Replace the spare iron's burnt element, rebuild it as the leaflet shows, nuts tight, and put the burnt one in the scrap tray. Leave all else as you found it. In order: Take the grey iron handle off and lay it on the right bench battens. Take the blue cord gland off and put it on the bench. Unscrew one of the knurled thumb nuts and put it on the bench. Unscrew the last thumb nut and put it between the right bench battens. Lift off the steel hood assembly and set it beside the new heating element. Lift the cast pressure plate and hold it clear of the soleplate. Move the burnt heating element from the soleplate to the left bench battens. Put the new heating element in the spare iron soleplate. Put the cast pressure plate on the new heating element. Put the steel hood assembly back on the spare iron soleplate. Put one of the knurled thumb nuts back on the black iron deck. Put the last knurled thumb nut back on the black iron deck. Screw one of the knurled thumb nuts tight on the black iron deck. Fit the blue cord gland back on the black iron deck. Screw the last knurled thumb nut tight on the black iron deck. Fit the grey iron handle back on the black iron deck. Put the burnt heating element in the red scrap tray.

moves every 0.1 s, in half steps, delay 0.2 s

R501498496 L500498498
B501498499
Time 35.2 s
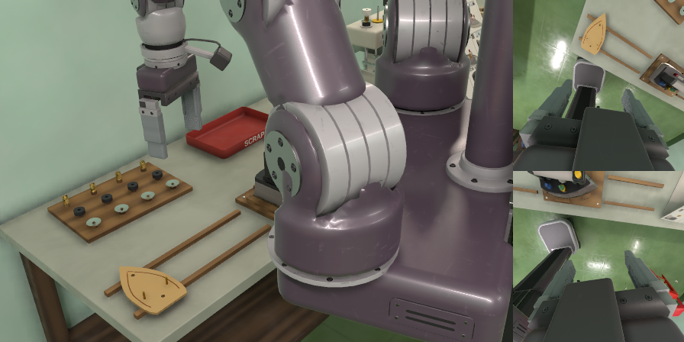C530 R564605545499600500544501590094e558500496 L460615466500600499544501590094e486512420

B502491496
B504482491
B506473487
B508464483
R503502507 L503500505 B510456480
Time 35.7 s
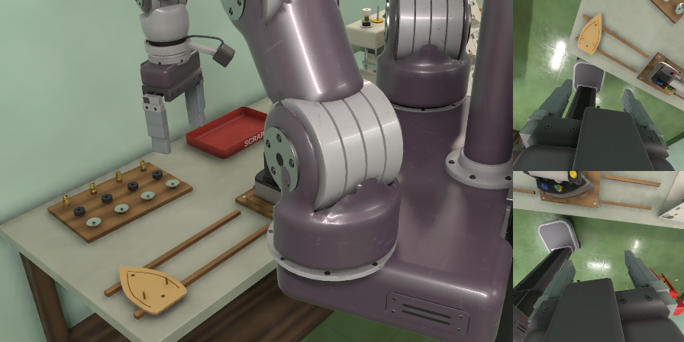C530 R568605550500600500546500589094e561500502 L463615474500600499546500589094e487512428

B511450476
B512445473
B513441472
B514437471
B514435470
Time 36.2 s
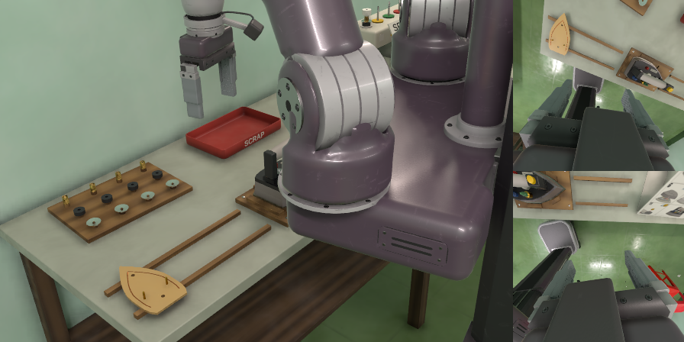C530 R585605573500600500553501585094e573500521 L474615504500600499553501585094e494512452

B514435469
B513437469
B513438470
B512443473
B512447475
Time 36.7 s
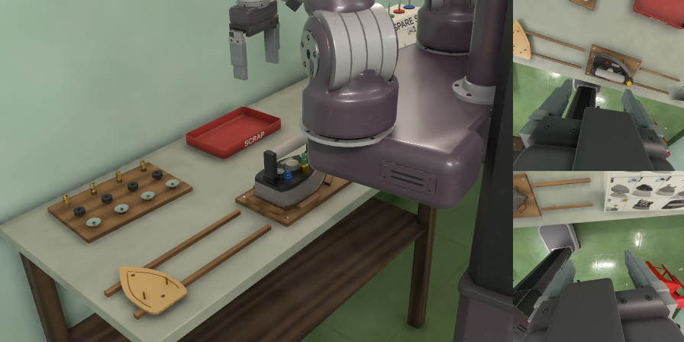C530 R615606603499600499562501578094e598500555 L497615549500600499563501578094e511512497

B510453478
B509460481
B507469485
B506478489
B503486493
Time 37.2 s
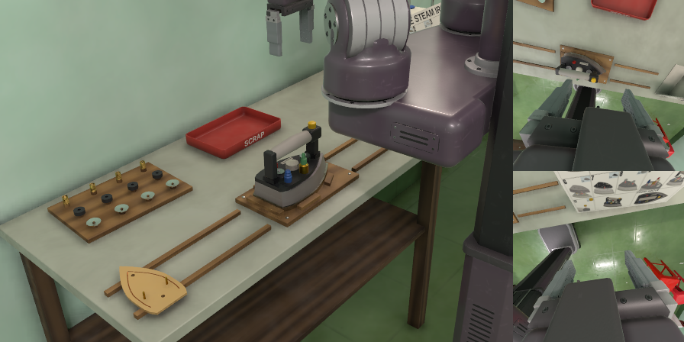C530 R636606620499600499568501573094e615500574 L514615575500600499568501573094e524512523

hold
hold
hold
hold
hold
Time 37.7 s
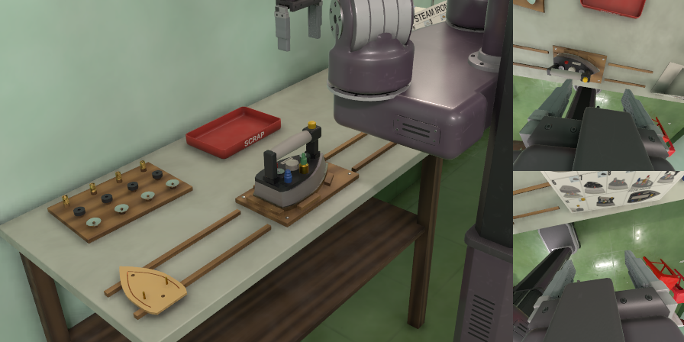C530 R639605622499600500569501572094e618500576 L516615578500600499569501572094e526512526

R476500486500492500460 L484502477509500493460
R445498466500482500500 L465506447517500483460
R410496444500472500500 L442514415527500472460
R390496432502464500500 L429522396532500467460
R380500428502460500500 L423528391536500468460
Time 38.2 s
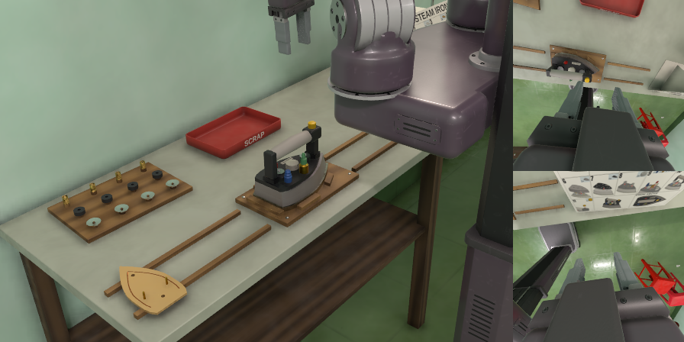C530 R629606617500600499560501580054e613497572 L510617569512599510568485571045e519508519

R382502433500460502500 L427528396536500470484
R384504433498460502500 L430524399536500470500
R384504433500460502500 L432520403536502470500
R380504428500460502500 L443512417529502475500
R379502428499460504500 L458506438522502479500
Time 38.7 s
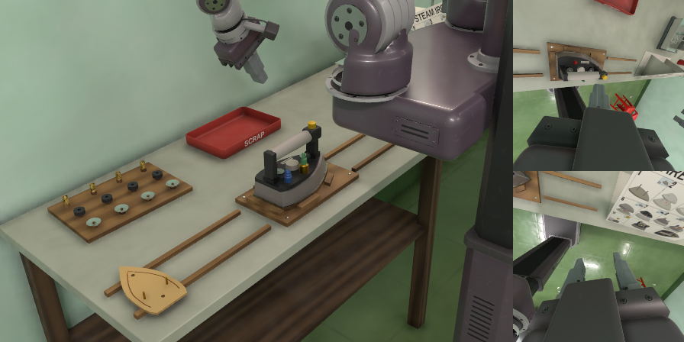C530 R599607599501600500529499596054e601493558 L491623542539583541557444560000e495513501

R380502428497462504500 L480502466
R382504431497462504500 L496500489
R382506431497460504500 L502498500500500500500
R384506431497460504500 L504498503500500500500
R380504428497460504500
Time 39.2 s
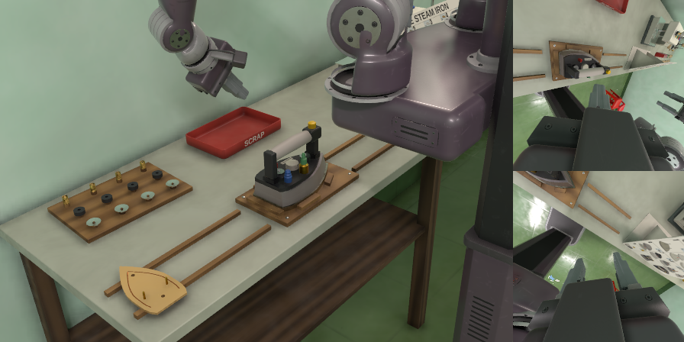C530 R568608581502600501494499600054e592492552 L485624534546574549551433554000e486518494

R379502426497460504500
R379504426497460504500
R380504428497460504500
R382504429497462504500 L502498498
R382502429497462504500
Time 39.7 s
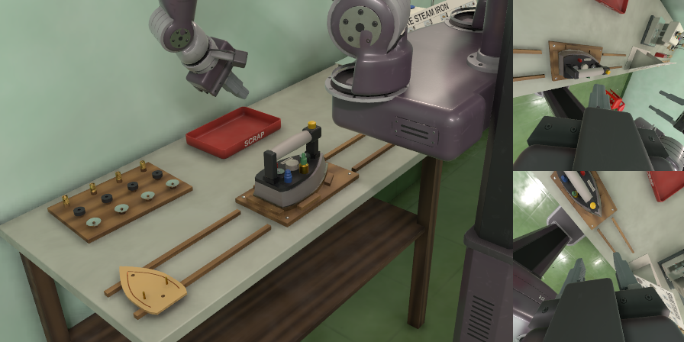C530 R541609565502600501462500593054e580495551 L485624534546574548551433554000e486518494

R384502431497462504500
R390500434497462504500
R410500446498468502500
R436500460500478502500
R467500480500488502500
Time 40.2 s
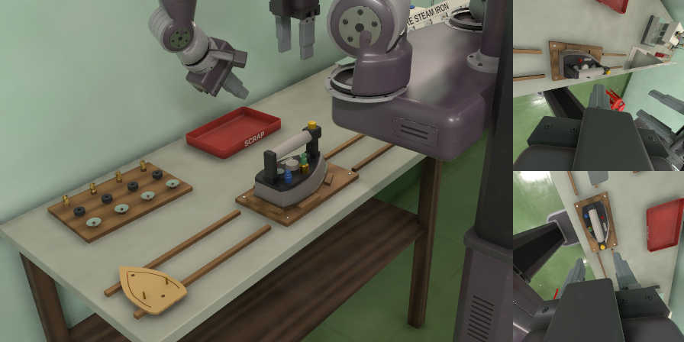C530 R509610546501600500432501573054e558504544 L485624534546574548551433554000e486518494

hold
R500498500 L504498501
hold
hold
hold
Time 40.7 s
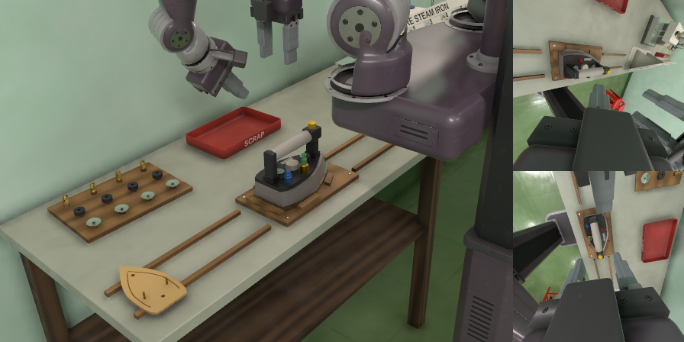C530 R505610544501600500428500569054e555506542 L485624534546574548551433554000e486518494

hold
R506496501
L504496501
hold
hold
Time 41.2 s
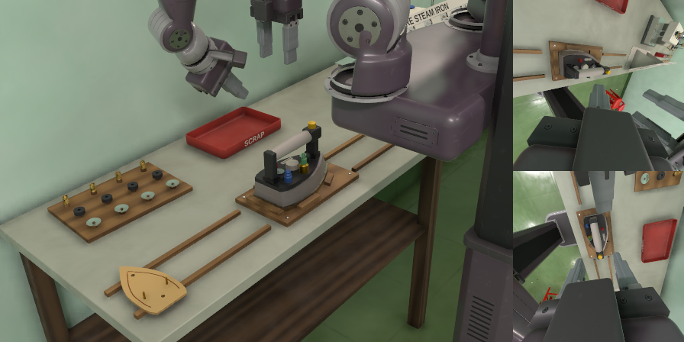C530 R505610544500600500428500569054e555505542 L485624534546574549551433554000e486518494

hold
R502502498 L504502501
R502510498e500510500 L504510501e498512502
R502522500e500524500 L504522499e500524500
R504534501e500536502 L502534498e500536500
R504544501e498542502 L502544500e496544501
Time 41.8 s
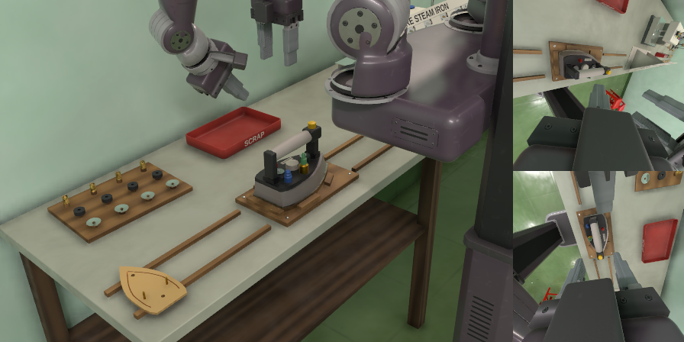C530 R505611544500600500428500569054e555506542 L485626534546574548551433553000e486519494

R504548501e496544501 L502548500e493548503
R502544500e498542502 L504544501e498544502
R502540500e500540500 L502540500e500540500
R504540499e500540500 L504538501e500540500
R504538499e500540500 L504536501e500540500
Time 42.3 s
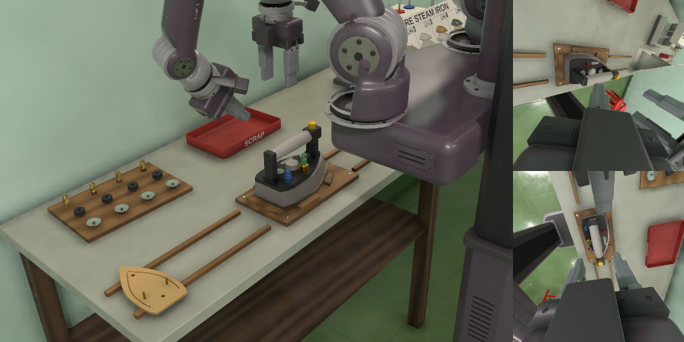C530 R504623544501600500428500569054e554517542 L485638534546574548551433554000e485530495

R502538500e500540502 L502538500e500540500
R502538500e500540502 L502538498e500540500
R502536500e502538500 L502536498e500538500
R504536501e502538500 L502536500e500538500
R504538501e500540502 L504538501e500540502
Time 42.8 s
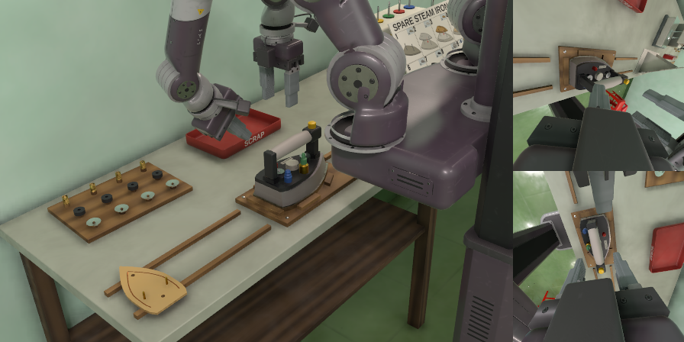C530 R504635544501600500428500569054e554530542 L485649534546574548551433554000e485542494

R504540501e500540502 L504538501e500542500
R502536500e500538500 L502536500e502540500
R502536498e500538500 L502536500e500538500
R502536498e500538500 L502536500e500538500
R502536500e502538500 L502536500e500538500
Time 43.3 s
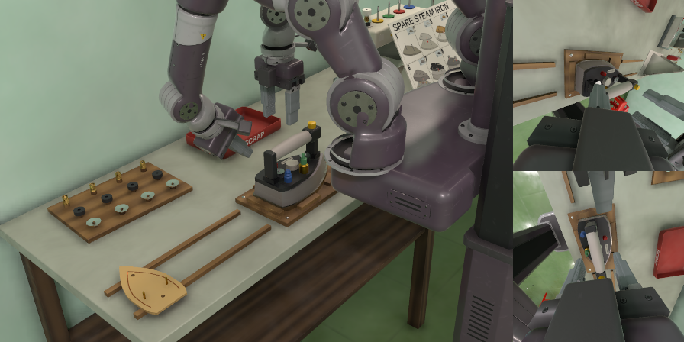C530 R505645544501600500428500569054e554540542 L485659534546574548551433554000e485553495

R504530501e504536501 L502530500e504534499
R504520501e508528501 L504520499e507526497
hold
hold
L502498500
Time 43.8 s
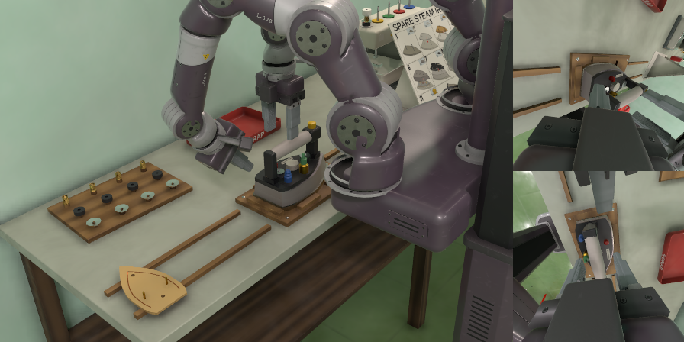C530 R505652544500600500428500569054e555547542 L485666534546574549551433554000e486560494

hold
hold
R512512500500500502500 L516510513502500498500
R522526500 L530520524503500496500
R518538501498498502500 L537524531505500495500
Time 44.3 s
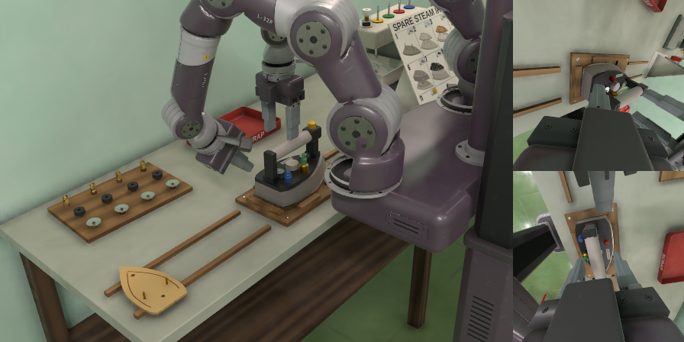C530 R505652544500600500428500569054e555547542 L486666534546574549551433553000e486560494

R510542502 L535524530
R502536500 L523528520502500498500
R502526498 L511528506502500498500
R502512498 L504518499
hold
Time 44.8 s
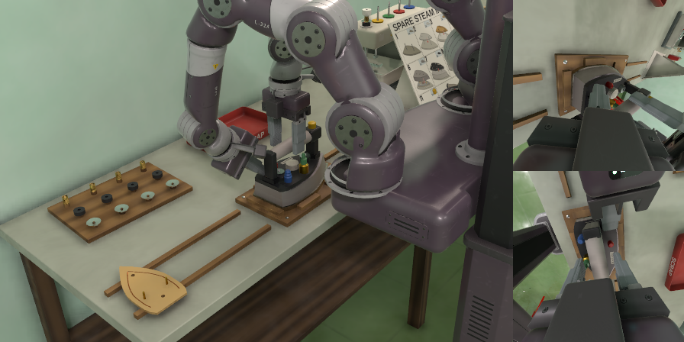C530 R507662544500600499427500569054e551551543 L493674540549571551549429551000e484567500

L500508498498500502500
hold
R500500500500500500460
R500500500500500500460
R502500500500500500461
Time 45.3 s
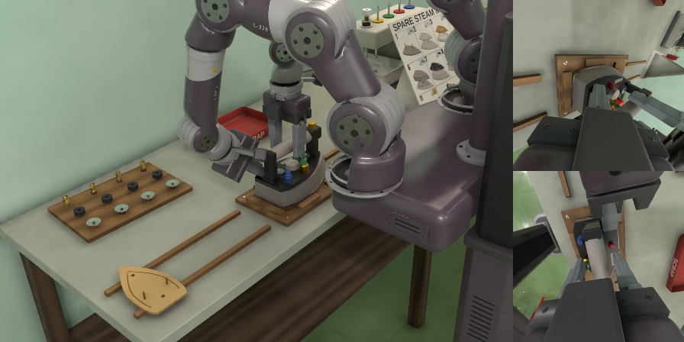C530 R508662544500600499428500569039e551551543 L493674540550570551549429551000e484567500

R502498498
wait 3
R502494498
R502490498
R502486498
R502482498
R500486500
R500488500
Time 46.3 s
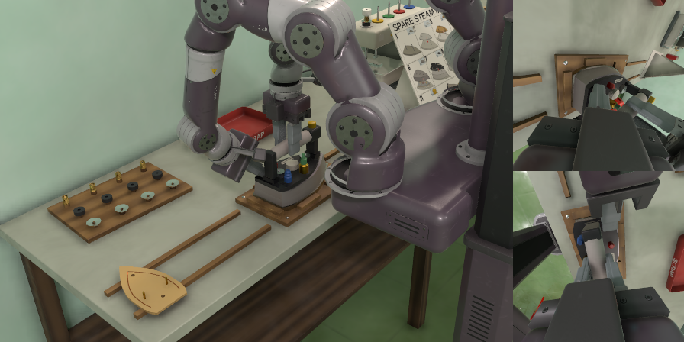C530 R508661544499600499428500569028e552550543 L493674540550570551548428550000e484567500

R500492500
hold
R500498500
hold
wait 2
R500482500
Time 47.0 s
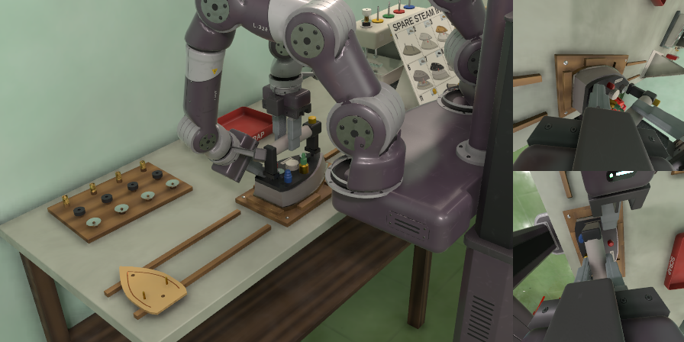C530 R508659544499600499427500569028e553550543 L493674540550570551548429550000e484567500

R500464500
R502450500
R506446503502504500500
R522454524502518498500
R546468551500536498500
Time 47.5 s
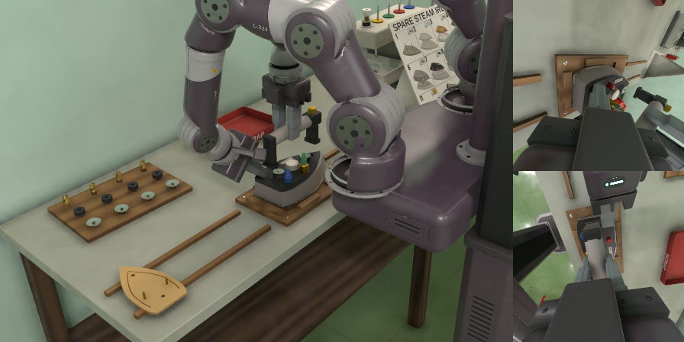C530 R508652544499600499428500569028e556547543 L493674540550570551548429550000e484567500

R572488577500554500500
R587504594500566500500
R596516604500572498500
R596524604501572496500
R596530602503572496500
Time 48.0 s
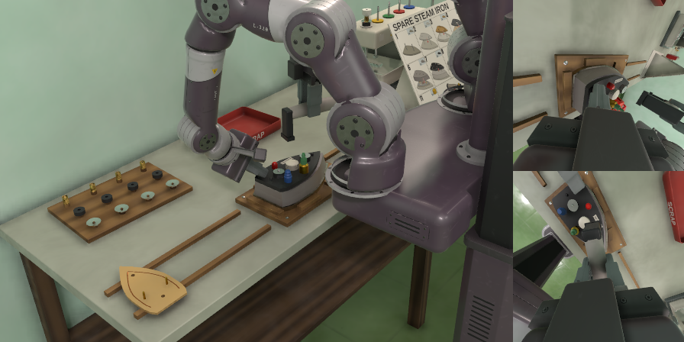C530 R523648561499600499463500593028e569540549 L493674540550570551548429550000e484567500

R594536602502572498500
R594540600502572498500
R592546599502572498500
R593554597503570496500
R586562590503564496500
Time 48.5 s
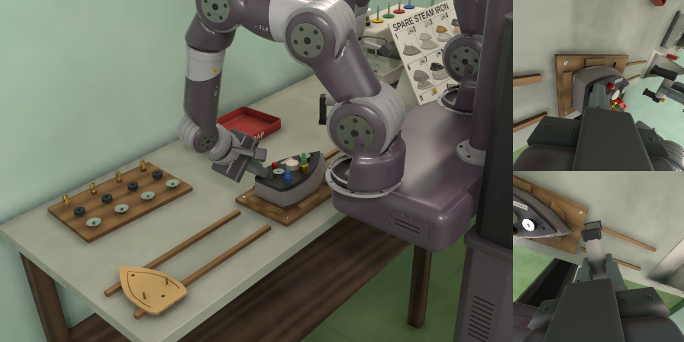C530 R547657588499600499527501596028e576541562 L493674540550570551549429551000e484567500

R572574575502554498500
R555582556502542498500
R531570530502524498500
R512550510
R502526498
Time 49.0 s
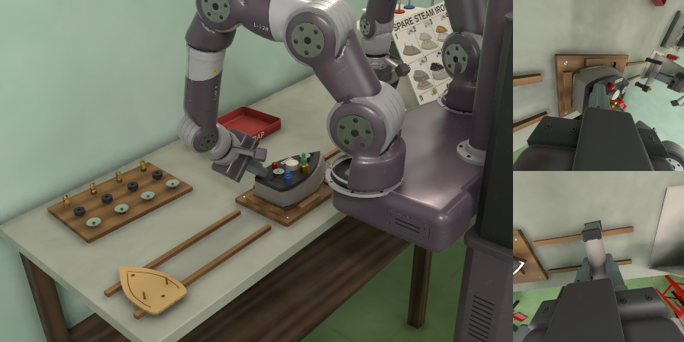C530 R565676608500600500569500572028e577554586 L493674540549570551549429551000e484567500

hold
hold
hold
R500502498500500500526
hold
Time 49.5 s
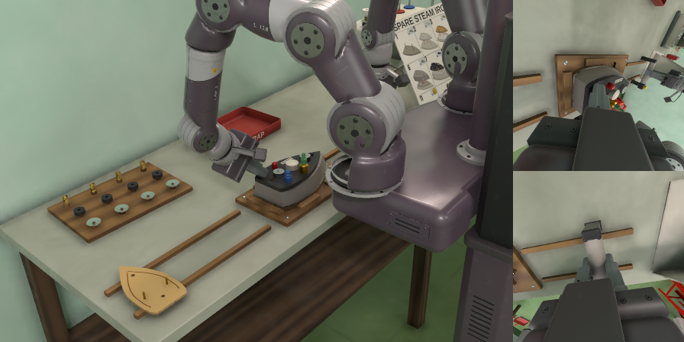C530 R566680608500600500569500572028e576557588 L493674540549570551549429551000e484567500

hold
hold
R500488500 L502502498
R500472500 L502490498
R500454498 L508484487502500498500
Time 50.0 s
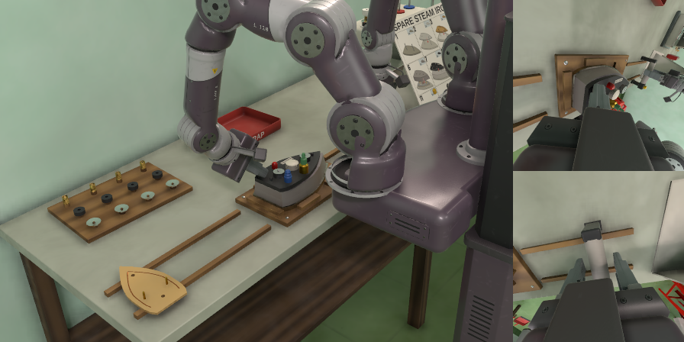C530 R566679608500600500569500572054e577556588 L493674540549570551549429551000e484567500

R502442498 L522486467510500492500
R492438486 L525498462512500490500
R474442463 L514508476507500493500
R452450439 L505512493
R434460415 L500514498
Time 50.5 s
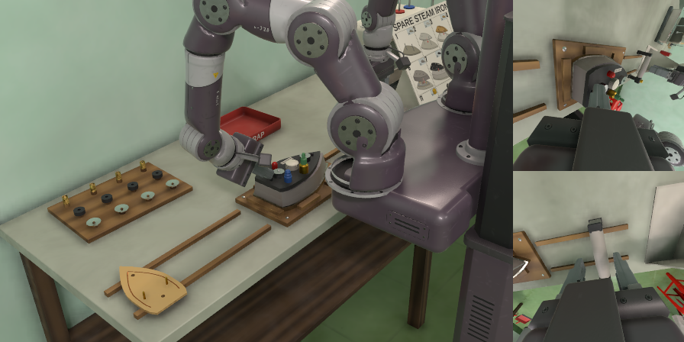C530 R564667606500600501569500572054e580549580 L496672535552565555545424547000e483567496

R424470401 L500512500
R420478397
R420482397
R419486397
R420490397
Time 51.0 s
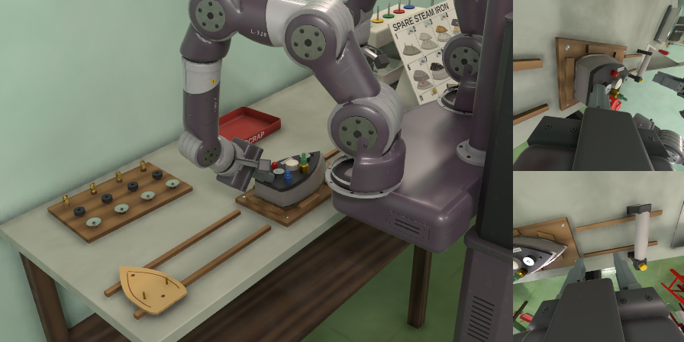C530 R547658583501600502569498572054e576542563 L496673534553564555544423546000e481569496

R420494397
R419496397
R419500395
R419504395
R420510397
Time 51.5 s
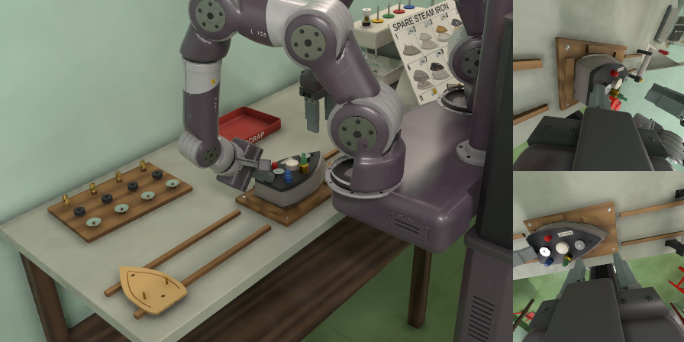C530 R524656554501600502569498572054e564544547 L496673534553564555544423546000e481569496

R429518406 L504508503
R444528423
R464530451497500504500
R483522479
R497512495
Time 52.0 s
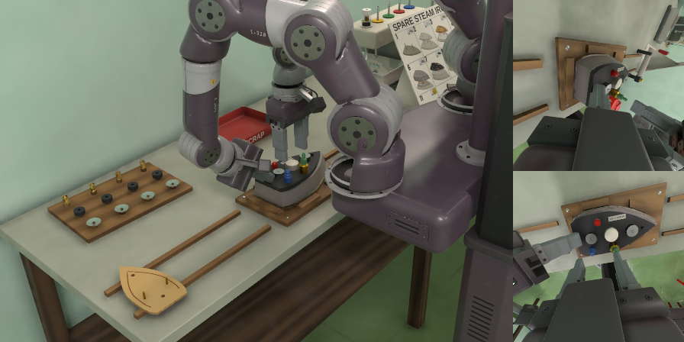C530 R508660534501600501569498572054e554550538 L496673534553564556544423546000e481569496

R500504500
hold
hold
hold
R502528502500500500476
R502554502
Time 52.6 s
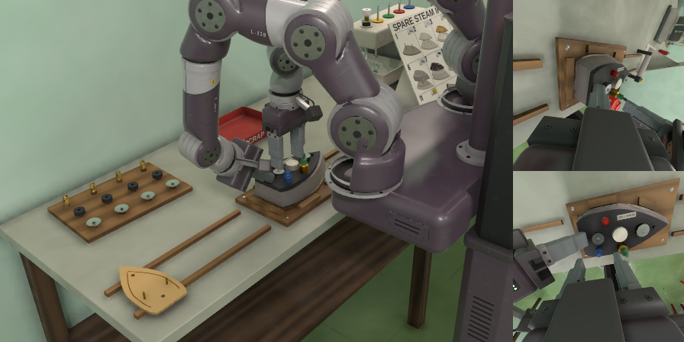C530 R507662532500600501569500572054e551552537 L496673534553564556544423546000e481569496

R502558502498500500500
R504544503
R504524503
hold
hold
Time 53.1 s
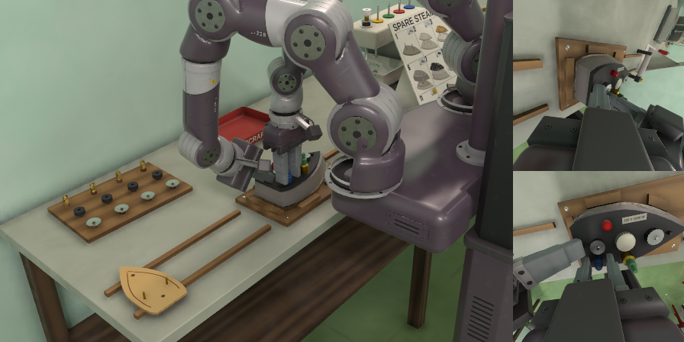C530 R507674533500600500569500572030e545559536 L496673534554564556544423546000e481569496

hold
R502500500500500500470
hold
hold
hold
hold
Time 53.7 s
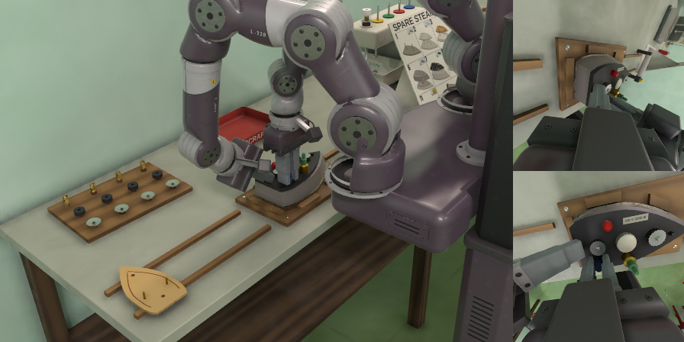C530 R507674533500600500569500572016e545559536 L496673534554564556544423546000e481569496

hold
R502496500
R502492500
R502488500
R502484500
R502480500
R500488500
R500492502
hold
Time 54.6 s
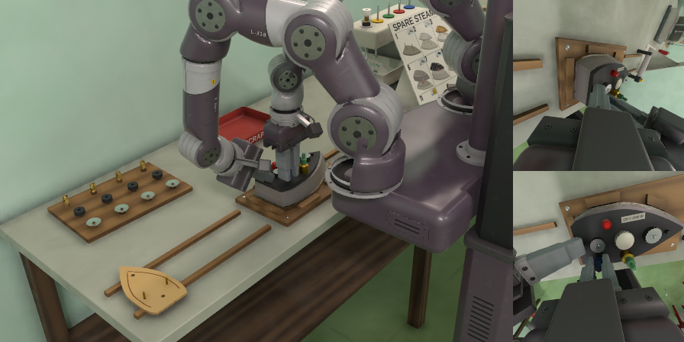C530 R507672533500600500569500572016e546558536 L496673534553564555544423546000e481569496

hold
hold
R502492500
R504480503
R509456520500504500500
R515438541500510500500
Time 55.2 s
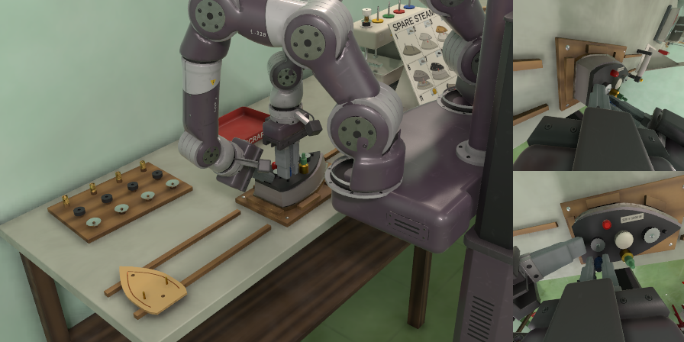C530 R507669533500600500569500572016e548556537 L496673535554564556544423546000e481569496

R529448578500516500500
R540472608500522500500 L504504501497500504500
R547498626502526498500 L502488500490500510500
R549514628502526498500 L500468498483500515500
R549528626502526498500 L500458498488500512500
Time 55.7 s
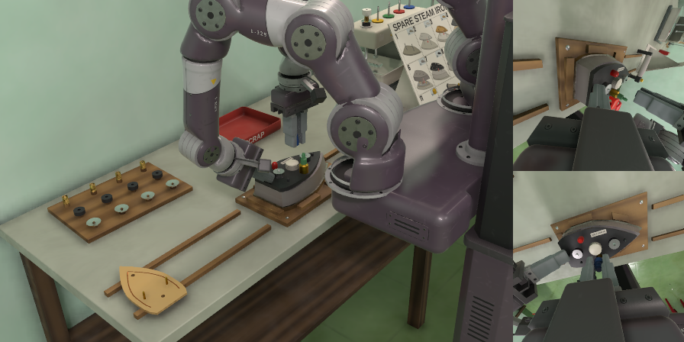C530 R514660554500600499579501561016e557548548 L496673534552566554546425548000e483567496

R550538622502526500500 L504466499497504508500
R546548622504526501500 L506476501507522519500
R546554620504526499500 L506480503516542535500
R545562615502524498500 L508484503519554544500
R543570605502522500500 L510490502518556546500
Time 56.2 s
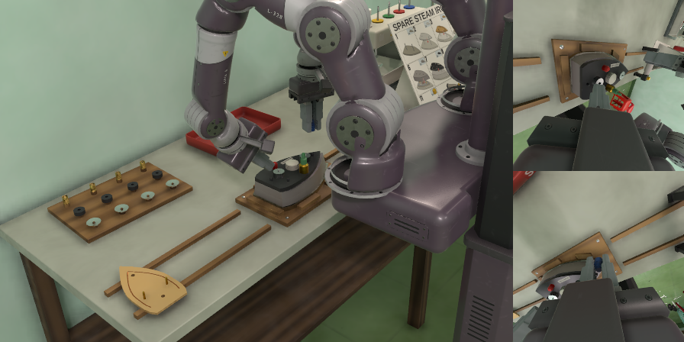C530 R525670585500600499591500541016e557554567 L497665535546575547566436539000e493557495

R536578585504518501500 L510492502519558544500
R526578559504512501500 L508494501517560542500
R513562531 L506496501515560541500
R506542511502502500500 L508496501513562541500
R502520500 L508496499512562539500
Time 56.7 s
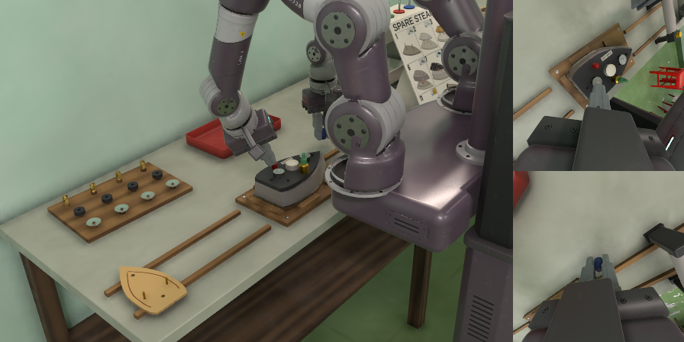C530 R533688604500600499596500528016e556566583 L498663535538584539592462492000e501553496

L508496499512564537500
L506496501510566534500
L506496503508566534500
L508496501507566532500
Re500502500 L508496501505568531500e521490508
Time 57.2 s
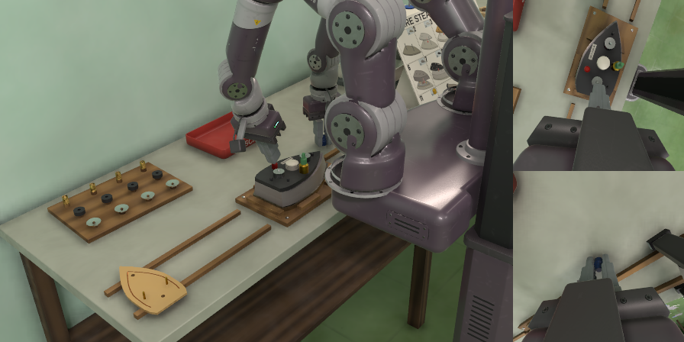C530 R533691605500600500596500528016e554571585 L500663536528591529578496438000e509550496

L508498501503570531500e519490509
L508498501501570529500e519492509
L508496501501570527500
L506496501500568524500
L508498499496570522500
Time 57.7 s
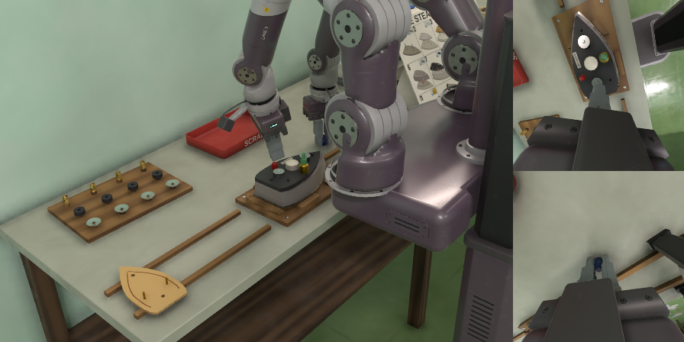C530 R533691605500600500596500528016e554571585 L502662536516597517518514403000e516547498

L508498501495570519500
L508498501495570519500
L506498501493572517500
L506498499491572515500
L506498501492566513500
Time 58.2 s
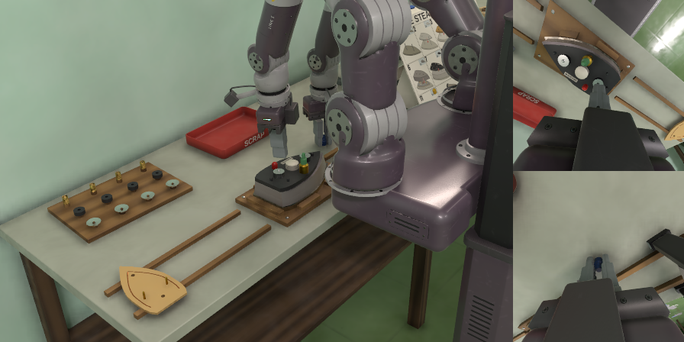C530 R533691605500600500596500528016e554571585 L503662537505600506453507412000e520546500

L504498501494542509500
L502498498497516504500
hold
hold
hold
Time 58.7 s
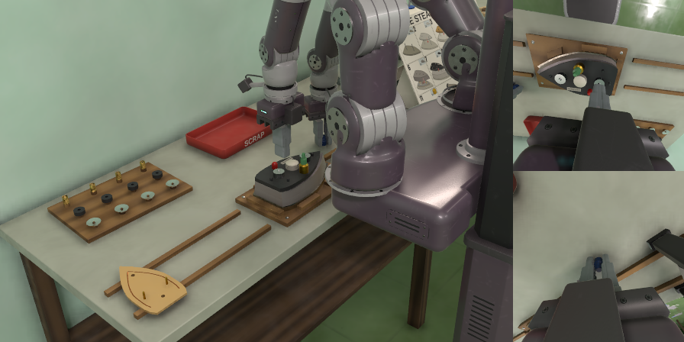C530 R533691605500600500596500528016e554571585 L504662537500600500427500432000e522547502

hold
L498518502500500500536
L493538503
L491548505
L491546505
L495534503
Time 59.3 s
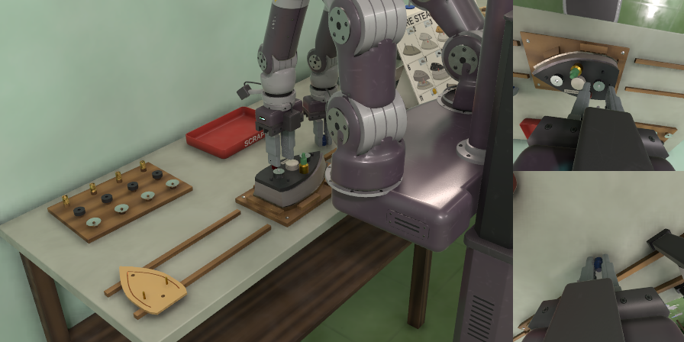C530 R533691605500600500596500528016e554571585 L503668538500600500427500431036e519550507

L498518500
L500506498
hold
hold
R502502498500500500514 L502500500500500500464
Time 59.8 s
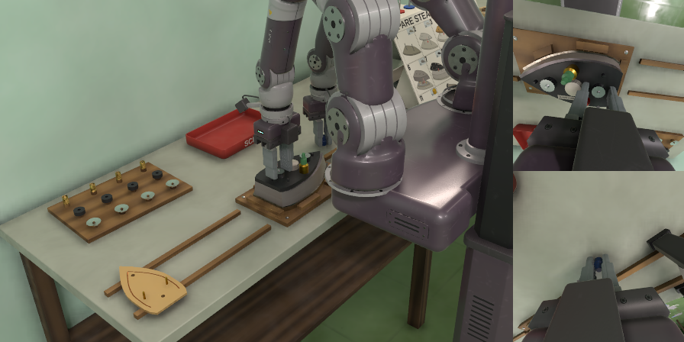C530 R533691605500600500596500528016e554571585 L502673538500600500427500431036e517554510

hold
hold
hold
R500482500 L500500498500474500500
R500450500 L500498500500426500500
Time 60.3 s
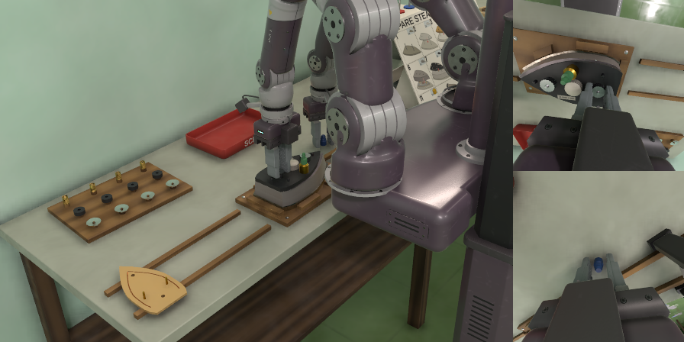C530 R533692605500600500596500528030e554571585 L502673538500600500427500431024e517554510

R509428495500520500500 L500498498502390500500
R523424486500552500500 L500498498502380500500
R536434480500580500500 L500498498500380500500
R541450477500594500500 L500498498500376498500
R543464475498600500500 L500498498502376498500
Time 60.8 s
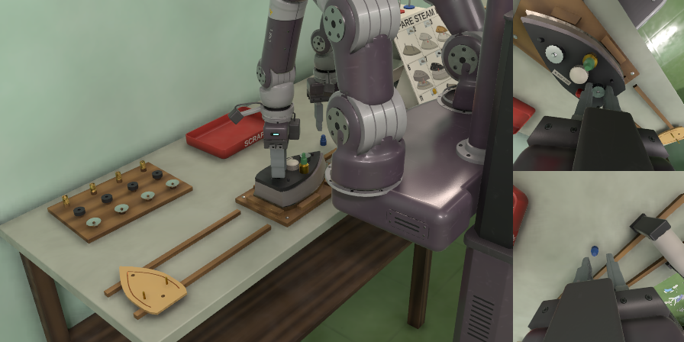C530 R536678603499600501600500505030e559561581 L502673538500600500495500400024e517554510

R545472475498600500500 L500498498502378500500
R545476475500598500500 L500498498500380500500
R545480475500600500500 L500498498500378500500
R543484475498598500500 L500498498502378500500
R541488475498596500500 L503498496502376498500
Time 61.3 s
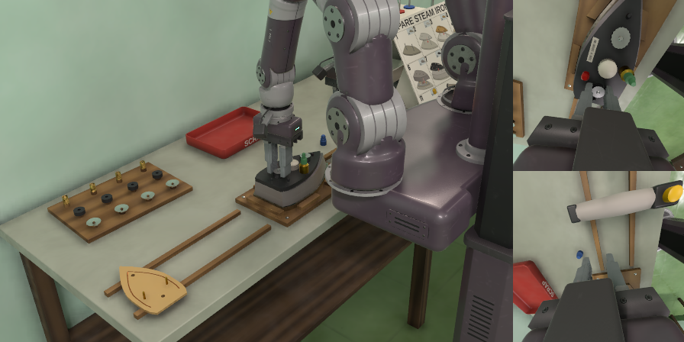C530 R548669597500600501559501419030e571550574 L502673538500600499592500461024e517554510

R532492481500574500500 L503498496500378498500
R516496489500538498500 L503498496500378498500
L503498496500378498500
L503498496500378498500
L503500496500378498500
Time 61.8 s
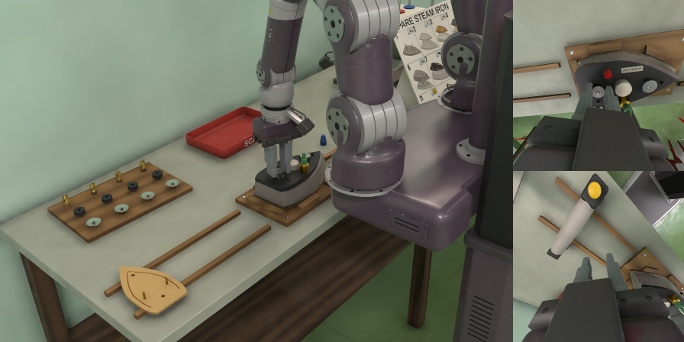C530 R554668593500600500511500401030e574547571 L502673538499600500576501565024e517554510

L502498498502380498500
L502498498502378498500
L504498499502378498500
L504498499502376498500
L504500499504378499500
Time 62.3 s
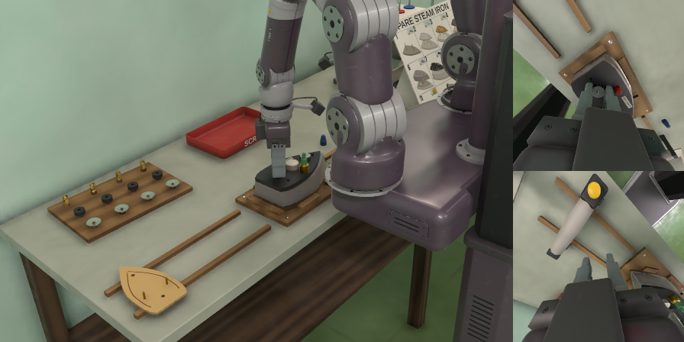C530 R554668593501600500512500401030e574547571 L502673538500600499487501599024e517554510

L502500498504380499500
L502498498502376500500
L502498498500378500500
L502498500500378500500
L502498500502404500500
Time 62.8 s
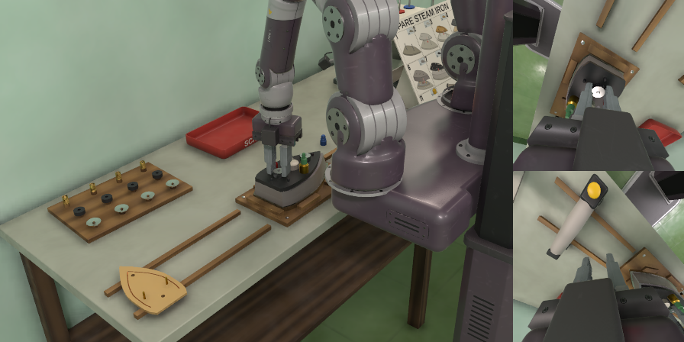C530 R554668593501600500512500401030e574547571 L502673538500600500403500523024e517553510

L502498500502452500500
hold
hold
L502500500500550500510
L502500500500598500507
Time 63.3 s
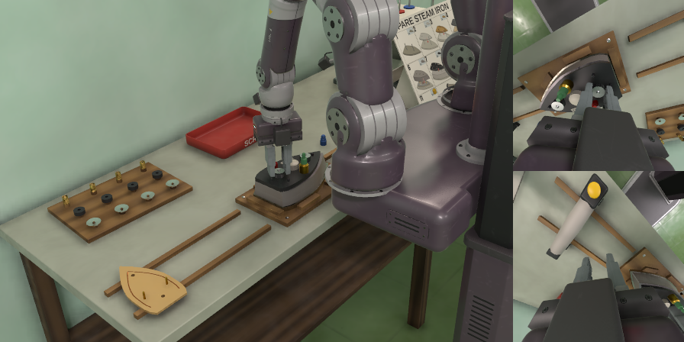C530 R554668593501600500512500401030e574548571 L502673538500600500402500479024e517553510

L502498498500620500500
L500498498500622500500
R502498498 L500498498500622502500
L500498498500622502500
L502498498500624500500
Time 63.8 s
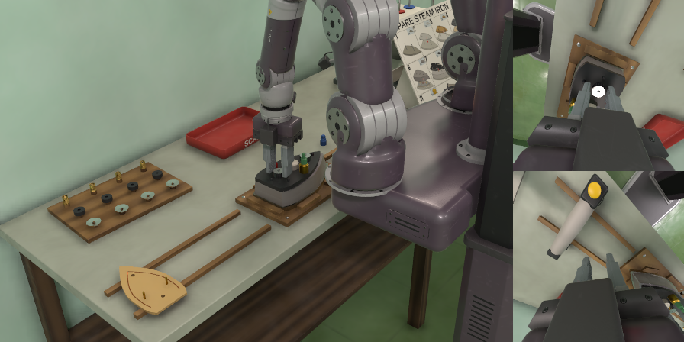C530 R554668593501600500512500401030e574547571 L502673538500600500429500570031e517553510

L502498498500622500500
L500500498500620502500
R500498498 L501500496500620502500
L501498496500624500500
L500498498500624500500
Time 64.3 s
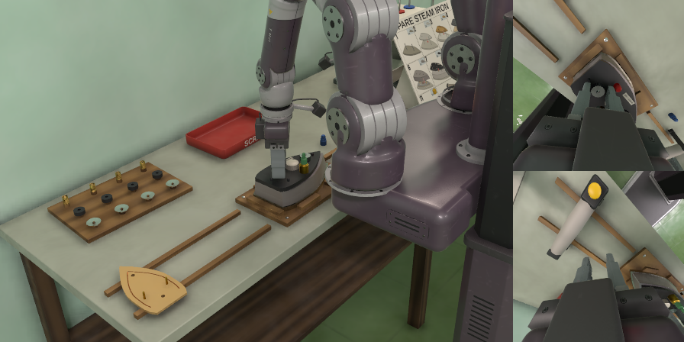C530 R555668593501600500512500401030e574547571 L502673538500600500520500598031e517553510

L500498498500622502500
L502498498500620502500
L502498498500620502500
L500500498500622502500
L500500498500622502500
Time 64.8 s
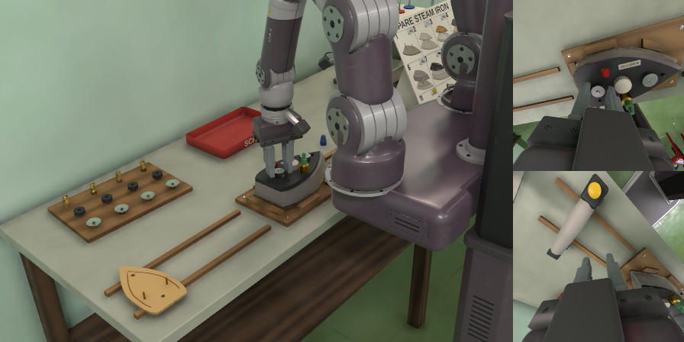C530 R554668593501600500512500401030e574547571 L502673538500600500599500516031e517553510

L500498498500620502500
L502498498500622502500
L502498498500622502500
L500498498500622502500
L500498500500622502500
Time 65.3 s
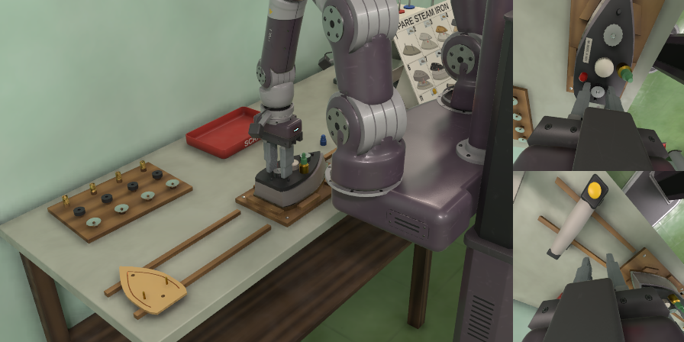C530 R554668593501600500512500401030e574547571 L502673538500600500559500419031e517553510

L500498500500622502500
L500498498500624500500e501502496
L500498498500622500500
L502498498500614502500
L502498498500572502500
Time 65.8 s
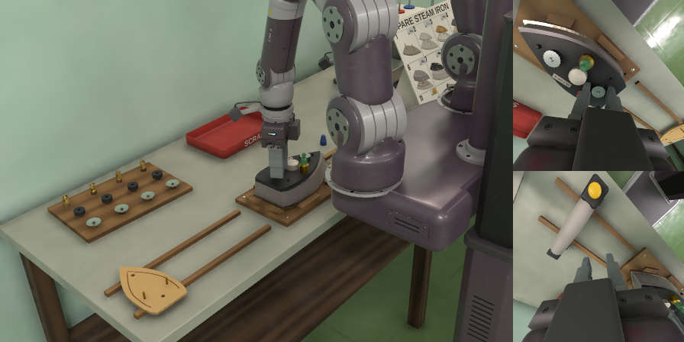C530 R554668593501600500512500401030e574548571 L502673538500600500464500407031e517553510

L500500498500530500500
L500500498
hold
hold
hold
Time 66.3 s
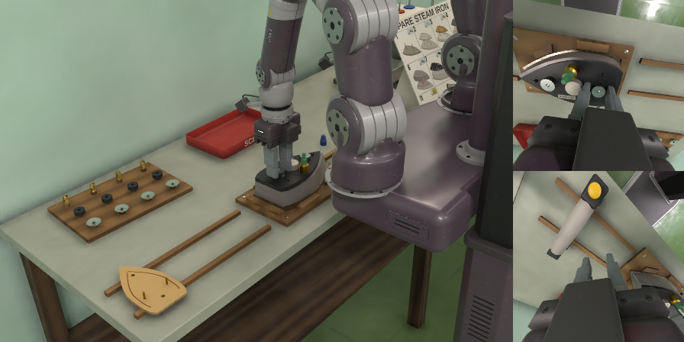C530 R554668593501600500512500401030e575548571 L502673538500600500428500431031e517554510

hold
R501498496 L501498496
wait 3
L500498498500450500469
L500498498500402500500
L500498498500380500500
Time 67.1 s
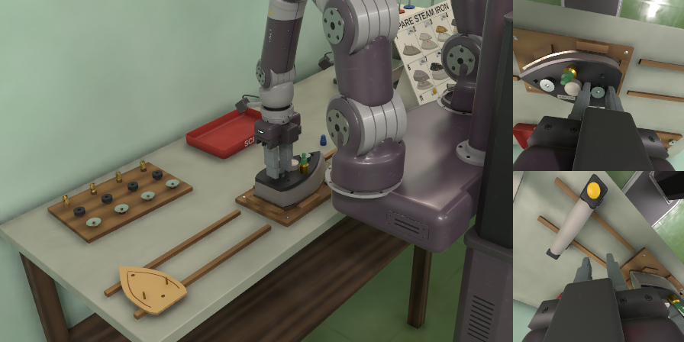C530 R554667593501600500512500401030e575548571 L502673538500600500428500431031e517553510

L500498498500378498500
L500498498500378498500
L500498498500378500500
L501498496500376500500
L501498496500376500500
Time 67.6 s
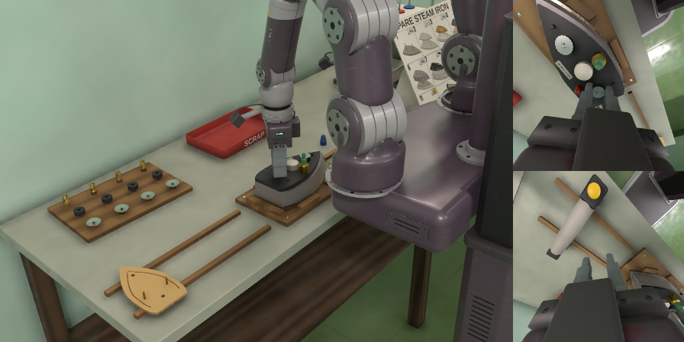C530 R554668593501600500512500401030e575548571 L502673538500600500518500402024e517553510

L501498496502376498500
L501500496502378498500
L501500494500378500500
L503500494498376500500
L503498494500376498500
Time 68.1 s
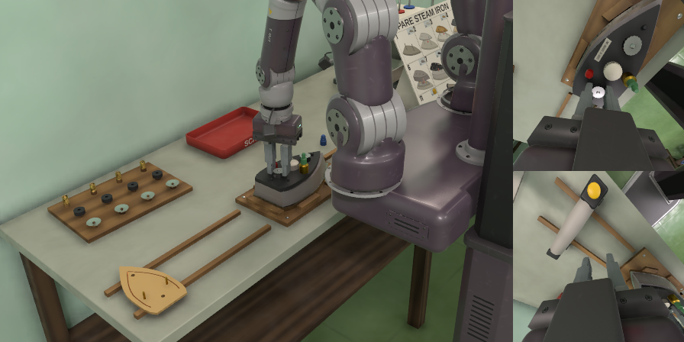C530 R554667593501600500512500401030e575548571 L502673539500600500598500483024e517553510

L503498494500378498500
L503500494500380498500
L505500495501378496500
L505500495501378496500
L505498497501378496500
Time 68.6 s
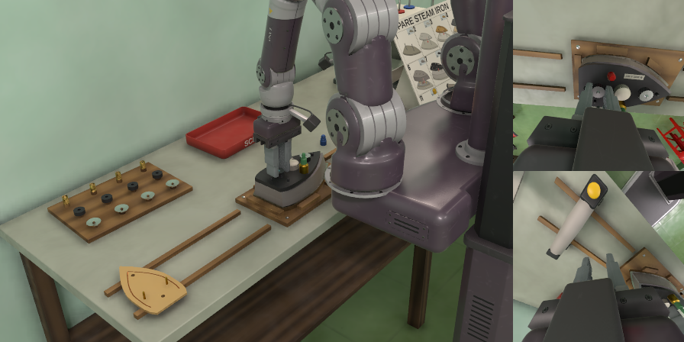C530 R554667593501600500512500401030e575548571 L501673538499600500560501580023e517553510

L505498497500378498500
L505498497500378498500
L505498497502376498500
L505498497502378498500
L504498499502378498500
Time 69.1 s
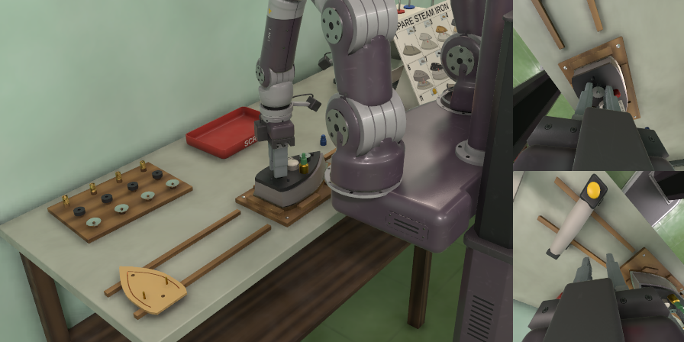C530 R554667593501600500512500401030e575548571 L501673538500600499455500589023e517553510

L504498499502378498500
L504498499500380498500
L502498498500386498500
L502498498500426500500
L502498498500472500500
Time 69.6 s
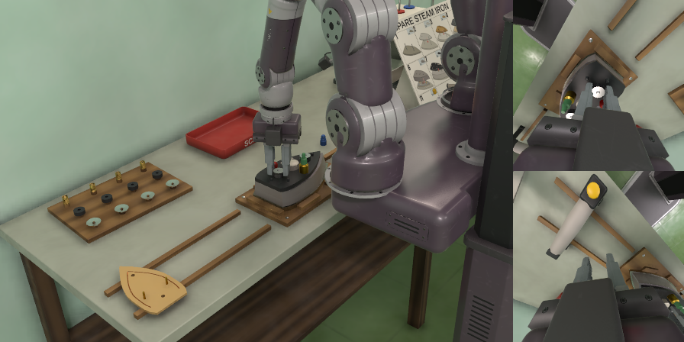C530 R554667593501600500512500401030e575548571 L502673538500600500401500512023e517553510

hold
hold
L502498498500550500510
Re500500502 L502498498500598500507e503504494
L502498498500620500500
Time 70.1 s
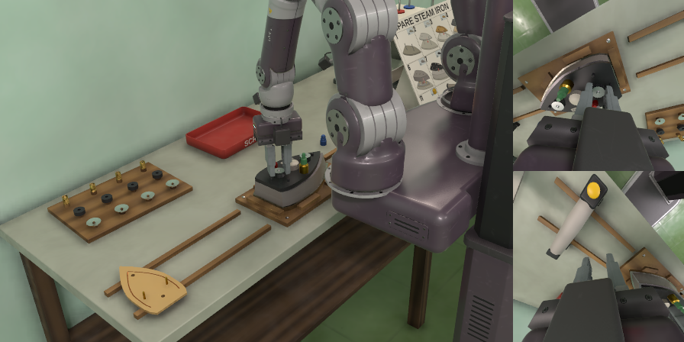C530 R554667593501600500512500401030e575548571 L502673538500600500402500482026e517553510

L500500500500620500500
L500500500500620500500
L500498498500622500500
L500498498500622502500
L500498498500620502500
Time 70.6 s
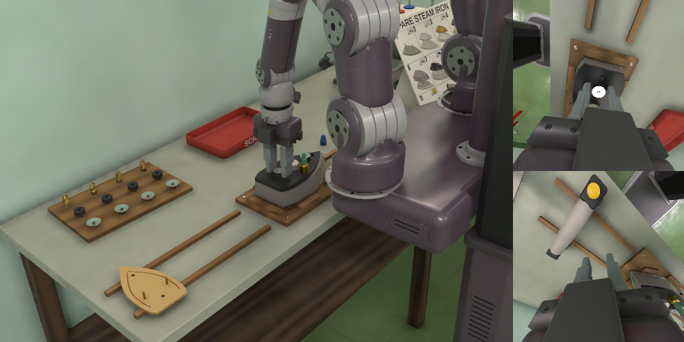C530 R554667593501600500512500401030e574548571 L502673538500600500429500571030e517554510

L502498498500622500500
L502498498500620500500
L500500498500622502500
L500500498500622502500
L500498498500620500500
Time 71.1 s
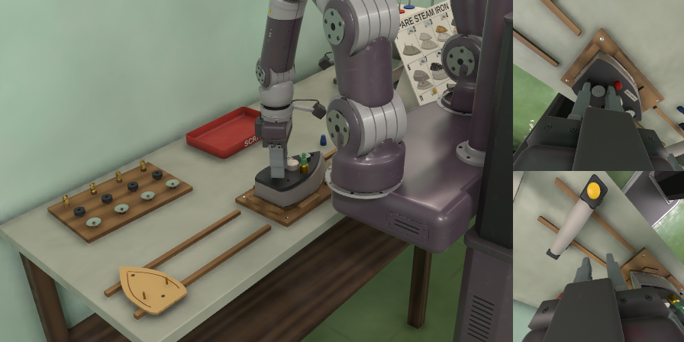C530 R554668593501600500512500401030e574548571 L502673538500600500542500591030e517553510

L500498498500622500500
L500498498500624502500
L502498498500620502500
L502498498500622502500
L500500498500622502500
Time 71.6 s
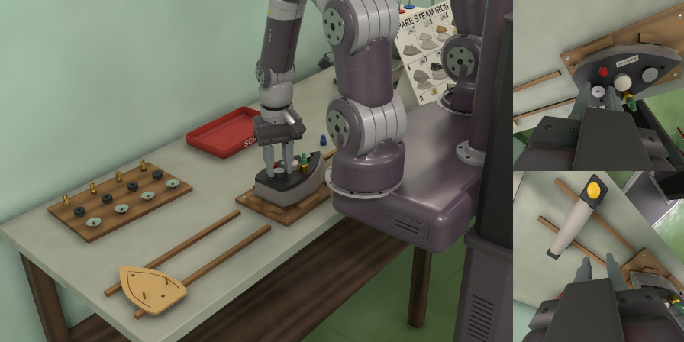C530 R554668593501600500512500401030e574548571 L502673538500600500599500515030e517553510

L500500498500622502500
L500498498500622502500
L500498498500620502500
L500498498500620502500
L502498498500622500500
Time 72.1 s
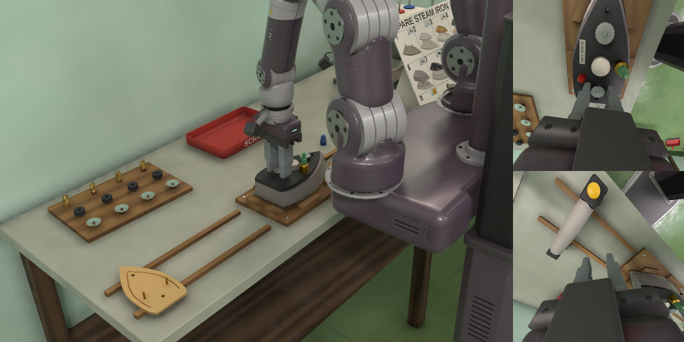C530 R554668593501600500512500401030e574548571 L502673538500600500558500419030e517553510

L502498498500622500500
L500498498500622502500
L500498498500614502500
L502498498500572500500
L502500498500528500500
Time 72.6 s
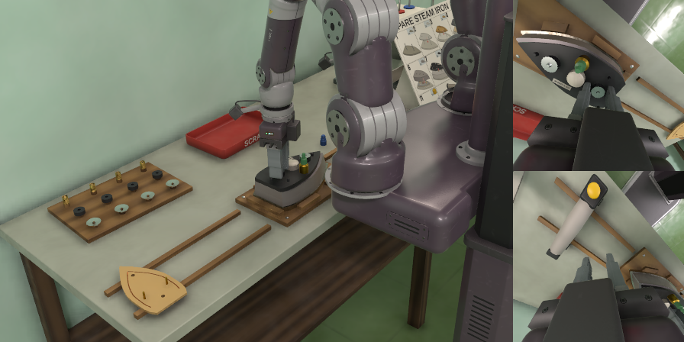C530 R554668593501600500512500401030e574548571 L502673538500600500445500417030e517553510

L500500498
hold
L500498498500492500470
L500498498500450500500
L500498498500406500500
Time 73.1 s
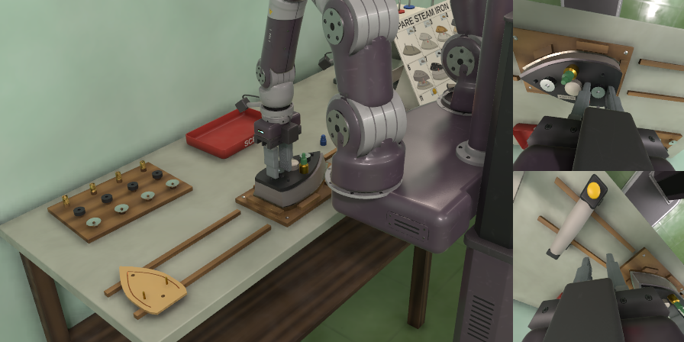C530 R554668593501600500512500401030e574548571 L502673538500600500428500430030e517553510

L500498498502384500500
L500498498502378500500
L500498498500378498500
L500498498502378498500
L501498496502378498500
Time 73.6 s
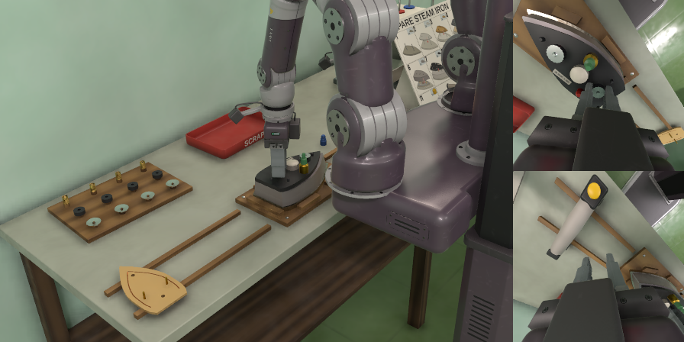C530 R555668593501600500512500401030e574548571 L502673538499600500508500400023e517553510

L501498496500378500500
L501498496500376500500
L501498496500376498500
L501498496500380498500
L503498494500378498500
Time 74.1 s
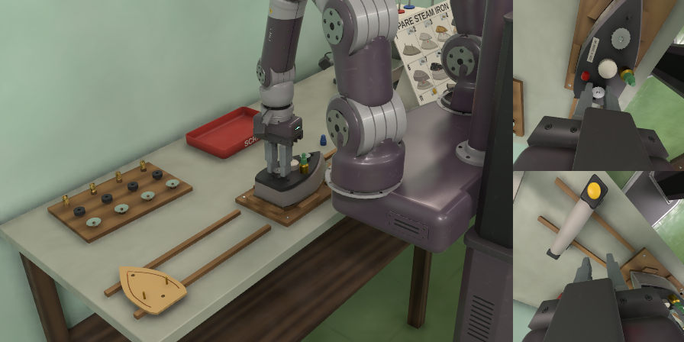C530 R554668593501600500512500401030e575548571 L502673538500600500593500462023e517553510

L503498494500378498500
L503498494500378498500
L503498494500380498500
L503498494500380498500
L505498497500380498500
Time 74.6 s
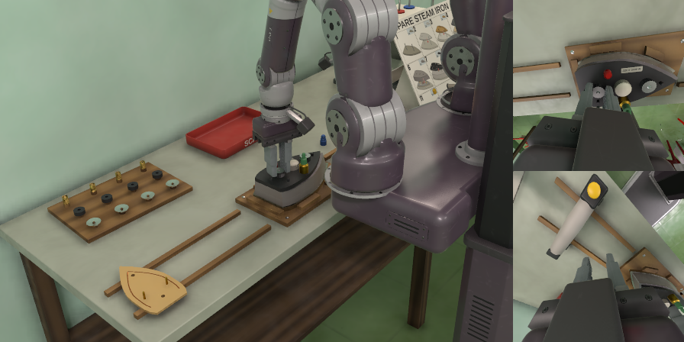C530 R554668593501600500512500401030e575548571 L501673538499600500575501566023e517553510

L505498497503378496500
L505498497503378496500
L505498497502378498500
L505498497502378498500
L504498499502378498500
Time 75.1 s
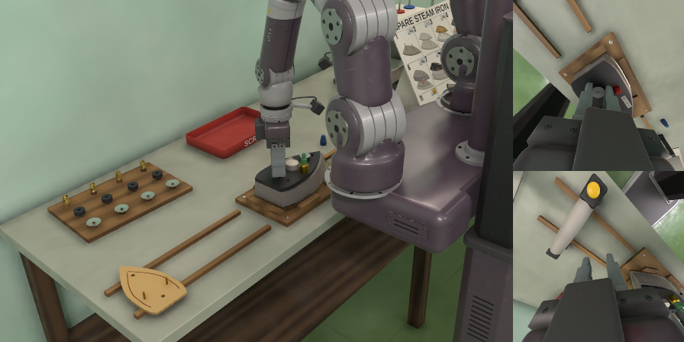C530 R554667593501600500512500401030e574547571 L501673538500600500486501599023e517553510

L504498499502380498500
L504498499500378498500
L504498499500378498500
L502498498500386498500
L502498498500428498500
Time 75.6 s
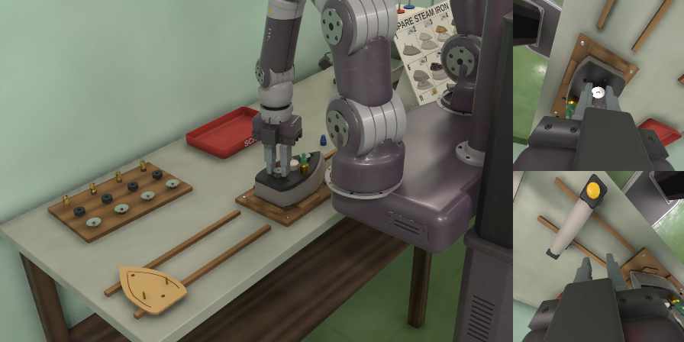C530 R554667593501600500512500401030e575548571 L502673538500600500406500533023e517553510

L502498498500472500500
hold
hold
L502498498500550500510
L502498498500598500507
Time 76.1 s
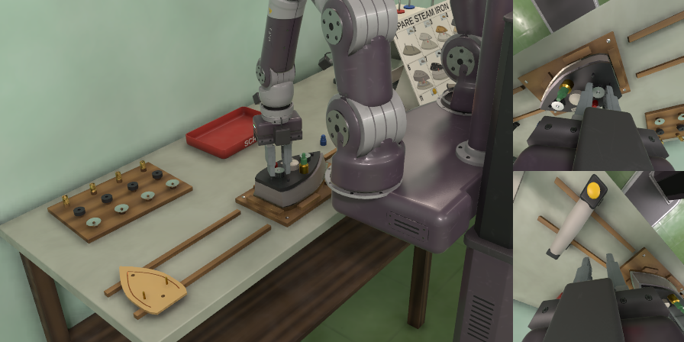C530 R554668593501600500512500401030e574548571 L502673538500600500402500479023e517553510

L502498500500622500500
L500498500500622500500
L500498498500622500500
L500498498500622500500
L502498498500622502500
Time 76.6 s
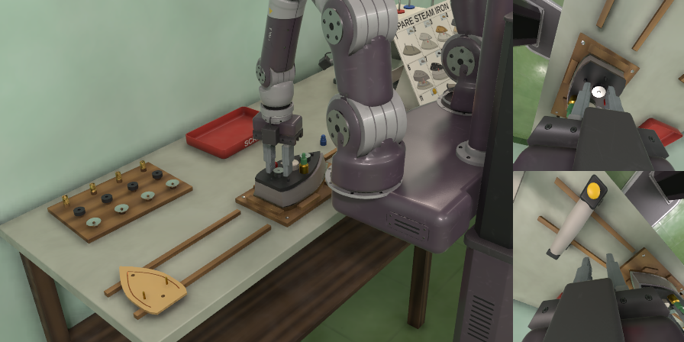C530 R555667593501600500512500401030e574548571 L502673538500600500415500553030e517553510

L502498498500622502500
L500500498500622500500
L500500498500620500500
L500498498500622502500
L500498498500622502500
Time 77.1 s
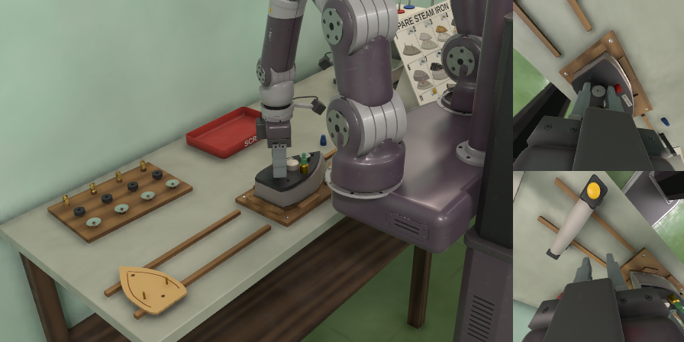C530 R554667593501600500512500401030e574548571 L502673538500600500520500598030e517553510

L500498498500622500500
L500498498500622500500
L500498498500624502500
L502500498500622502500
L502500498500622502500
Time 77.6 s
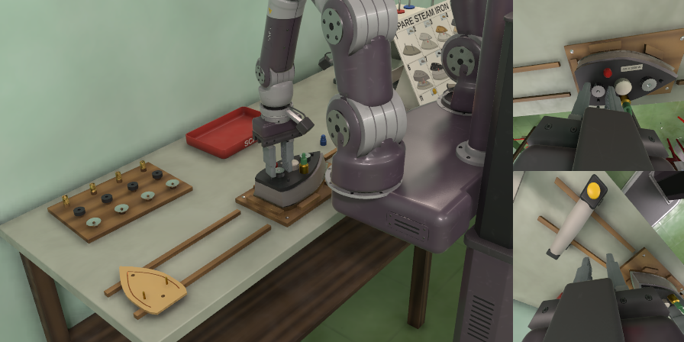C530 R554668593501600500512500401030e574548571 L502673538500600500596500527030e517553510

L500498498500622502500
L500498498500622502500
L500498498500620502500
L502498498500622502500
L502498498500622500500
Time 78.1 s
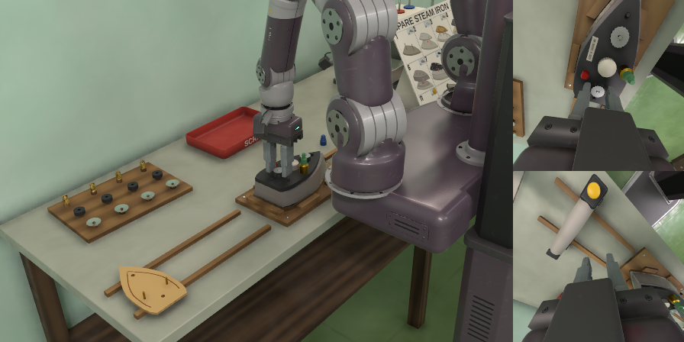C530 R554668593501600500512500401030e574548571 L502673538500600500575500434030e517553510

L500498498500622500500
L500498498500624502500
L500498498500622502500
L502500498500614502500
L500500498500572500500
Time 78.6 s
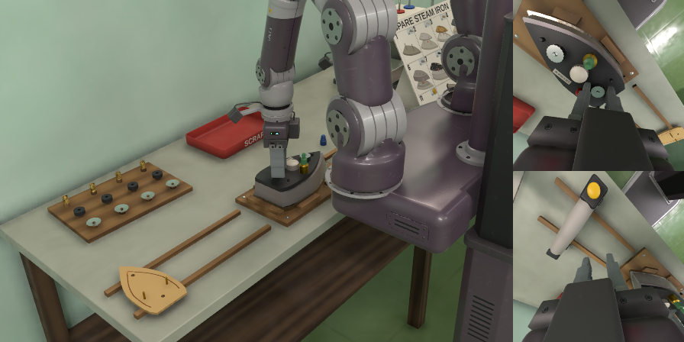C530 R554668593501600500512500401030e574548571 L502673538500600500464500407030e517553510

L500498498500528500500
hold
hold
L502500498500450500470
L502500498500402500500
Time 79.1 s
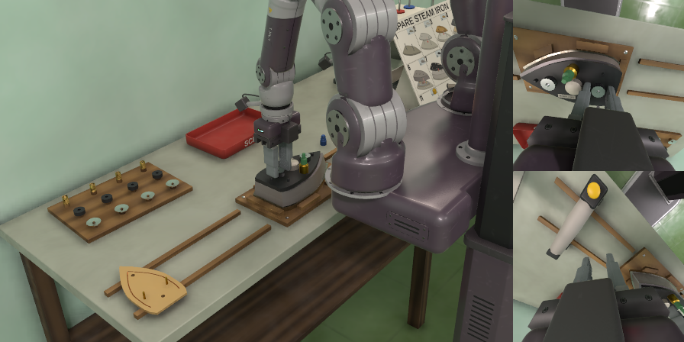C530 R554668593501600500512500401030e574548571 L502673538500600500428500431030e517553510

L502500498502380498500
L500500498502378498500
L500500498500378498500
L500498498500376498500
L501498496500378500500
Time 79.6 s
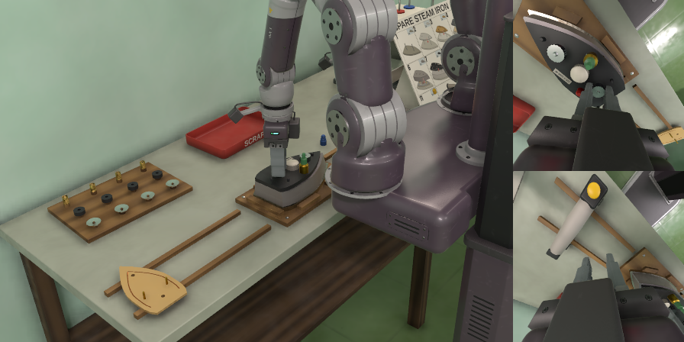C530 R554668593501600500512500401030e574548571 L502673538500600500497500400024e517553510

L501498496500378500500
L501500496500378498500
L503500496500378498500
L503500496500378498500
L503500496500378498500
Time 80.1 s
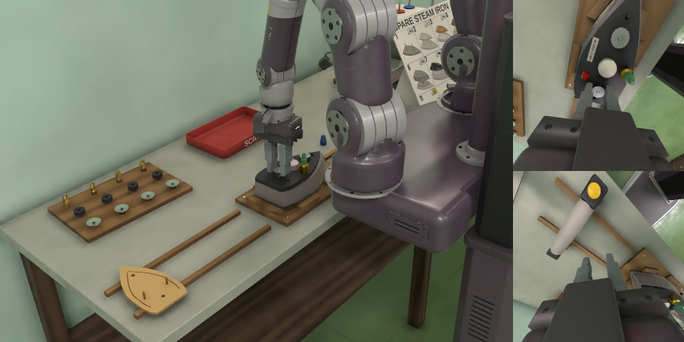C530 R554668593501600500512500401030e575548571 L502673538500600500588500452024e517553510

L503498496500378498500
L503498496500378498500
L503500496500380498500
L503500496500378498500
L503500496503378496500
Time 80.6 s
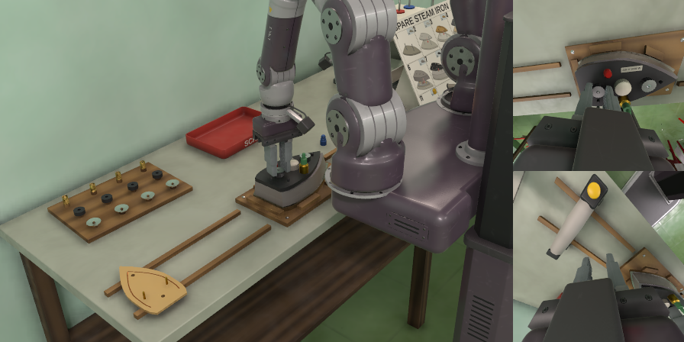C530 R554668593501600500512500401030e575548571 L502673538499600499576501565024e517553511

L503500496503378496500
L505498497502378498500
L505498497502378500500
L505498497502378498500
L502498498502378498500
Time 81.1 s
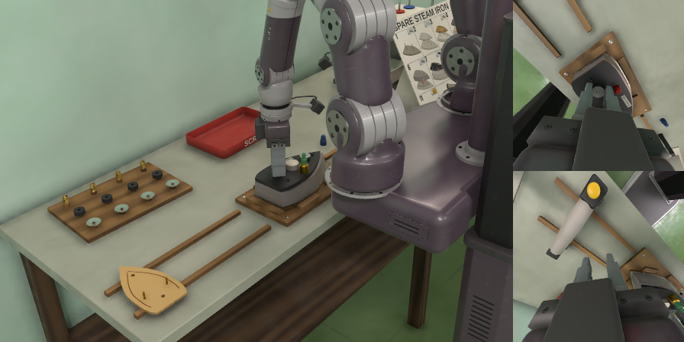C530 R554668593501600500512500401030e574548571 L502673538500600499487501599024e517553510

L502498498500378498500
L502498498500380500500
L502498498500378500500
L502498498500384498500
L502498498502426500500
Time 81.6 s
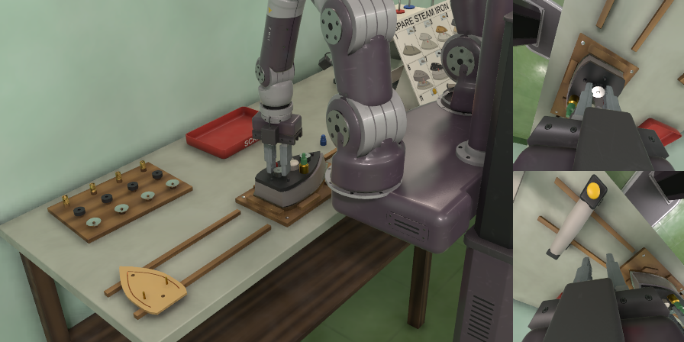C530 R554667593501600500512500401030e575548571 L502673538500600500403500523024e517553510

hold
L502500498500496498500
hold
hold
L502500498500548500510
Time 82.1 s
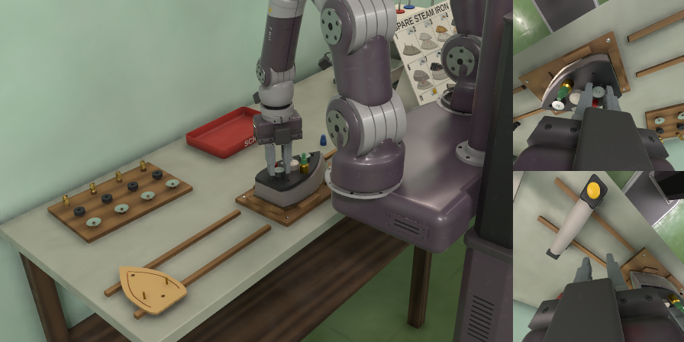C530 R554667593501600500512500401030e574548571 L502673538500600500402500479024e517552510

L502500498500598500507
L502498498500620500500
L500498500500622500500
L500498498500624500500
L500498498500622500500
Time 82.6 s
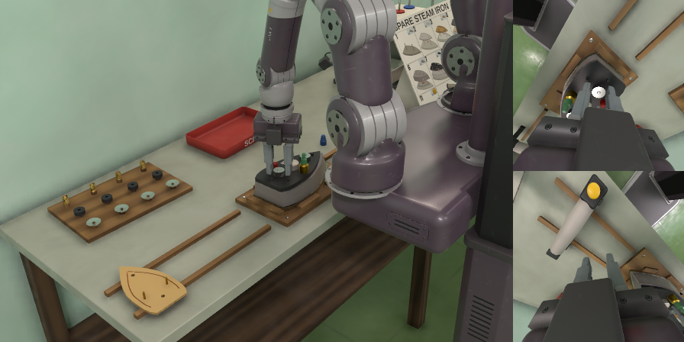C530 R554667593501600500512500401030e574548571 L502673538500600500410500544031e517553510

L502498498500622502500
L502498498500622502500
L500498498500622500500
L500500498500622500500
L500500498500622502500
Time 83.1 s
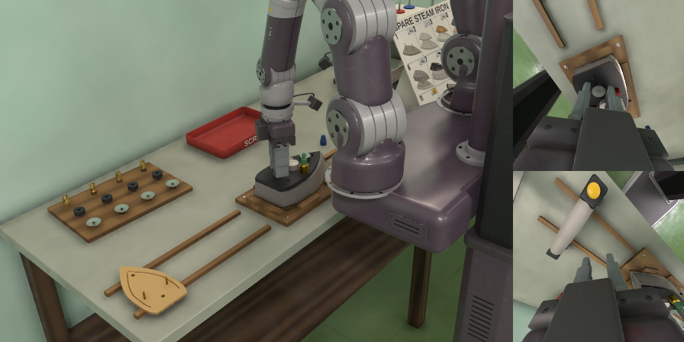C530 R554667593501600500512500401030e574548571 L502672538500600500499500600031e517552510

L500498498500620502500
L500498498500620502500
L502498498500622502500
L502498498498624502500
L500498498498622502500
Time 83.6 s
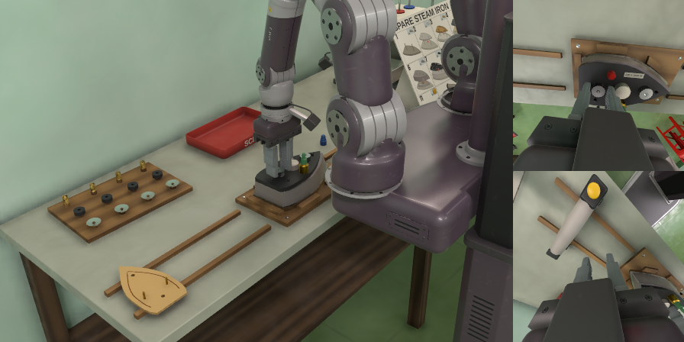C530 R554667593501600500512500401030e574548571 L502673538500600500582500557031e517553510

L500500498500622500500
L500500498500624500500
L500498498500622502500
L500498498500622502500
L502498498500622502500
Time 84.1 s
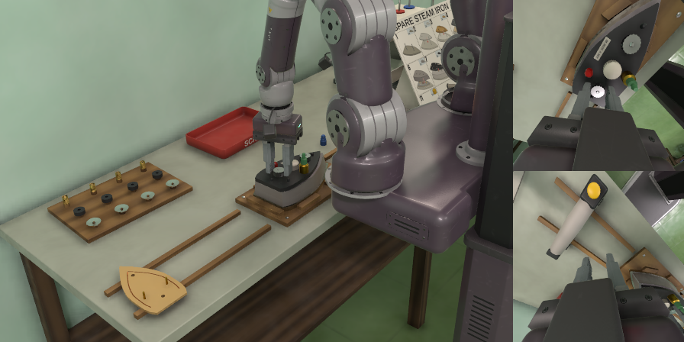C530 R554668593501600500512500401030e574548571 L502673538500600500582500442031e517553511

L500498498500622500500
L500498500500622500500
L500498500500620502500
L502498498500622502500
L503498496500616500500
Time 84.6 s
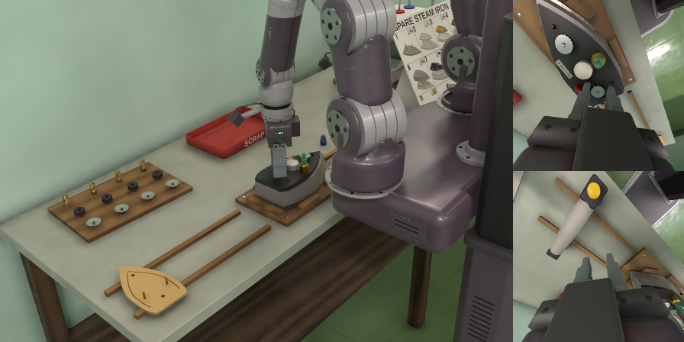C530 R554668593501600500512500401030e574548571 L502673538500600500496500400031e517552511

L500500498500574500500
L500500498502528500500
hold
hold
L500498498500450500470
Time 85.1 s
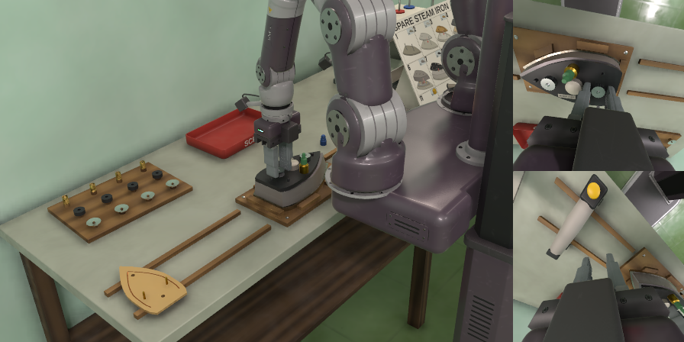C530 R554668593501600500512500401030e574548571 L502673538500600500428500431031e517552511

L500498500500402500500
L500498500500380498500
L502498498500378498500
L500498498500376500500
L502498498500380500500
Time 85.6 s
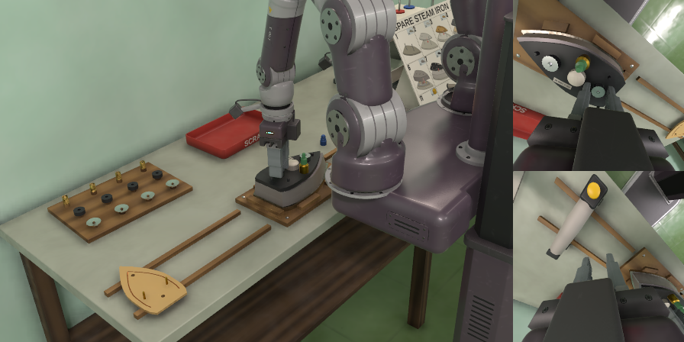C530 R554668593501600500512500401030e574548571 L502673538500600500475500403031e517552511

L502498498500380498500
L503498496500378498500
L503498496500378498500
L503498496500376498500
L503498496500380498500
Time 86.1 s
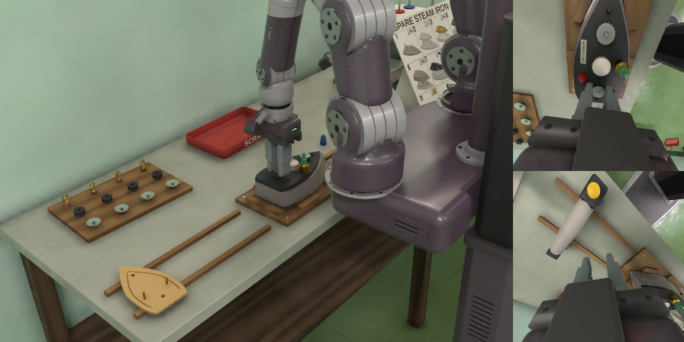C530 R554668593501600500512500401030e574548571 L502673538500600500575500434023e517552511

L503498496500378498500
L503498496500378498500
L503498496500378498500
L503498496500378498500
L503498496500380498500
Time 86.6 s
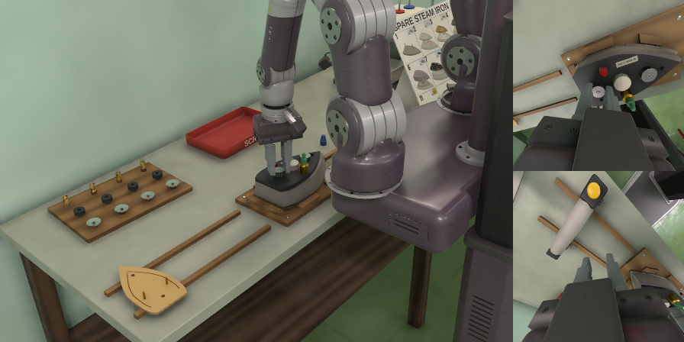C530 R554668593501600500512500401030e575548571 L502672538499600500588501548023e517552511

L503498496503378496500
L503498496503378496500
L502498498500380498500
L502500498500380498500
L502500498500376500500
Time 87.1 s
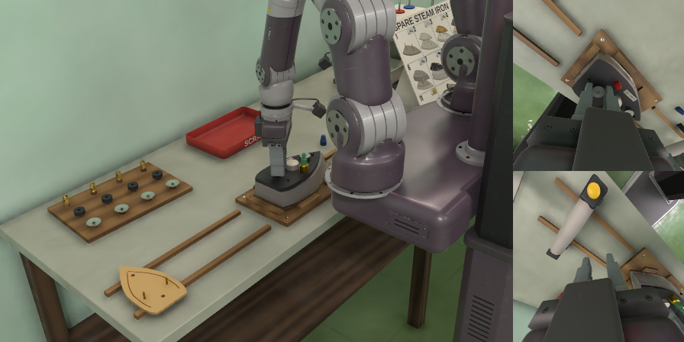C530 R554667593501600500512500401030e575548571 L502672538500600500498500600023e517552511

L502498498500378500500
L502498498500378498500
L502498498502380498500
L502498498502378500500
L502498498500386500500
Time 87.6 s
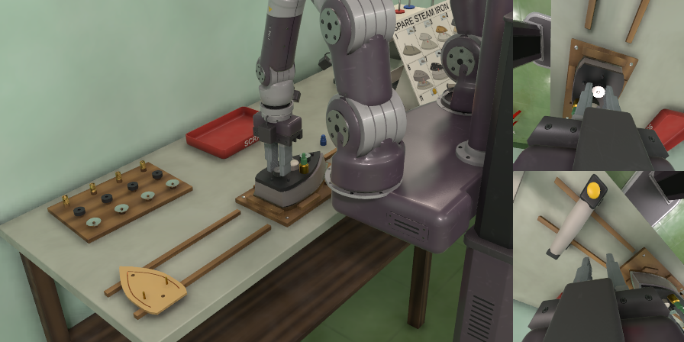C530 R554668593501600500512500401030e574548571 L502672538500600500410500543023e517552511

L502494498500428498500
L500492498500470498500
L500492498
hold
hold
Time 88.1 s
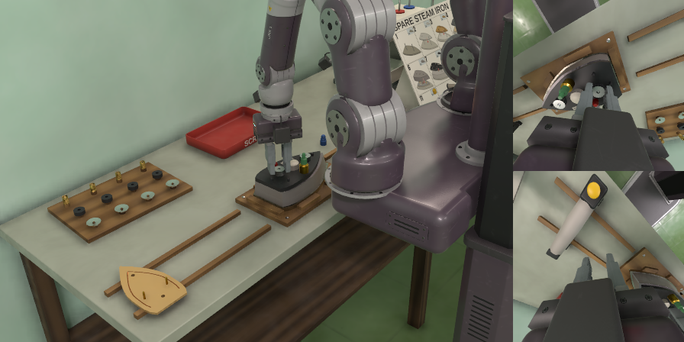C530 R554667593501600500512500401030e575548571 L502672538500600500402501479023e517552510

hold
R500498498500500500506 L502484498
R499498496 L498470502500506502500
R482498477 L480468521500528502500
R461498457 L460476546500554500500
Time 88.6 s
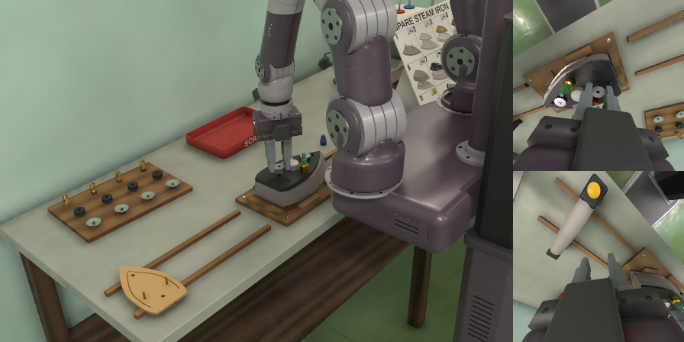C530 R554667593501600500512500401036e574548571 L502668538500600500402500480023e518550508

R436498434500500502500 L437494568500576500500
R419500417 L425512580500590500500
R413500406 L422526584502598502500
R411498403 L422536586502598502500
R411498403 L422546588502600502500
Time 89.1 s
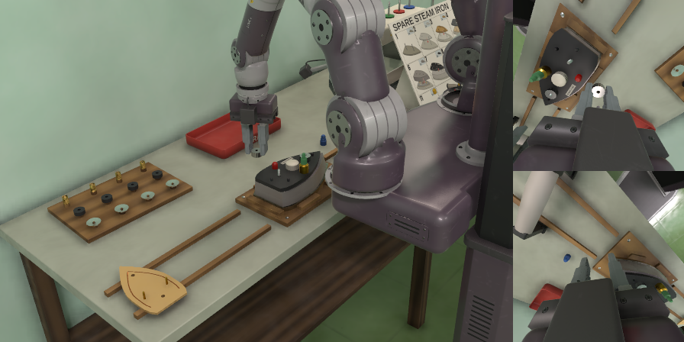C530 R538668576501600501512500401036e565548561 L486669556501600499412501547023e509558518

R416498408 L424558584502596502500
R434498426 L439570569504578503500
R453498445 L455578551504558503500
R477498470 L477562528504532503500
L494542509
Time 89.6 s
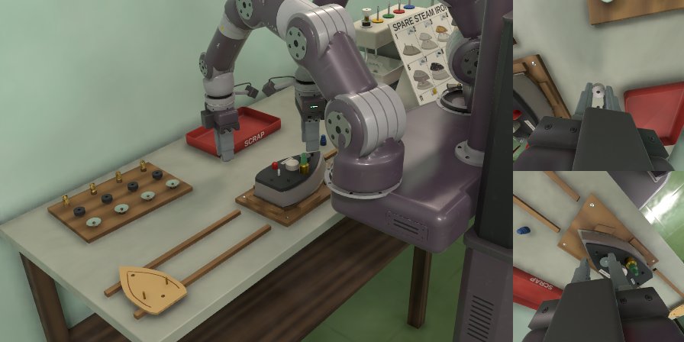C530 R519667556501600501512500401036e555551549 L468685575501600499467501595023e498581532

R500498498500500502500 L502518500502502500500
L502506498500500500500
hold
hold
hold
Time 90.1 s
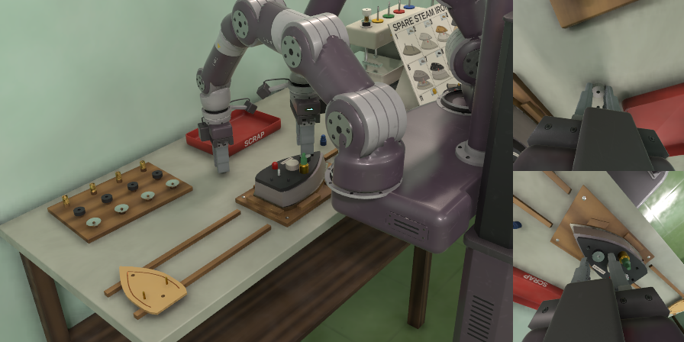C530 R518667555500600500512500401036e555552549 L467691576500600500472500596023e496586533

hold
hold
R502500500
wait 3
R502518498 L502500498
R502536498 L502502498
R502530498
hold
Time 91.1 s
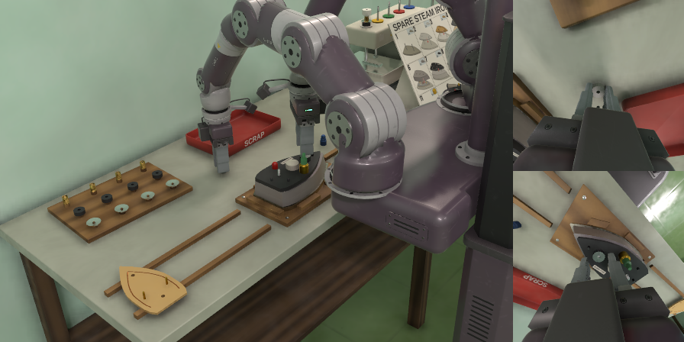C530 R518669555500600500512500401036e554553549 L467691576500600500472500596023e496586533

hold
hold
R502498500500500500464 L502502498500500500513
hold
hold
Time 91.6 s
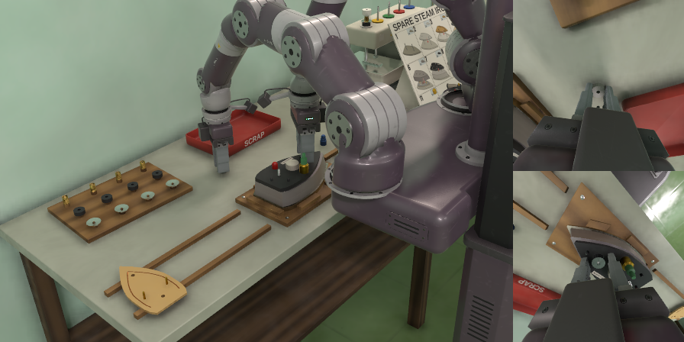C530 R518673555500600500512500401034e552555549 L467691576500600500472500596023e496586534

hold
L500492500
L500478500
R500498498500474500500 L503456484500506500500
R500498498500426500500 L505432458500518500500
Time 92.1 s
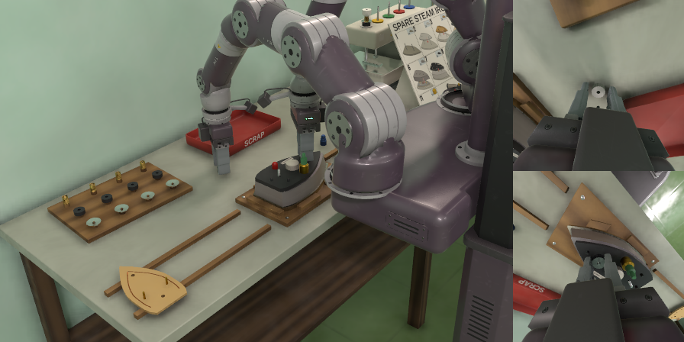C530 R518673555500600500512500401023e552555549 L467691576500600500472500596036e496586534

R500498498500390500500 L505424424500532500500
R500498498500378500500 L507432392500544500500
R500498498500378500500 L508448371498554500500
R500498498500378500500 L509460364496558499500
R500498498500378500500 L508470361496558499500
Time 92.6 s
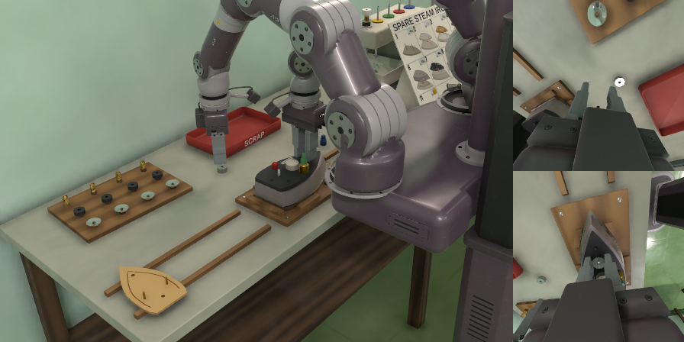C530 R518673555500600500584500446023e552555549 L468674556500600501503499600036e499564519

R502498498500378500500 L508476359498560500500
R502498498500378500500 L508482359498560502500
R502498498500378500500 L510486362496558501500
R502498498500380498500 L509490378496552501500
R502498498500380498500 L509494404496540499500
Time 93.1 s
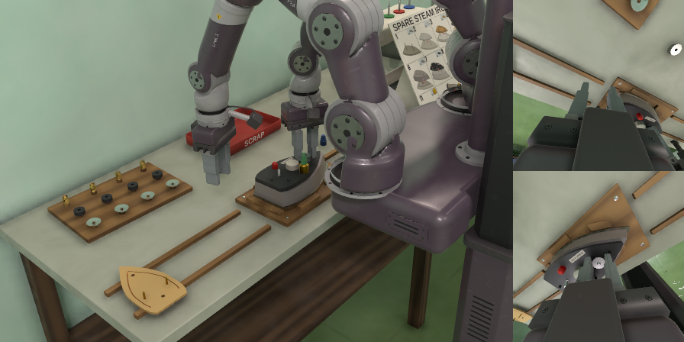C530 R518673555500600499586501551023e552555550 L470668520500600501553499585036e502551498

R502498498500378500500 L507498438496526499500
R502498498502376500500 L505500470
R504498499502380500500
R504498499502380500500
R504498499502378498500
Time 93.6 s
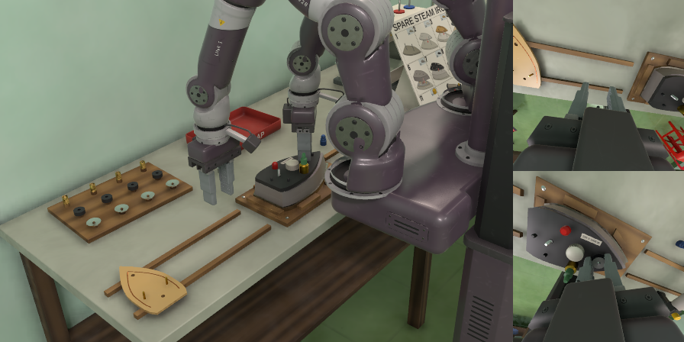C530 R518673555500600499494501600023e552555550 L471667506500600500569500572036e503549490

R504498499502376498500
R504498501500378500500
R502498500500378500500
R502498500500378500500
R502498500502378500500
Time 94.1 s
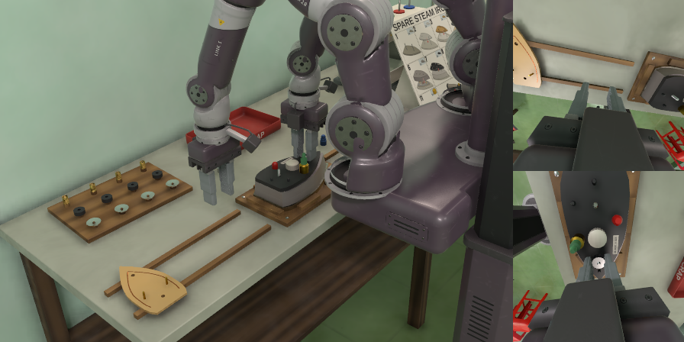C530 R518673555500600500413500549023e552555549 L471667506500600500569500572036e503549491

R502498500500378500500
R502498500500380500500
R502498500500378500500
R502498500502376500500
R502498500502404500500
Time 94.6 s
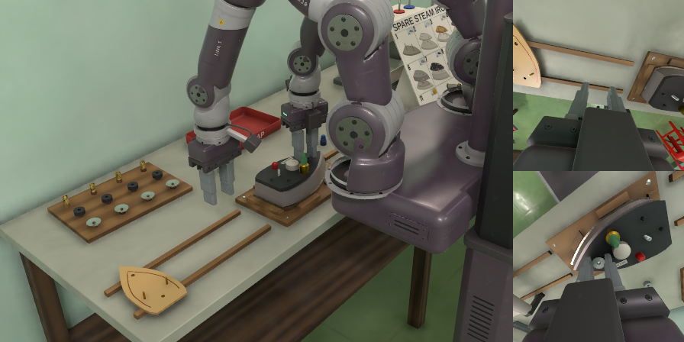C530 R518673555500600500423500436023e552555549 L471667506500600500569500572036e503549491

R500498500502450500500
hold
hold
R500498500500550500510
R500498500500598500507
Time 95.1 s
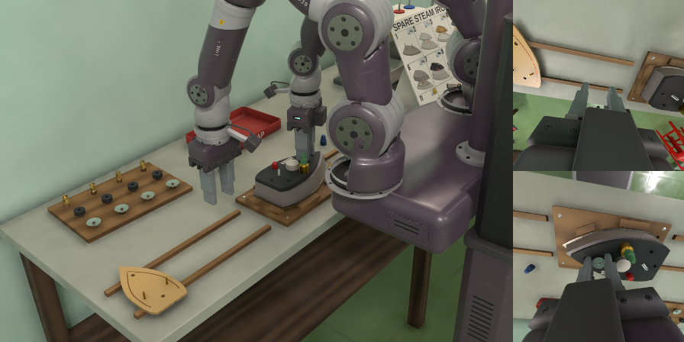C530 R518673555500600500458500409023e552555549 L471667506500600500569500572036e503549491

R502500498500620500500
R504500499502622500500
R504498501502624500500
R502498500500622502500
R502498500500622502500
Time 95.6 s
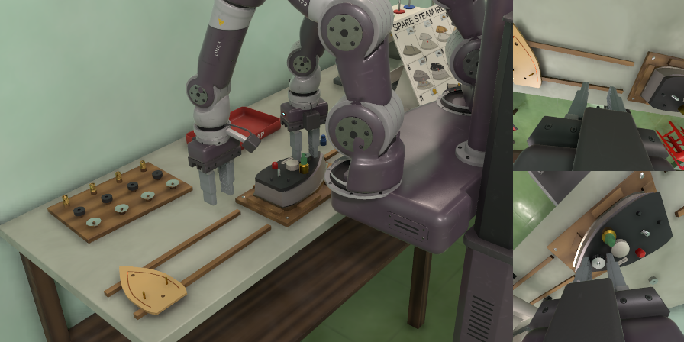C530 R518673555500600500403501475030e552555549 L471667506500600500569500572036e503549491

R502498500500622500500
R502498498500620500500
R502500498500620500500
R502500500500624502500
R504498501500622502500
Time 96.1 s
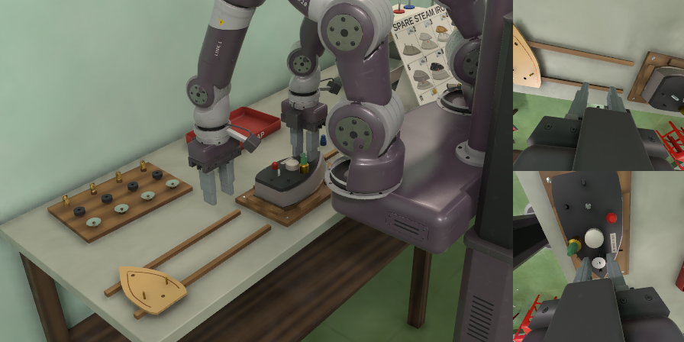C530 R518673555501600500443500582030e552555549 L471667506500600500569500572036e503549491

R504498499498620500500
R502498498498620500500
R502498500500622500500
R502498500500622502500
R502498498500622502500
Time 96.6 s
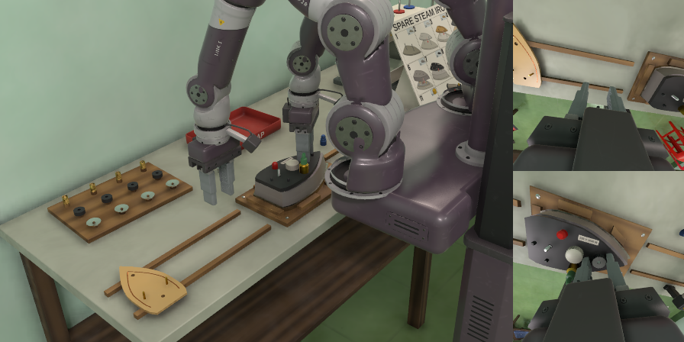C530 R518673555501600500537500593030e552555549 L471667506500600500569500572036e503549491

R502498498500622500500
R502500498500620500500
R502500500500624502500e494496501 Le502500500
R502498500500624502500
R502498500500620502500
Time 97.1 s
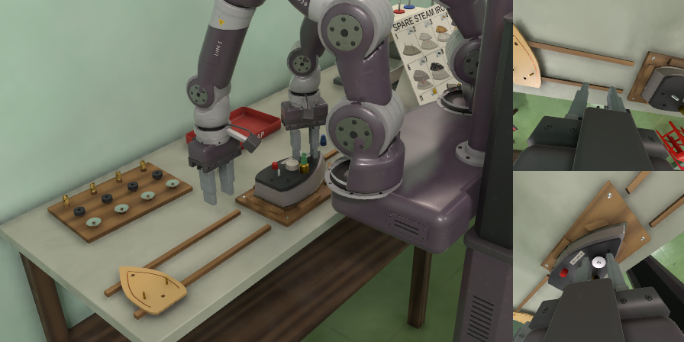C530 R518673555500600500600500497030e552555549 L471667506500600500569500572036e503549491

R502500498500620500500
R502498498500620500500
R502498500500624502500
R502498500500614502500
R504498501500572500500
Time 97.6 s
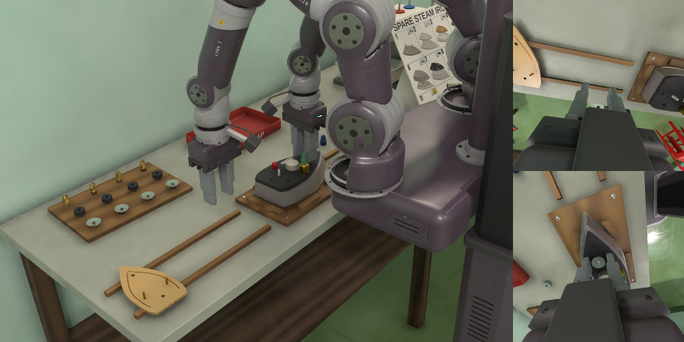C530 R518673555500600500553500415030e552555549 L471667506500600500569500572036e503549491

R502498500500528500500
hold
hold
hold
hold
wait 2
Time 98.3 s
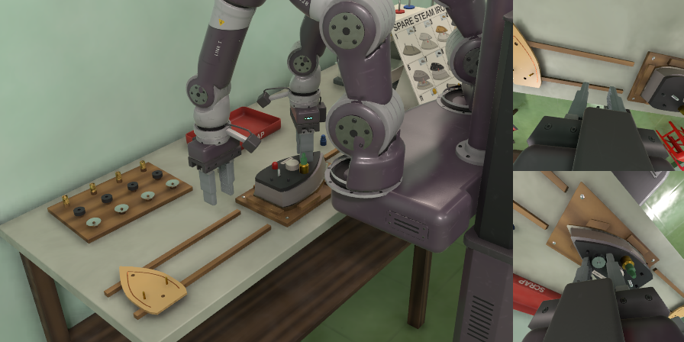C530 R518673555500600500512500401030e552555549 L471667506500600500569500572036e503549491

hold
R502498498500450500470
R502498498500402500500
R504498499500380500500
R504498501500378500500
R504498501500378500500
R502498500500376500500
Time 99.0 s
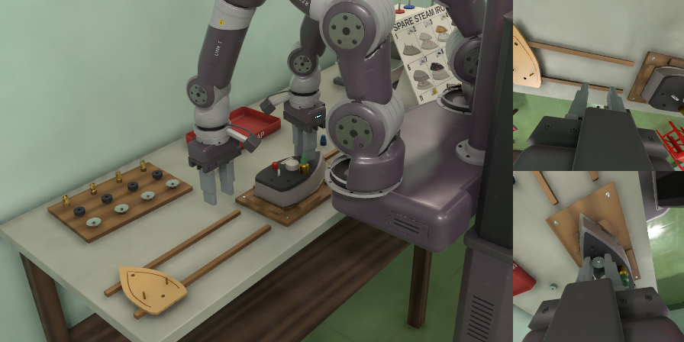C530 R518673555500600500570500429024e552555549 L471667506500600500569500572036e503549491

R502498500500378500500
R502498500500380500500
R502498500502380500500 L502498500
R502498500502380500500
R502498500500378500500
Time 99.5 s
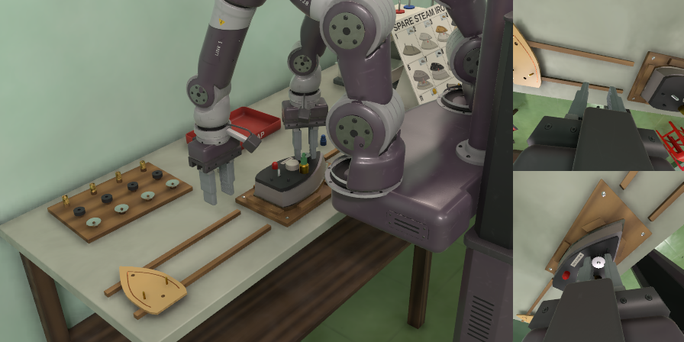C530 R518673555500600499595500531024e552555549 L471667506500600500569500572036e503549491

R502498500500376498500
R502498500502378500500
R500498500502378500500
R500498500502376500500
R500498500502380500500
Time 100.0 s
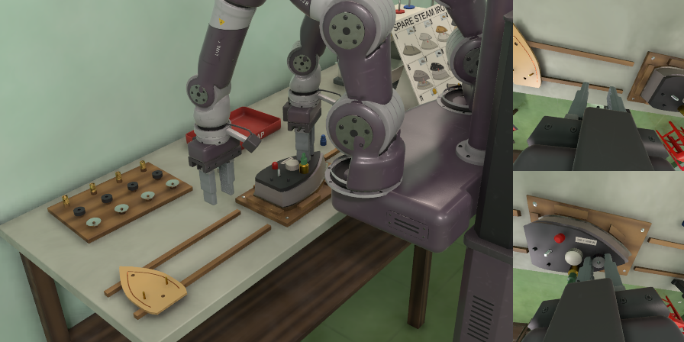C530 R518672555500600499515501599024e552555550 L471667506500600500569500572036e503549491

R500498498502380500500
R500498498502378500500
R500498498502378500500
R500498498500378500500
R500498498500378500500
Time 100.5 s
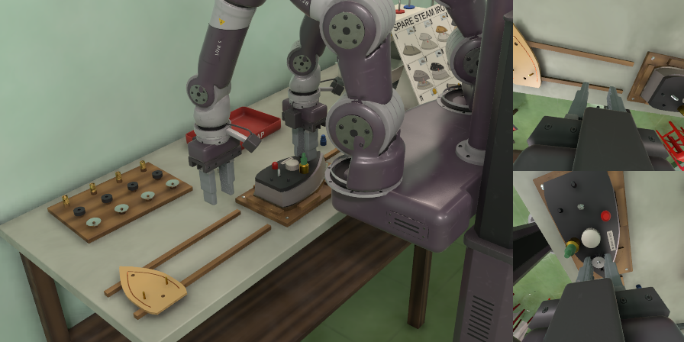C530 R518672555501600500426501567024e552555549 L471667507500600500569500572036e503549491

R502498498500378500500
R502498498500378500500
R502498498500378500500
R502498498500378500500
R502498498500384500500
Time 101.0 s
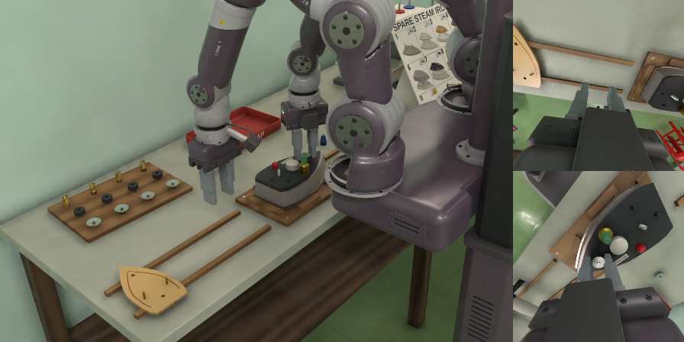C530 R518672555500600500411500455024e552555549 L471667506500600500569500572036e503549491

R502498498500426500500
hold
R502498498500496500500
hold
R502498498500508500510
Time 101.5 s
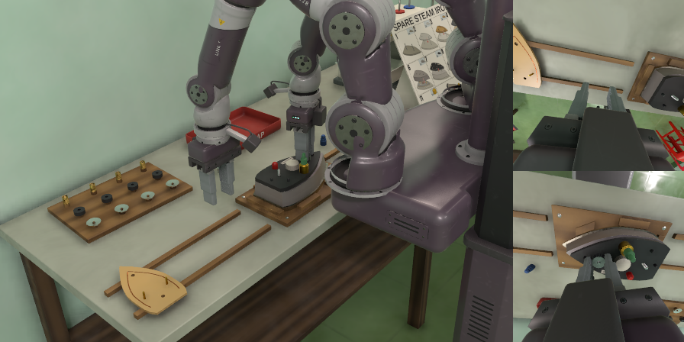C530 R518672555500600500457500410024e552555549 L471667506500600500569500572036e503549491

R502498498500548500507
R502498498500594500500
R502498500500618500500
R504500501500620500500
R504500501500622502500
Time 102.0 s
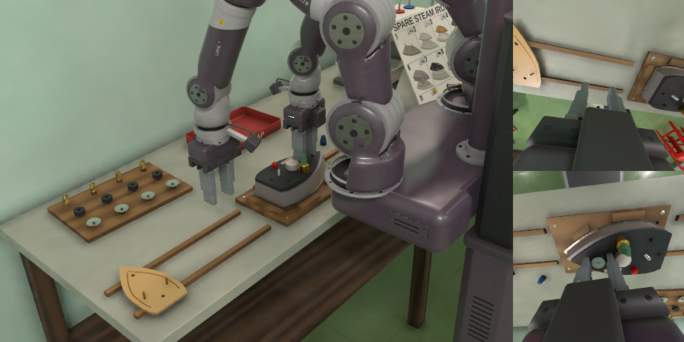C530 R518672555500600500423500437031e552555549 L471667506500600500569500572036e503549491

R502498500500622502500
R502498498500622500500
R502498498500622500500
R502500500500620500500
R502498500500620500500
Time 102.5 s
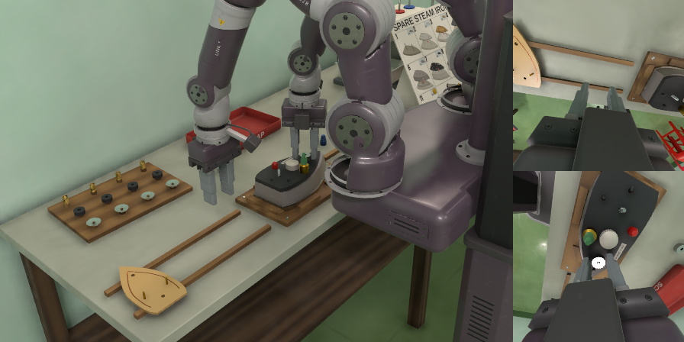C530 R518672555500600500409500541031e552555549 L471667506500600500569500572036e503549491

R504498501500622502500
R502498498500622502500
R502498498498622502500
R502498500498622500500
R502498500500622500500
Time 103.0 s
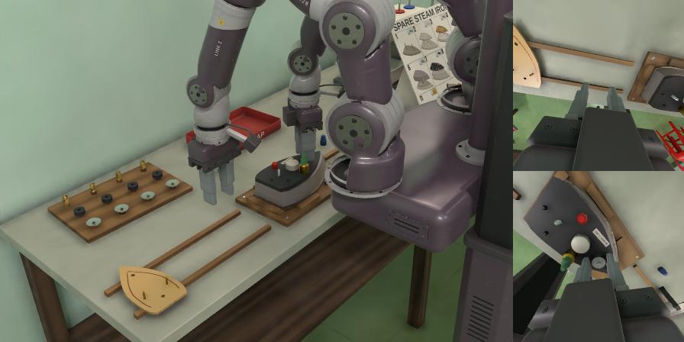C530 R518672555500600500495500600031e552555549 L471667506500600500569500572036e503549491

R502500500500622500500
R502498498500622502500
R502498498500622502500
R502498498500622502500
R502498500500622500500
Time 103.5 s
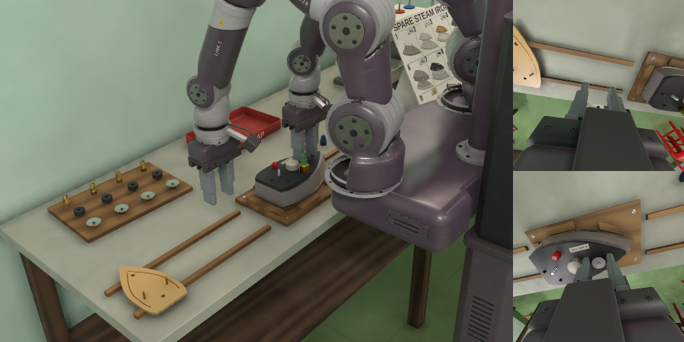C530 R518672555500600500581500559031e552555549 L471667506500600500569500572036e503549491

R502498500500620500500
R502498500500622500500
R502498500500622502500
R502498500500624502500
R502500498500622502500
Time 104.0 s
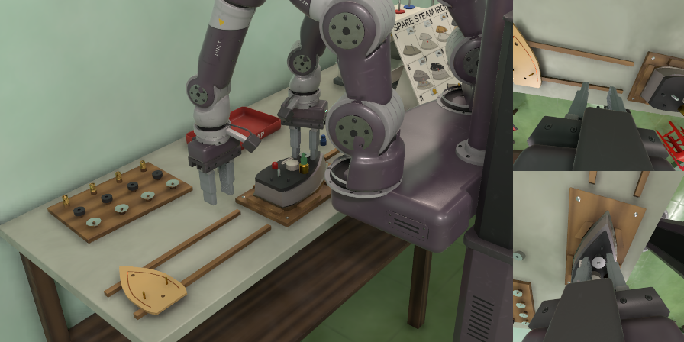C530 R518672555500600500589500455031e552555549 L471667506500600500569500572036e503549491

R502498498500612500500
R502498498500572500500
R502498500500528500500
hold
hold
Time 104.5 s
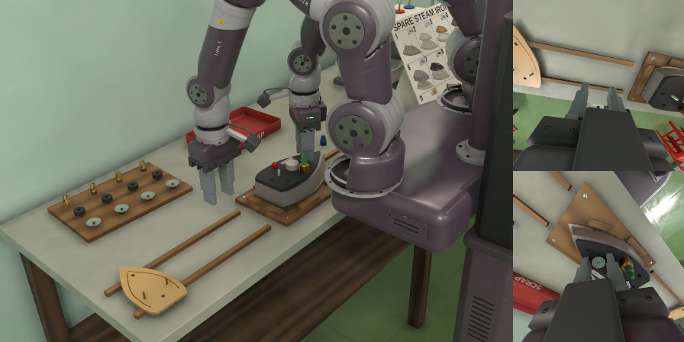C530 R518672555500600500514500401031e553555549 L471667506500600500569500572036e503549491

R502498498500452500469
R502498498500402500500
R502498500500380500500
R502498500500378500500
R502498500500378500500
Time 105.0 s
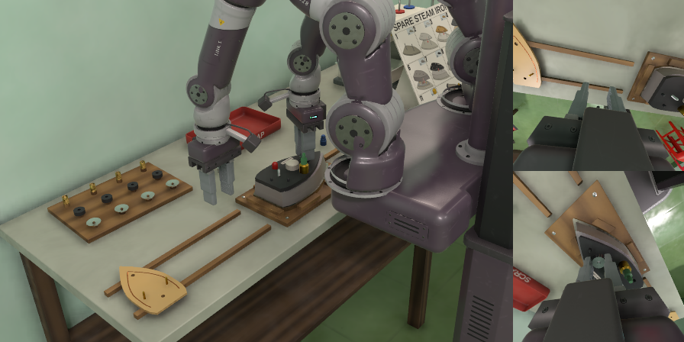C530 R518672555500600500544500410023e553555549 L471667506500600500569500572036e503549491

R502498500500378500500
R502498500500378500500
R502498500500378500500
R502498500500378500500
R502498500500378500500
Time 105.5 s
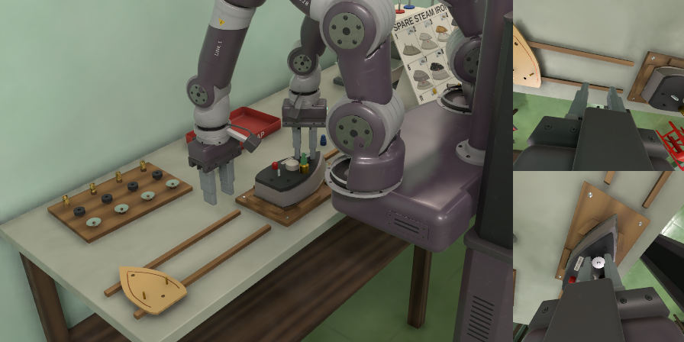C530 R518672555500600500600500498023e553555549 L471667506500600500569500572036e503549491

R502498500500378500500
R502498500500378500500
R502498500502380500500
R502498500502378500500
R502498500502376500500
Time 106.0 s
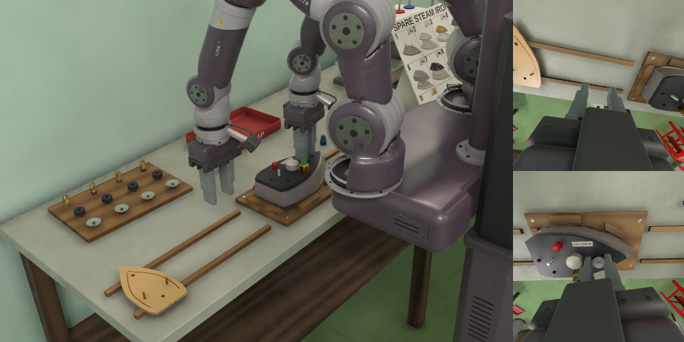C530 R518672555500600499537501593023e553555549 L471667506500600500569500572036e503549491

R502498500502378500500
R502498500502378500500
R502498500502376500500
R502498500502380500500
R502498500502378500500
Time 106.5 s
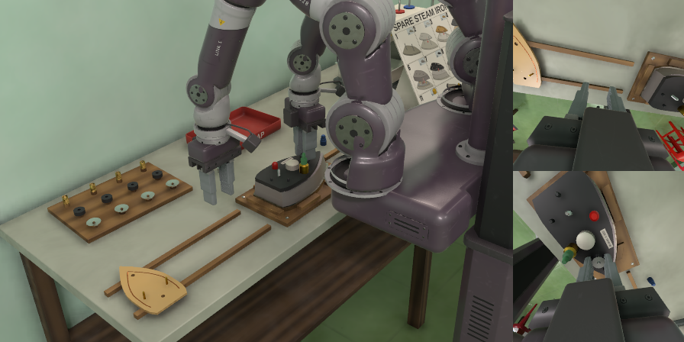C530 R518672555500600499442501582023e553555549 L471667506500600500569500572036e503549491

R502498500502378500500
R502498500502378500500
R502498500502378500500
R502498498500380500500
R502498498500376500500
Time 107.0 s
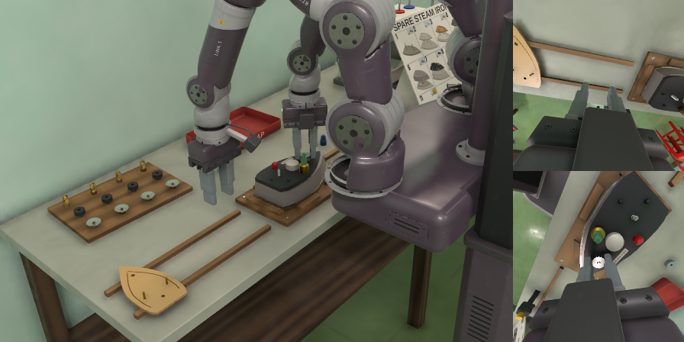C530 R518672555500600500403500475023e553555549 L471667506500600500569500572036e503549491

R502498500500384500500
R502498500500426500500
hold
hold
R502498500500500500500
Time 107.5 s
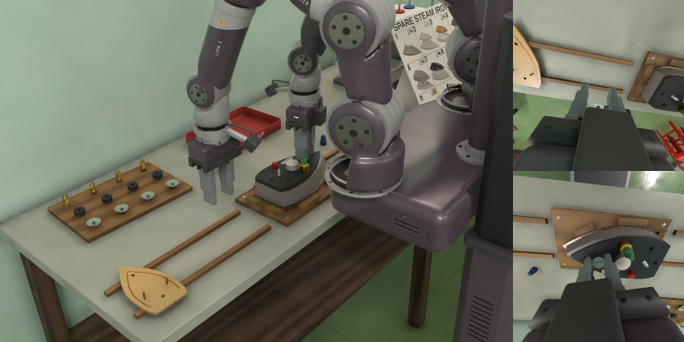C530 R518672555500600500457500410023e553555549 L471667506500600500569500572036e503549491

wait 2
R502498500500548500510
R502498500500598500507
R502498498500620500500
R502500498500620500500
R504500499500622500500
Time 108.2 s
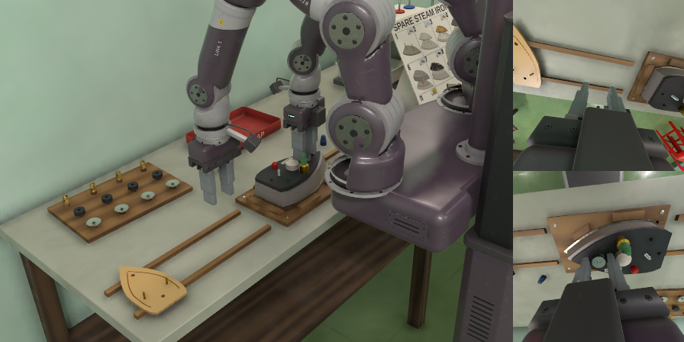C530 R518672555500600500429500429030e553555549 L471667506500600500569500572036e503549491

R504498501500622500500
R502498500500622500500
R502498500500622500500
R504500499500622500500
R502498498500622500500
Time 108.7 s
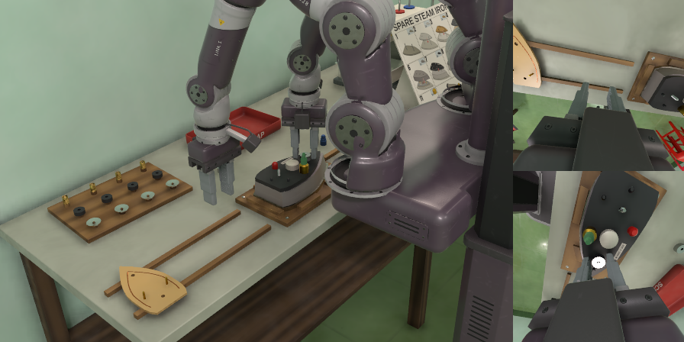C530 R518672555500600500409500541030e553555549 L471667506500600500569500572036e503549491

R502498498500622500500
R502498500500622502500
R502498500500622502500
R502498500500624500500
R502498498500622500500
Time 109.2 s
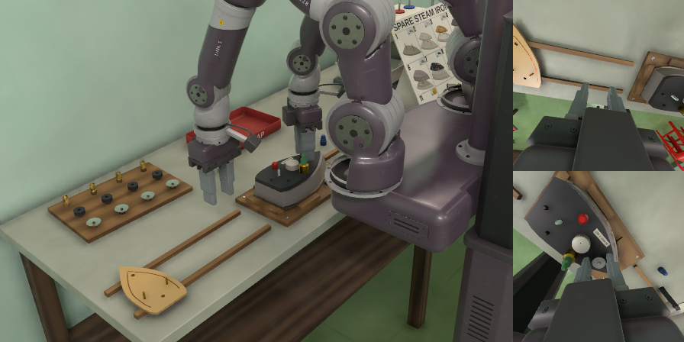C530 R518672555500600500483500599030e553555549 L471667506500600500569500572036e503549491

R502500498500620500500
R502498498500622502500
R502498500500622502500
R502498500500620502500
R502500500500622500500
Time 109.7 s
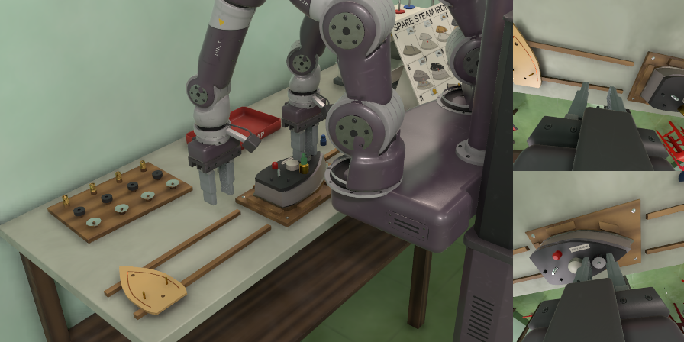C530 R518672555500600500587500550030e553555549 L471667506500600500569500572036e503549491

R502498500500622500500
R502498498500622502500
R502498498500622502500
R504498501500620502500
R502498500500620502500
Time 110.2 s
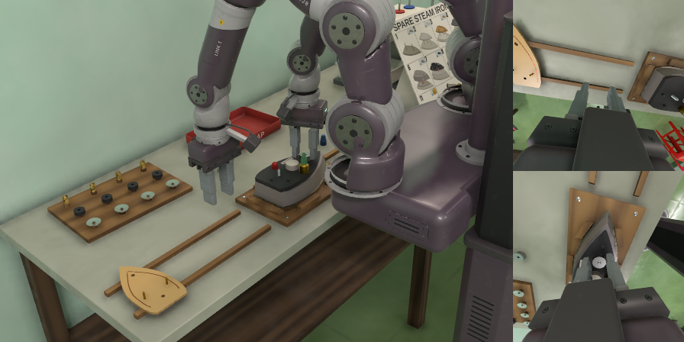C530 R518672555500600500584500445030e553555549 L471667506500600500569500572036e503549491

R502498500500614500500
R502500498500574500500
R502500498500528500500
hold
R502498500
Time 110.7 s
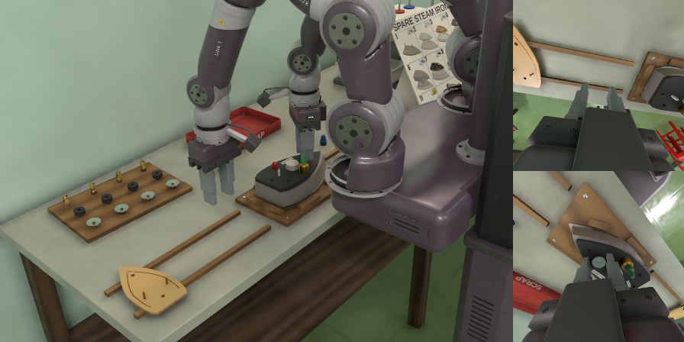C530 R518672555500600500514500401030e553555549 L471667506500600500569500572036e503549491

R502498500500492500470
R502498500500450500500
R502498500500406500500
R502498500500382500500
R502498500500380500500
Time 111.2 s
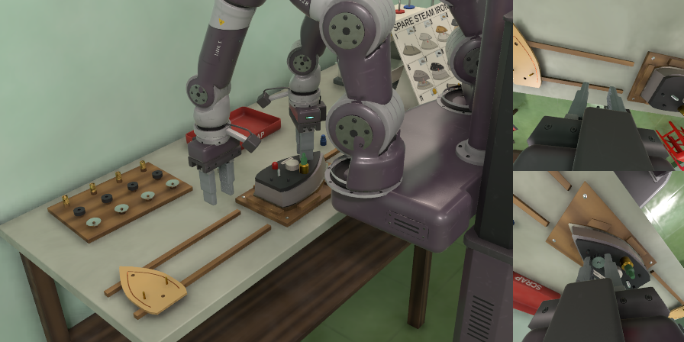C530 R518672555500600500525500403023e553555549 L471667506500600500569500572036e503549491

R502498500500378500500
R502498500500378500500
R502498500500380500500
R502498500500378500500
R502498500500378500500
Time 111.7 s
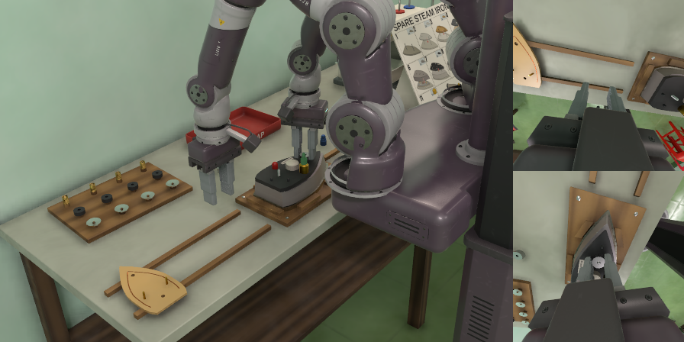C530 R518672554500600500599500487023e553555549 L471667506500600500569500572036e503549491

R502498500500378500500
R502498500502380500500
R502498500502378500500
R502498500500378500500
R502498500500378498500
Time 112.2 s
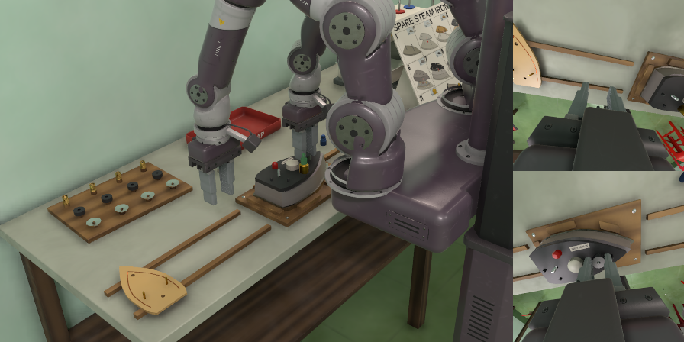C530 R518672555500600499565500576023e553555549 L471667506500600500569500572036e503549491

R500498500502380500500
R500498500502380500500
R500498500502378500500
R500498500502376500500
R500498500500378500500
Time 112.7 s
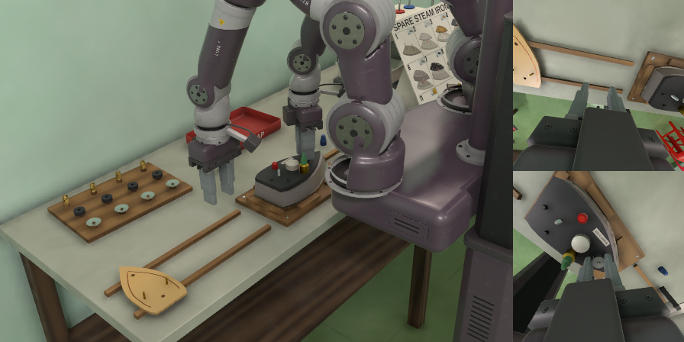C530 R518672555501600500463501593023e553555549 L471667506500600500569500572036e503549491

R500498498500378500500
R502498498500378500500
R502498498500378500500
R502498498500376500500
R502498498500378500500
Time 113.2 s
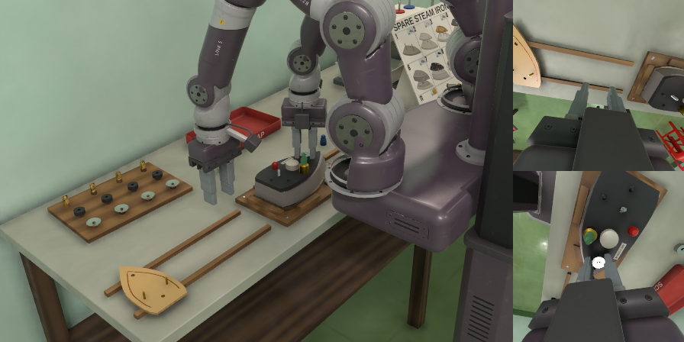C530 R518672555501600500400501509023e553555549 L471667506500600500569500572036e503549491

R502498498500380500500
R502498498500386500500
R502498498500428500500
R502498498500470500500
hold
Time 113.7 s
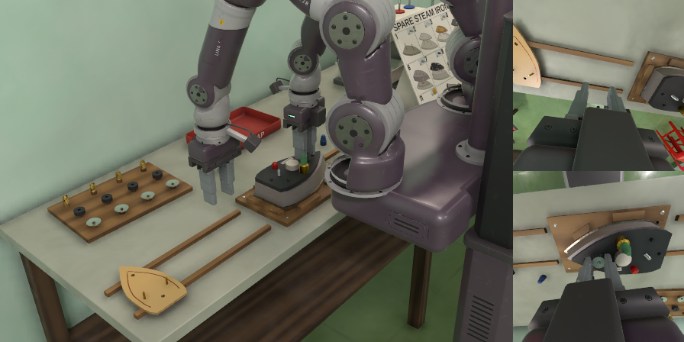C530 R518672555500600500446500416023e553555549 L471667506500600500569500572036e503549491

hold
R502498498500550500510
R502498498500598500507
R502498500500620500500
R502498500500620500500
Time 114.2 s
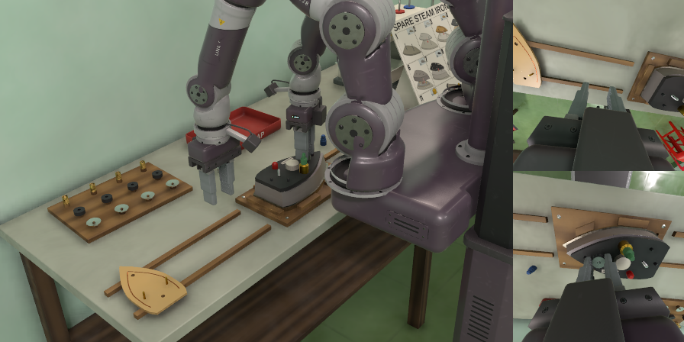C530 R518672555500600500447500416033e553555549 L471667506500600500569500572036e503549491

R502500500500622500500
R504500501500624502500
R504498501500624502500
R502498498500622500500
R502498498500620500500
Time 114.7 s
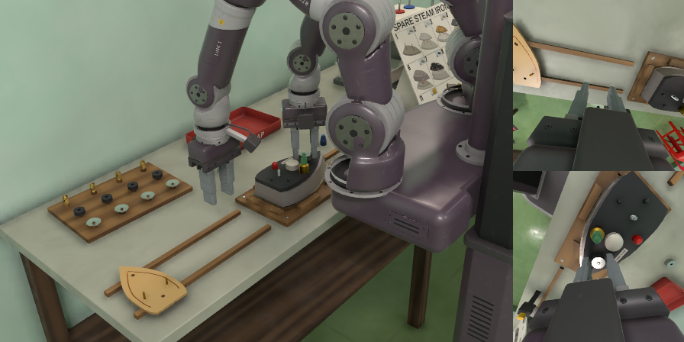C530 R518672555500600500400500509030e553555549 L471667506500600500569500572036e503549491

R502498500500620500500
R502498500500622500500
R502498500500622502500
R502498498500622502500
R502498498500622500500
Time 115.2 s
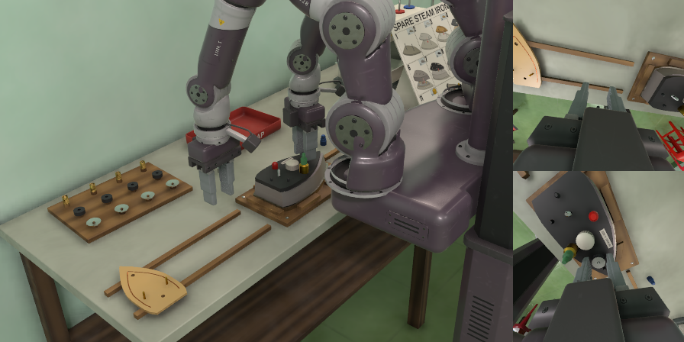C530 R518672555501600500473500596030e553555549 L471667506500600500569500572036e503549491

R502498498498622500500
R502500500500620502500
R502500500500622502500
R502498498500620502500
R502498498500620502500
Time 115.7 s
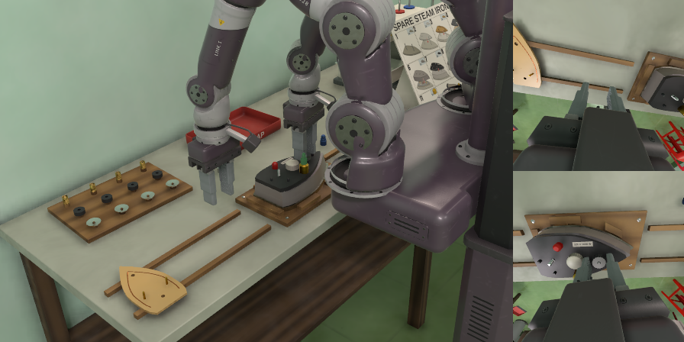C530 R518672555500600500574500567030e553556549 L471667506500600500569500572036e503549491

R502498500500622500500
R502498500500622500500
R502498500500622502500
R504498499500622502500
R502498500500622502500
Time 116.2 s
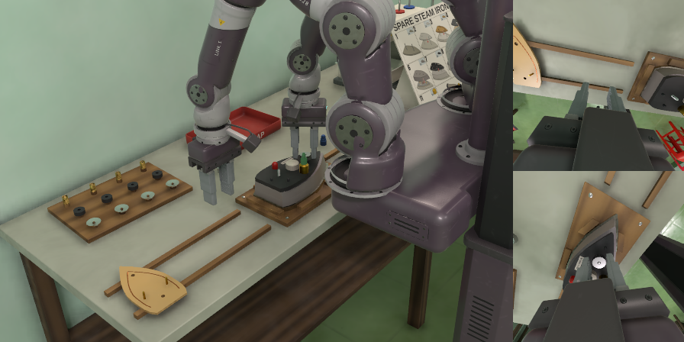C530 R518672555500600500597500476030e553555549 L471667506500600500569500572036e503549491

R502498500500622502500
R502498500500614500500
R502498498500574500500
hold
hold
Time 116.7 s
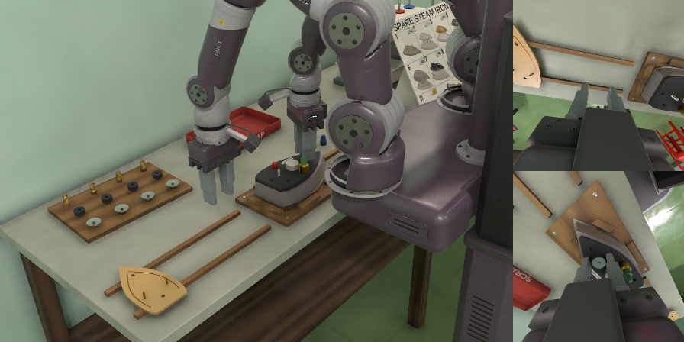C530 R518672555500600500524500403030e554555549 L471667506500600500569500572036e503549491

R502498500500500500500
R502498500500492500470
R502498500500452500500
R502498500500406500500
R502498500500384500500
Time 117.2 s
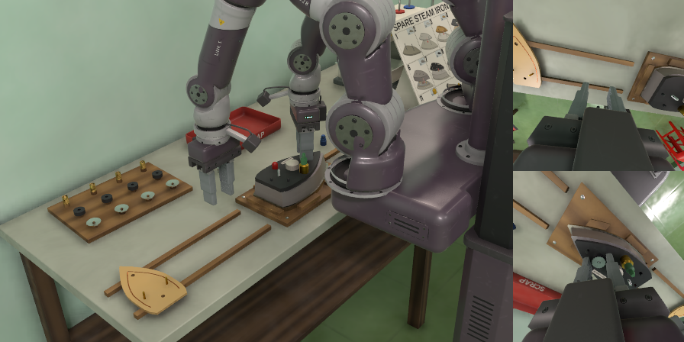C530 R518672555500600500513500401024e554555549 L471667506500600500569500572036e503549491

R502498500500378500500
R502498500500378500500
R502498500500376500500
R502498500500378500500
R502498500500380500500
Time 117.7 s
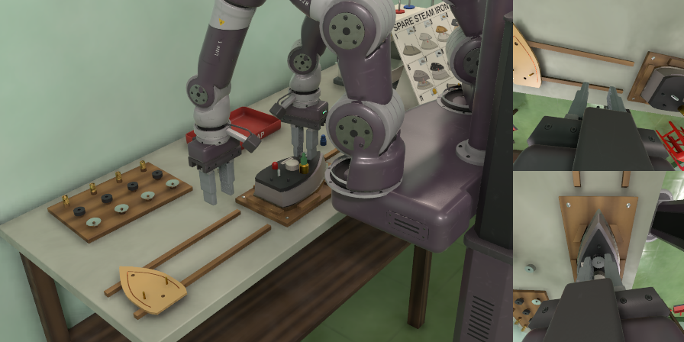C530 R518672555500600500589500455024e554555549 L471667506500600500569500572036e503549491

R502498500502378500500
R502498500502378500500
R502498500500378498500
R502498500500378498500
R502498500502378500500
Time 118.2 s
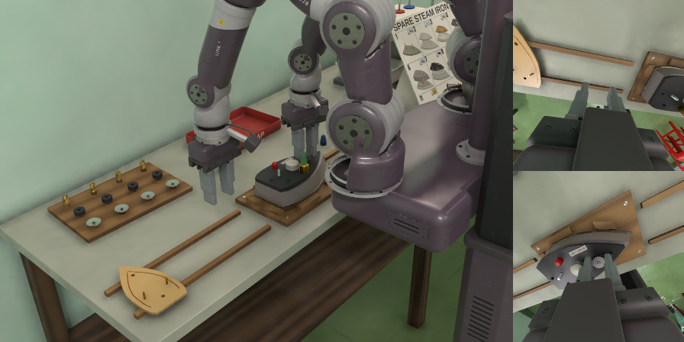C530 R518672555500600499573501568024e554555549 L471667506500600500569500572036e503549491

R502498500502380500500
R502498500502380500500
R502500500500376500500
R502500500500376500500
R502498500502380500500
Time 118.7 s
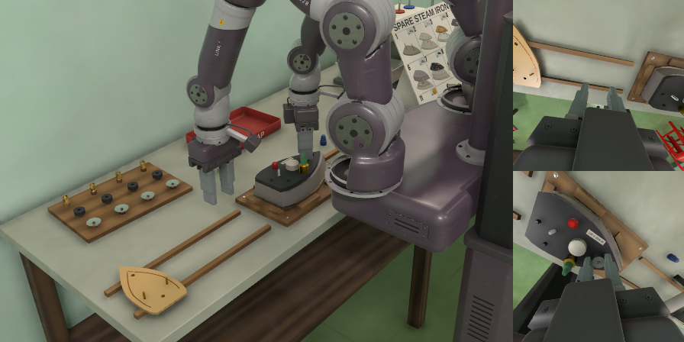C530 R518672555500600500483500599024e554555549 L471667506500600500569500572036e503549491

R502498498502380500500
R502498498500378500500
R502498500500376500500
R502498500500378500500
R502498498502378500500
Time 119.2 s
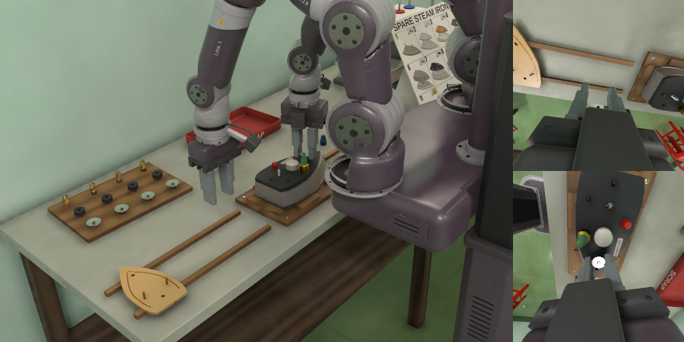C530 R518672555500600500402500519024e554555549 L471667506500600500569500572036e503549491

R502498498500378500500
R502498500500378500500
R502498500500386500500
R502494500500428500500
R502492498500472500500
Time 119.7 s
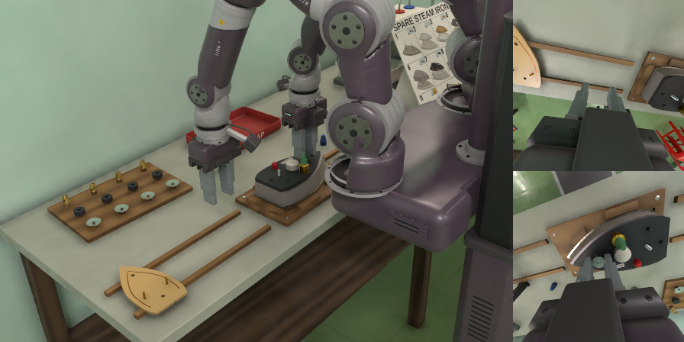C530 R518672555500600500431500428024e554555549 L471667506500600500569500572036e503549491

hold
R502496500
hold
hold
R502484498 L502498500500500500506
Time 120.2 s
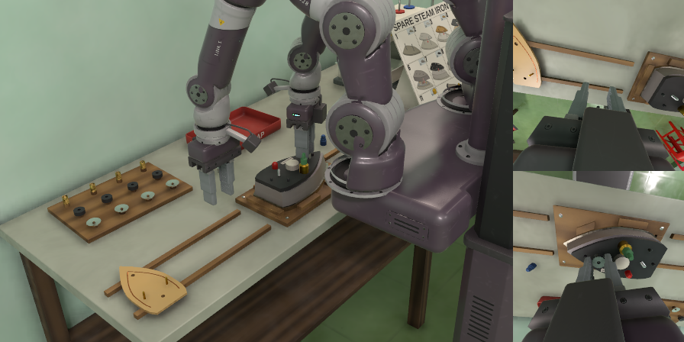C530 R518671555500600500457500410024e554555549 L471667506500600500569500572036e503549491

R506470501500506500500 L506496503
R521468518500532500500 L525488523
R539474535500560500500 L549478547
R550490549500582500500 L572466573
R556506554500592500500 L588458588502502500500
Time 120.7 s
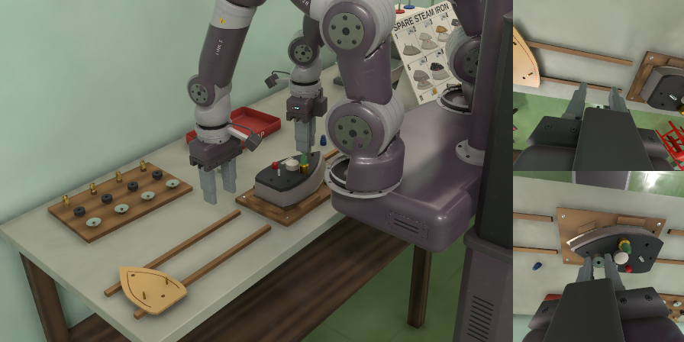C530 R520666557500600500444500417024e560550550 L474666509501600499569500572042e506548492

R557518555500596500500 L597462598
R559524555502598500500 L600474601
R557530555502596498500 L598500600
R557536555500596498500 L591526593
R556542554500596500500 L571542571
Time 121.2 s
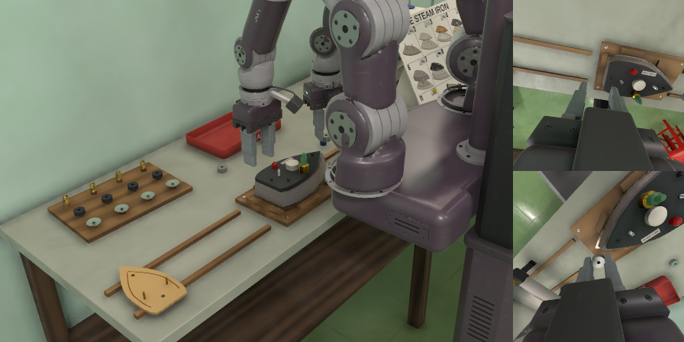C530 R533668569499600500403499477024e564550557 L494658530499600499570501572042e519544498

R556552552502596500500 L549544547
R549564543502582498500 L525528523
R541572533500566498500
R523560518502538500500
R509540506502514500500
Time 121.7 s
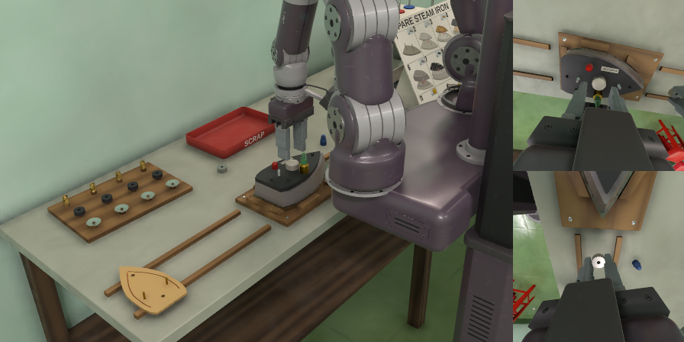C530 R546681583500600500417500556024e564557570 L510667546499600499570501572042e523550511

R502520498 L501500496
hold
hold
hold
hold
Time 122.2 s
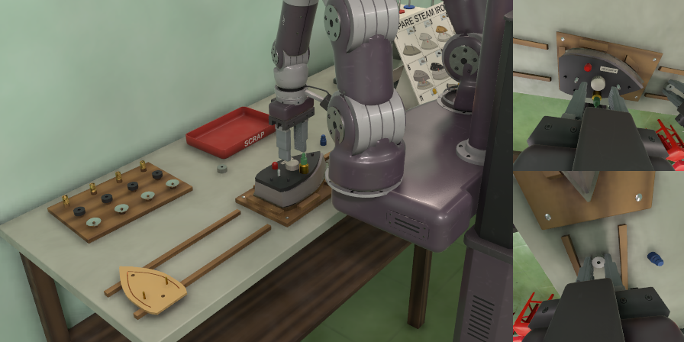C530 R549690586501600500428500569024e561565576 L510667546500600500570500572042e523550511

hold
hold
L498498498
hold
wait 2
R500502498500500500512
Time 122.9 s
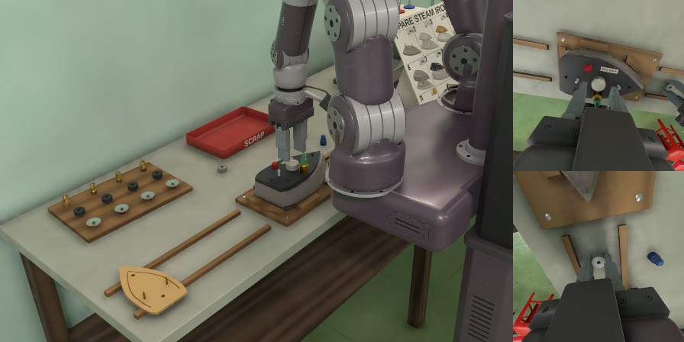C530 R549690586501600500428501569024e561565576 L509667546500600500570500572042e523550511

hold
hold
R500498498
R500494498 L502508498
R500486498 L500528498
R500480500 L500538498
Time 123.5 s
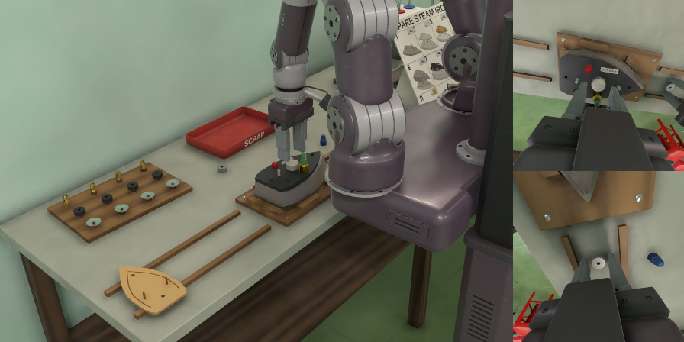C530 R549690586501600500428501569036e561565576 L509667546500600500570500572042e523550511

R500478500 L500534500
R502484498 L500520500502500500500
R502492498
hold
R500498498
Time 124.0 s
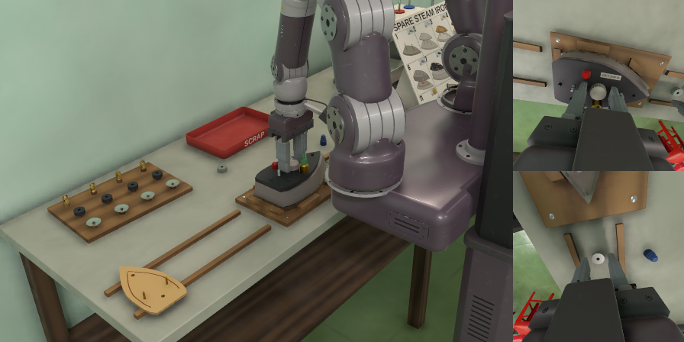C530 R549686586501600500428501569036e563562574 L509674547500600500570500572042e521555516

hold
L502500498
hold
hold
L500498498
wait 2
R500498498502500500540 L500498498500500500460
R500498498502500500540 L500498498500500500460
R500498498500500500540 L500498498500500500463
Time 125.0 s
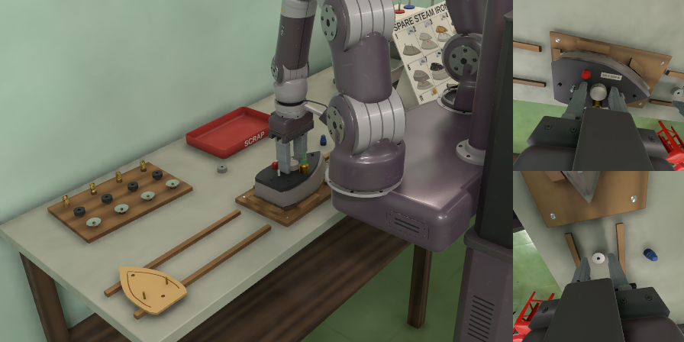C530 R549686586501600500428501569038e563562574 L509675546500600500570500572042e521555516

R500500498
hold
hold
hold
hold
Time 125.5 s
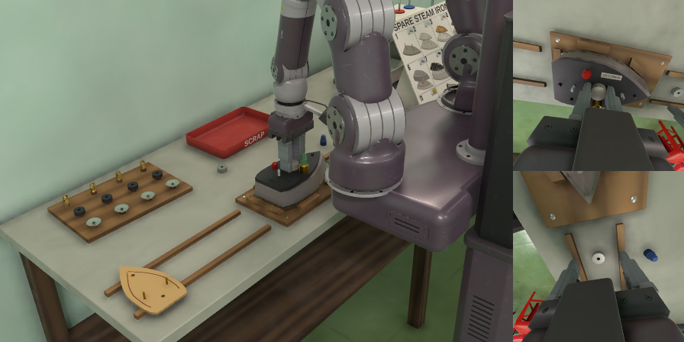C530 R549686586501600500428501569094e562562574 L509675546500600500570500572029e521555516

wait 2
L502486500
L502464498
L500446498
L500436498
L500432498
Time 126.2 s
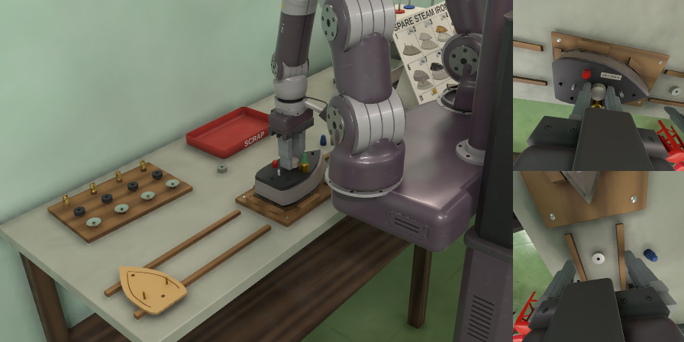C530 R549686586501600500428501569094e562562574 L509672546500600500570500572029e522553514

L502432498
R488496486 L492440488500492500500
R466492464 L475452469500476500500
R440482439 L453470445500456500500
R419468417 L432486421500440500500
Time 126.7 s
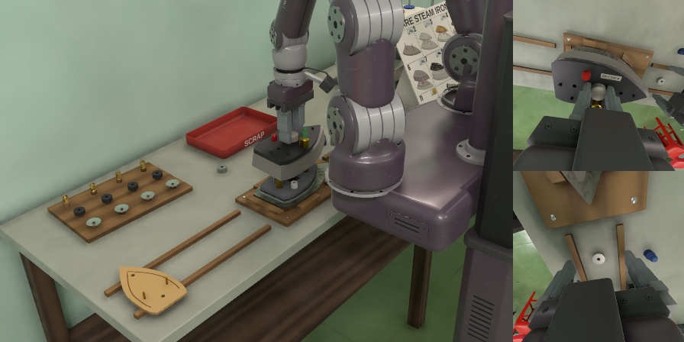C530 R547686584501600500428501569094e561561571 L508654545500600500567500575029e525543501

R407458403500500502500 L421500407500430500500
R404454400 L419510403500426500500
R404454400 L419516403498424502500
R405456402 L419520405498426502500
R418466413 L421524407498428502500
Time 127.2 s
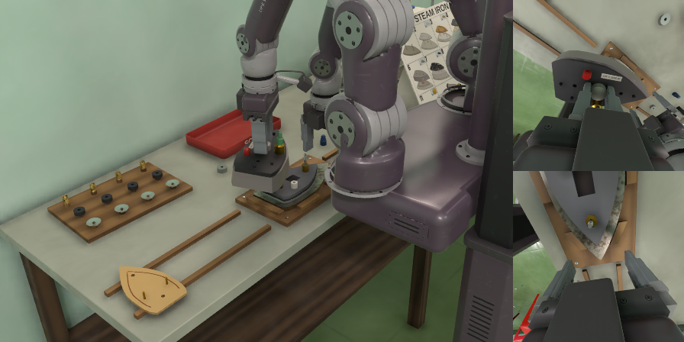C530 R528678565501600501428500569094e555558556 L492653526501600501523499597029e520541492

R431476429 L421530407498426502500
R457488454 L424536410498428502500
R483496479 L426542412498432502500
L435552420498438502500
L450562438500452502500
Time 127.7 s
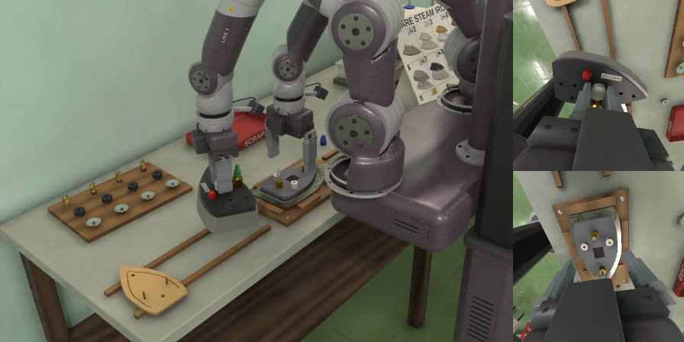C530 R508671544501600501428500569094e549558543 L469662500501600500452500588029e503547485

L470564460500468502500
R502498500 L487552481
L499534494
hold
hold
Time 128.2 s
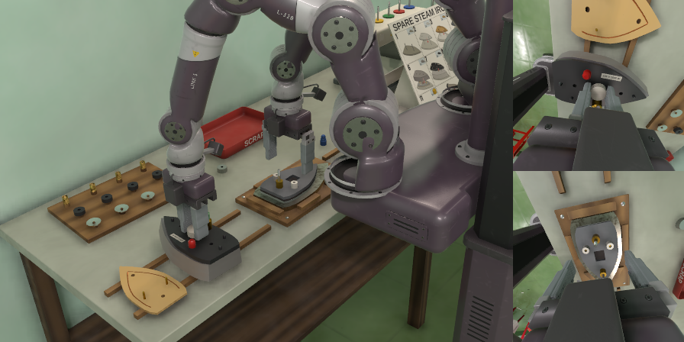C530 R508671544500600500428500569094e549558543 L460677489501600500428500570029e490556483

hold
L502500500
hold
hold
R504498503
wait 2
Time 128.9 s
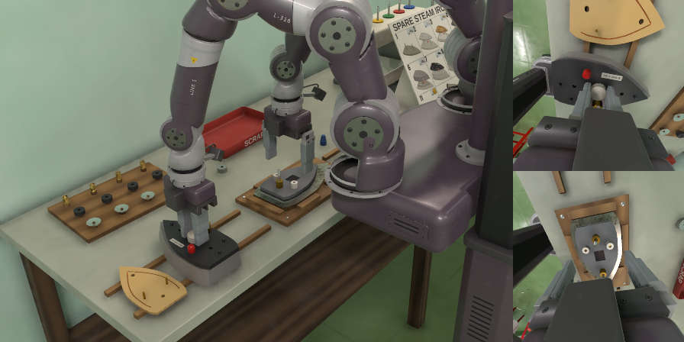C530 R508671544500600500428500569094e549558543 L460678489500600500428500570029e489558483

hold
L502502500500498500513
hold
L502500500
hold
R504514501 L502494500
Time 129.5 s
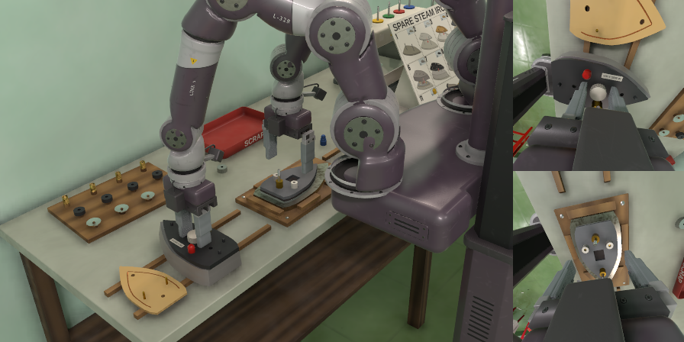C530 R508671544500600500428500569094e549558543 L460679489501600500428500569042e489558483

R502542500 L504486501
R502556500 L504480501
R502552500 L502478500
R504536501 L502482500
R502516500
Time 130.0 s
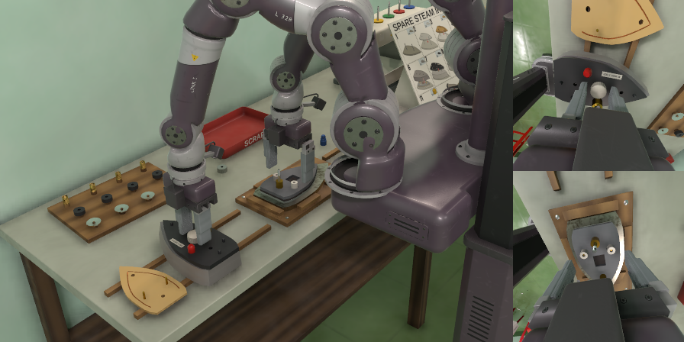C530 R508680545501600500428501569094e544564543 L460676489500600500428500569042e491556483

hold
L502498500
hold
hold
hold
L504498501
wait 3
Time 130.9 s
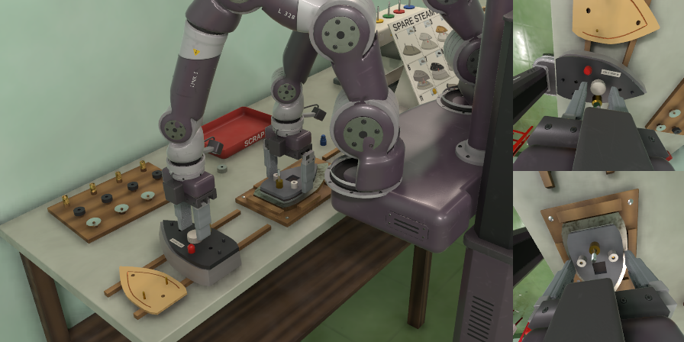C530 R508683545500600500428500569094e543566543 L460675489500600500428500569042e492555482

R502498498500500502460 L504496501500500502540
R502498498500500502460 L504496501500500502540
R504500501500500500460 L502498500500500500540
R504500501 L502498500500500500514
hold
R502498500500500500460 L502498500
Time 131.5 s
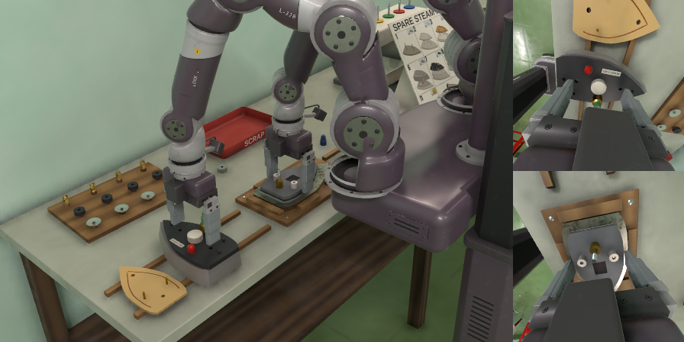C530 R508683545500600500428500569094e543566543 L460675489500600500428500569094e492555483

R502498500500500500490
R502498500500500500490
R502498500500500500490
hold
R502492500 L510490510500516500500
R502484500 L524474524500542500500
R502472500 L538464541500566500500
R502462500 L548464549500582500500
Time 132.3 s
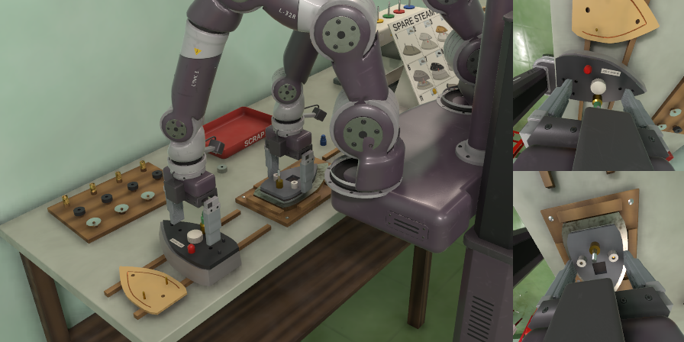C530 R508683545500600500428500569088e543566543 L461674490500600500430500572094e493554483

R502454500 L552470554500590500500
R502454500 L551476556500592500500
R502456498 L549482557500592500500
R502456498 L549488555500590498500
R505456505 L551492556500592498500
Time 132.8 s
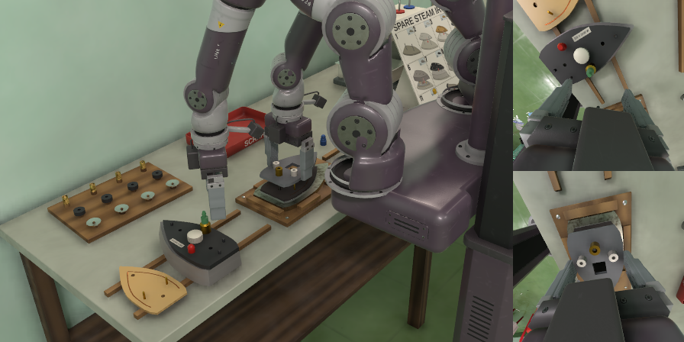C530 R508674545500600500428500569088e548560543 L471666502499600500495500600094e504548488

R516460515 L551496556500592500500
R527468529 L551500558500592500500
R543478542 L551504558500592498500
R556486554 L551506558502592498500
R564494564 L551508556502590500500
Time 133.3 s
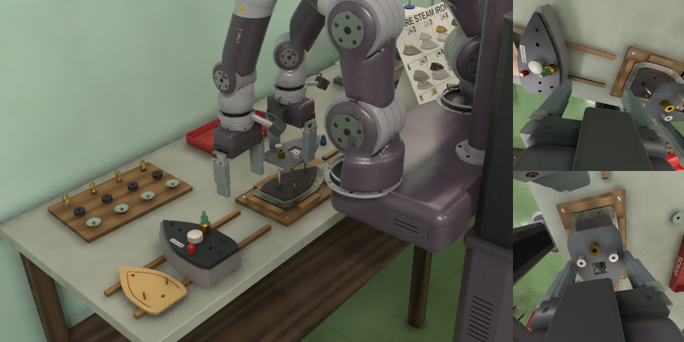C530 R511665547500600500428500569088e554554545 L483665516499600499570501572094e511547495

R568498567 L551510556502590500500
R569502569 L551514556500592500500
R569504569 L549516555500592500500
R569506571 L549520555500592498500
R567506569 L548520551500588498500
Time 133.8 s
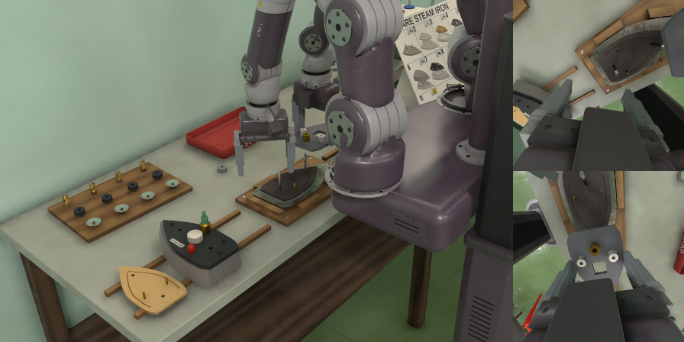C530 R526664564499600499428500569088e563549553 L496668531500600500600500498094e516549504

R566506564 L543520546502578500500
R559504557 L533514534502556500500
R551502547 L518508515502528498500
R536500537
R526498525
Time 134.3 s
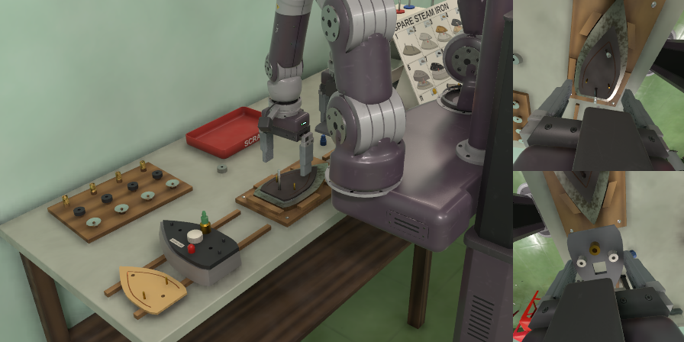C530 R544667582499600499428500569088e572549564 L507673544500600500572500431094e520553514

R516496515
hold
L500498498
hold
hold
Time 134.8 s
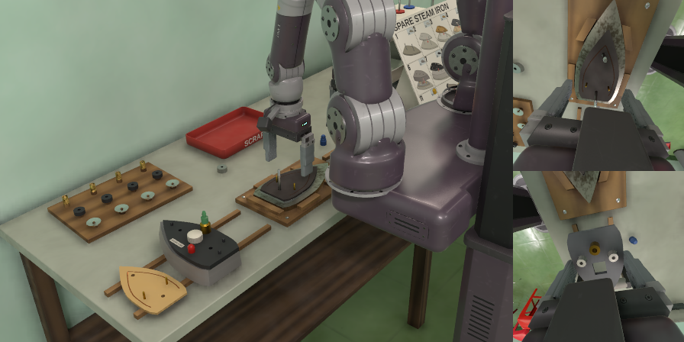C530 R549668587500600500428500569088e573549566 L507673544501600500572500430094e520553514

R502496498
hold
L499500496
R500494498
hold
hold
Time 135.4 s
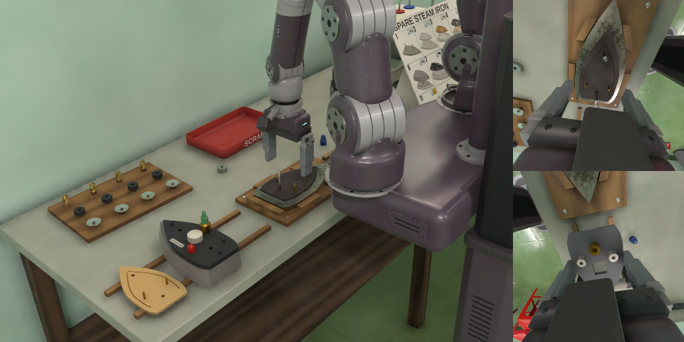C530 R549668587500600500428500569088e573549566 L507673544501600500572500430094e520553514

hold
L502528498
L503556496500500502500
L501560496
L500542498
L500520498500500500500
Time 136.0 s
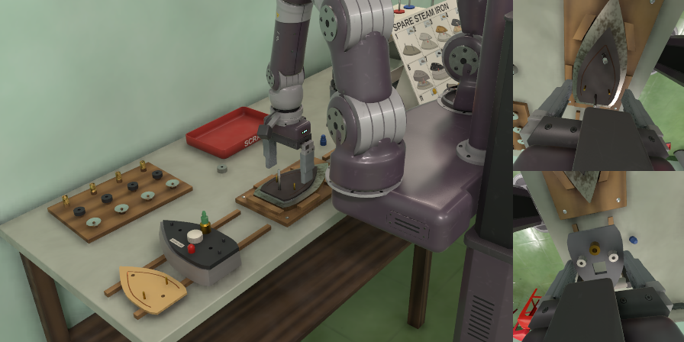C530 R549668587500600500428500569088e573549566 L507679544500600500572500430094e518558517

hold
hold
hold
hold
hold
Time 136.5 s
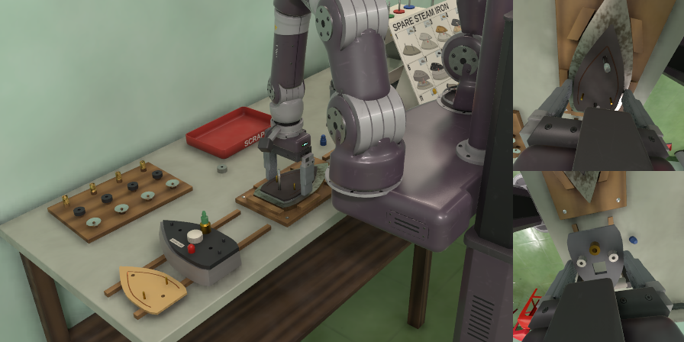C530 R549668587500600500428500569088e573549566 L507685544500600500572500430094e517562521

hold
R499494496
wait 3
L502500498500500500460
L502500498500500500460
L500498498500500500460
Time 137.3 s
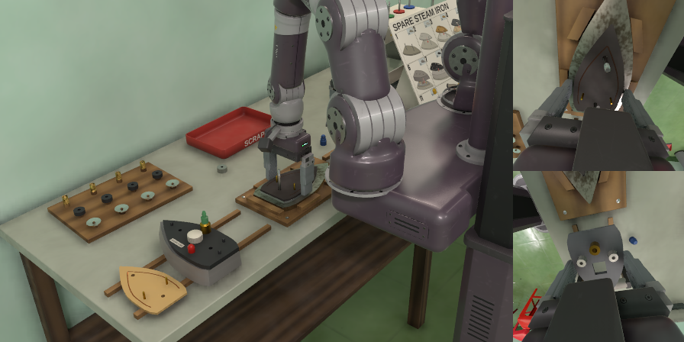C530 R549668587500600500428500569088e573549566 L507685544500600500572500430094e517562521

L500498498500500500490
L500498498500500500490
L500498498502500500490
L500488498
L500470498500500500500
L502454498
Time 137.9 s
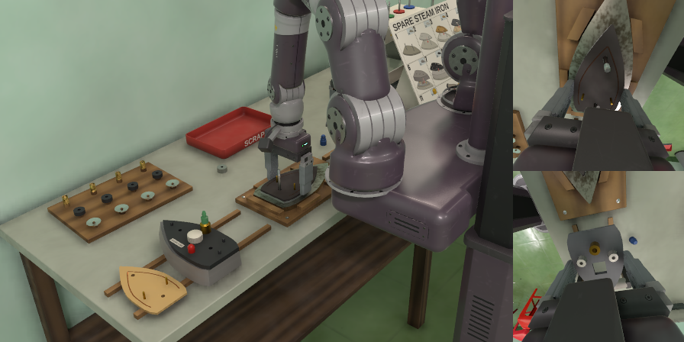C530 R549668587500600500428500569088e573549566 L507685544500600500572500430087e517562521

L502448498
L500446498
L500446498
L494448489500488500500
L482454475500466500500
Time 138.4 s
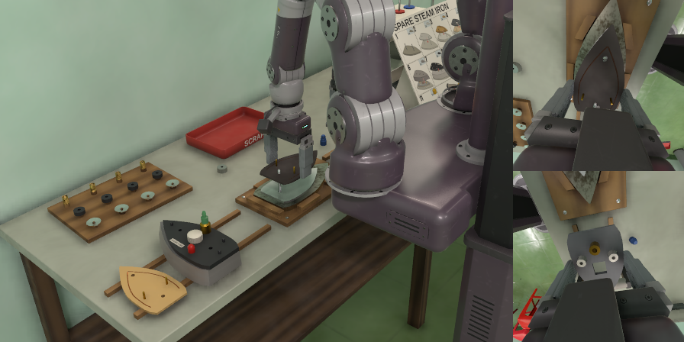C530 R549668587500600500428500569088e573549566 L507673544500600500572500430087e520554514

L469468456500444500500
R500496498 L459488444500428500500
L456506438500420500500
L454518435500416500500
L452526435500414500500
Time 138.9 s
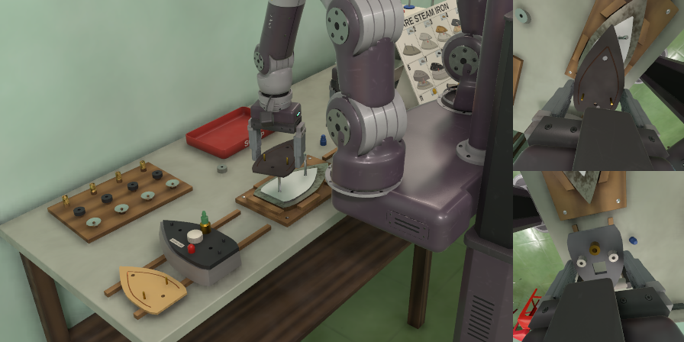C530 R549668587500600500428500569088e573549566 L499666533500600500597500474087e518547503

L452532435498414500500
L452540435498414502500
L452550435500414502500
L459560442500426502500
L467570454500442500500
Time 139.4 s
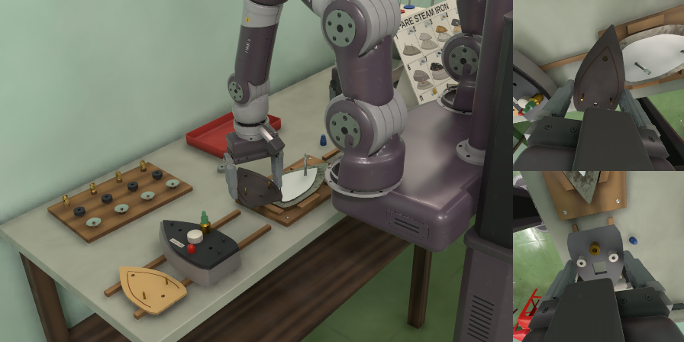C530 R549668587500600500428500569088e573549566 L488674518501600500591499542087e509551500

L481566470500462502500
L492550486500482502500
L501528496
L502510498
hold
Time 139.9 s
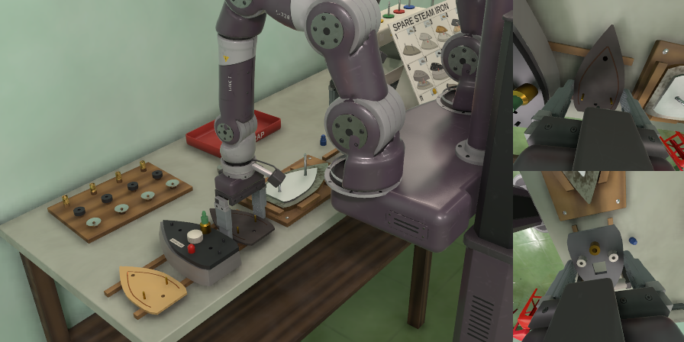C530 R548668587500600500428500569088e573549566 L482689510500600500569500572087e495563502

hold
hold
L500502498500500500510
hold
hold
L502498500
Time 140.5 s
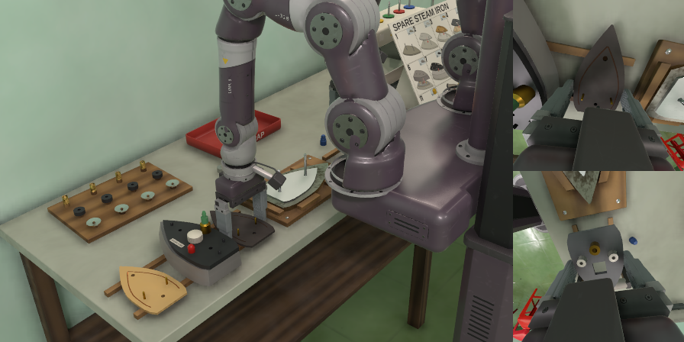C530 R548668587500600500428500569088e573549566 L482690510500600500569500572094e494564502

L502484500
L502462498
L502440498
L502428498
L493418491
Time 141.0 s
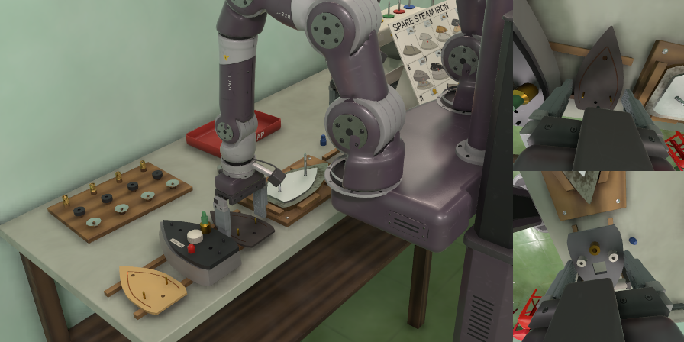C530 R548668587500600500428500569088e573549566 L482685510500600500569500572094e498558499

L481412478
L461420459
L440440435
L421462417
L414484410498502500500
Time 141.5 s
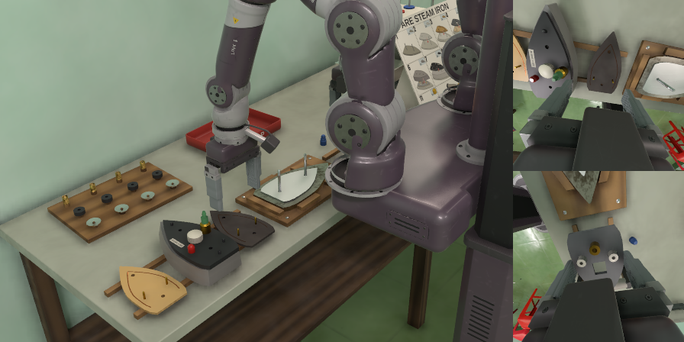C530 R549668587500600500428500569088e573549566 L477665504500600500569500572094e507546487

L414500410
L414512408
L414522408
L418532411
L425544420
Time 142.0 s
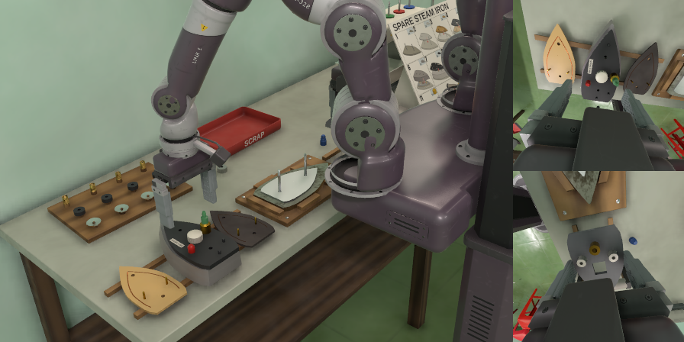C530 R548668587500600500428500569088e573549566 L455663482501600501570498571094e494550476

L440556435
L461566457
L481574478
L497558493
L502530498
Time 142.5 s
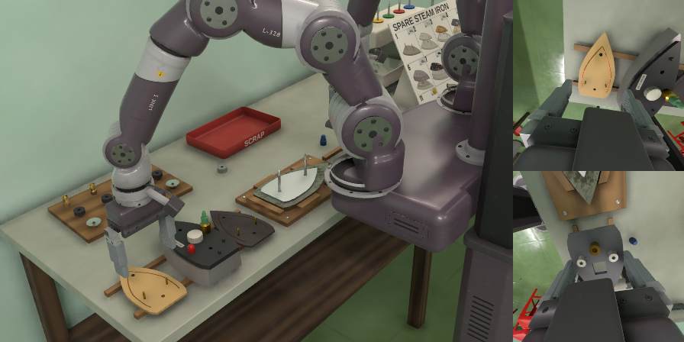C530 R548668587500600500428500569088e573549566 L440675467501600501570498571094e481562469

hold
hold
hold
hold
hold
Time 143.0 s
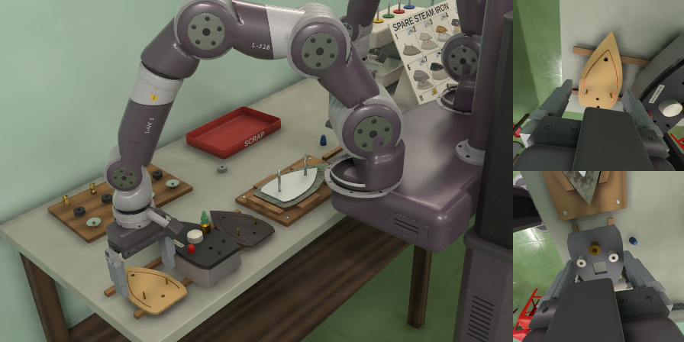C530 R548668587500600500428500569088e573549566 L439683466500600500570500571094e477567469

R504496501
L504496501
hold
L502498500
hold
L502500500
L508512499
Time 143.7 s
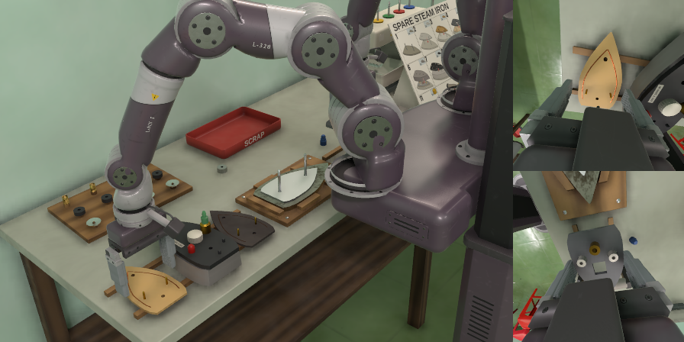C530 R549668587500600500428500569088e573549566 L439683466500600500570500571094e477567469

L515526496500498502500
L513530496
L506522499
L504512501
hold
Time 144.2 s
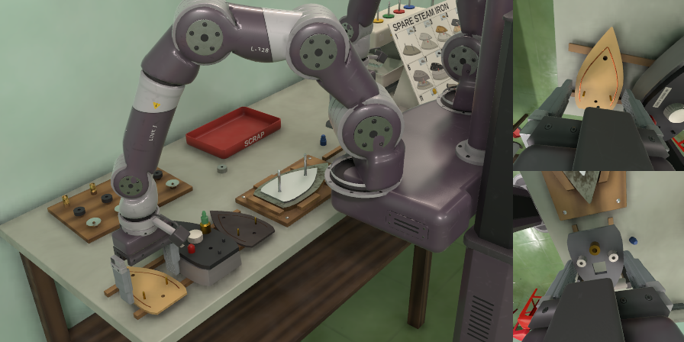C530 R549668587500600500428500569088e573549566 L441689466500600500569500572094e475570468

hold
hold
L502498498500500500460
L502498498500500500460
L502498500500500500460
L502498500500500500490
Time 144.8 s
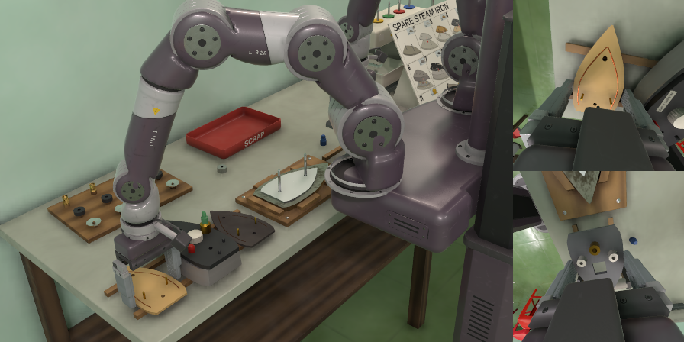C530 R549668587500600500428500569088e573549566 L441690466500600500569500572087e475571468

L502498500500500500490
L502498500500500500490
L502482500
L502458498
L502436498
L504426499
L512426512500508500500
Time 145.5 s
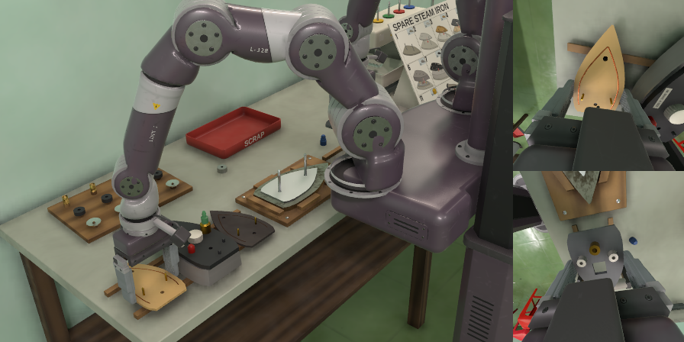C530 R548668587500600500428500569088e573549566 L441686466500600500569500572087e477568469

L530430536500520500500
L556440565500536500500
L576454586500550498500
L590468603500558498500
L595478608500562498500
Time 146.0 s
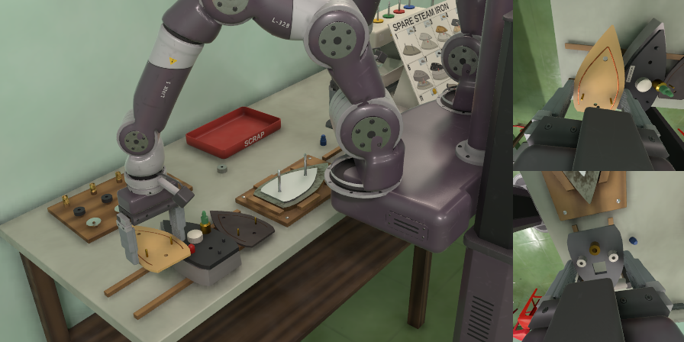C530 R548668587500600500428500569088e573549566 L447669473499600500579501562087e489555473

L597486608502564498500
L595492608502564498500
L595498606502562498500
L597500610502564498500
L597504608503564496500
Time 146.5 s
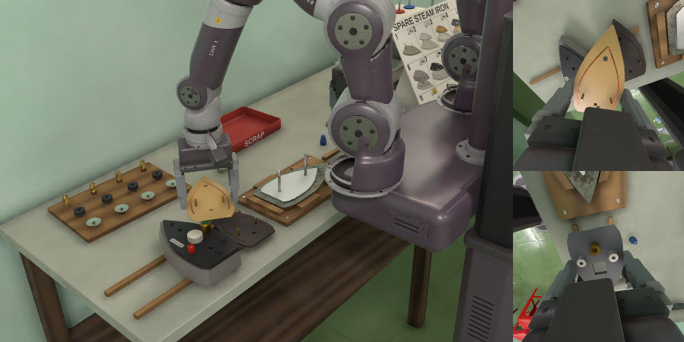C530 R549668587500600500428500569088e573549566 L472664503499600499600501506087e507546489

L595506608503562496500
L593510606502562498500
L593514606502562498500
L582516591503554496500
L565516572503542496500
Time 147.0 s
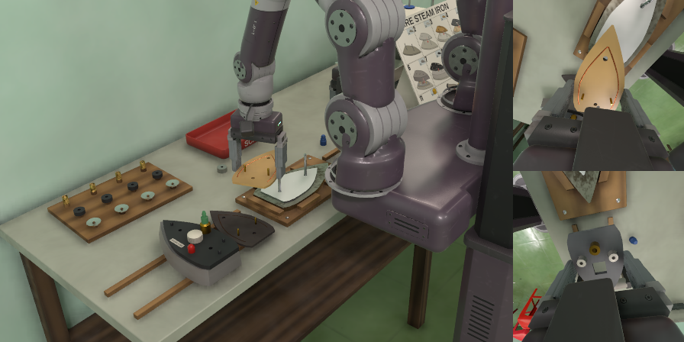C530 R549668587500600500428500569088e573549566 L496666530499600499588501452087e517548504

L543512544502526498500
R500494498 L521506520502512498500
L506500503502504498500
hold
hold
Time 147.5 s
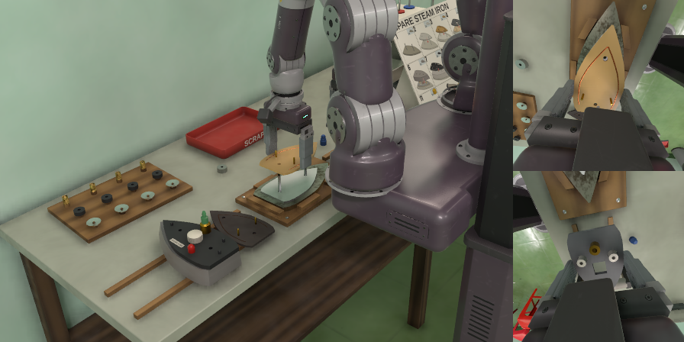C530 R549668587500600500428500569088e573549566 L507669544500600500572500431087e521551511

hold
hold
R501494496
hold
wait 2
L500510498
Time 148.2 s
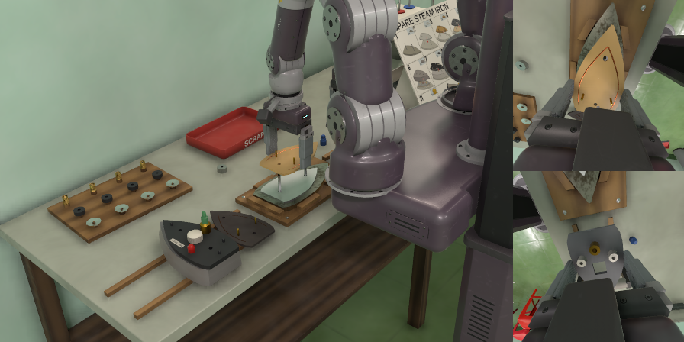C530 R549668587500600500428500569088e573549566 L507669544500600500572500430087e521551511

L499520496
L499516496
L500504498
hold
hold
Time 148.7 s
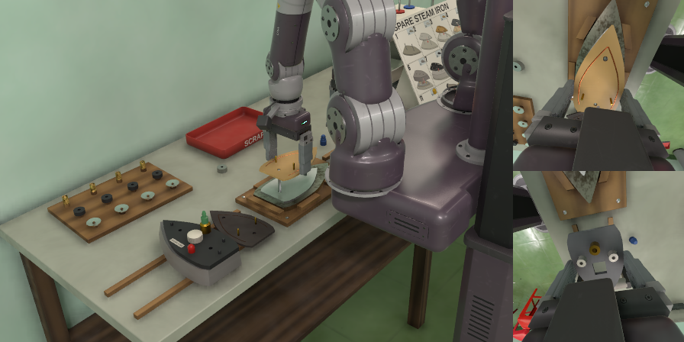C530 R549668587500600500428500569088e573549566 L507672544500600500572500430087e520553513

L500512498
L500524498
L500520498
hold
hold
hold
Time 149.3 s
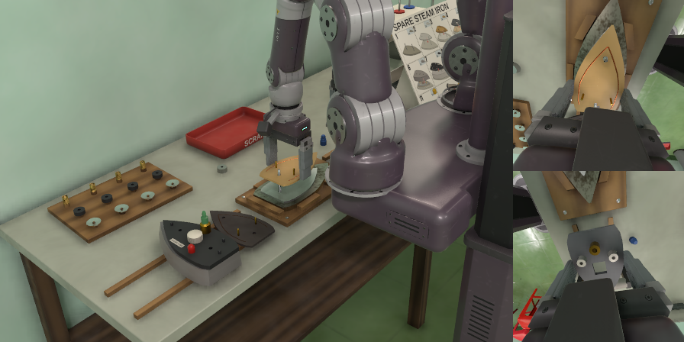C530 R549668587500600500428500569088e573549566 L507676544500600500572500430087e519555515

hold
L500512498
L500528498
L500534498
L500532500
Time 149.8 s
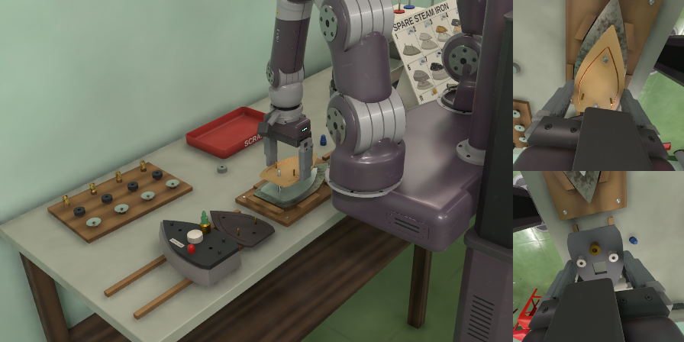C530 R549668587500600500428500569088e573549566 L507677544500600500572500430087e519556516

L502526498
L502520498
L500510498
hold
hold
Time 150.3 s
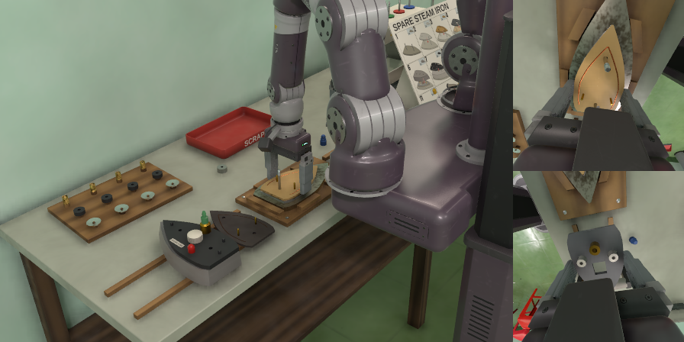C530 R549668587500600500428500569088e573549566 L507685544500600500572500430088e517562521

L500502498500500500510
hold
hold
hold
L501496496
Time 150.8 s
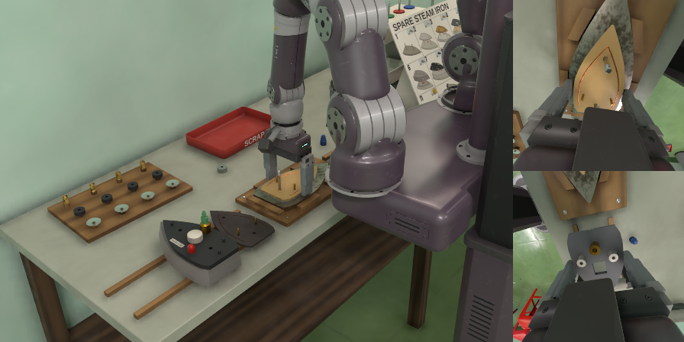C530 R549668587500600500428500569088e573549566 L507685544500600500572500430094e517562521

R493496491 L501486496
R485496481 L499472496500496500500
R475494471502498500500 L487454481500474500500
R468494464 L472440465500448500500
R457494454 L462444453500426500500
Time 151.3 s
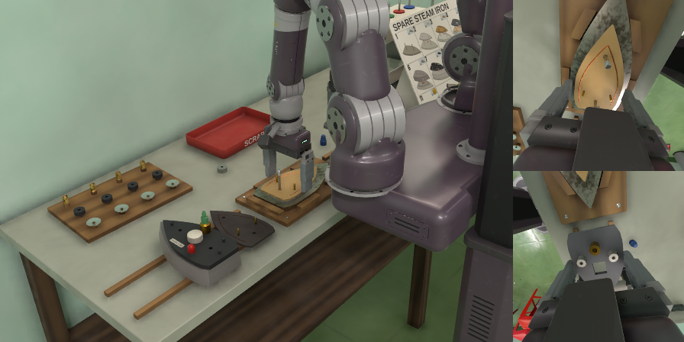C530 R546668584500600500428500569088e571549564 L506680542500600500577500436094e517558517

R451496445 L455458445500414500500
R444496437 L451470443500408500500
R440496435 L451476441498408500500
R438496434 L453480441498408500500
R440496435 L453482441498408500500
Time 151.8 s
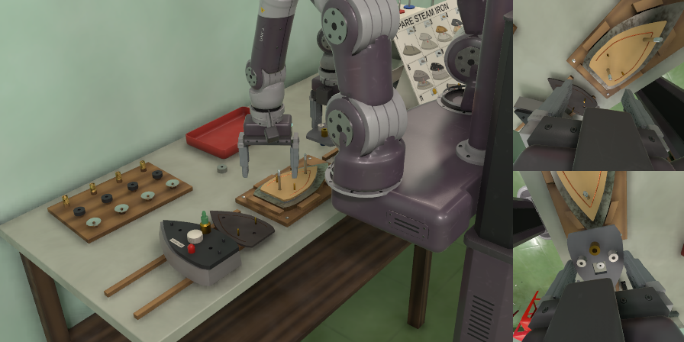C530 R534668572500600501427500569088e566550558 L496670531500600501600500497094e514550506

R440496435 L453486443500410500500
R440494435 L453488443500410500500
R444494439 L453490443498408502500
R449496444 L453492441498406502500
R456496452 L451496441498408500500
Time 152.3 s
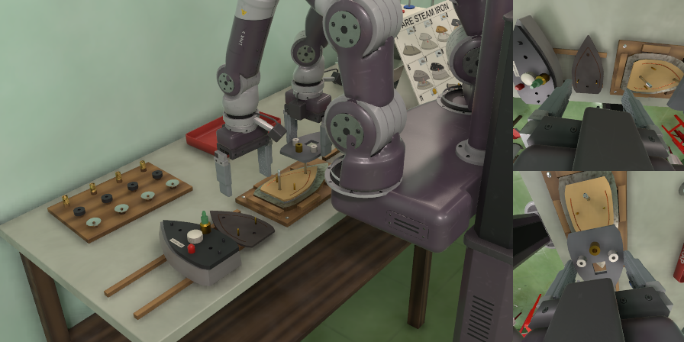C530 R519668555500600501427500569088e557553549 L483667516501600501571499571094e510547496

R466496462 L453498443500410500500
R474494473 L453500443500408502500
R483494481 L453502443498408502500
L453506443498408500500
L455510445500410500500
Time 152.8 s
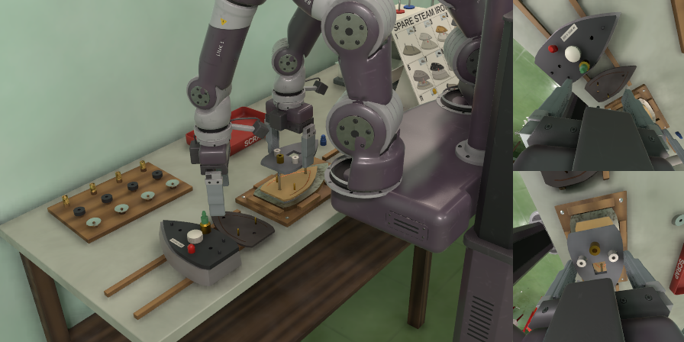C530 R508668545500600501427500569088e551556543 L470666500501600500487500599094e502548487

R502496500 L460514448500416502500
L467516458498430502500
L480510474498460502500
hold
hold
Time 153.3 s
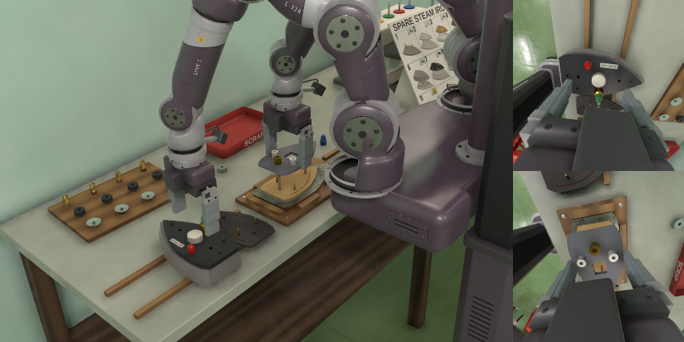C530 R508668544500600501427500569088e551556543 L460670489501600500431501573094e495551482

hold
L502498500500500500500
hold
R504494501
hold
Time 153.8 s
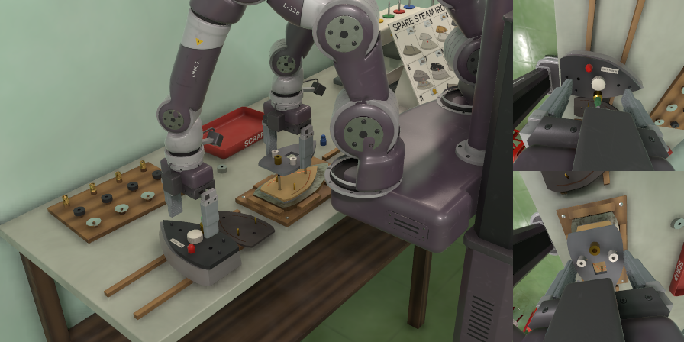C530 R508668544500600501427500569088e551556543 L460670488500600500430501571094e494552482

hold
hold
R502496500 L502498500500500500460
L502498500500500500460
L502498500500500500463
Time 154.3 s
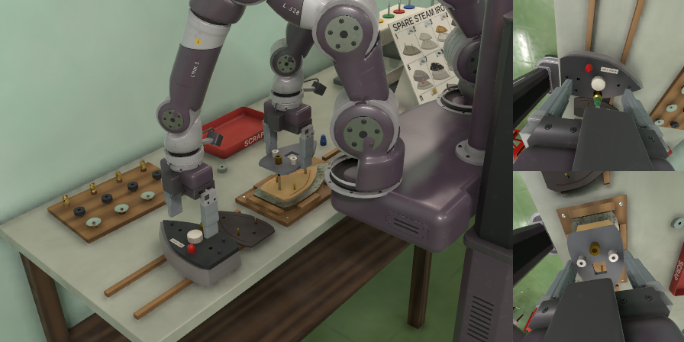C530 R508668544500600501427500569088e551556543 L460670488501600500430501571079e494552482

hold
R504496501 L504500499
R504506501 L504518499
R504516501 L504538501500498502500
R502512498 L502540502
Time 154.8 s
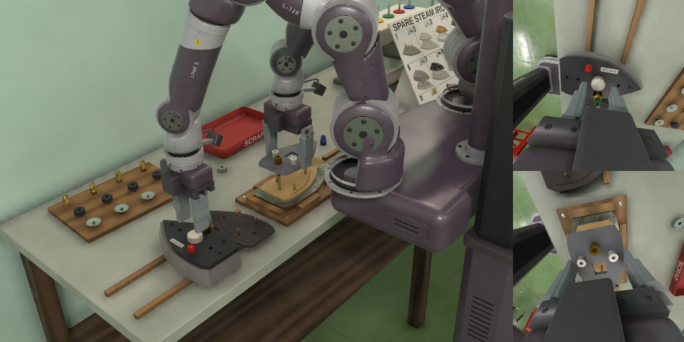C530 R508668544500600501427500569088e551556543 L460671488501600500430501571042e494552482

R502502498 L502530500
L502514498
R504494501 L504504499
hold
hold
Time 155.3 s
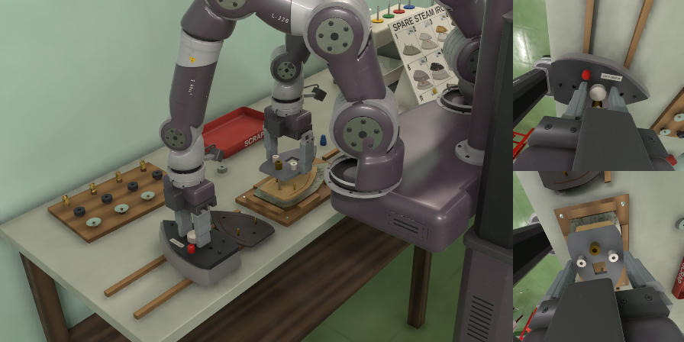C530 R508671544500600501427500569088e549558543 L460679488500600500429500570042e489557483

hold
hold
L504496501
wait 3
R502498500
R504500501
R504502501
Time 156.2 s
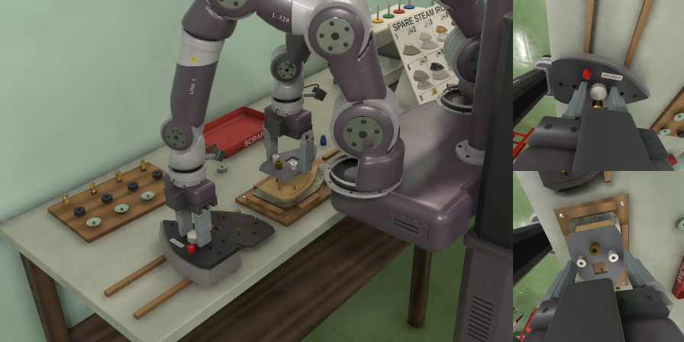C530 R508671544500600501427500569088e550558543 L460678489500600500429500570042e489557483

R504504499
R502504498
R502504498
R502506500
R502510500
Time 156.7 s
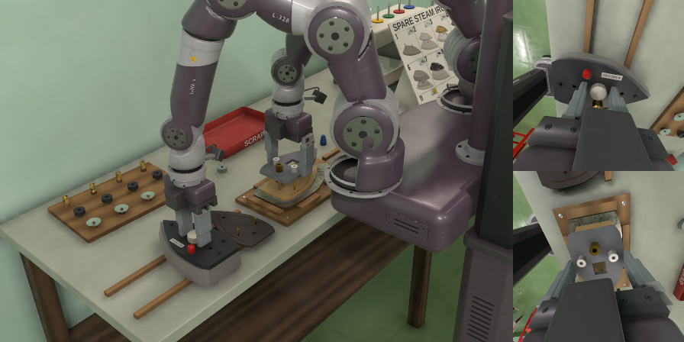C530 R508673544500600501427500569088e548559543 L460678489500600500429500570042e489557483

hold
R504504501500500500500
hold
hold
R502500500
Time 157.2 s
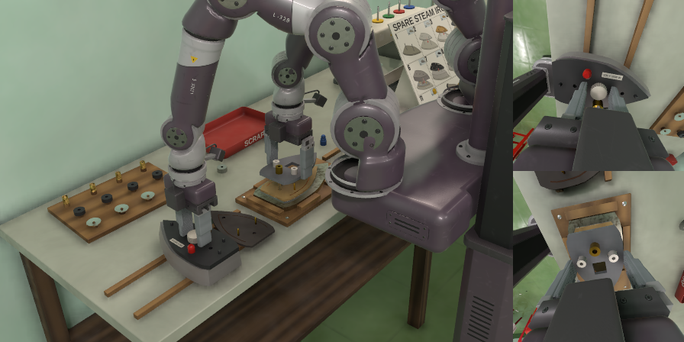C530 R508674544499600500427499569088e548560543 L460678489500600500429500570042e489557483

R502498500
hold
R500498498
R502498498
hold
R504498499
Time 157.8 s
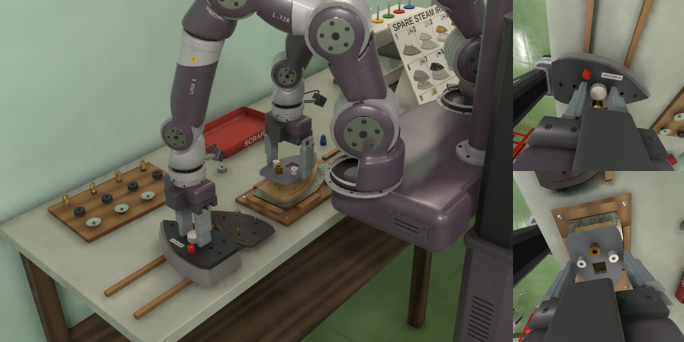C530 R508675544500600500427500569088e548560543 L460678489500600500429500570042e489557483

R506498499
R506498501
hold
R504498503
R502498502
hold
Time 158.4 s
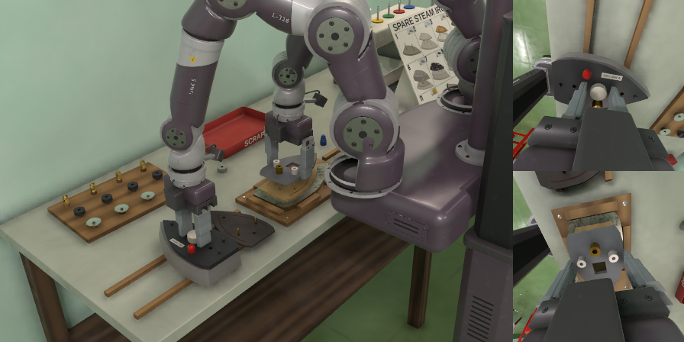C530 R508675544499600500427499569088e548560543 L460678488500600500429500570042e489557483

R500498500
R500498498
R502498498
hold
hold
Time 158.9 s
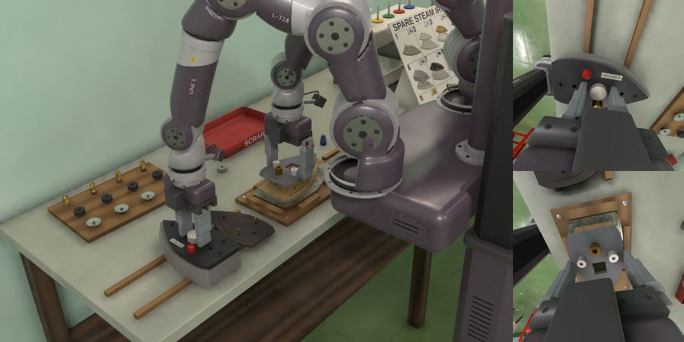C530 R508675544500600500427500569088e547561543 L460678489500600500429500570042e489557483

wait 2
R504496501502500498500
R504496501505500497500
R502498500505500497500
R502498500503500496500
R500498498
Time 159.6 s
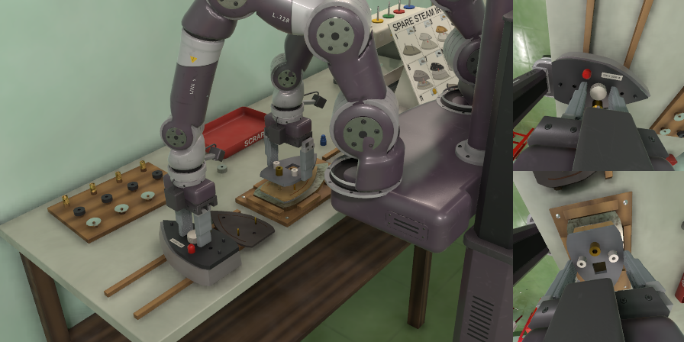C530 R508676545501600502427500569088e547561543 L460678489500600500429500570042e489557483

R500496498497500504500
R502500500495500507500
R504514501
R504528499
R502530498
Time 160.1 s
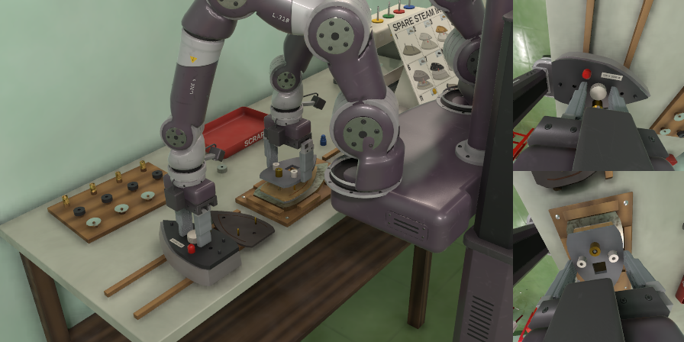C530 R508676544500600501427500569088e547561543 L460678489500600500429500570042e489557483

R504522501
R504510501
hold
hold
R502502498498500502510 L502498500500500500460
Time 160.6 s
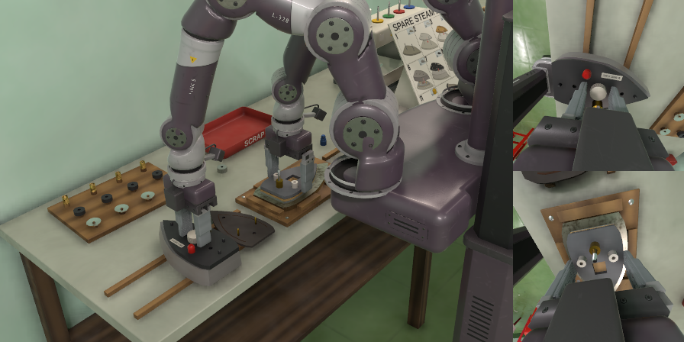C530 R508683544500600501427500569088e543566543 L460678488500600500429500570042e489557483

L502498500500500500460
L502498500500500500460
hold
R502492500
R502468500
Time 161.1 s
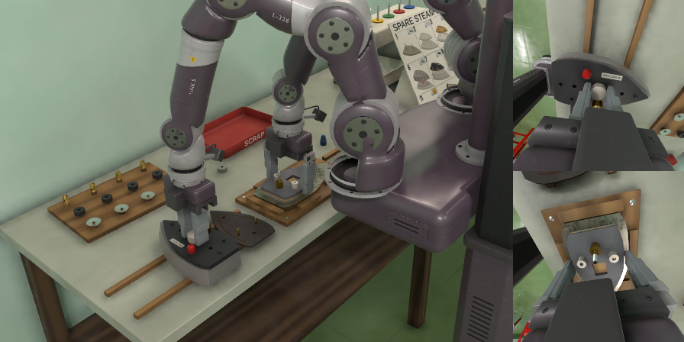C530 R508684544500600500427500569094e543566543 L460678489500600500429500570029e489557483

R505444505 L502494500
R525450523 L502480500
R547470545 L506462503500502500500
R575498572 L519442518500514500500
R592518589 L534428536502528500500
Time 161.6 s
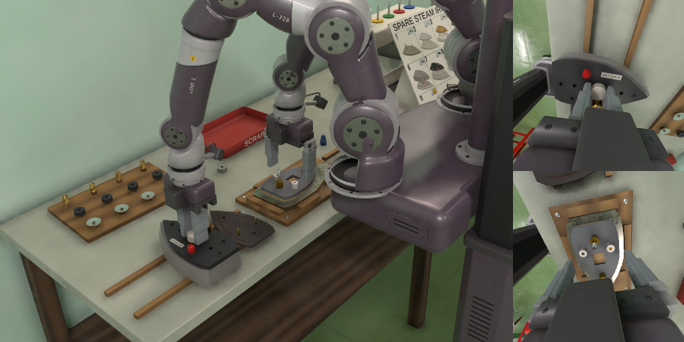C530 R510675546500600500427500569094e548560544 L460677489500600500429500570029e490556483

R601532599 L554428562500546500500
R603538599 L569438581500562500500
R601538597 L580452589500570500500
R596534592 L584464592502572498500
R580524577 L585472594502572498500
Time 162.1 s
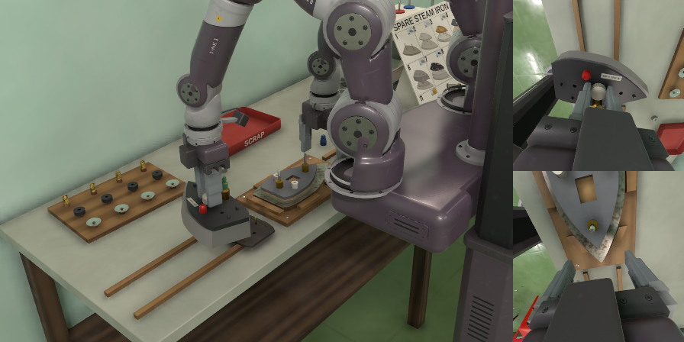C530 R532680568499600499427500569094e556558559 L470662500500600499454501589029e505546486

R561514557 L587476596502574498500
R535506530 L585480596502574498500
L585484596500576498500
L583490594500574498500
L580494589503570496500
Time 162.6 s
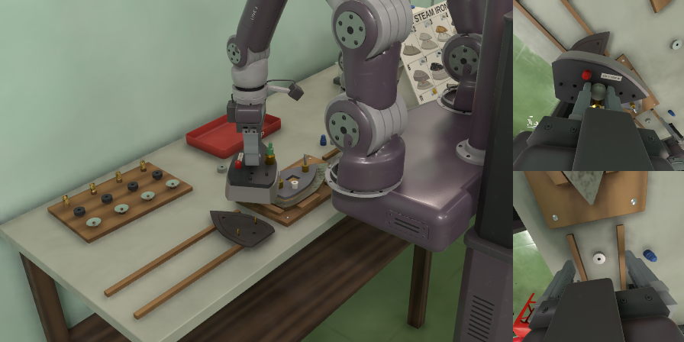C530 R549686585499600499427500569094e564561574 L491655525499600499518501598029e519542493

L567496572503558496500
R502498500 L550498553502542498500
L526498527502522498500
L508496510
L502496500
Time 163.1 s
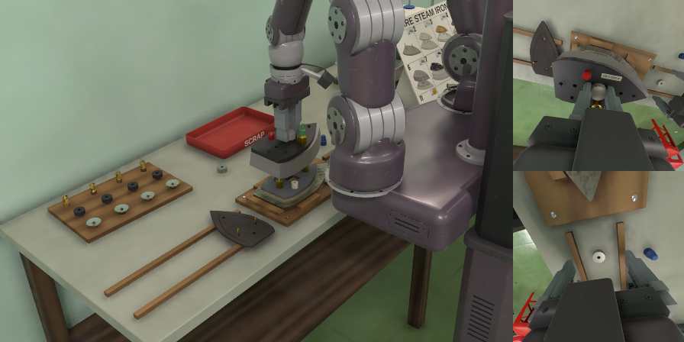C530 R550686586500600500427500569094e564561574 L509654546500600500568500573029e525544504

hold
hold
hold
R500498498
R498498498
hold
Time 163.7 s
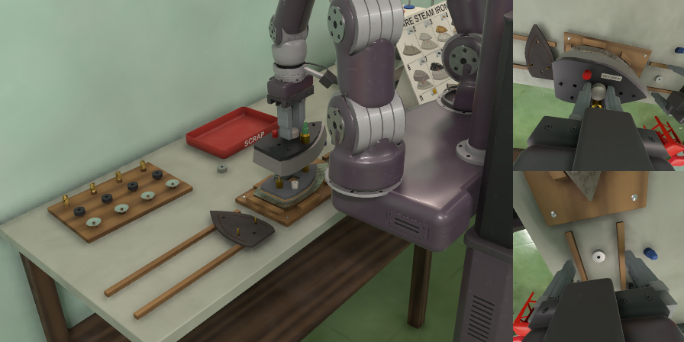C530 R550686586500600500427500569094e564561574 L510654546501600500569499572029e525544504

hold
hold
R502500498500500500460
R502500498500500500460
R500498498500500500460
R500498498500500500482
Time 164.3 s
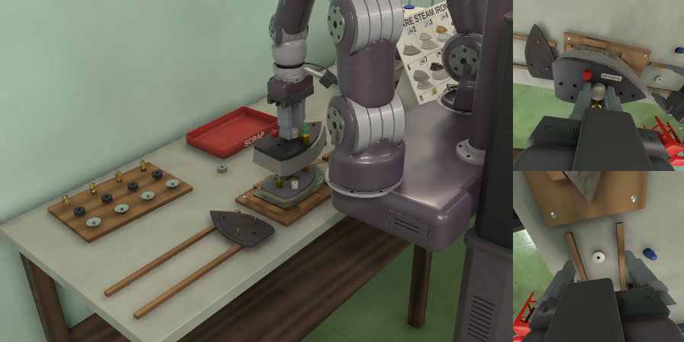C530 R549686586500600500427500569079e563561574 L510654546501600500569499572029e525544504

hold
hold
R500506498 L500508498
R500522498 L500526498
R498526498 L500542500500498502500
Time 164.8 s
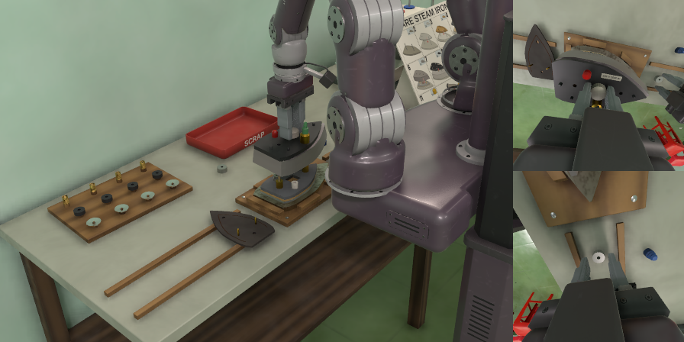C530 R549686586500600500427500569036e563561574 L510655546501600500569499572029e525544504

R500514498502502500500 L500548500
L500544498500498500500
R503498496500500500500 L501536496
L501524496
hold
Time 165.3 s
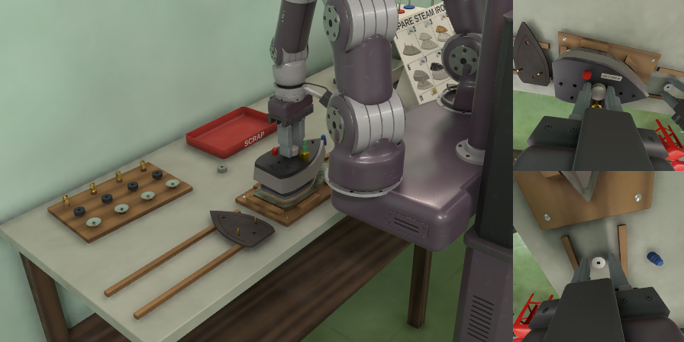C530 R549690585500600500428500569036e561565575 L509667546500600500568500573029e522550512

hold
hold
L502496498
L502502498500502500500
L502512498500506500500
L502518498500506500500
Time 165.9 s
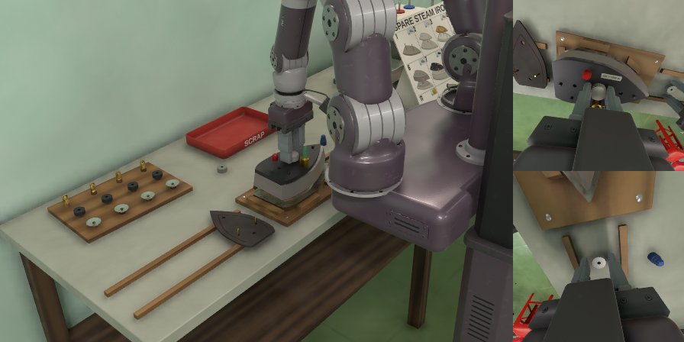C530 R549690585500600500428500569036e561565575 L509669546500600500568500573029e522551513

L502518498
L502510498
hold
hold
L500496498
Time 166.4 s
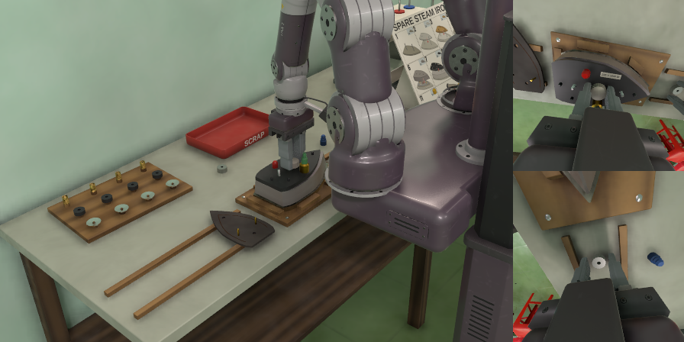C530 R549690585500600500428500569036e561565575 L509673546500600500570500571029e521554516

hold
hold
hold
hold
L501498496
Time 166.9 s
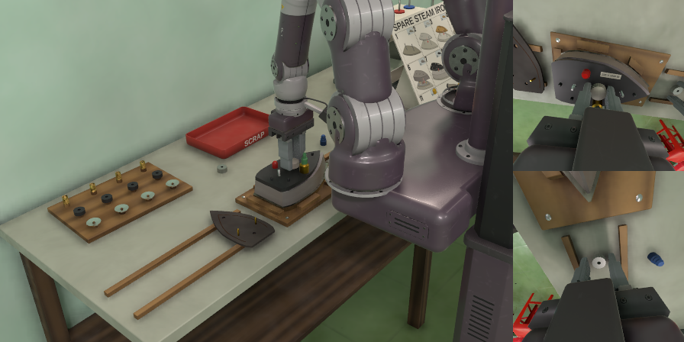C530 R549690585500600500428500569036e561565575 L509673546500600500570500571029e521554516

hold
L500496498
hold
hold
L502502498
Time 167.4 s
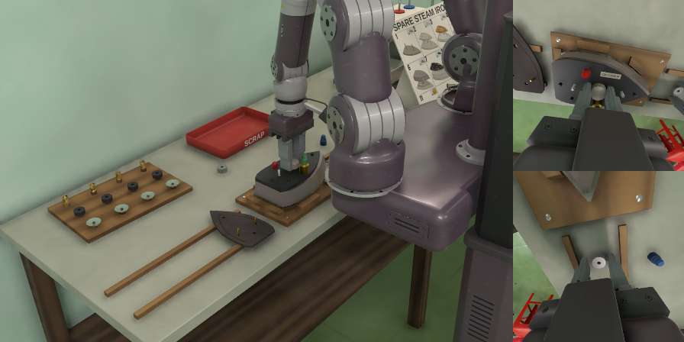C530 R549690585500600500428500569036e561565575 L509674546500600500570500571029e521554516

L502506498
L500504498
hold
hold
hold
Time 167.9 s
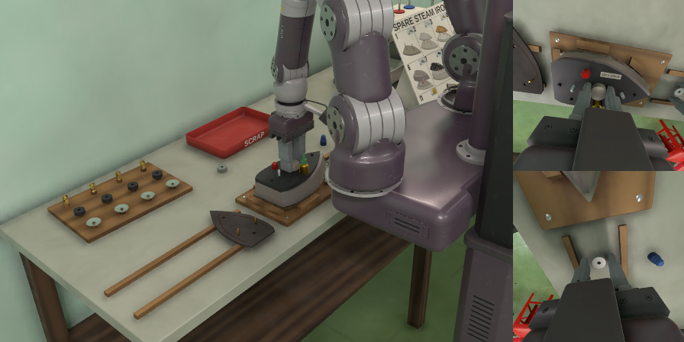C530 R549690585500600500428500569036e561565575 L509675546500600500570500571029e521555516

R500498498500500500464 L502502498500500500513
hold
hold
hold
L500486498
L500466498
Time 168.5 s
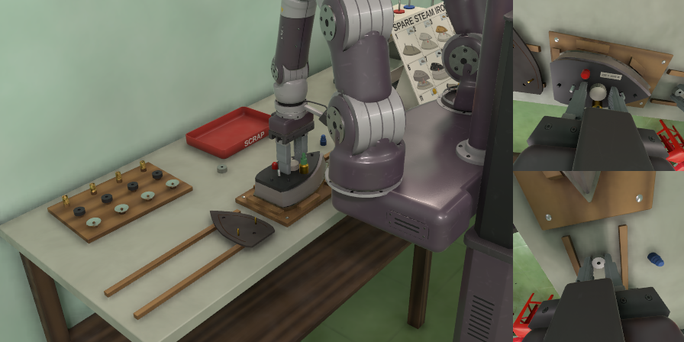C530 R549690585500600500428500569024e561565575 L509675546500600500570500571042e521555517

R500492500 L489458506500492500500
R500484498 L468466521500476500500
R493462491500488500500 L440488542500456500500
R481434478500466500500 L414514560500438500500
R468420464500442500500 L403536568500430500500
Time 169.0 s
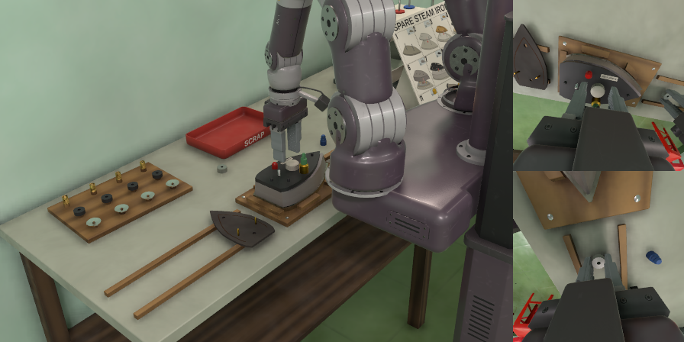C530 R549688585500600500427500568024e562564575 L505668549500600500562500579042e520552514

R458426450500420498500 L398546572502426500500
R451436443500408498500 L399554570502426502500
R449446440498406500500 L403556568502430502500
R449452440498404500500 L414554560502438502500
R449460440498404500500 L435542548502452502500
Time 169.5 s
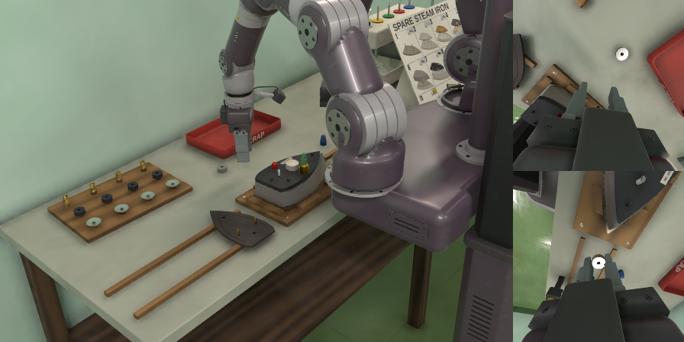C530 R539670575500600501401500513024e566551561 L480679567501600499503501600042e505567526

R449464440498404500500 L461526528502470502500
R450468438498404500500 L482512511504486503500
R453480441498408502500
R457494446498414502500
R466508460500436500500 L502500500500500500500
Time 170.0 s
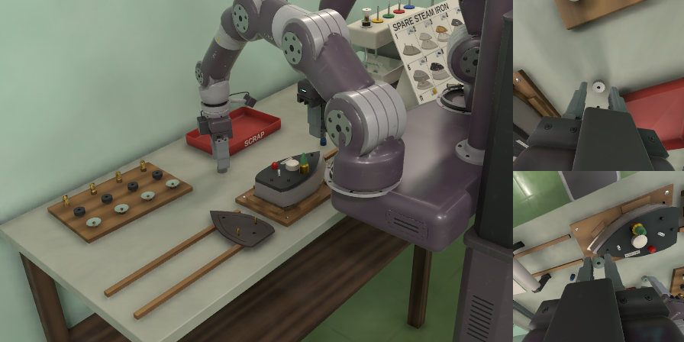C530 R526661560500600501425501433024e565547551 L467687576500600500472500596042e497583533

R483518481500470500500
R497518493
R502508498498498502500
hold
hold
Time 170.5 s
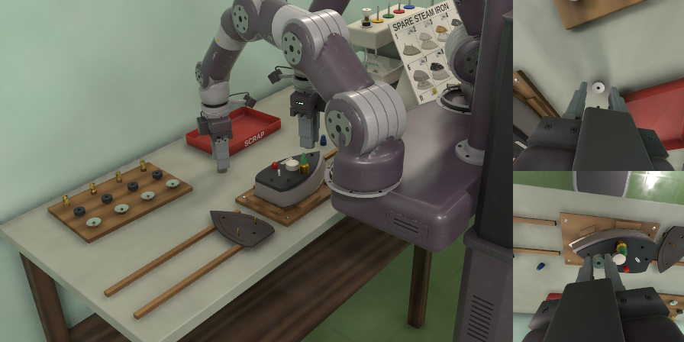C530 R520664553500600500455500411024e560550547 L467687576500600500472500596042e497583533

hold
R489514504 L500512500500500500494
R480528509502500500500 L502526500
R484528507 L502522498
R495518503
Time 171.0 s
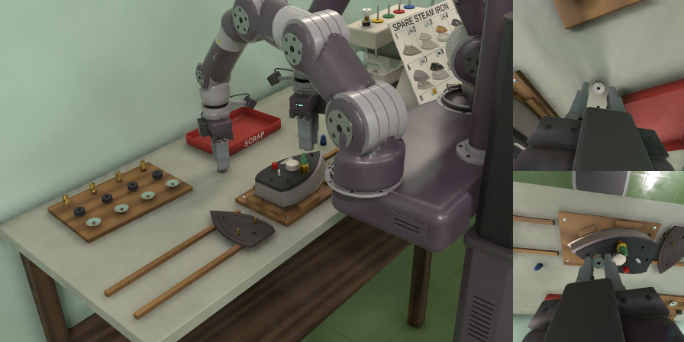C530 R518667554500600500455500411024e557552548 L467690576500600500472500596036e496585533

R502508498
hold
L500498500
hold
hold
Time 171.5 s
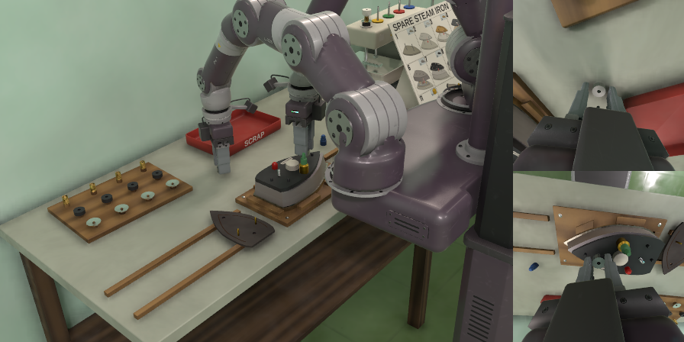C530 R517669555499600500455500411024e555554548 L468691576500600500472500596036e496586533

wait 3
R502502500
hold
R500500498
hold
R503500496
R505500497
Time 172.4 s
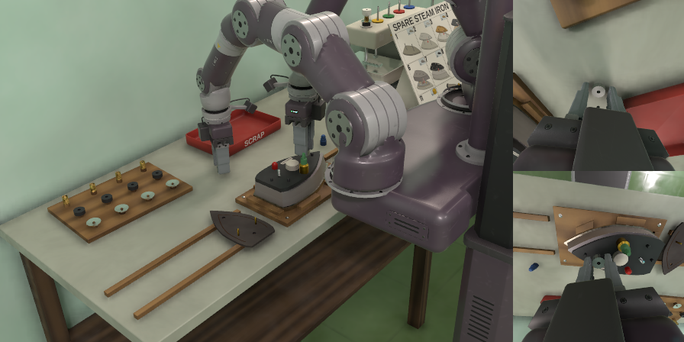C530 R517669555500600500455500411024e555554549 L467691576500600500472500596036e496586533

R507500497
R506500499
R506500501
R504500503
R502500502
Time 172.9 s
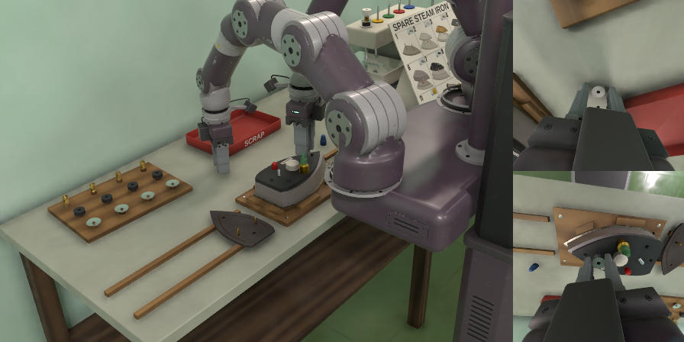C530 R518669554500600500455500411024e556553548 L467691576500600500472500596036e496586533

R500500502
R498498500
R498498500
R500500498
hold
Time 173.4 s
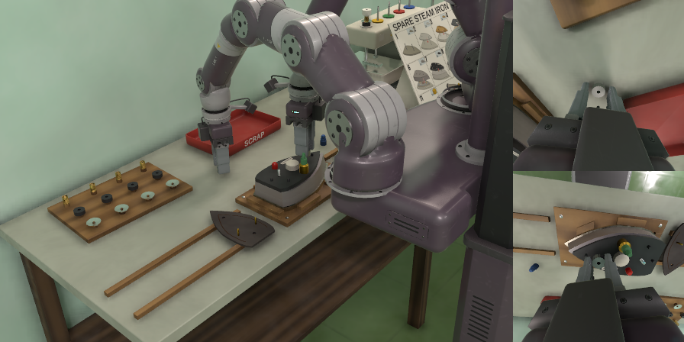C530 R518669555500600500455500411024e555554549 L467691576500600500472500596036e496586533

hold
hold
L502498498500500502464
hold
hold
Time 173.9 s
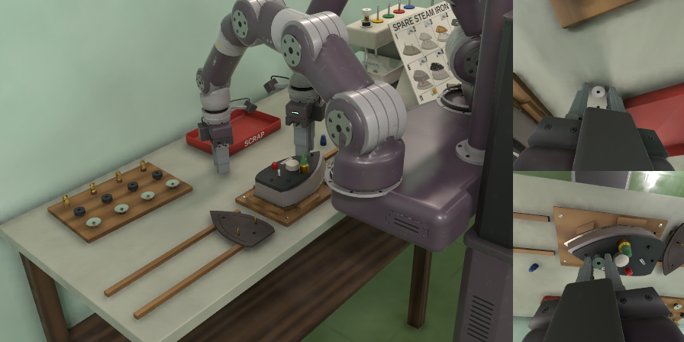C530 R518669555500600500455500411024e555554549 L467691576500600500472500596036e496586533

hold
R502500498
R502504498
R502510498
R502514498 L500490500
R502512498500508500500 L501476496500498500500
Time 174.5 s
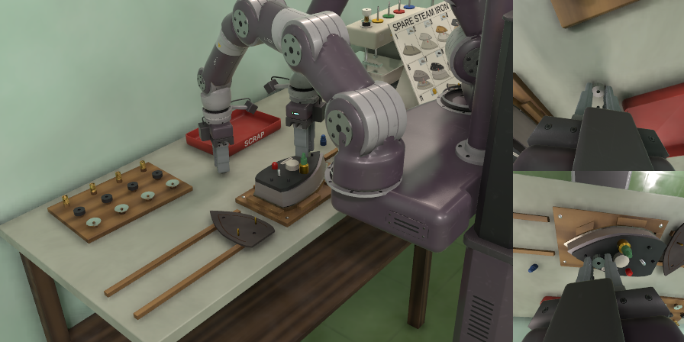C530 R518670555500600500455500411024e555554549 L467691576500600500472500596023e497586534

R500506498500548500500 L502446474500486500500
R500502498500594500500 L505422446500468500500
R500502498500618502500 L505420412500448500500
R502502498500624502500 L506432383500432498500
R502502498500622500500 L507448367498422498500
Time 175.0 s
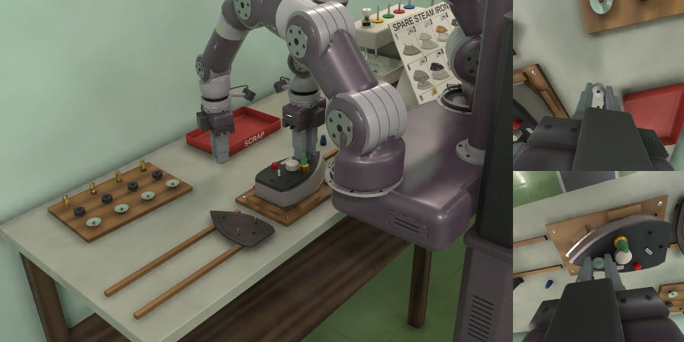C530 R518672555500600500421500439024e553555549 L468679569499600501458499591023e498576529

R502502498498622500500 L508458361498418498500
R502502498498622502500 L508468359498416498500
R502502498500622502500 L507474357498416498500
R502502498500622500500 L507480357496416499500
R502502498500624502500 L508484363496418499500
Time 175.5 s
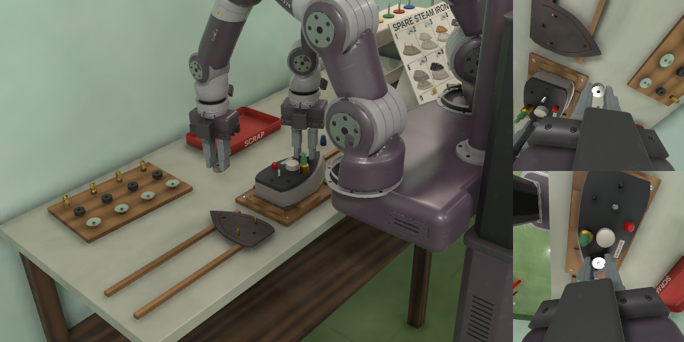C530 R518672555500600500409500542024e553556549 L469667535500600501409499542023e501555507

R502502498500624502500 L507488388496432499500
R502502498500622502500 L507494416498450500500
R502502498500620500500 L506498454498474500500
R503502496500624500500 L503498482498490500500
R503502496500622502500
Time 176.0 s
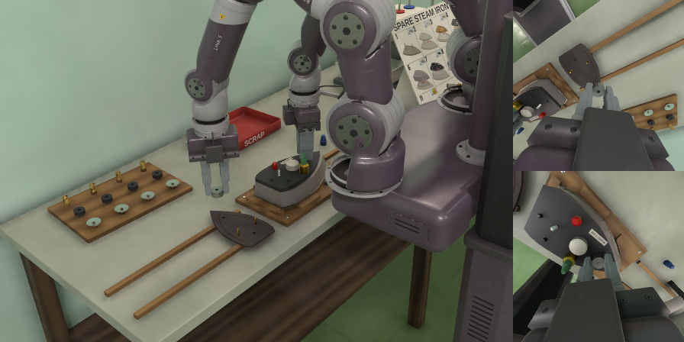C530 R518672555500600500496500600024e553556549 L471664506500600501401500484023e504548490

R503502496500622502500
R503502496500624502500
R503502496498622502500
R503502496498624502500
R501502496498624502500
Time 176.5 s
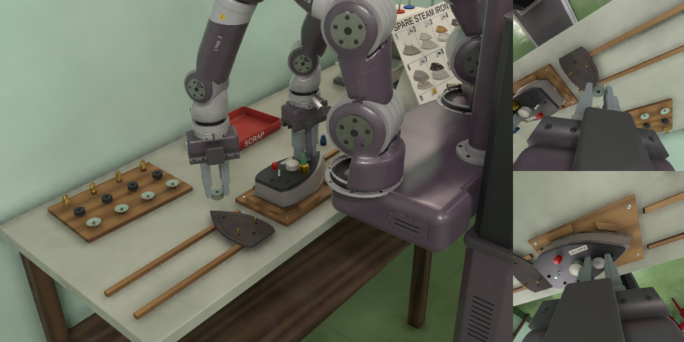C530 R518672555500600501592500539024e554556549 L471664506500600500402500483023e504548489

R501502496498622502500
R501502496500622502500
R501502496500624502500
R500502498500624502500
R500502498500624502500
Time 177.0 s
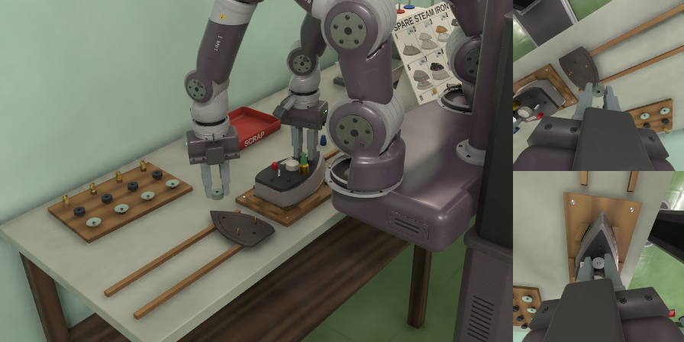C530 R518672555501600500583500445024e553556549 L471664506500600500402500483023e504548489

R500502498500616502500
R500502498500574502500
R500502498500528502500
hold
hold
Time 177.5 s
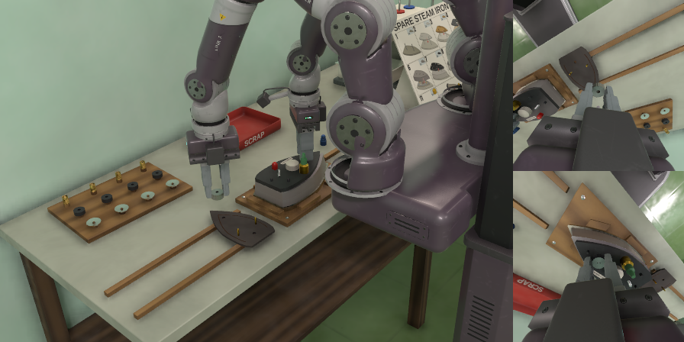C530 R518672555501600500511500401024e553556549 L471664506500600500402500483023e504548489

R500500498500452502510
R500500498500402502507
R500500498500378500500
R502498498502378500500
R504498499500378500500
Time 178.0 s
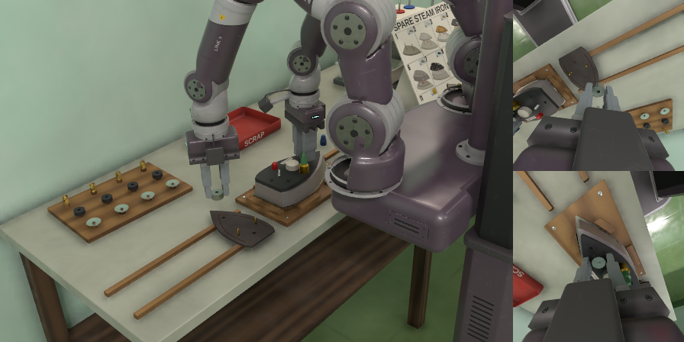C530 R518672554500600500553500415031e553556549 L470664506500600500402500483023e504548489

R504498499500376500500
R502498500500378500500
R502498500500380500500
R504498501500378500500
R504498501500376500500
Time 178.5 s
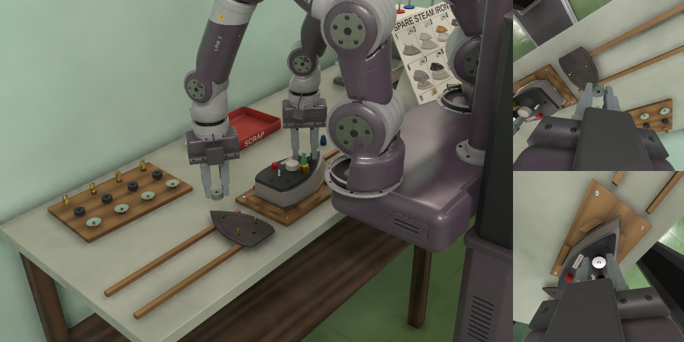C530 R518672554500600500598500519031e554556549 L470664506500600500402500483023e504548489

R502500500500378500500
R502500500500378498500
R502498498502378498500
R502498498502378500500
R502498500500378500500
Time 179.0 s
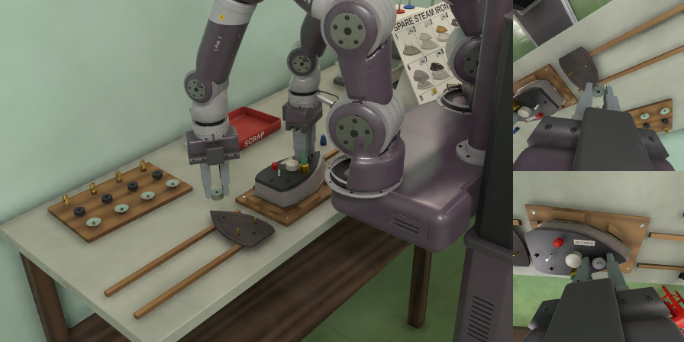C530 R518672554501600500526500597031e553556549 L470664506500600500402500483023e504548489

R504498501500378500500
R502498500500378500500
R502500500500378500500
R502500500500378500500
R502498500500378500500
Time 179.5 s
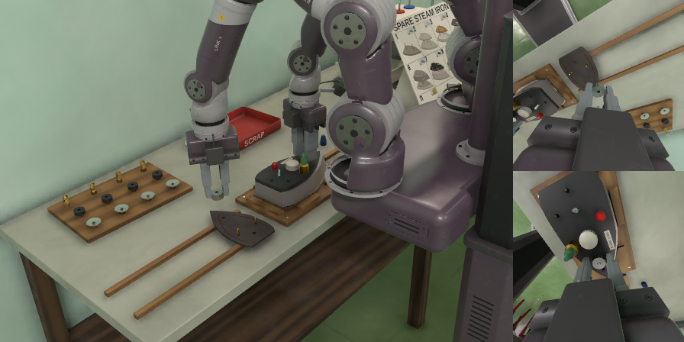C530 R518672554500600500433500574031e554556549 L471664506500600500402500483023e504548489

R502498500502378500500
R502498498502378500500
R502498498500378500500
R502498500500378500500
R502498500500378500500
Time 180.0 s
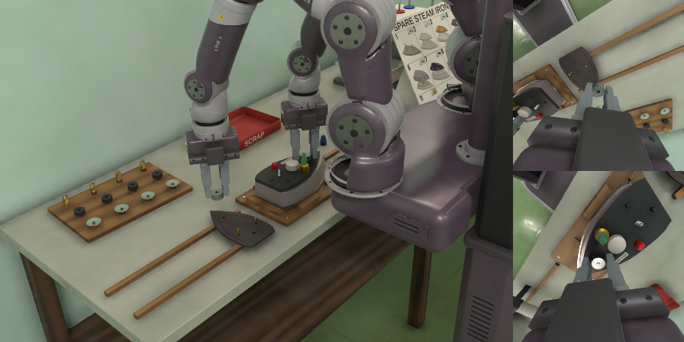C530 R518672554500600500407500463031e553556549 L470664506500600500402500483023e504548489

R502498498500384500500
R502498498500428500500
R502498500500472500500
hold
hold
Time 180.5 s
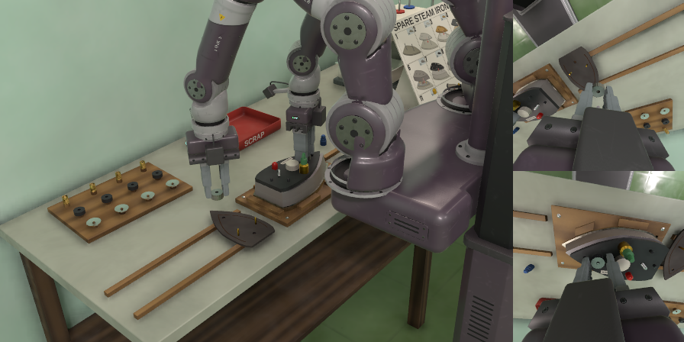C530 R518672554500600500460500409031e553556549 L470664506500600500402500483023e504548489

hold
hold
R504500499 L504498501
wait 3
R504498501500550502469
R504498501500598502500
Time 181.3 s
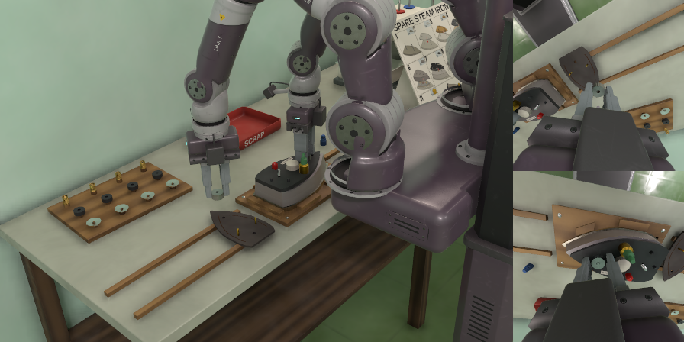C530 R518672554500600500459500409031e553556549 L471664506500600500402500483023e504548490

R502498500500620500500
R502498500500622500500
R502498500500624500500
R502498500500624500500
R504498501500622500500
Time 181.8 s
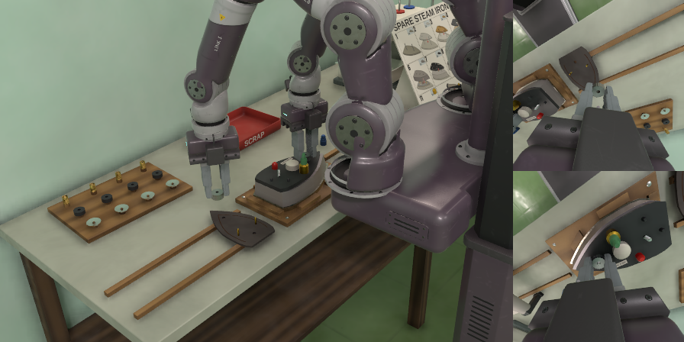C530 R518672554500600500407500463023e553556549 L471664506500600500402500483023e504548490

R504498501500622502500
R504498501500624500500
R504498501500624500500
R504498501500624502500
R504498501500622500500
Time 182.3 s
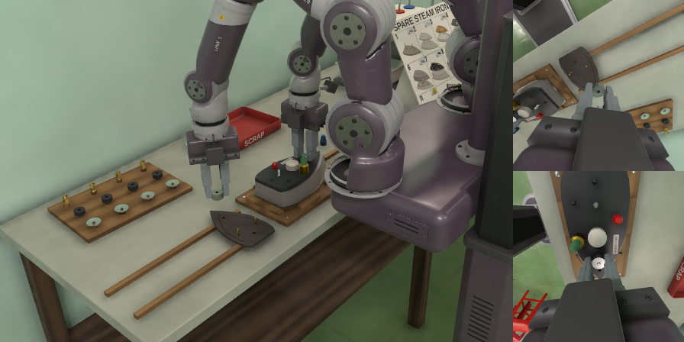C530 R518672554500600500426500567023e553556549 L471664506500600500402500483023e504548490

R504498499500622500500
R504498499500622500500
R504498499500622500500
R504498499500624500500
R504498499500622502500
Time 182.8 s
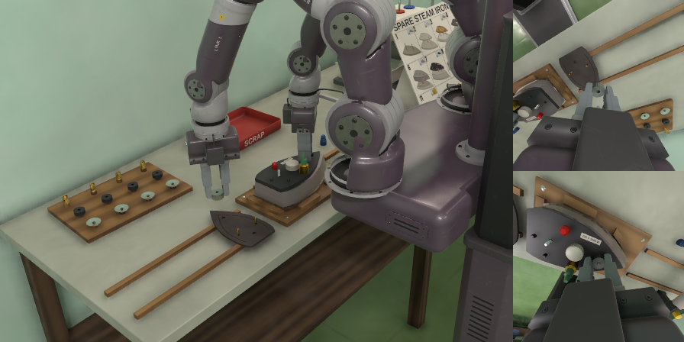C530 R518673554500600500538500593023e553556549 L471664506500600500402500483023e504547490

R504498499500622502500
R504498499500622500500
R502498498500624500500
R502498498500622502500
R502498498500622502500
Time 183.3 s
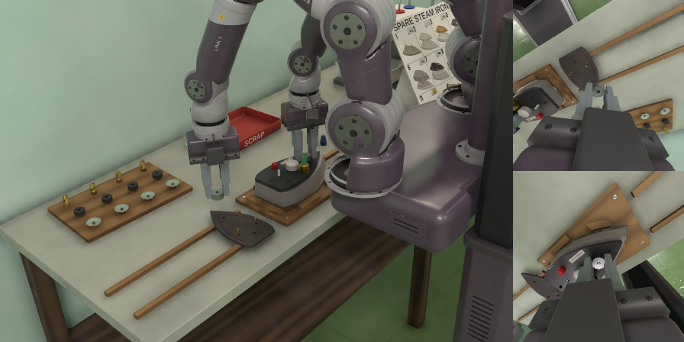C530 R518673554500600500598500519023e553556549 L471664506500600500402500483023e504547489

R502498498500624502500
R502498498500622502500
R502498498500624502500
R502498500500614502500
R502498500500574502500
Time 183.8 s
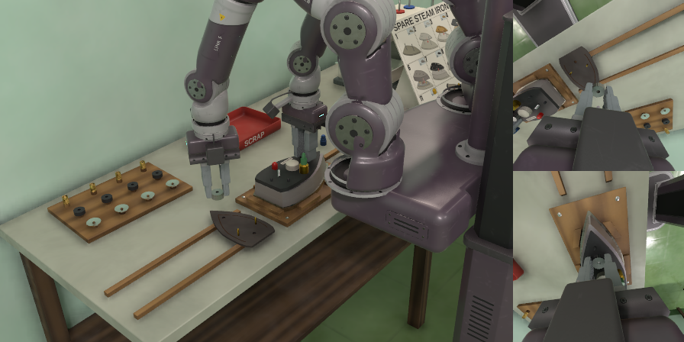C530 R518673554501600500560500420023e553556549 L471664506500600500402500483023e504547490

hold
hold
hold
R502498498500452500510
R502498498500402500507
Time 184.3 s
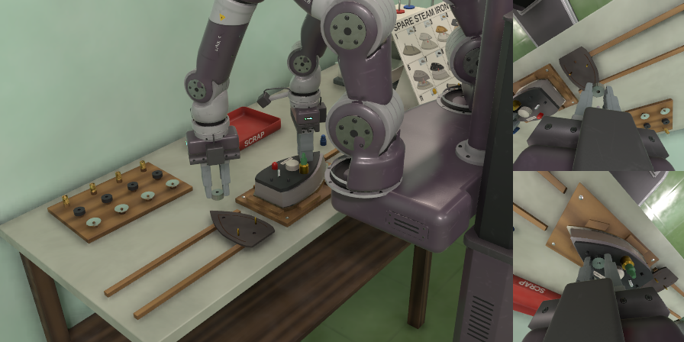C530 R518673554500600500510500401023e553556549 L471664506500600500402500483023e504547489

R502498500500380500500
R502498500500378500500
R502498500500378500500
R504498499500378500500
R504498499500378500500
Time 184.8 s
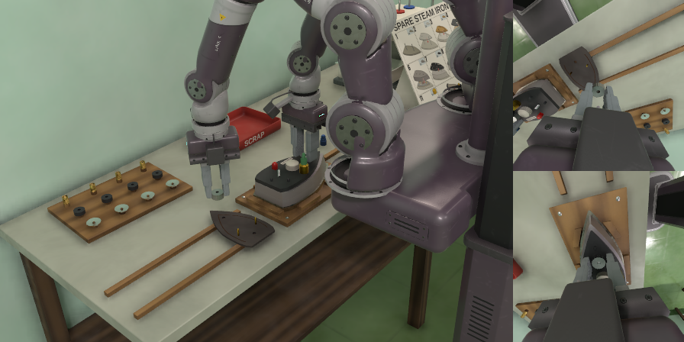C530 R518673554500600500577500437030e553556549 L471664506500600500402500483023e504548490

R502498500500376500500
R502498500500378500500
R502500500500378500500
R504500501500378500500
R504498501500378500500
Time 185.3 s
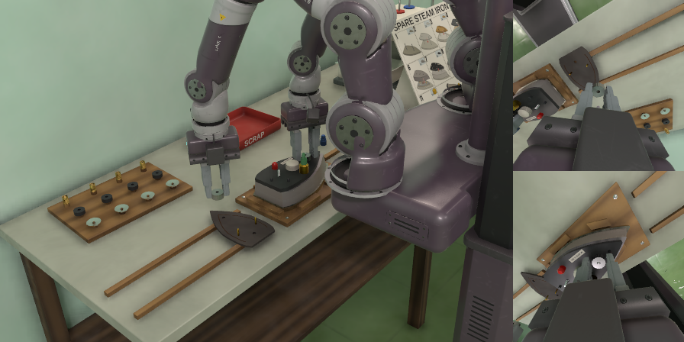C530 R518672554500600500586500551030e554556549 L471664506500600500402500483023e504548490

R502498500500378500500
R502498498500378500500
R502498498502378500500
R502498500502378500500
R502498500500376500500
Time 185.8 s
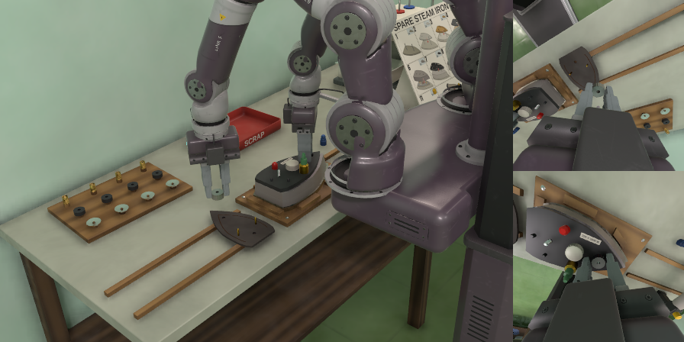C530 R518673554500600499505501600030e554556549 L471664506500600500402500483023e504548490

R502498500500378500500
R502498500500378500500
R502500500502376500500
R502500500502378500500
R502498498502376500500
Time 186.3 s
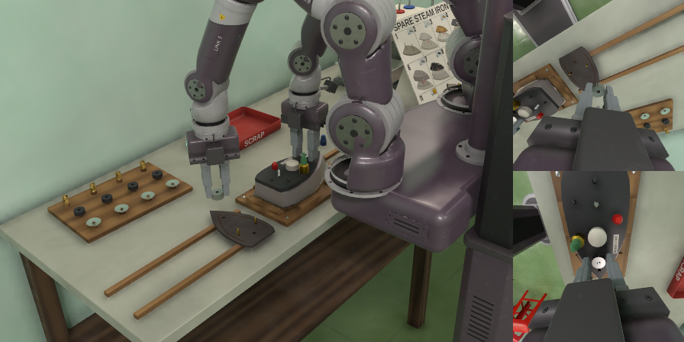C530 R518672555500600500413500548030e554556549 L471664506500600500402500483023e504548490

R502498498500378500500
R502498498500376500500
R502498500500378500500
R502498500500386500500
R502498500500426500500
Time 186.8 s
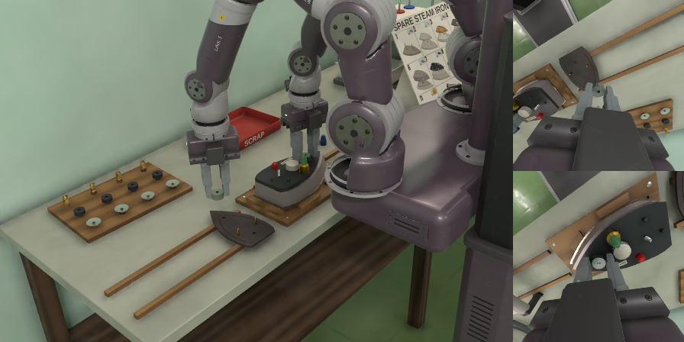C530 R518673554500600500424500435030e553556549 L471664506500600500402500483023e504548490

hold
hold
R502498498500500500500
R502500498500508500470
R504500501500550500500
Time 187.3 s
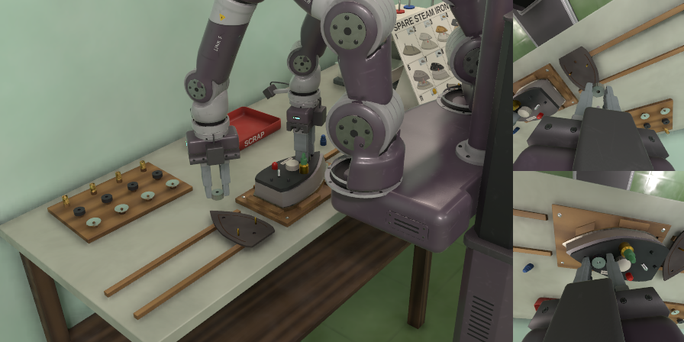C530 R518672554500600500459500409030e553556549 L471664506500600500402500483023e504548490

R504498501500594502500
R504498501500616502500
R504498501500622500500
R504498501500624500500
R504498501500624500500
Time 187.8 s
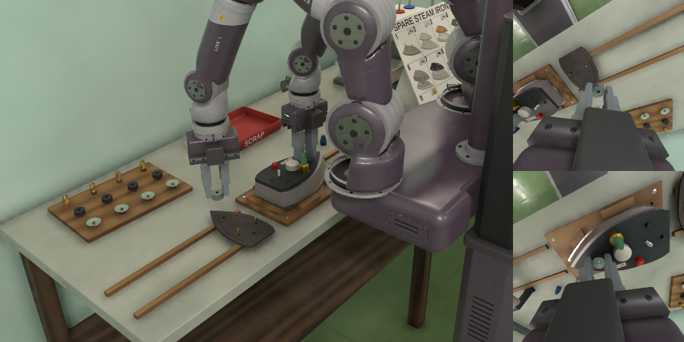C530 R518673554500600500407500463023e553556549 L471664506500600500402500483023e504548490

R504498501500624500500
R504498501500622502500
R504498501500622502500
R504498501500622500500
R504498501500622500500
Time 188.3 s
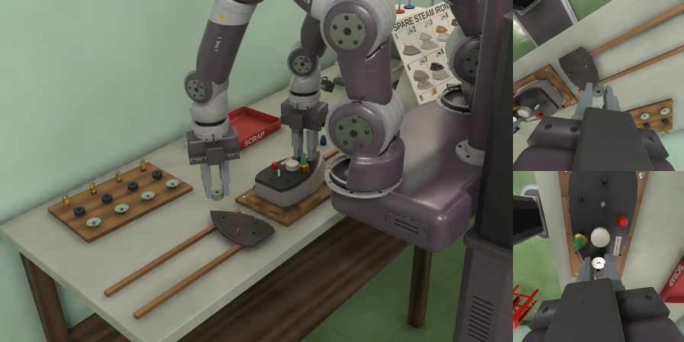C530 R518673554500600500426500567023e554556549 L471664506500600500402500483023e504547490

R504498501500622500500
R504498501500624500500
R504498501500624500500
R502498500500622502500
R502498500500622502500
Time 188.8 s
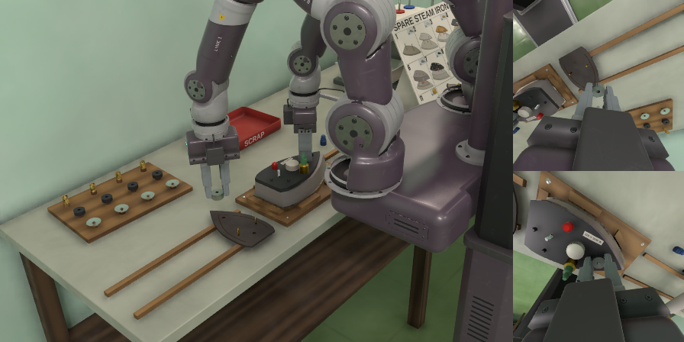C530 R518673554500600500527500596023e553556549 L471664506500600500402500483023e504547490

R502498500500620502500
R504498501500622502500
R504498501500624502500
R502498500500622502500
R502498500500622502500
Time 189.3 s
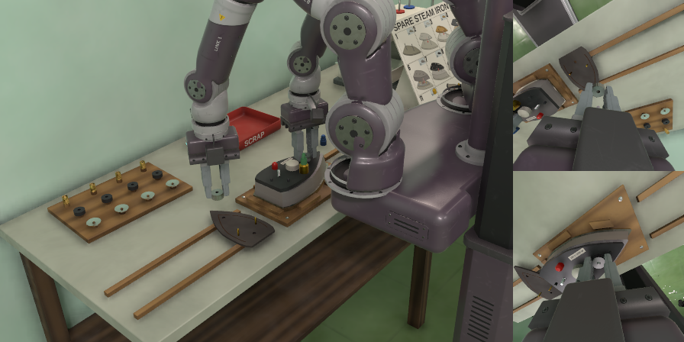C530 R518673554500600500596500530023e553556549 L471664506500600500402500483023e504548490

R502498500500624502500
R502498500500624502500
R502498500500624502500
R502498500500622502500
R502498500502616502500
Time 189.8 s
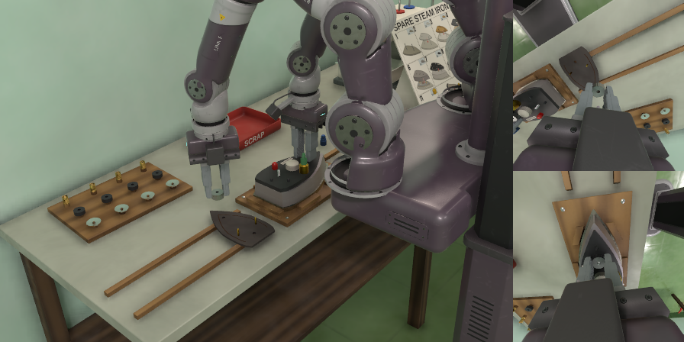C530 R518673554500600499561499421023e553556549 L471664506500600500402500483023e504547490

R502498500502574500500
R504498501500530500500
hold
hold
R502498500502450500510
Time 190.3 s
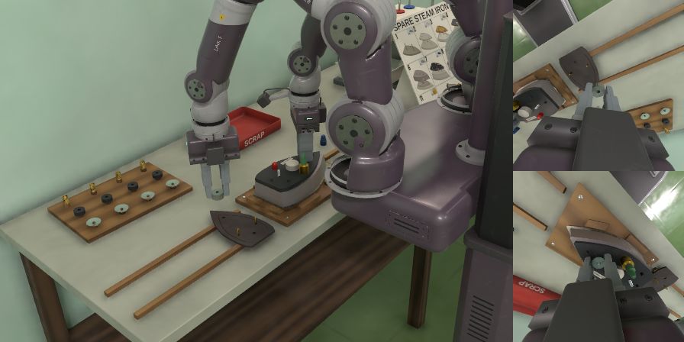C530 R518673554500600500510500400023e554556549 L471664506500600500402500483023e504547490

R502498498502400500507
R504498499500378500500
R504498501500378500500
R502500500500378500500
R502500500500378500500
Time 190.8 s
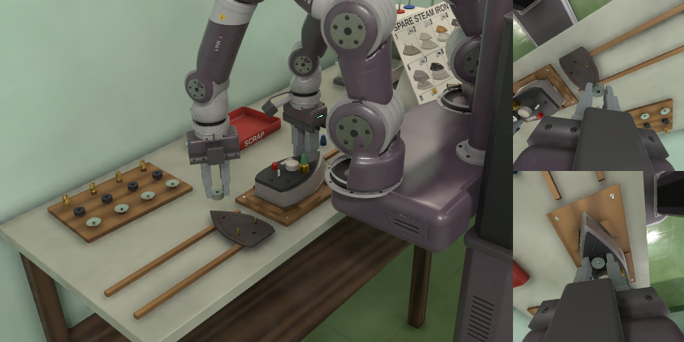C530 R518673554500600500570500428030e554556549 L471664506500600500402500483023e504547490

R502498500500378500500
R502498500500378500500
R502498498500378498500
R504498499502378498500
R502498500500378500500
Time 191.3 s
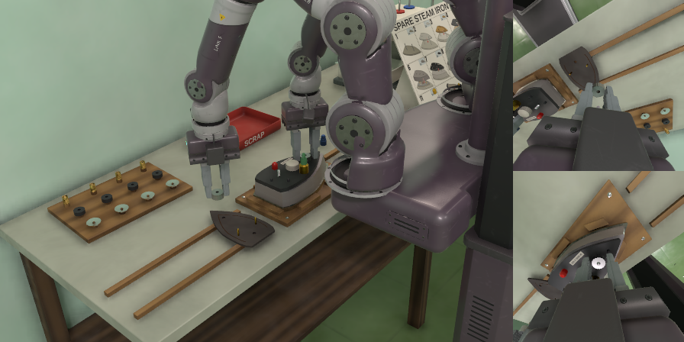C530 R518673554500600500591500541030e553556549 L471664506500600500402500483023e504548490

R502498500500378500500
R502498500500378500500
R504498501500378500500
R504500501500378500500
R502500500500380500500
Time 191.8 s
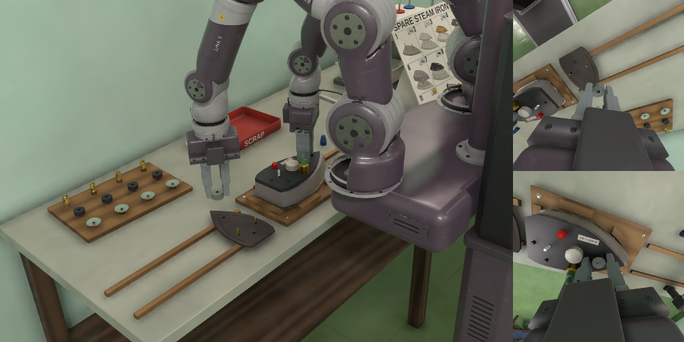C530 R518673554500600500504500600030e553556549 L471664506500600500402500483023e504548490

R502498498502378500500
R502498500502378500500
R502498500500376500500
R502498500500378500500
R502498500500380500500
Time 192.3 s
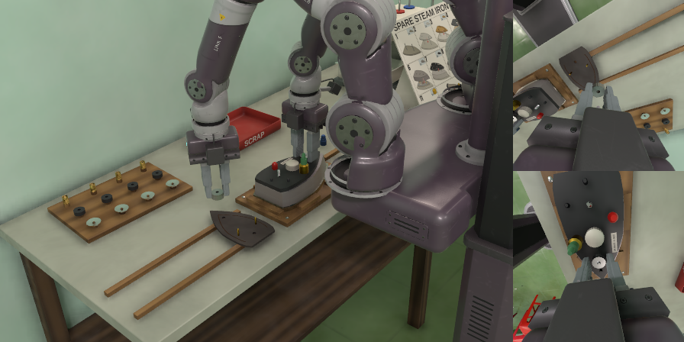C530 R518673555500600500412500548030e553556549 L471664506500600500402500483023e504548490

R502498498502378500500
R502498498502376500500
R502498498500376500500
R502500500500378500500
R502500500500386500500
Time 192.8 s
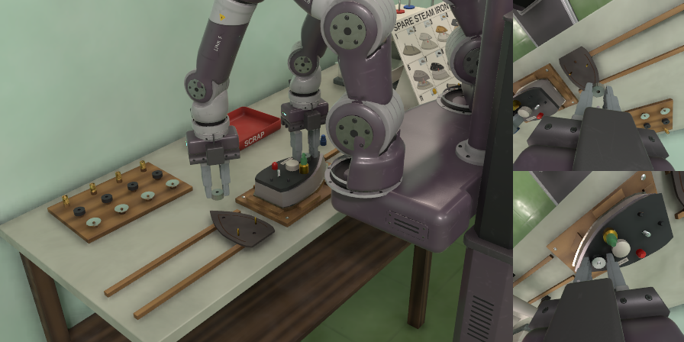C530 R518673554500600500418500443030e553556549 L471664506500600500402500483023e504548490

R502498500500428500500
R502498498500472500500
R502498498
hold
R502498500500508500470
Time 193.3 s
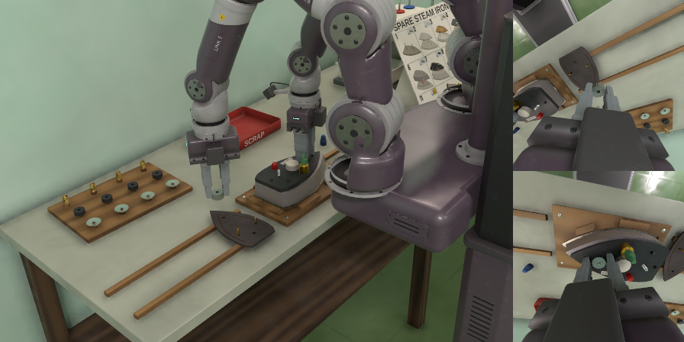C530 R518673554500600500459500409030e553556549 L471664506500600500402500483023e504548490

R502498500500550500500
R502498500500594502500
R502498500500618502500
R502498500500624500500
R502498500500624500500
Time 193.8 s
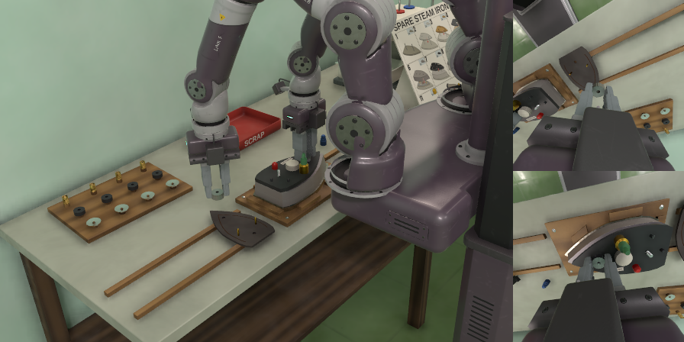C530 R518673554500600500417500444023e553556549 L471664506500600500402500483023e504548490

R502498500500622502500
R504498501500622502500
R504498501500622502500
R504498501500622500500
R504498501500622500500
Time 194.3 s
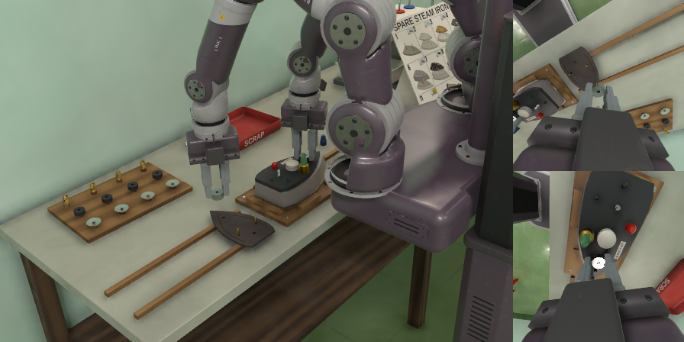C530 R518673554500600500408500539023e553556549 L471664506500600500402500483023e504548490

R504498501500622500500
R504498501500624500500
R504498501500622500500
R504498501500624500500
R504498501500622500500
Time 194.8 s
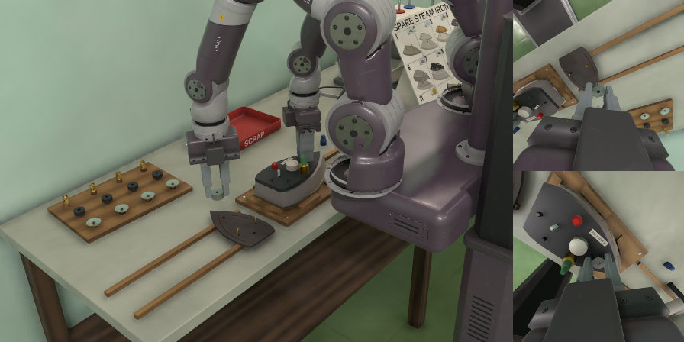C530 R518673554500600500505500600023e553556549 L471664506500600500402500483023e504547490

R504498499500622500500
R504498499500622502500
R504498499500624502500
R504498499500622500500
R504498499500624500500
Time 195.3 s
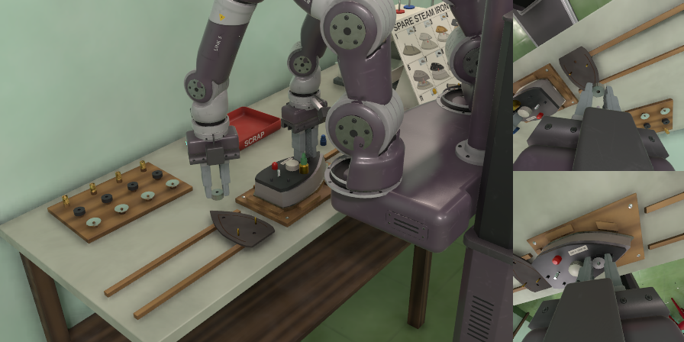C530 R518673554500600500591500541023e553556549 L471664506500600500402500483023e504547490

R502498498500624502500
R502498500500622502500
R502498500500622502500
R502498500500622502500
R502498500500622502500
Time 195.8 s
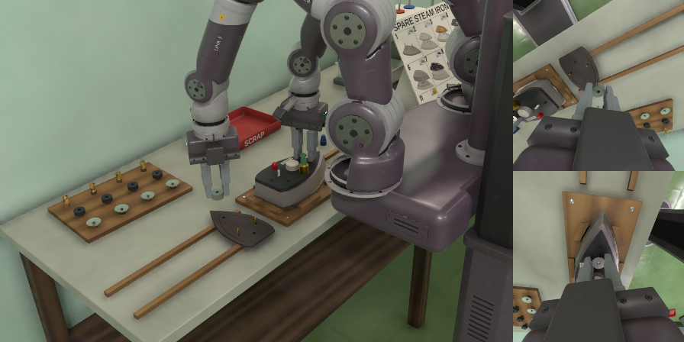C530 R518673554500600500577500436023e553556549 L471664506500600500402500483023e504547490

R502498500500614502500
R502498500500574500500
R502498500500530500500
hold
hold
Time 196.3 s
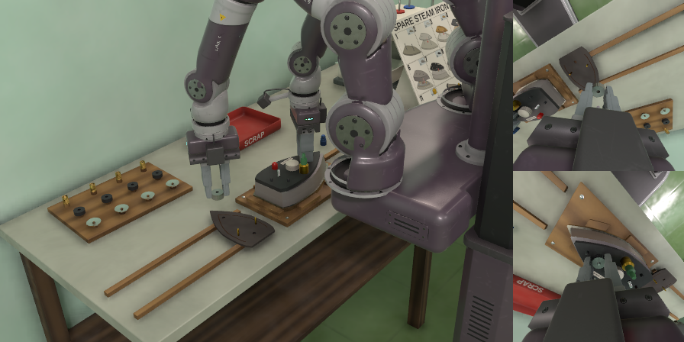C530 R518673554500600500510500401023e553556549 L471664506500600500402500483023e504548490

R502498500500450500510
R502498498500402500507
R504498499500382500500
R504498499500380500500
R502498500500380500500
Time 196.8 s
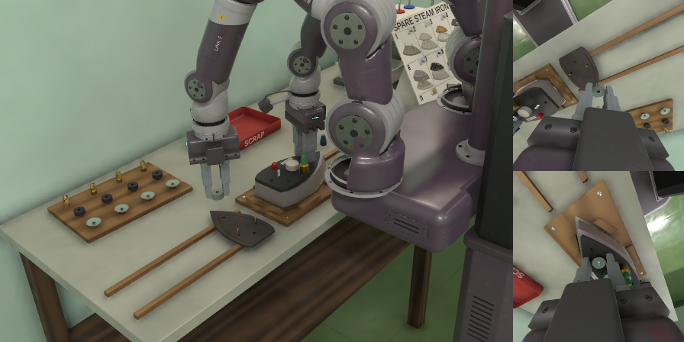C530 R518673554500600500552500414030e553556549 L471664506500600500402500483023e504548490

R502500500500378500500
R502500500500380500500
R504498501500380500500
R504498499500378500500
R502498498500380500500
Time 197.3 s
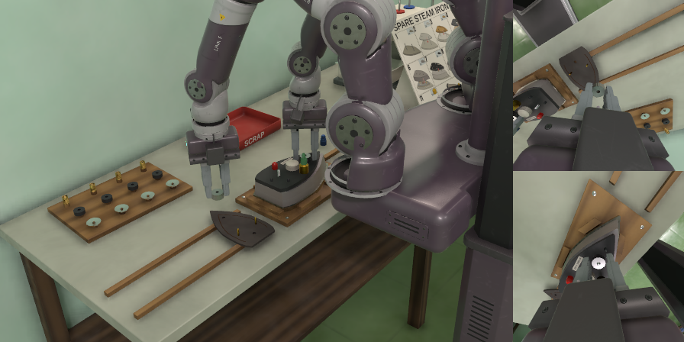C530 R518673554500600500599500517030e553556549 L471664506500600500402500483023e504548490

R502498500500382500500
R502498500500380500500
R502498500500380500500
R502500500502380500500
R502500500502380500500
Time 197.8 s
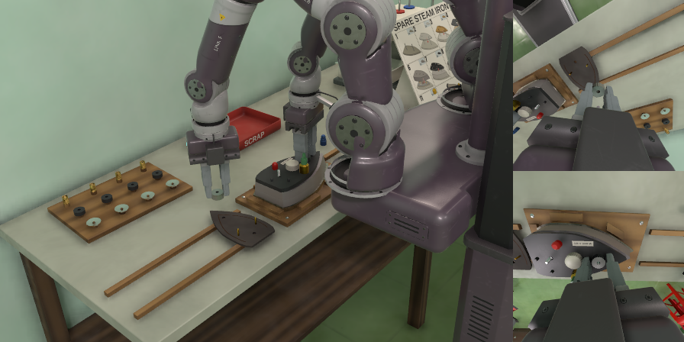C530 R518673554500600499531500595030e553556549 L471664506500600500402500483023e504548490

R502498500500378500500
R502498500500378500500
R502498500500380500500
R502498498502382500500
R502498500502380500500
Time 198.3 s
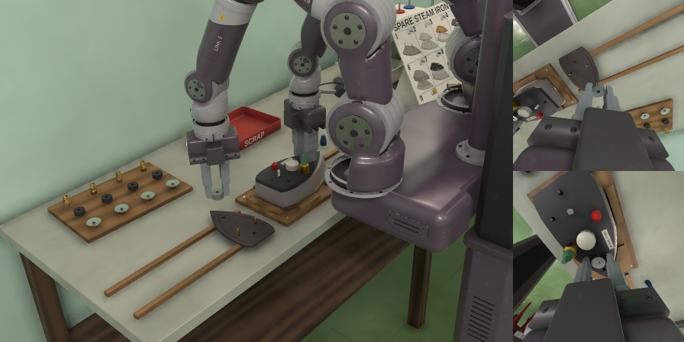C530 R518673554500600500430500572030e553556549 L471664506500600500402500483023e504548490

R502498500500378500500
R502500500500380500500
R502500500500380500500
R502498498502380500500
R502498500502380500500
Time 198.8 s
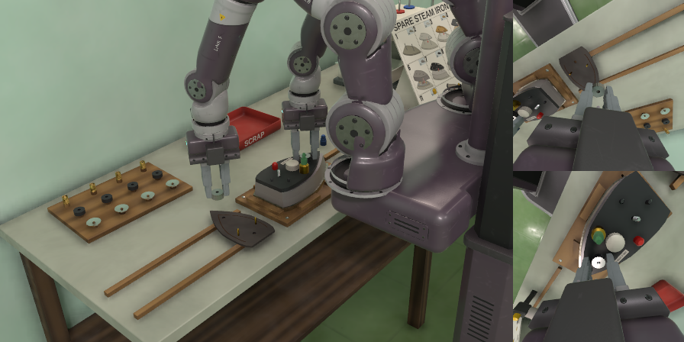C530 R518673554500600500404500472031e553556549 L471664506500600500402500483023e504547490

R502500500500388500500
R502500500500426500500
R502498500
hold
hold
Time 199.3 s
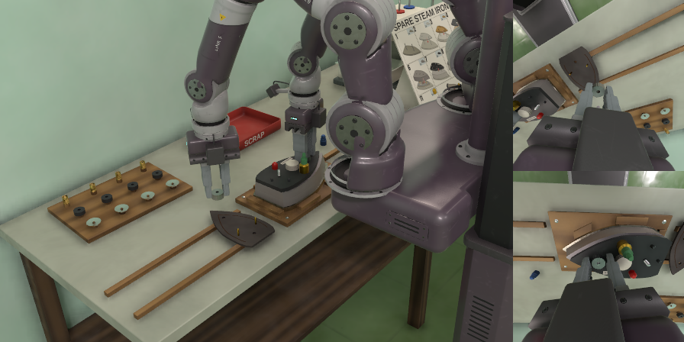C530 R518673554500600500450500414030e553556549 L471664506500600500402500483023e504548490

R502500500500550500470
R502500500500598500500
R502498498500620502500
R502498498500622502500
R504498499500622502500
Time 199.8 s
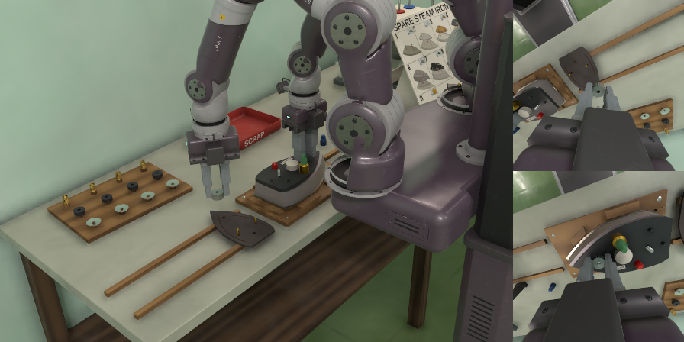C530 R518673555500600500417500444024e553556549 L471664506500600500402500483023e504548490

R504498499498624502500
R504498499498622502500
R504498499500624502500
R504498499500622500500
R504498499500622500500
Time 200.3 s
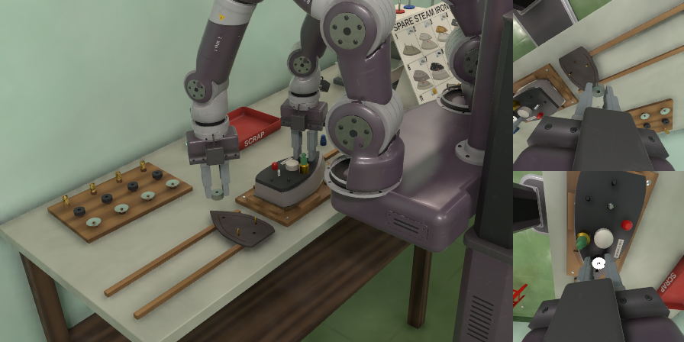C530 R518673555500600500419500558024e553556549 L471664506500600500402500483023e504547489

R504498499500620502500
R504498499500622502500
R504498499500624500500
R504498499500624500500
R504500499500624502500
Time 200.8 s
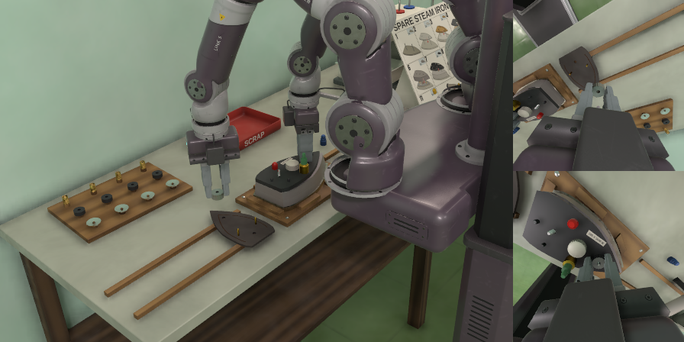C530 R518673555500600500514500599024e553556549 L471664506500600500402500483023e504547489

R504500499498624502500
R502500498498624502500
R502500500500626500500
R502500500500622500500
R502500498500626502500
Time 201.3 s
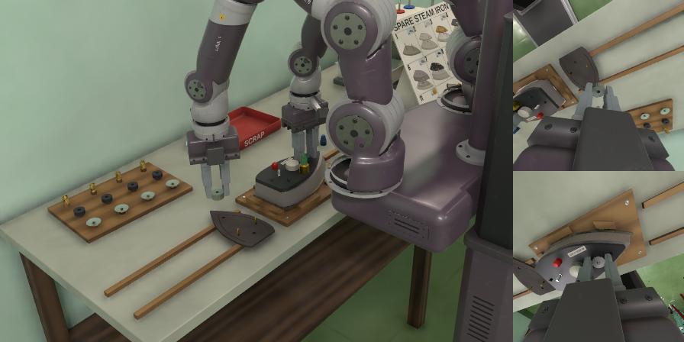C530 R518673554500600500594499534024e553556549 L471664506500600500402500483023e504548490

R502500500500626502500
R502498500500624502500
R502498500500626502500
R502498500500618500500
R502498500500576500500
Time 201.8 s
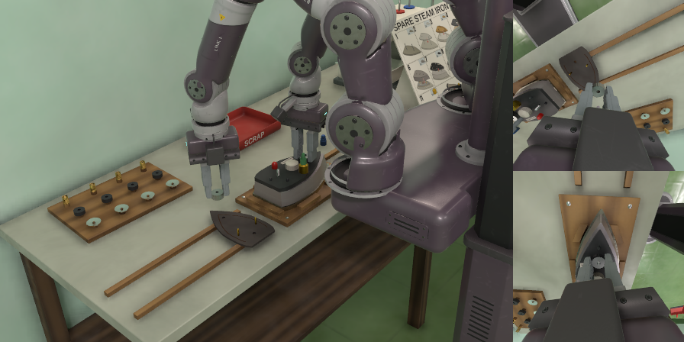C530 R518673554500600500572500430025e553556549 L471664506500600500402500483023e504548490

hold
hold
hold
R502500498500502500511
hold
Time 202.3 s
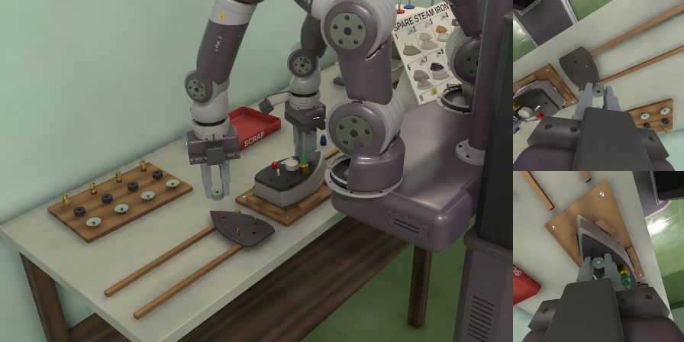C530 R518673554500600500545500411023e553556549 L471664506500600500402500483023e504547490

hold
hold
R502486500
R504468501
R504450501 L516498511
R502440500 L537498531
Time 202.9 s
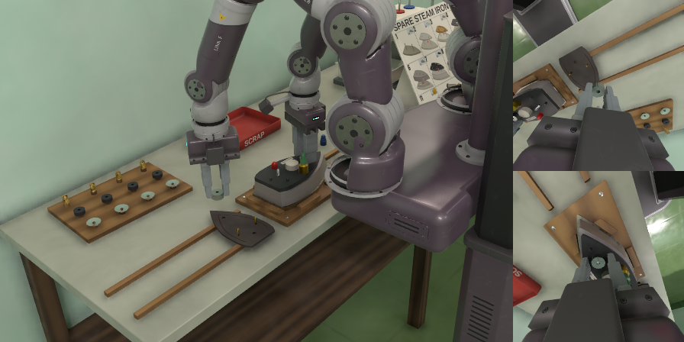C530 R518672554500600500545500411034e555555549 L471664506500600500402500483023e504548490

R508450514500488500500 L563498556
R513474541500468500500 L586498576
R524506571500444500500 L598498588502500498500
R532538597500424500500 L604498591
R537558612500412498500 L593500581
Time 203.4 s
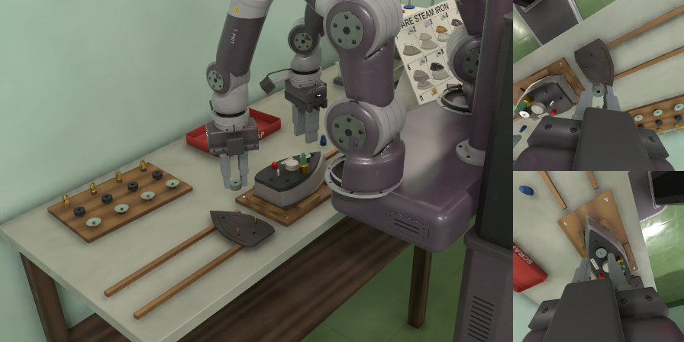C530 R519661560500600500558500418034e561550552 L484664518499600499402499483023e513546497

R538566620502406498500 L574500564
R536562618502406500500 L546498538
R537558616502406500500 L522498516
R534548605502414500500
R530532586504432501500
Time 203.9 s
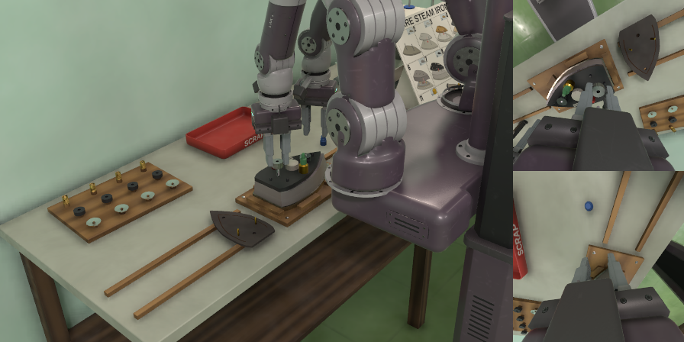C530 R527675586500600499597500476034e558558568 L502664534499600499402499483023e520547503

R519516556504456501500
R510504524502478498500
R503498505502494498500
hold
R500500498
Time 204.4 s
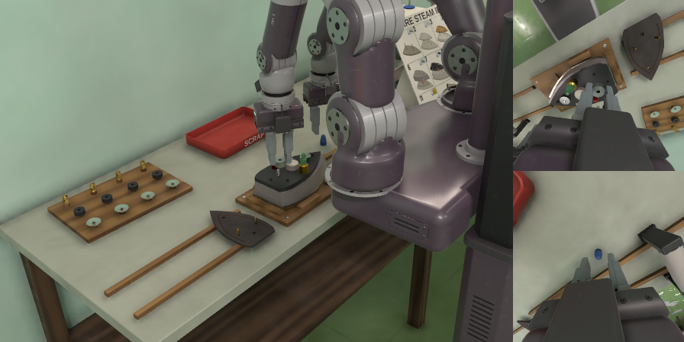C530 R533682605500600499596500529034e559565581 L502664535500600500402500483023e520547504

hold
hold
R498500498
hold
hold
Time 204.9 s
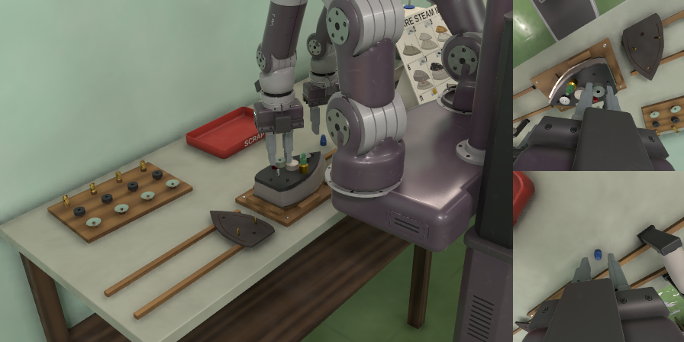C530 R533682605500600500596500528034e559565581 L502664535500600500402500483023e520547504

hold
R502520498500500500496 L496514511500502500500
R502542498 L494530523
R500544500 L495530519502502500500
R500532500 L499518508
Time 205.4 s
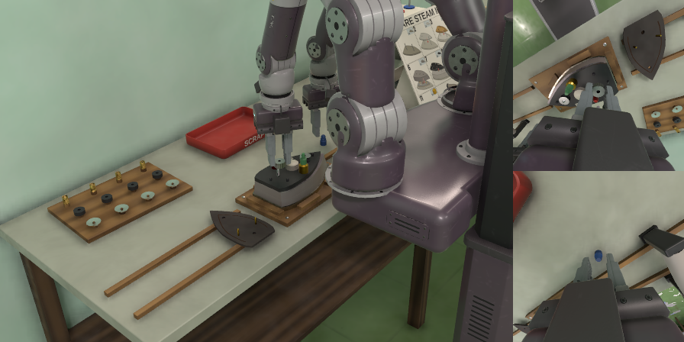C530 R533685604501600500596500528030e558567581 L502666536500600499401500483023e519548505

R502516498 L500506498
R503504496
hold
hold
hold
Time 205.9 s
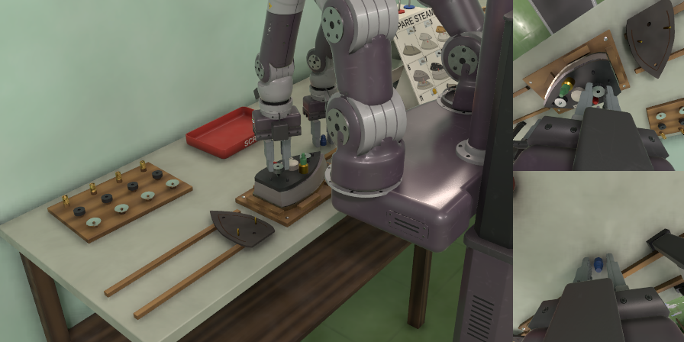C530 R533691605501600500596500528030e556572583 L501670538500600501401500484023e517551509

hold
R500496498
hold
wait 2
R502498498500500502470
hold
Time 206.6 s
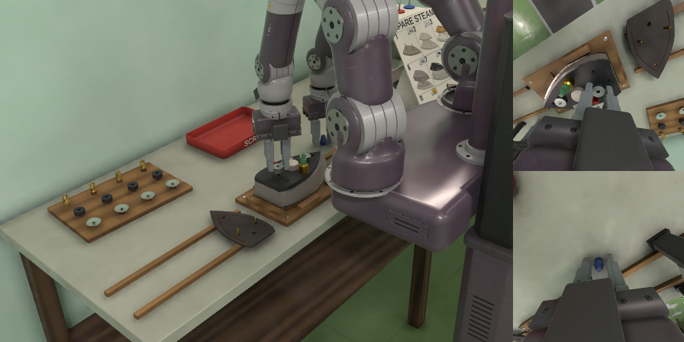C530 R533691605500600500596500528030e556572583 L501670538500600500401500484023e517551509

hold
hold
L502502498
L502508498
R500492500 L502512498
R500484500 L500512498
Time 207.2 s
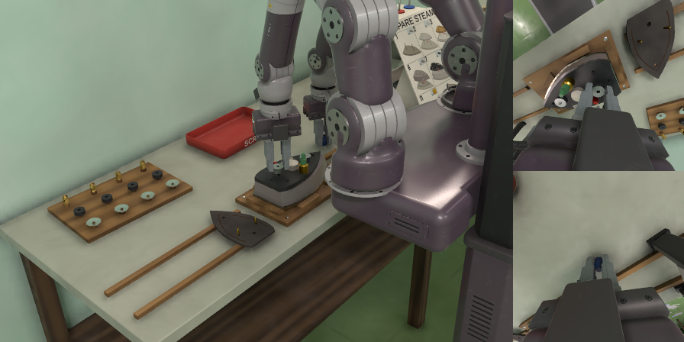C530 R533691605500600500596500528016e556572583 L501671538500600501401500484023e517551510

R510458492500492500500 L501508496498526500500
R524426478500480500500 L503506496500572500500
R545404461500464498500 L503506496500608502500
R567404443500448498500 L503506496500620502500
R576422438500442498500 L503506496498624502500
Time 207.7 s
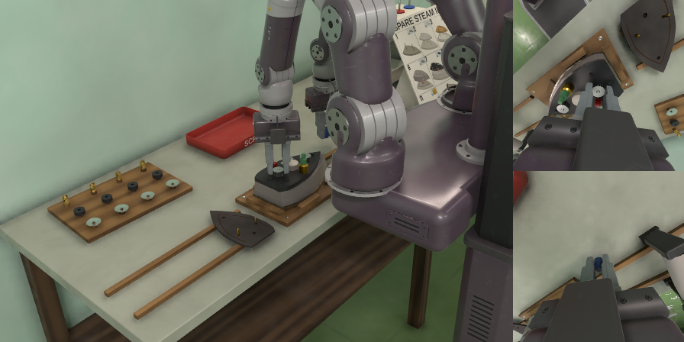C530 R535683603499600500594501534016e560565580 L501672538500600500400500507023e517552510

R568450445498448498500 L503506496498622500500
R545474461498464498500 L503506496498622500500
R522488481498482498500 L503506496500622500500
L503506496498624500500
L503506496498622502500
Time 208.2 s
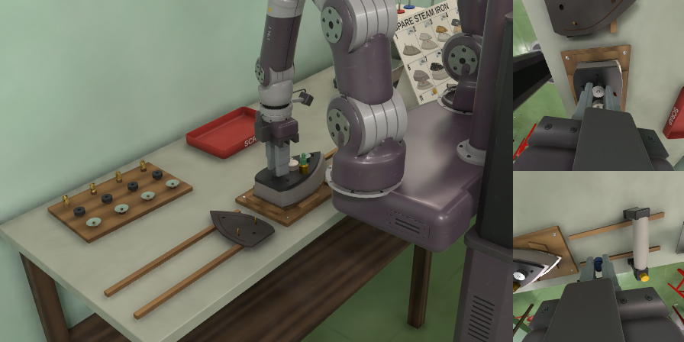C530 R551666590499600500572500570016e575548567 L501672538500600500459500591023e516552511

R500500498 L503506496500622502500
L503506496498622502500
L503506496498622500500
L503506496498624500500
L503506496498624502500
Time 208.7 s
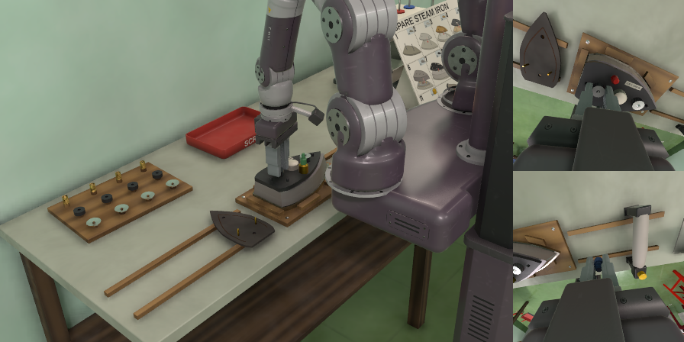C530 R551666589500600500570500571016e576548566 L501672538500600501562500578023e516552511

L503506496498622502500
L503506496500622502500
L503506496500622502500
L503504496500624502500
L503504496498622502500
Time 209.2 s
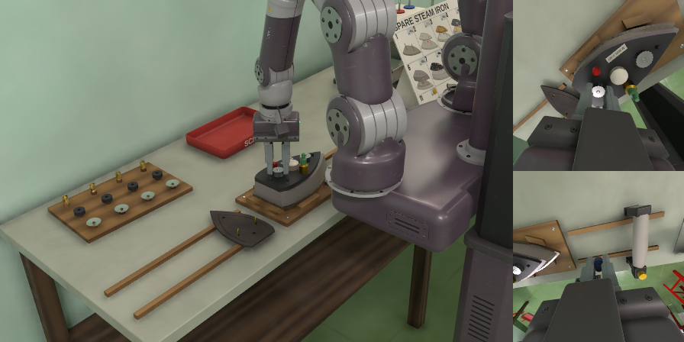C530 R551666589500600500570500571016e576548566 L501673538500600500598500481023e516553511

L503504496498622502500
L501504496500624502500
L501504496500624500500
L501504496500624502500
L501504496500624502500
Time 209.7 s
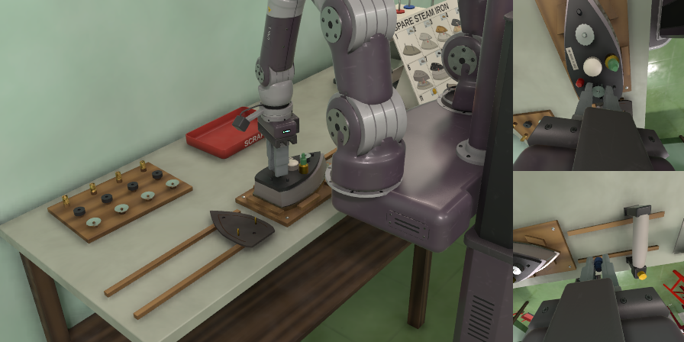C530 R551666589500600500570500571016e576548566 L501673538500600500517500402023e516553511

L501504496500622502500
L501504496498596500500
L501504496498550500500
hold
hold
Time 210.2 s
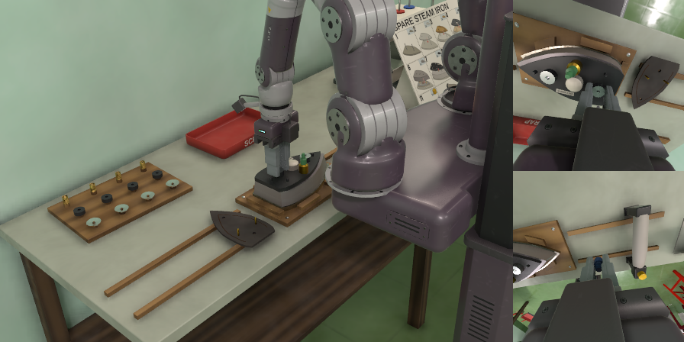C530 R551666589500600500570500571016e576548566 L501673538500600500432500427023e516552511

hold
L501504496500452500510
L501502496500402500507
Re500500502 L500500498500378500500e505504495
L502498498500376500500
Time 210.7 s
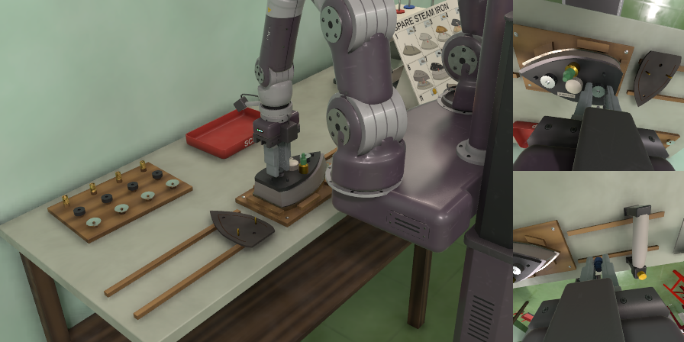C530 R551666589500600500570500571016e576548566 L501673538500600500436500423033e516553511

L502498498500376500500
L502498498500376498500
L500498498500380498500
L500498498500376498500
L502498498500376500500
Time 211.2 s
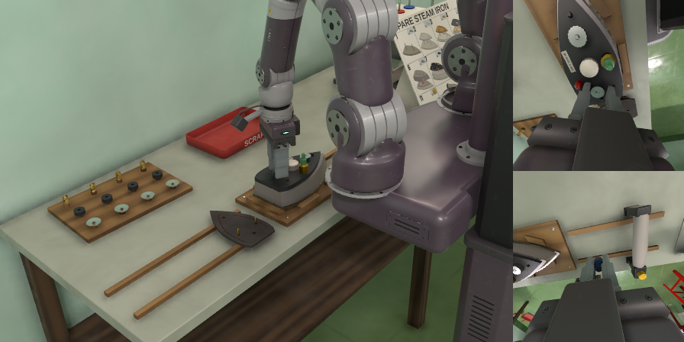C530 R551666589500600500570500571016e575548566 L501673538500600500549500413030e517553510

L502500498500376500500
L500500498500378498500
L500498498500376498500
L500498498500378500500
L502498498500378500500
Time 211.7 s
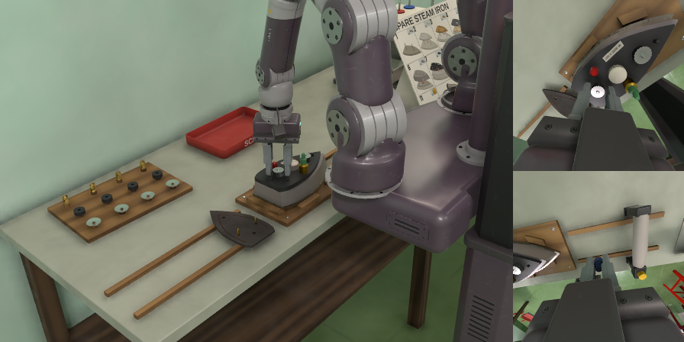C530 R551666589500600500570500571016e575548566 L501673538500600500600500505030e516553510

L502498498502378498500
L500498500502378498500
L500500498500376498500
L500500498500378500500
L502498498500378500500
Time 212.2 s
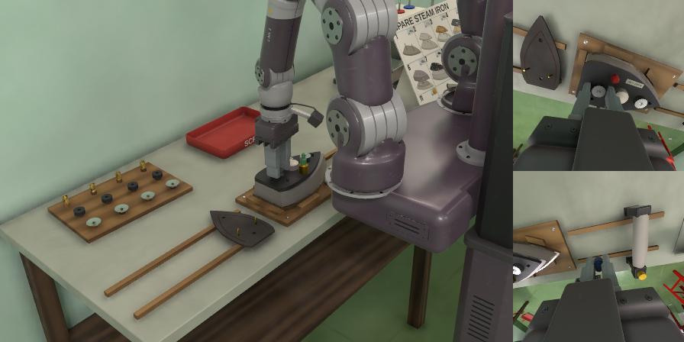C530 R551666589500600500570500571016e575548566 L501673538500600500549500587030e517553510

L502498500500378498500
L500498498502378498500
L500500498502378500500
L500498498500378500500
L500498498500378500500
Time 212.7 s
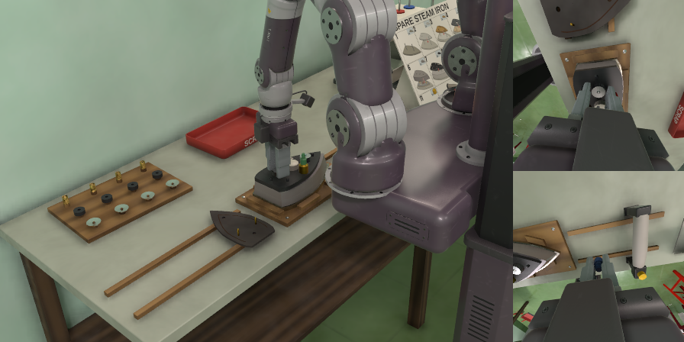C530 R551666590500600500570500571016e575548566 L501673538500600500436500577030e516553510

L500498498500376500500
L502500498500384498500
L502500498502426500500
hold
L500498498500496500500
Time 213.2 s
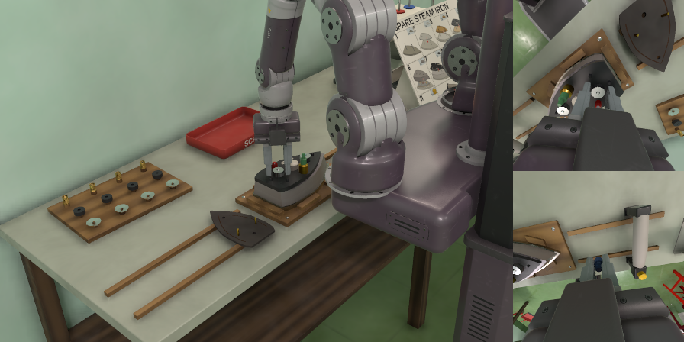C530 R551666589500600500570500571016e575548566 L501673538500600500402500482030e516553511

hold
hold
L502498498500550500470
L502498498500598502500
L502498498500622502500
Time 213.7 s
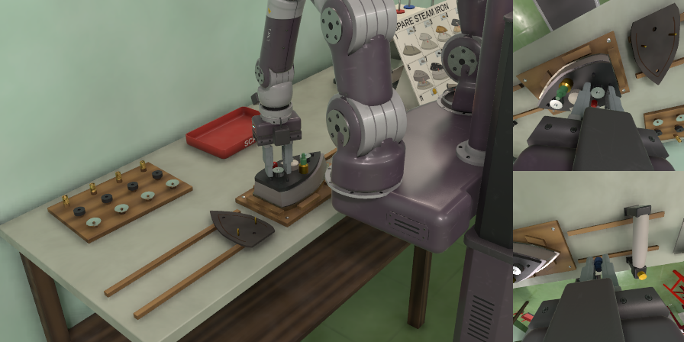C530 R551666589500600500570500571016e575548566 L501673538500600500402500479030e516553511

L502498498500624500500
L502498498500624500500
L502498498500624502500
L502498498500622502500
L502498498500622500500
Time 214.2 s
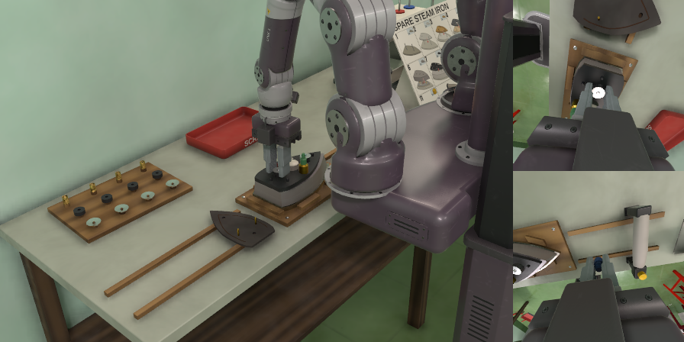C530 R551666589500600500570500571016e576548566 L501673538500600500436500577024e516553511

L504498499500622500500
L505498497500622500500
L505498497500622500500
L505498497500622502500
L503498496500622502500
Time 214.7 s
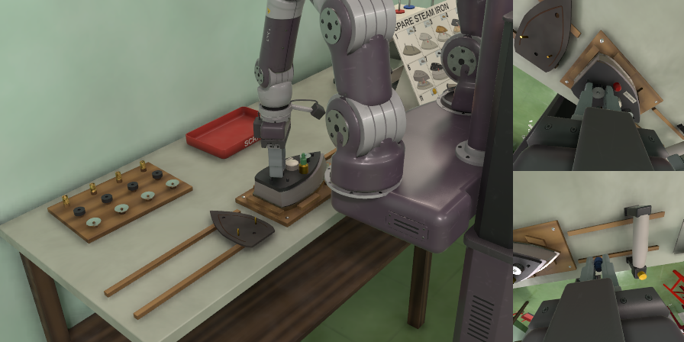C530 R551666589500600500570500571016e576548566 L501673538500600500530500595024e516553511

L503498494498622502500
L503498494498622502500
L503498494498624502500
L503498494498622502500
L501498494498622502500
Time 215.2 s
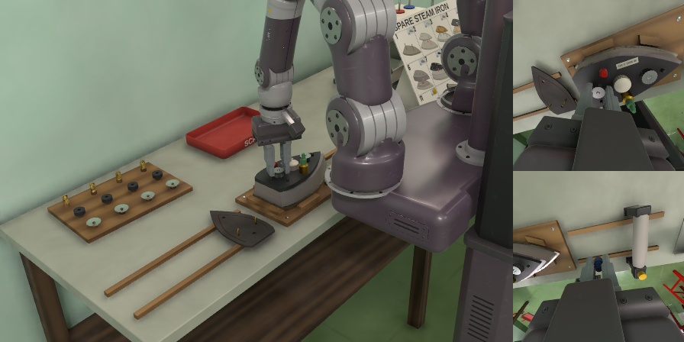C530 R551666590500600500570500571016e576548566 L501673539501600501600499504024e516553511

L501498494500622502500
L501498494499622504500
L501498496499624504500
L499498496500624502500
L499498496500624500500
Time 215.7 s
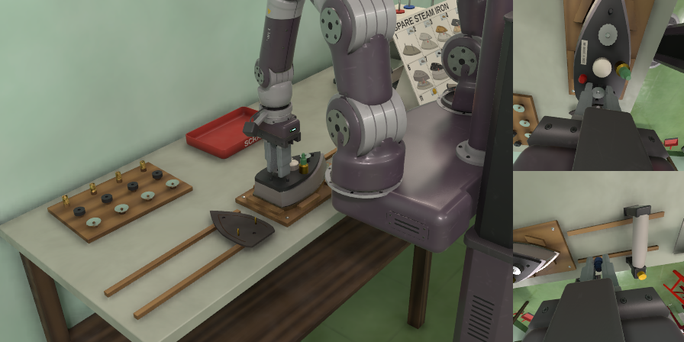C530 R551666590500600500570500571016e576548566 L502673538500600499549499413024e517553511

L499498496500622502500
L498498498500622502500
L498498498500614502500
L500498498500572502500
L500498498500530500500
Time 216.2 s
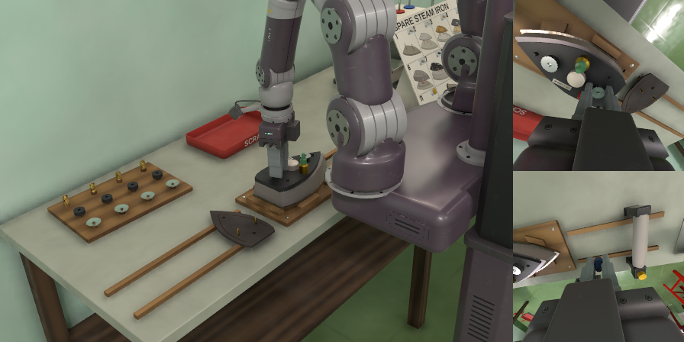C530 R551666590500600500570500571016e575548566 L502673538500600500453500412024e516553511

hold
hold
L500498498500450500510
L500498498500400500507
L500498498500378500500
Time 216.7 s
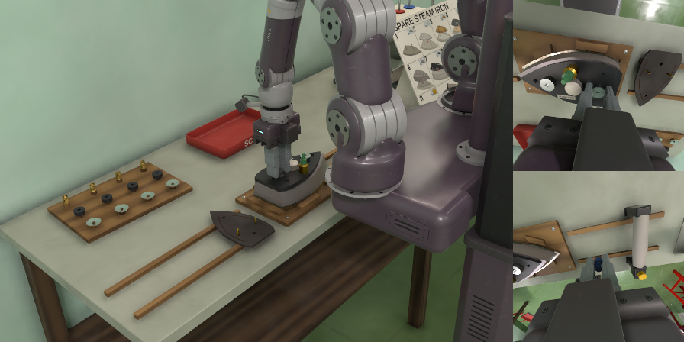C530 R551666589500600500570500571016e575548566 L502673538500600500429500429024e516553511

L500498498500378500500
L500498498500378500500
L502498498500378500500
L502500498500378500500
L500500498502378498500
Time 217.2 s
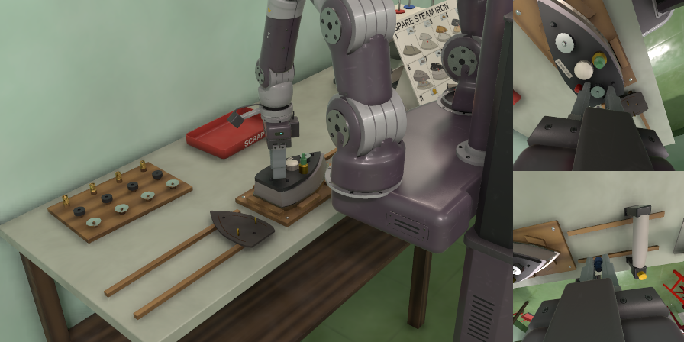C530 R551666589500600500570500571016e575548566 L501673538500600499519499402031e516553511

L500498498502378498500
L500498498500378500500
L502498498500376500500
L502498500500376498500
L502498498500378498500
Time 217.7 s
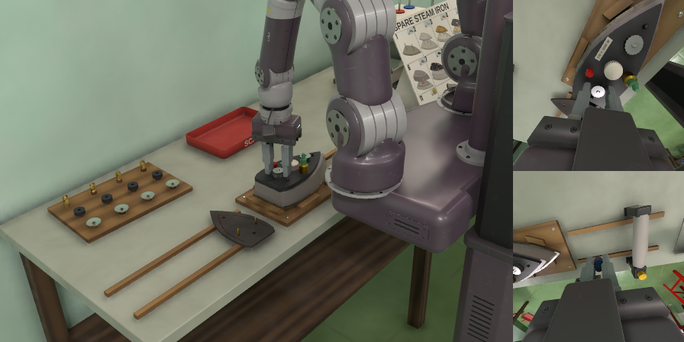C530 R551666589500600500570500571016e575548566 L501673538500600500599500483031e516553511

L500500498500378498500
L500500498500378500500
L500498500502376500500
L502498498502376500500
L502498498502378498500
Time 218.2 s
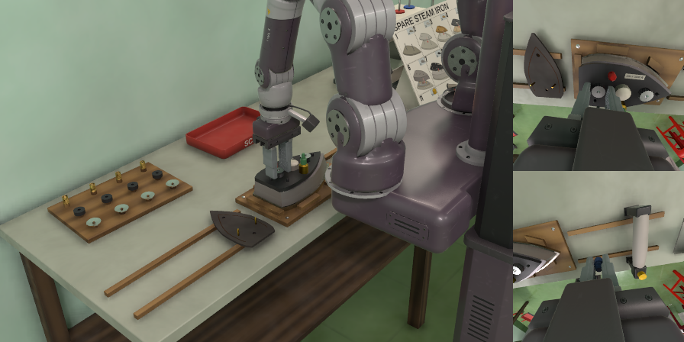C530 R551666589500600500570500571016e575548566 L501673538500600500568500573031e516553511

L500498498500378498500
L500498498500376498500
L500498498500378500500
L500498498500378500500
L500498498502378500500
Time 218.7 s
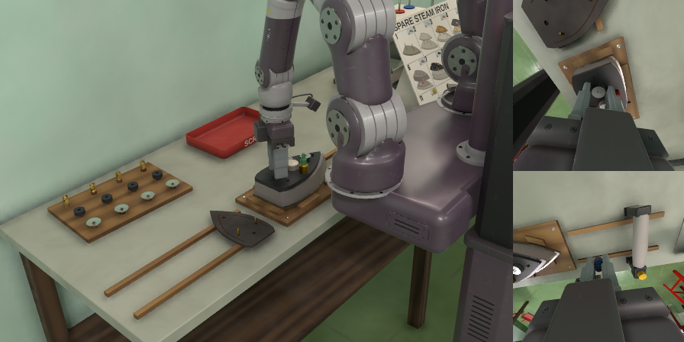C530 R551666589500600500570500571016e575548566 L501673538500600500464500593031e516553511

L500498498502378500500
L502498498502376498500
L502500498500384498500
L500500498500426500500
hold
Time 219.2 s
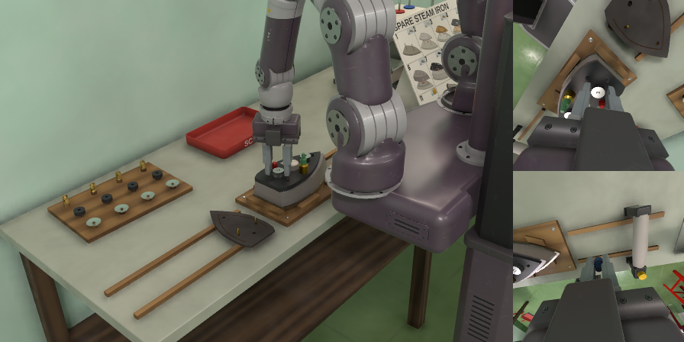C530 R551666589500600500570500571016e575548566 L501673538500600500400500510031e516553511

hold
L502498498500500500500
hold
hold
L500498498500550500469
L500498498500600500500
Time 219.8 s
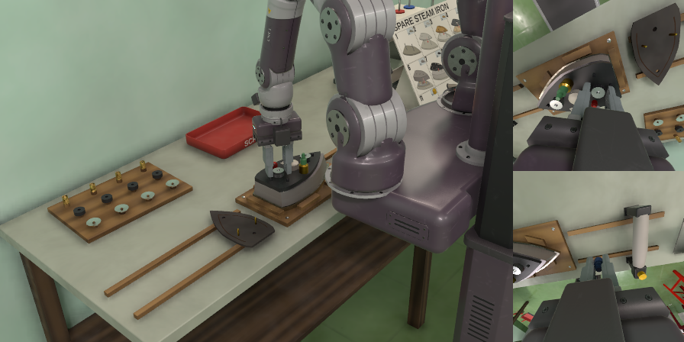C530 R551666589500600500570500571016e575548566 L501673538500600500403500477031e516553511

L500498498500620502500
L502498498500622502500
L502498498500622502500
L502498498500624502500
L502498498500624502500
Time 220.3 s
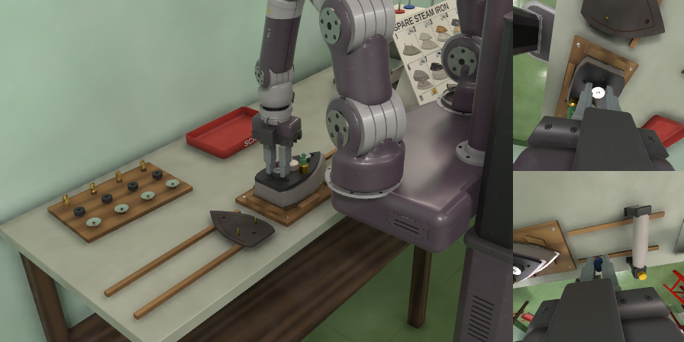C530 R551666589500600500570500571016e575548566 L501673538500600500421500561024e516553511

L502498498500622500500
L502498498500622500500
L502498498500622502500
L503498496500624502500
L503498496500622500500
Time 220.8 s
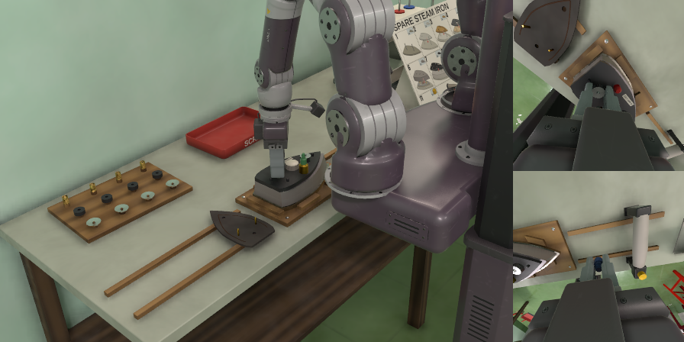C530 R551666589500600500570500571016e576548566 L501673538500600500520500598024e516553511

L503498496498620500500
L503498496498622502500
L503498496500624502500
L503498496500624502500
L501498496498622502500
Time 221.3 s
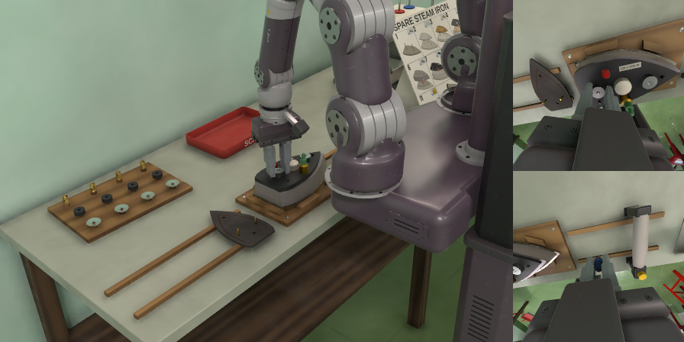C530 R551666589500600500570500571016e576548566 L501673539501600501599499515024e516553511

L501498496497622504500
L501498496499622504500
L501498496500624502500
L501498496500624502500
L501498496502622502500
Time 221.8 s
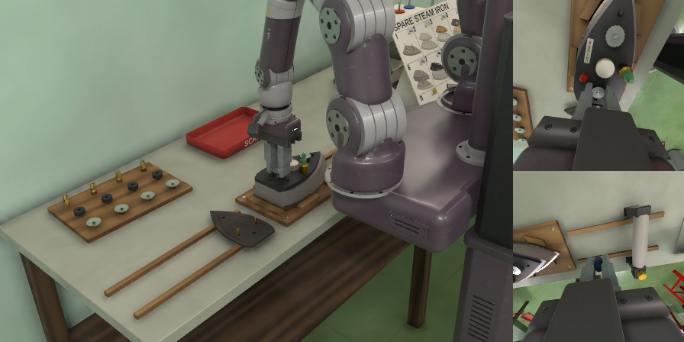C530 R551666590500600500570500571016e576548566 L502673538501600499558499419024e516553511

L501498496502622502500
L501498496500624502500
L500498498500624502500
L500498498500614500500
L500498498500572500500
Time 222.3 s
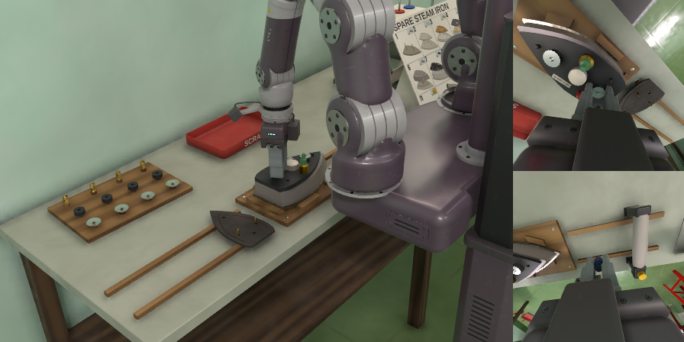C530 R551666589500600500570500571016e576548566 L502673538500600500463500407024e516553511

L500498498500530500500
hold
hold
L500498498500450500510
L500498498500402500507
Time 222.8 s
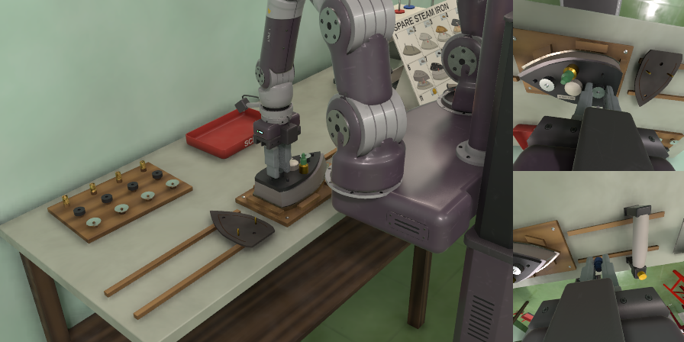C530 R551666589500600500570500571016e575548566 L502674538500600500427500432024e516553511

L500498498500378500500
L500498498500376500500
L502498498500378500500
L502500498502378500500
L502500498502376498500
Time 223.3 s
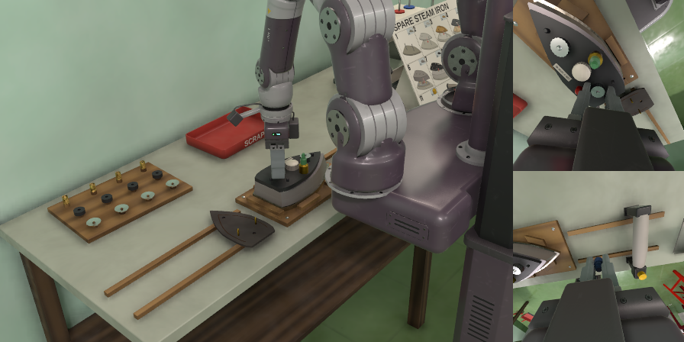C530 R551666589500600500570500571016e575548566 L501673538500600499507499400031e516553511

L500498498500378498500
L500498498500378498500
L500498498500378500500
L502498498500378500500
L502498498500378498500
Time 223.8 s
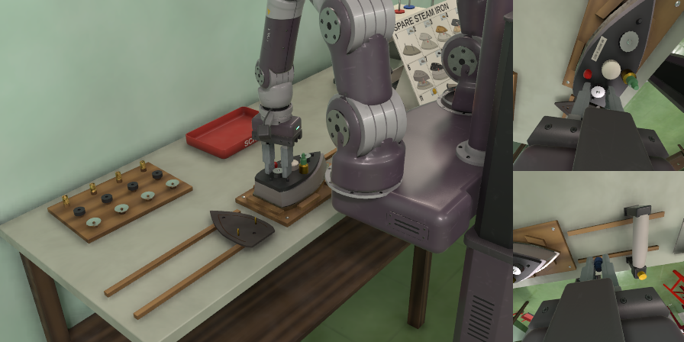C530 R551666589500600500570500571016e575548566 L501673538500600500596500473031e516553511

L500498498500378498500
Re500500502 L500498498500378498500e503504494
L500500500500378500500
L502498500502376500500
L502498498502378500500
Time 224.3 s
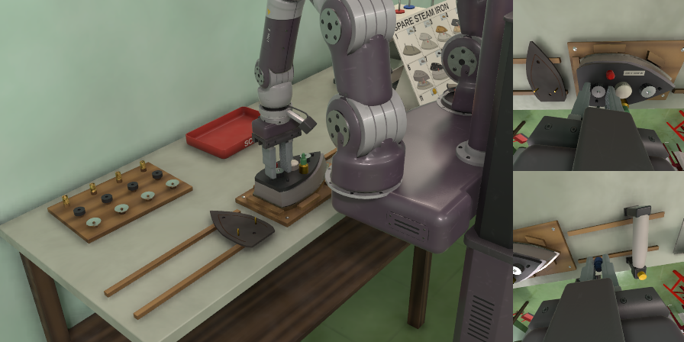C530 R551666589500600500570500571016e575548567 L501674538500600500567500574031e516554511

L501498496500378498500
L500500498500378498500
L500498500500378498500
L502498498500378500500
L502498498502378500500
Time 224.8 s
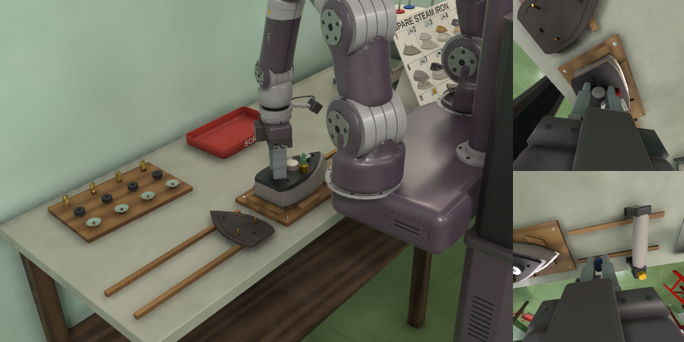C530 R551666589500600500570500571016e575548567 L501673538500600500464500593031e516553511

L502500498502378500500
L500498498500378498500
L500498498500376498500
L500498498500386500500
L500500498500426500500
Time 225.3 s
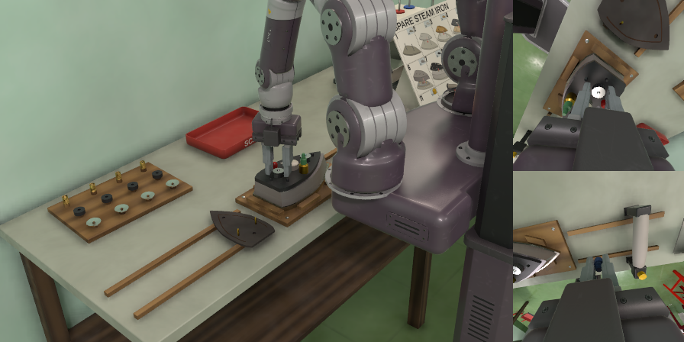C530 R551666589500600500570500571016e575548567 L501673538500600500400500510031e516553511

L500498498500472500500
hold
L502498498
L502500498500508500469
L502500498500550502500
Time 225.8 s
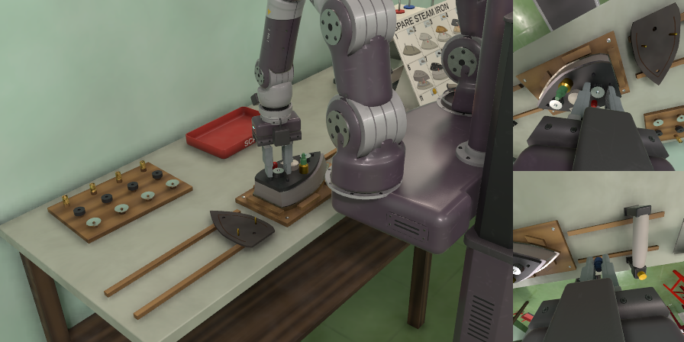C530 R551666589500600500570500571016e575548567 L501673538500600500403500477031e516553511

L500498498500594502500
L500498498500618500500
L500498498500622500500
L502498498500622502500
L502498498500622502500
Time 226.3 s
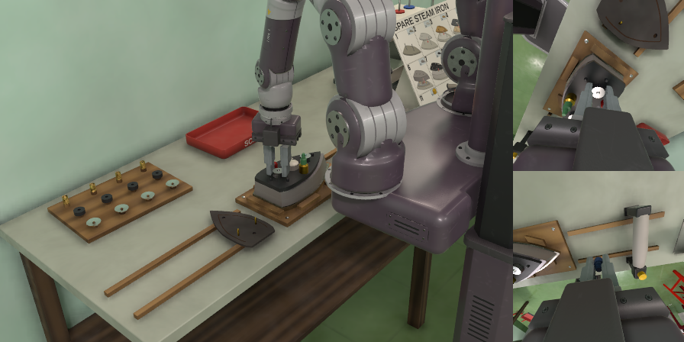C530 R551666589500600500570500571016e575548567 L501673538500600500415500552024e516553511

L502498498500622502500
L502498498500622500500
L502498498500624500500
L502498498500622500500
L503498496500622500500
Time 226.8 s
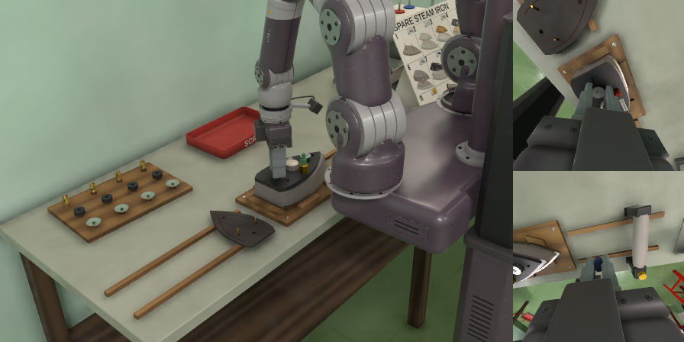C530 R551666589500600500570500571016e575548566 L501674538500600500497500600024e516553511

L503498496500624502500
L503498496500624502500
L503498496500624502500
L503498496498622502500
L503498496498624502500
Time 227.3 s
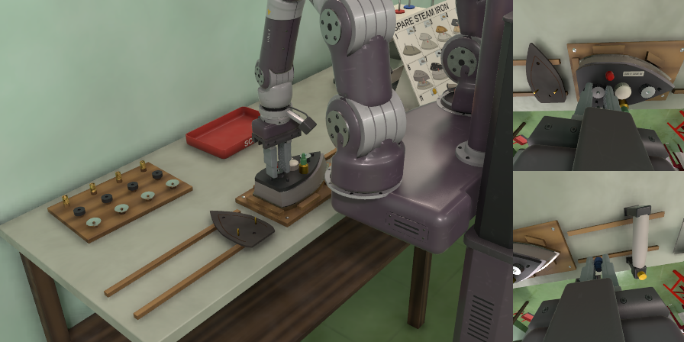C530 R551666590500600500570500571016e575548566 L501674539500600500588500547024e516553511

L501498496498622502500
L501498496500624502500
L501498496500622502500
L501498496500622502500
L501498496500622502500
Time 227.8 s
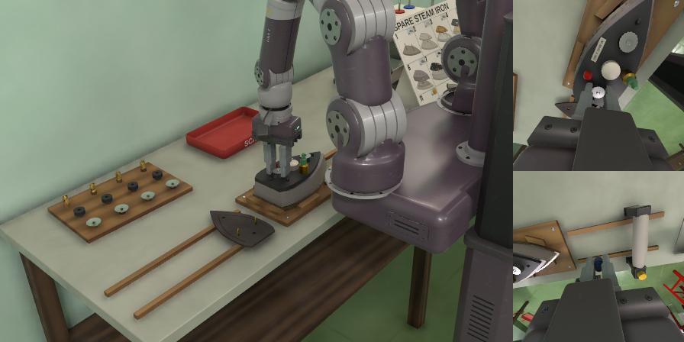C530 R551666590500600500570500571016e575548566 L501674538501600500575499433024e516553511

L501498496500624502500
L501498496502624502500
L501498496502622502500
L500498498502622502500
L500500498500616500500
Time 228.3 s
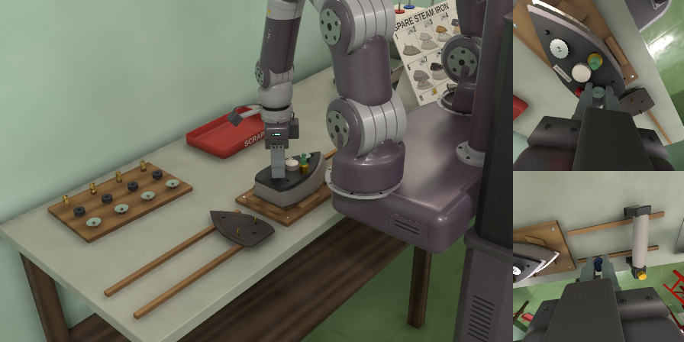C530 R551666590500600500570500571016e575548567 L502674538500600499485499401024e516553511

L500500498500574500500
L500498498500528500500
hold
hold
L500498498502450500510
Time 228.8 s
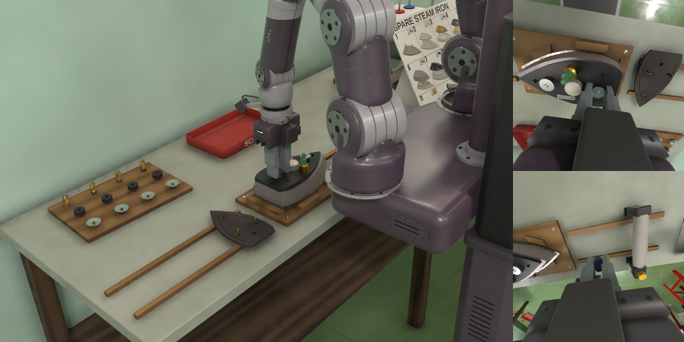C530 R551666590500600500570500571016e575548567 L502674538500600500427500432024e516553511

L500498498502400500507
L500498498500380500500
L500500498500378498500
L500500498500376498500
L502500498500376500500
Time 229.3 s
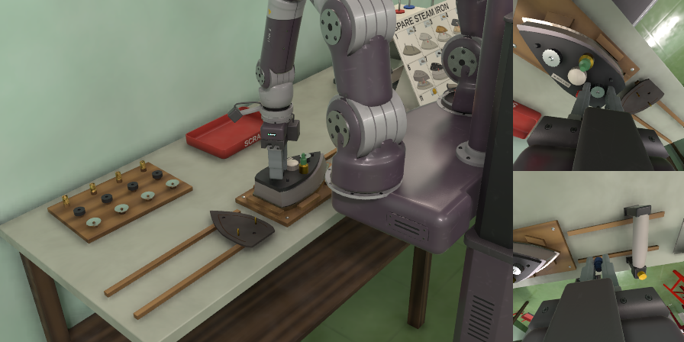C530 R551666589500600500570500571016e575548567 L501674538500600500485500401031e516553511

L502498498500376500500
L502498500500376500500
L502498498500378498500
L502498498502378498500
L500498498502376500500
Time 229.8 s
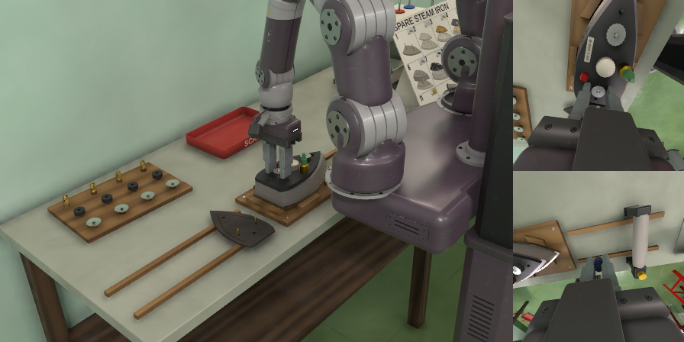C530 R551666590500600500570500571016e575548567 L501674538500600499583500444031e516553511

L502500498500376500500
L502498498500376498500
L500500498500376498500
L500500498500376498500
L502500498500378498500
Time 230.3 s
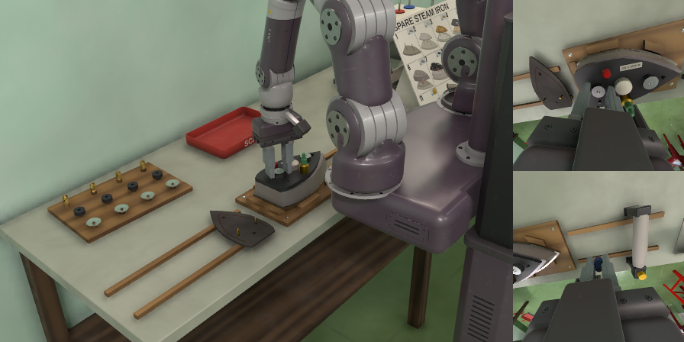C530 R551666590500600500570500571016e575548567 L502674538500600500587500549031e516553511

L502500498502378498500
L502500498502378500500
L502500498500376500500
L502500498500376498500
L500498498502376498500
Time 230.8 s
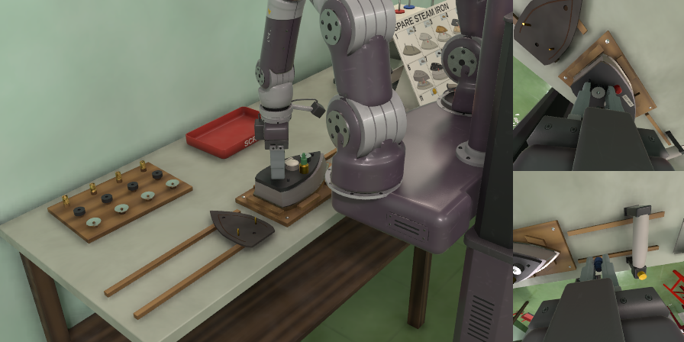C530 R551666589500600500570500571016e575548567 L501674538500600500483500599031e516553511

L500498498502378498500
L500498498500376498500
L502498498500384500500
L502498500500428500500
L500498500502472500500
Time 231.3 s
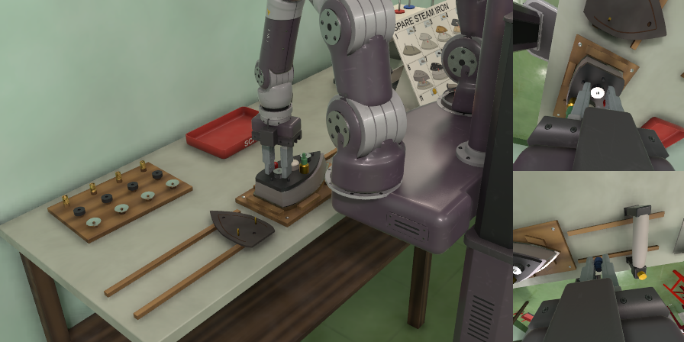C530 R551666589500600500570500571016e575548567 L501674538500600500405500530031e516553511

L500500498
hold
L502498498500508500469
L500498498500550500500
L500498500500594502500
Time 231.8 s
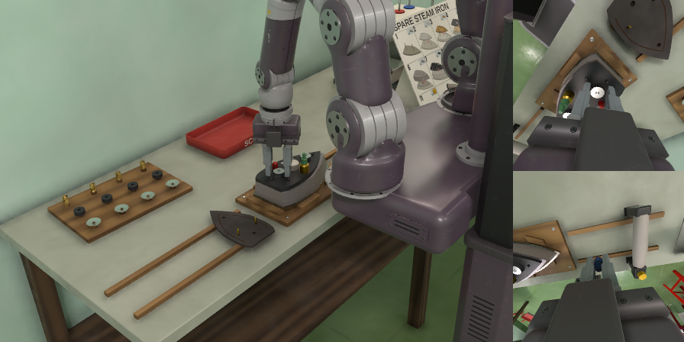C530 R551666589500600500570500571016e575548567 L501674538500600500402500519026e516553511

L500498500500618502500
L500498500500624502500
L502498498500624502500
L502498498500622502500
L502498498500622502500
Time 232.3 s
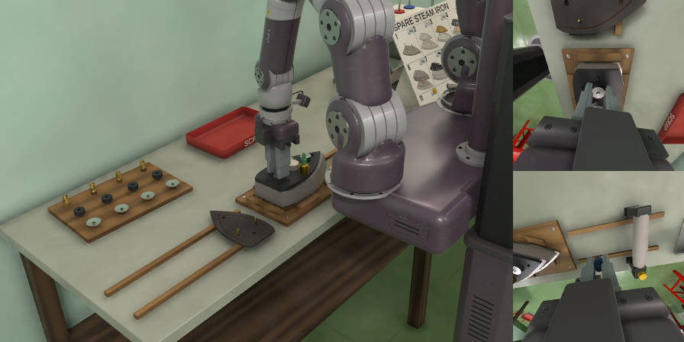C530 R551666589500600500570500571016e575548567 L501674538500600500463500593024e516553511

L502498498500624500500
L503498496500624500500
L498500498502624500500
L498500500500622500500
L500500500500622500500
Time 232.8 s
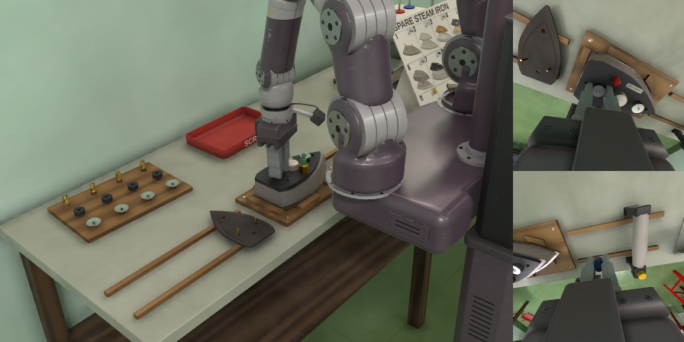C530 R551666589500600500570500571016e575548567 L502674538500600500557500582023e516553511

L500500500500622500500
L500500500502622500500
L500500500502624500500
L502500500500624502500
L502500500500624502500
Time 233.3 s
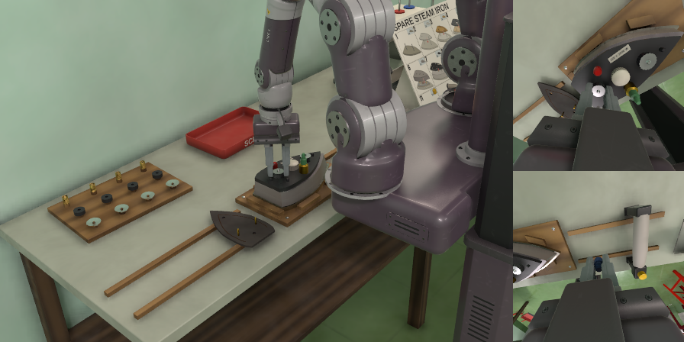C530 R551666589500600500570500571016e575548567 L501674538501600500597499475023e516553511

L502500498500626502500
L503500496500626500500
L502500498500624500500
L503500496500624500500
L501500496500622502500
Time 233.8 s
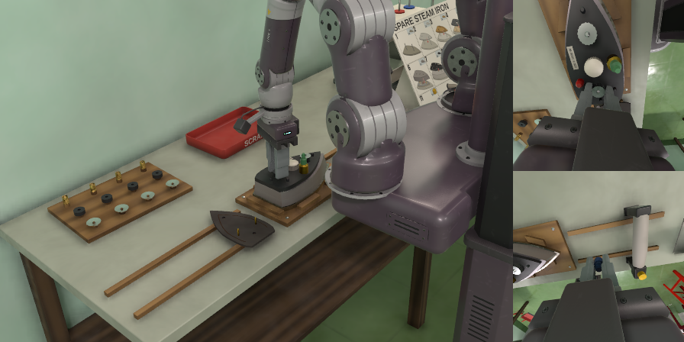C530 R551666590500600500570500571016e575548567 L501674538500600500532500405024e516553511

L501500496500626502500
L498500498500618500500
L498500500500578500500
hold
L500500498
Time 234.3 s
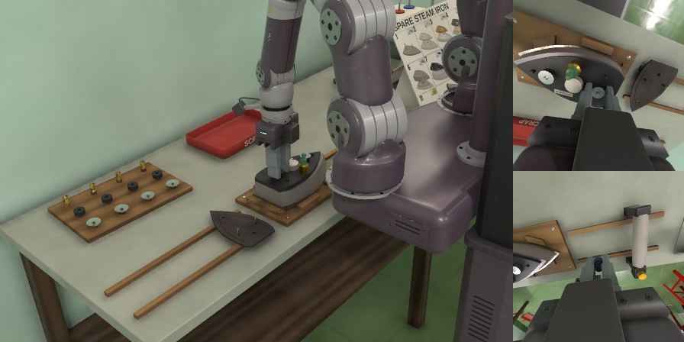C530 R551666589500600500570500571016e575548567 L502674538500600499434500425024e516553511

hold
L500500498500500500511
hold
hold
hold
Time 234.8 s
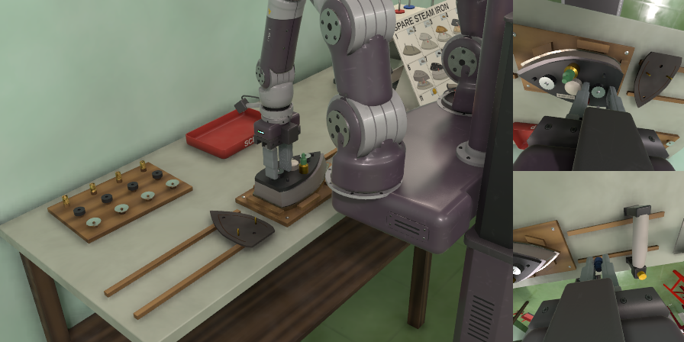C530 R551666590500600500570500571016e575548567 L502674538500600500430500429034e516553511

R497496495 L500498498
R484492477 L500484498
R467488456 L497466495
R449478430 L481442480502490500500
R434466413 L462428461502478500500
R428462402 L441432441500466500500
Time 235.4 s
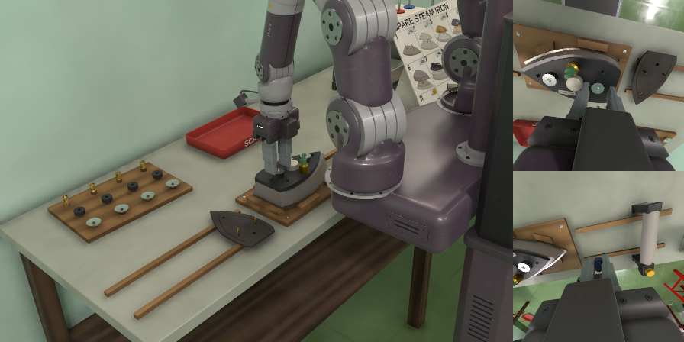C530 R545664582500600501570499571016e573546561 L500667537500600500432500427034e518549506

R424462400 L424444426498458500500
R424468401 L414458420498452500500
R424474400 L411466416498450500500
R424488400 L410472413498448502500
R424504400 L408476413498448502500
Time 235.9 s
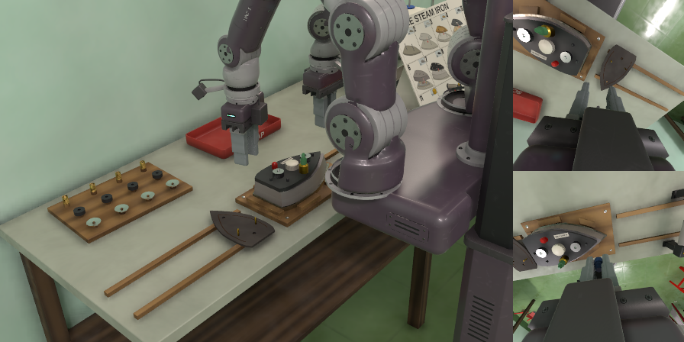C530 R526655557501600501570499571016e569544548 L481654519501600501463501407034e515542491

R429528404 L408480413498448502500
R437546416 L408482413498448502500
R454550439 L410484413498448502500
R472542461 L410486413498448502500
R489526480 L411488416498450502500
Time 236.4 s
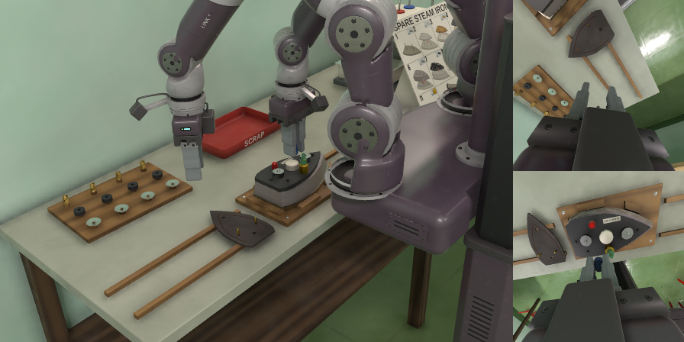C530 R510661536501600501570499572016e556551539 L459649499501600501504501400034e508543484

R497508493 L416490421498452502500
R502500500500502502500 L434494436498462502500
L453496453498472502500
R504498501500500500500 L476498474498484502500
L492498490
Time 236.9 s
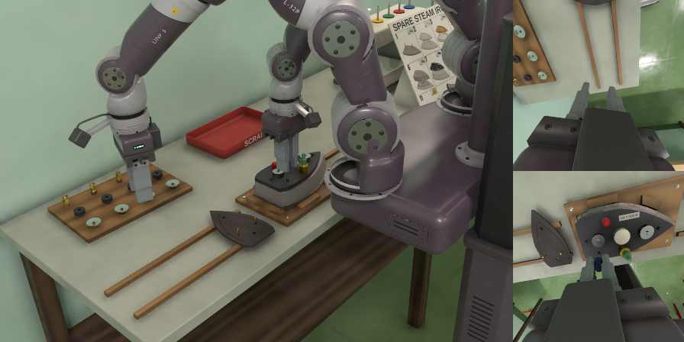C530 R507666532500600500571500571016e551556537 L438647478501600501544500410034e494548475

hold
hold
hold
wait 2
L504496503
hold
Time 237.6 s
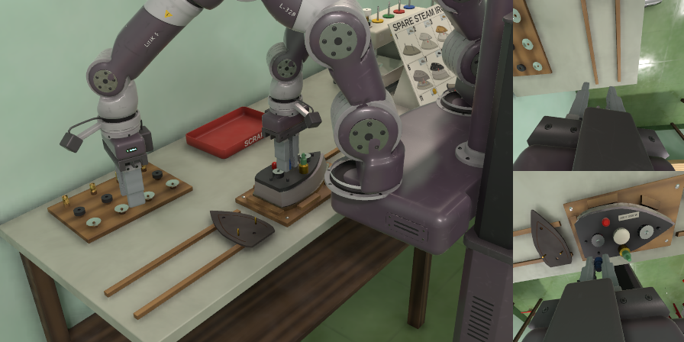C530 R507666532500600500570500571016e551556537 L436647477500600500546500411034e493549475

hold
hold
R502518502
R502534502
R504536503
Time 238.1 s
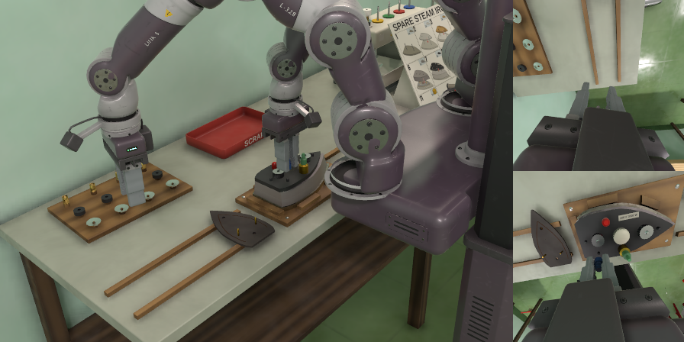C530 R507666532500600500570500571016e551556537 L436647478500600500546500411034e493548475

R502524500
R502512500
hold
hold
R504504501
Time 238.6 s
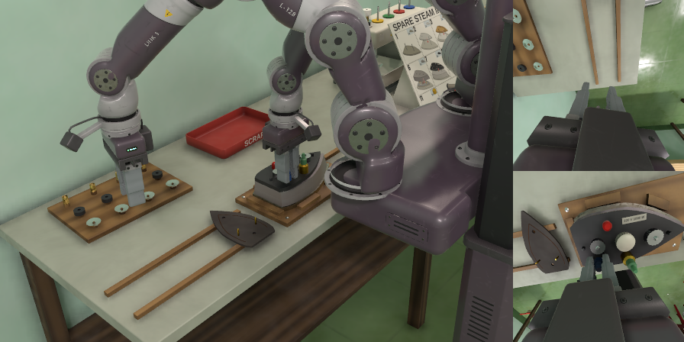C530 R507673533500600500570500571016e548560537 L436647478500600500546500411034e493548475

R504510501
R502512500
R502514500
R502520500
R504524501
R504524501
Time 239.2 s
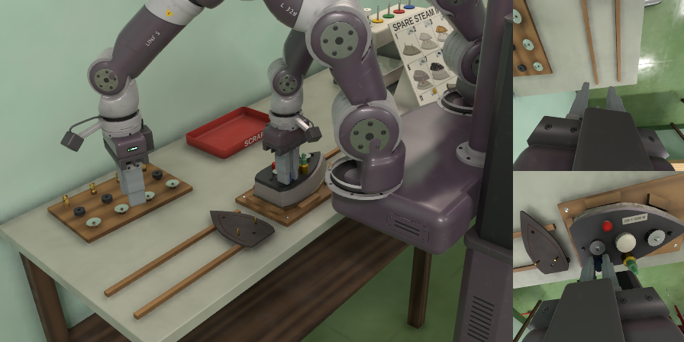C530 R507674533500600500570500571016e547561536 L437647477500600500546500411034e493548475

hold
R504516501
R504510501
R504502501
R504496501
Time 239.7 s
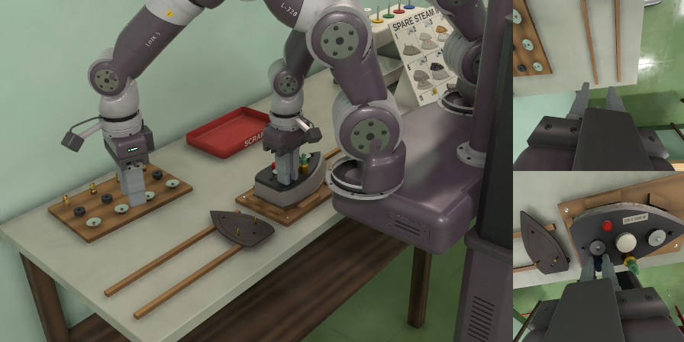C530 R507674533500600500570500571016e547561536 L437647477500600500546500411034e493549475

R504494501
hold
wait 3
L504498499
hold
hold
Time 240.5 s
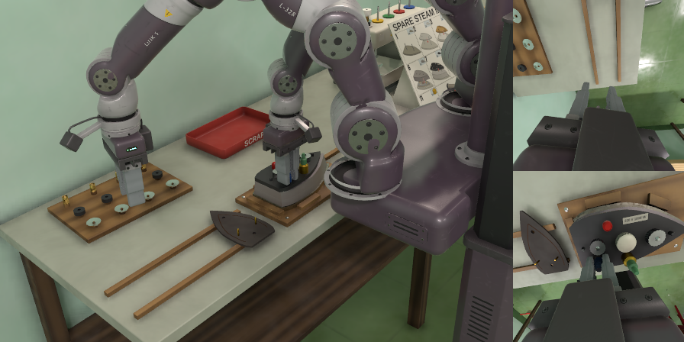C530 R507674533500600500570500571016e547560536 L436647477500600500546500411034e493548475

L504498501
hold
R504494501500500500514
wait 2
R502498500
R500496500
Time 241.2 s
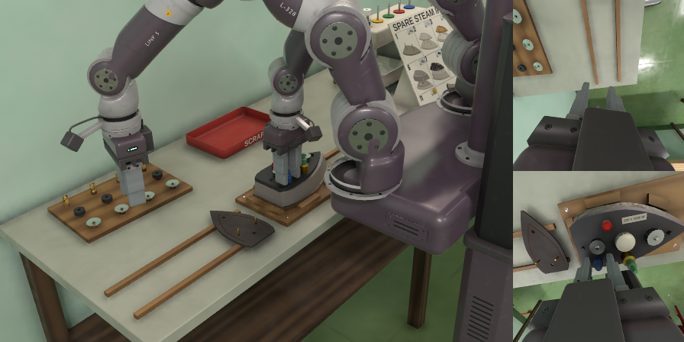C530 R507673533500600500570500571030e548560537 L437647477500600500546500411034e493548475

R502480500
R502460500
R502444500
R506440503
R523448522
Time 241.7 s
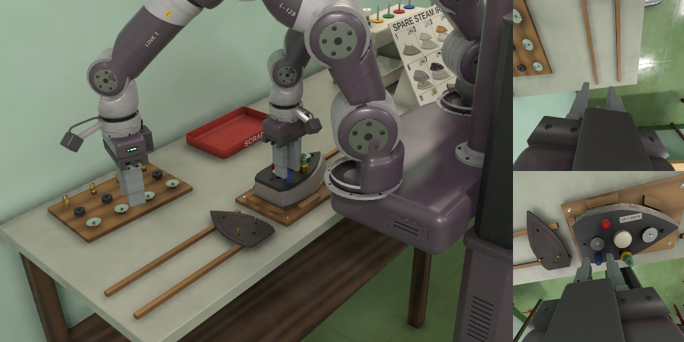C530 R507666533500600500570500571030e551556537 L437647477500600500546500411034e493548475

R540462548
R560484575
R575498596
R581508603
R585514604
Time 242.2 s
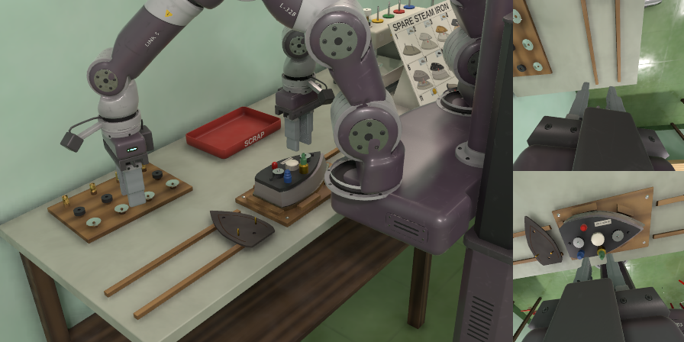C530 R516659544499600500570501571030e560549542 L437647477500600500546500411034e493548475

R587518605502498498500
R585518606
R585518606
R585520606
R587520606
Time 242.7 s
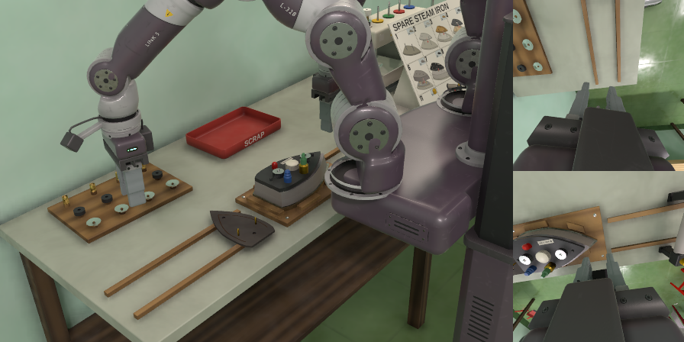C530 R536662571499600499570501572030e570546555 L437647477500600500546500411034e493548475

R587518605
R585516604
R580516599
R567510581
R551506558
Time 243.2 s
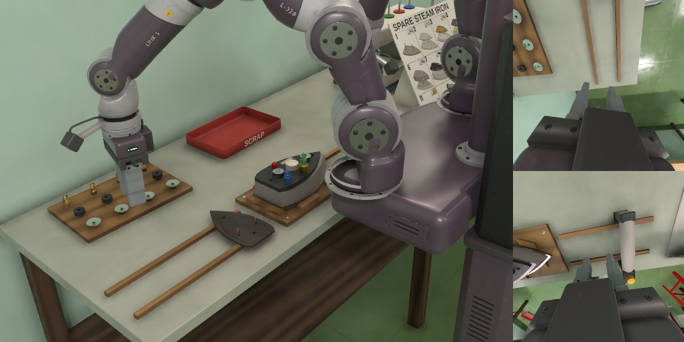C530 R559667600499600499570502572030e579549574 L437647478500600500546500411034e493548475

R527502531
R510500512
hold
hold
hold
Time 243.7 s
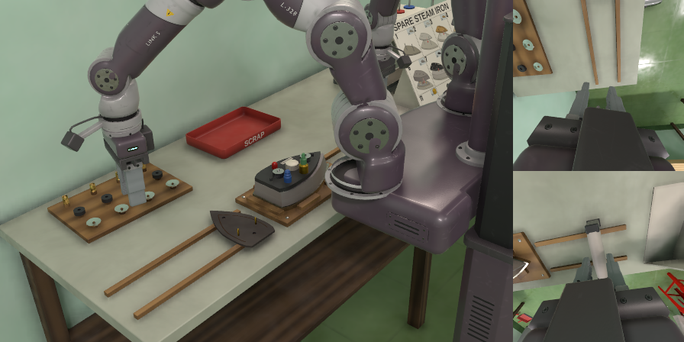C530 R566668608499600500570501572030e582551578 L437647478500600500546500411034e493548475

hold
L502498498
hold
hold
R502498498500500500524
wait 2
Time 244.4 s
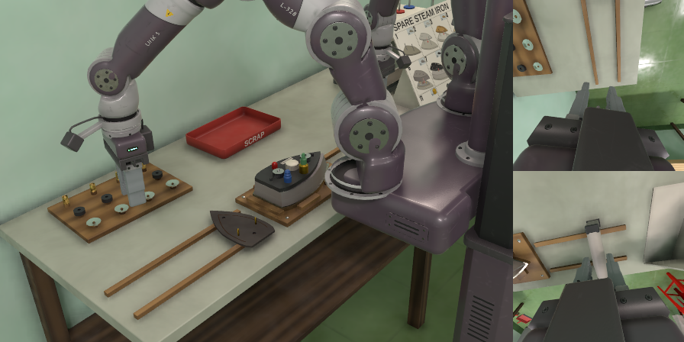C530 R566668608500600500570500572045e582551578 L437647477500600500546500411034e493548475

hold
R502514500
R500540498500498500500
R500554498
R502550498
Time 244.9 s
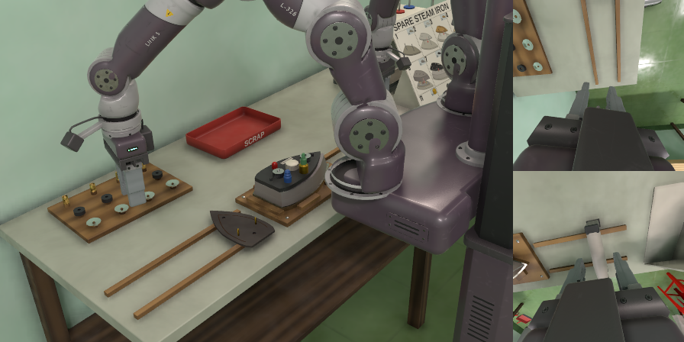C530 R566672608500600500569500572054e581553580 L437647477500600500546500411034e493548475

R502532498
R503514496
hold
hold
hold
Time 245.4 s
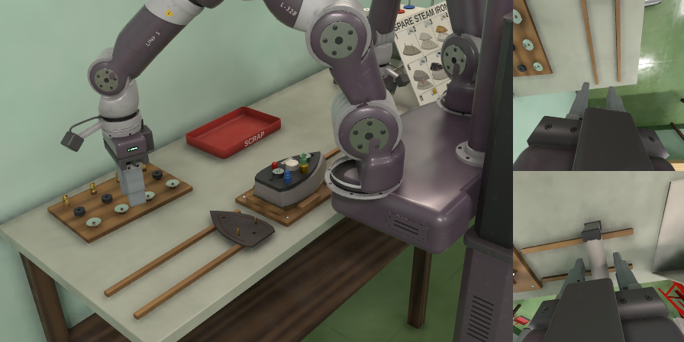C530 R566679608500600500569500572054e578558585 L437647477500600500546500411034e493548475

R502500500500500500460
R502500500500500500460
R502498500500500500460
R502498498500500500472
hold
hold
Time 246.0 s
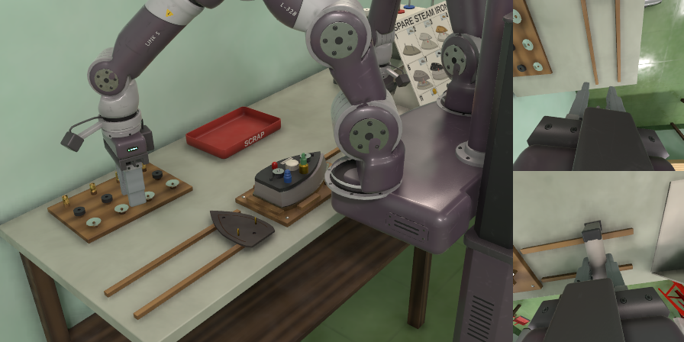C530 R566680608500600500569500572028e578558585 L437647477500600500546500411034e493548475

L500498498
hold
R500488500
R500472500
R492450488500492500500
R475428469500480500500
R453420445500464500500
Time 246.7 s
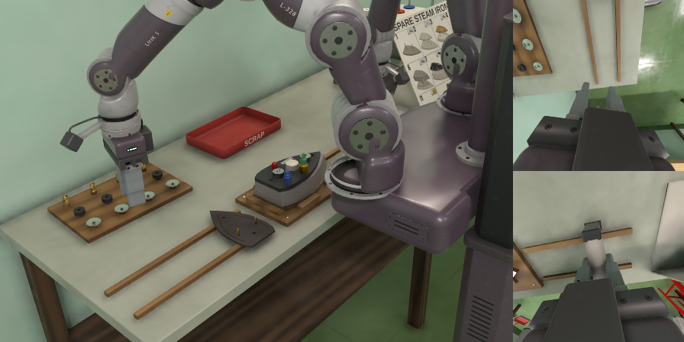C530 R565677608500600500569500572028e579556583 L437647477500600500546500411034e493549475

R430422423500446500500
R418434409498436500500
R414444402496432499500
R410452397496430501500
R407458394498428502500
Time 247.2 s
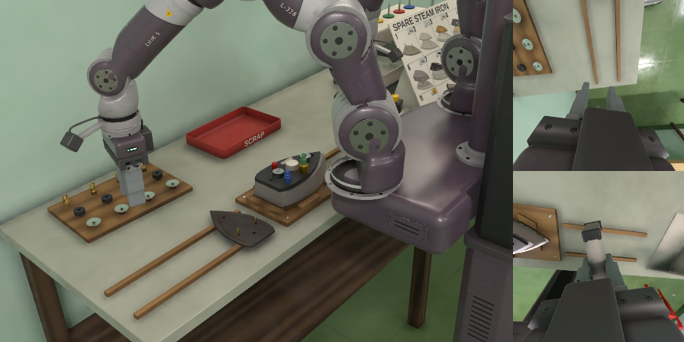C530 R550658591501600501533499594028e578543561 L437647477500600500546500411034e493549475

R407462394498428502500
R407466394498428502500
R407474394496428501500
R407482392498426500500
R416494402498432500500
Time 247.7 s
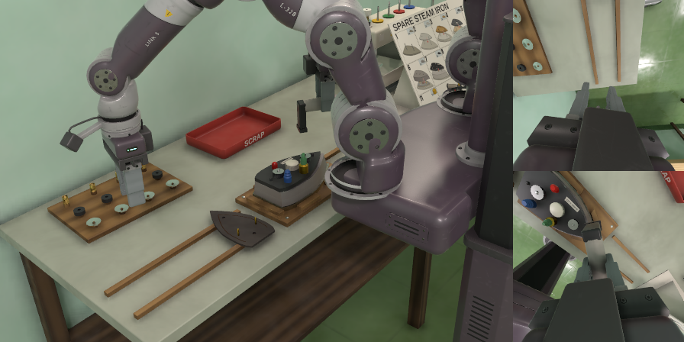C530 R526648564501600501470499595028e571542549 L436647477500600500546500411034e493549475

R429510417498444502500
R453528445497462504500
R480542476498482502500
R497536495
R502518500
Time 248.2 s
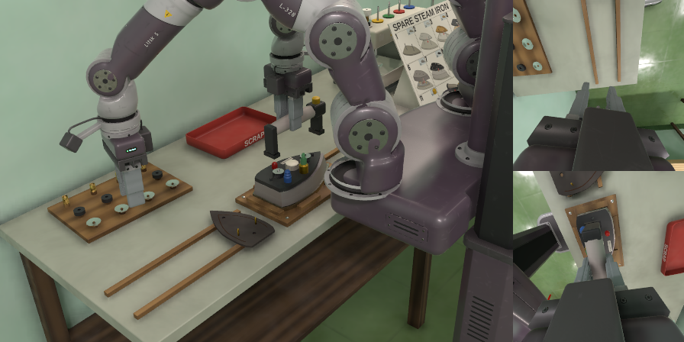C530 R508650544500600501429500570028e559548542 L436647477500600500546500411034e493548475

hold
hold
hold
R504518501
R504534503
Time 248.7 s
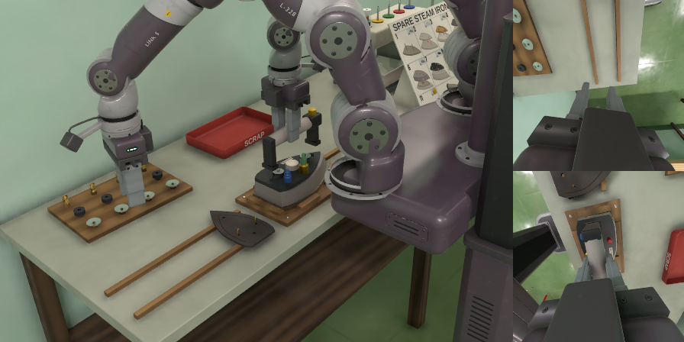C530 R507654544500600500429500570028e558550542 L436647477500600500546500411034e493548475

R504534503
R502522500
R502512498
hold
R504498501
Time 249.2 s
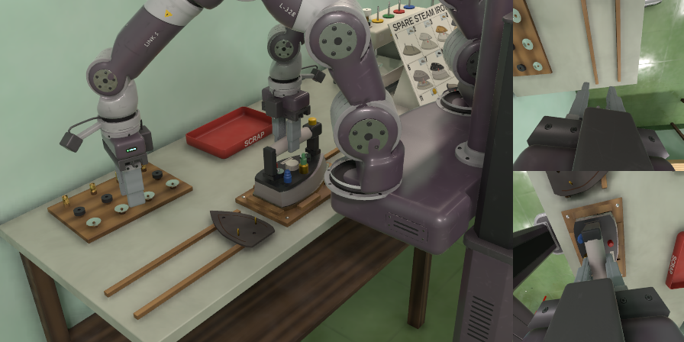C530 R507661544500600500429500570028e554553543 L436647477500600500546500411034e493548475

hold
hold
hold
R502504498
R502508498
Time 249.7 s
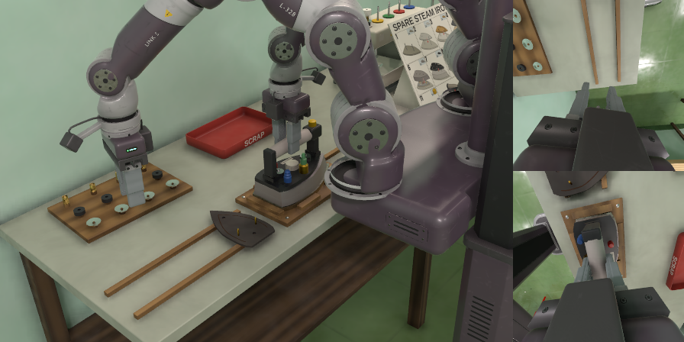C530 R507661544500600500429500570028e554553543 L436647477500600500546500411034e493548475

R504510501
R504512501
R504518501
R504522501
hold
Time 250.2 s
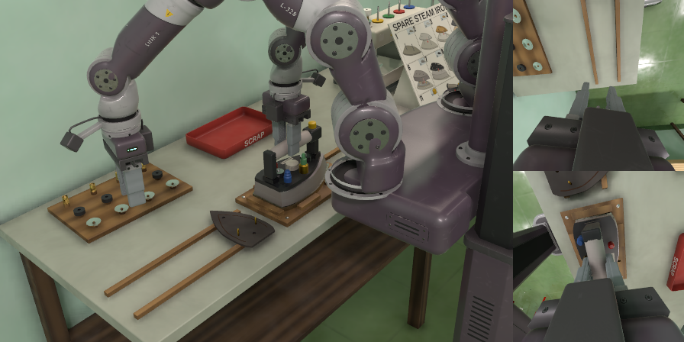C530 R507662544500600500429500570028e553553543 L437647477500600500546500411034e493548475

hold
R504514501
R504506501
R504498501
R504492499
hold
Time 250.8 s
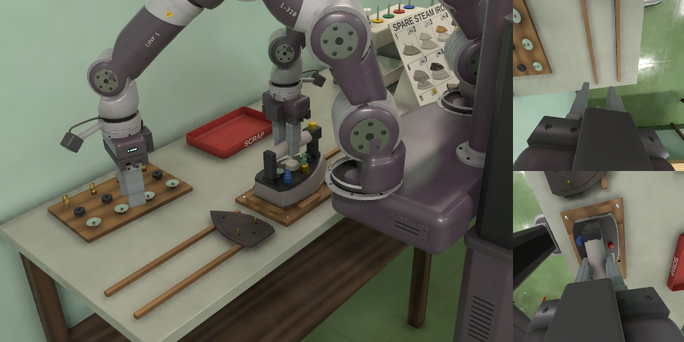C530 R507663544500600500429500570028e553554543 L437647477500600500546500411034e493549475

R504490499
hold
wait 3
L506498499
hold
hold
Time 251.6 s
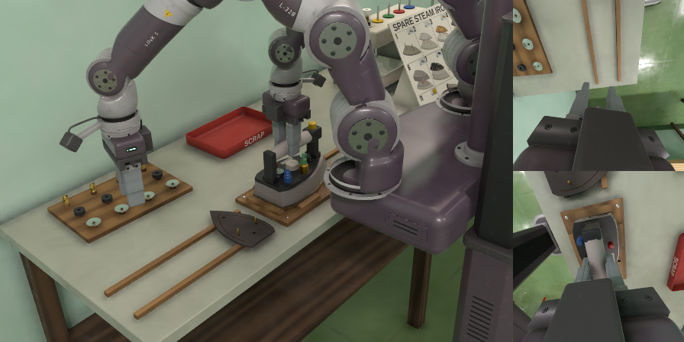C530 R507663544500600500429500570028e554553543 L436647477500600500546500411034e493548475

hold
R504492501500500500526
hold
hold
R502498500
R500490500
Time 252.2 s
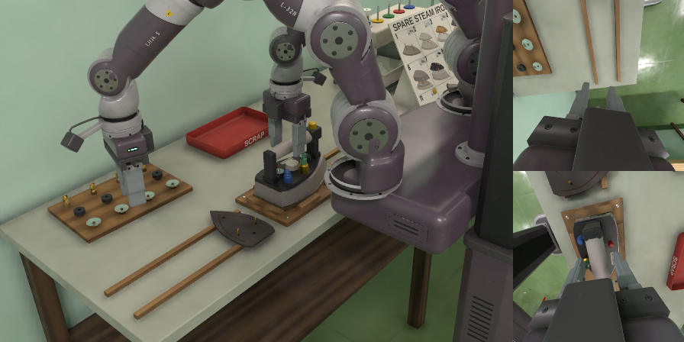C530 R508662544499600500429500570054e554553543 L437647477500600500546500411034e493548475

R502476500
R504460501
R504448501
R497432493500510500500
R487422480500526500500
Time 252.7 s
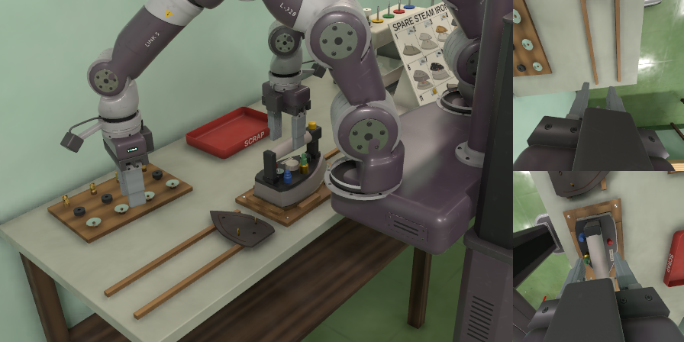C530 R508656544500600500429500570054e556551543 L437647477500600500546500411034e493548475

R476430463500548500500
R465458447500570500500
R456492438500584500500
R453520433500586500500
R455544433498586500500
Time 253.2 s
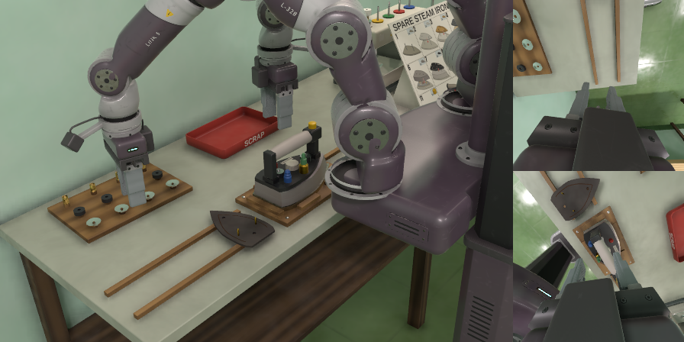C530 R501641535500600501462499592054e561546539 L437647477500600500546500411034e493548475

R454566435498586502500
R458586438497584504500
R461602443499576504500
R468608452500564502500
R475612459498552502500
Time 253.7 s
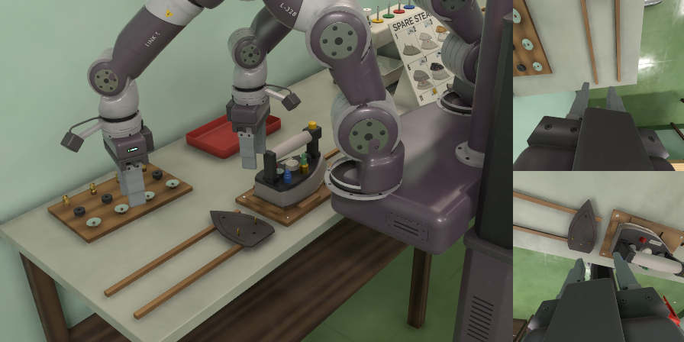C530 R489656519501600500537499593054e546559531 L437647477500600500546500411034e493548475

R483604471498540502500
R489582480499526504500
R496550489499514504500
hold
R502504500
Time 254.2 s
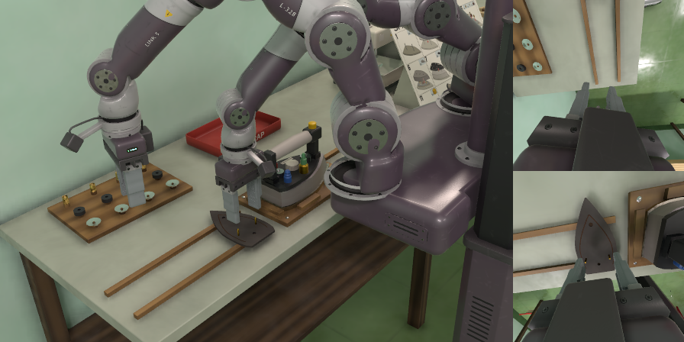C530 R483682510501600501569499573054e534580523 L437647477500600500546500411034e493548475

hold
hold
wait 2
L502498502
hold
hold
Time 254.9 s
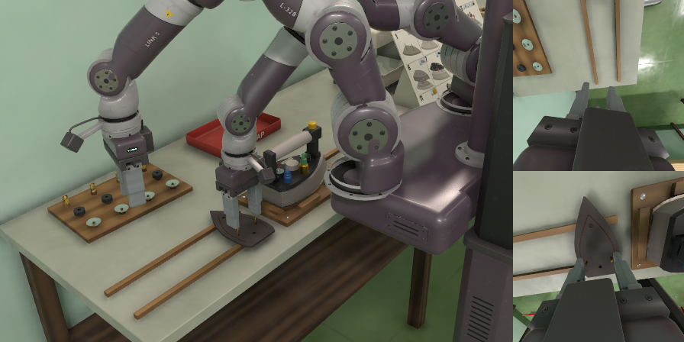C530 R483683510500600500569500572054e534580524 L437647477500600500546500411034e493548475

hold
R502498500500500500540
hold
hold
hold
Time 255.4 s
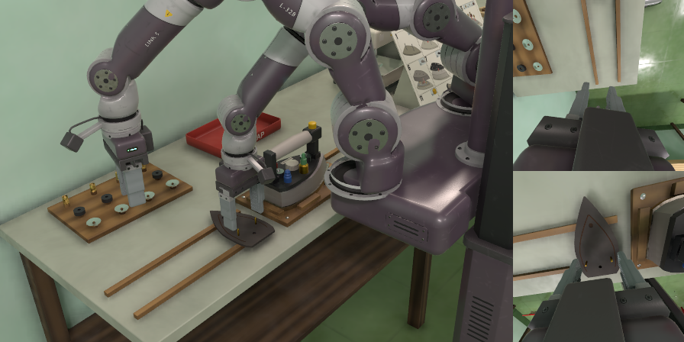C530 R483683510500600500569500572084e534580524 L437647477500600500546500411034e493548475

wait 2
R502506500
R498522502500498500500
R498530502
R498526500
R502518500
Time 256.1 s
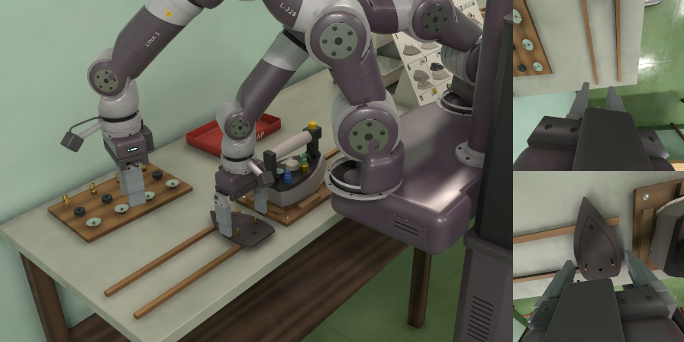C530 R482686510501600500568499573094e532583523 L437647477500600500546500411034e493548475

hold
hold
hold
R502498500500500500460
R502498500500500500460
R502498498500500502460
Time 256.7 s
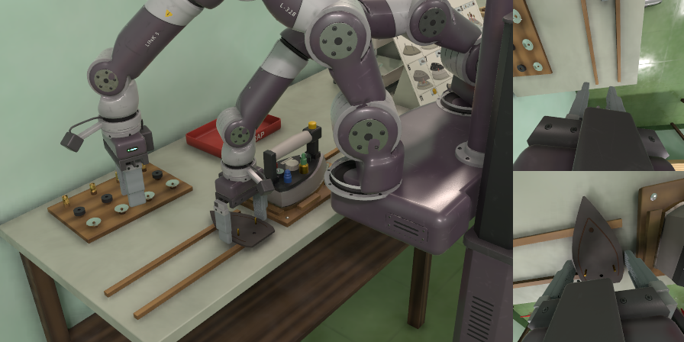C530 R482689511500600500568500573094e532585523 L437647477500600500546500411034e493548475

R502498498500500502490
R502498500500500500490
R502498500500500500490
R502492500
R502484500
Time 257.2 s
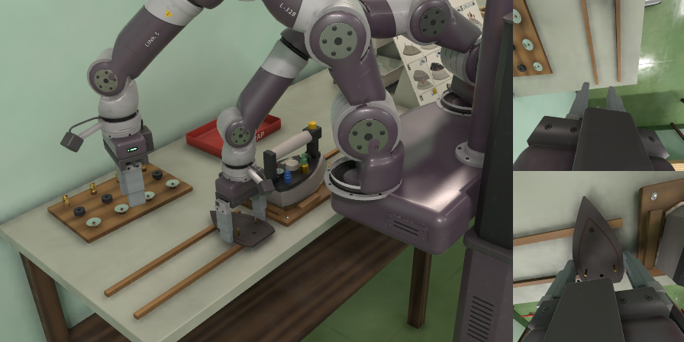C530 R482689510500600500568500573088e532585523 L437647477500600500546500411034e493548475

R502458502
R503420505500502500500
R504388513500506500500
R503372527500512500500
R504370549500522500500
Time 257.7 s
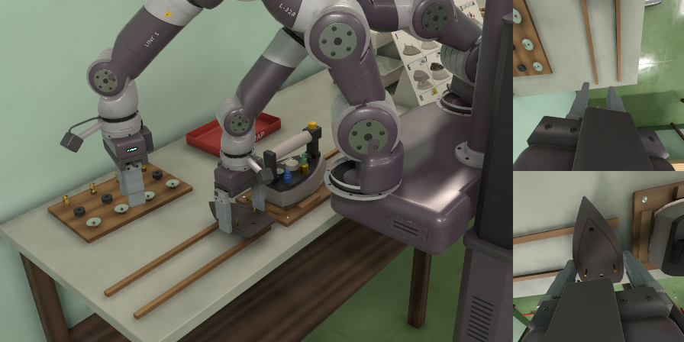C530 R482680511500600500569500573088e534579524 L436647477500600500546500411034e493548475

R505382574500534498500
R507406599500544500500
R508434619500554502500
R507464633502562502500
R509492638502564498500
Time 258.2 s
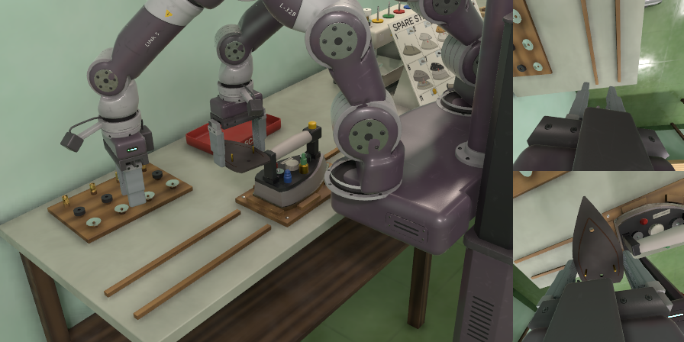C530 R483650529499600499586501551088e545559537 L437647477500600500546500411034e493548475

R511514638500564498500
R509530638500562498500
R509542634502560498500
R510552630502560500500
R510562628502560500500 L502496498
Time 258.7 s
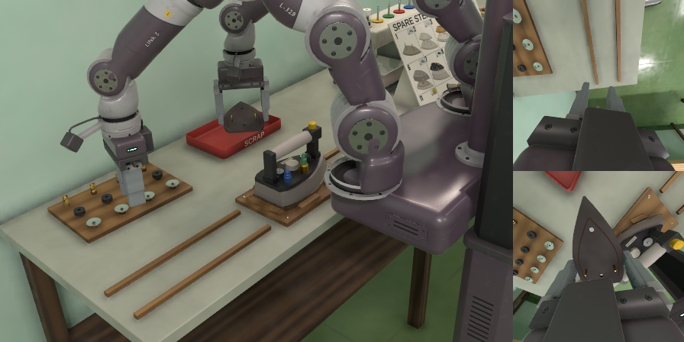C530 R484650561500600499600500502088e544560551 L437647477500600500546500411034e493548475

R509568625502558500500
R507574621502554500500
R508578615502552502500
R509574599502546502500
R507560574502536502500
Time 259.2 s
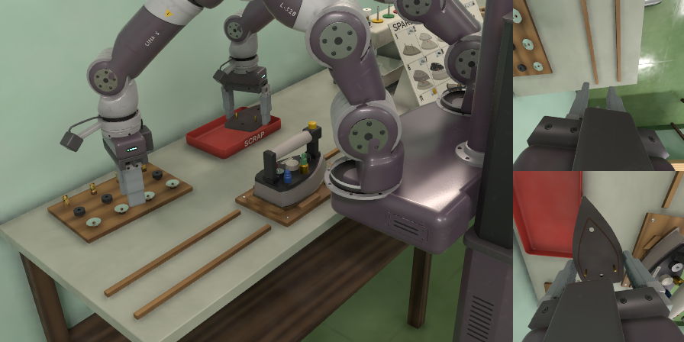C530 R485666593501600499588499453088e539574569 L436647477500600500546500411034e493548475

R506538546502522500500
R502516521
hold
hold
R504498499
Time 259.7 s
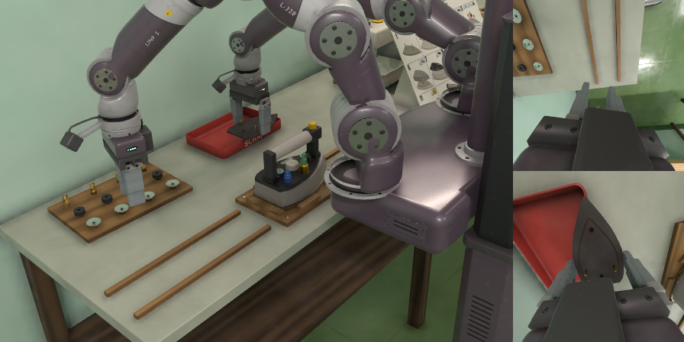C530 R486680609501600499572499431088e538587579 L436647477500600500546500411034e493548475

hold
hold
B504501500
B516504500
B530507500
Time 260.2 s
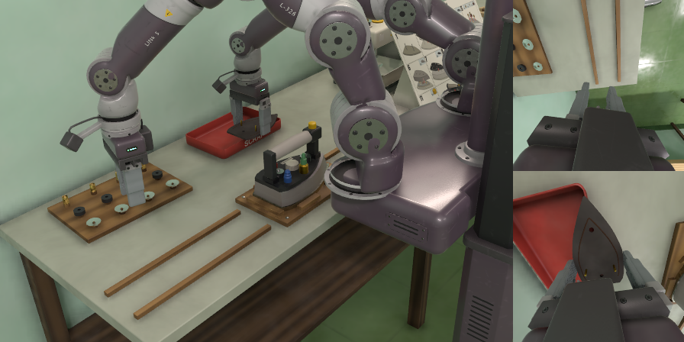C530 R486680609501600500572499431088e537587579 L436647477500600500546500411034e493548475

B540509500
B540508500
B532507500
B515503500
hold
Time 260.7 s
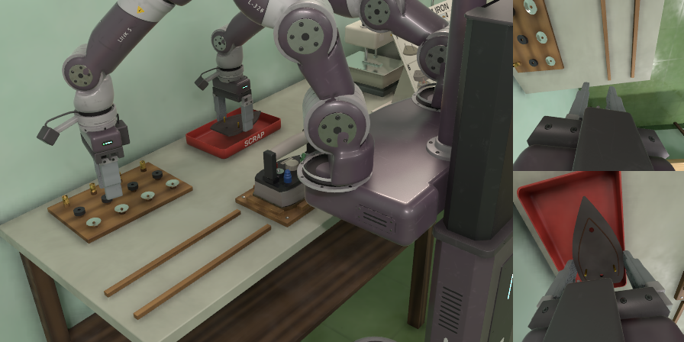C530 R473680617501600500572499431088e524588587 L423647486500600500546500411034e480548483

R511490494502500502500
hold
hold
hold
hold
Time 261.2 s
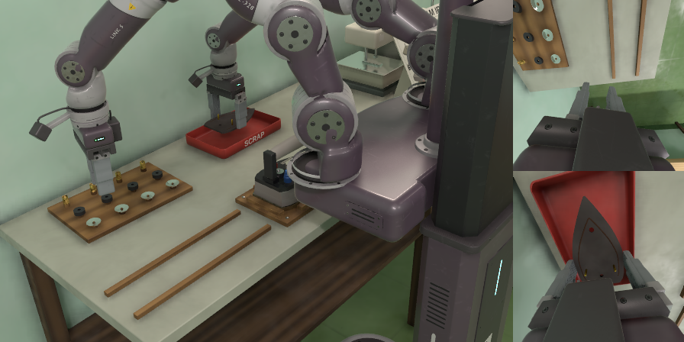C530 R471679619500600500572500431088e521587589 L421647487500600500546500411034e477548485

hold
hold
hold
hold
R508514499
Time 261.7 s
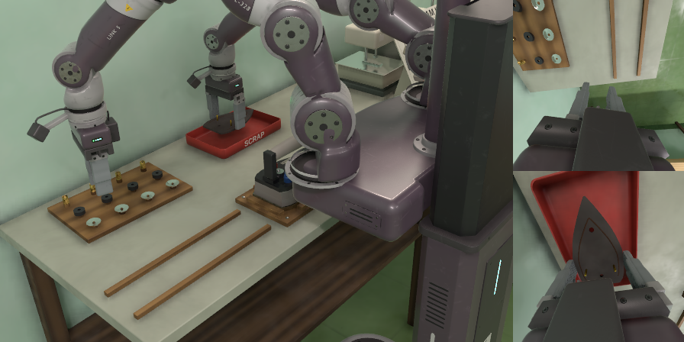C530 R470680619500600500572500431088e521587589 L420647487500600500546500411034e477548485

R515530496
R513542498
R506540499
R502532500
R502522500
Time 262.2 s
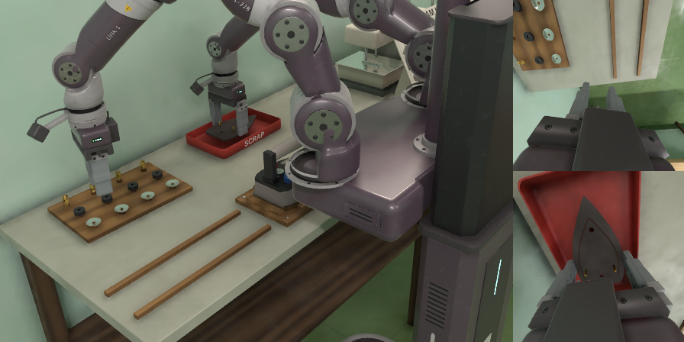C530 R472687619500600500572500431088e521591590 L420647487500600500546500411034e477548485

R502510498
R504502499
hold
hold
R504502499500500502510
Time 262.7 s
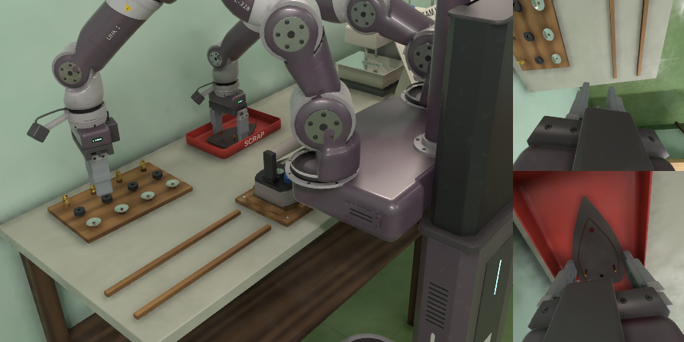C530 R472690619500600500572500431088e520594590 L420647487500600500546500411034e477548485

hold
R502496500
R502466500
R504430501
R511402498
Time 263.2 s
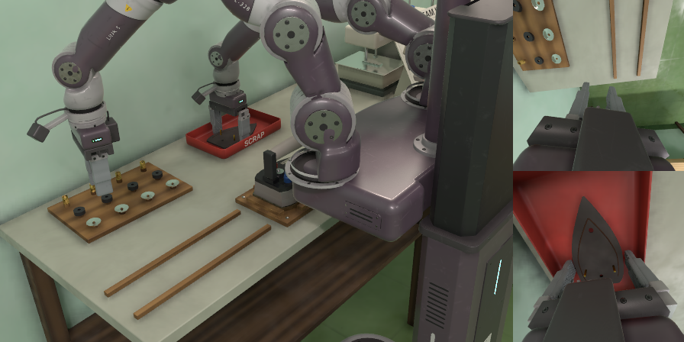C530 R472689619500600500572500431094e521592590 L420647487500600500546500411034e477548485

R521392496
R534390494
R544390493
R554396491
R561402490
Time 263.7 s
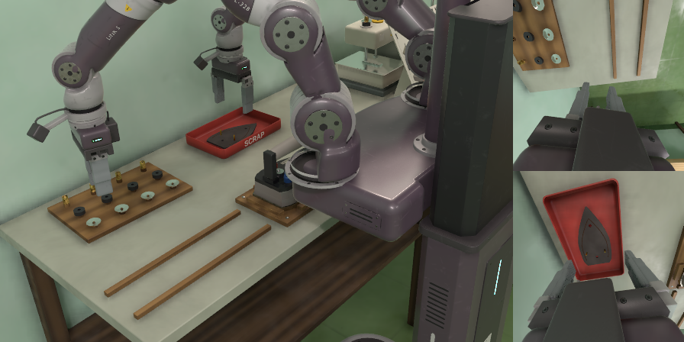C530 R478662618499600500572501431094e529571586 L420647487500600500546500411034e477548485

R556428492
R546456492
R527480497
R512492500
hold
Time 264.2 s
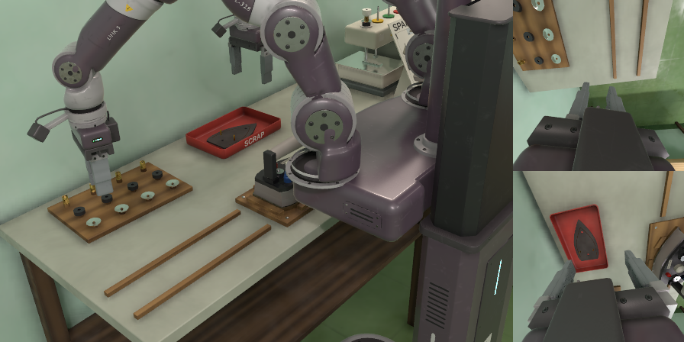C530 R489647616499600500572501431094e539557582 L420647487500600500546500411034e477548485

hold
hold
hold
R502498498
hold
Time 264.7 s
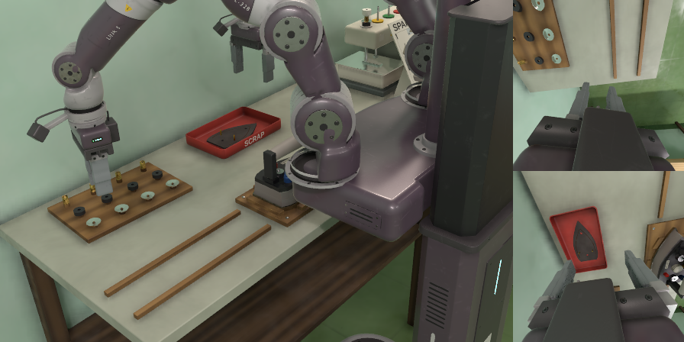C530 R489646616500600500572500431094e540557582 L420647487500600500546500411034e477548485

hold
hold
hold
hold
hold
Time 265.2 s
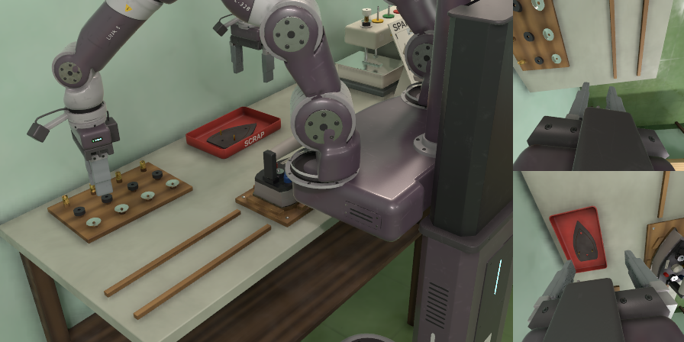C530 R489646616500600500572500431094e540557582 L420647487500600500546500411034e477548485

done
